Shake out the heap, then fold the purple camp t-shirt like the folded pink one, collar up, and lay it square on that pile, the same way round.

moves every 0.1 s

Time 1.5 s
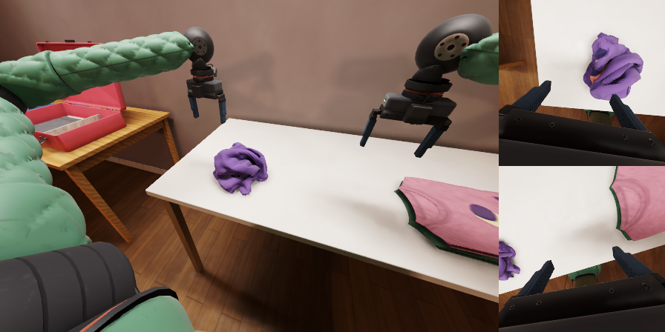C538 R591566340500600500590500456110e677527249 L464567395500600500590500456110e350533345 E526537

R500499499 L500498499
R495499500500498500500
R488500503500494500495
R477502508500489500500
R468504512500485500497
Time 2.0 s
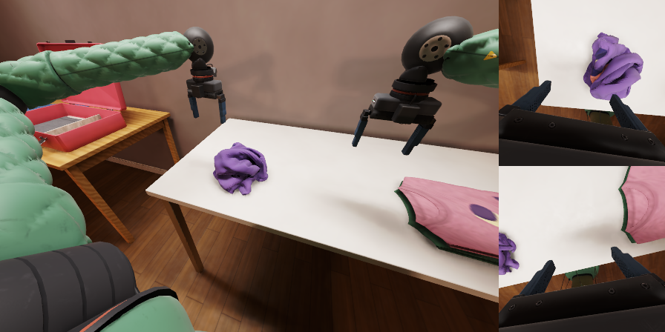C538 R584567342500600500594500466102e675527254 L464567395500600500590500456110e350533345 E526537

R463505513500483500500e482501537
R462506513501482500496e480501537 L501499498
R463506513501482500500e480502536
R466506512500482501497e480505535
R467507512500482501500
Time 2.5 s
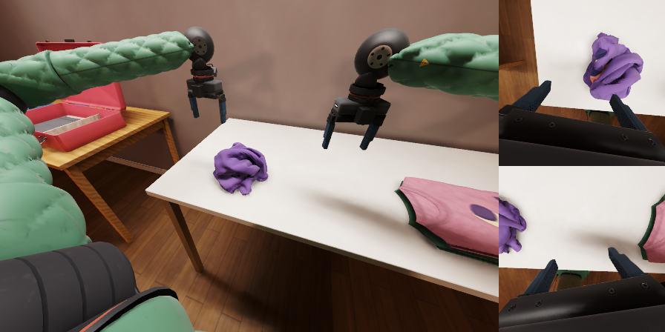C538 R565571350500600499600500497095e665527271 L464567395500600500590500456110e350533345 E526537

R467508511500482500497
R468508511501481500500
R469508511501481500495
R470510511501482500500e478507529
R468511512500482500495
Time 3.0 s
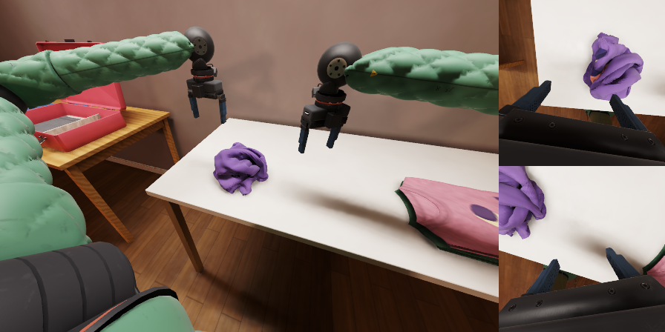C538 R549576356501600500595499530082e655530286 L464568395500600500590500456110e350533344 E526537

R466513512500482501500
R464517514500482501496
R464519514501482500500
R465520513501482500494e469514531
R467522512500482500500e473515527
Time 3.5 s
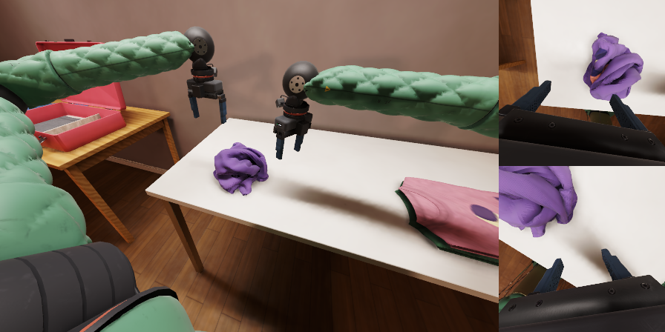C539 R531586364500600500581500559072e642536301 L464568395500600500590500456110e350533344 E526537

R470523511500482500500
R476520509501485500500
R481517506501488501500
R489509504501492501500
R496503501500497500497
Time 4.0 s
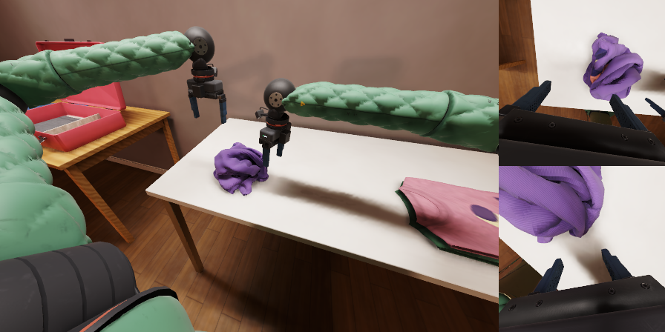C539 R521595368500600500566500575072e633542310 L464568395500600500590500456110e351533344 E526537

R500499499500499500497
R500499498500500500497
hold
hold
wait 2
R501498498
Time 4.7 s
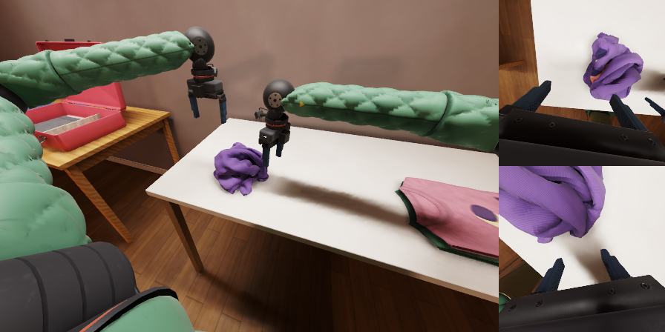C539 R521595368500600500566500575069e633542310 L464568395500600500590500456110e351533344 E526537

R501497497
hold
hold
hold
R501500498503500503500
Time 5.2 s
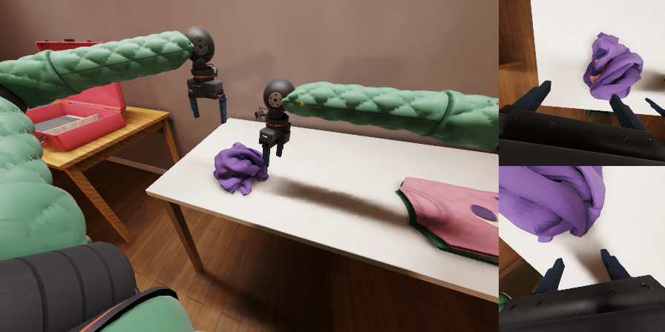C539 R521595368500600500566500575069e633542310 L464568395500600500590500456110e351533344 E526537

R501501498506501506494
R502502497509502509500
R502502496511502512489
R502503496512502513500
R501504496513502513496
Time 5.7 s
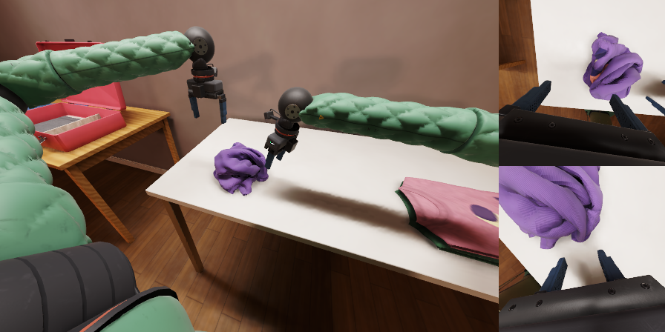C538 R521597367482597518568499573054e643550303 L464568395500600500590500456110e350533344 E526537

R500503497513502513500
R500503497512502514495
R500502498512502514500e521526481
R500502499513502513495
R500502500513502513500
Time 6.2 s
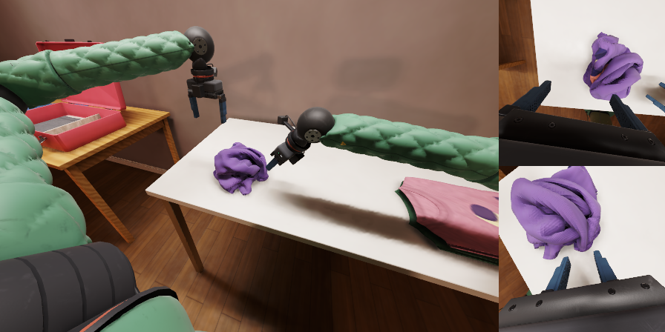C538 R521598366462583540571499570044e655561293 L464567395500600500590500456110e350533344 E526537

R499503500513502514496
R499508501513503513500
R498512501513503512500
R498511501511502510500
R499507500508501508500
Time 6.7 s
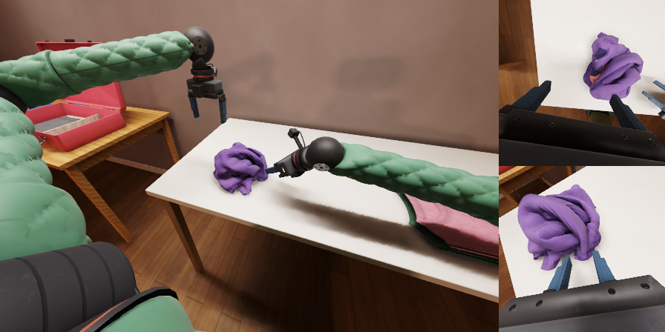C538 R520603367449564557574500567040e661580284 L464567395500600500590500456110e350533344 E526537

R500503499
R501501499502501502497
R500498499501500500497
R500499499500500500500
hold
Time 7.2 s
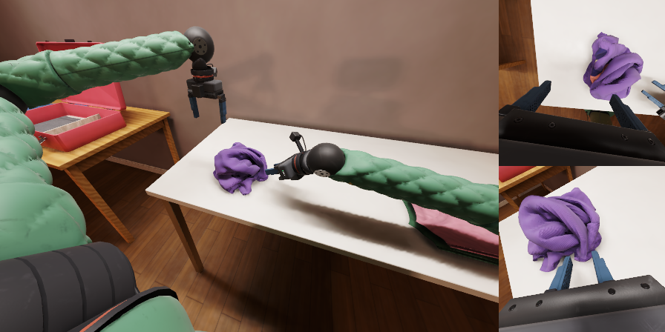C538 R520604367447561559575500567037e662584282 L464567395500600500590500456110e350533344 E526537

hold
hold
Re501493501
Re501483502
Re501474503
R500498498e501471503
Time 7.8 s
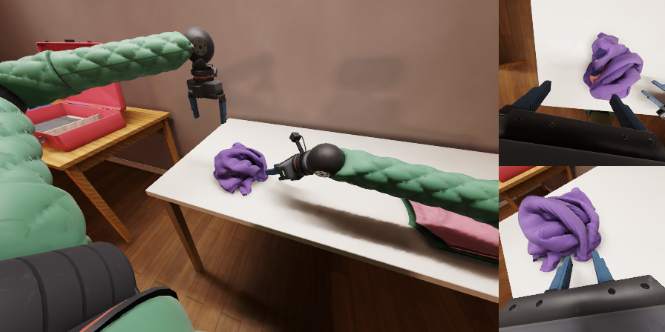C538 R520605368447561559575500567037e663578283 L464568395500600500590500456110e350533344 E526537

Re502469502
Re501472502
hold
hold
hold
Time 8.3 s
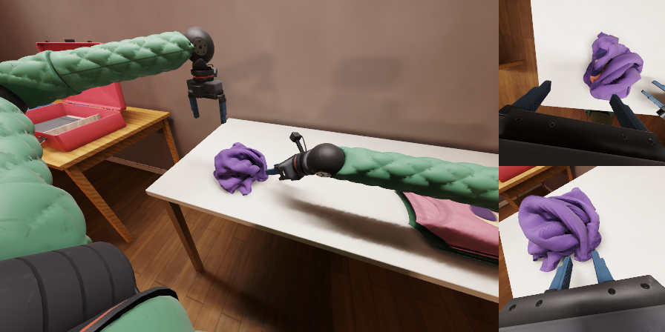C538 R520604367447561559575500567037e663568283 L464568395500600500590500456110e350533344 E526537

hold
R497506503
R494514506
R492518509
R492516509
R491515510
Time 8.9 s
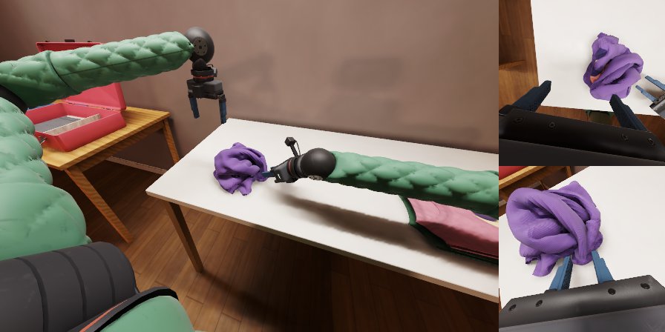C538 R517611371447561559575500567037e660573286 L464568395500600500590500456110e350533344 E526537

R490512510
R494506506
hold
hold
R500499498500500500463
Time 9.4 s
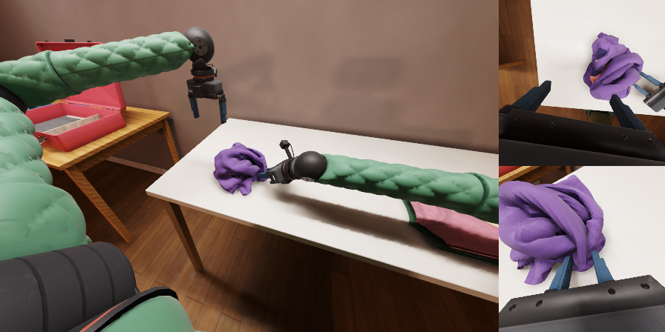C538 R515615374447561559575500567037e658576289 L464568395500600500590500456110e350533344 E526537

hold
R500499499
hold
hold
hold
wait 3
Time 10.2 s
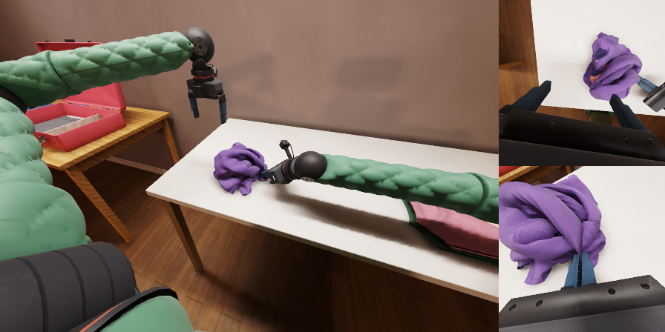C538 R514615374447561559575500567004e658576289 L464568395500600500590500456110e350533344 E526537

R502491496499500499500
R504483494498500498500
R507472492498500498500e501469500
R509465491498500497500e504465498
R511461491497500497500e506463494
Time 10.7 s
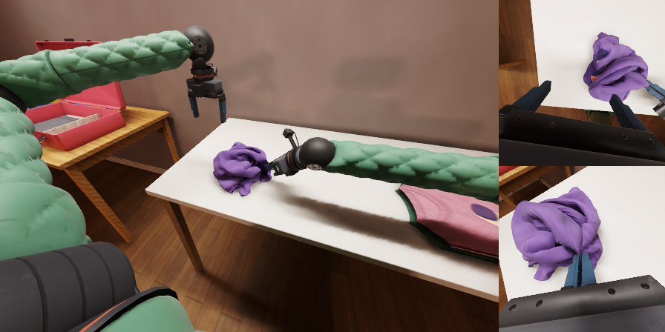C539 R517603371450565557575500566004e659565288 L464568395500600500590500456110e350534344 E526537

R512460492497500497500
R514463493497501497500
R514462494496502497500
R514462495496502497500
R515462495497501497500
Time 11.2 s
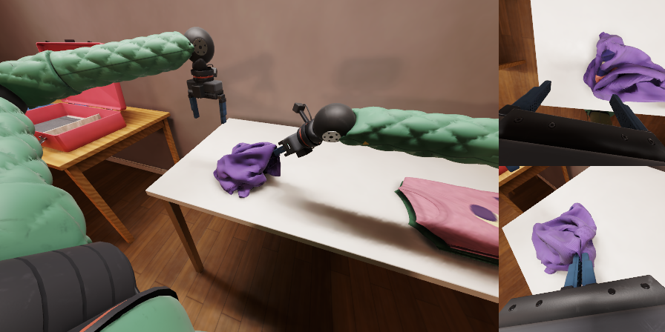C538 R524584369455571553576500565004e662547284 L464568395500600500590500456110e350533344 E526537

R516462496497501497500
R517462496497502498500e503475489
R516463496497502498500
R516463497498501498500
R513470497498501498500
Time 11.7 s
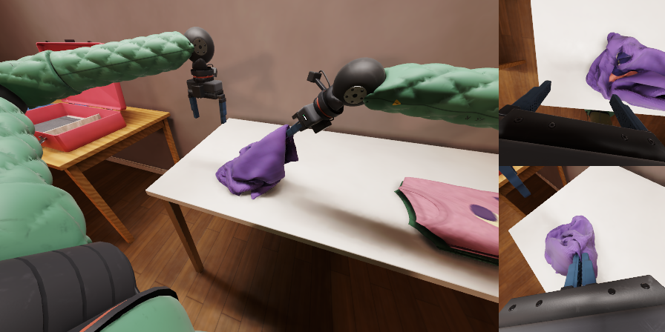C538 R532566367459576551578500563004e664534277 L464568395500600500590500456110e350533345 E526537

R510477497
R505488498499500499500
R502495499
hold
hold
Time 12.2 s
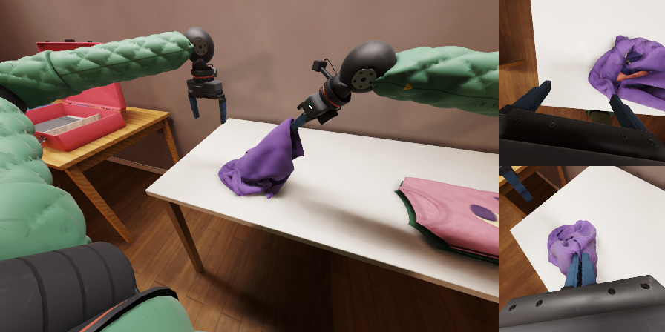C538 R534562367460577550578500563004e664531275 L464568395500600500590500456110e350533344 E526537

hold
R501498498
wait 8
L500497499
R500495499 L500495499
R500491499e499493502 L501491498e503492503
R500486498e499487502 L501486498e503485503
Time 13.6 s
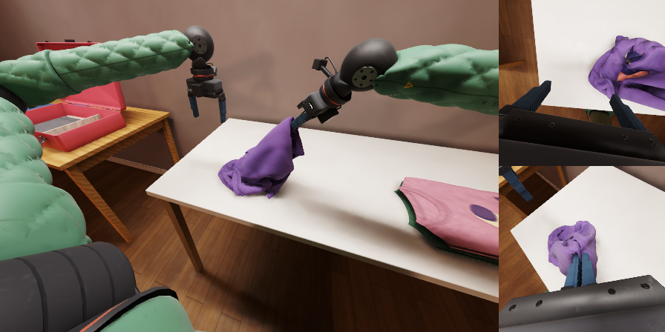C539 R534561367460577550578500563004e664530275 L464567395500600500590500456110e350533344 E526537

R501481497e499484503 L501481498e503480503
R501478498e499484503 L500478498e503479503
R501473499e498482503 L500473499e504478503
R500474499e498483504 L500474499e504479504
R500476498e499482504 L501475499e504478504
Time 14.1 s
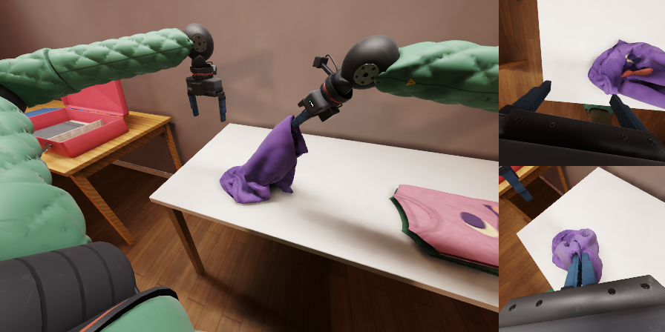C538 R534560367460577550578500563004e664530275 L464566395500600500590500456110e350533344 E526537

R500476498e499480503 L501475499e503476504
R501474498e499479503 L501474498e504475503
R501476498e499481503 L500476498e503477503
R500476499e499482504 L500476498e503476503
R500476499e499481504 L500476499e503476503
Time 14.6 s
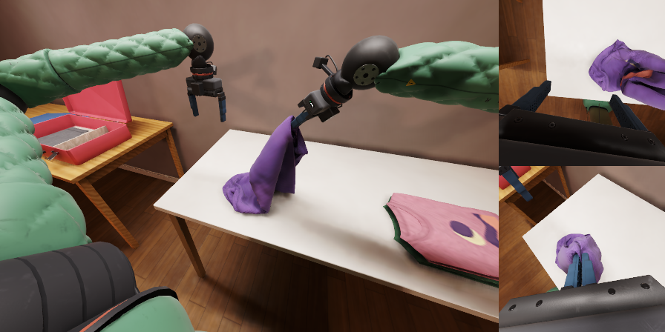C538 R534560367460577550578500563004e664530275 L464566395500600500590500456110e350533344 E526537

R500475499e499480503 L501475499e504475503
R501477498e499482503 L501477498e504478504
R501476498e499482503 L501475498e504477504
R501476498e499482503 L500476498e503477503
R500478498e499483504 L500478498e503478503
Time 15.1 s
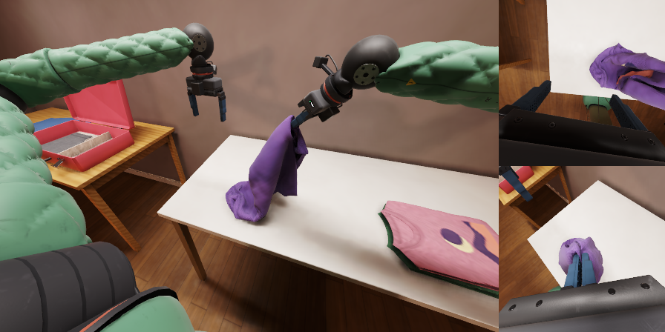C538 R534560367460577550578500563004e664530275 L464566395500600500590500456110e350533344 E526537

R500476498e499482504 L500476498e504477504
R500474498e499480504 L501474499e504475504
R501475498e499480503 L501475498e504475504
R501475498e499480503 L501475498e504475503
R501476498e498482503 L501477498e504477503
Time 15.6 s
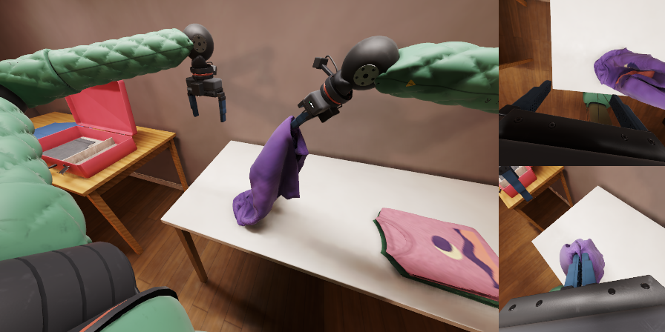C538 R534560367460577550578500563004e664530274 L464566394500600500590500456110e350533344 E526537

R500479499e498484504 L500479499e504480504
R500479499e499484504 L500479499e504480504
R500477499e499483504 L500477498e504478504
R501477498e499483503 L501477498e504477504
R501477497e499483503 L501477498e504477504
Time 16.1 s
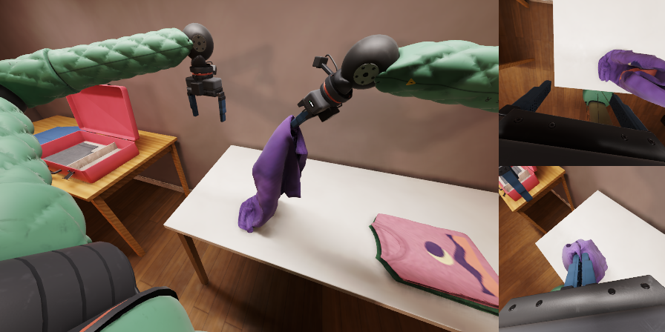C538 R534560367460577550578500563004e664530274 L464566394500600500590500456110e350533344 E526537

R501480497e499484504 L501480498e504479504
R500484498e499486504 L501483498e503480503
R500489499e499491504 L500489498e503485503
L500494498
hold
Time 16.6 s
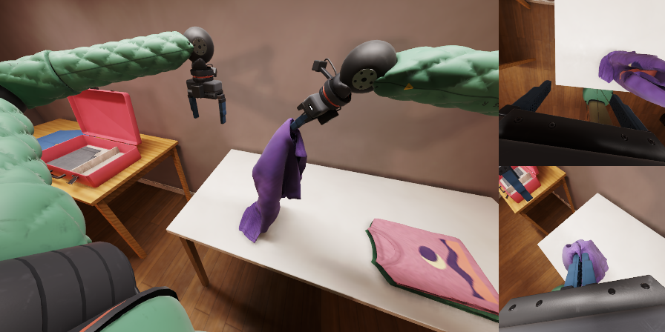C538 R534562367460577550578500563004e664530275 L464568395500600500590500456110e350533344 E526537

R501497498
R501496498
hold
hold
R501488500501501501500
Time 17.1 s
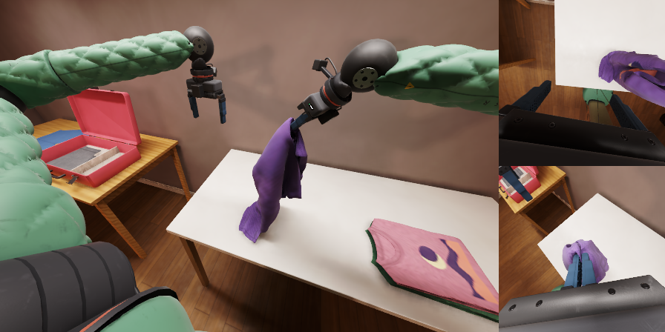C538 R534562366460577550578500563004e664530274 L464567394500600500590500456110e350533344 E526537

R502477503502501502500
R504463506503500502500
R505455508503500502500
R506449509504500503500e495488501
R506447509504500503500e495487501
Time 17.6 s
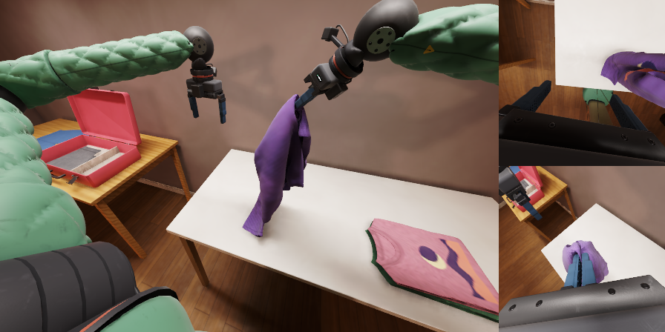C538 R536544370458573553578500562004e663525273 L464567394500600500590500456110e350533343 E526537

R506448509504500503500e494488502
R505448509504500503500e493489504
R505448510504500503500e492489505
R506448510504500503500e492489505
R506451509503500503500e491490506
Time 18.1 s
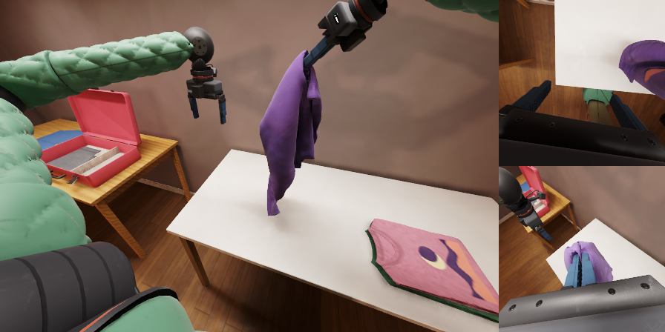C538 R538519376454568557578500562004e660518272 L464568394500600500590500456110e350533344 E526537

R506450508504500503500
R505459506
R503470504503500502500
R502483502
hold
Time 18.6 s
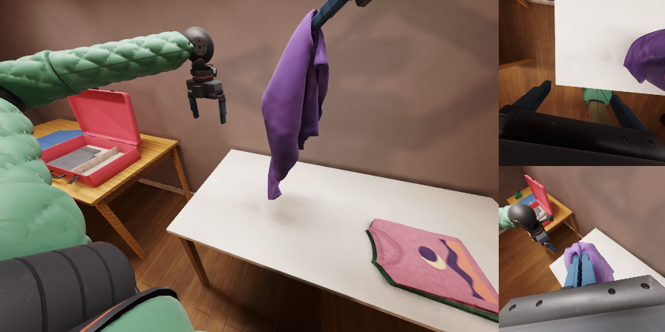C538 R540501380452564560578500563004e658513273 L464568394500600500590500456110e350533344 E526537

hold
hold
hold
hold
hold
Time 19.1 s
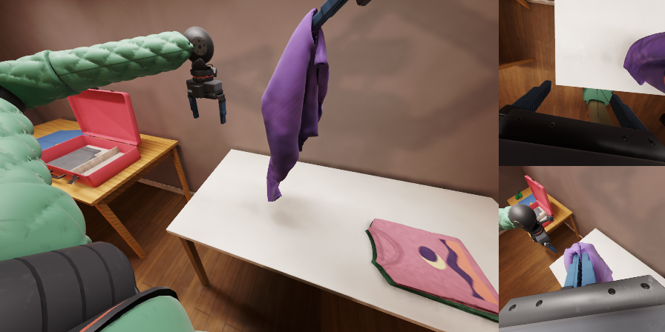C538 R540501380452564560578500563004e658513273 L464568394500600500590500456110e350533344 E526537

hold
hold
hold
hold
hold
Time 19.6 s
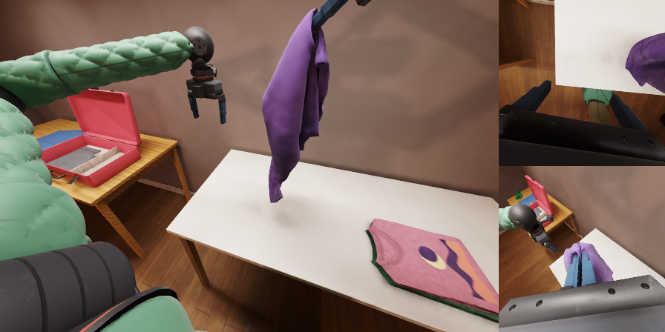C538 R540501380452564560578500563004e658513273 L464568394500600500590500456110e350533344 E526537

hold
hold
hold
hold
hold
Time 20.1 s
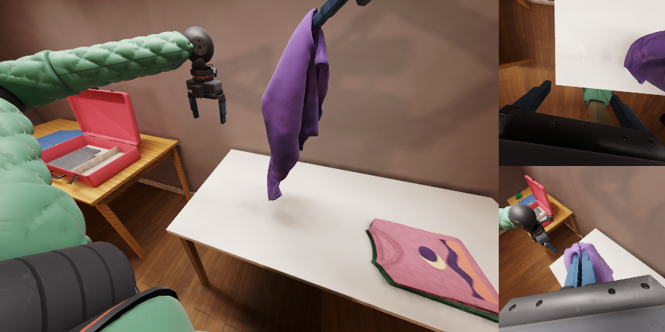C538 R540501380452564560578500563004e658513273 L464568394500600500590500456110e350533344 E526537

hold
hold
hold
hold
hold
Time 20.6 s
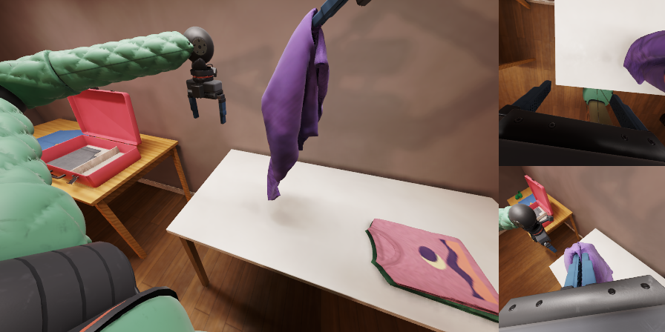C538 R540501380452564560578500563004e658513273 L464568394500600500590500456110e350533344 E526537

hold
hold
hold
hold
hold
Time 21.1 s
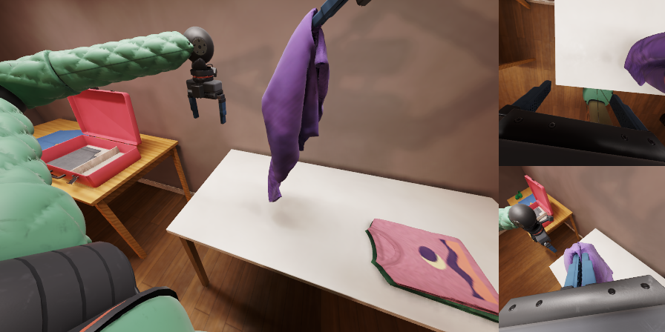C538 R540501380452564560578500563004e658513273 L464568394500600500590500456110e350533344 E526537

hold
hold
hold
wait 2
R501464498e488485506
R501430498e478470507
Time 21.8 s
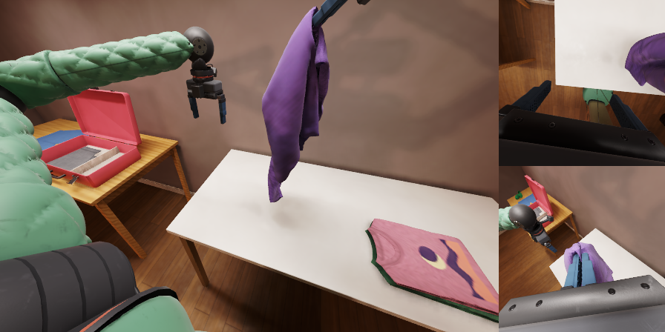C538 R540497381452564560578500563004e656511273 L464568394500600500590500456110e349533343 E526537

R499409497e470461509
R498429497
R500509498501501500500
R503590499e527546501
R506596500e527548501
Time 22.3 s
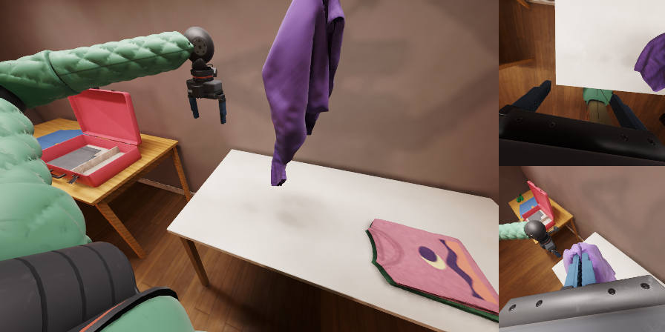C538 R541488381453564561579499562004e656507274 L464568395500600500590500456110e352533344 E526537

R505538498e508520504
R500443497e480476509
R495381495e459448512
R493398493e464457510
R495469495e489491506
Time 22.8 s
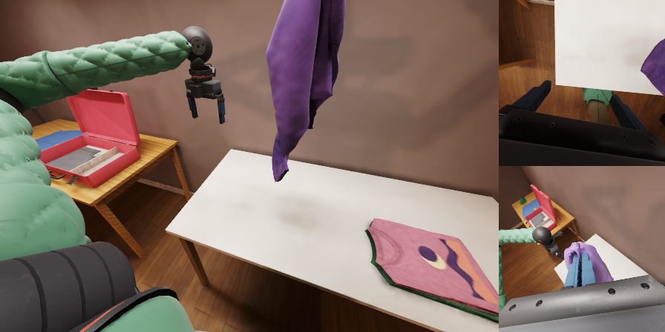C538 R539467380452564560578500562004e646496274 L463567394500600500590500456110e349534343 E526537

R504562501e522535503
R511620502e538561501
R511602501e528551502
R504530498e504515505
R495433495e476470510
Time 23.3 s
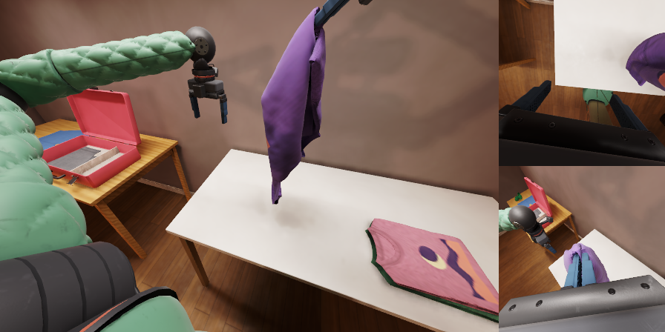C539 R541500381452563561578500562004e656512272 L464568394499600500590500456110e348532343 E526537

R490377494e458446513
R491399492e465458510
R497469496e489492507
R508554502e519532503
R514603504e533553501
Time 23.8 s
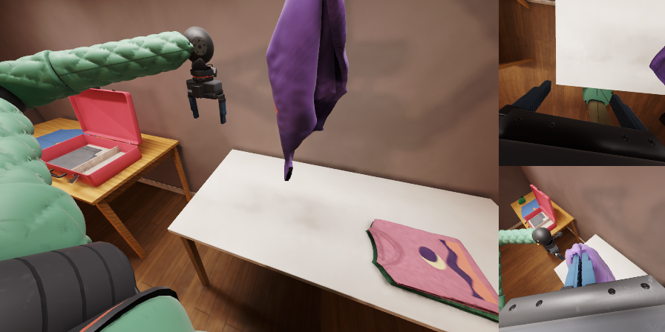C538 R541474380453564561579499562004e653500275 L465567395501600500590499456110e353533345 E526537

R510584501e523542503
hold
R493491493
R491479493
R495482496
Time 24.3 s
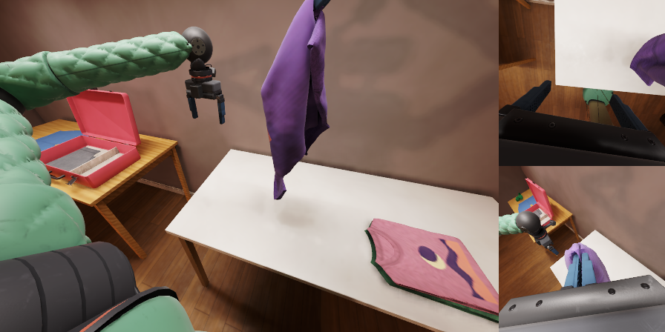C539 R539492380452564560578500562004e654508273 L463568394500600500590500456110e348534343 E526537

R502493499
hold
hold
hold
hold
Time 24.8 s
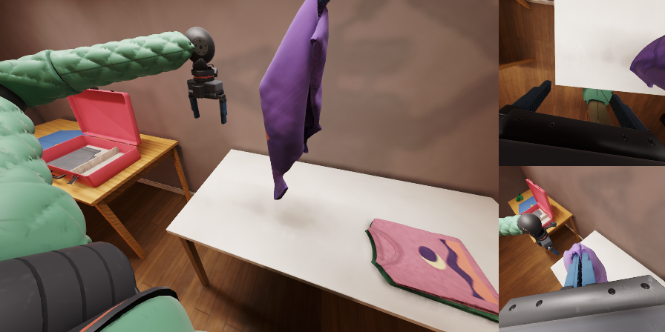C539 R541491380452564560578500562004e655508273 L464568394500600500590500456110e350533344 E526537

hold
hold
R499498497
R500498497
R500498497
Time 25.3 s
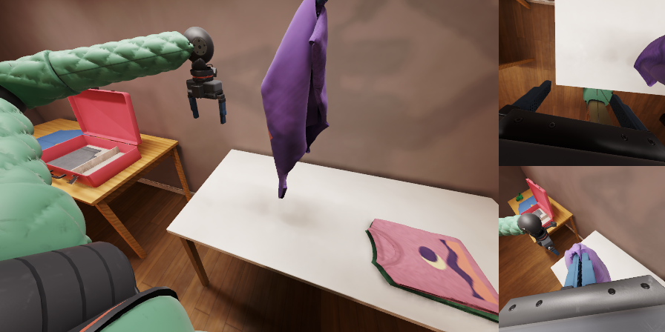C538 R540491380453564560578500562004e655508274 L464568394500600500590500456110e350533344 E526537

hold
hold
hold
hold
hold
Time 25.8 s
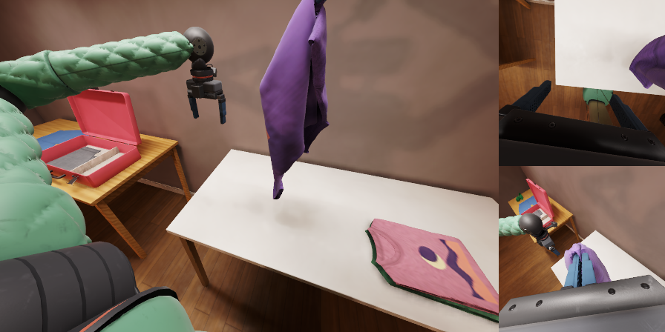C538 R539491380452564560578500562004e655507274 L464568394500600500590500456110e350533343 E526537

hold
hold
hold
hold
hold
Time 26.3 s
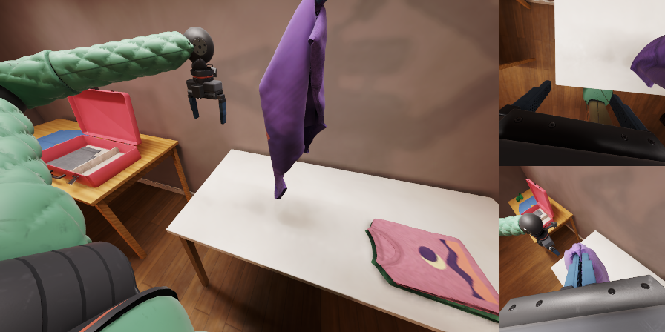C538 R539491380452564560578500562004e655508274 L464568394500600500590500456110e350533344 E526537

hold
hold
hold
hold
hold
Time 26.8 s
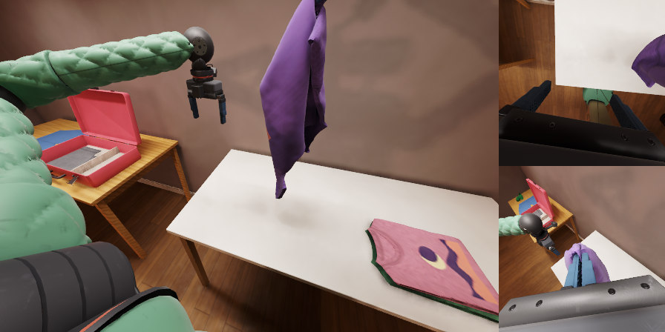C538 R539491380452564560578500562004e655508274 L464568394500600500590500456110e350533344 E526537

hold
hold
hold
hold
hold
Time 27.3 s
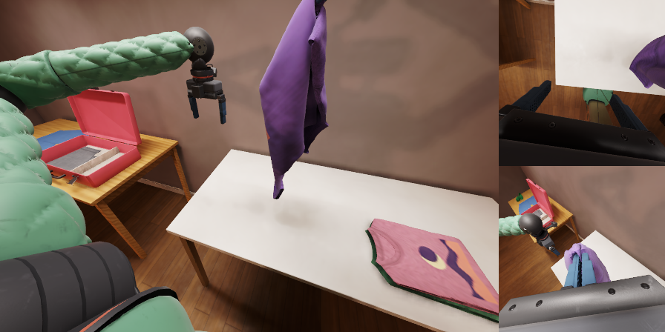C538 R539491380452564560578500562004e655508274 L464568394500600500590500456110e350533344 E526537

hold
hold
hold
hold
hold
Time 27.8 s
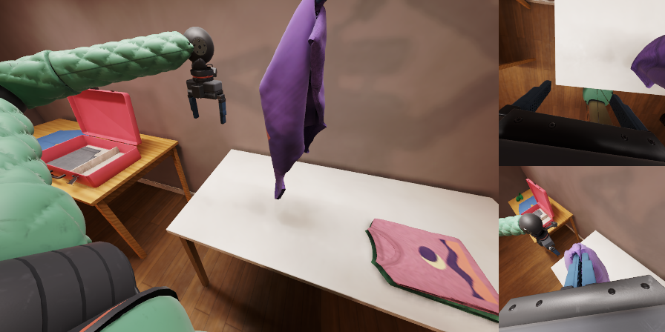C538 R539491380452564560578500562004e655508274 L464568394500600500590500456110e350533344 E526537

hold
hold
hold
hold
hold
hold
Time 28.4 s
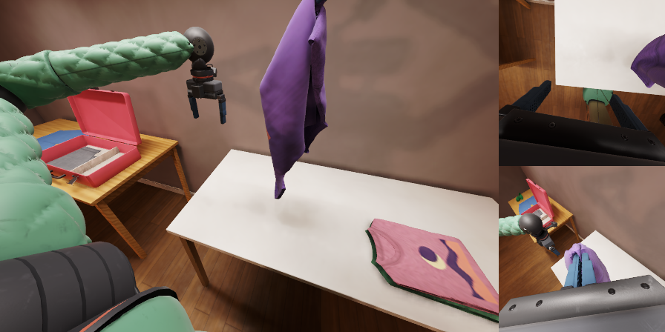C538 R539491380452564560578500562004e655508274 L464568394500600500590500456110e350533344 E526537

hold
hold
hold
L503501502502503498500
L506504507503506496495
L509508512504510494500
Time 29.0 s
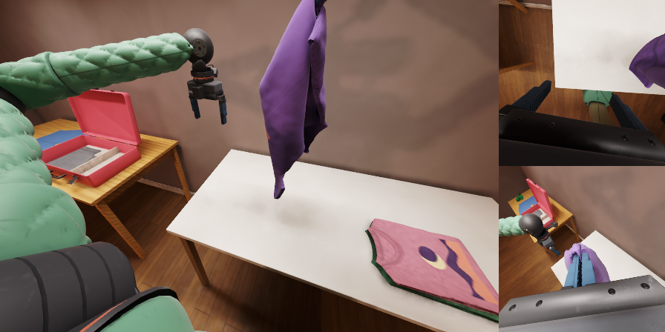C538 R539491380452564560578500562004e655508274 L465569396503600502588498452110e350534344 E526537

L511511515505513492492
L512512517506515491500
L513512517507515490497
L514511515507515490500
L514512514507515490497
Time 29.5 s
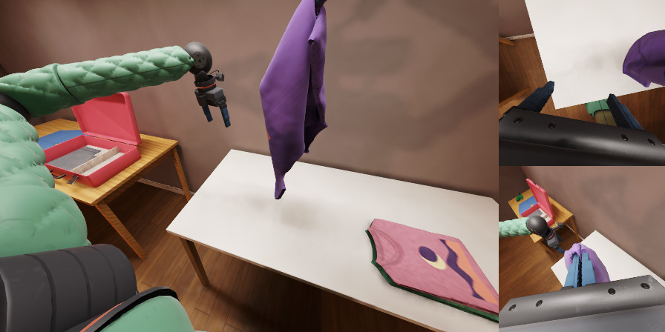C538 R539491380452564560578500562004e655508273 L471576405520598509572492431099e348539344 E526537

L514512514506515491500
L514512514506514491497
L515511513506514490500
L515511512507515490497e503505504
L514511511507515491500e504504505
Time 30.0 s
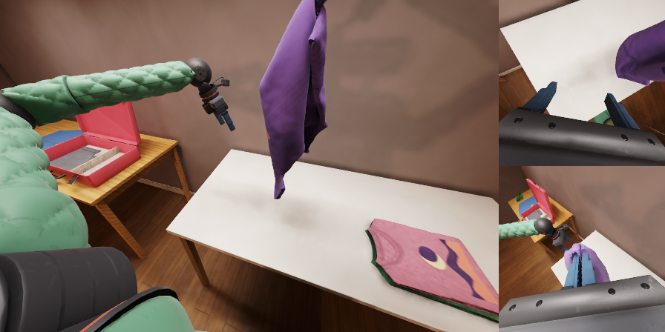C538 R539491380452564560578500562004e655508273 L478583413538592511550490414090e348544344 E526537

L514511510507514490497e504505505
L514511509506514490500
L514511509506515490497
L514511509506515491500
L513512508506515491497
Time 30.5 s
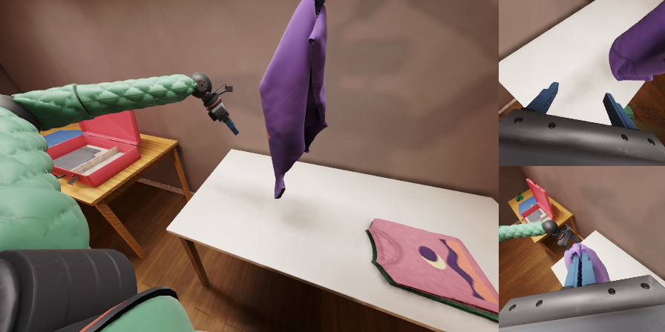C538 R539490380452564560578500562004e655507273 L485589419555583508523494403084e348547345 E526537

L513511507507514490500
L513510506506514490497
L513510504502514490500
L513510503499514490500
L514511502496514490500
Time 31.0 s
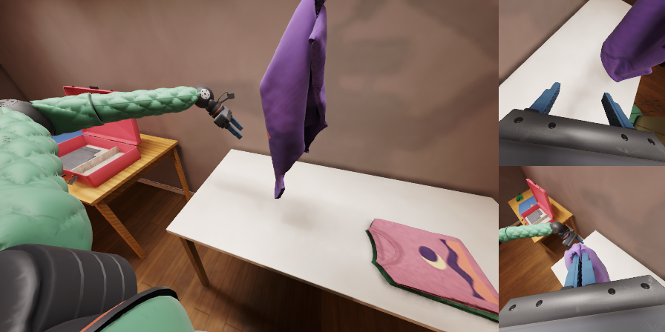C538 R539490380452564560578500562004e655507273 L491595422569573498500498400078e351551349 E526537

L514512502495515489496e521506521
L515511502495515489500e524508523
L514510501495514489500e523512522
L515510499495514490500e525515523
L514510499495514489496e529514525
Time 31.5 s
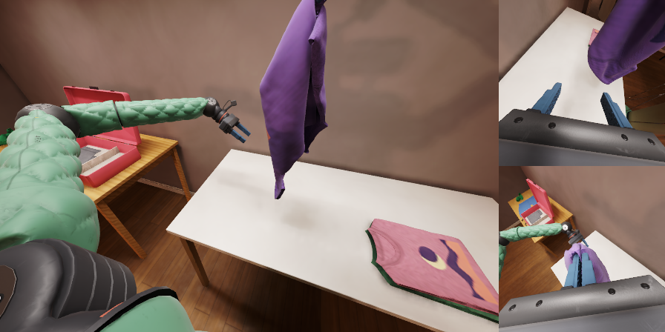C539 R539491380452564560578500562004e655507273 L498602423577558473473492404074e360556357 E526537

L515510499495514489500e530521525
L515509499495514489500e530527524
L516510498495515489500e533532523
L515511498495514490495e535536523
L515510497495514490500e537537522
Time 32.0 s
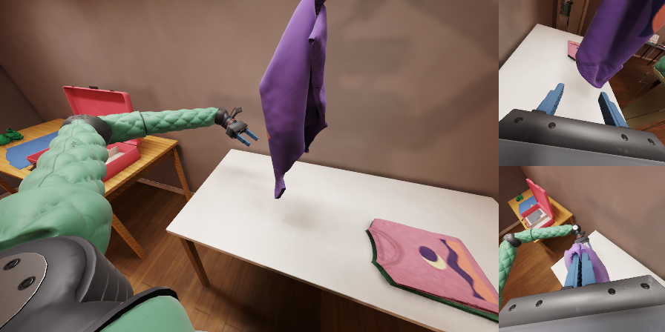C539 R539491380452564560578500562004e654507273 L506608424576538447446491417065e372569367 E526537

L515511496494514490500e538537520
L515510495494514490500e540538519
L515510495495515489496e542540517
L514509496495514489500e543539515
L514510495495514490500e545537514
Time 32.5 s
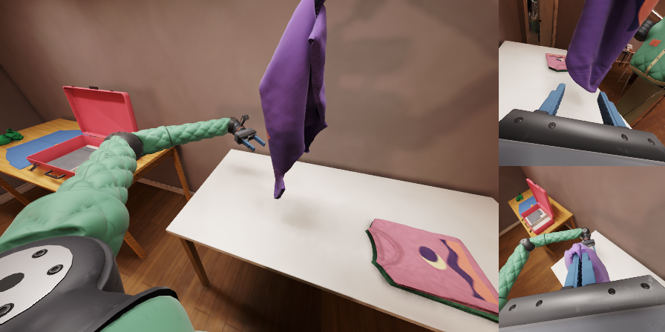C539 R539491379452564560578500562004e654507273 L513614422564518426425496434061e388586374 E526537

L511508495496512492500e541533511
L509505495497509494500e534526508
L504502497
hold
L500498498500500500500
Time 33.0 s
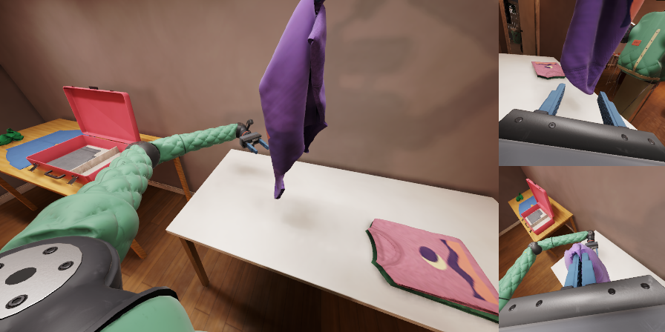C539 R539491379452564560578500562004e654507273 L517618421555509417417500444061e397595376 E526537

hold
hold
hold
L501498498
L501497497
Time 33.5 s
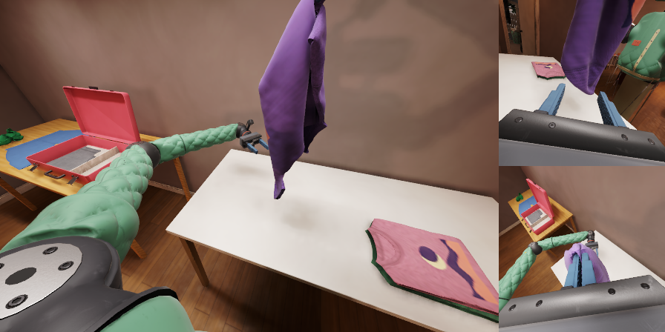C539 R539491379452564560578500562004e654507273 L517618421555509417417500444061e398596376 E526537

hold
L500497498
hold
hold
hold
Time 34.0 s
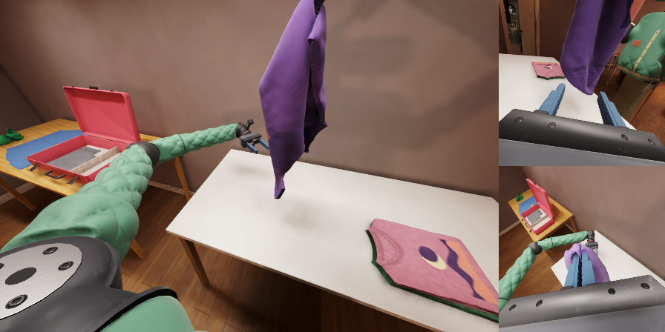C539 R539491379452564560578500562004e654507273 L517617421555509417417500444061e398596376 E526537

hold
hold
L507498497500501500500e517510504
L515498496500502500500e525519504
L526499494500503500500e534527504
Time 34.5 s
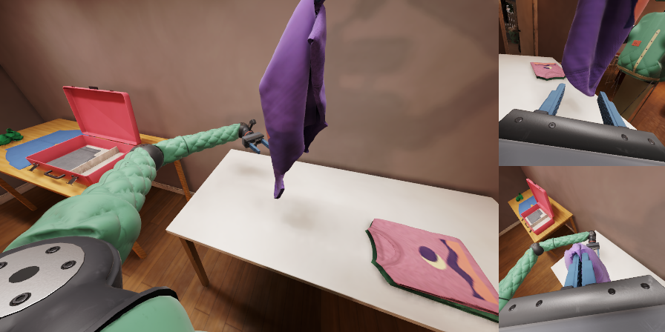C539 R539491379452564560578500562004e654507273 L521617420554509416416500446061e401598376 E526537

L532499493500503500500e541532504
L535500491500504500500e544529504
L533499490500504500500e542518506
L533498488500505500500e542508508
L532498487500505500500e540504508
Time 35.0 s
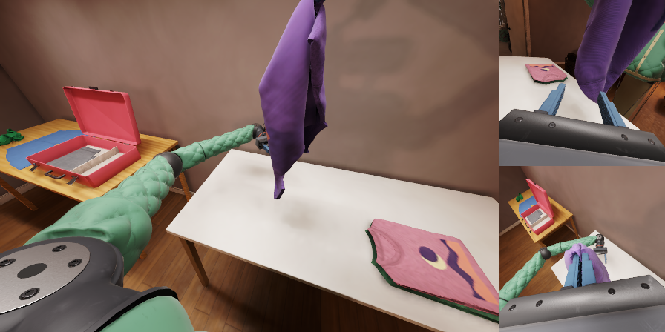C539 R539491379452564560578500562004e654507273 L538618416547509412412500453061e416609378 E526537

L531500483500505500500e537505506
L528501479500504500500e530506504
L520500474
L513500469
L503501473
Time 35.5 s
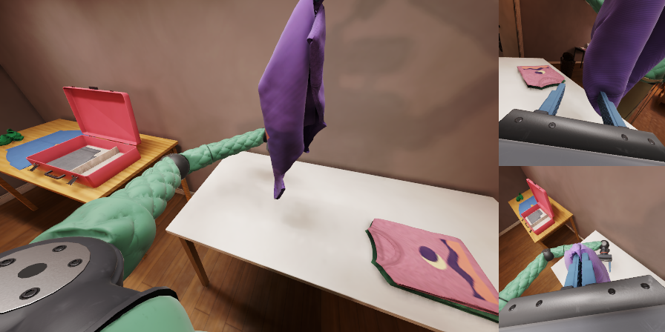C539 R538491379452564560578500562004e653507273 L548619404543509410410500457061e422611378 E526537

L498501479
L498499488
hold
hold
L500499499
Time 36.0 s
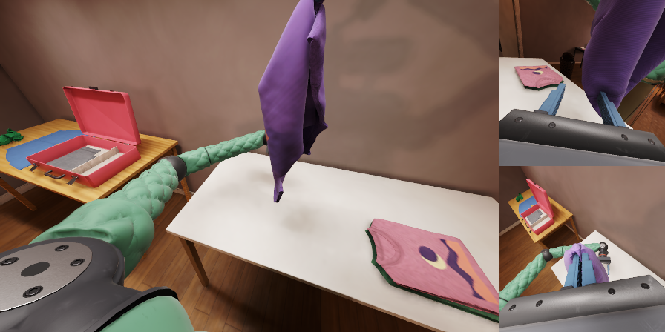C539 R539491379452564560578500562004e653507273 L548619400543509410410500457061e419613377 E526537

hold
hold
L499498498
L499498498
hold
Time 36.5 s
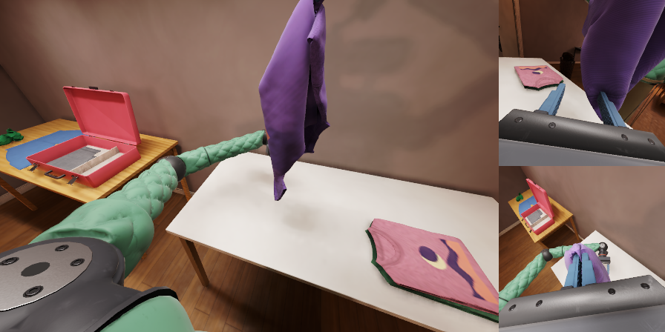C539 R538490379452564560578500562004e653507273 L547619400543509410410500457061e419613377 E526537

hold
hold
hold
L500498498
hold
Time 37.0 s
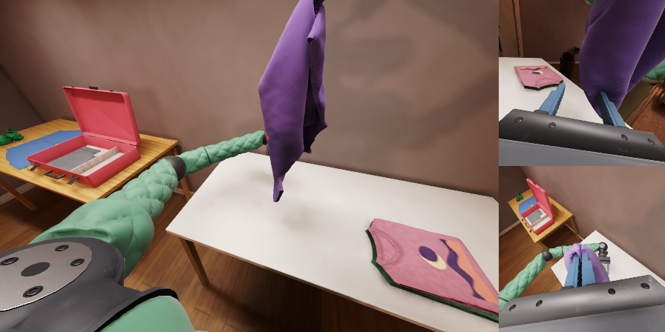C539 R539491379452564560578500562004e653507273 L547619400543509410410500457061e419613377 E526537

hold
hold
hold
hold
hold
hold
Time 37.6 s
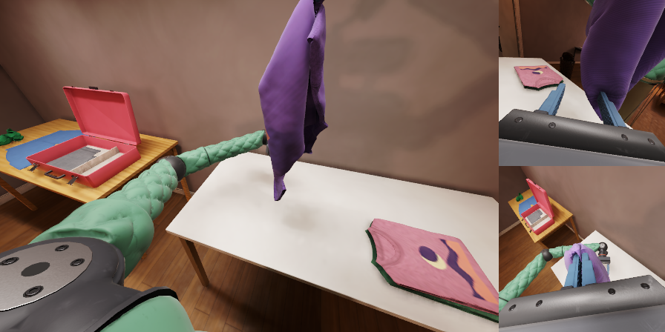C539 R539491379452564560578500562004e653507273 L547619400543509410410500457061e419613377 E526537

hold
hold
hold
hold
hold
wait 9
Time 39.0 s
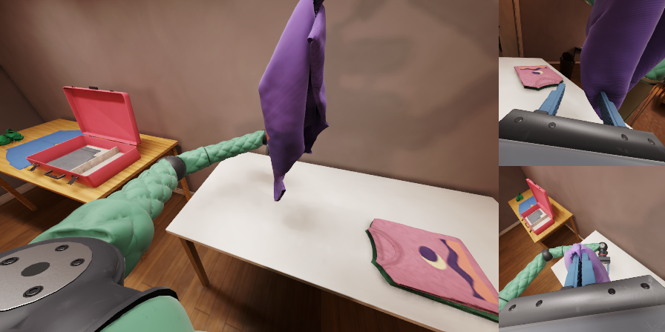C539 R539491379452564560578500562004e653507273 L547619400543509410410500457061e419613377 E526537

R496498495500498500500 L493498498501502500500e506497502
R490498491500495500500 L485498498501504500500e503496502
R483498486500493500500 L475497497502507500500e499495502
R478498483500491501500 L469498496502509500500e498497501
R476498482500490501500 L465496497502510501500e496496500
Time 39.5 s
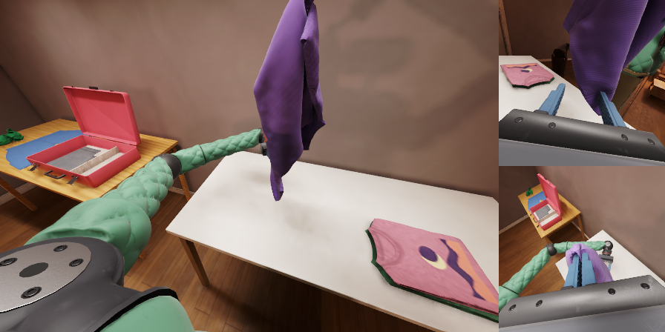C539 R531490374446564555571500570004e652508275 L536619400534511406406501466061e414610377 E526537

R477498482500489500500 L465496497502510501500e496496500
R477498481500489500500 L465497497502510501500e496495501
R477498481500489500500 L465497497502510500500e495495500
R477498481500490500500e490519524 L465496497502510500500e495496500
R477498482500490501500e486534536 L466497497502510501500e494490502
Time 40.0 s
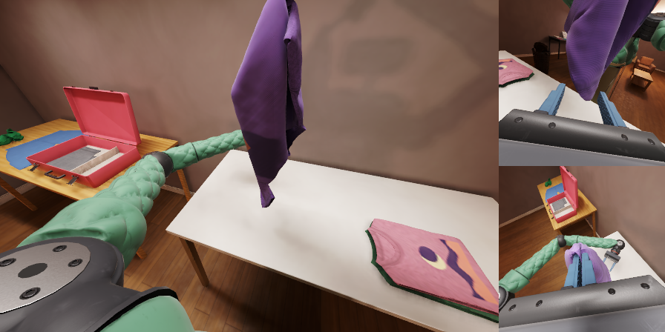C539 R519490366437565544557500582004e649511282 L517618399517514402401501483061e407607376 E526537

R480499485500491501500e484542540 L471498498502508501500e494473507
R484499488500492500500e482540537 L477497498502507500500e496455511
R487498488500493500500e481538534 L479496498502506500500e498445513
R487498487500494500500e479537532 L480497497502506500500e503445512
R488498488500495501500e479534529 L481497497502505501500e507449510
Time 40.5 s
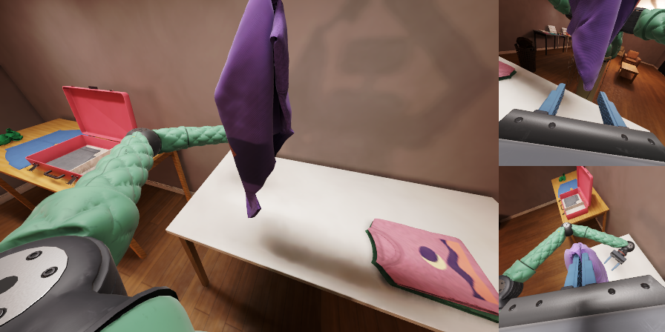C539 R510490360432565535546500589004e641528298 L506617398505517402400501495061e401584379 E526537

R491498491500496501500e484526522 L486497498501504501500e510464509
R497498495e492515511 Le510486505
Re496508505
hold
hold
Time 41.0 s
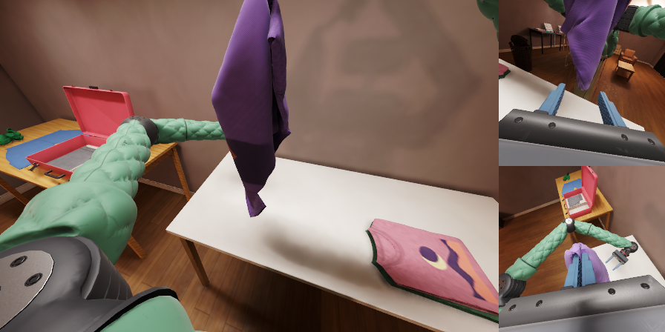C539 R509490359431564534544501590004e637533303 L503617398503517402400500497061e401573381 E526537

hold
hold
R503499498e497509505 L501498498
R505499498e497513506 L502499498
Re497513506
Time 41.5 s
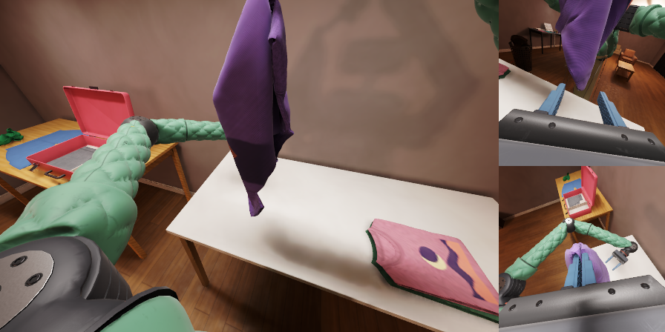C539 R510491359431564534544501590004e637535304 L503617398503517402400500497061e402574381 E526537

hold
hold
hold
hold
hold
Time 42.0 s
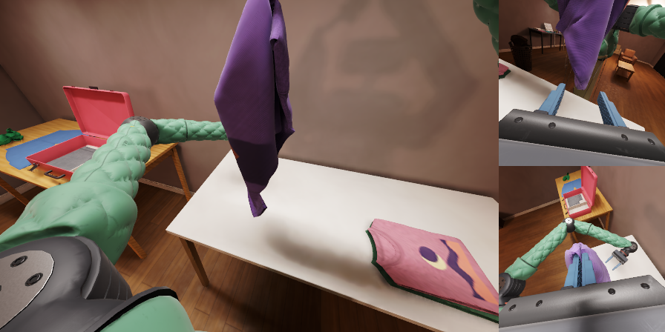C539 R510491359431564534544501590004e637535304 L504618398503517402400500497061e402574381 E526537

hold
hold
hold
hold
hold
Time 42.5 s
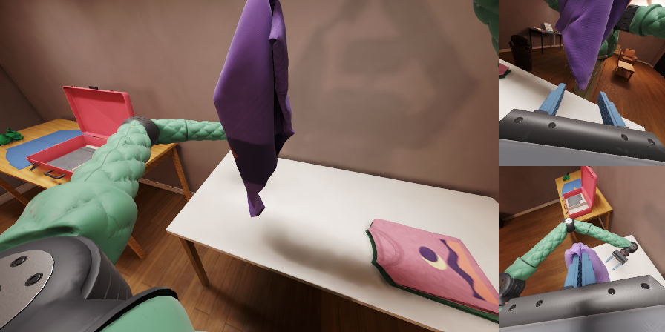C539 R510491359431564534544501590004e637535304 L504618398503517402400500497061e402574381 E526537

hold
hold
hold
hold
hold
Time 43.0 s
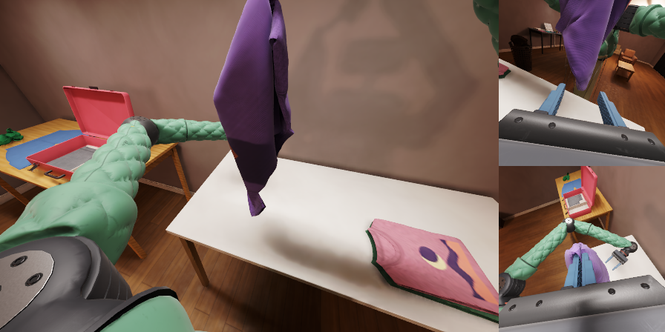C539 R510491359431564534544501590004e637535304 L504618398503517402400500497061e402574381 E526537

hold
hold
hold
hold
hold
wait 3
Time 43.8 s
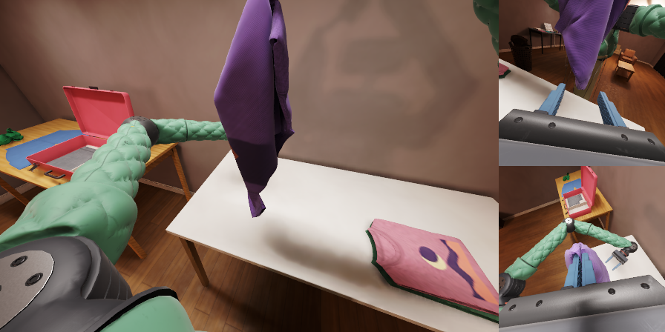C539 R510491359431564534544501590004e637535304 L504618398503517402400500497061e402574381 E526537

hold
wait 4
L500499492
L500500485
L500502476
L500504469e495504498
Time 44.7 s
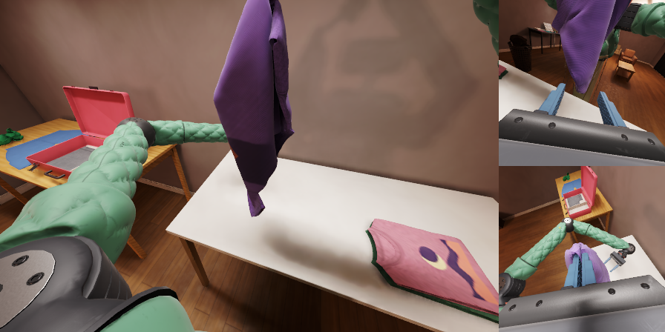C539 R510491359431564534544501590004e637535304 L503619392503517402400500497061e399574380 E526537

L500505466e495503498
L500504467
L500503473
L501502481
L501501489
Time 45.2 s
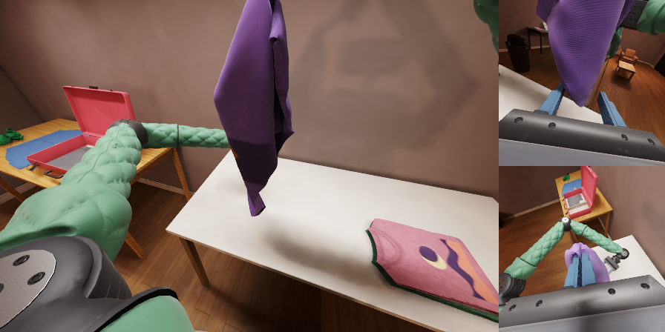C539 R510490359431564534544501590004e637535304 L503621379503517402400500497061e393575378 E526537

hold
L500498498
hold
hold
hold
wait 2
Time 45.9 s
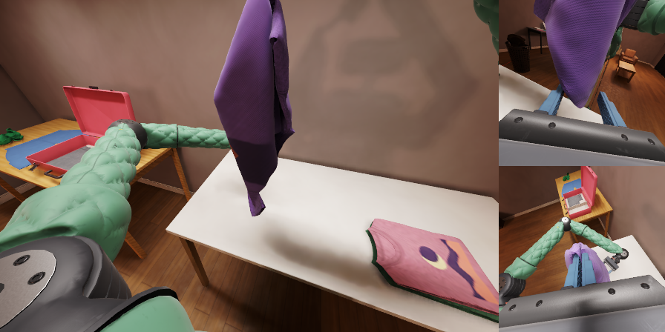C539 R510490359431564534544501590004e637535304 L503621378503517402400500497061e393575377 E526537

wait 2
L500499499501500500460
L500498499501500500460
L501498498500500500460
L501498498500500500460
hold
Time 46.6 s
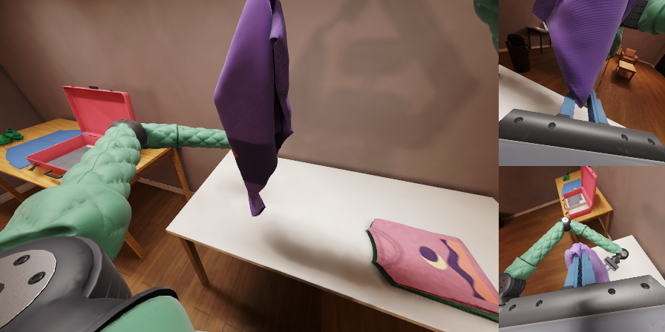C539 R510490359431564534544501590004e637535304 L503621378503518402400500497021e393575377 E526537

hold
hold
hold
hold
hold
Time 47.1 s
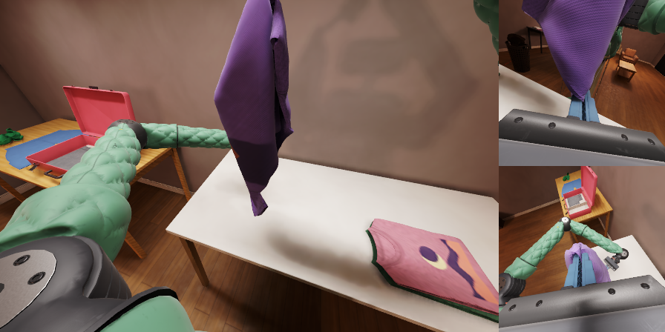C539 R510490359431564534544501590004e637535304 L503621378503518402400500497003e393575377 E526537

hold
hold
hold
hold
hold
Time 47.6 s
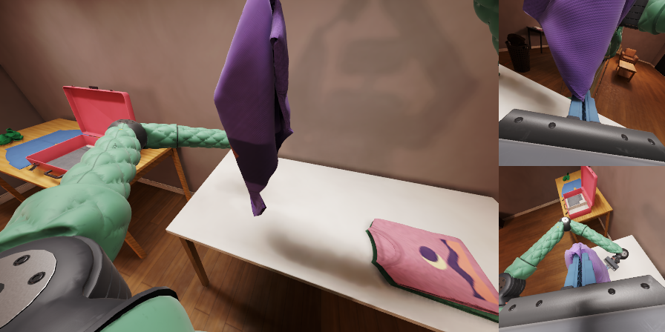C539 R510490359431564534544501590004e637535304 L503621378503518402400500497003e393575377 E526537

hold
hold
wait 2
R509501497500501499500 L495493505503497501500
R519505496500503499500 L490486512506494501500e492490497
R530510494499505499500 L484477521510491502500e485484494
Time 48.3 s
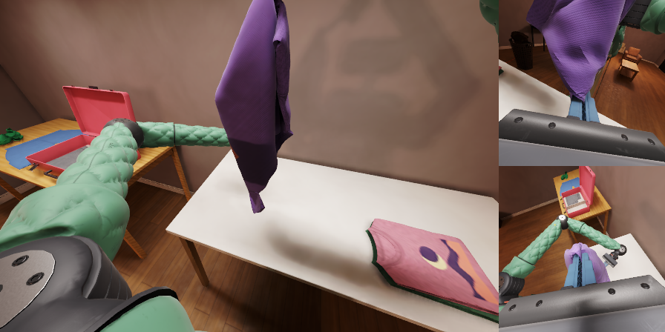C539 R514492359432565535546500589004e639536302 L501619381507521403400500493003e389573376 E526537

R538515492499506498500 L482472524512489504500e483480493
R542522493499507498500e515515488 L481467527514488504500e479480490
R539524494499507498500e527522479 L483465525514488504500e481481490
R536527495499506498500e528520476 L486463523514488504500e483480490
R536531495499507498500 L488463519513487504500e483482489
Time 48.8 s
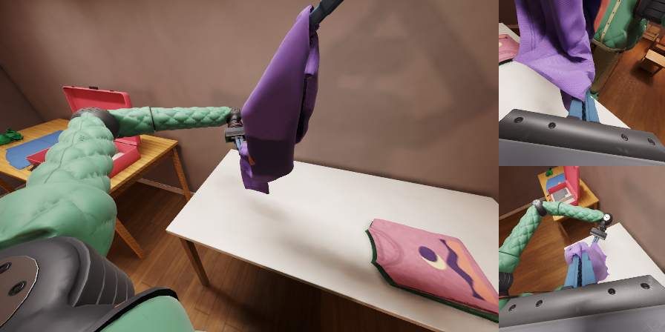C539 R533504357439568541556500583004e654544290 L492603395524544413404497472003e376561369 E526537

R534532495499507498500 L491459516514487504500e487482491
R532534495498507498500 L493458513514487504500e488482491
R528534496498506498500 L497459508513488505500e492482493
R525534497499506498500 L499460505512488506500
R522534497499506498500 L501462502511488508500
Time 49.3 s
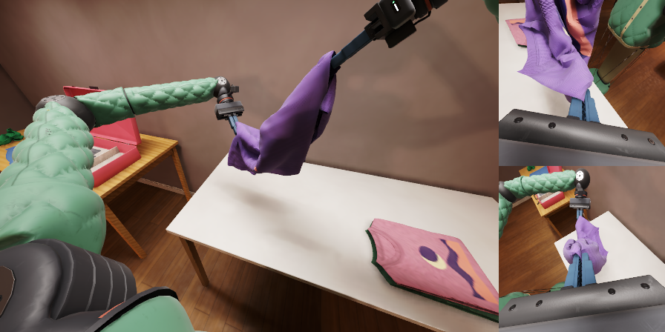C538 R548522356447571546566500575004e666554278 L489583402536565433413498451003e367551363 E526537

R520534498499506498500 L502462502511487509500
R518536498499506498500 L502462500511488510500e504480500
R518538497498506499500 L503461500510488511500e506477501
R517540497498506499500 L504460499510488511500e508477502
R517543497499505499500 L505459498510488511500e512477504
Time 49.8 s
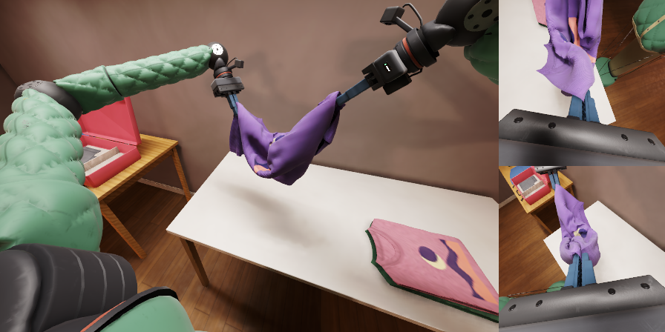C538 R557542355454573550573500568004e673565268 L490564403535582456427495432003e365541360 E526537

R516546498499505499500 L506458497510488510500e513477504
R515547498499506499500 L507456496510488510500e515473504
R514549499499506499500 L508455494510488511500e519470505
R513550498499506498500 L509454493510488511500e521469505
R512552498499505499500 L510454492510489510500e523468505
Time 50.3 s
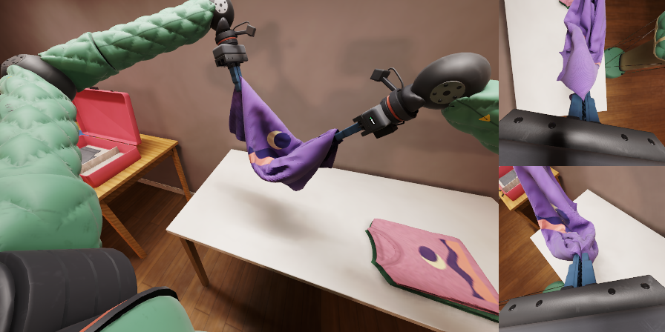C538 R565568356460575552580500561004e677578257 L493542402526594478444496417003e370527360 E526537

R510549498499505499500 L510456491509489510500e523468504
R508541499499504499500 L510463492507491508500e522473504
R505529499499503499500 L508473493505494506500
R503514499 L503485496503497503500
R501504499
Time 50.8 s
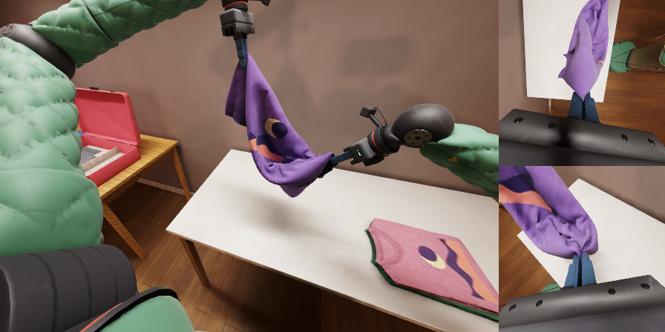C538 R568587356464577553583500556004e678587252 L497526399516598492455500410003e377515360 E526537

hold
hold
L501498498
hold
hold
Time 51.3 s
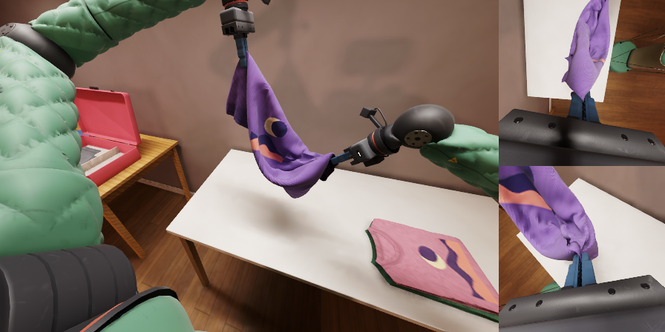C538 R568587356465577553583500556004e678587251 L497526399516598492456500410003e377515360 E526537

L502498497
R501499499
hold
hold
hold
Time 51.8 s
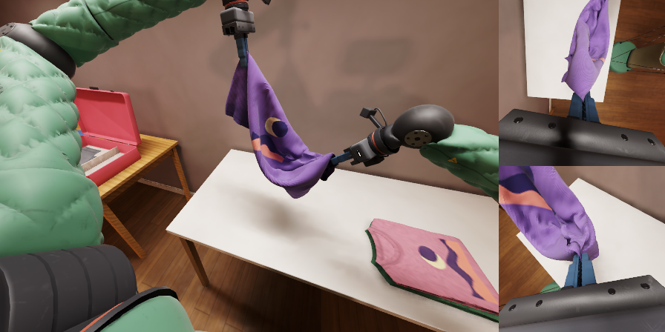C538 R568587356464577553583500556004e678587251 L497526399516598492455500410003e377515360 E526537

hold
hold
hold
hold
hold
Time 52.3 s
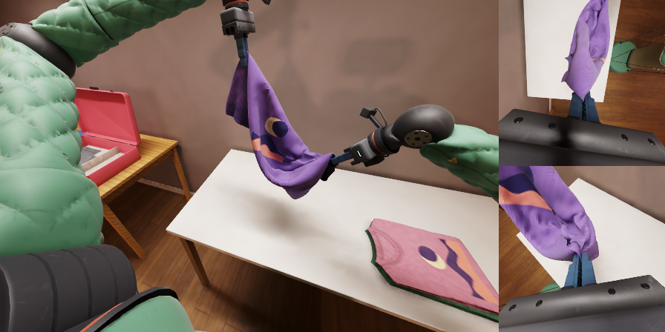C538 R568587356464577553583500556004e678587251 L497526399516598492455500410003e377515360 E526537

hold
hold
hold
hold
R500497498 L501497498
R500494498e499498501 L501493498e506495504
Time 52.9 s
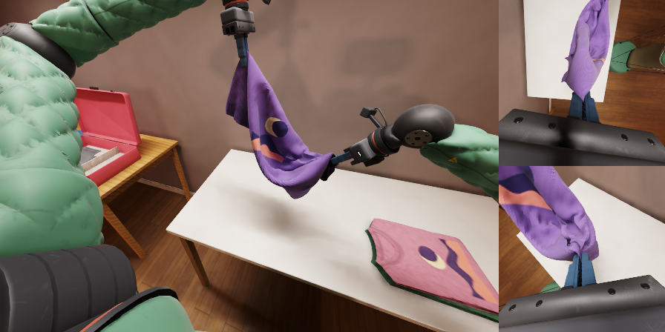C538 R568587356464577553583500556004e678587251 L497526399516598492455500410003e378515360 E526537

R501488498e499492501 L500488498e506489504
R501482498e499486501 L500481498e505483504
R500477498e499481501 L500477498e506479504
R500472498e499477502 L501471498e507475504
R501470498e499476503 L501469498e508475504
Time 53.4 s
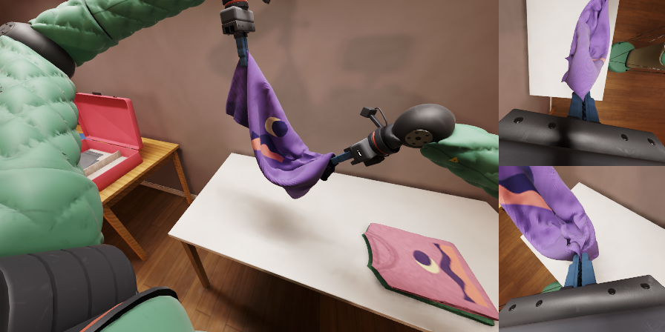C538 R568586356464577553583500556004e678588251 L497525399516598492456500410003e377516360 E526537

R501472498e499479503 L501472498e508477504
R501475499e499481503 L501476498e507480504
R500480499e499485502 L501480498e506482504
R500480499e499484501 L500480498e506482504
R500481498e499485501 L500480498e505482504
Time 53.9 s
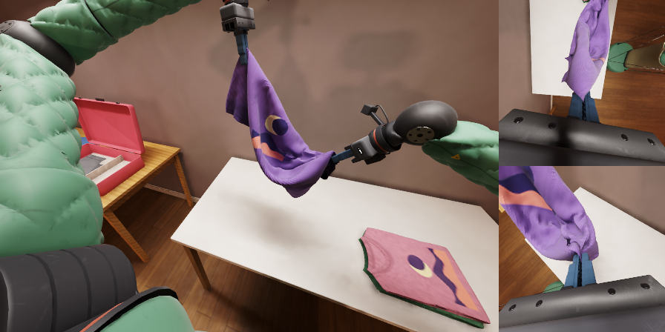C538 R568585356464577553583500556004e678587251 L497524399516598492455500410003e378515360 E526537

R501479498e499483501 L500478497e506481505
R501477497e499482501 L501476497e506479505
R501474498e499479502 L501475498e507477504
R500477498e499481502 L501477498e507478504
R500478498e499482502 L501478498e506480504
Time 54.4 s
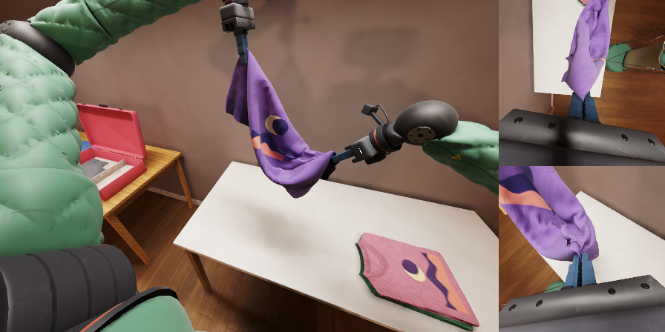C538 R568585356464577553583500556004e678587251 L497524399516598492455500410003e378515360 E526537

R500479498e499483501 L501478498e506480505
R501477498e499481501 L500477498e506479504
R501477498e499481502 L500476498e506479504
R501479498e499483502 L500478497e506480504
R500484498e498486501 L501483497e506482505
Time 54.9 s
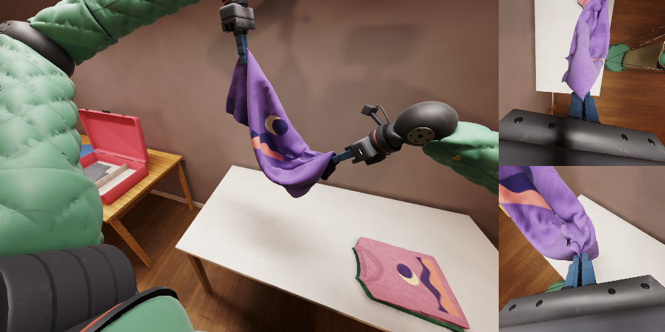C538 R568585356465577553583500556004e678587251 L497525398516598492455500410003e377515360 E526537

R500489498e499491500 L501489498e505487505
L501495498
hold
R501498499
hold
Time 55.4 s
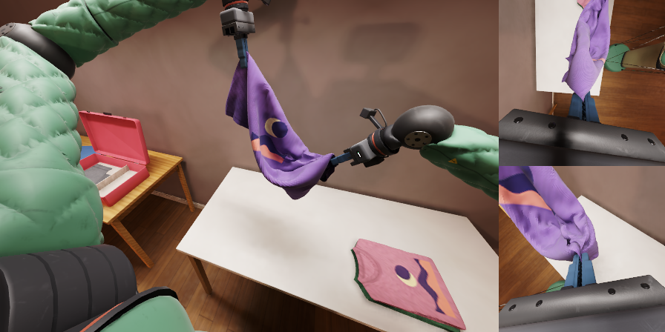C538 R568587356464577553583500556004e678588251 L497526399516598492455500410003e377515360 E526537

hold
R500498497500500500540
R500498498500500500540
R500498498500500500540
R501499498501500500530
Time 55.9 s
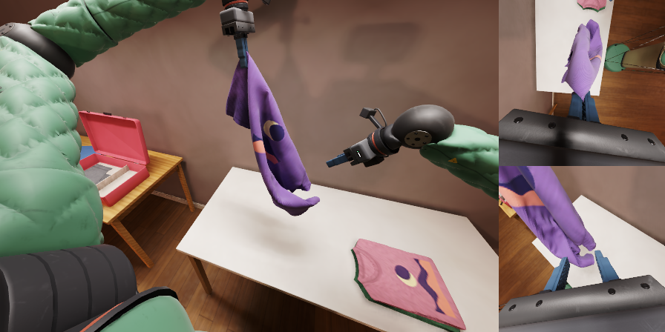C538 R568587356464577553583500556058e678587251 L497526398516598492455500410003e377515360 E526537

hold
hold
hold
R500498498
hold
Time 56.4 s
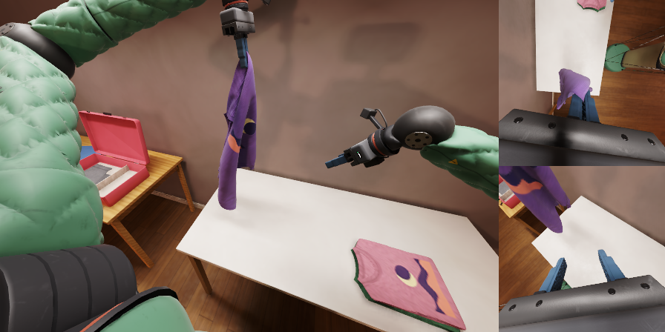C538 R568587356464577554583499556060e678588250 L497526398516598492456500410003e377515360 E526537

hold
hold
R503513499505500504500
R506529500510499508500
R508537499513499510500
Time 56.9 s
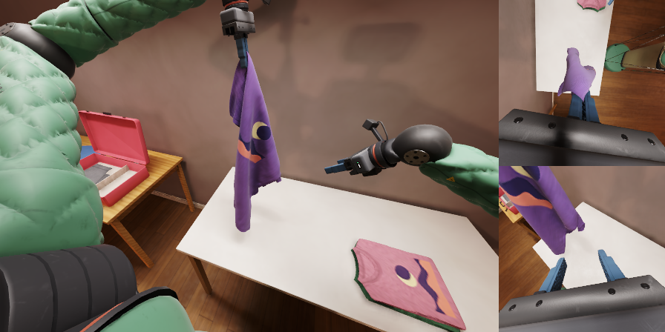C538 R569595356459569560582500557060e680594244 L497526398516598492456500410003e378515359 E526537

R508535498513499510500
R508536499513499510500
R506534499513498509500
R504522499509499506500
hold
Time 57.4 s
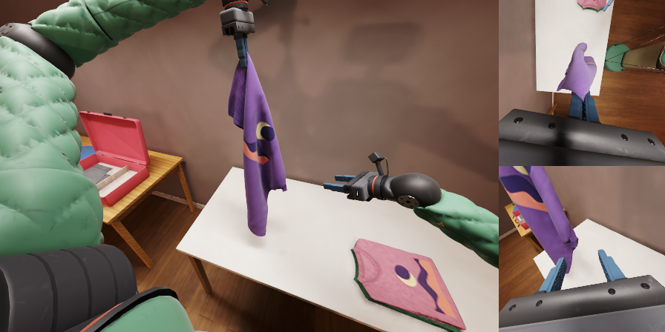C538 R572610357450550570581500558060e679611225 L497526399516598492456500410003e377515360 E526537

hold
hold
hold
hold
R499498498
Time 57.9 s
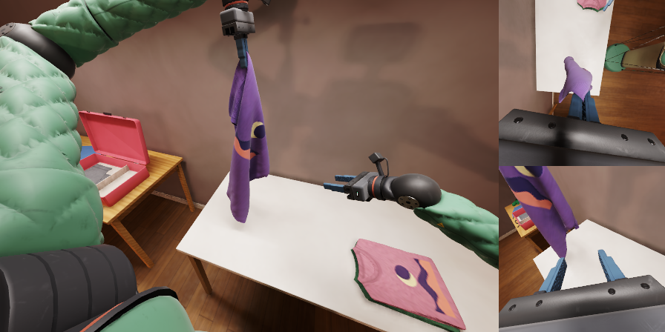C538 R572610357450550570581500558060e680611224 L497526399516598492456500410003e377515360 E526537

hold
R499499499
hold
hold
hold
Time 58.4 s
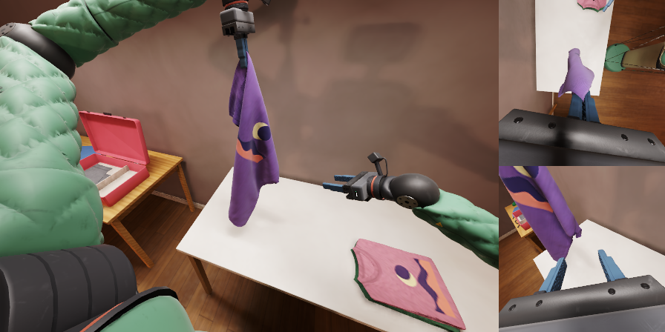C538 R572610357450550570581500558060e679611225 L497526399516598492456500410003e377515360 E526537

hold
hold
hold
hold
hold
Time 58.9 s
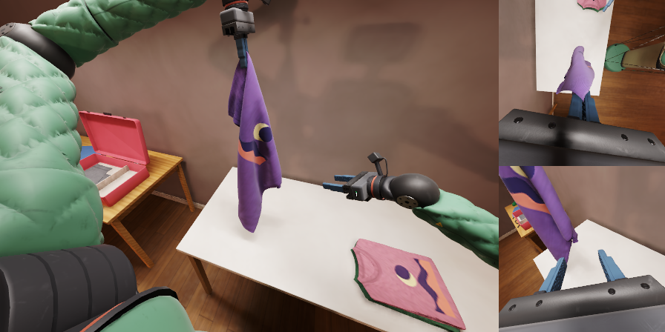C538 R572610357450550570581500558060e679611225 L497526399516598492455500410003e377515360 E526537

hold
R499499498498501503500 L500498498500502500500
R498499499496503507500 L500498498501504500500
R497500499494505511500 L500498498501507500500
R496501499492507514500 L500498497501509501500
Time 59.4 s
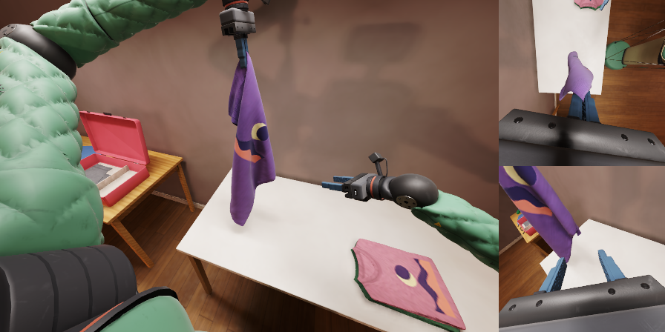C538 R571610357447549570583514553060e679613225 L497526399515599492449501414003e377515360 E526537

R496502500491508515500 L500498497501511501500
R496502500491507515500 L500497497501511501500
R496501500491507515500 L500497497501511501500
R495501499490507516500 L500498497501511501500
R495501499491507516500 L500498497501511500500e509499505
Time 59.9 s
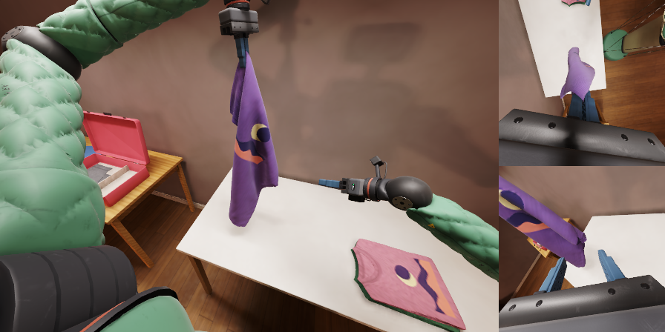C538 R568612358444546569582542539060e676619225 L497526398512599491435501424003e379516362 E526537

R496502499491507515500 L499498497501511500500
R496501500491508515500 L499498497501511501500
R495501500491508515500 L500498497501511501500
R495501500491507516500 L500498498501511501500
R496501500491507516500 L500498498501511501500
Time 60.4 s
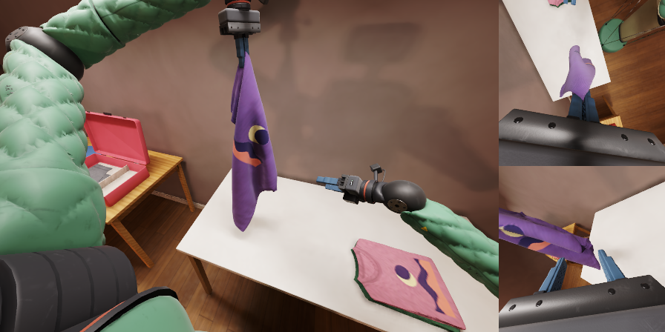C538 R566613359440541569569571517060e672627225 L496526398508599490420501440003e380516362 E526537

R496502500491507516500 L500498497501511501500
R496502500491508516500 L500498497501512501500e509499505
R496501499491507515500 L500498497501511500500
R496501499491507515500 L500497497501511500500
R496501500490508515500 L500497497501511501500
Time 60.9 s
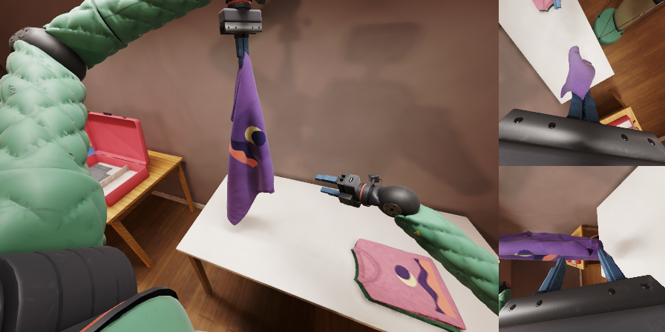C538 R564615359439536571547588496060e667635224 L496526398506599491410501457003e381517363 E526537

R496502500491508515500 L500498497501511501500
R496501501491507516500 L501499497501511501500
R496502500491507516500 L500498497501511501500
R496501500490507515500 L500497498501511501500e508499504
R496502499490506515500 L500498498501511500500
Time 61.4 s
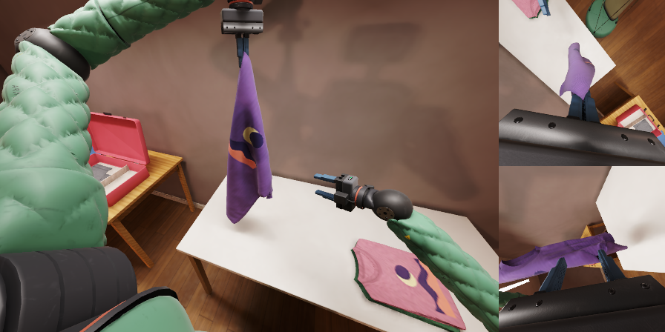C538 R561616360439532573519595475060e661645223 L496526398502600492403500476003e382517364 E526537

R496502499489504515500 L500498497501511500500e506494501
R496502499489504515500 L500498497501511500500e504489498
R496502499489504515500 L500497497501511500500
R496502499489503515500 L500498497501511500500
R496502500488503515500 L501498498501511500500
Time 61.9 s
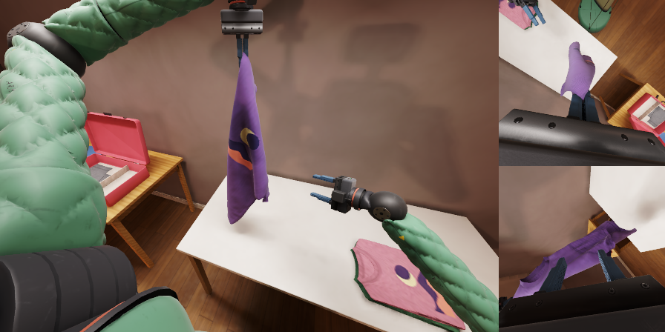C538 R559618361435529570492589456060e655652223 L495526397501600493400500496003e382514363 E526537

R495502500488503515500 L501498499501511499500
R495502500489504515500 L501498498501511499500e506500503
R496501500489504515500 L500497497502511500500
R496502499488503515500 L500496496502511500500
R496502499488503516500 L500497497501511500500
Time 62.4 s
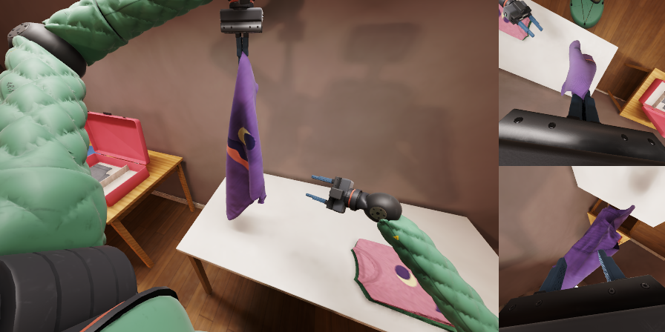C538 R557619362432526569466572440060e649658223 L495526397500600495401501515003e382515363 E526537

R496502499488504516500 L501498497501511500500
R496502500488504515500 L501498498501511500500e505495501
R496502500489503515500 L501498498501511500500e503489497
R496501499489503515500 L500498498501511499500
R496502499488504515500 L500498497501511500500
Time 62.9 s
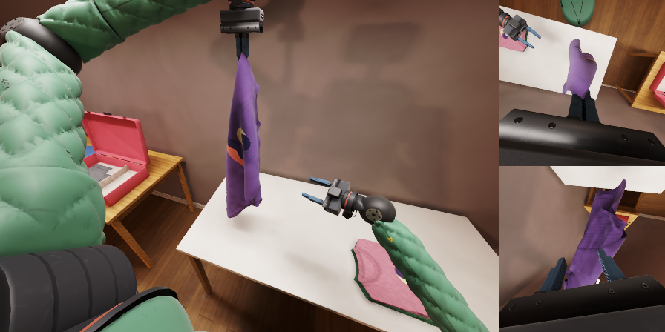C538 R555621362430521568445546430060e642665222 L495526397500600497406501535003e382513362 E526537

R496502500488504515500 L500498497501511500500
R495502500489503515500 L501498498502511500500e505500503
R496502500489503515500 L501498498502511500500
R496502500488504515500 L501498497501511500500
R496502499488504515500 L501498497501511500500
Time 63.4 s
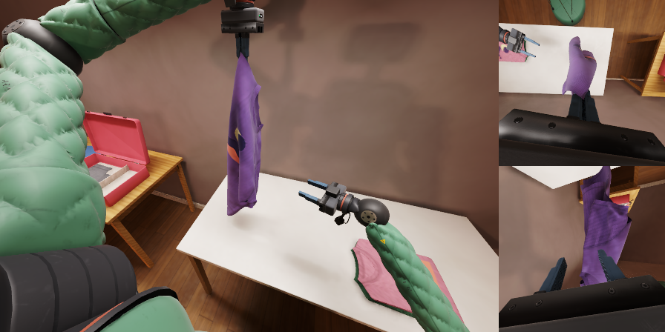C538 R552623363429517569433514427060e635671222 L495526397500600499415500552003e382513362 E526537

R497502499491503513500 L500498497501509500500
R498500500494502509500 L500498497501507500500
R500500499497501505500
hold
R501498498500500500500
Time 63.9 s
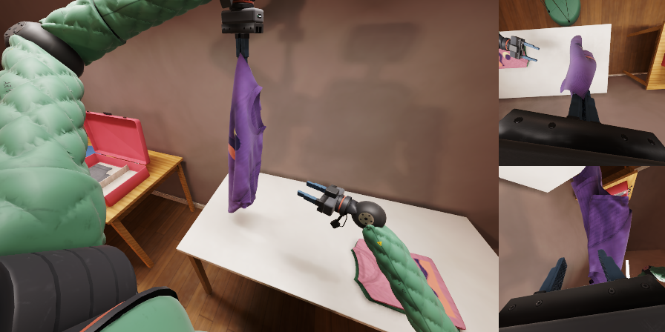C538 R552624363429514569430500428060e630675220 L495526397500600500419500559003e382514362 E526537

R500498498
L501497498
hold
L500497498
L499498498
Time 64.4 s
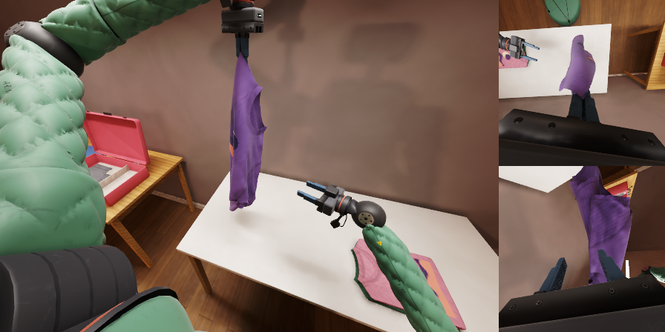C538 R552624363429514569430500428060e630675221 L495526397500600500419500559003e382514362 E526537

hold
R501499498
hold
hold
hold
hold
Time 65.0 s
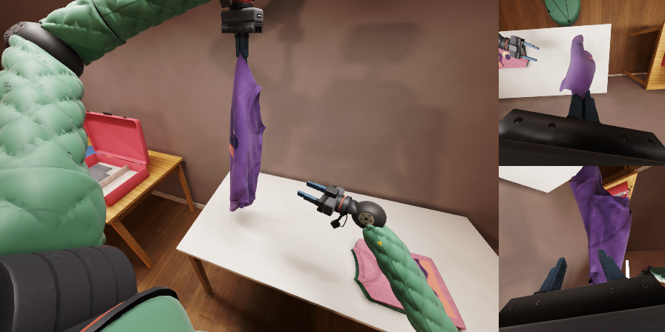C538 R552624363429514569430500428060e630675221 L495526397500600500419500559003e382514362 E526537

hold
hold
hold
hold
hold
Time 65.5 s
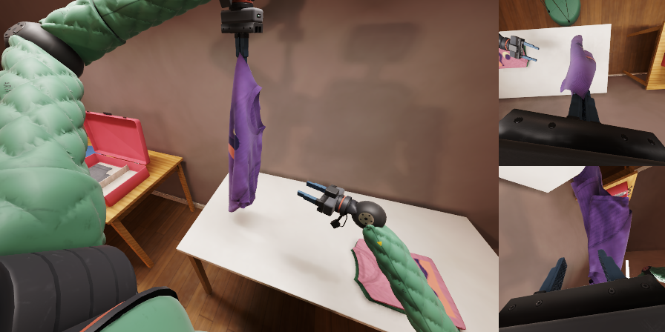C538 R552624363429514569430500428060e630675221 L495526397500600500419500559003e382514362 E526537

hold
hold
hold
hold
hold
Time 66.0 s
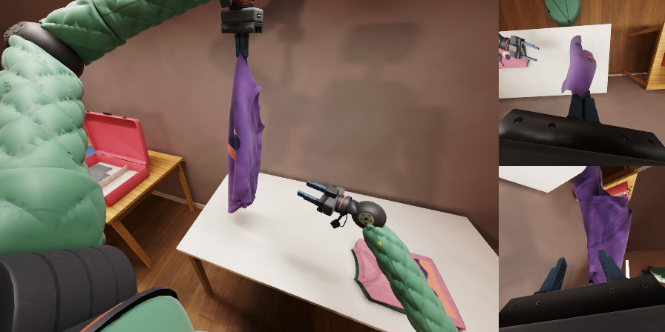C538 R552624363429514569430500428060e630675221 L495526397500600500419500559003e382514362 E526537

hold
hold
hold
R497496504500496500500 L501498497500502500500
R494494511500492499500 L501498497500503500500
R491491519499487499500 L501498498500505500500
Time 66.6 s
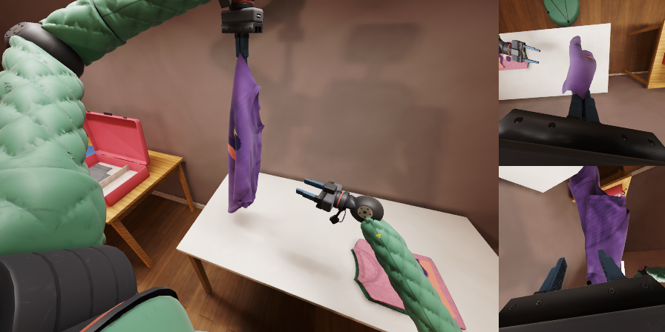C538 R550623367424515564436501423060e631673225 L495526397500600500421500561003e382515363 E526537

R489490523499483499500 L501498499500506500500
R487489525499481499500 L501498499500507500500
R486489523500481499500 L500498498500507500500e504500502
R485488521500481498500 L500497496500507499500
R486489519499481498500 L500496495500507499500
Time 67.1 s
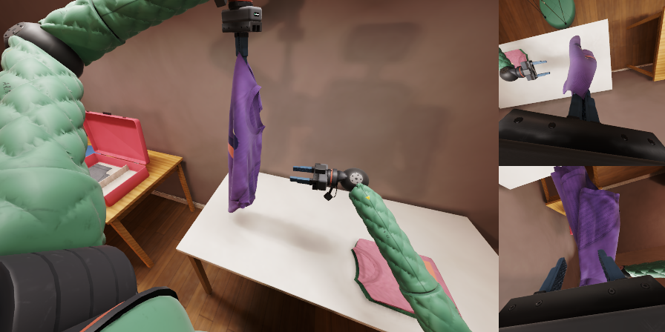C539 R543618379408517535465500406060e631664250 L495526397501600500429500570003e381514361 E526537

R487489517499482498500 L501497496500507500500
R485491516499482499500 L501498497500507500500
R485492516500481499500 L501498498500507500500
R485492516500481498500 L501498498500506500500
R484491515500481498500 L501498498500505500500
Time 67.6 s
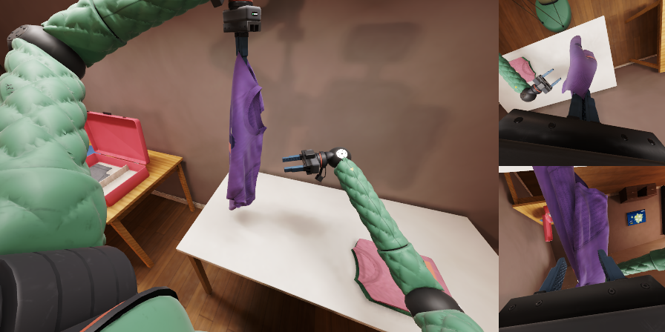C539 R535614388402520502498500400060e624654273 L495526397501600500437500578003e382516362 E526537

R484492514500481498500 L501498497500505500500
R484492513501481498500 L501497497500505500500
R484492512501482498500 L501497497500505500500
R484492511501482498500 L501497497500505500500
R485494509500482498500 L501498497500505500500
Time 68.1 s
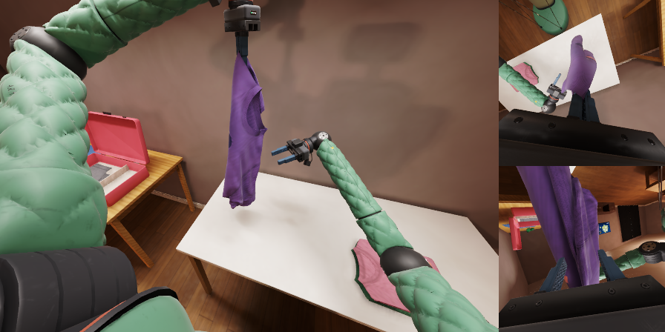C539 R527611396407523470531500405060e613641294 L495526396501600500444501583003e382516362 E526537

R487494507500485499500 L501498497500504500500e505500503
R491495504501489499500 L501498497500503500500
R496497501
hold
R501499498500500500500
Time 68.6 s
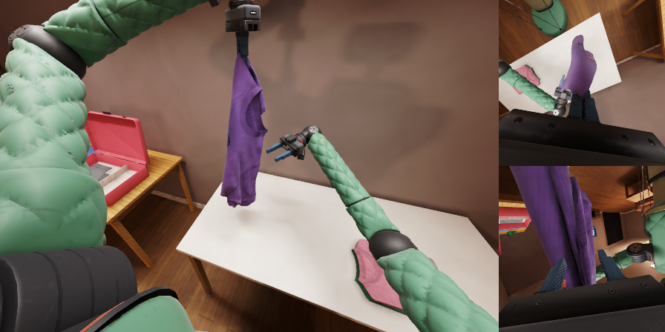C539 R524610398412524458543500410060e607633303 L495526396501600500447501585003e382515362 E526537

hold
hold
hold
R500498498
hold
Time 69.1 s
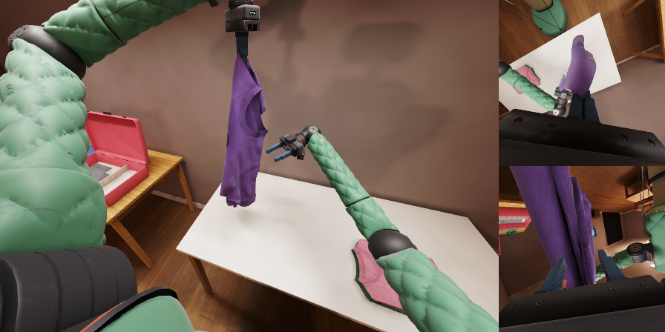C539 R523610398412524458543500410060e606633304 L495526396501600500447501585003e382516362 E526537

hold
hold
hold
hold
hold
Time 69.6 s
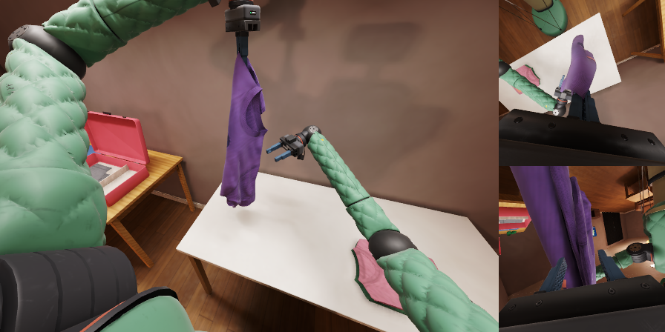C539 R524610398412524458543500410060e606633304 L495526396501600500447501585003e382515362 E526537

hold
hold
hold
hold
hold
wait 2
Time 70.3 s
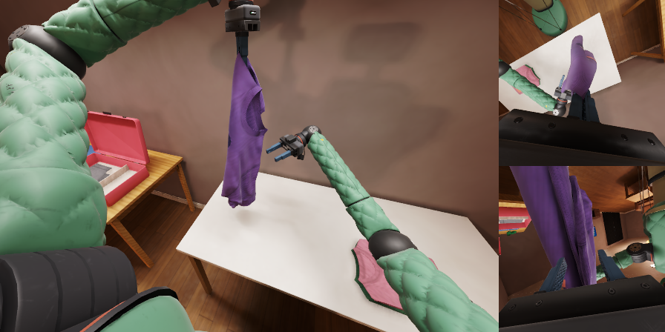C539 R524610398412524458543500410060e606633304 L495526396501600500447501585003e382516362 E526537

hold
hold
hold
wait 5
R498500494
R494501490
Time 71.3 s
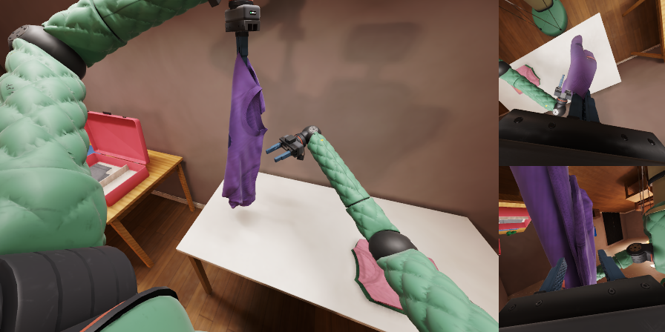C539 R523610397412524458543500410060e606634303 L495526396501600500447501585003e382516362 E526537

R488503485
R484504482
R482505481
R481506482
R480506484 L501498498
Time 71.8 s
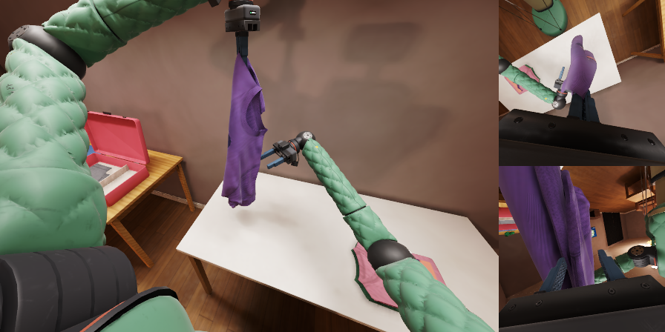C539 R514614389412524458543500410060e606640299 L495526396501600500447501585003e382516362 E526537

R480504486
R482503489
R487502493
R493500496
hold
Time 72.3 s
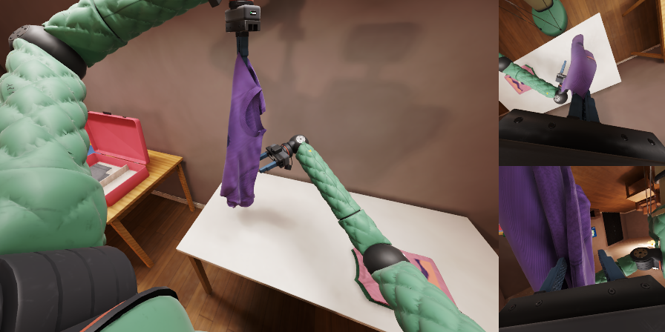C539 R507615386412524458543500410060e603643298 L495526396501600500447501585003e383516362 E526537

hold
hold
hold
hold
R501498498
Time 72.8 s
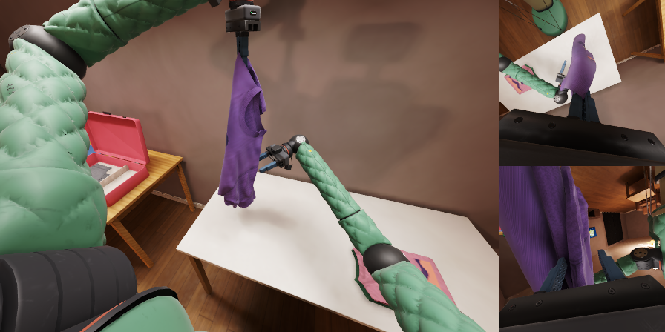C539 R507615386412524458543500410060e603643298 L495526396501600500447501585003e382516362 E526537

hold
hold
hold
hold
hold
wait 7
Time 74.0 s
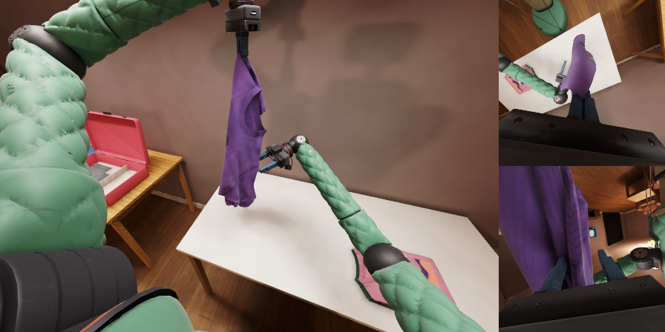C539 R507615386412524458543500410060e603643298 L495526396501600500447501585003e382516362 E526537

hold
hold
hold
hold
hold
hold
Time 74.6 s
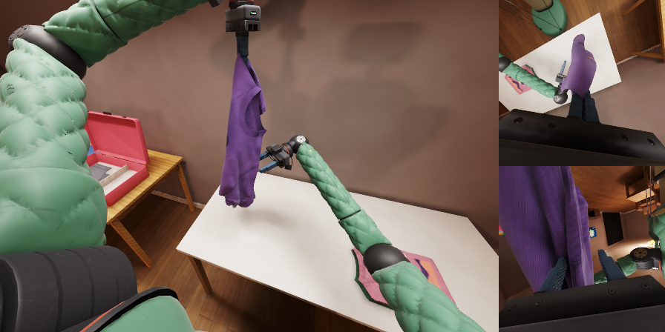C539 R507615386412524458543500410060e603643298 L495526396501600500447501585003e382516362 E526537

hold
hold
hold
hold
R502498496500500500488
R503498494500500500476
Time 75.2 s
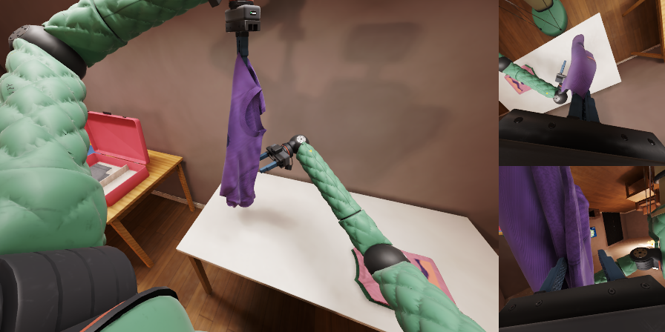C539 R508615385412524458543500410056e603643298 L495526396501600500447501585003e382516362 E526537

R503498492
R503499491500500500483
R502499490
R502499490e496503499
R501499490
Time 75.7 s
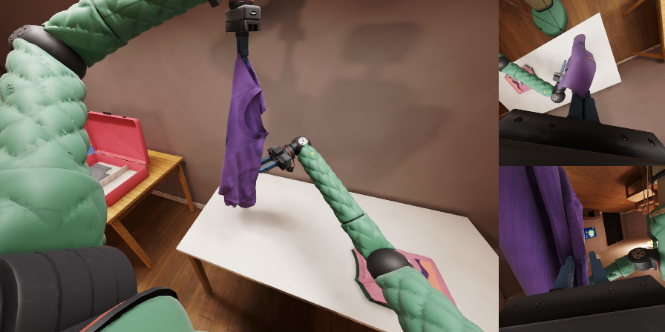C539 R508615381412524458543500410028e605645295 L495526396501600500447501585003e382516362 E526537

R501500491
R500499493
R501498496500500500497
R501498498500500500497
R501498499500500500497
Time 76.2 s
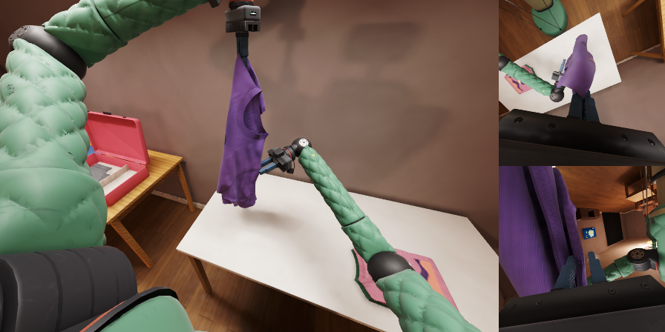C539 R508616380412524458543500410025e606647294 L495526396501600500447501585003e382516362 E526537

hold
hold
hold
hold
hold
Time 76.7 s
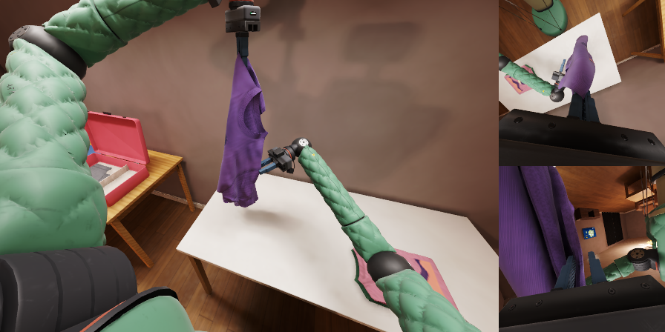C539 R508616380412524458543500410025e605647294 L495526396501600500447501585003e382516362 E526537

hold
hold
hold
hold
hold
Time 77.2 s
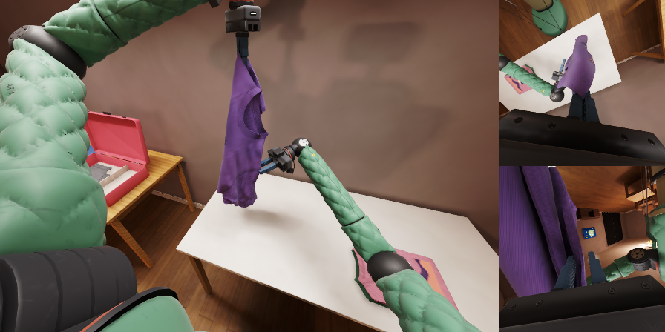C539 R508616380412524458543500410025e605647294 L495526396501600500447501585003e382516362 E526537

hold
hold
hold
hold
hold
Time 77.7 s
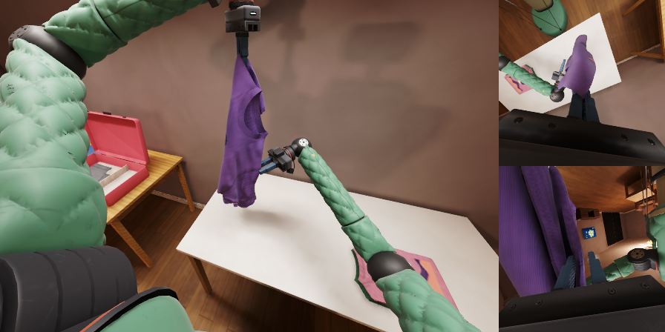C539 R508616380412524458543500410025e605647294 L495526396501600500447501585003e382516362 E526537

hold
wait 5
R500498498500500500495
R499499498
R498499498500500500475
hold
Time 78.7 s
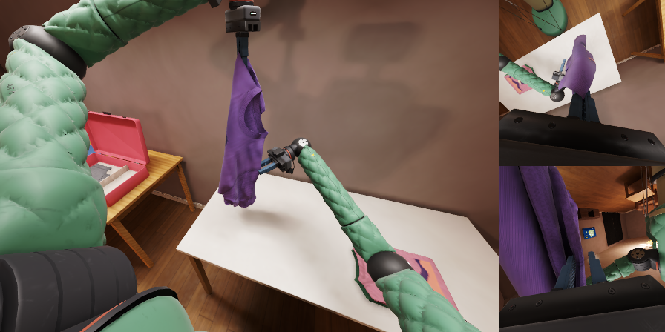C539 R508616380412524458543499410025e605647294 L495526396501600500447501585003e382516362 E526537

hold
hold
hold
hold
hold
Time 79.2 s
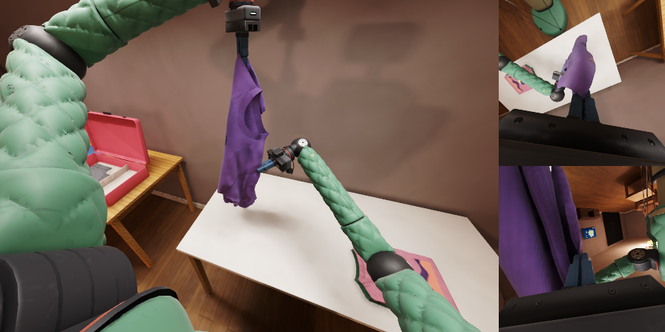C539 R508616380412524458543499410003e605647294 L495526396501600500447501585003e382516362 E526537

hold
hold
hold
hold
hold
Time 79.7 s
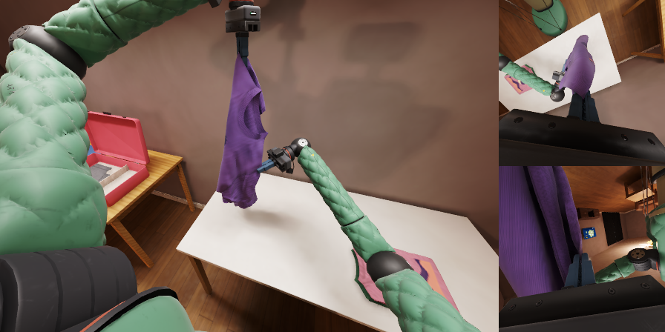C539 R508616380413524458543499410003e605647294 L495526396501600500447501585003e382516362 E526537

hold
hold
hold
hold
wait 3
R505497499501500499500 L500500496500497500500
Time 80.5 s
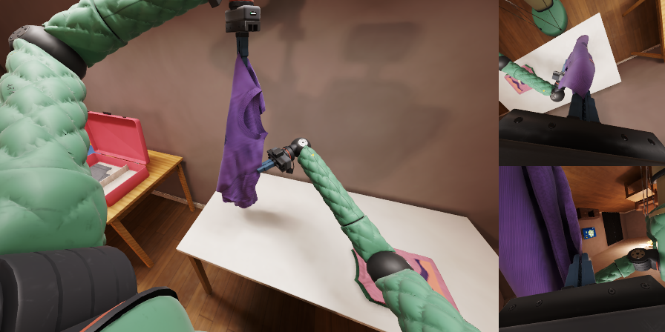C539 R508616380412524458543499410003e605647294 L495526396501600500447501585003e382516362 E526537

R510495500502501497500 L499502495500492501500
R515492502503502495500 L498504493500486501500
R519491503503502494500 L499505491500483500500
R521490504503502493500 L498506490501481500500
R520490505503502493500 L498506491500480500500e497501499
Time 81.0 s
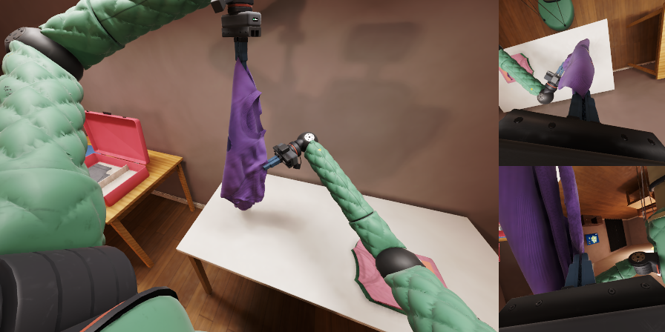C539 R515613382414533461541500409003e611641295 L494529394500600500429500570003e380517361 E526537

R519490506503502493500 L497506491500480500500e497500498
R519490506503502493500 L497506491500480500500e498501499
R518490506503502493500 L497507491500480500500e498503500
R518489506503502493500 L498506492500480500500
R517489507503502493500 L498506491500480500500
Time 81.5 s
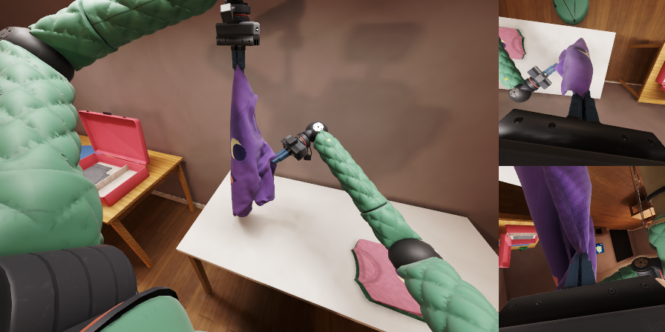C539 R524609386418545466538499407003e619632297 L492534391500600500409500540003e376517359 E526537

R516489507503502493500 L498506491500480500500
R514489508503502493500 L498506491500480500500
R514488508503502493500 L498507492500480501500e499501500
R513488509503502493500 L498507492500481501500e499500499
R512488509503502494500 L498506491500481500500e499502500
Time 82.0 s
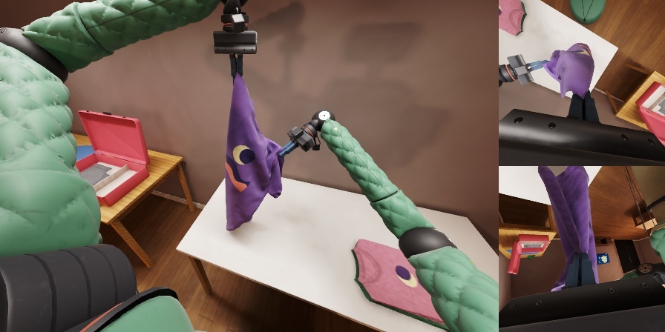C539 R531604390422556471535499406003e623623301 L491538388500600500400500509003e373517357 E526537

R511488510503502494500 L498506491500480500500e499502500
R509488511504502493500 L498505491500480500500e499501500
R509488511504500492500 L498506491500480500500e500502501
R508487511504498492500 L499507491500481500500e500502501
R507487512504497493500e496466518 L499507491500480500500
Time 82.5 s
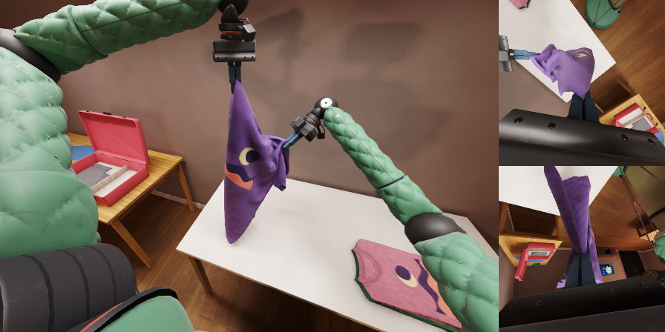C539 R536599396430567475534501406003e625612305 L490542384500600500403500474003e370517355 E526537

R507487513504496493500e499461516 L499507491500480500500
R507486513504496493500e497460516 L499506491500480500500
R507485513504496492500e495458516 L500507490500480500500
R506485513504496492500e493458516 L500507489500481500500
R506484514504496492500e489461516 L500507490500481500500
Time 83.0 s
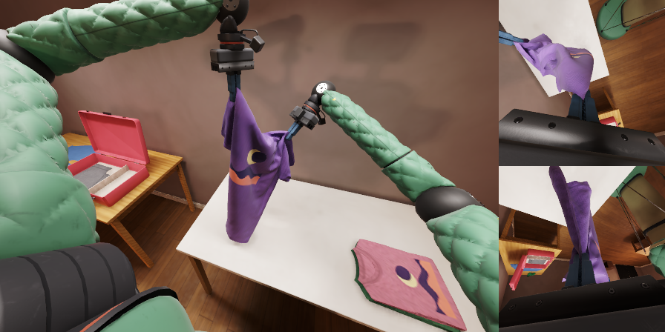C539 R540592405442578475541502409003e626592311 L489547380500600500421500439003e368517353 E526537

R505485514504497493500e489460515 L500507490500480500500
R505486513504497493500e490460512 L501506491500482500500
R504490508503498495500e489474510 L501503493500489500500
Re490489507 L501500496500495500500
hold
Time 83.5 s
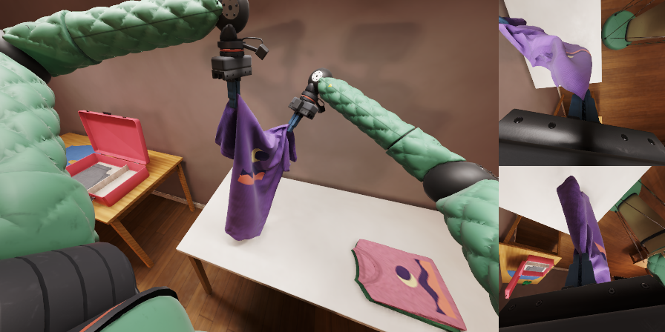C539 R542587411451584477546502411003e625577315 L489551377499600500438500422003e368517352 E526537

hold
hold
hold
R500498498
L500498497
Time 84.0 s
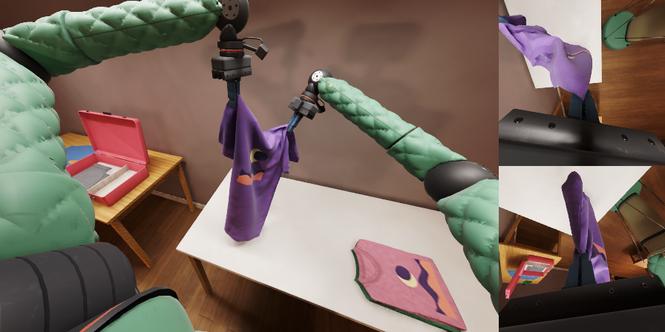C539 R541587411451584477545502411003e625577315 L489551377499600500438500422003e367517352 E526537

hold
hold
hold
hold
R503493505502498498500 L502501495500492499500
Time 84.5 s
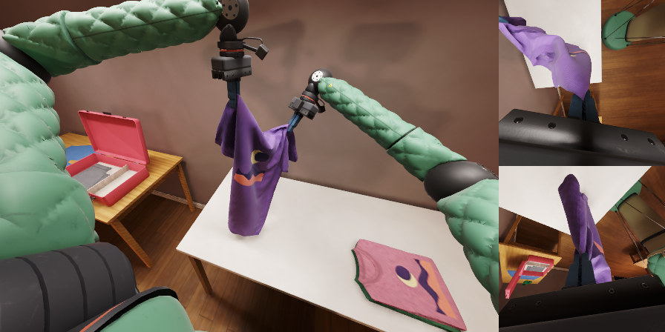C539 R542587411451584477545502411003e625577315 L489551377499600500438500422003e367517352 E526537

R504488511503496495500 L502504492500484499500
R503485514503495493500e477469514 L501506491500480500500
R502486514504496492500e479463513 L501506491500480500500
R503486513505496492500e479466511 L502505491500480500500
R504486512505496492500 L503504491500480500500
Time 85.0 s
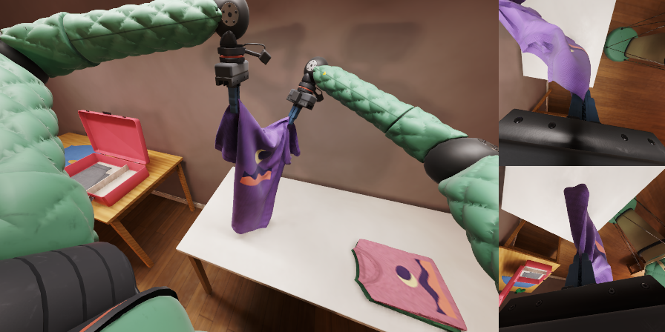C539 R543581418463590479552501415003e619562318 L489554374500600500466500406003e367517351 E526537

R503488511504496493500 L503505492500480500500e503499503
R502487512505495494500 L503504493500480500500e503497502
R501488511505494496500 L502504494500480500500e503498502
R500490510506493497500 L502504493500480500500e503500502
R499489510506493498500 L503503493500481499500e503499502
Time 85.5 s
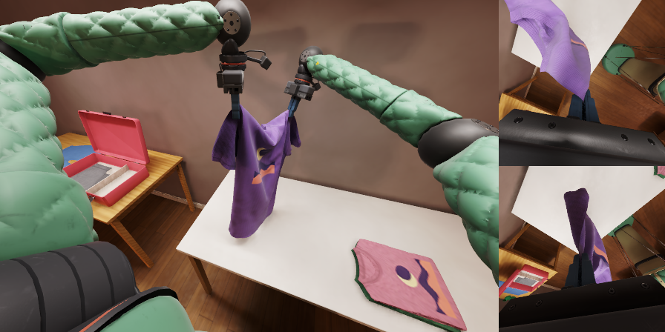C539 R544576425473595483560503420003e612553322 L490557371500600500502500400003e367515351 E526537

R498489510507492498500 L503503493500481499500
R496488511507492498500 L503503493500480500500
R496489511507492499500 L503503494500480500500
R496489511506492499500 L504502494500480500500
R496490511506492499500 L504502494500480500500
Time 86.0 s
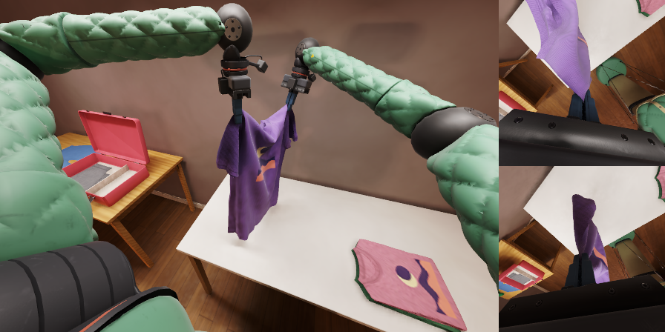C539 R542571432477597490571510430003e606548324 L492560369500600500536500407003e367514351 E526537

R494490511507492498500 L504502494500481500500e505496502
R495490511507493498500 L503502494500481500500e504495501
R493489510507493498500 L504502493500480500500
R493490509506492499500 L504502493500480500500
R492491509506492499500 L504501494500480500500
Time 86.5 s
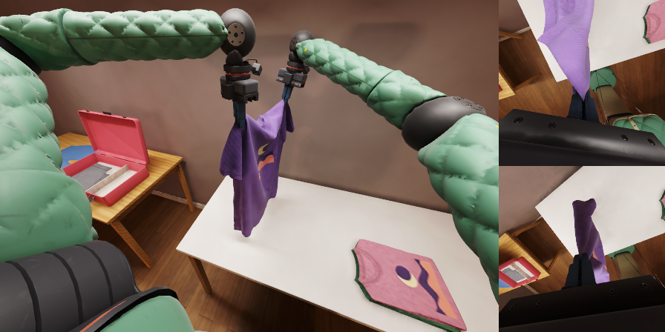C539 R539567439481598498580514442003e600544326 L493562367500600500566500425003e368512350 E526537

R492492510506492498500 L504501495500480500500
R491492510507492498500 L504501496500481500500e506496502
R491491510507493498500 L504501496500481500500e506495502
R493492507505494499500 L504500496500484500500
R494494503504495499500 L504499496500489500500
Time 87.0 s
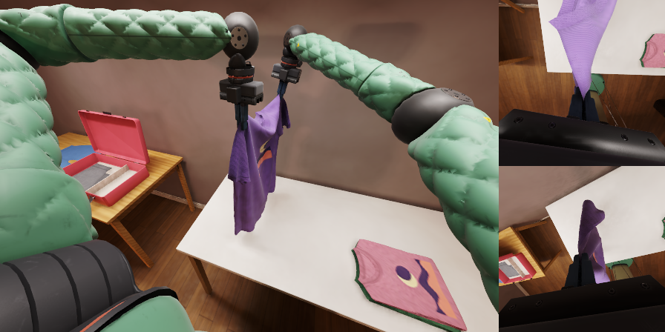C539 R534564445484599506587517454003e593540327 L495564366500600500587500451003e370509350 E526537

R497497501 L503499497500494500500
hold
hold
hold
hold
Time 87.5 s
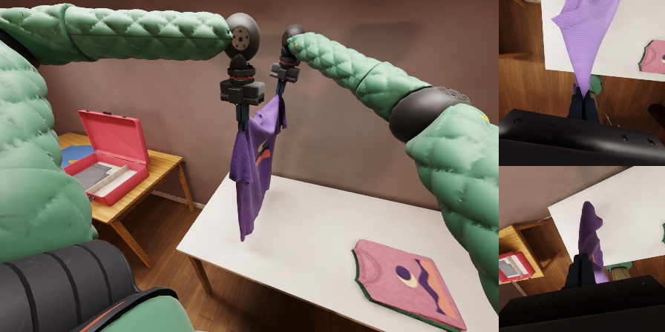C539 R533564446484598508588517457003e592540327 L495564366500600500590500456003e370508350 E526537

hold
R501498496
hold
hold
hold
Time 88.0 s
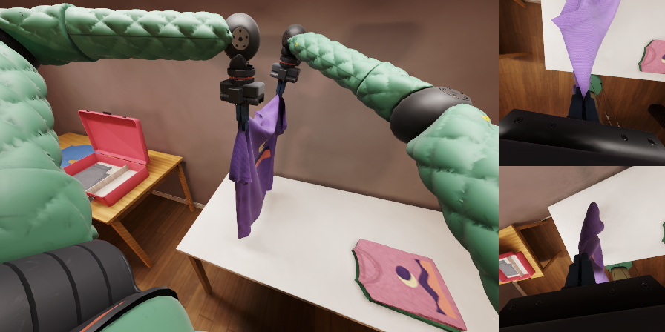C539 R533563445484598508588517457003e593540327 L495564366500600500590500455003e370508350 E526537

hold
hold
hold
hold
hold
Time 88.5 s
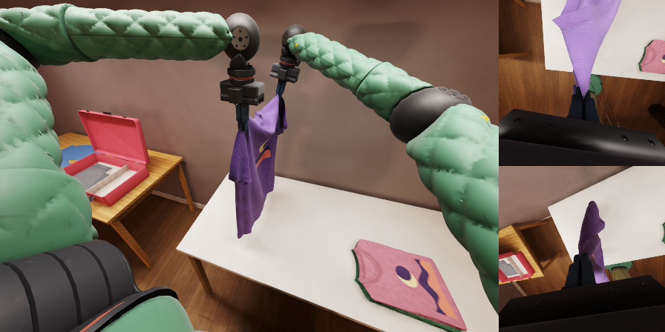C539 R533564445484598508588517457003e592540327 L495564366500600500590500455003e370508350 E526537

hold
hold
hold
hold
hold
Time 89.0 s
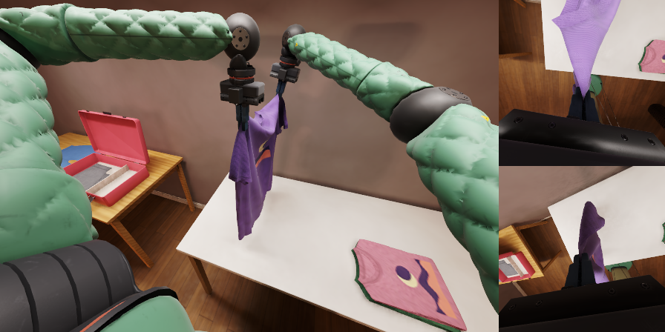C539 R533564445484598508588517457003e592540327 L495564366500600500590500455003e370508350 E526537

hold
hold
hold
hold
hold
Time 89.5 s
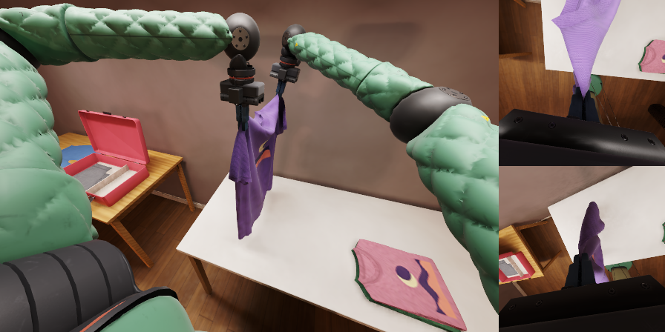C539 R533564445484598508588517457003e592540327 L495564366500600500590500455003e370508350 E526537

hold
hold
hold
hold
hold
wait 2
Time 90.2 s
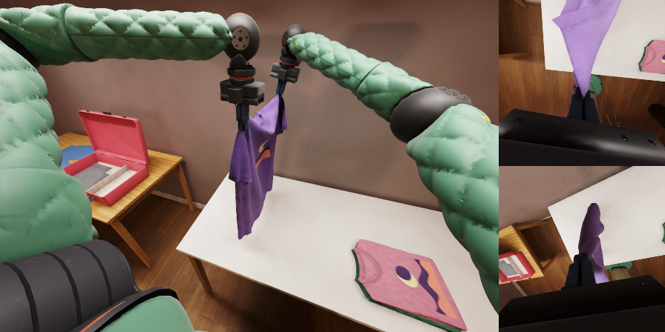C539 R533564445484598508588517457003e592540327 L495564366500600500590500455003e370508350 E526537

hold
hold
hold
hold
hold
hold
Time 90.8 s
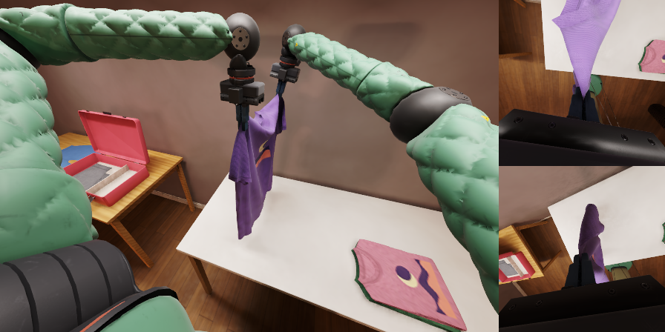C539 R533564445484598508588517457003e592540327 L495564366500600500590500455003e370508350 E526537

hold
hold
R501498499 L499498495502499502500
R502498502 L497498494503499505500
R503498503 L496497493504500506500
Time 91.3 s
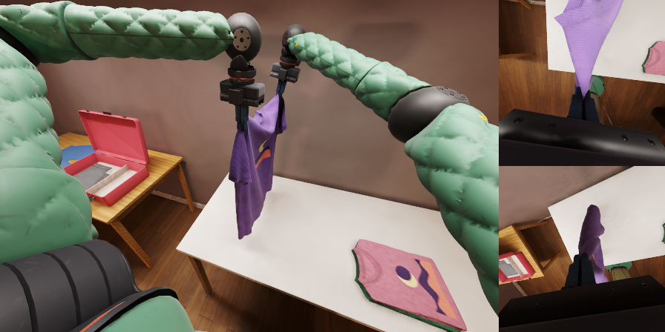C539 R534564446484598507588517457003e592540327 L495564365497600502590503456003e371507350 E526537

R503498503 L497497492503500506500
R503498503 L497498492503500506500
R503498502 L497498493503500506500
R502498500 L498498496502500504500
hold
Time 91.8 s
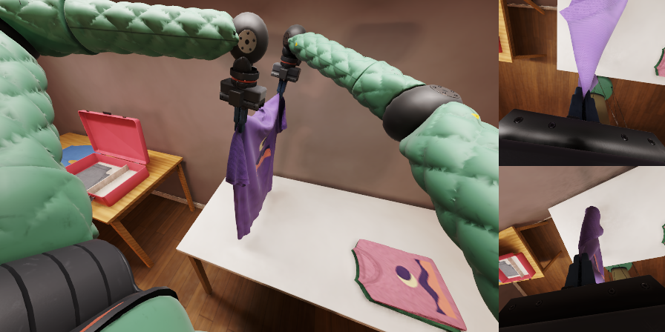C539 R535563449484598507588517457003e588539328 L492563363487599507589514456003e374504350 E526537

hold
hold
hold
L501498497
hold
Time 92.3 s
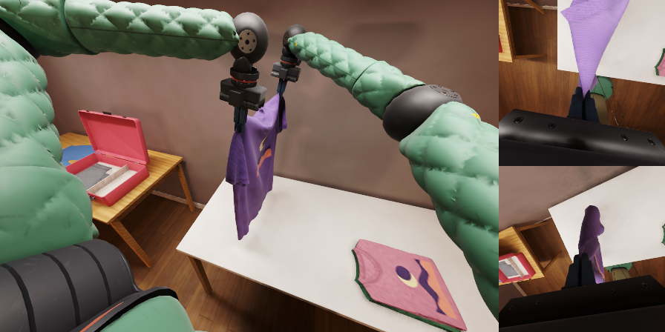C539 R535563449484598508588517457003e589539328 L492564363487599506589514456003e374503350 E526537

hold
R510479494 L506479487e507490499
R519459491 L513459477e511478495
R527443486501501501500 L521443474500500500500e520471495
R526445483 L524445479e523474497
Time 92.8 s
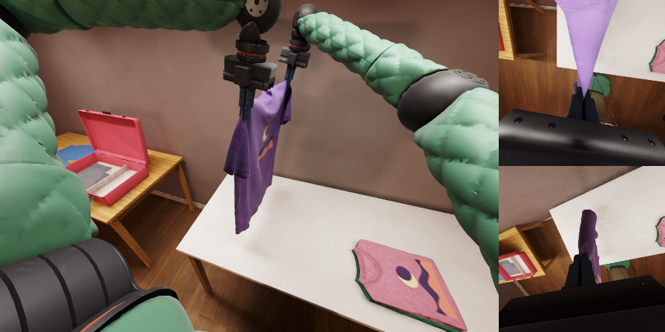C539 R543547445484598508588518456003e592532325 L498547355488599506589514456003e379495346 E526537

R518461488 L518462488e517484500
R503496496 L505495497e505502505
R484564508 L486561509e488533517
R472613515 L474612516e481554525
R478593512 L478592512e487544520
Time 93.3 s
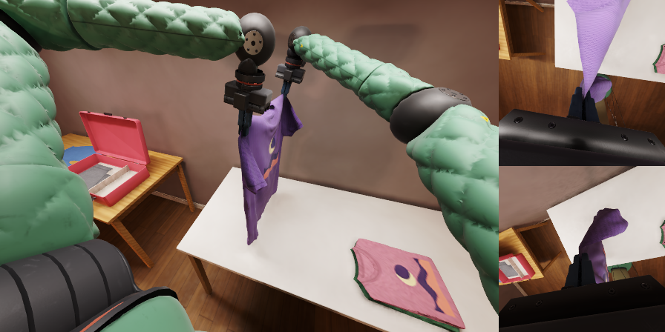C538 R538570449484598508588518456003e592540329 L494570359487599505589514456003e377500352 E526537

R494528503 L493528502e498514508
R518434487501500500500 L516438488e514473493
R530380474 L529384476e524452484
R526398473 L525402473e518465488
R510466481 L511465481e504498502
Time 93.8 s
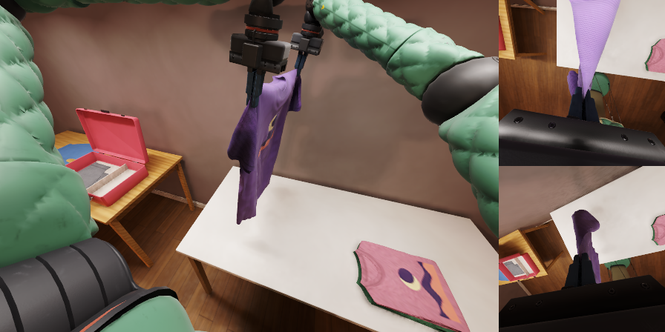C539 R550540441483598509586519453003e600527319 L502541350488599507589514456003e384487342 E526537

R477559498 L490556501e485539519
R459617519 L473613521e476563528
R469607529 L472600527e483552523
R485540520 L486537520e497518509
R506460500 L504462501e507483495
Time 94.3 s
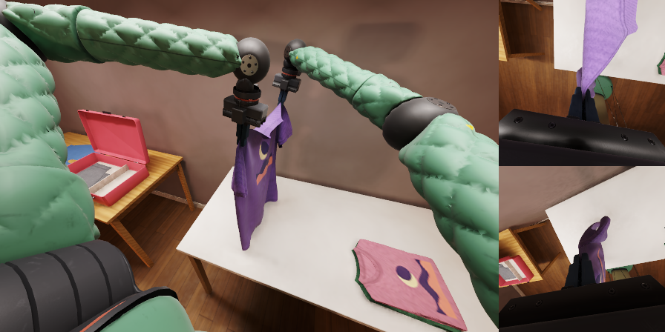C539 R538573449485599507588517456003e593545325 L494572358488599505589513456003e377504349 E526537

R517417481 L515420482e511469488
R514436475 L512441475e505483493
R502488480 L501491480e491514503
R477523488 L490523493e480534509
R458526499 L484525509e479535509
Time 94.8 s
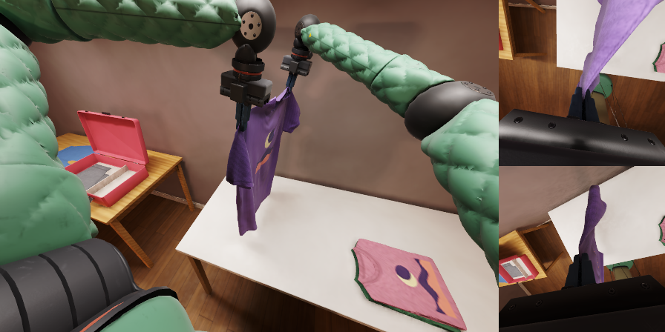C538 R539558446483598509587519455003e595537327 L493559355487599507589515456003e374498349 E526537

R463523513 L482519518e486525507
R485517520
L496505512
hold
hold
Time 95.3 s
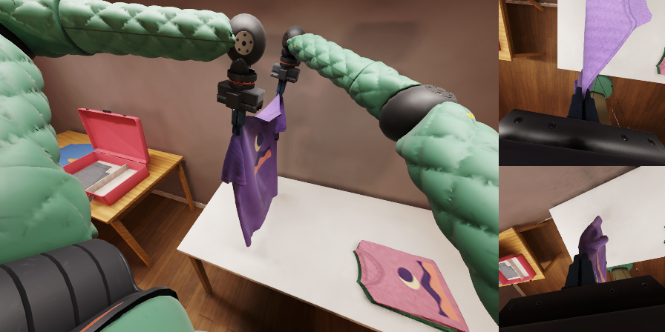C539 R536565449485599507588517456003e590539325 L492565359488599505589513456003e375503345 E526537

hold
hold
hold
hold
hold
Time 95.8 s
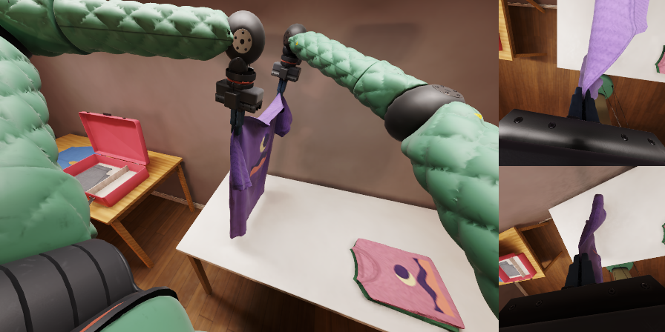C538 R534562450484598508588518456003e588539330 L490563359487599507589514456003e370503350 E526537

hold
hold
hold
hold
hold
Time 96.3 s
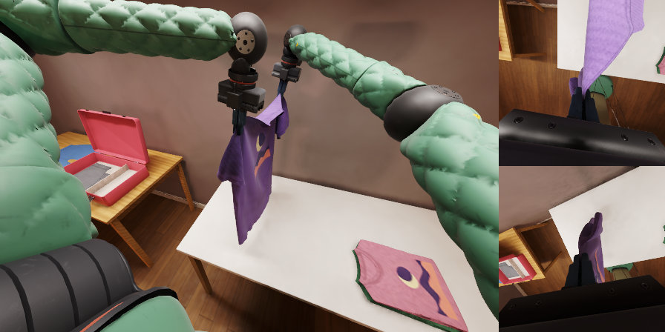C539 R536564449484598508588518456003e589539327 L492564358487599506589514456003e374503347 E526537

hold
hold
hold
hold
hold
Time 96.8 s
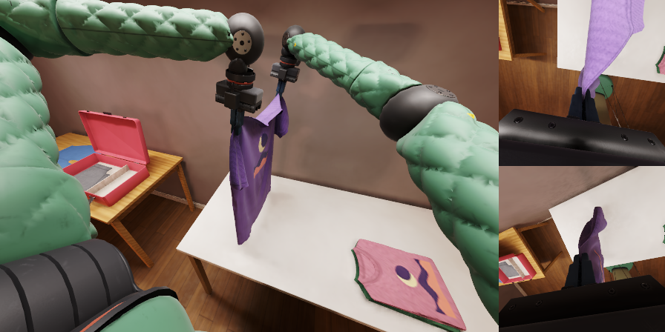C539 R534564450484598508588517456003e587539329 L490564360488599506589514456003e372504349 E526537

hold
hold
hold
hold
L499498497
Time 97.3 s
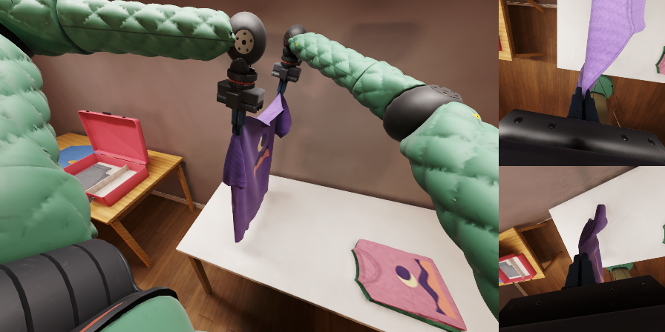C539 R535564449484598508588518456003e588539328 L491564359487599506589514456003e372503349 E526537

hold
hold
hold
hold
hold
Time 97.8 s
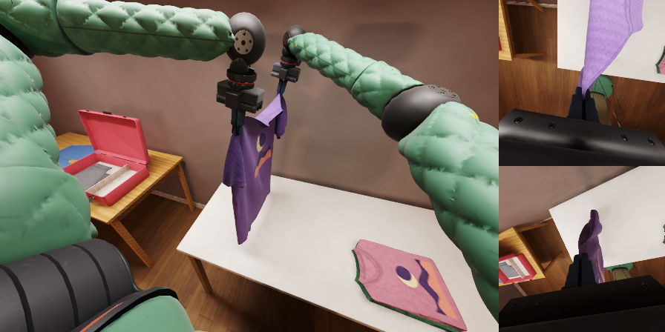C539 R535564450484598508588517456003e589539328 L491564359488599506589514456003e373503348 E526537

hold
hold
hold
hold
hold
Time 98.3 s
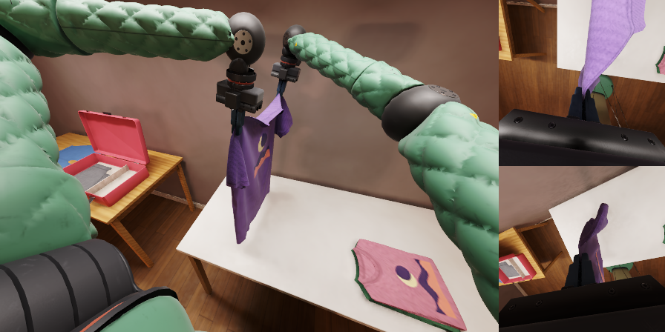C539 R535564450484598508588518456003e588539328 L491564359488599506589514456003e372504348 E526537

hold
hold
hold
hold
hold
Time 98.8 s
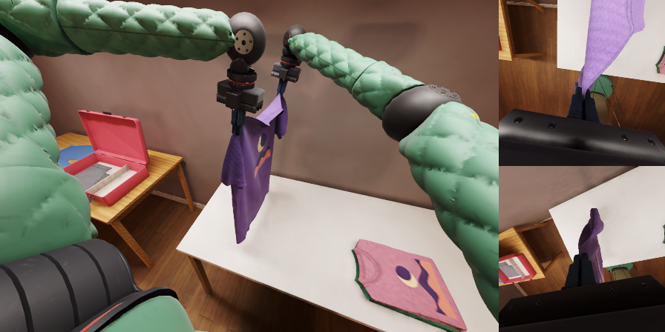C539 R535564450484598508588518456003e588539328 L491564359488599506589514456003e373503348 E526537

hold
hold
hold
hold
hold
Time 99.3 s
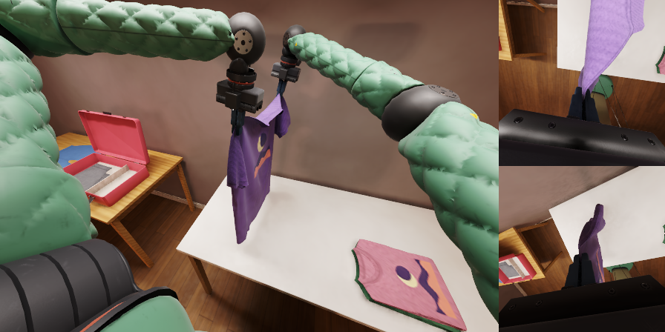C539 R535564450484598508588518456003e588539328 L491564359488599506589514456003e373503348 E526537

hold
hold
hold
hold
hold
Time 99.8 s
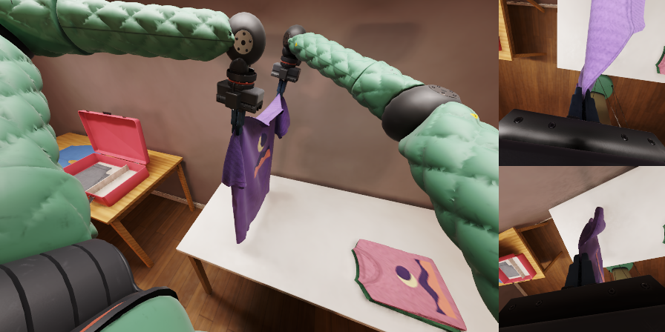C539 R535564450484598508588518456003e588539328 L491564359488599506589514456003e372503348 E526537

hold
hold
hold
hold
hold
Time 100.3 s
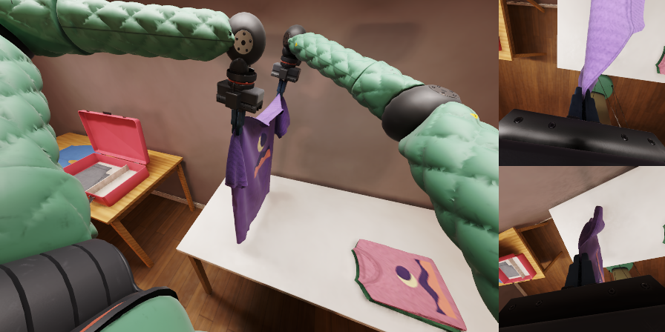C539 R535564450484598508588518456003e588539328 L491564359488599506589514456003e373503348 E526537

hold
B500502500
B501506502
B502513504
B503520506
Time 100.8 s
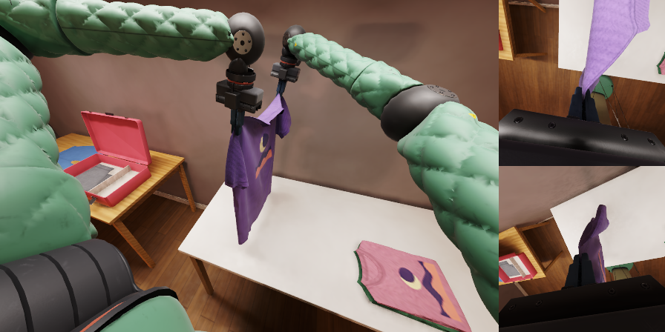C538 R534563450484598508588518456003e587539329 L490564360487599506589514456003e371504349 E526537

B503527508
B504533510
B505538511
B505540512
B505544513
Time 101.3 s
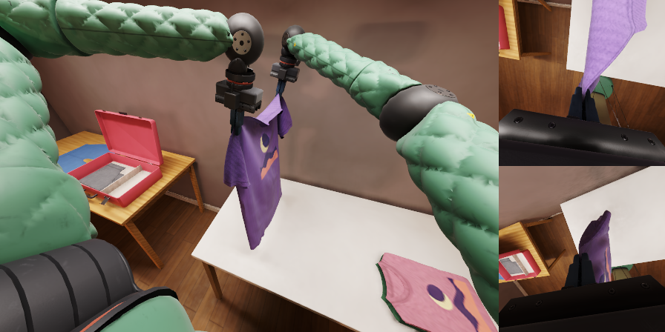C539 R534564450485598508588517456003e589539327 L490564359488599506589514456003e374504347 E526537

B505544513
B505543513
B505542513
B505539512
B504534511
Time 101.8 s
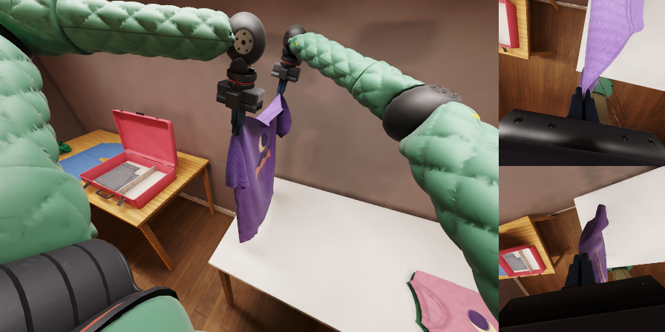C539 R535564449484598508588517456003e591539326 L491564359488599506589514456003e375503347 E526537

B504529509
B503524507
B502516505
B501508503
hold
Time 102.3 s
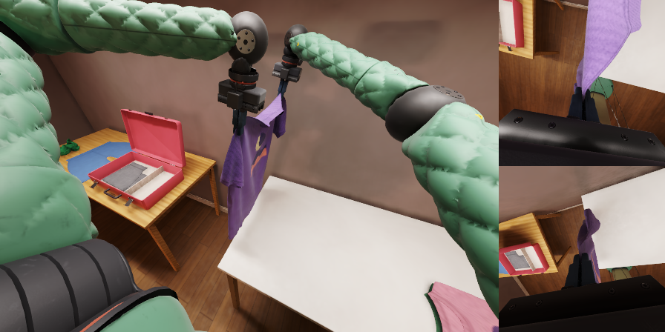C539 R536564449484598508588517456003e592539327 L492564358488599506589514456003e375502348 E526537

hold
hold
hold
hold
hold
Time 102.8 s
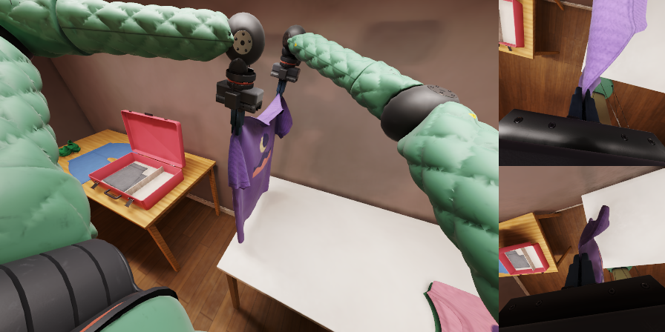C539 R534564450484598508588518456003e587539329 L490564359488599506589514456003e372504349 E526537

hold
hold
hold
hold
hold
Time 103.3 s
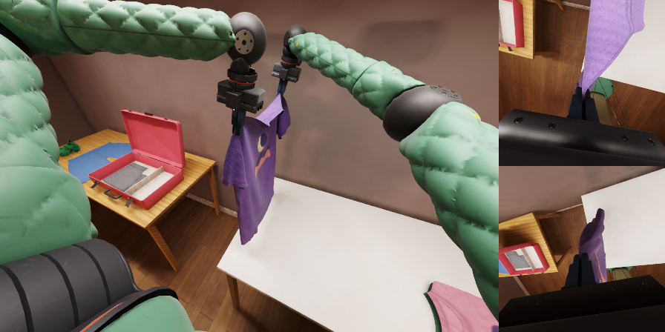C539 R535564449484598508588518456003e588539328 L491564359487599506589514456003e373503348 E526537

hold
hold
hold
hold
hold
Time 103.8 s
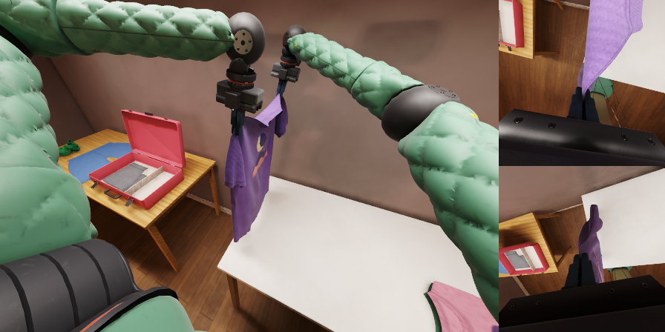C539 R535564450484598508588517456003e588539328 L491564359488599506589514456003e373504348 E526537

hold
hold
hold
hold
hold
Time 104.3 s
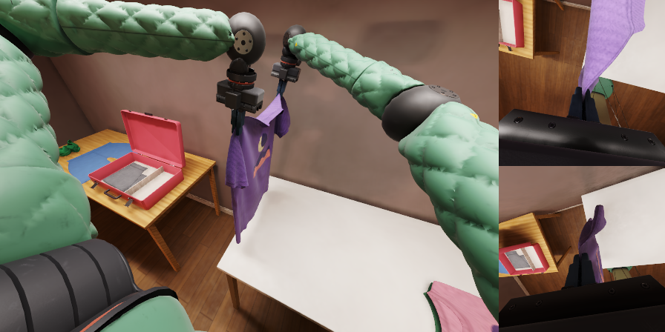C539 R535564450484598508588518456003e588539328 L491564359487599506589514456003e372503348 E526537

hold
hold
hold
hold
hold
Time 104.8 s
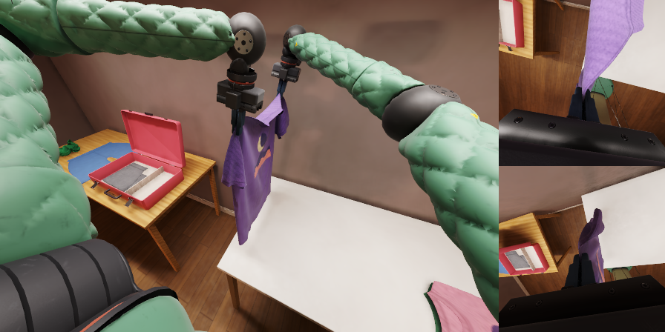C539 R535564450484598508588518456003e588539328 L491564359488599506589514456003e373503348 E526537

hold
hold
hold
hold
hold
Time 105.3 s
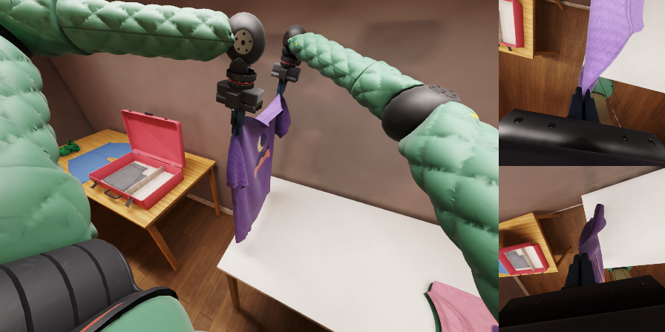C539 R535564450484598508588518456003e588539328 L491564359488599506589514456003e372503348 E526537

hold
hold
hold
hold
hold
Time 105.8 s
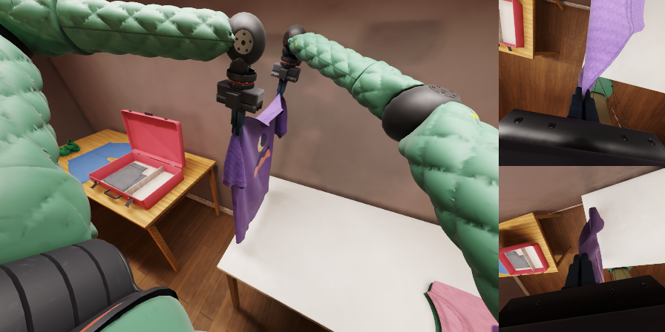C539 R535564450484598508588518456003e588539328 L491564359488599506589514456003e372503348 E526537

hold
hold
hold
hold
hold
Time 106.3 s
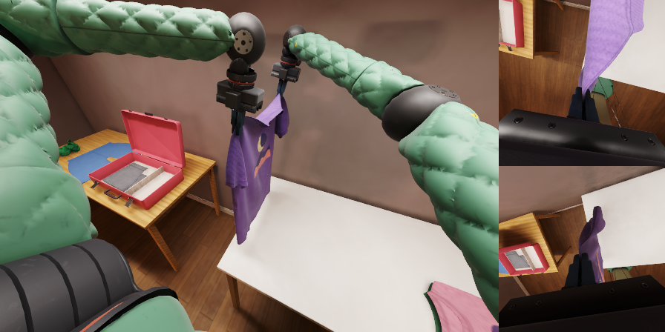C539 R535564450484598508588518456003e588539328 L491564359488599506589514456003e373503348 E526537

hold
hold
hold
hold
hold
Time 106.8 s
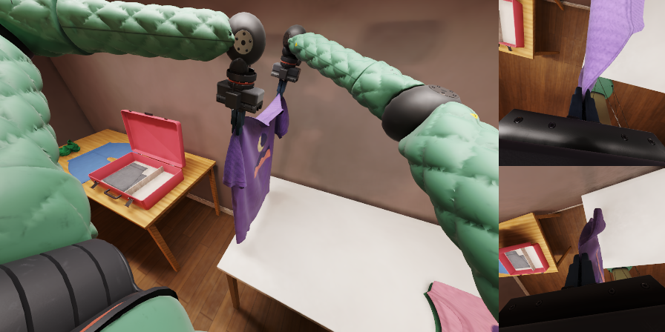C539 R535564450484598508588518456003e588539328 L491564359488599506589514456003e372503348 E526537

hold
hold
hold
hold
hold
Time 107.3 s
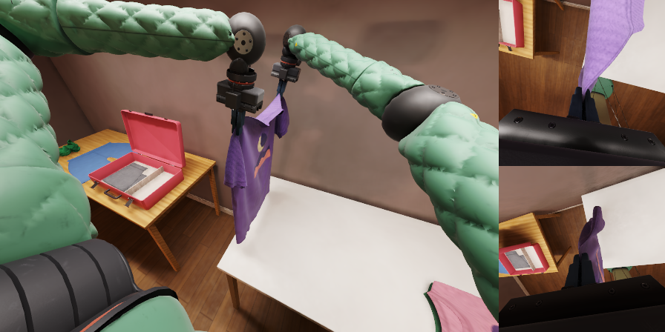C539 R535564450484598508588518456003e588539328 L491564359488599506589514456003e372503348 E526537

hold
hold
hold
hold
hold
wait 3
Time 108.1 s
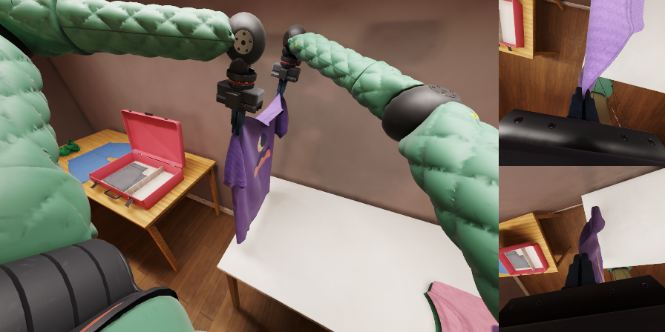C539 R535564450484598508588518456003e588539328 L491564359488599506589514456003e372503348 E526537

hold
hold
hold
R502507497 L502506497
R503516496 L504516497
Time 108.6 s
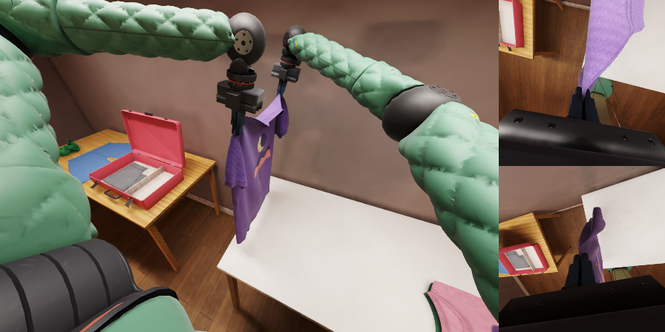C539 R535565450484598508588518456003e589540328 L491565359488599506589514456003e373504349 E526537

R508527495500499499500 L508527496501500501500
R513533494499499499500 L513533495e518505516
R518536492 L519535492501500501500e525501518
R523533489 L524532489501500501500e531499520
R528525486 L528525485e537498520
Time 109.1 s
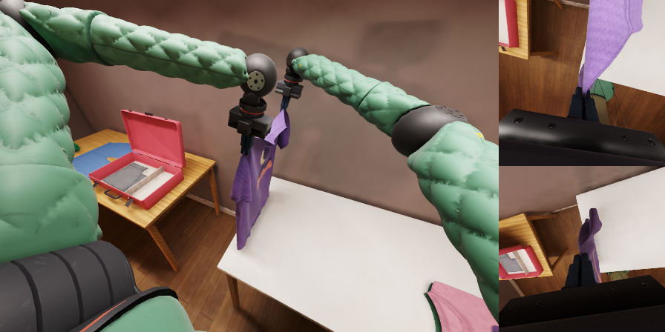C539 R542582447486599507589516456003e600550326 L498582356486599507589516456003e383503355 E526537

R532519483501500501500 L532519483501500501500e542494520
R534515481 L534516482e546493519
R535515481 L535515482500499501500e548494519
R535515482500499501500 L534515482500499501500e549497518
R534516483500499502500 L534516482e551498517
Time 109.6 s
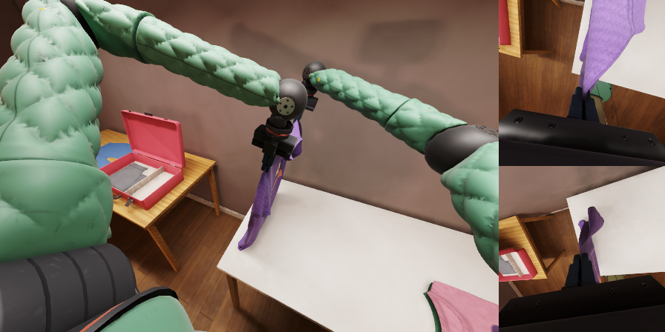C539 R558591439484598508588518457003e618557319 L514591349483598508588519457003e406498364 E526537

R533518484501500502500 L534518483501500501500e551500516
R533519484 L533519484e552503515
R533520483501500501500 L533521484501500501500e553505514
R533521483500500502500 L533521483501500501500e553506513
R532521483500500502500 L532522483e552509511
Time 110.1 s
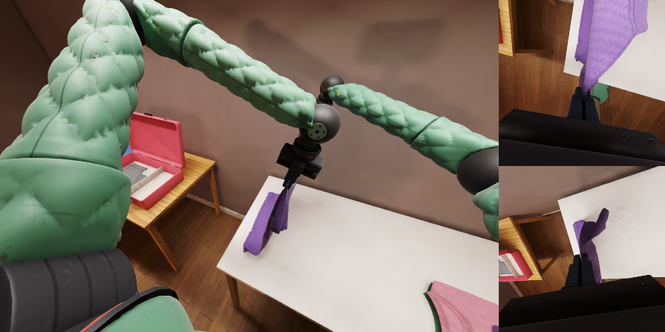C539 R575602431482598509588521457003e633565309 L531602341481598509588521457003e432496369 E526537

R532521484501500502500 L532521484501500501500
R531522485 L531522485501500501500
R532522485501500501500 L531522484501501501500
R530522485501500502500 L530522485501500501500
R530522485 L530523485501500502500e552516503
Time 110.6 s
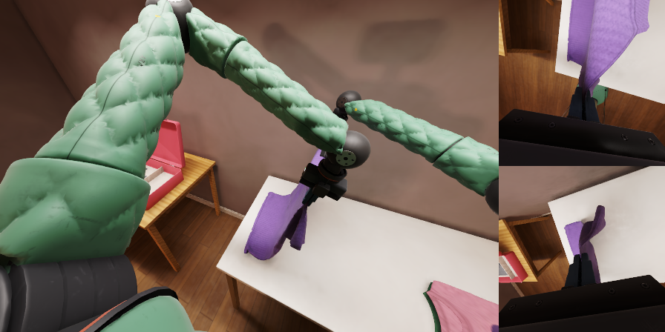C539 R589613425479597511587523457003e645573299 L545613335479597510587523457003e456500372 E526537

R530524485501500502500 L531524485501500502500e552517501
R530524485501500502500 L530524485501500502500e550519500
R530523486501499502500 L530524485501500501500e547522500
R528523486501499502500 L529524486501500501500e546523499
R528524487501500502500 L528525486501500501500e545524497
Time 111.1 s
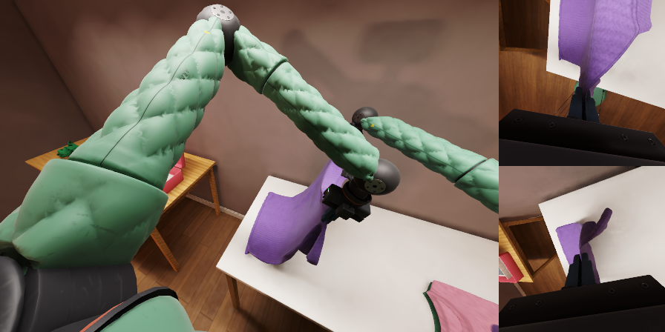C539 R606628418475596512587527458003e654582288 L562628327475596512586528458003e481507371 E526537

R527525487501500502500 L527525487501500502500
R527525487501500502500 L526525487502500502500
R527525486501500502500 L526525487502500502500
R526525486501500502500 L526525486
R526526486501500502500 L526526486501500502500e539528491
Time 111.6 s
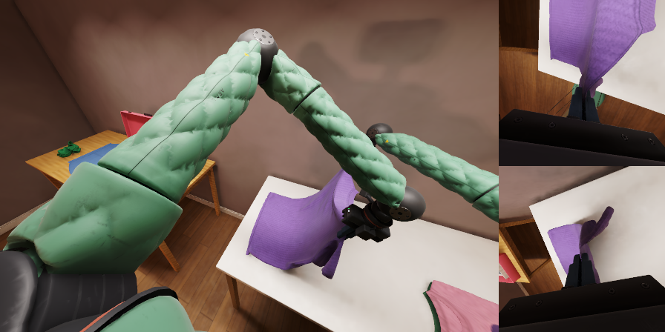C538 R620642411472595514585532458003e660589278 L576641321471595514585532459003e502518367 E526537

R526526487502500502500 L526527486501500502500e539528489
R526526486502500502500 L526526486501500502500e538529488
R525526486501500502500 L525526486501500502500e535531488
R524526487501500502500 L524526487e534532487
R518521490501500502500 L519522489501500501500
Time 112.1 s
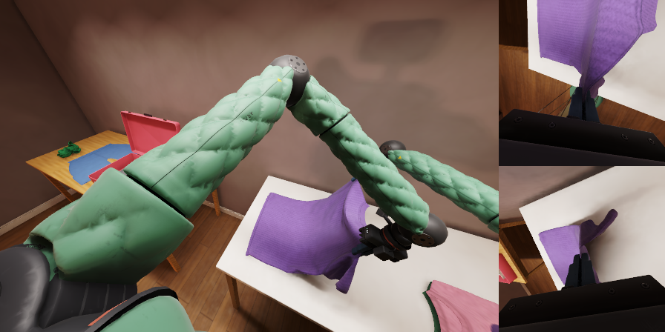C538 R633655405468594516584535459003e664597269 L589655315467593515584536459003e521530360 E526537

R513514492 L513515492
R506507495 L505507496501501500500
hold
L498498499
hold
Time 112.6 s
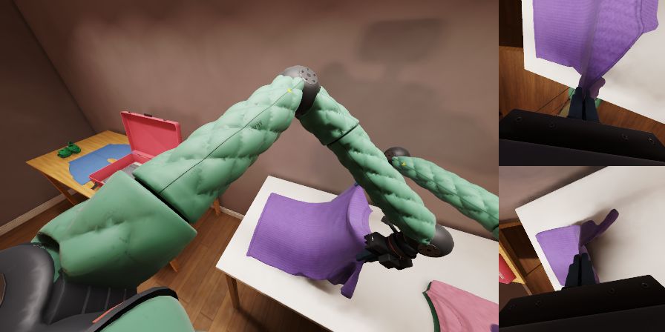C538 R638661402467593516584537459003e665599267 L593661312467593516583537459003e525534357 E526537

hold
hold
R498498500 L499499500
R497498502 L498499501
L497499501
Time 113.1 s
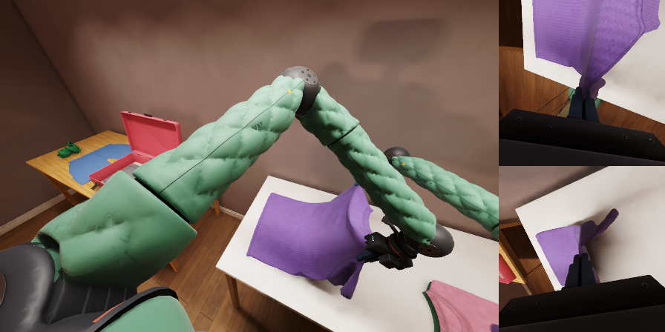C538 R638661403467593516584537459003e665599267 L594661312467593516583537459003e525534358 E526537

hold
hold
hold
hold
hold
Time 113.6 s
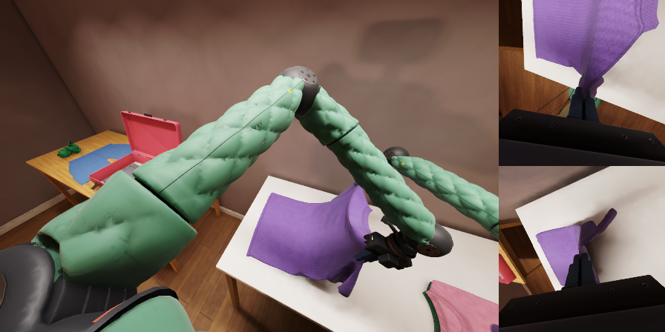C538 R638661403467593516584537459003e665599267 L593661312467593516583537459003e526534358 E526537

hold
R498497500e494506509 Le501508500
Re494508509 L498498500
Re495509508 Le499511501
Re495509508 Le499511501
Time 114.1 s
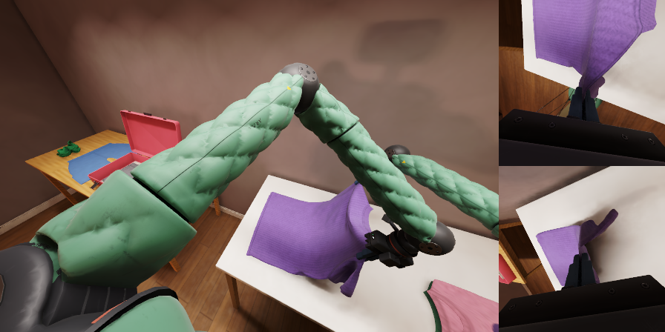C538 R638658403467593516584537459003e665598267 L593659313467593516583537459003e525532358 E526537

R498498499500500501500e496511508 Le499512501
Re496512508 Le498512501
Re496513508 Le497514501
Re496514509 Le497514501
Re496514509 L499497499e497514501
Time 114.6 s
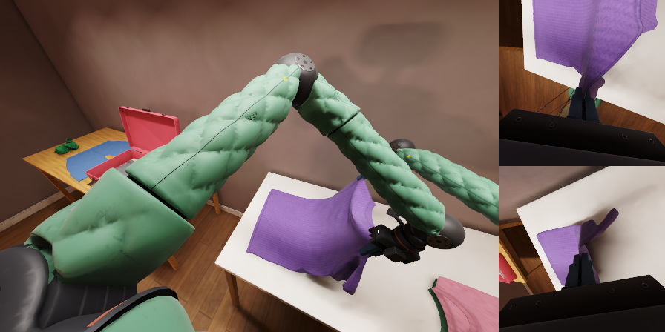C538 R638650403466593516583538459003e666594267 L593651313467593516583537459003e522527358 E526537

Re496515509 Le497515501
Re496515508 Le497515500
Re496516509 Le497516500
Re496516509 Le496516500
Re496516509 Le496517501
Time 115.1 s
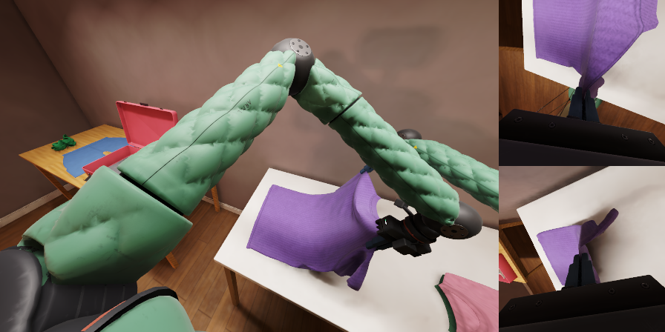C538 R638640403466593516583538459003e667590267 L594640313467593516583537459003e519520358 E526537

Re496515509 Le496516501
Re496515509 Le497516500
Re496516509 Le497517500
Re496516509 Le497517500
Re496516509 Le497517500
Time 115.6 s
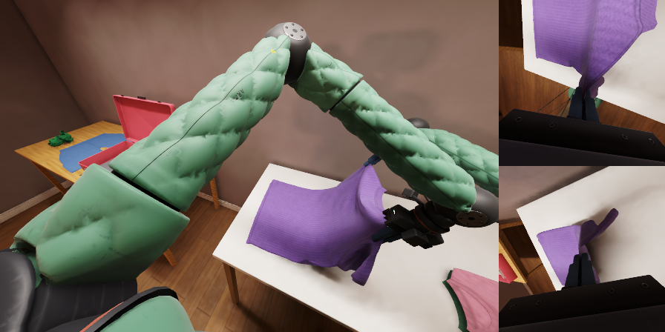C538 R638628403466593516583538459003e668585268 L594628313467593516583537459003e516514357 E526537

Re496515509 Le497517500
Re496516509 Le497518500
Re496516509 Le497517499
Re495516509 L498499500e497517499
Re495514509 Le499516500
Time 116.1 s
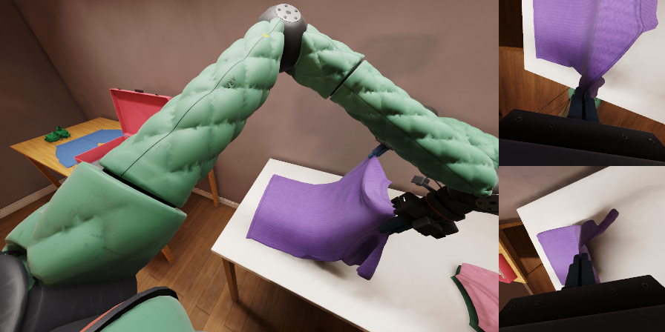C538 R638617404466593516583538459003e669580269 L594617313467593516583537459003e513508357 E526537

Re495511508 Le500514500
Re495509508 Le501513500
R498500499
Re495508508 L499499499e502511501
hold
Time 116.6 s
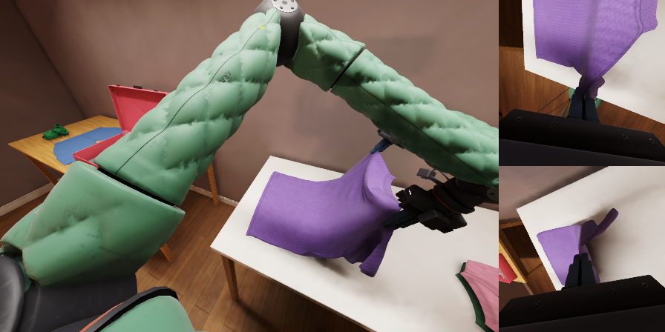C538 R638612404466593516583538459003e669577269 L594612313467593516583537459003e511505356 E526537

hold
hold
hold
hold
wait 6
R503503497 L502503497
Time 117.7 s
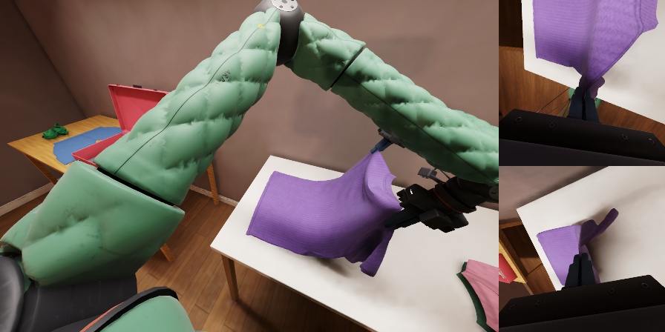C538 R638611404466593516583538459003e669577269 L594611313467593516583537459003e511505356 E526537

R508508494 L507509495
R515515491 L514516492
R518519490 L518520490
R520522489 L520522489
R519521489501500500500 L519522489500499500500
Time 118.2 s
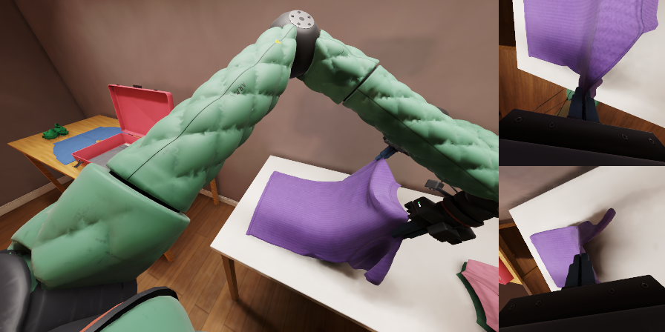C538 R646620400466593516583538459003e671581264 L601620309466593516583538459003e520512354 E526537

R519522489 L519522490e527523489
R518522489 L518522489e527524488
R518522489 L518523489
R519523489501500501500 L518524490
R518524490 L518524490
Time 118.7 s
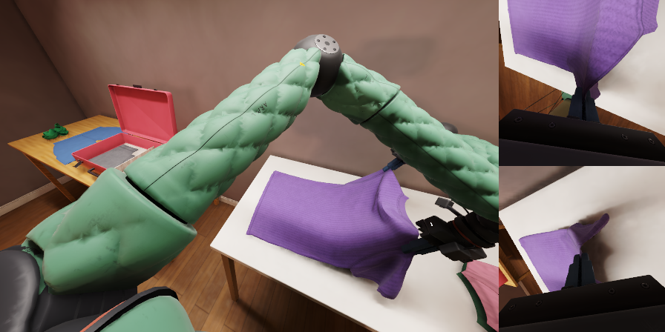C538 R656632394466592517583539460003e673586258 L612632304466593516583538460003e532521348 E526537

R518524491 L518524490e522539495
R517525491 L518525491e520547498
R517525491 L517526491e520547496
R517525491500500501500 L516525491e518549496
R517524490 L516525490e516551496
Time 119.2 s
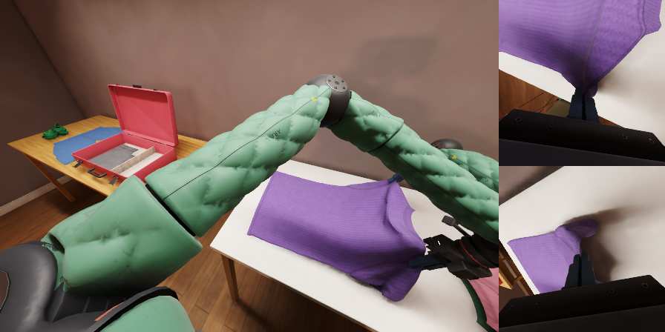C538 R665646390464592517583540460003e674592253 L621646300466593516583538460003e540539347 E526537

R516524491 L516526490e514557496
R515524491501500500500 L516526491e514550492
R515526491e496510505 L515527492e514547489
R516526491501501501500e495513505 L515526492e513548487
R516527492e493517506 L514528491e513546485
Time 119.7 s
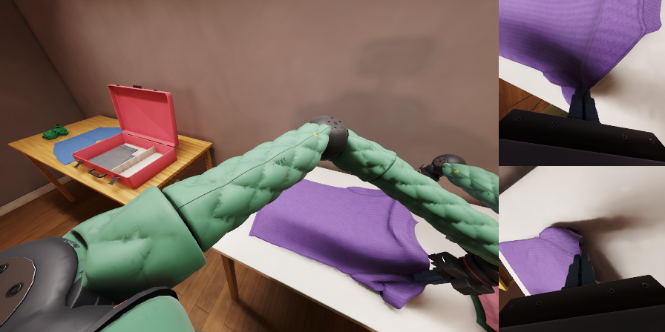C538 R674660386463591518582541460003e674596250 L630660295466593516583538460003e545562344 E526537

R514526492 L514526492
R511519494 L511520494
R507514495 L507514495e508527488
R503506497 L503507497
hold
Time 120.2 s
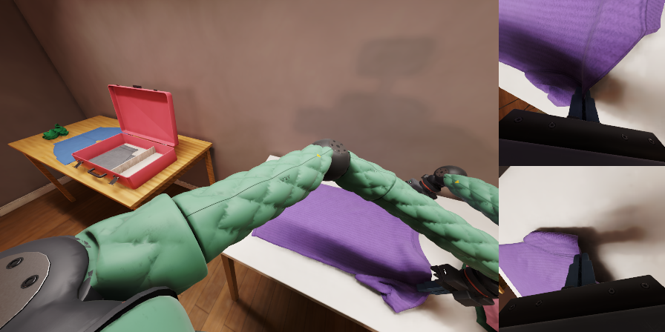C538 R680670383463591519582542460003e673601249 L635670293466593516583538460003e548574339 E526537

L499498500
hold
hold
hold
hold
R499503499500499501500 L499504499501500500500
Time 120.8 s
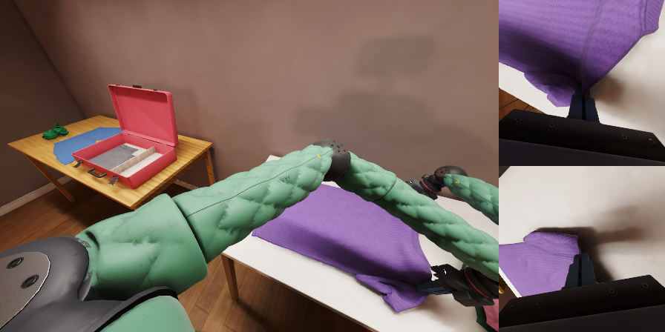C538 R680670383463591519582542460003e673601249 L636670293466593516584537460003e549574339 E526537

R499508499 L500508499
R499512498 L500511498e505519491
R499511499 L500511499500501500500e501523494
R499511499 L500511499e500526494
R499510499 L500511498e502525492
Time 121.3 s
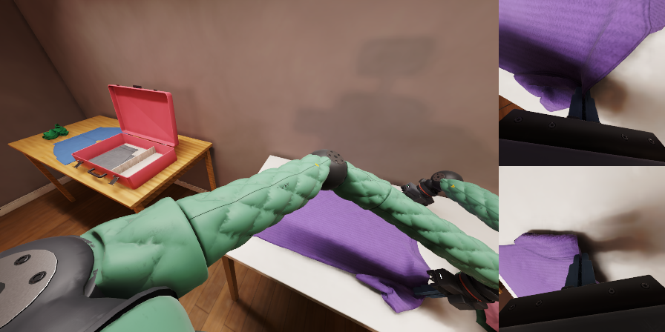C538 R680677383462591518582542461003e672604250 L636677292466593517583538459003e549581338 E526537

R499506498 L500506498e503517492
hold
hold
R499497500500500501500
hold
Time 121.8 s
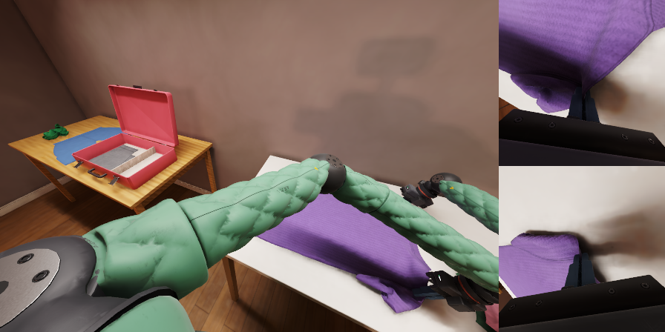C538 R680678382462590518581543461003e672604250 L637679292466593517583538459003e549584337 E526537

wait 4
R498497499
hold
hold
hold
R499497500500500499523 L499498500500500500523
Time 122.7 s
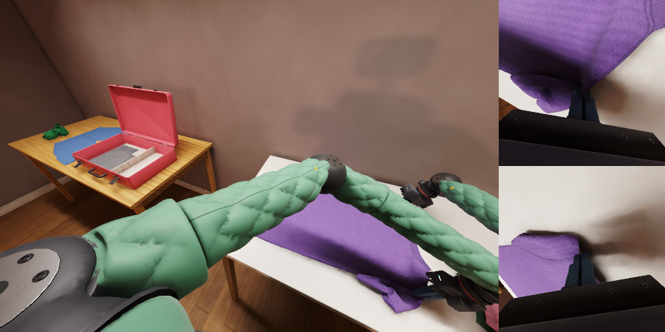C538 R680678382461590518581543461003e672605250 L637679292466593517583538459003e549584337 E526537

R500496500 L499497500
R500496500501501499500 L499496500
R499497499
hold
hold
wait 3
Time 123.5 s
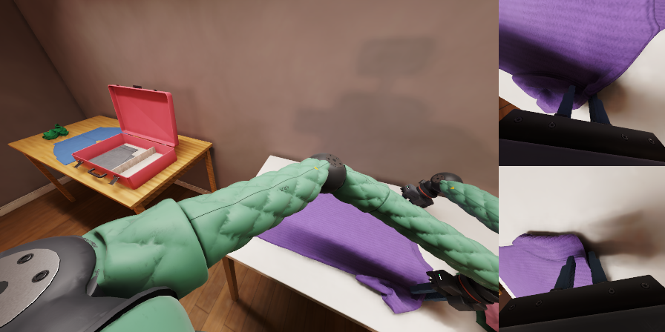C538 R680678383462591519581542460026e672604250 L637678292466593517583538459026e549584337 E526537

hold
L498498500
hold
L498498500
L498498499
hold
R499496499 L499497499
R503490498499500499500 L502491498500499499500
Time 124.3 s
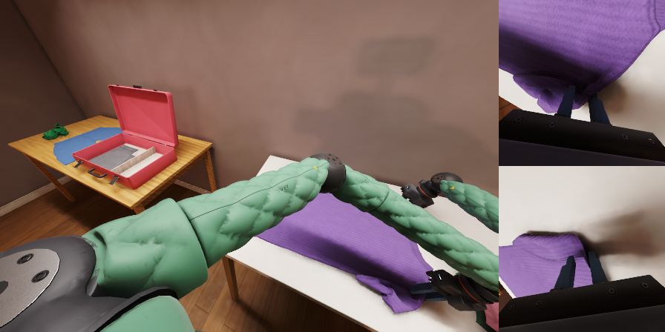C538 R681677382462591519581542460026e672604250 L637677292466593517583538459026e548584338 E526537

R506483496499500498503 L506484496500499498500
R508479495499500498500 L508479495499500498500
R508479494498499498500 L508478494499500498503
R509478494498499498500 L507479494499500498500
R508479495499500498500 L506481495
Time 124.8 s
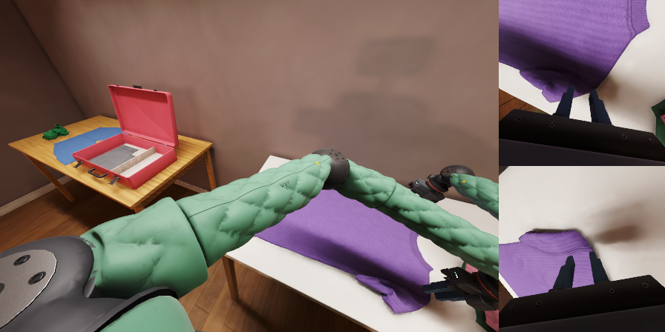C538 R686668380465592516583538460029e674599249 L641668290469594515585534459029e549580337 E526537

R504487496 L504488497
R500494499499500499500 L501494499
R499498500
hold
hold
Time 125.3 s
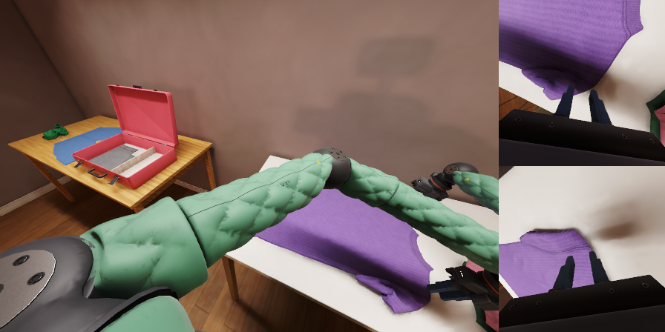C538 R686666380466593516583537459029e675598248 L642666289469594515585534459029e550579337 E526537

hold
hold
R498494500500502499500 L494490503499502498500e496496505
R498489501499504498504 L488480508498504497504e490490514
R497484502498507496500 L479471516496506496500e480486526
R496481503497508495505 L472467521495508495505
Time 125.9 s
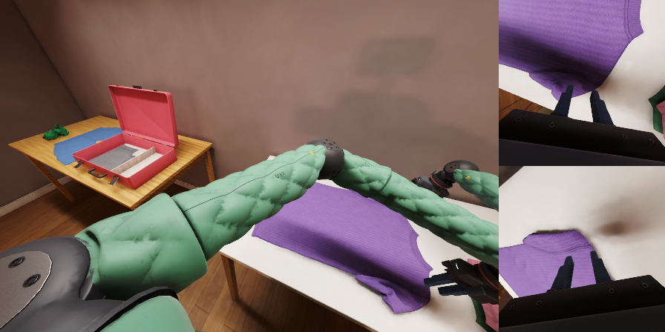C538 R686663380470594516582534454033e675596248 L637660293473595514583530454033e544574344 E526537

R496481503497508495500 L467466528495508495500
R497482504498508496503 L466470530495508495500
R497484504498508496500 L466475531495507496500e460492534
R497485503497508496500 L466478532496507496505e459491532
R496484503498507496500 L465481534496507496500e456493531
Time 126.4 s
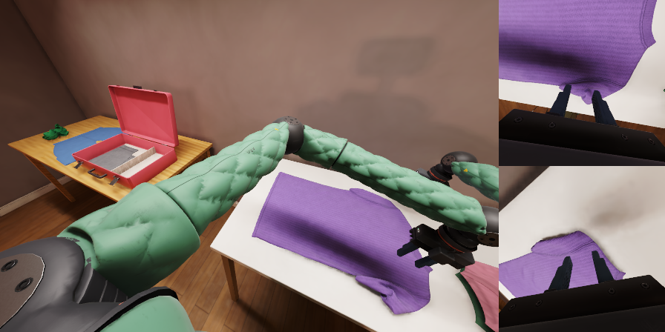C538 R685656382479596515577526442038e676591248 L623647306483598509579519442040e523566364 E526537

R496486503498507497503 L462485536496507496500e452497531
R496484505498510498500 L463486538497510497500
R495487505498512498500 L464489538499513498500
R496488504499513498500 L465491541500514498500
R496488504500512499500 L466492541500513499503
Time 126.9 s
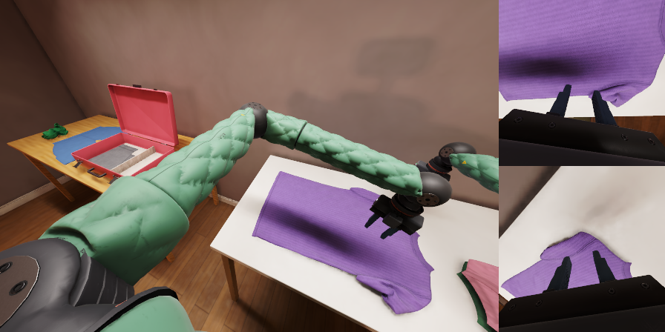C538 R684649384486598515567520429041e677587249 L605640326490599507568512427040e497561379 E526537

R497490504500511499500 L467493542500513499500e457498516
R497490504499510499500 L468493543500512499500e457495514
R495490504499509499500 L468494543500511499500e458497512
R495491504500510499503 L467495544500511499500e456502511
R496488504500510499500 L469493544500511499500e458500509
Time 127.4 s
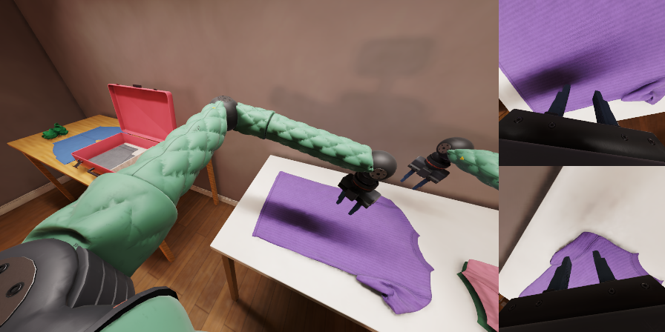C538 R683644387491598516551519416041e677585250 L588637351495600509549510413043e473558386 E526537

R496491503499509500500 L470495543500510499500e460500507
R496491504499509500500 L471495544500510499500e463501505
R496492504500510499500 L470495546500511499500e463502504
R495493504500510499500 L471496546500511499500e464505503
R496492504499510499500 L472496546500511498500e465505502
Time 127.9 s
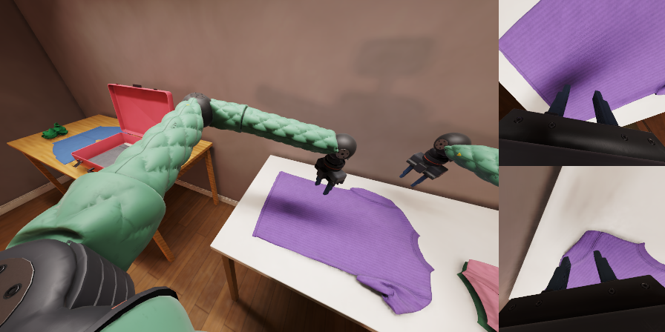C538 R682641389495598517536518408044e677583252 L574635374499600509531509405043e451557389 E526537

R495493504499511499500 L472497546500512498500e469505500
R495493505500512499500e493500516 L474497548500513498500e472505499
R495496505500513499500 L477498548500514499500e476506499
R495493506500514499500e492497518 L480495549501515499500
R493499505499515500500 L480500550502515499500
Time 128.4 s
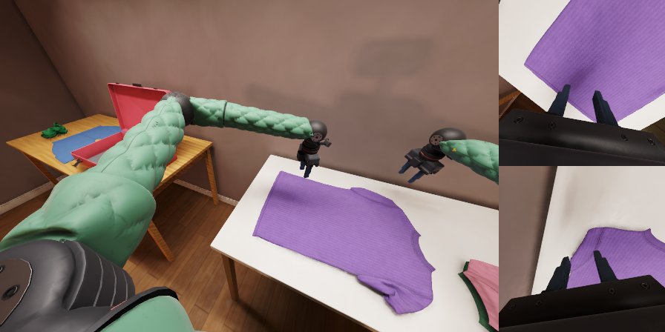C539 R680638392500599516515516402044e676581255 L562633399503600508508508401043e435556389 E526537

R493496507500516500500 L482497552503514500500
R492500507501516500500 L482502551503514500500
R492499507501517500500 L485501552503515500500
R492497507501518501500 L486503553504515501500
R492498507501518501500 L489504551504515501500
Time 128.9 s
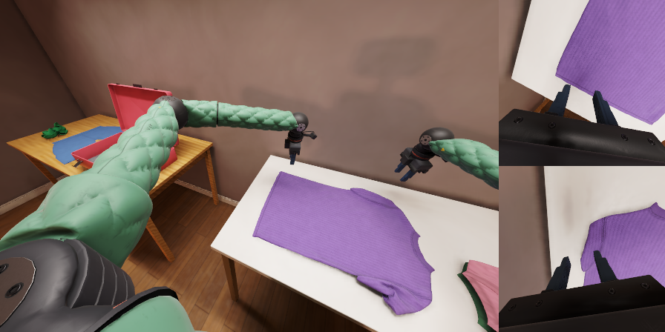C539 R677639396504599517486517403044e675582258 L554635426506599511482512402043e429559388 E526537

R491498507501519501500 L494505549504516501500e516510502
R491498507501518500500 L499506545504516500500e522509503
R493497506500515500500 L503506535504514500500
R495498504500511500500 L505505523503510500500
R496499501500506500500 L504502511502505500500
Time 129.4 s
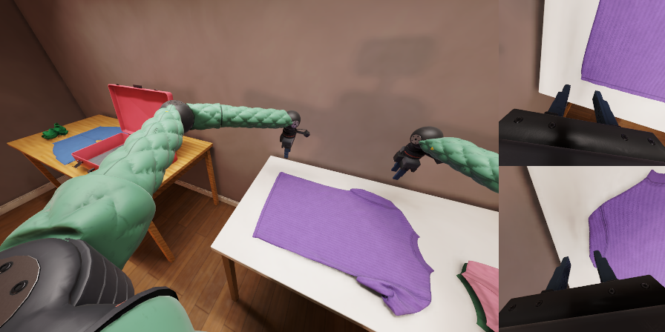C539 R674640399507598516459517411044e672583262 L554640446508599515458517411043e434563388 E526537

R497498500501502500500
hold
hold
R499498499
hold
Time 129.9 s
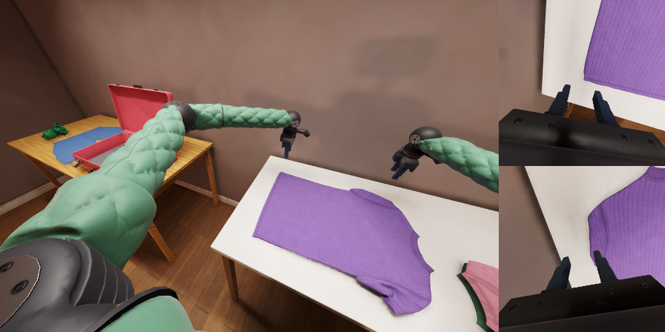C539 R673639399508598516457518412044e672583262 L555640447508598515457518411043e434563389 E526537

R500499499 L500500499
R500499499
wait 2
E498500
E481504
E452510
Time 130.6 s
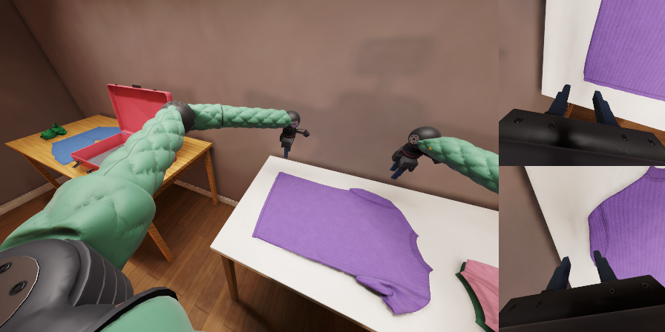C539 R673640400508598516457518411044e672583263 L554640447508598516457518411043e434563388 E526537

E417518
E391523
E383525
E394522
R499498499 E424516
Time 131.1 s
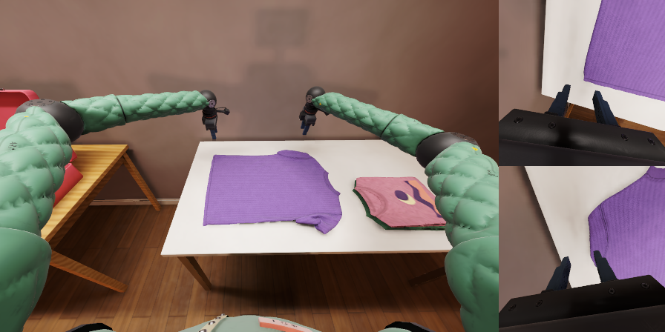C545 R567637462499598518506518402044e633580342 L440638446500598518506517402043e363560336 E497543

hold
hold
hold
hold
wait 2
R500499498 L500500499
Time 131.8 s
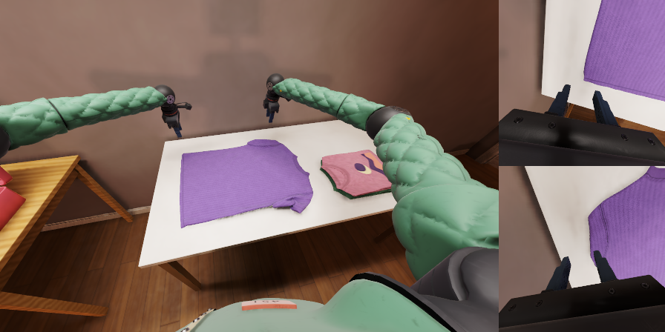C547 R530636470496598518520518404044e614579361 L407637435497598517520518404043e348560315 E488545

R502506498499500500500 L499506498499500500500
R505514497498500499500 L498514498498500500500
R509524496496500499500 L497524499496500499500
R511531495495500499500 L497533499495500499497
R512536494494500499500 L496536498494500499500e518523514
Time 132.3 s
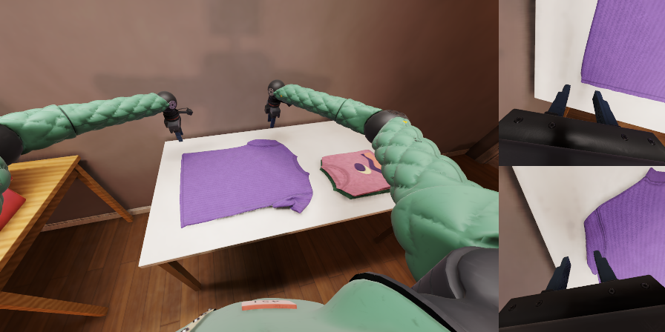C547 R533644469497599513521514403044e613583361 L407645435498599513521513403043e351565317 E488545

R511536494494500498500 L496535498494500499500e519522514
R511536494493501498500 L496535497493500499497e522525516
R509536494493500498500 L497537497493500499496e523528515
R506537495494500499500 L498538497495500499500e523528515
R501536497 L499536498
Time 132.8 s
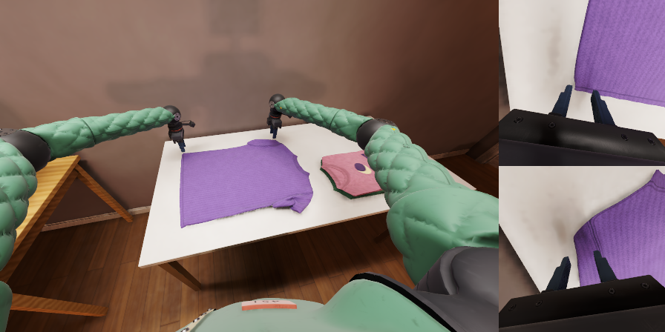C547 R539666467500600501521501402044e609591361 L405666434500600500521501402036e357575321 E488545

R500529498 L499529498
R500521498 L499522498500500500500
R500509498 L500510499
L500502499
hold
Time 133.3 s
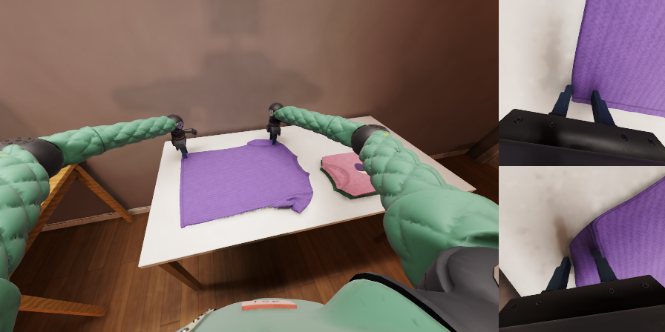C547 R539676466500600500520500402044e607595360 L405676434500600500521500402036e359580321 E488545

R499498499
hold
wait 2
R499498499
hold
R499497499
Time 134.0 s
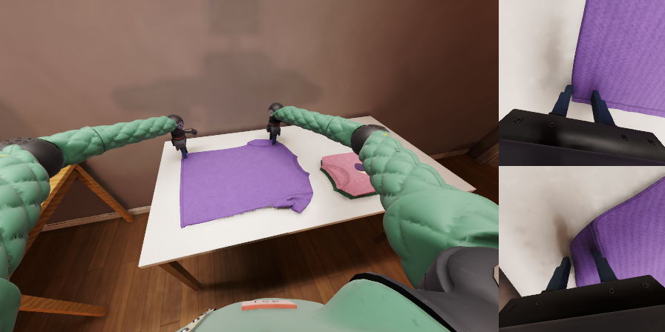C547 R539676466500600500520500402044e607595360 L405676434500600500521500402036e359581321 E488545

hold
hold
R499499499 L500499499
R500500499 L500500499
R500501498 L500501499
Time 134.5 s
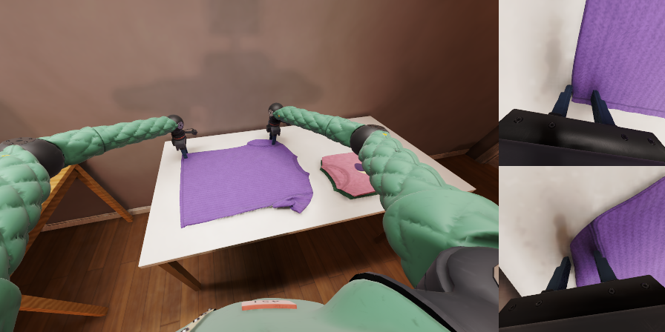C547 R539677467500600500520500402044e607596361 L405677434500600500521500402036e359581321 E488545

R500501498 L499502498
R499501499 L499502498
R499501499 L499501499
R499501499 L500501499
R500501499 L500501499
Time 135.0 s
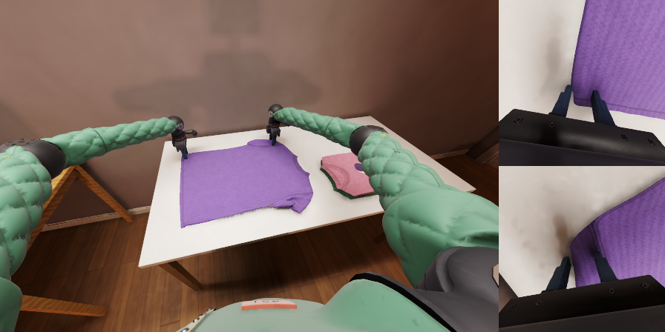C547 R538678467500600500520500402044e606596361 L405678434500600500521500402036e359582322 E488545

R500501499 L500502499
R500501498
R500501498
R500502499 L499501499
R500501499500500499490 L499501499500500500490
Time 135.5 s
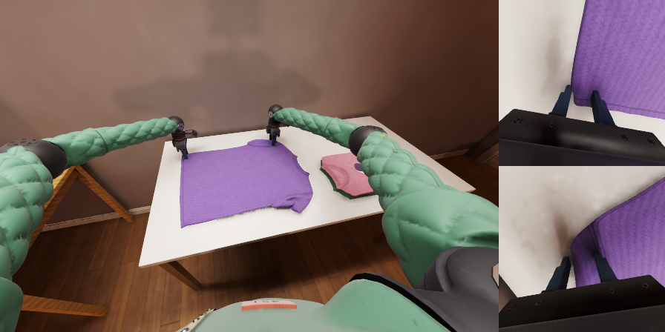C547 R538679467500600500520500402044e606597361 L405678435500600500520500402036e360582322 E488545

L499501499500500500490
L500501499500500500490
hold
hold
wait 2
L499501498501500500503
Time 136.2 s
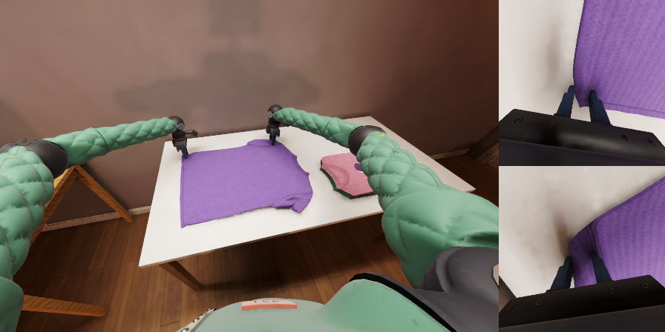C547 R538679467500600499521499402034e605597361 L405678435500600499520500402029e360582323 E488545

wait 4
L499500499
R500500499 L499501499
hold
L499501498500500500497
L499501498500500500490
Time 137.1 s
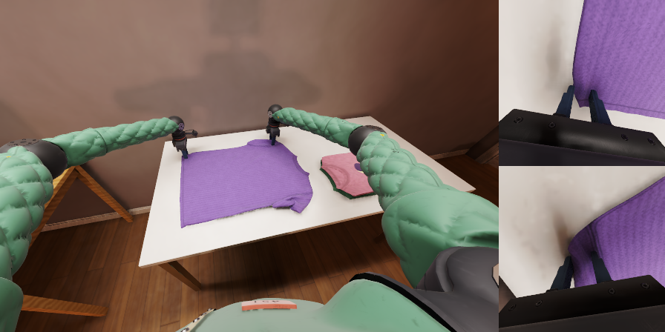C547 R538678467500600500521499402034e605597361 L405678435500600500520500402028e360582322 E488545

R500501499
L499501499500500500509
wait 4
R500500499
hold
hold
R500501499
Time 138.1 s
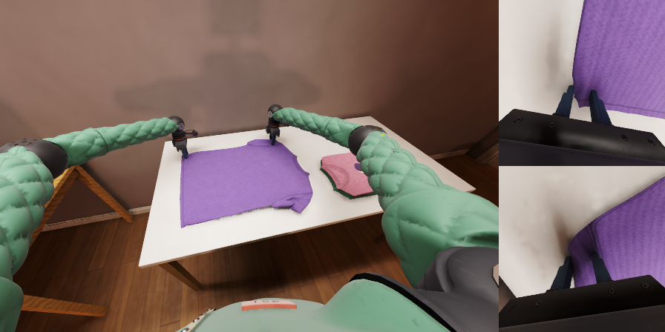C547 R538679467500600500521499402034e605597361 L405678435499600499520500402029e360582323 E488545

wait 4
R500500499
hold
R500501499
hold
hold
hold
L499502499
hold
L499501498
hold
hold
L499501499
hold
R501500499
hold
R500501499
hold
hold
hold
R500501499500500500490 L499501499501500500490
L499501499501500500490
L499501499500500500490
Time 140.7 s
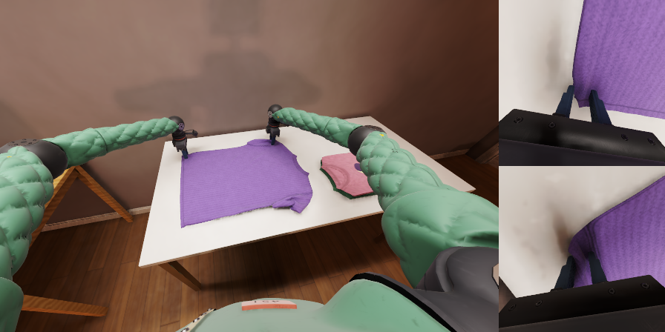C547 R538679467500600499521499402024e605597361 L405678435499600500520500402023e360582322 E488545

hold
hold
hold
R501500499501500500490 L499501498501500499493
R501500499501500500490
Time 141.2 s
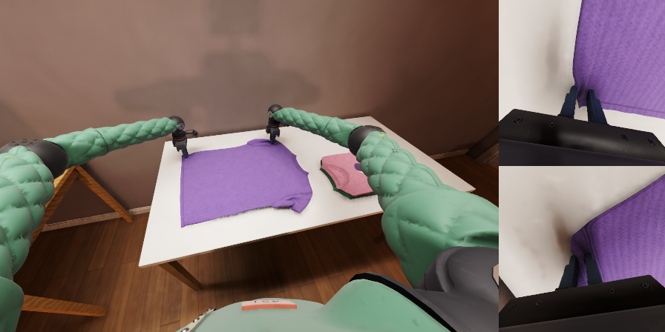C547 R538678467500600499521499402015e605597361 L405678435500600500520500402019e360582322 E488545

R501501499
R500501499 L499501499
hold
hold
R500500499500501500494 L499501499500500500495
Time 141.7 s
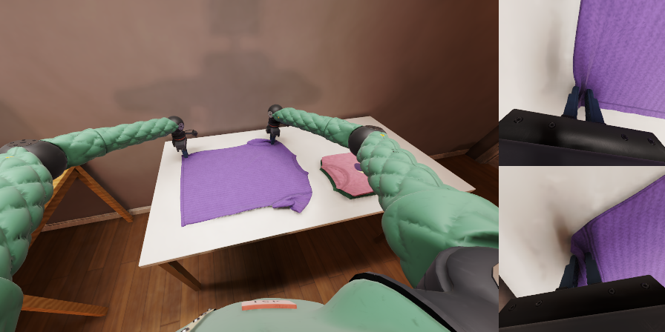C547 R538679467500600500521500402014e605597361 L405678435500600500520500402013e360582322 E488545

hold
R501501499
hold
R500501499501500500495 L499501499500500500495
hold
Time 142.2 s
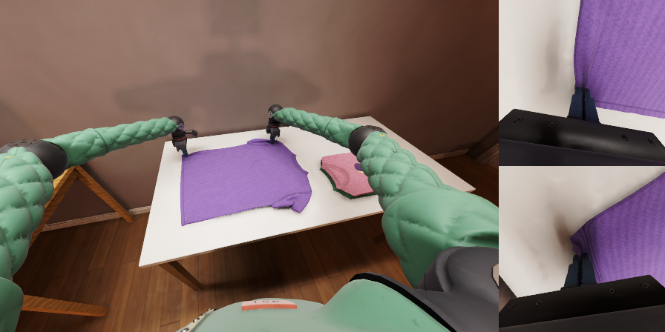C547 R538679467500600500520500402004e605597361 L405678435500600500520500402002e360582322 E488545

hold
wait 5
R501495499 L499497498
R502488498 L498491497
R503479496 L498484495501499500500
R503472493501499500500 L500477493
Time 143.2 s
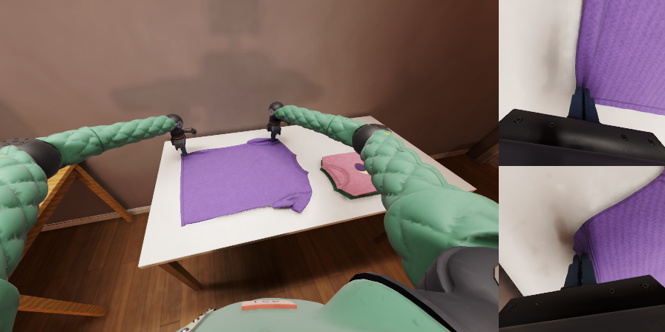C547 R539673466500600500520500402004e608595360 L405674433500600500521500402002e358580320 E488545

R503471490504499500500 L501477489504500501500
R504473487507500501500 L501479487507500502500
R503477483508500502500 L502482485509500502500
R503480480508500502500 L503484483509500501500e487493490
R504487478508500502500 L504489481509500501500
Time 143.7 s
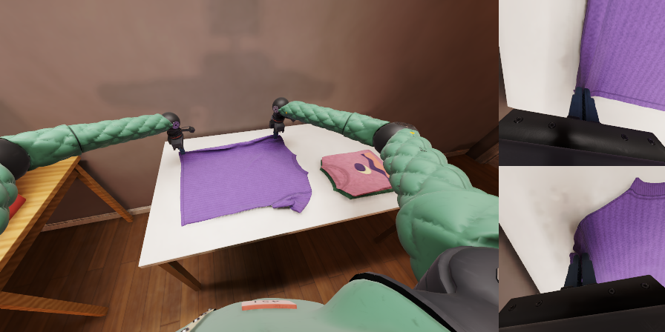C547 R541662458498599513521513403004e622590355 L406665427497599513521514403002e348574314 E488545

R505491477509500502500 L504493480509500502500
R505495475509500502500 L504497479509500502500
R505497473509500502500 L504499479509500502500
R505499473509500502500 L504500479509500502500
R505499473509500503500 L504500479509500502500
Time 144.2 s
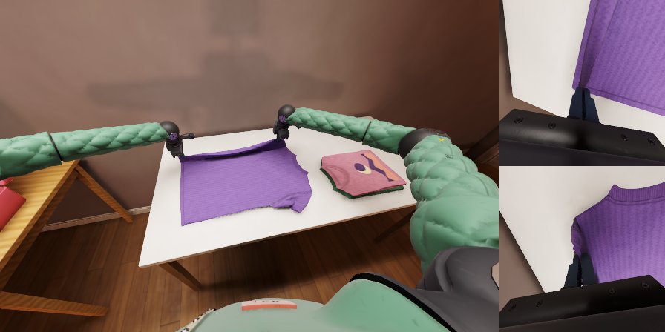C547 R544660446495596529520529407004e638590345 L408664417493595529520530407002e339573305 E488545

R505500473509500503500 L504501479509500502500e491504489
R505501474509500502500 L503502480509500502500e492504490
R505504474509500502500 L503505480509500502500e493508490
R504509476508500502500 L503507481508500501500e495510492
R504513478508500502500 L504509483508500501500
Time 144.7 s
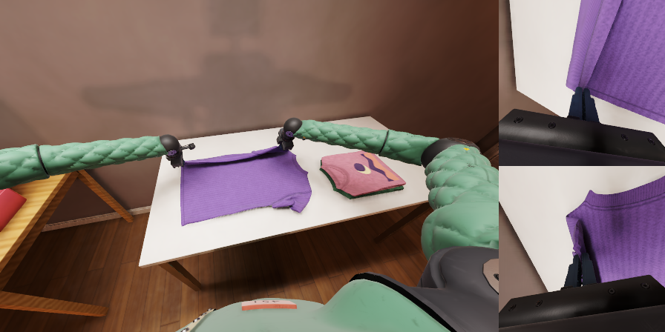C546 R546663434491590543518544412004e650591335 L410667408491589544519545413002e333574298 E488545

R504517479508500501500 L503512484508500502500
R504517481509500502500 L502513484508500502500
R503518482508500502500 L502514485508500502500
R502515487507500501500 L501512489507500501500
R501512492505500501500 L501510493506500501500
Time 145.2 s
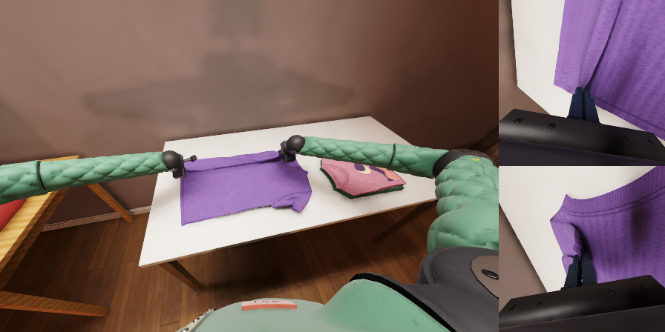C546 R548672426489583555517556419004e656595327 L411674401488583555518556419002e330581293 E488545

R500506496503500501500 L500505497
hold
hold
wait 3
L498498499
R500498499
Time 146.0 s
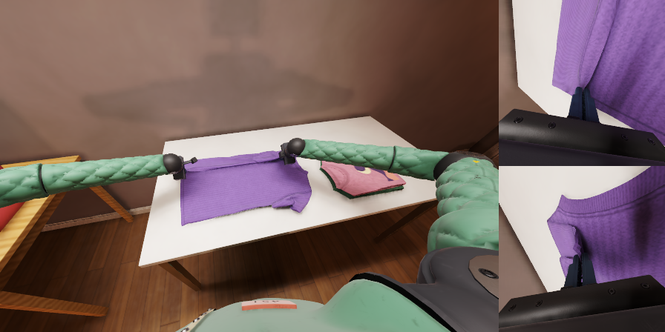C546 R548674425488582556517557420004e656596326 L412675401488582556517558420002e330582292 E488545

hold
hold
hold
L500498496
R499498498 L501496493
R498498498 L502495489500501500500
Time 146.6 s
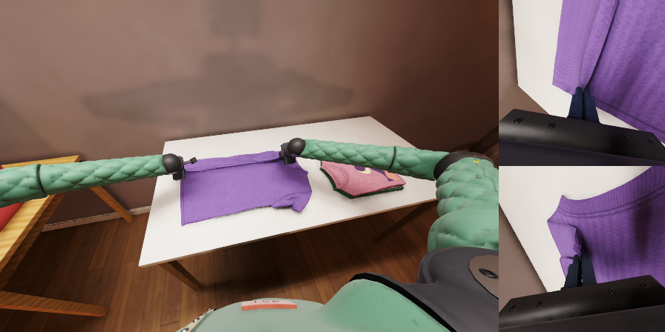C546 R548674425488582556517557420004e656596326 L411674400488582556517558420002e329582292 E488545

R498498498501499500500 L502495486
L502499485e499499499
R499499499 L502501484
R499500499 L502502488
L501503491
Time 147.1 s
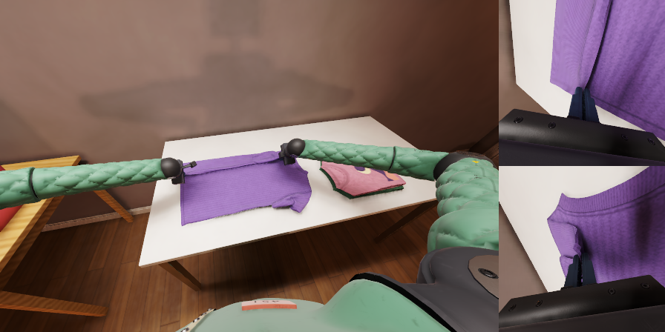C546 R548674425488582556517558420004e656597326 L413674393488582556517558420002e327582289 E488545

hold
hold
hold
R500496499500501500520 L500496498500500500520
R500495498 L500494498
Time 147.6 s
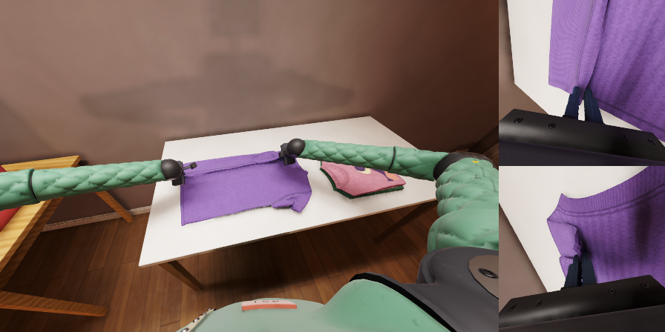C546 R548674425488582556517557420004e656597326 L413674392488582556517557420021e327582289 E488545

hold
hold
hold
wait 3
R501491494500500500503 L501491494500500500503
R503483488500500500505 L502483487500500500505
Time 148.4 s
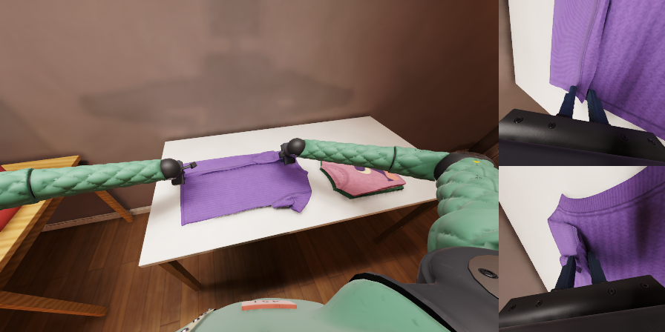C546 R548673424488582556517557420024e657596325 L414673391488582556517557420022e327581288 E488545

R504474479498500499500e507487497 L504475479499500499500
R504470471496500499505 L505473472497500499500
R503468466493500498500 L506472470493500499500
R502471463491500498500 L507474470491500498503e497483498
R501472462490500498500 L508476471490500498500e497482499
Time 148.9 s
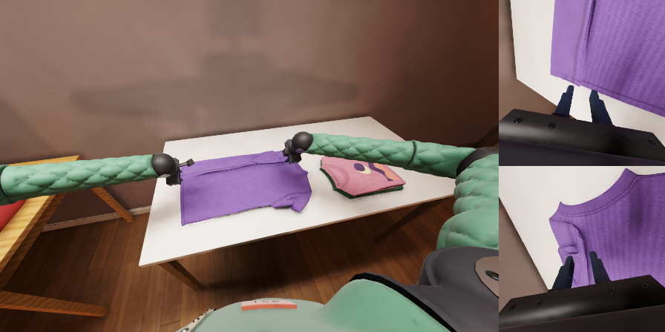C546 R550659410490587549518550415030e663588321 L416660379490586549518550415030e323574284 E488545

R502475461491500498500 L508479471491500498500
R502476459491500498500 L508479470491500498500
R501478458491500498504 L508481468491500498504
R501481456490500498500 L509484467490500498500
R501485455490500498506e502491498 L509487466490500498500
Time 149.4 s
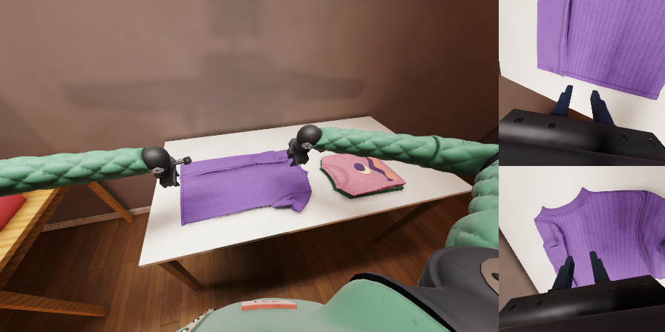C546 R551648392492593537519537409030e668582316 L420651365492593537519538409034e320568280 E488545

R502490454489500497500 L510491464489500498500
R501493453488500497500 L511494462488500497503e501495501
R501495451487500497500 L511496461487500497500e500494501
R501495452487500497503 L511496462488500497500
R501496451487500497500 L511496461488500497500
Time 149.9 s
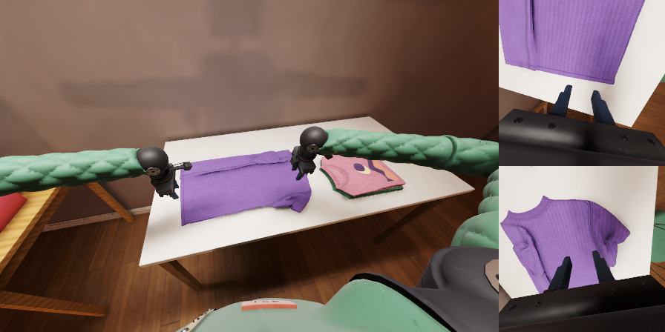C546 R551645368497598517520518404039e671579313 L426648347497598517520518404037e319566279 E488545

R501497453488500498500 L511497461488500498503
R500498461490500498500 L509498468490500498500
R500498470492500498500 L507499476492500498500
R499499483 L503499487
hold
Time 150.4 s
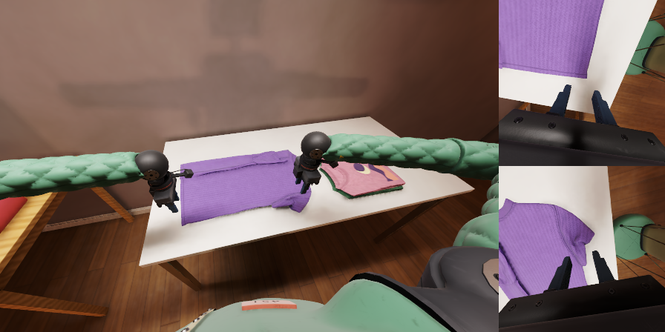C546 R552644349500600500520500402039e672579312 L431647331500600500520500402040e319567278 E488545

hold
L500499499
hold
hold
hold
L500499499
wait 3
R501506497 L500507499
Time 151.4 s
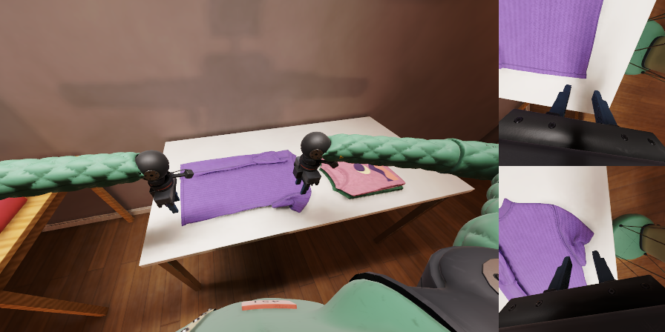C546 R552644349500600500520500402039e672579312 L431647331500600500520500402040e319567278 E488545

R504515494500500500503 L501515499500500500497e504506507
R507526491e501506496 L502525499
R508532490 L503531500500499501500
R507536490 L502535499
R505538492 L502536499
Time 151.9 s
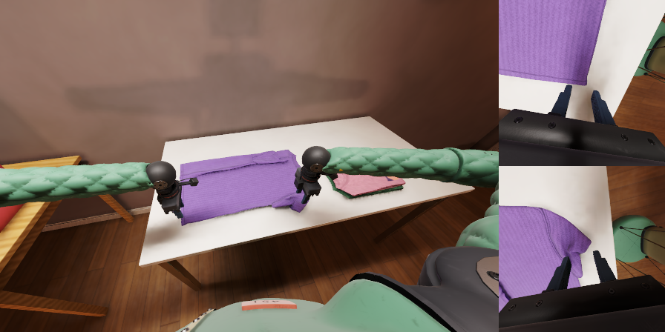C546 R555658345500600500520500402042e673582308 L432660331499600500521500402037e321572282 E488545

R503538495 L500535499
R501538497 L500536499
R499530499 L499528499e506513506
R499521499 L499519499
R499511499 L499509498
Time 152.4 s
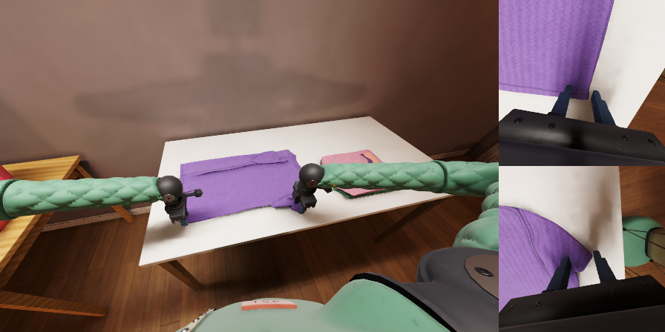C546 R556675344500600500520500402042e672588308 L432676331499600500521500402037e323580283 E488545

L499503498
L499499499
hold
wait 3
R500499499
L499499499
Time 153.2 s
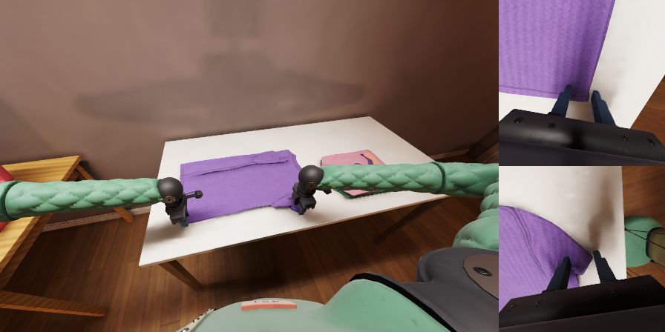C546 R556677344500600500520500402042e672588308 L432677331499600500521500402037e323581283 E488545

R499499499
hold
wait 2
R500499499 L500500499
R500500499 L500501499
R500501499 L499501499
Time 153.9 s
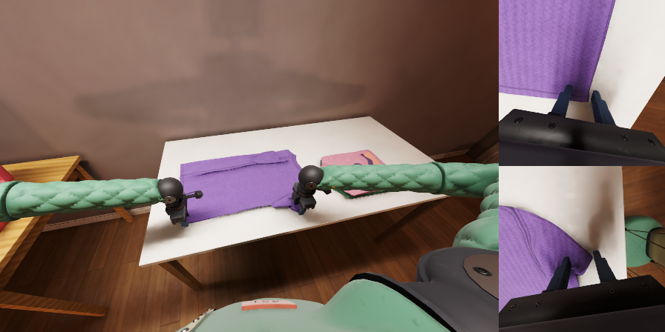C546 R556677344500600500520500402042e672588309 L432678331499600500521500402037e323581284 E488545

R499501499 L499501499
R499501499 L499501499
R499501499 L500501499
R500501499 L500501499
R500501499 L499502499500500500497
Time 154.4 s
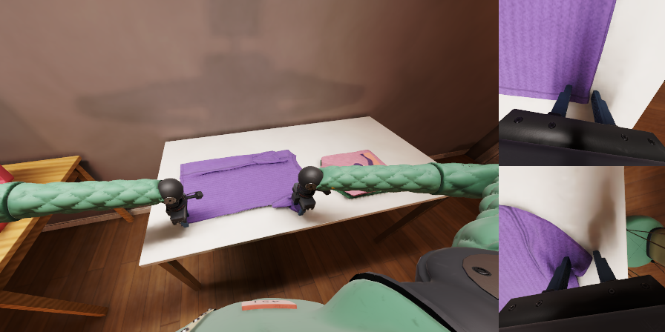C546 R556678344500600500520500402042e672589309 L432679331499600500521500402037e323582284 E488545

L499502499
R499500499500499500491 L499502499500500500490
hold
R500500499500500500500 L500501499499500500497
hold
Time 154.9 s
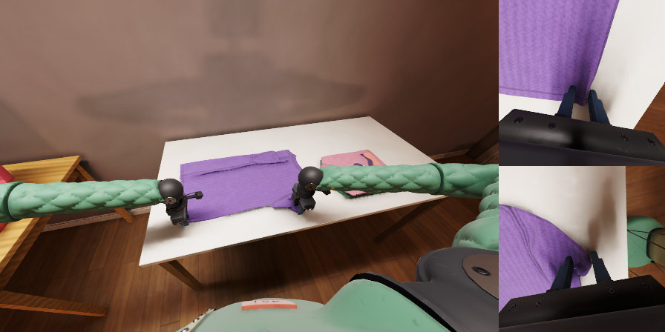C546 R556678345500600500521500402033e672589309 L432679332499600500521501402025e323582284 E488545

hold
R499500499 L499501498
hold
R499501499
L500501498500500500503
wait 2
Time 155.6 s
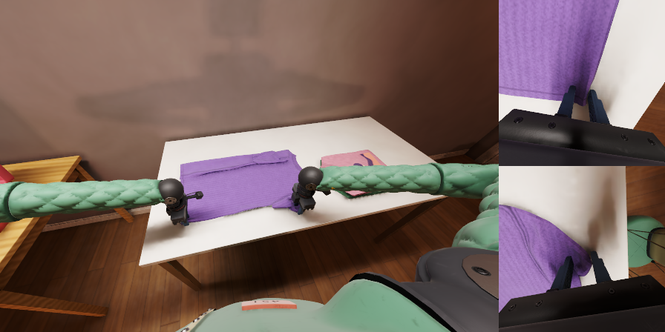C546 R556678345500600500521500402033e672589309 L432679332499600500521501402028e324582284 E488545

R500500498
L499501499500500499497
hold
R499501499
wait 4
L499502498499500500503
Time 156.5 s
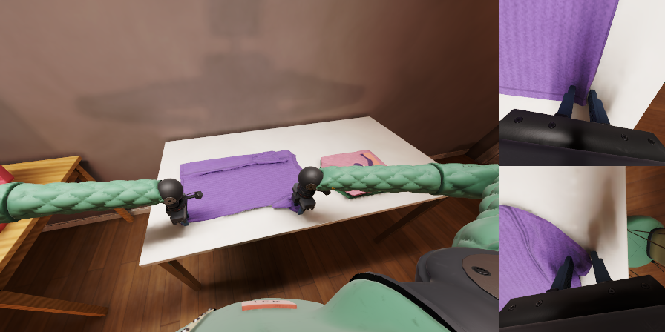C546 R556678345500600500521500402033e672589309 L432679332500600501521501402025e323582284 E488545

hold
L500501498
hold
L499501499500500500497
R500500499
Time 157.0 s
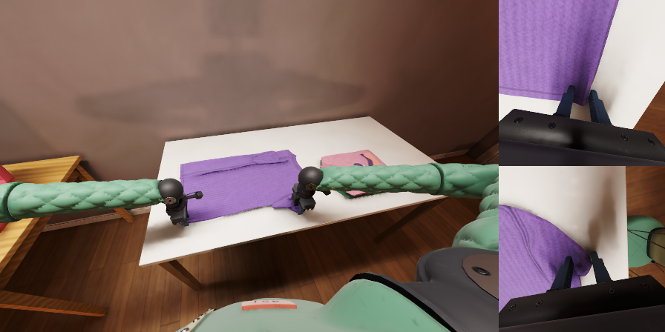C546 R556678345500600500521500402033e672589309 L432679332500600500521500402027e323582284 E488545

L499501499500500500496
hold
R499501498 L500501498499500500503
hold
hold
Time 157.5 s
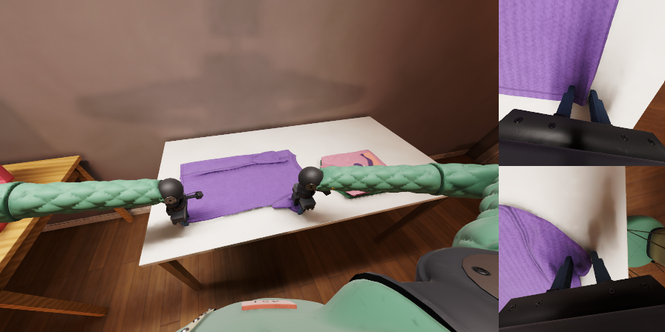C546 R556678345500600500521500402033e672589309 L432679332499600500521500402027e323582284 E488545

hold
L499502499
hold
L499501499
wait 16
R500500499499500500490 L499501499500500500490
hold
R499501499
R499501498500500500497 L500501498
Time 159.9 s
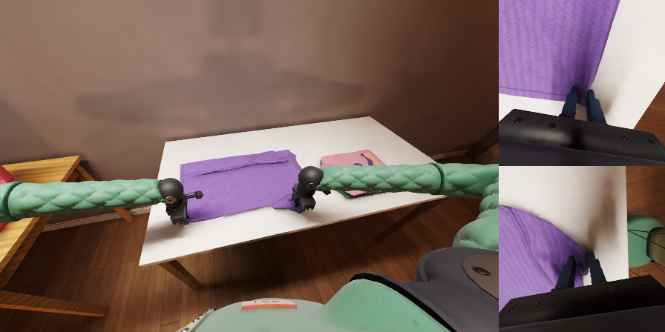C546 R556678345500600500521500402021e672589309 L432679332499600500521500402017e323582284 E488545

hold
hold
R499501498500500499490 L499502498500500500491
hold
R499500498499500500494 L499501498
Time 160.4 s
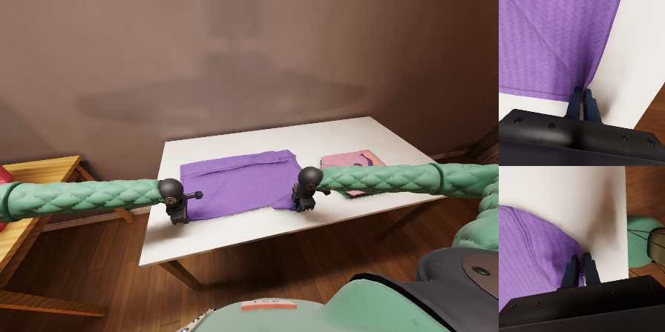C546 R556678345500600500520500402012e671589309 L432679332499600500521501402007e323582284 E488545

R500501499499500500494 L500501498499500500495
R500501499
hold
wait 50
R501493497 L499497499
R502484496 L499491499500501499500
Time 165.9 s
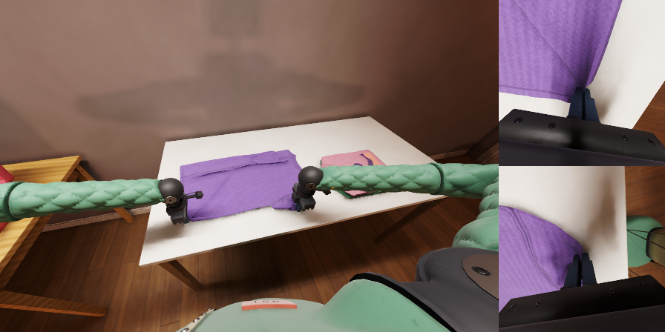C546 R556677344500600499520499402005e672589308 L432678331499600500521500402003e323582284 E488545

R502473497 L499483500
R502466498 L499478501
R501463501498499499500 L499476504498500499500
R500463507494500498500 L499477506494501498500
R498466515492500498500 L497480510492501498500
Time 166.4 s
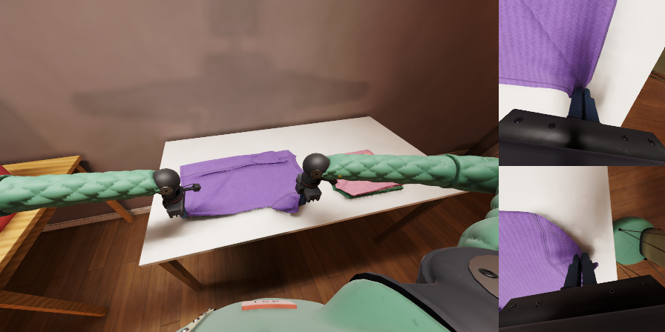C546 R557661345501600496521496402005e674583308 L432668333501600496520496402003e322577283 E488545

R497471521492500498500 L496484513492500499500
R497475524493500498500 L496485516493500499500
R497478527493500498500 L495487517493500498500e507493512
R496485530492500498500 L495491517492500498500e508494514
R495490532492500498500e480502528 L495494518492500498500
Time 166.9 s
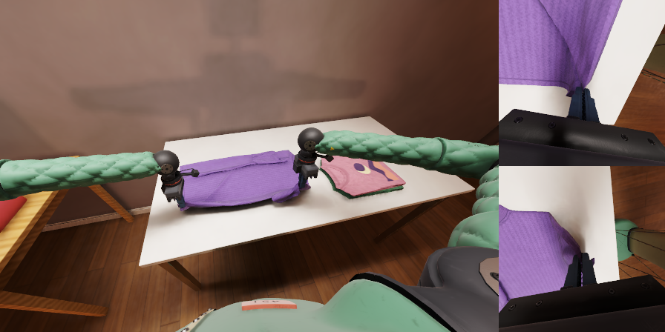C546 R556650358504598482520482404005e668582316 L430662341504598482520482404003e324573287 E488545

R494494533493500498500 L495496519493500499500
R494495534495500499500 L494497518494500499500
R494496534495500499500 L495497518495500499500
R494495534495500499500 L495497518495500499500
R493496533494500498500 L495498517495500499500
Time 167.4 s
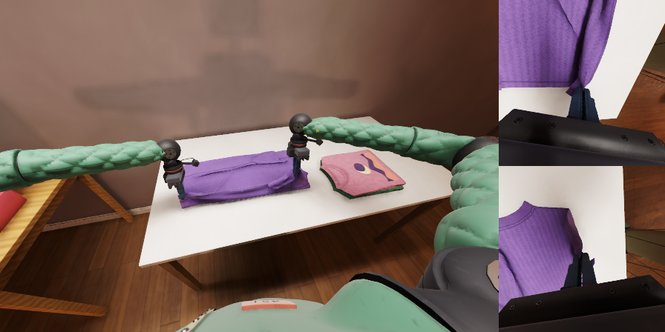C546 R553648376506596471520470407005e659584328 L428661351506596471519471406003e328572292 E488545

R493498534494500498500 L495499518494500498500
R492503533494500498500 L495501518494500498500
R493508532495500498500 L495503517494500499500
R493513530495500499500e471509524 L495506516495500499500e514505518
R494517528496500499500e471509523 L496509515495500499500
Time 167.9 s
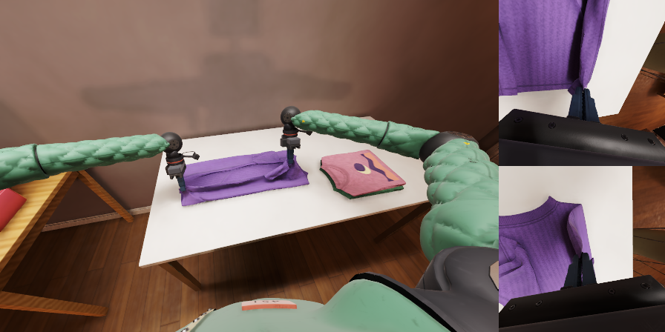C547 R550651393508592461519460410004e647587339 L426662360508592461518460410003e333574298 E488545

R494520527496500499500 L496510514495500499500
R494522525495500498500 L496511513495500499500
R494522524495500498500 L496512513495500499500
R494523523495500499500 L496514513495500499500
R495524523495500499500 L497514512495500499500
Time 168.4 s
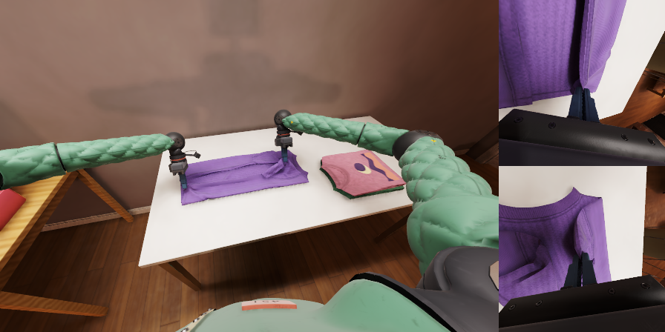C547 R547663407510587452518451415004e634593347 L424668368510587452517451414003e339578304 E488545

R495525521496500499500 L496514511495500499500
R496521515497499499500 L497512508496500499500
R497517508498499499500 L498509505
R499508503499500499500 L499504501499500500500
hold
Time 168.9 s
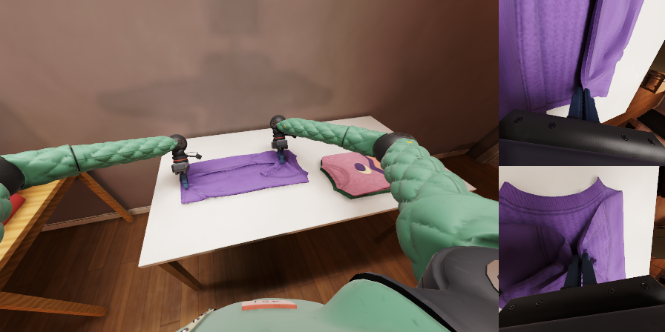C547 R546673414512584447517445418005e624598351 L423674372511584447517446418003e343582307 E488545

R500498499
hold
hold
R500496500500500500524 L499497500500500500519
R500493501 L499494500
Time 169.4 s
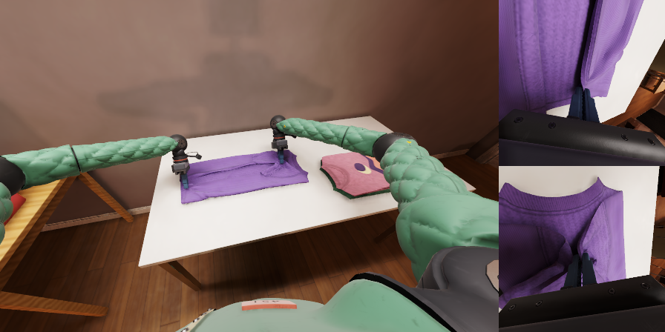C547 R546673414512584447517445418005e624597352 L423674372511584447517446418003e343583307 E488545

hold
L500497499
hold
hold
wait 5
R500498498
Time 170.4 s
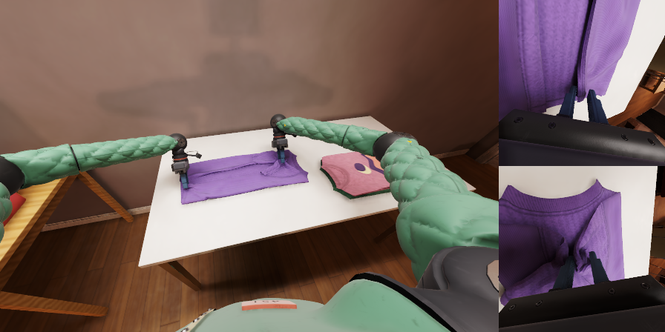C547 R546672414512584447517445418029e624597352 L423673372511584447517446418022e343582307 E488545

hold
hold
hold
R498493506500500501500 L499494502500500500503e506499506
R497487513e483491512 L498488505500500500504e507496508
R496476515e483481515 L496477513e509492510
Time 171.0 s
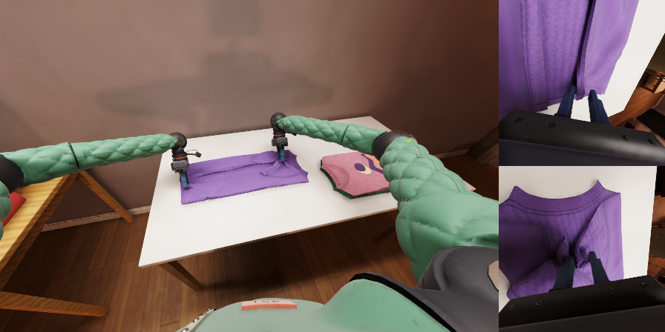C547 R546670417511584446518445418029e623595353 L422671373511584447517446418026e343581308 E488545

R496469512502500500504e487473514 L494470518500499500504e508490510
R496469507505495503500e495477508 L494471518504494502500
R496474503509491506506e502484503 L495476516508490505500
R495477499511488507500 L495478515511488507500
R493475499511487507500 L494476518511487508506
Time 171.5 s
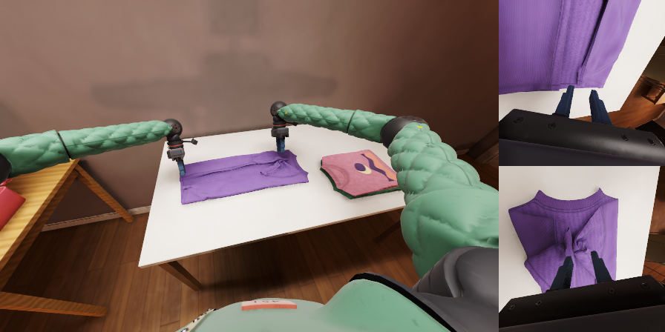C547 R544657420510590457530456415035e626583354 L420659382512589456530455416030e342573308 E488545

R490472499511487508500 L493473521511487508500
R489470498511487508505 L492472523511487508503e503482505
R488467497511488507500 L492469524511487507500
R487465495511488507500 L491467524511488507500
R489470495509490506500 L493472519509490506500
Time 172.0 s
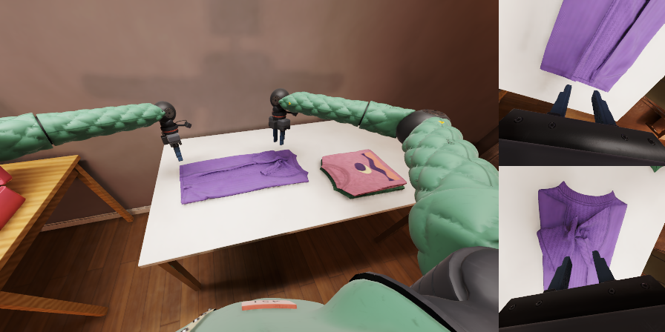C547 R538641420506597478553478418040e633577351 L416644395507597476554477419039e340562306 E488545

R492478495506493504500 L495479514507493505500
R496488498503496502500 L497489507
R498495499
L499499499500499500500
hold
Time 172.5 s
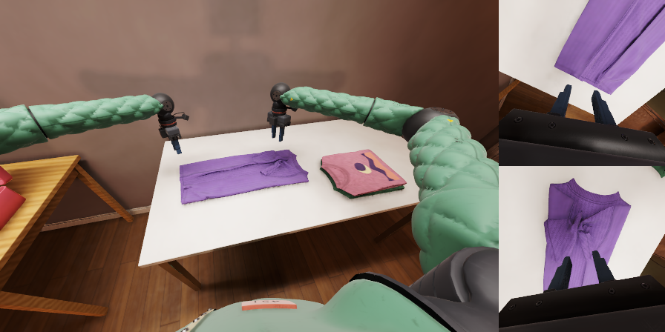C547 R536636419503599484560485421040e635575350 L415638399504598483560484422039e340559307 E488545

hold
hold
hold
hold
L500499498
hold
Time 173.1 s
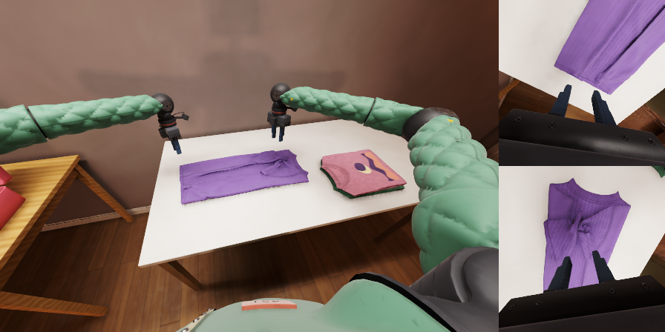C547 R536636419503599483560485421040e635575350 L415638399504598483560484422039e340559307 E488545

hold
hold
B501497500
B503487500
B505473501
B507462501
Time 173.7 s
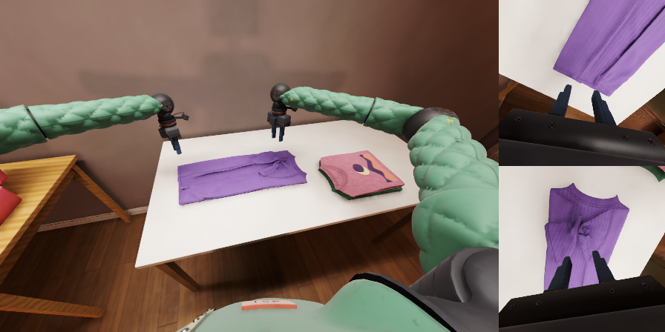C546 R537635420504599484560485421040e637575351 L416639399505598483560484422039e342559308 E488545

B508456501
B508453500
B507459500
B506469500
B503483500
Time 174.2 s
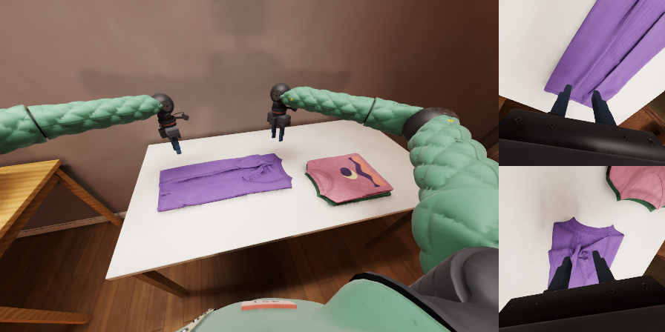C547 R535636419503599483560485421040e632575349 L414638398503598483560484422039e337559305 E488545

hold
hold
hold
hold
hold
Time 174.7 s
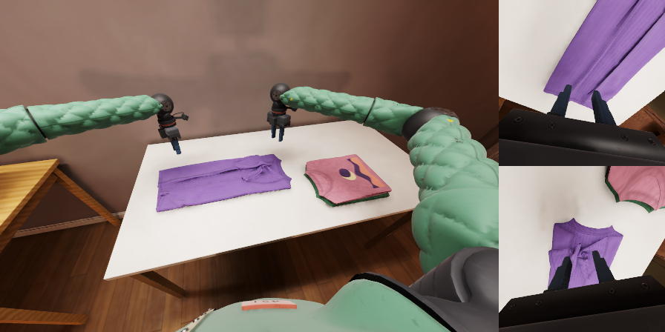C546 R536635419504599484560485421040e636575351 L415638399504598483560484422039e340559307 E488545

hold
L500498499
hold
hold
hold
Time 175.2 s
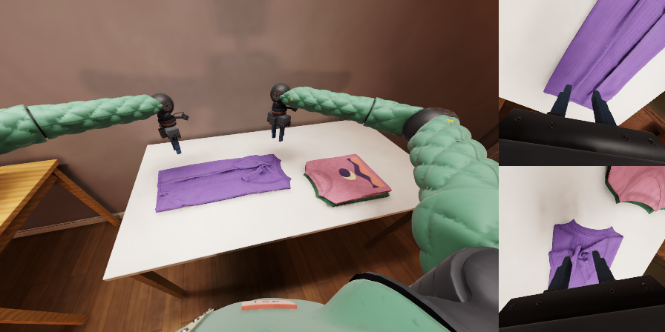C547 R536636419503599484560485421040e635575350 L415638399504598483560484422039e339559306 E488545

R492499492500498500500 L497499499500498500500
R484499484501496501500 L494499499501496501500
R472498474501494501500 L489499499501494501500
R465498467501492501500 L486499499501492501500
R460498464501491501500 L485500499501491501500
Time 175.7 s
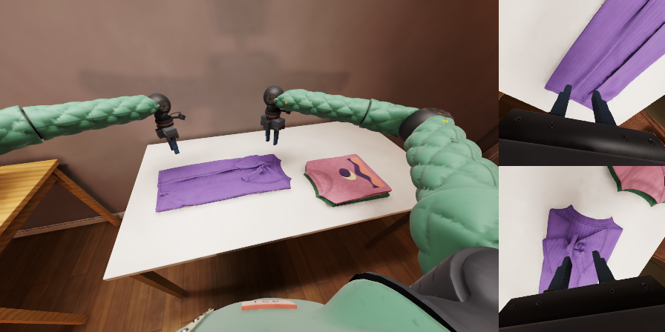C547 R526636410503599485566486426040e632576352 L411638399504599484567485427039e338559304 E488545

R459499464501491501503 L485500499502491501500
R459499465501491502500 L486500500502491502500
R460499466501491502500e474505514 L486501500501491502500
R461499466501491502500e473505514 L487501499501491502500
R459498466501490501500e471505515 L486501499502491501500
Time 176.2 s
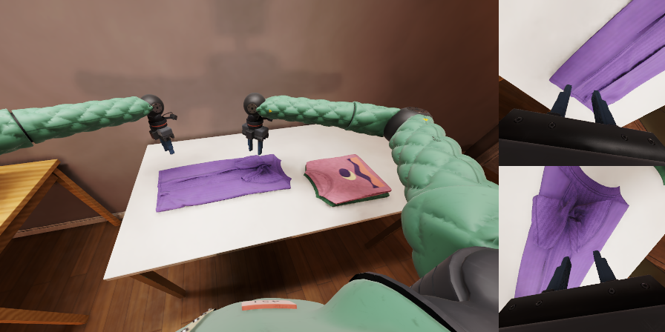C547 R505636393503599488578490438043e623578357 L404640399504599487578489438039e335559301 E488545

R459499466501490501500e468507515 L487502499502490501500
R457498467501490502500e466507515 L487502499502490502500
R457499469501490502500 L488502499501490502500
R457499471501489502500 L488502499501490502500
R457499472501489502500 L489503499502489502500
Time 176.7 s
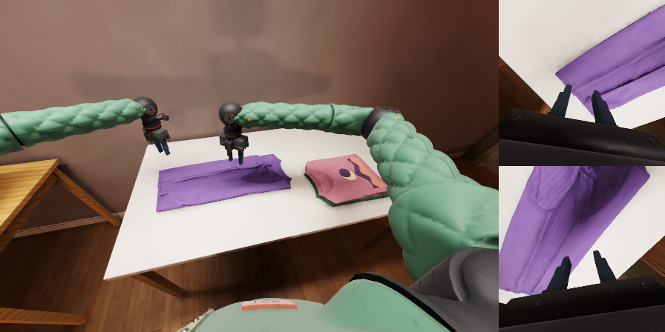C547 R486636379503599490587493451043e607580365 L398641400503599490587492451039e332559298 E488545

R455499473502489502500 L490504498502488502500e500503501
R454499475502489502500 L491504498502488502500e501501501
R454499477502488502500 L491503499502488502500
R453501479501487502500 L492504499501488501500
R453503480501487501500 L493505498501488501500
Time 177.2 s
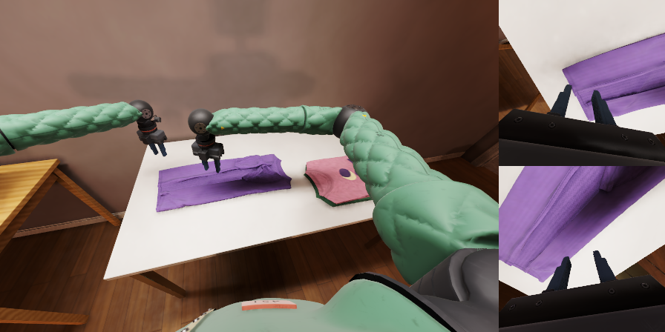C547 R460636365502600494596497472043e585582371 L392644399502600494596496472039e331559295 E488545

R452507481501487501500 L493507498502487501500
R453509482501487501500 L493508498502487501500
R454512482501487502500 L494509497501487501500
R455514483502487502500 L495509497501487501500
R456517484502487501500 L495510497501487501500
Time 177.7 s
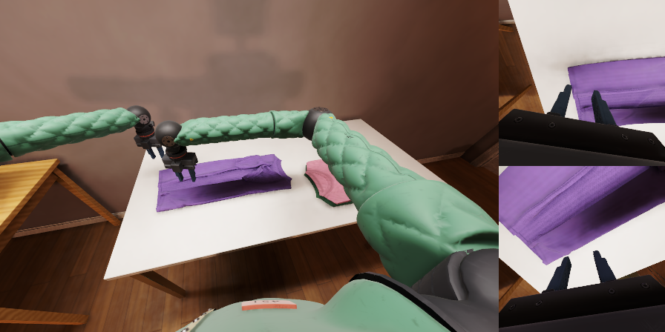C547 R435642356502600496600498496043e560586373 L389649399502600496600498496039e329562292 E488545

R456519485502487501500 L495511497502487501500e502507503
R455521486501487501500e471510496 L495513496502487501500e502507503
R456523487501487501500e451511491 L496513496501487501500
R456522490502487501500 L497513496501487501500
R457525490502487501500 L498515497502487501500
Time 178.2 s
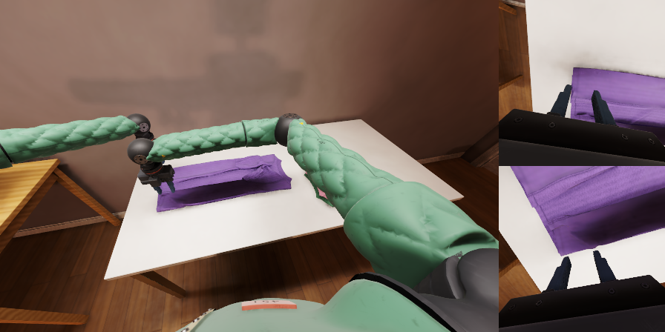C547 R412654350501600498598499519043e536590370 L386657397501600499598500519039e328564291 E488545

R465520494502489501500 L499512497502489500500
R476514496501493501500 L501508497501493500500
R489506498501496501500 L502502498500496501500
R498501499 L502499499
L502497499500500500500
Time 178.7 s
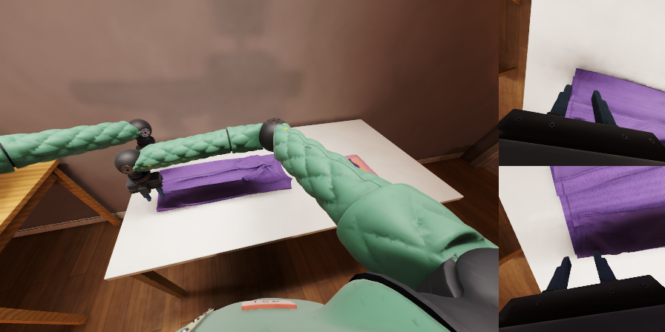C547 R401661348501600500595499531043e525592367 L386661397500600500595500531039e329566290 E488545

L501498499
R500498499
hold
hold
R502498500 L502498500
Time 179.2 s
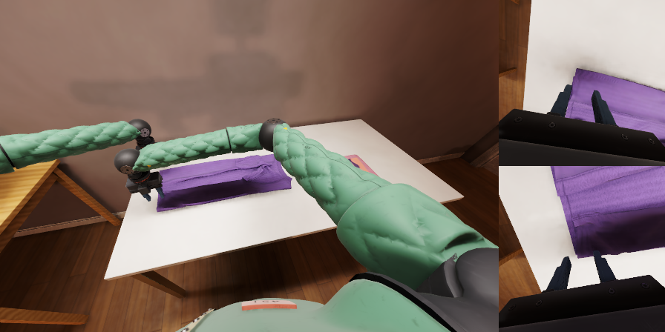C546 R400661349501600500595499531043e525592367 L386661397500600500595500530039e328567290 E488545

R504498500 L504498500
L504498500
hold
hold
hold
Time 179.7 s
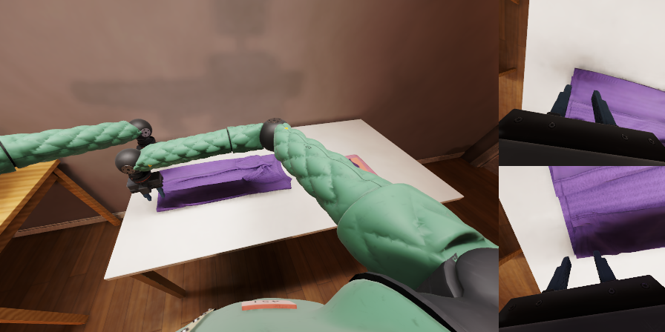C547 R401661349500600500595499531043e525592367 L386661397500600500595500530039e328567290 E488545

R500508500 L500508498500500500503
R500518501 L500517497500500500504e506511508
R500524502499500501500 L500524496e506511508
R500524502 L499523496e505513506
R500524501 L499523495e506516507
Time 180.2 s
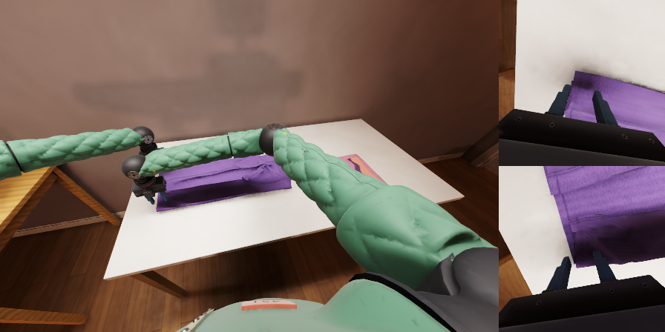C547 R401669350500600499595500530043e525597366 L386669396500600500595500530043e329569291 E488545

R499521501 L499520495
R500512499 L500512497
R501504499
hold
L502497499500500501500
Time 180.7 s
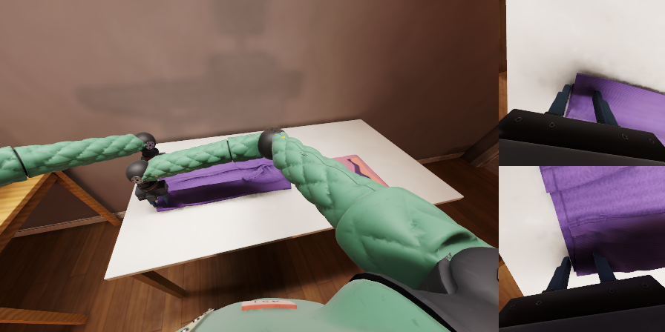C546 R400676350500600499595500531043e525600364 L385676395500600500595500530043e330572291 E488545

hold
hold
R501499499 L500499499
R501500499 L500500499
R501501499 L501501499
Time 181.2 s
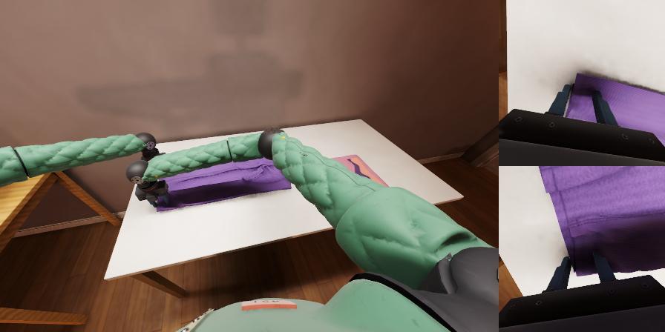C546 R400677350500600499595500531043e524600364 L385677395500600500595500530043e330572291 E488545

R501501499 L502501499
R501501499 L501501499
R501502499 L501501499
R501502499 L501502499
hold
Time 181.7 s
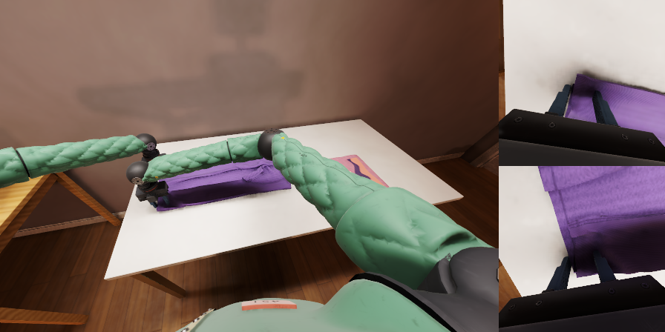C546 R400678350500600500595500531043e524601364 L385678395500600500595500530042e330573292 E488545

hold
hold
R501501500500500500490 L501501499500500500490
R502502500 L502501500
R504501500500500501490 L503501500500500501490
R505501500500500501490 L504501500500500501490
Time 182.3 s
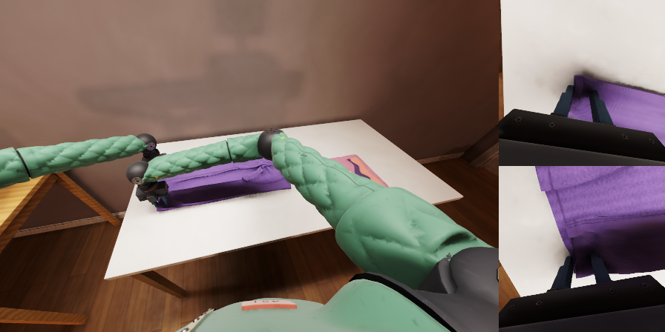C546 R400678351500600500595500531033e524601365 L386678396500600500595499530032e330574292 E488545

R505501501500500501490 L505501500500500501490
R505501500500500500490 L504501500500500501490
R505502500500500500490 L505501500500500501490
R505501500500500500493 L504501500500500500493
R505501500500500500493 L505501500500500500494
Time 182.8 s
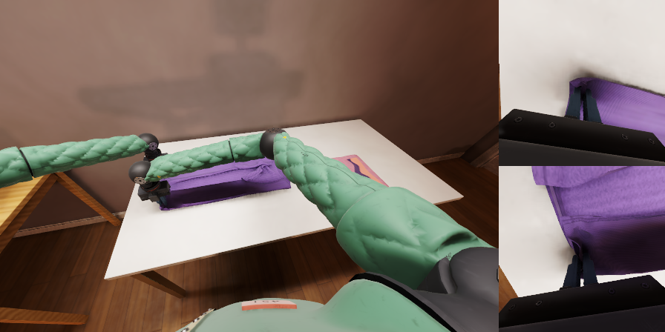C546 R402678351500600500595500531006e526601365 L387678396500600500595500530007e330574293 E488545

hold
R503501500
hold
R502502500500500500490
hold
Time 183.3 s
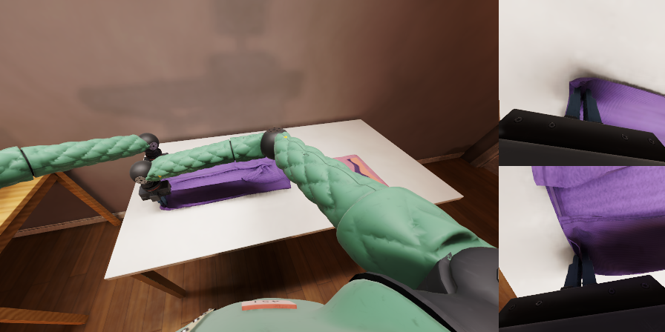C546 R403678351500600500595500531004e526601365 L388678396500600500595500530007e331574293 E488545

hold
R502496499 L502496500
R503490500500501500500 L502490500
R504482500 L503481500
R505476499 L504474500
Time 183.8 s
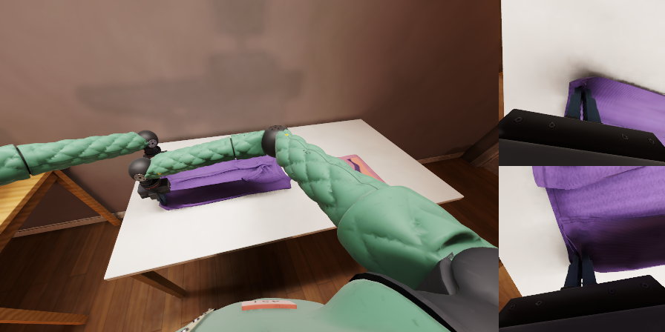C547 R404673351500600500595500530004e528599365 L389673396500600500595500530006e331572292 E488545

R506473499 L506472501
R507473500500501500500 L508474501499501500500
R508474501 L509474502e507492511
R509476501 L510475503
R508481501 L509480502500501501500
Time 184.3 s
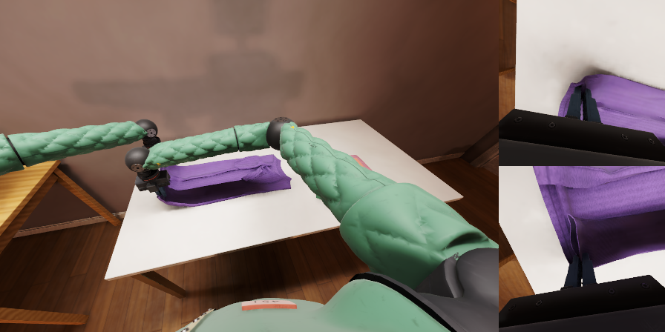C547 R407661352500600500596500529004e531592368 L392661397500600500596500529006e330567293 E488545

R506486500500501500500 L507486500
R503491499 L504491500
hold
hold
hold
hold
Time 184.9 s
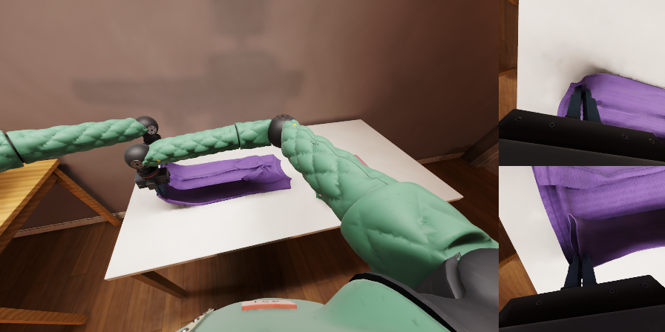C547 R408659352500600500596500528004e532590369 L393658398499600500596501529006e331566294 E488545

hold
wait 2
R504490500 L505490500
R509481501 L509481501
R517470503 L517470503
R523465504499500501500 L523465503500501499500e509490513
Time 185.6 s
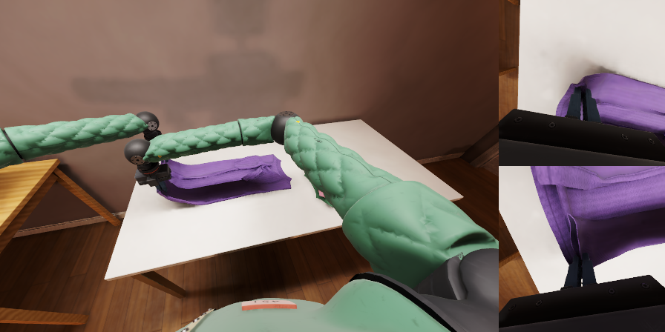C547 R411652353500600500596500528004e536587370 L397652398500600500596501529006e332564295 E488545

R527463505 L528462505e511488516
R530464505 L530463505e514488517
R530467505 L531467506500500501500
R531470506499500501500 L532469506500500502500
R533470507499501502500 L534469507500500503500
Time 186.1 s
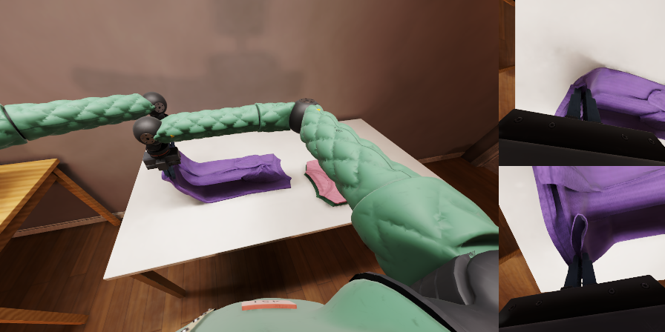C547 R425634356498600499596502528004e551577374 L411634401499600500596501528006e337555302 E488545

R536472507499501503500 L536472506499500503500
R538475507499500503500 L538474507499501503500e527488528
R539477508500500503500 L539476507499501503500
R540481508500500503500 L541481508499500503500
R540487507499500503500 L540487508499500503490
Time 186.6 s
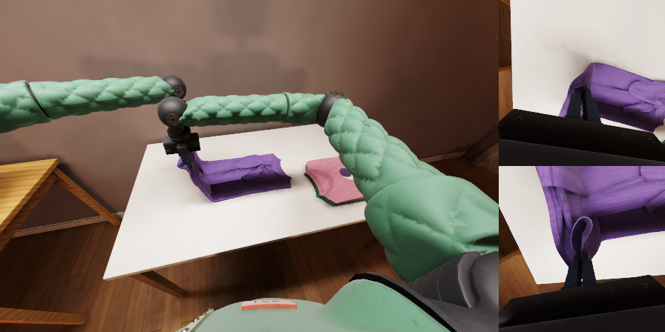C547 R444622360493600499596507528004e572573374 L429622405494600498596506527006e348547313 E488545

R542490508498500503500 L543490508500500503500e536496531
R543492508499501503500 L544491508500501504500
R543494508499501504500 L544492508500501504500
R544495508499500504500 L545494508499501504500
R544496509499500504500 L544495508499500504500e544500529
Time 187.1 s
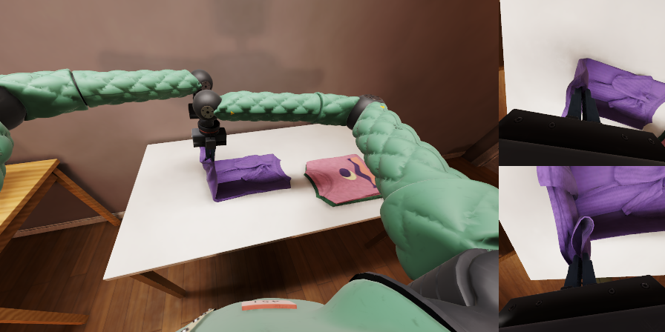C547 R465619364486599497595514527004e597574368 L451618410488599497596513526005e365545327 E488545

R543497508499500504500 L544497508499500504500e546499528
R542500508499500504500 L543499508500500504500e546501526
R541502508499501503500 L542502508500501504500
R541508508499501503500 L541507508500500504500
R539513507499500503500 L539512508499500503500
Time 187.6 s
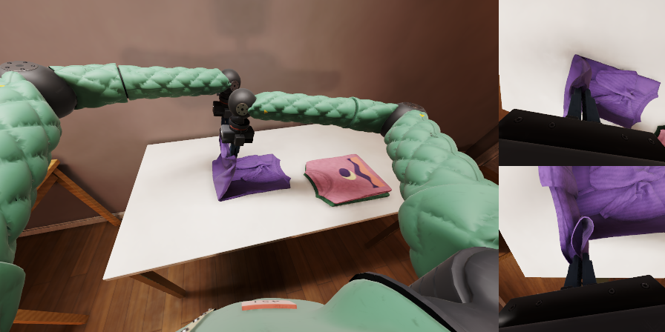C547 R484620368480598496595520526004e622576358 L471619414481598496595519526005e385544338 E488545

R537518507499500503500 L537518507499500503500e547515520
R535520507499500503500 L536520506500501503500e547514518
R534522506499500504500 L535521506500501503500
R534523506500500504500 L535522506500500503500
R534524506500501504500 L534524506500500504500
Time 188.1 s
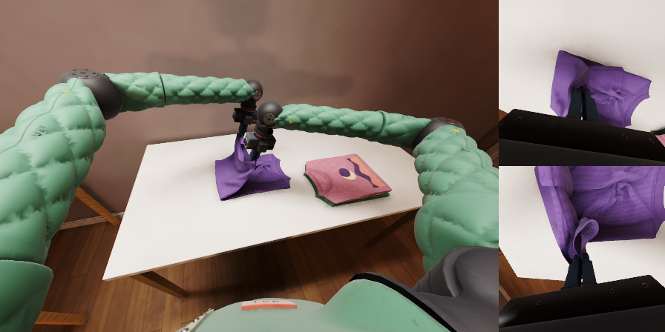C547 R503630372474596494593526526004e641581344 L490629418476597495594525525004e406550346 E488545

R533525506499501503500 L533525506500501504500
R531527506499500503500 L532526506499501504500e553524510
R529529506499500503500 L530528506499500503500e552525508
R528530505499500504500 L529529505500500503500
R527531505499501504500 L527532504500501503500
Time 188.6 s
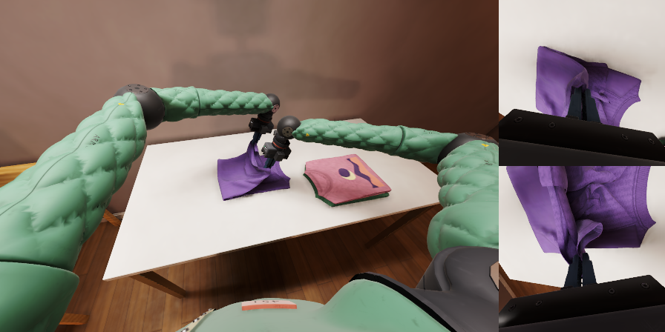C547 R521647376468594492591533525004e654585331 L508646422469595493592532525004e428560350 E488545

R526531505500501504500e516506481 L527531505500501504500
R525532504500501504500e512505484 L526531505500501504500
R524533504499501504500 L525533504500501505500
R522532504499501504500 L523532504499501505500e561532492
R516528503 L518528503
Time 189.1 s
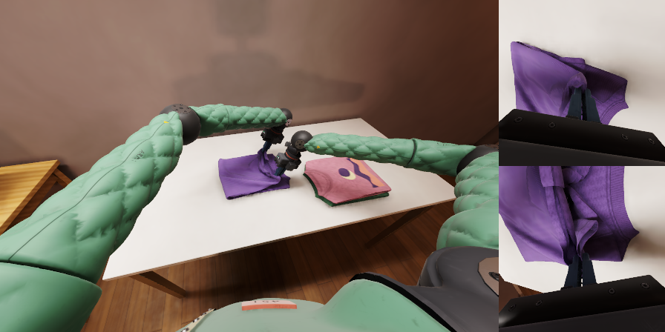C547 R534664379461592492589540523004e661588321 L521663425461592492589539523004e451573349 E488545

R510522502500501501500 L511520502
R503511500 L502510500
R500503499500500500500 L500503499
hold
L500498498
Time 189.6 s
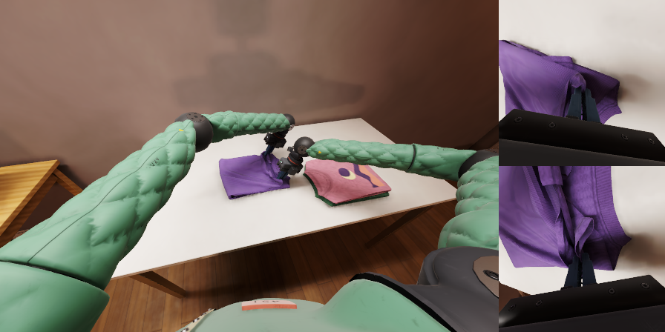C547 R536671380460591492589541522004e662589319 L524669426461592492589540522004e457577348 E488545

hold
hold
R498498499
R497498499
hold
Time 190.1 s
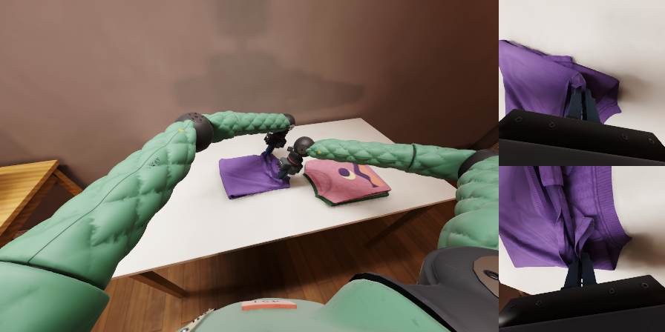C547 R536670380460591492588541522004e662589320 L524669426461592492589540522004e457578348 E488545

hold
hold
R501500498 L501501499
R503501498 L502503500
R504502498 L504505500500501501500
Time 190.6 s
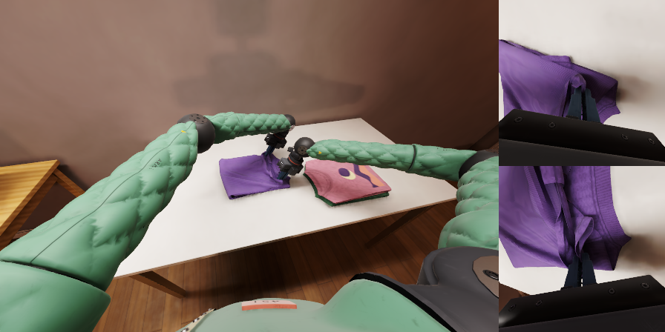C547 R537671380460591492588541522004e662589319 L525670427461592492589540522004e458578348 E488545

R504501499 L503504499
R502500499 L501502499
L499499499500500500500
hold
hold
hold
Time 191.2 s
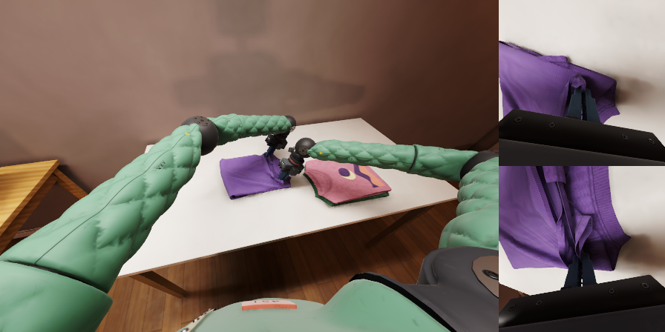C547 R538672380460591492589541522004e663589318 L526672427460591492589541521004e461580347 E488545

R501497498500500500522 L501497498500500500522
R502496498 L502497498
hold
hold
R499499499500500499500
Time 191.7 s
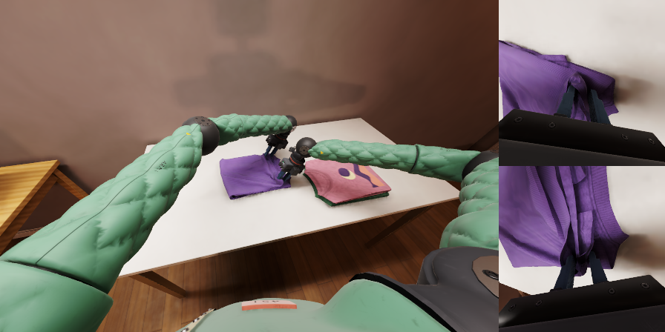C547 R538671380460591492588541522026e663589318 L527671427460591492589541521026e461580347 E488545

hold
hold
R499498499
hold
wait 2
R504496500501500499504 L504495500501499498503
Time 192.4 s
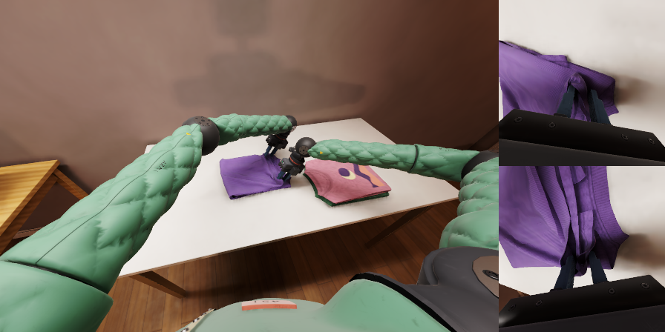C547 R538671380461592492589540522026e663589318 L527671427460591492589541522026e461580347 E488545

R510493501501500497514 L509492501501499496514
R514487502502500493500 L513486502502500493500
R514482501502500490508 L514482502503500490508
R510481500503500487500 L509481502503500486500e490495503
R505484498503500484508 L504484501503500484508
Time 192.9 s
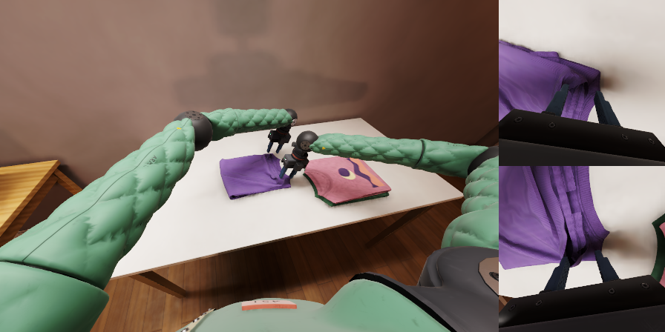C547 R544665381475597495594525523056e663585318 L533665429476597495594525523056e456577348 E488545

R500484498503500483500 L499484502504500483500
R498484497504500483504 L497484500504500483504
R497485496503500486500 L496485500503500486500
R497488497502500490500 L496488499502500489500
R499493497501500494500 L499493498
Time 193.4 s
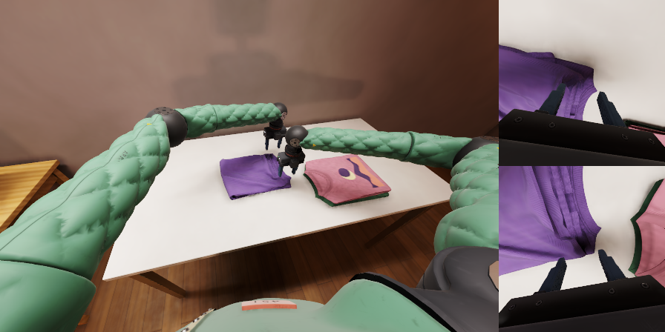C547 R545659380498600500597502524060e658584326 L533659429498600500597502524060e438574350 E488545

hold
L501498498500500499500
hold
hold
R498498499
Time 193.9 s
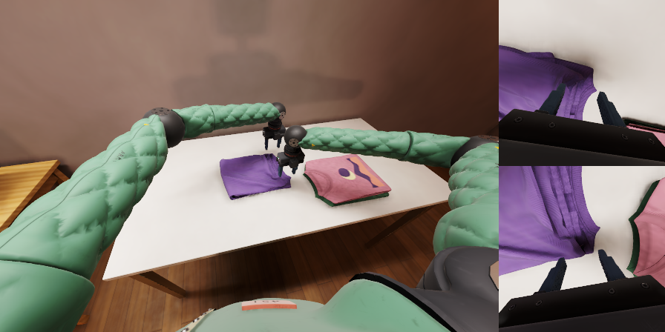C547 R545658380500600500597500524060e657584327 L532658429501600500597499524060e436575350 E488545

R498498499 L498498498
R498498499 L497498497
hold
hold
R497498498 L498497499
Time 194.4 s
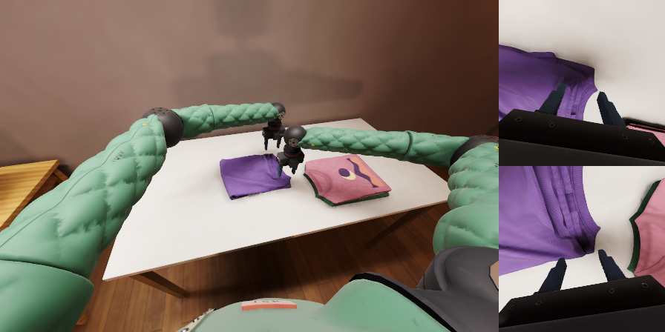C547 R544658380500600500597500524060e657584327 L532658429501600500597499524060e435575350 E488545

R490495497 L490495497
R480492495e487501514 L479492495e490498501
R467488492 L466489492500499500500e477494500
R457487490500499500500 L457486490e467494498
R453488489 L452487489e464496497
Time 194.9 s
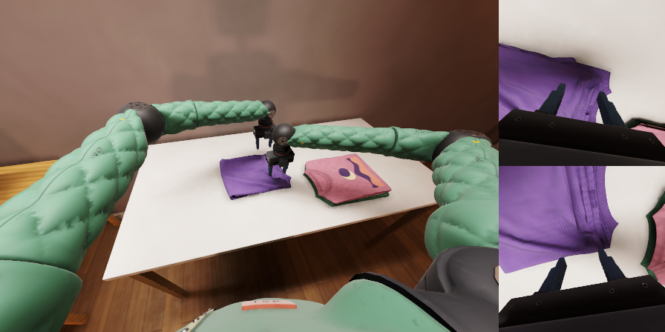C547 R530654377500600500597500524060e650584335 L517654426501600501597499525060e422570349 E488545

R451490488500499500497 L450490488499500501497e461497493
R453494488500499500497 L453494488e464500492
R453496488 L452495489500499501500e465500492
R452498488 L451498488e462501489
R452499489 L451499488e465502489
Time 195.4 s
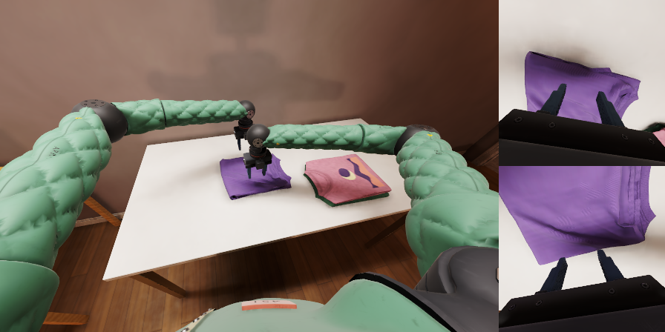C547 R506652371500600500597500525057e631589349 L493652421500600501597500526057e398567344 E488545

R453503489 L451503487499500500500e465505487
R453504489 L452504487e467505487
R453506489 L453506487e468506486
R455507489 L455506488e469507485
R464506491 L463506490e477508488
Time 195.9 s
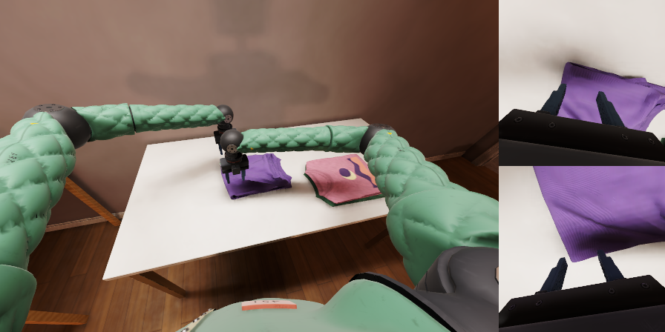C547 R483655367500600500597500525057e610594360 L470655415500600500597500526057e379565336 E488545

R474505493 L473505492e486507492
R486502496 L486502495
hold
hold
hold
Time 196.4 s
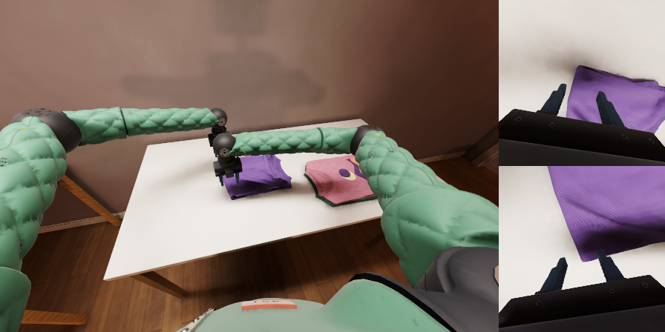C547 R478657366500600500597500525057e604596362 L465657414500600500597500526057e373567333 E488545

hold
L499498499
R500498499
R501499499 L500498500
hold
R500499499
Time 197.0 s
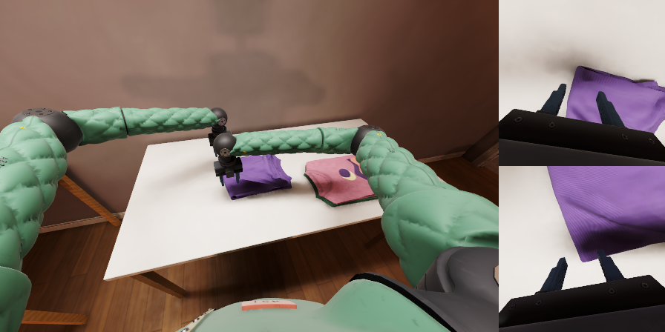C547 R479658366500600500597500525057e604596362 L465657414500600500597500526057e374567333 E488545

hold
hold
R500505498 L499505498500500500497
R500512498500500500497 L499512498500500500496
R501520498 L500521498
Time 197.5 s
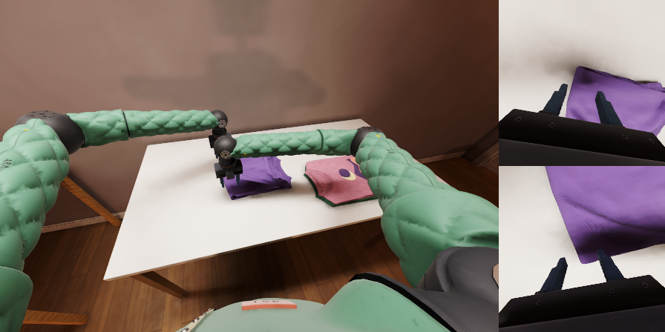C547 R479660366500600500597500525057e604598361 L465660414499600500597501526053e374569333 E488545

R501525498 L500525498
R502528498 L499529498501500499500
R501527498 L499527498501500499497e507518502
R500522498 L499523497
R500517497 L500516498
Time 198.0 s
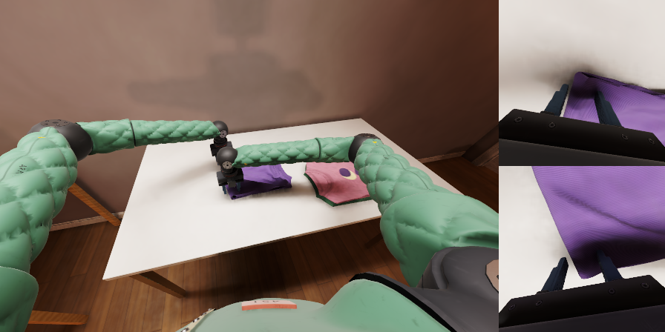C547 R479673365500600500597500525054e604604359 L465674413500600500597500526050e375575333 E488545

R500508498501500500497 L500508498
hold
hold
hold
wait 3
R500499499
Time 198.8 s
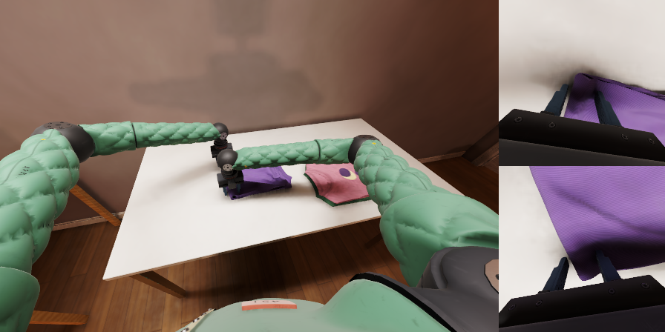C547 R480675365500600500597500525051e604605359 L465675413500600500597500526050e376576333 E488545

L499499499
R500500499 L499500499
R499501499
L500500499
L500500499
hold
R500500499 L499500499
R500501499 L499501499
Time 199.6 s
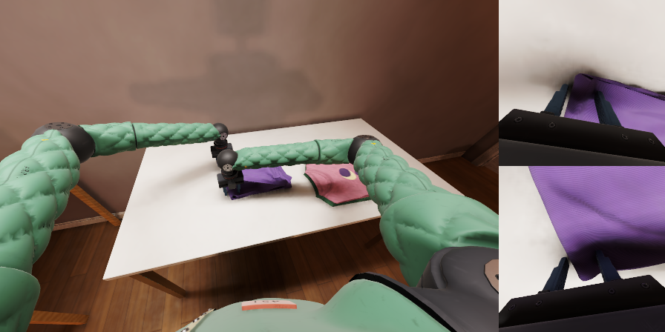C547 R480676365500600500597500525051e604605359 L465676414500600500597500526050e376577334 E488545

hold
R499500499500500500488 L500500499500500500487
R500500499
R501500499500500500475 L501500499500500501475
R502500499 L502500499
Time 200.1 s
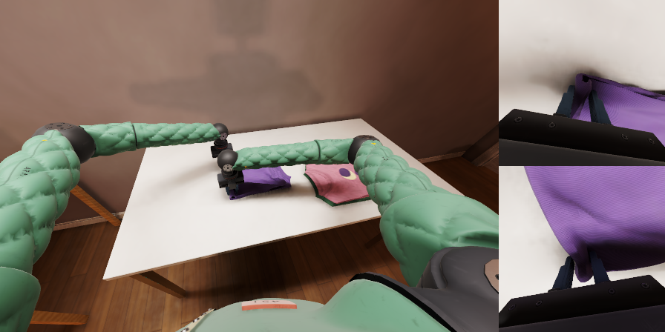C547 R480676365500600501597500525027e604605359 L465676414500600500597499525025e376577334 E488545

R502500500500500500490 L502501499500500500490
R502500500500500500490 L502501499500500500490
R502501500500500500491 L502500499500500500492
R502501499500500500491 L503500499500500500492
R503500499500500500495 L502501500500500500495
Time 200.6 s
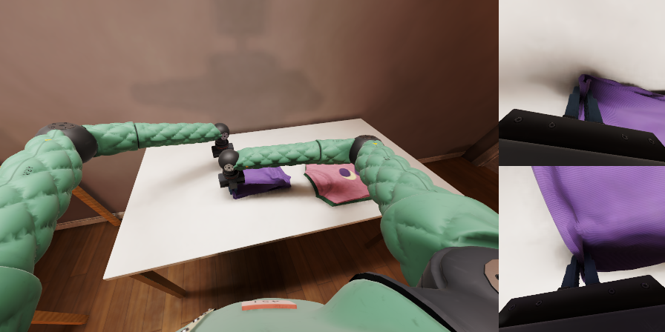C547 R481676366500600500597500525010e605605359 L466676414500600500597500526010e377577334 E488545

R502500499500500500495 L502501499500500500495
R501501500
hold
hold
hold
R501493499 L500493499
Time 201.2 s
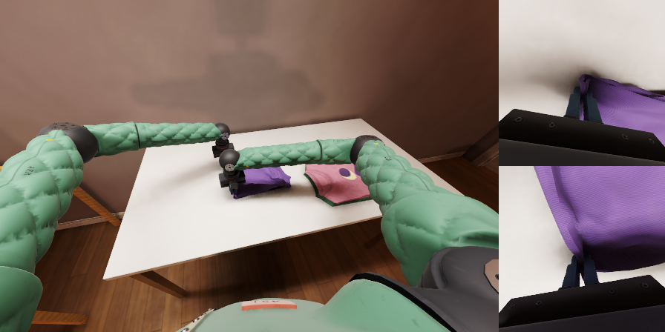C547 R481676366500600500597500526009e606605359 L467676414500600500597500526008e377577335 E488545

R502484499 L501483499
R503473500 L503471499
R504465499499501499500 L505463499500501501500e505484504
R506460499 L507458500e507482505
R506460500 L508458500e506483504
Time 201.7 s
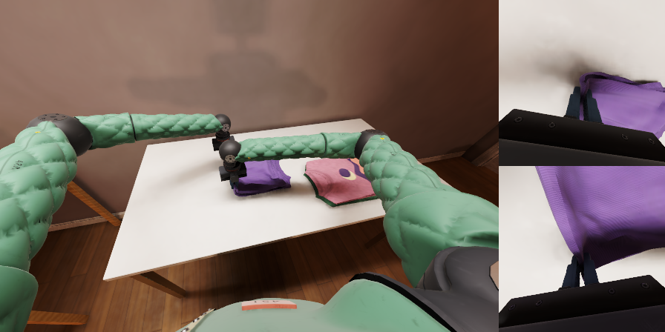C547 R483663366500600500597500525009e608598359 L469663414499600500597500525008e377570334 E488545

R507462500 L508461500e506486504
R507462501500501500500 L509461501e510486506
R508460502 L511459502500501500500e510485506
R508461501 L511459502e511485506
R509463500e502493500 L511461501e511488505
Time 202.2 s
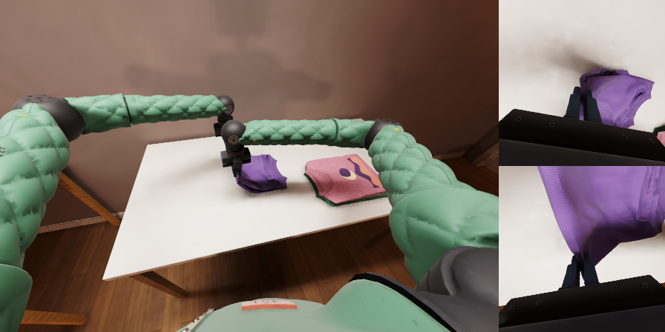C547 R487643367500600500597500524009e613588360 L474642415499600500597501524008e378559336 E488545

R508460501e505481501 L510458502e511485505
R508463499500501500500 L510461500e510488504
R508460500 L510460500500501500500e512487505
R508462499 L511461499e511487504
R508461499 L512461498e513487505
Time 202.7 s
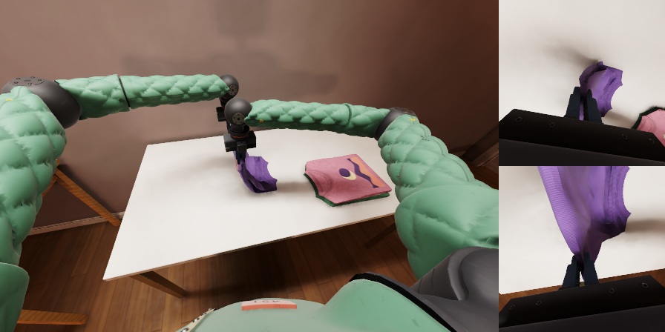C547 R492624367500600500597500523009e617579360 L480623416500600500597500523008e382550337 E488545

R508462497500501499500 L511460498500501500500e512487504
R508461496 L510460497e514486505
R508461496 L510459496e513485504
R507460496 L509459495e511487503
R505461494500501500500 L507460494500501500500e510486502
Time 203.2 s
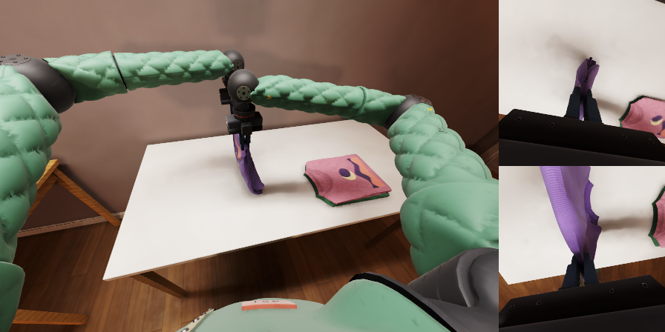C547 R496605366500600500597500522009e620569359 L485603415499600500597501522008e385540337 E488545

R503461492 L504460493e508486501
R499461488e496478502 L501460488e503485498
R496463483e496466502 L497463484e498487496
R493465478500501499500e493467503 L494465478500501499500e493488494
R491467474e491476504 L493467474
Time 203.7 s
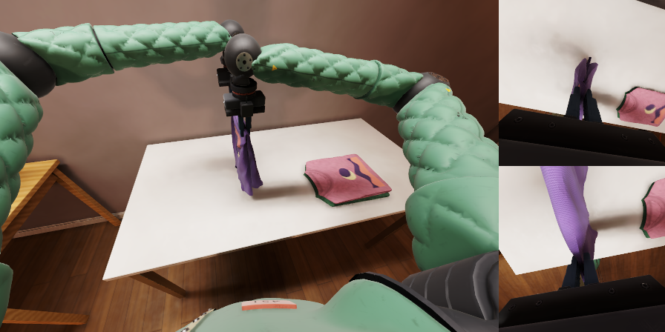C547 R496586360500600500598500521009e619554360 L485584409500600500598500521008e382530334 E488545

R490472471 L491471472
R489473470 L491473471499501500500
R488475470 L490475470
R487477470499501500500e485477504 L489476469
R488481473e489471501 L489481473
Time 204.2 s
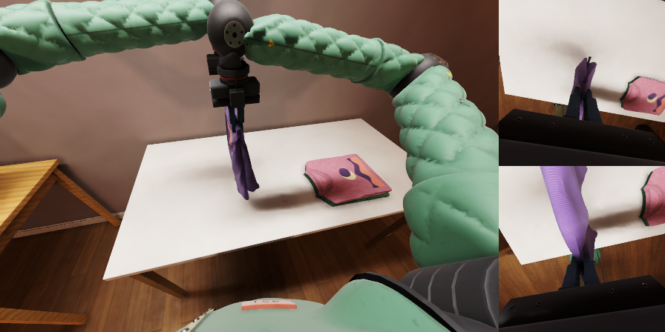C547 R491574346501600500598499520009e611543363 L481571395500600500598500520008e373523327 E488545

R491485479e493475499 L491486480
R495493488e496494501 L496492489
R498497496 L499496496
R500499500
hold
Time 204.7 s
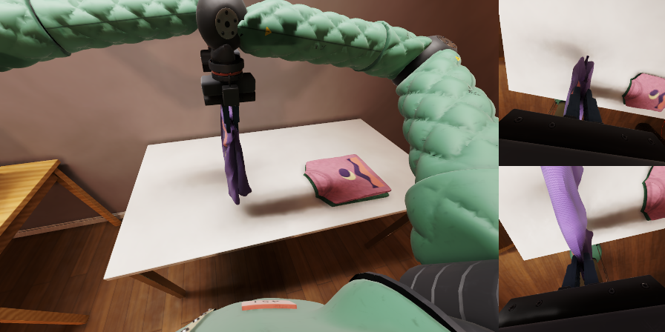C546 R489570341500600499598500520009e610537363 L479568390500600500598500520008e371522326 E488545

L500498498
hold
R498498496 L499497496
R498498496 L499497496
hold
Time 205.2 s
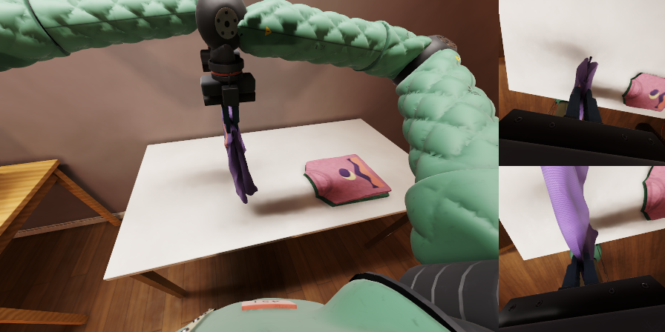C547 R489570340500600499598500520009e609536363 L479568389500600500598500520008e370521325 E488545

hold
hold
hold
R499498498
hold
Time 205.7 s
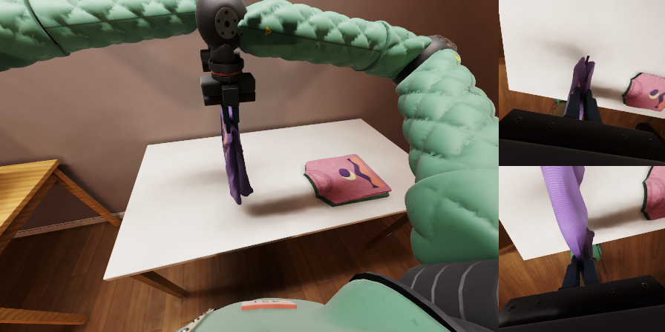C547 R489570340500600499598500520009e609536363 L479568389500600500598500520008e370521325 E488545

hold
hold
hold
hold
hold
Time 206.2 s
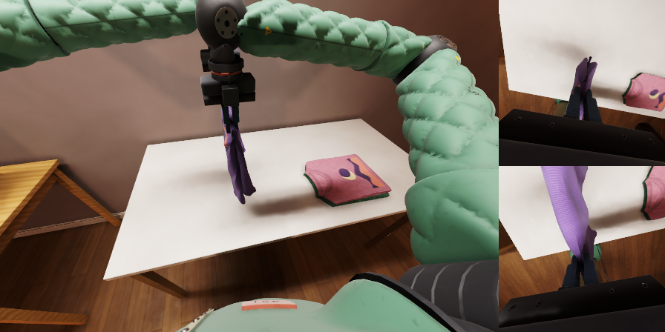C547 R489570340500600499598500520009e609536363 L479568389500600500598500520008e370521325 E488545

hold
hold
hold
hold
hold
hold
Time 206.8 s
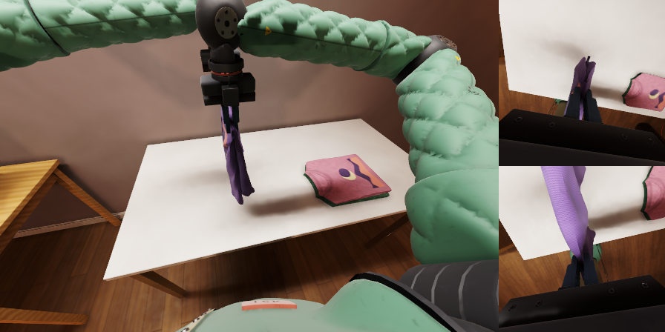C547 R489570340500600499598500520009e609536363 L479568389500600500598500520008e370521325 E488545

B500498500
B500493500
B499486500
B499479500
B498471500
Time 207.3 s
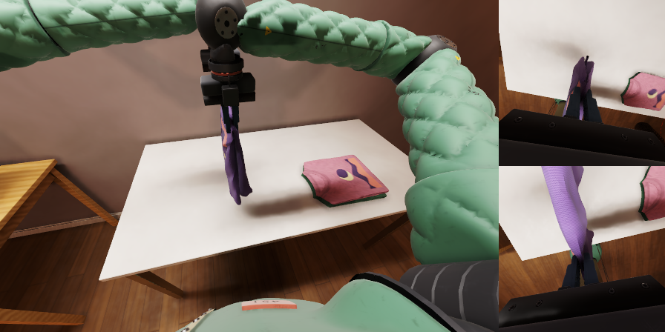C547 R489570340501600499598499520009e611536363 L479568389500600500598500520008e372521325 E488545

B498465500
B497459500
B497453500
B497449500
B497445500
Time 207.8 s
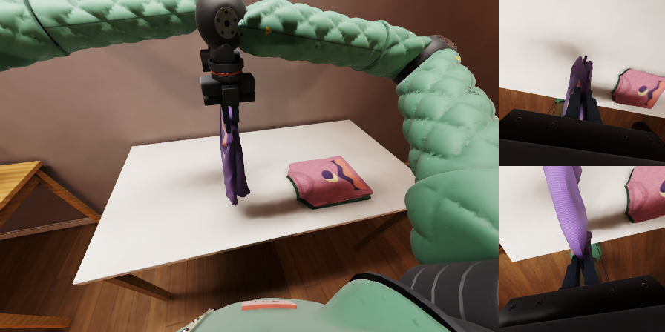C547 R489570340501600499598500520009e610536363 L479568389500600500598500520008e371521325 E488545

B497441500
B497440500
B496438500
B496438500
B496440500
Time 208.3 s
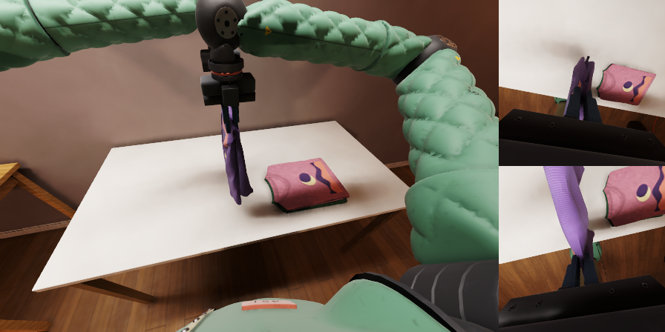C547 R489570340500600499598500520009e609536363 L479568389500600500598500520008e370521325 E488545

B497442500
B497443500
B497447500
B497451500
B497457499
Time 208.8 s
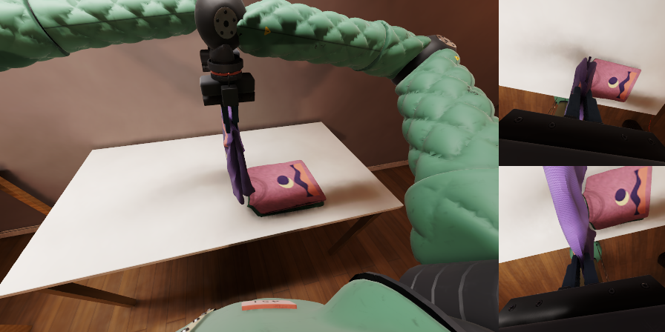C547 R488570340500600499598500520009e608536363 L479568389500600500598500520008e370521325 E488545

B497462499
B498468500
B499475501
B499483500
B499490500
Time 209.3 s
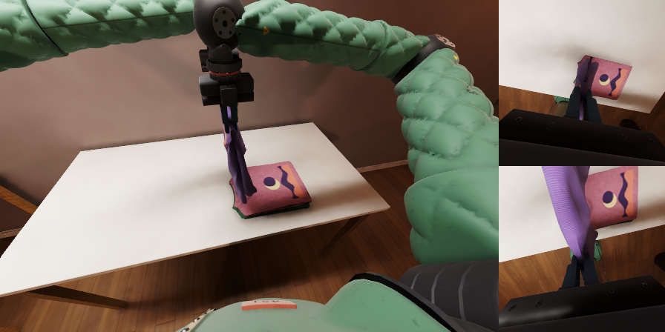C547 R488570340500600499598500520009e607536363 L478568389500600500598500520008e369522325 E488545

hold
hold
hold
hold
hold
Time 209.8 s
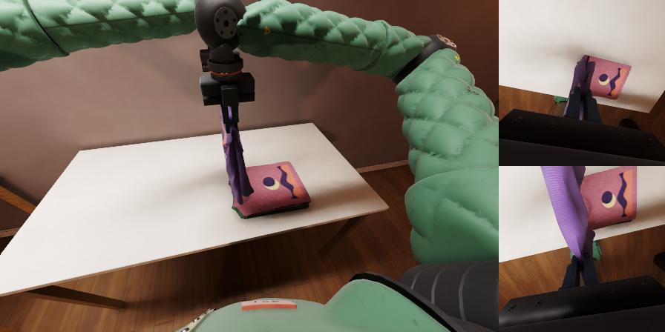C547 R489570340501600499598500520009e610536363 L479568389500600500598500520008e371521325 E488545

hold
hold
hold
hold
R499499498
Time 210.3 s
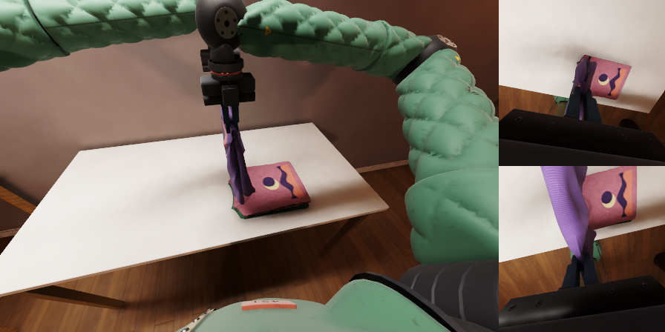C547 R489570340500600499598500520009e609536363 L479568389500600500598500520008e370521325 E488545

hold
hold
hold
hold
hold
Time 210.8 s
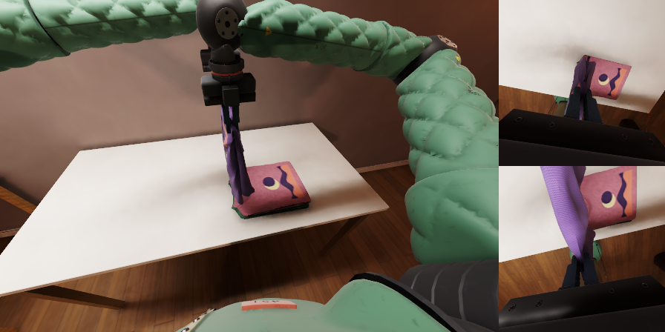C547 R489570340500600499598500520009e609536363 L479568389500600500598500520008e370521325 E488545

hold
hold
hold
hold
hold
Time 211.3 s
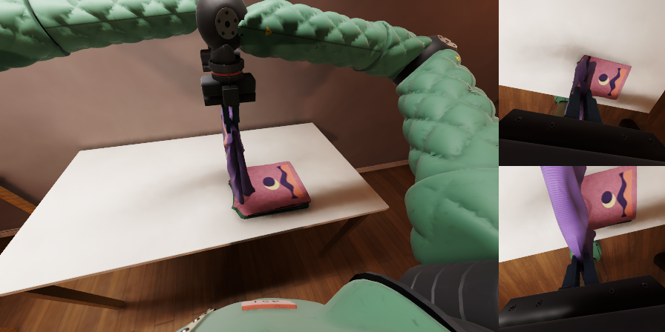C547 R489570340500600499598500520009e609536363 L479568389500600500598500520008e370521325 E488545

hold
hold
hold
hold
hold
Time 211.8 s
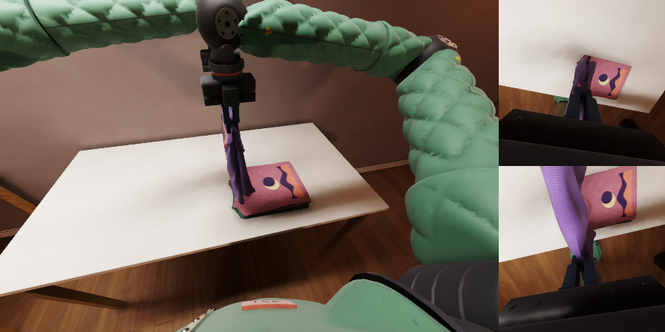C547 R489570340500600499598500520009e609536363 L479568389500600500598500520008e370521325 E488545

hold
hold
hold
R495500498 L495501497
R491503497 L491504496
R485507495 L485507496
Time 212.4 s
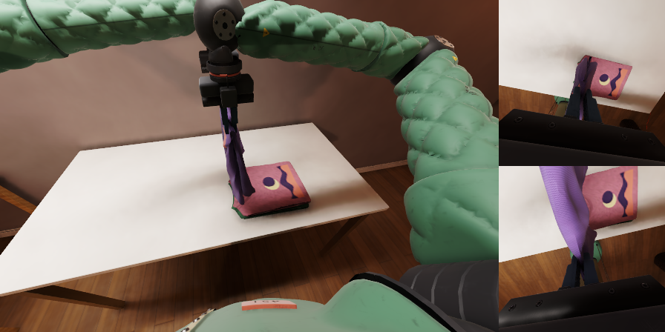C547 R487571340500600499598500520009e607537363 L477569389500600500598500520008e369522324 E488545

R481509495 L481508495
R479510494 L479509494
R480509494 L480509494
R481509494 L480510495
R481510494 L480510494e487509493
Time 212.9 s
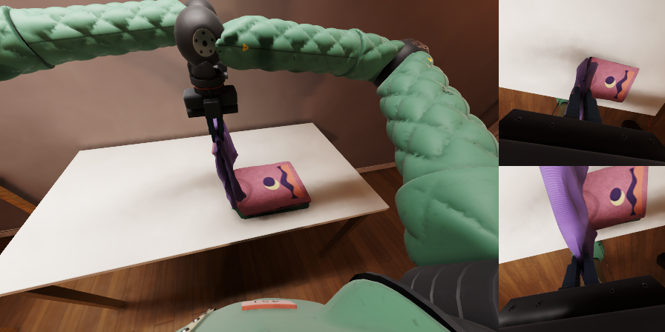C547 R478577338501600499598499520009e598539367 L468574387500600500598500520008e361526320 E488545

R481510494 L480510494
R481510494e481506506 L481509494
R481510494 L481510494
R481510495 L481509495
R481510495501500501500 L481509495
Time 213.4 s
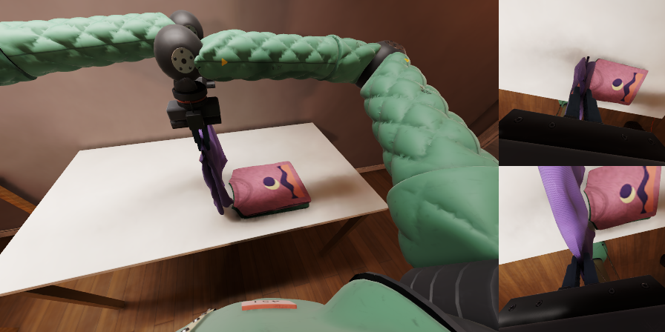C547 R468582336501600499598499520009e587540371 L458580385500600500598500520008e353530315 E488545

R482509495 L482509495
R486507495 L485508495
R490505496500500500500 L490505496
R495502497 L496501498
L500499499
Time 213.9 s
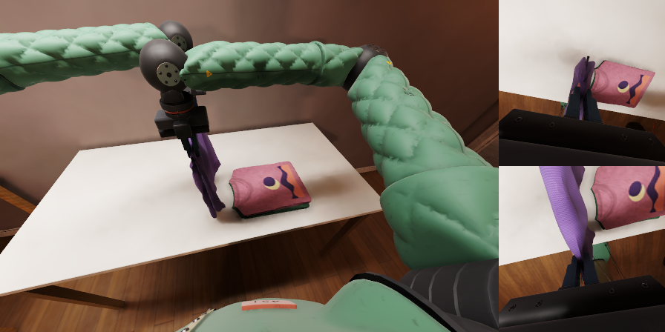C547 R461587334500600500598500520009e580542372 L451584383500600500598500520008e348533311 E488545

hold
hold
hold
hold
R502498500 L501498500
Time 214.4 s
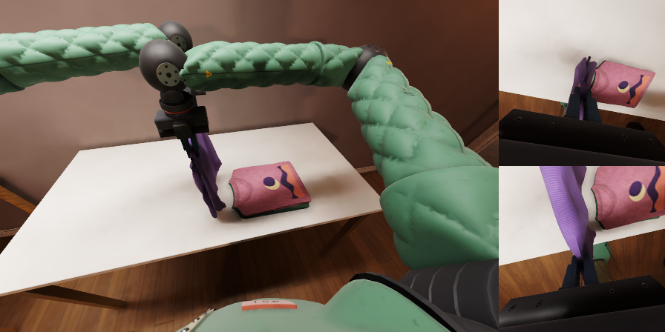C547 R461587334500600500598500520009e580542372 L451584383500600500598500520008e348533311 E488545

R503499501 L502499501
hold
hold
L502498499
hold
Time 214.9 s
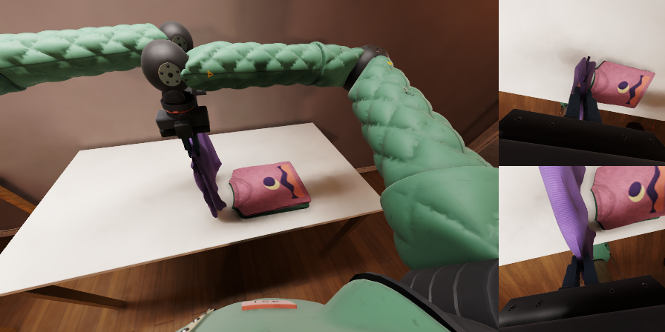C547 R462587335500600500598500520009e580542372 L451584384500600500598500520008e348533311 E488545

hold
hold
hold
hold
hold
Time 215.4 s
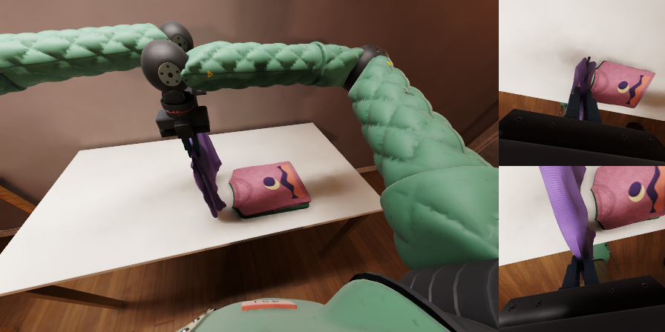C547 R462587335500600500598500520009e580542372 L451584384500600500598500520008e348533311 E488545

hold
hold
hold
hold
hold
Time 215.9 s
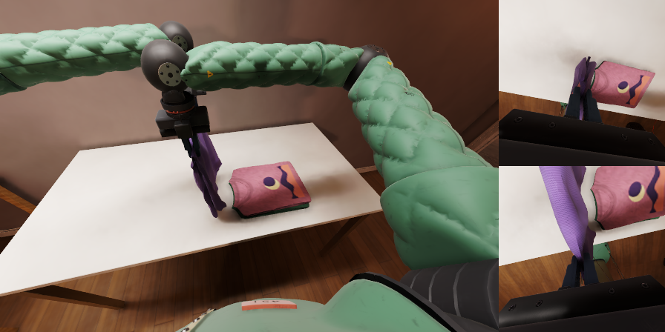C547 R462587335500600500598500520009e580542372 L451584384500600500598500520008e348533311 E488545

hold
hold
hold
hold
R505502499 L505502499
R509506500500500501500 L509506500500500501500e509501509
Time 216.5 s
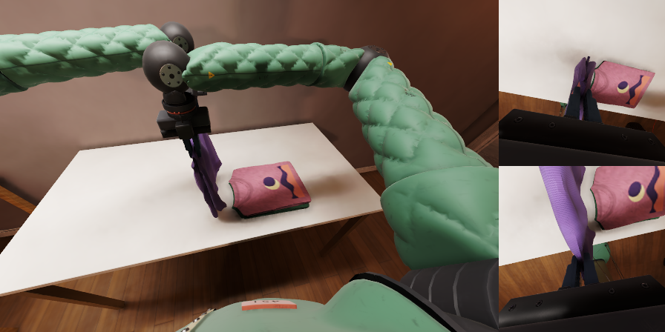C547 R463588335500600500598500520009e581543372 L452585384500600500598500520008e349533312 E488545

R514511501 L515511502e514503514
R518513502500500502500 L519512503500500502500
R520515503500500502500 L521515502500500502500
R521515503499500502500 L522515502500500502500
R521515502 L522515502
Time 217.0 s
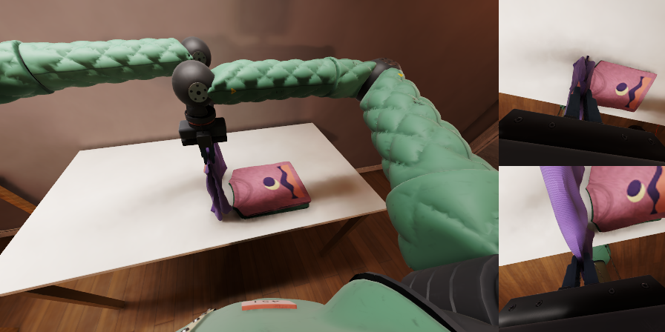C547 R471596336497600499598503520009e592549370 L461593385497600499598503520008e355534318 E488545

R520513503500500501500e527513494 L521514503500500501500
R519513502500500501500e526511493 L520514503500500502500
R520513502500500502500 L520513503
R520513503500500502500 L521513503500500502500e522506517
R520513503500500502500 L521512503500500502500
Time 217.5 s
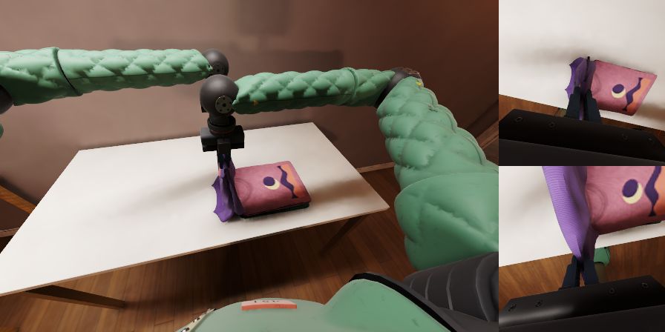C547 R482603338494600499598506521009e605554366 L472601388494600499598506521008e365537325 E488545

R520513503499500502500 L521513503500500503500
R520513503499500502500 L520514503
R520511503500500502500 L520512503500500502500
R519511503500501502500 L520511503500501502500
R519511503500501502500 L520511503500500502500
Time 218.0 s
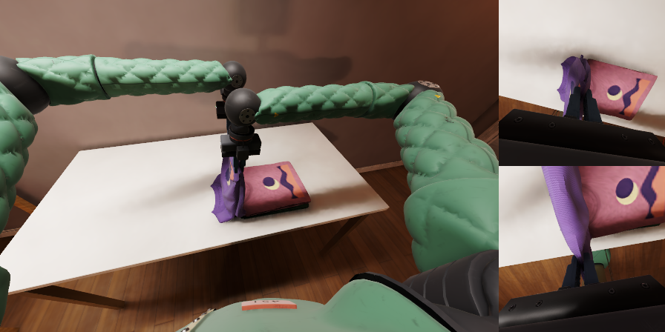C547 R492610341490599498597510520009e619561360 L483608390490599498597510520008e375539333 E488545

R520511503499500502500 L520511503500500502500
R520511503499500503500 L521512503500500502500e528507515
R521511503 L522511504500500502500
R521510503500500502500 L521511503499500502500
R519510503500500502500 L520511503499500502500
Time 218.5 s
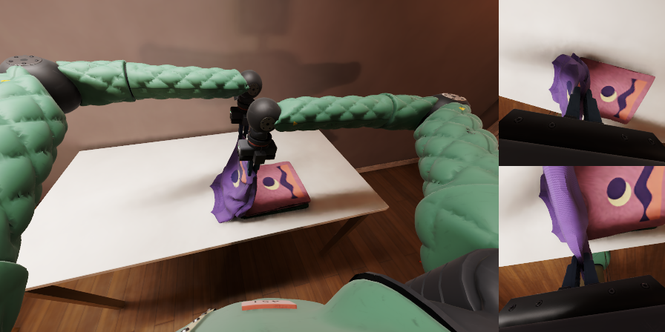C547 R502616343486599497597514520009e634566351 L493614392486599497597514521008e387541339 E488545

R515508502 L515508502
R511505501500500501500 L511505501501500501500
R505502500 L505502500
hold
R499499499
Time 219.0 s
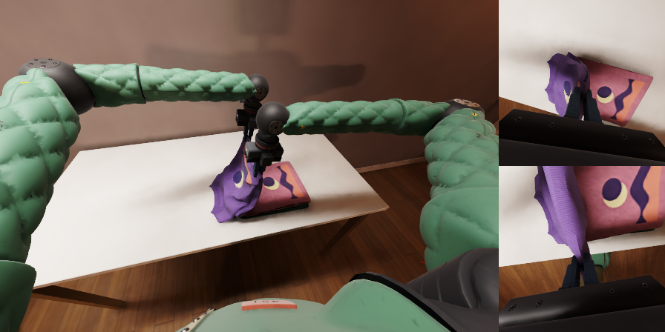C547 R507619344485599497597516520009e640568347 L498617393485599498597515521008e392543341 E488545

hold
hold
hold
hold
R498498498
hold
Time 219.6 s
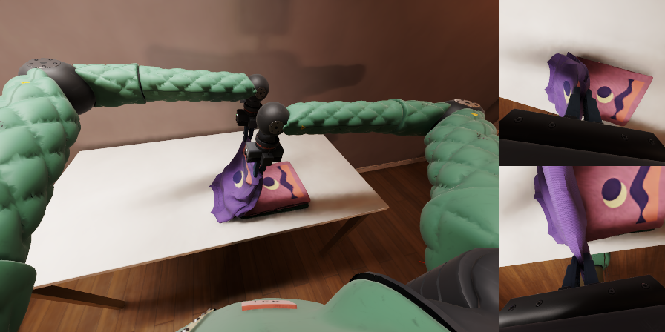C547 R507619344485599497597516520009e640568347 L498617393485599498597515521008e392543341 E488545

hold
hold
hold
R503499500 L503499499499501501500
R508499501500500501500e509498492 L507499500
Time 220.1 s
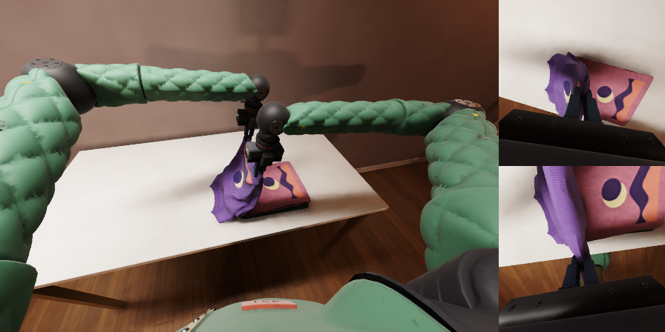C547 R508619344485599497597516520009e641568346 L499618393484599497597516520008e393543342 E488545

R514499502 L514499501e519503507
R517499502500500501500 L518499502500500501500
R519500503500500501500 L520499503500500502500
R519502503500500502500 L519502503
R519501503 L519502503500500501500
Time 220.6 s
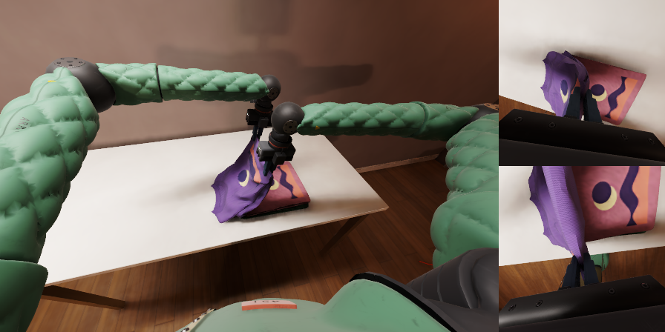C547 R517620346482598496596519520009e650567338 L508619395482598497596518520008e403543345 E488545

R519502503500500501500 L518503502499500502500
R518502503500500501500 L519503502
R518503503 L519503503
R519503503500501501500 L519503503500501501500e528505506
R518504502499500502500 L518504502500501502500
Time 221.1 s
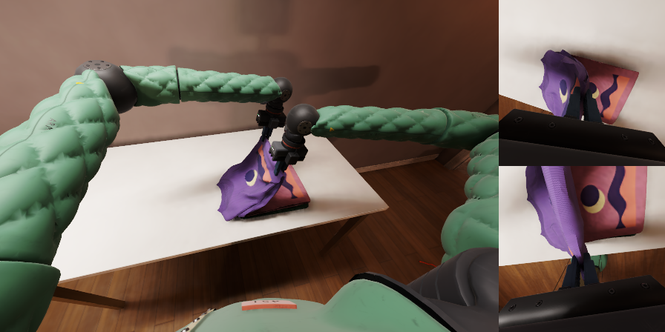C547 R526622348480598496596520520009e660568328 L517621397480598495596520519008e414545348 E488545

R517505502499500502500 L518505502500500502500
R516507502500500502500 L517509502500500502500
R515509503 L515510503500500502500
R514511503500500502500 L515511502500500502500
R514512502 L514512502
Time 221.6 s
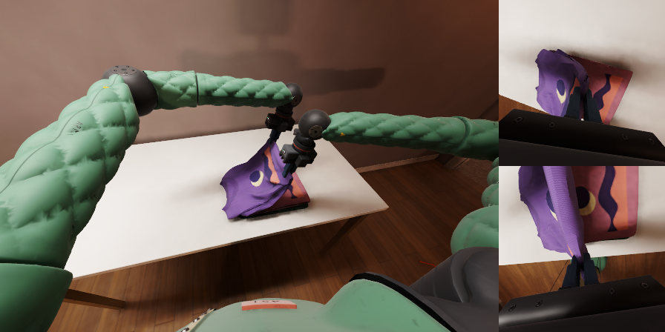C547 R535628350476597495595524520009e667569318 L526627399476597495595524519008e425548350 E488545

R513512501500500502500 L514513501500500502500
R513513501 L513514501
R512513501499501502500 L513513501500500502500
R511513502 L511513502e527511502
R512513502500500501500 L512514501500501501500
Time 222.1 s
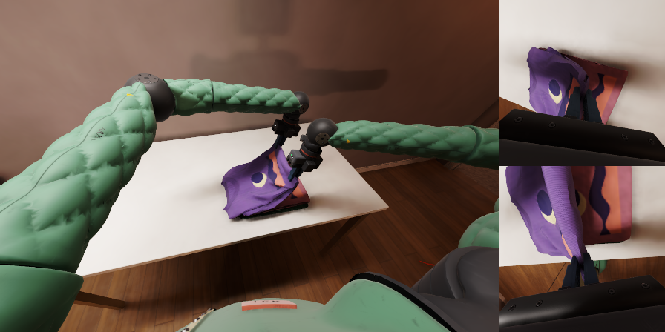C547 R542635352474596494594527519009e672570310 L533635401473596494594527519008e435553351 E488545

R512514501500500502500 L512514502500500502500
R512514501500500502500 L513515501
R512513502500500502500 L512514501500500502500
R511514502 L512514501
R511514501500500501500 L512514501500501501500
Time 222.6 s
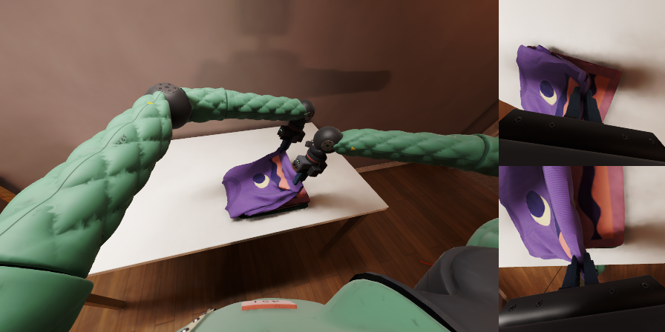C547 R548643353471596494594530519009e676571303 L540643402471595494594530519008e444558351 E488545

R511514501500500501500 L512514501500500501500
R512514501500500502500 L512515501500500502500
R512514502 L511515501
R511514501500500501500 L511515501500500501500e530515497
R510515501500500501500 L511515501500500501500
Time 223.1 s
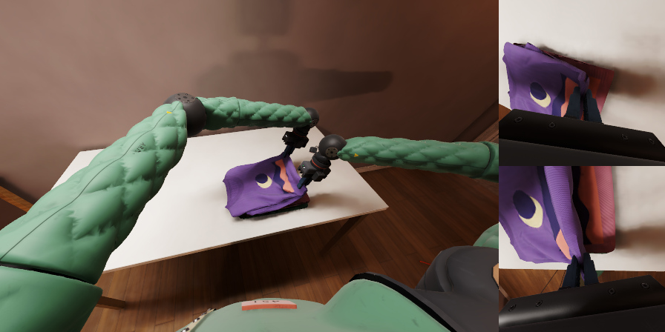C547 R554652354469595494593532520009e678571298 L546652403469595493593532519008e453565350 E488545

R510515501500500502500 L511515501500500502500
R510515501 L510515501
R507512500 L508512500500501501500
R504508500500501501500 L504508500500501501500
R502504500 L501504499
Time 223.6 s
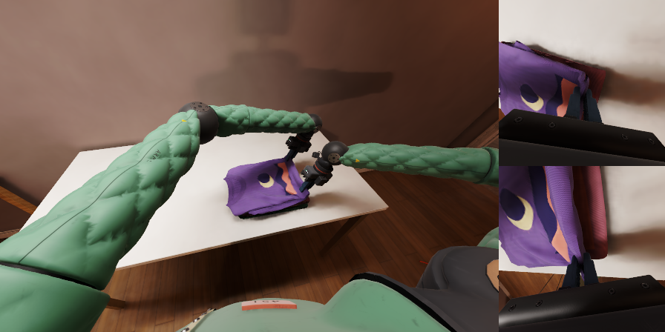C547 R558659355466594494592534519009e679572295 L550659404466594493592535518008e461570348 E488545

hold
hold
hold
R501499499 L501499499
R503500499 L503500500
R506501500499499500500 L506501500500499500500
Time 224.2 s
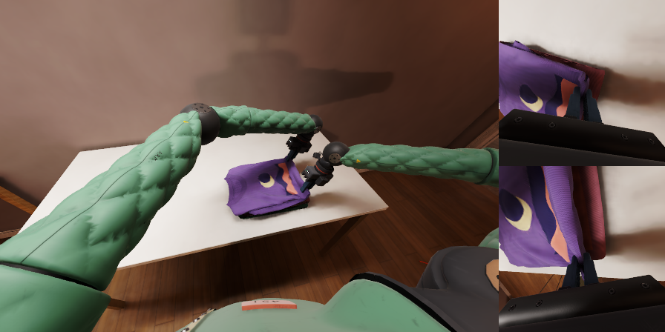C547 R559659355466594494592534519009e680572294 L551659404466594493592534518008e463571348 E488545

R507502500 L506502501
R508503501 L507503501
R508504500 L506503501501500500500
R507505500 L505504500
R505506500 L503506499
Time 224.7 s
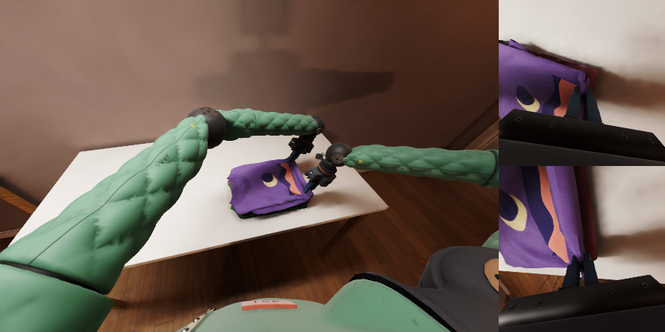C546 R563662356466594492592535519009e680571292 L555662405466594493592534519008e467573347 E488545

R504508500 L503507499
R503508500 L502507500
R502507499 L502506499
R500504499 L500505499
hold
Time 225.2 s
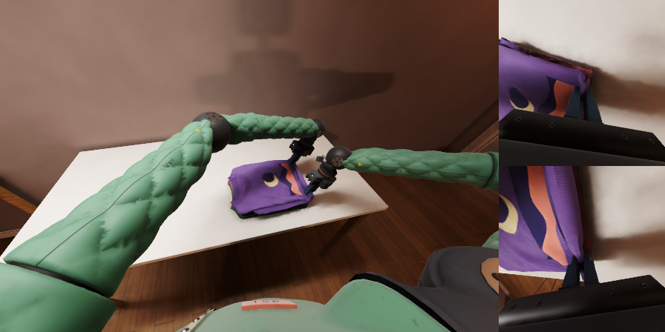C546 R565666357466594492592535519009e680572292 L556666406466594493592534519008e470576346 E488545

R499500499500500499500
hold
hold
hold
R499498499500500500510 L498498498500500500510
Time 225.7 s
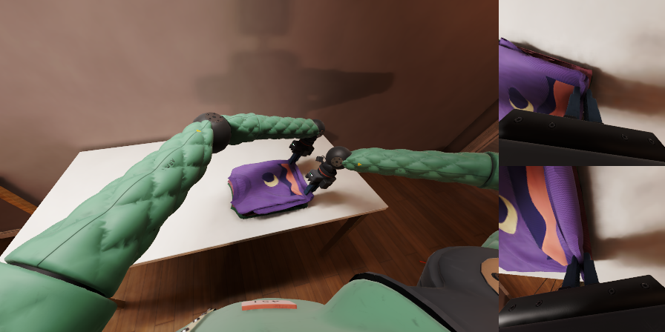C546 R565666357467594492592534519009e680572292 L556666406466594493592534519008e470576346 E488545

R499495500501501500519 L498495498500500499520e508500498
R499494500 L498495499e509499498
R499494499500500500512 L498494499500500500509e510503497
R500494498e499497503 L499495498
R500495498 L500495498
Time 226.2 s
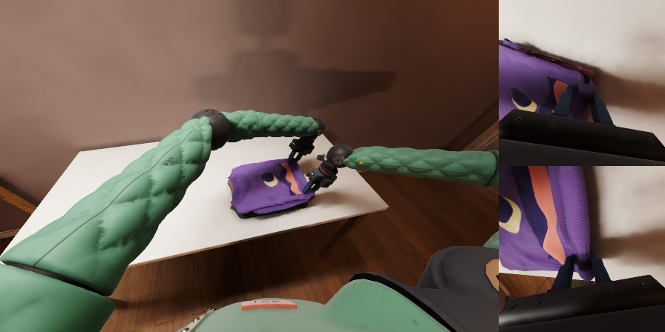C547 R565664357466594493592535519032e681571291 L556664406466594493592534519032e469574346 E488545

R501495499501500499500 L501494498501500499500
R501494499 L501493498
R502490500500500498500 L502490500501500498500
R503488500500500496503 L504488500500500497503
R504485500501500495500 L504485500501500495500
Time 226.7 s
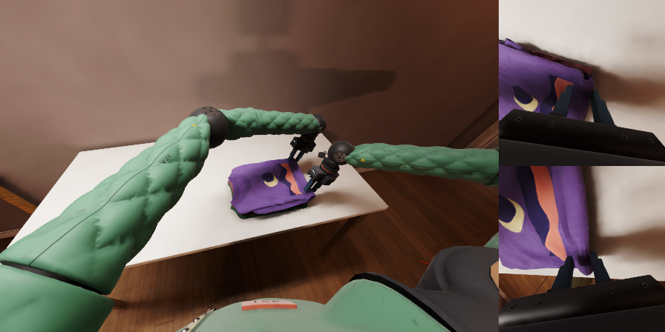C546 R566660357470595493593531519032e681570291 L557660406470595493593531519035e468572347 E488545

R505483500502500494505 L504483500501500494500
R504480500502500494500 L503480500502500493500
R502478500501500493503 L503478499502500493505
R501474500501500492500 L501474499502500493500e493492502
R500472499502500492504 L499471499501500492503e491490503
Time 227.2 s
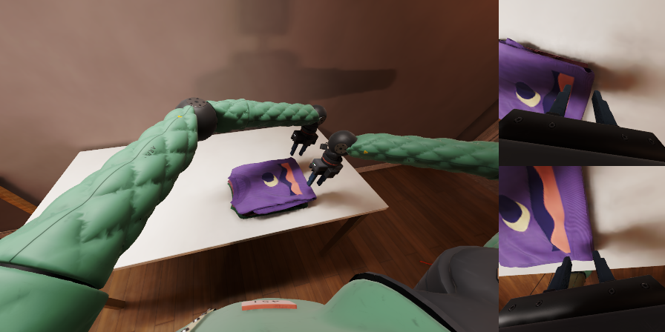C546 R569649358482598496596519520044e681568291 L559649407481598497596519520044e461567349 E488545

R497469498502500492500 L497468498501500492500e487490503
R495465498502500492504 L495466497501500492504e485489503
R493466498501500493500 L494466497502500492500e484490503
R493468497501500493500 L492467498502500493500
R493475497501500495500 L493474497501500495500
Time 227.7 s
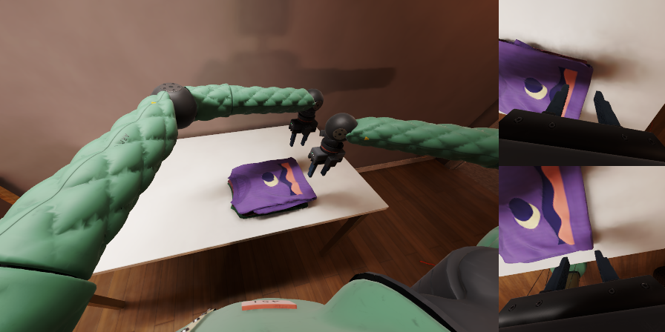C546 R566633357494600499598506520048e679566296 L557633406495600500598505520047e448558351 E488545

R494478498501500496500 L495478498500500497500
R497487498 L497488498
R498495499500500499503 L499495498500500499503
L499498498
R499499499
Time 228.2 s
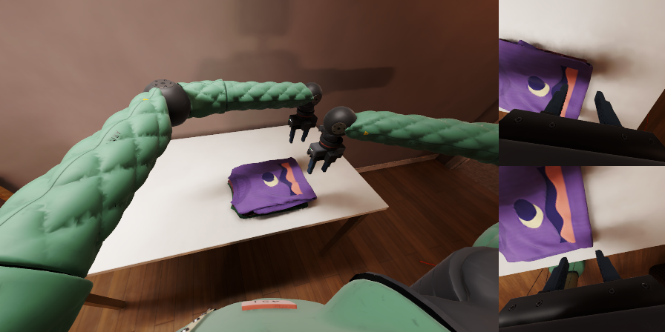C547 R565629357497600499598503520051e678566299 L556629406497600499598503520050e444556351 E488545

R499498498
hold
hold
hold
R500493498500500500505 L493491495500500500506
R500487498500500499514 L485484491500500499514
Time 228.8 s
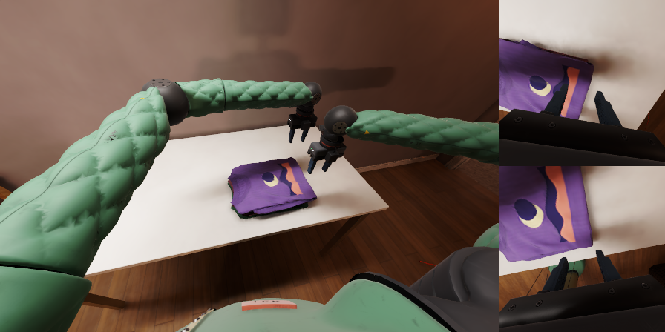C547 R566627356497600499598503520063e678566299 L554627404497600499598503520056e443556351 E488545

R500481497 L473478486e475490500
R500479496500499499507 L463477481500500499507
R502479496 L457476477500500499500
R502482497501500499506 L456481475500500499507
R503484497 L457483476500500499500e456492493
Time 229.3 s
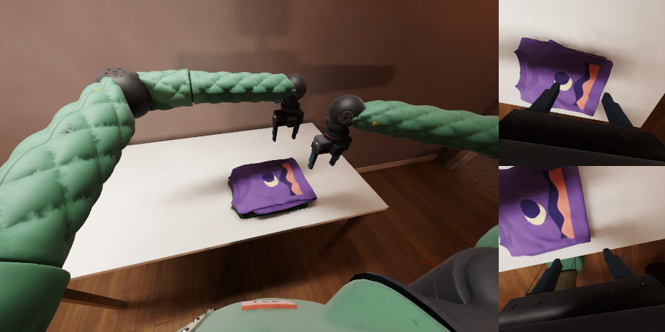C546 R567619356499600500598501521078e679564298 L536617395499600500598501520079e421550350 E488545

R503485497500500499503e500496500 L457484476500500499503e458492492
R503485497 L456485475e457493490
R502485497500500499500 L454487474e458496489
R502487496 L454489473e457498487
R501488497500500499503 L455490474499500500503e460497486
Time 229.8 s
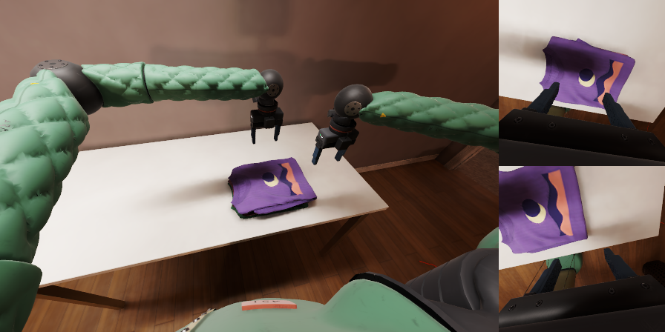C546 R569612355500600500598500520084e680562296 L513611383500600501598500520085e396544343 E488545

R502489498 L455490474
R502490498 L454492474
R502490497 L455493474
R502490497500500500503 L455493473e461497479
R502491497 L455492473
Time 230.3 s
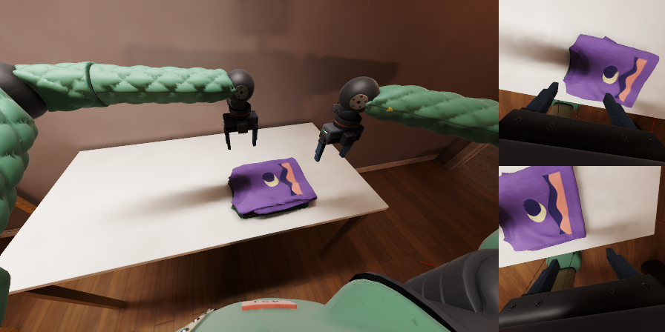C546 R571607354500600500598500521087e681561295 L491607370500600500598500520085e372542332 E488545

R502491497 L455492473500500500503
R502491498 L455494473
R502491498 L455495474499500501504
R502492498 L455495474e464500471
R502492498500500500503 L455495473e463501468
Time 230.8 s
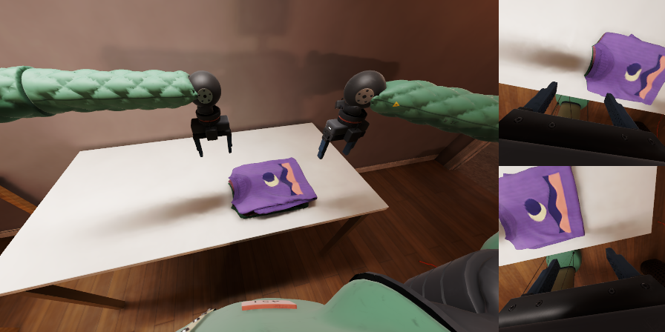C546 R572604354500600500598500521087e682560293 L468605357500600500598500520089e351541318 E488545

R502492498 L454494473e461502464
R501492497 L456495474e464503464
R501493497 L463496478e472501469
R501495498 L473497483e481503478
L487498491
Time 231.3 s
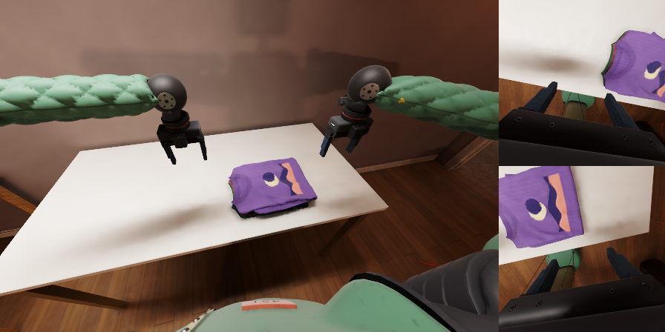C546 R574601354500600500598500521090e683560293 L450603347500600500598500520089e334541300 E488545

L496499497
hold
R499498499
hold
hold
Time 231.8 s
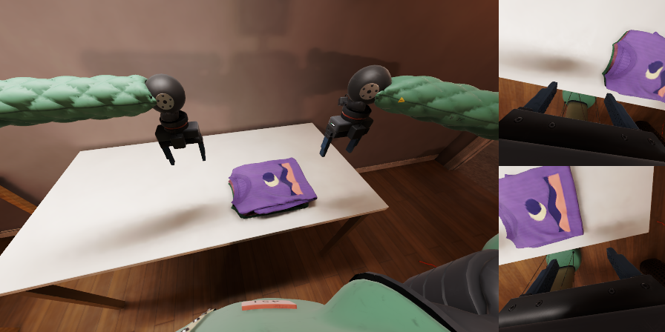C546 R573601353500600500598500521090e683559292 L450604347499600500598501520089e333541299 E488545

R498498497 L498498498
R498498497 L498499498
hold
R499498499 L499499498
hold
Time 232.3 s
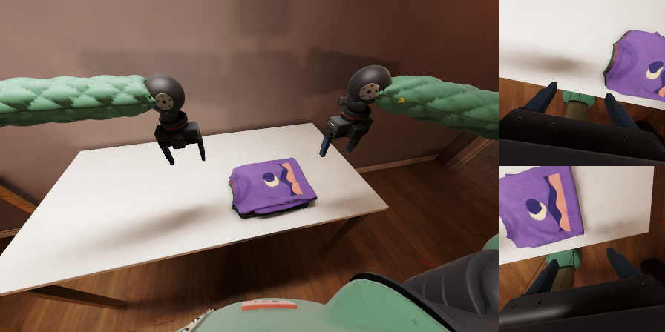C546 R573601353500600500598500521090e683560292 L449603347499600500598501520089e333541299 E488545

hold
hold
hold
hold
hold
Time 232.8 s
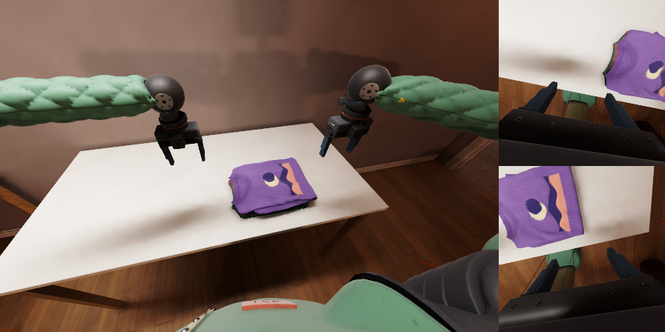C546 R573601353500600500598500521090e683559293 L449603346499600500598501520089e333541299 E488545

done
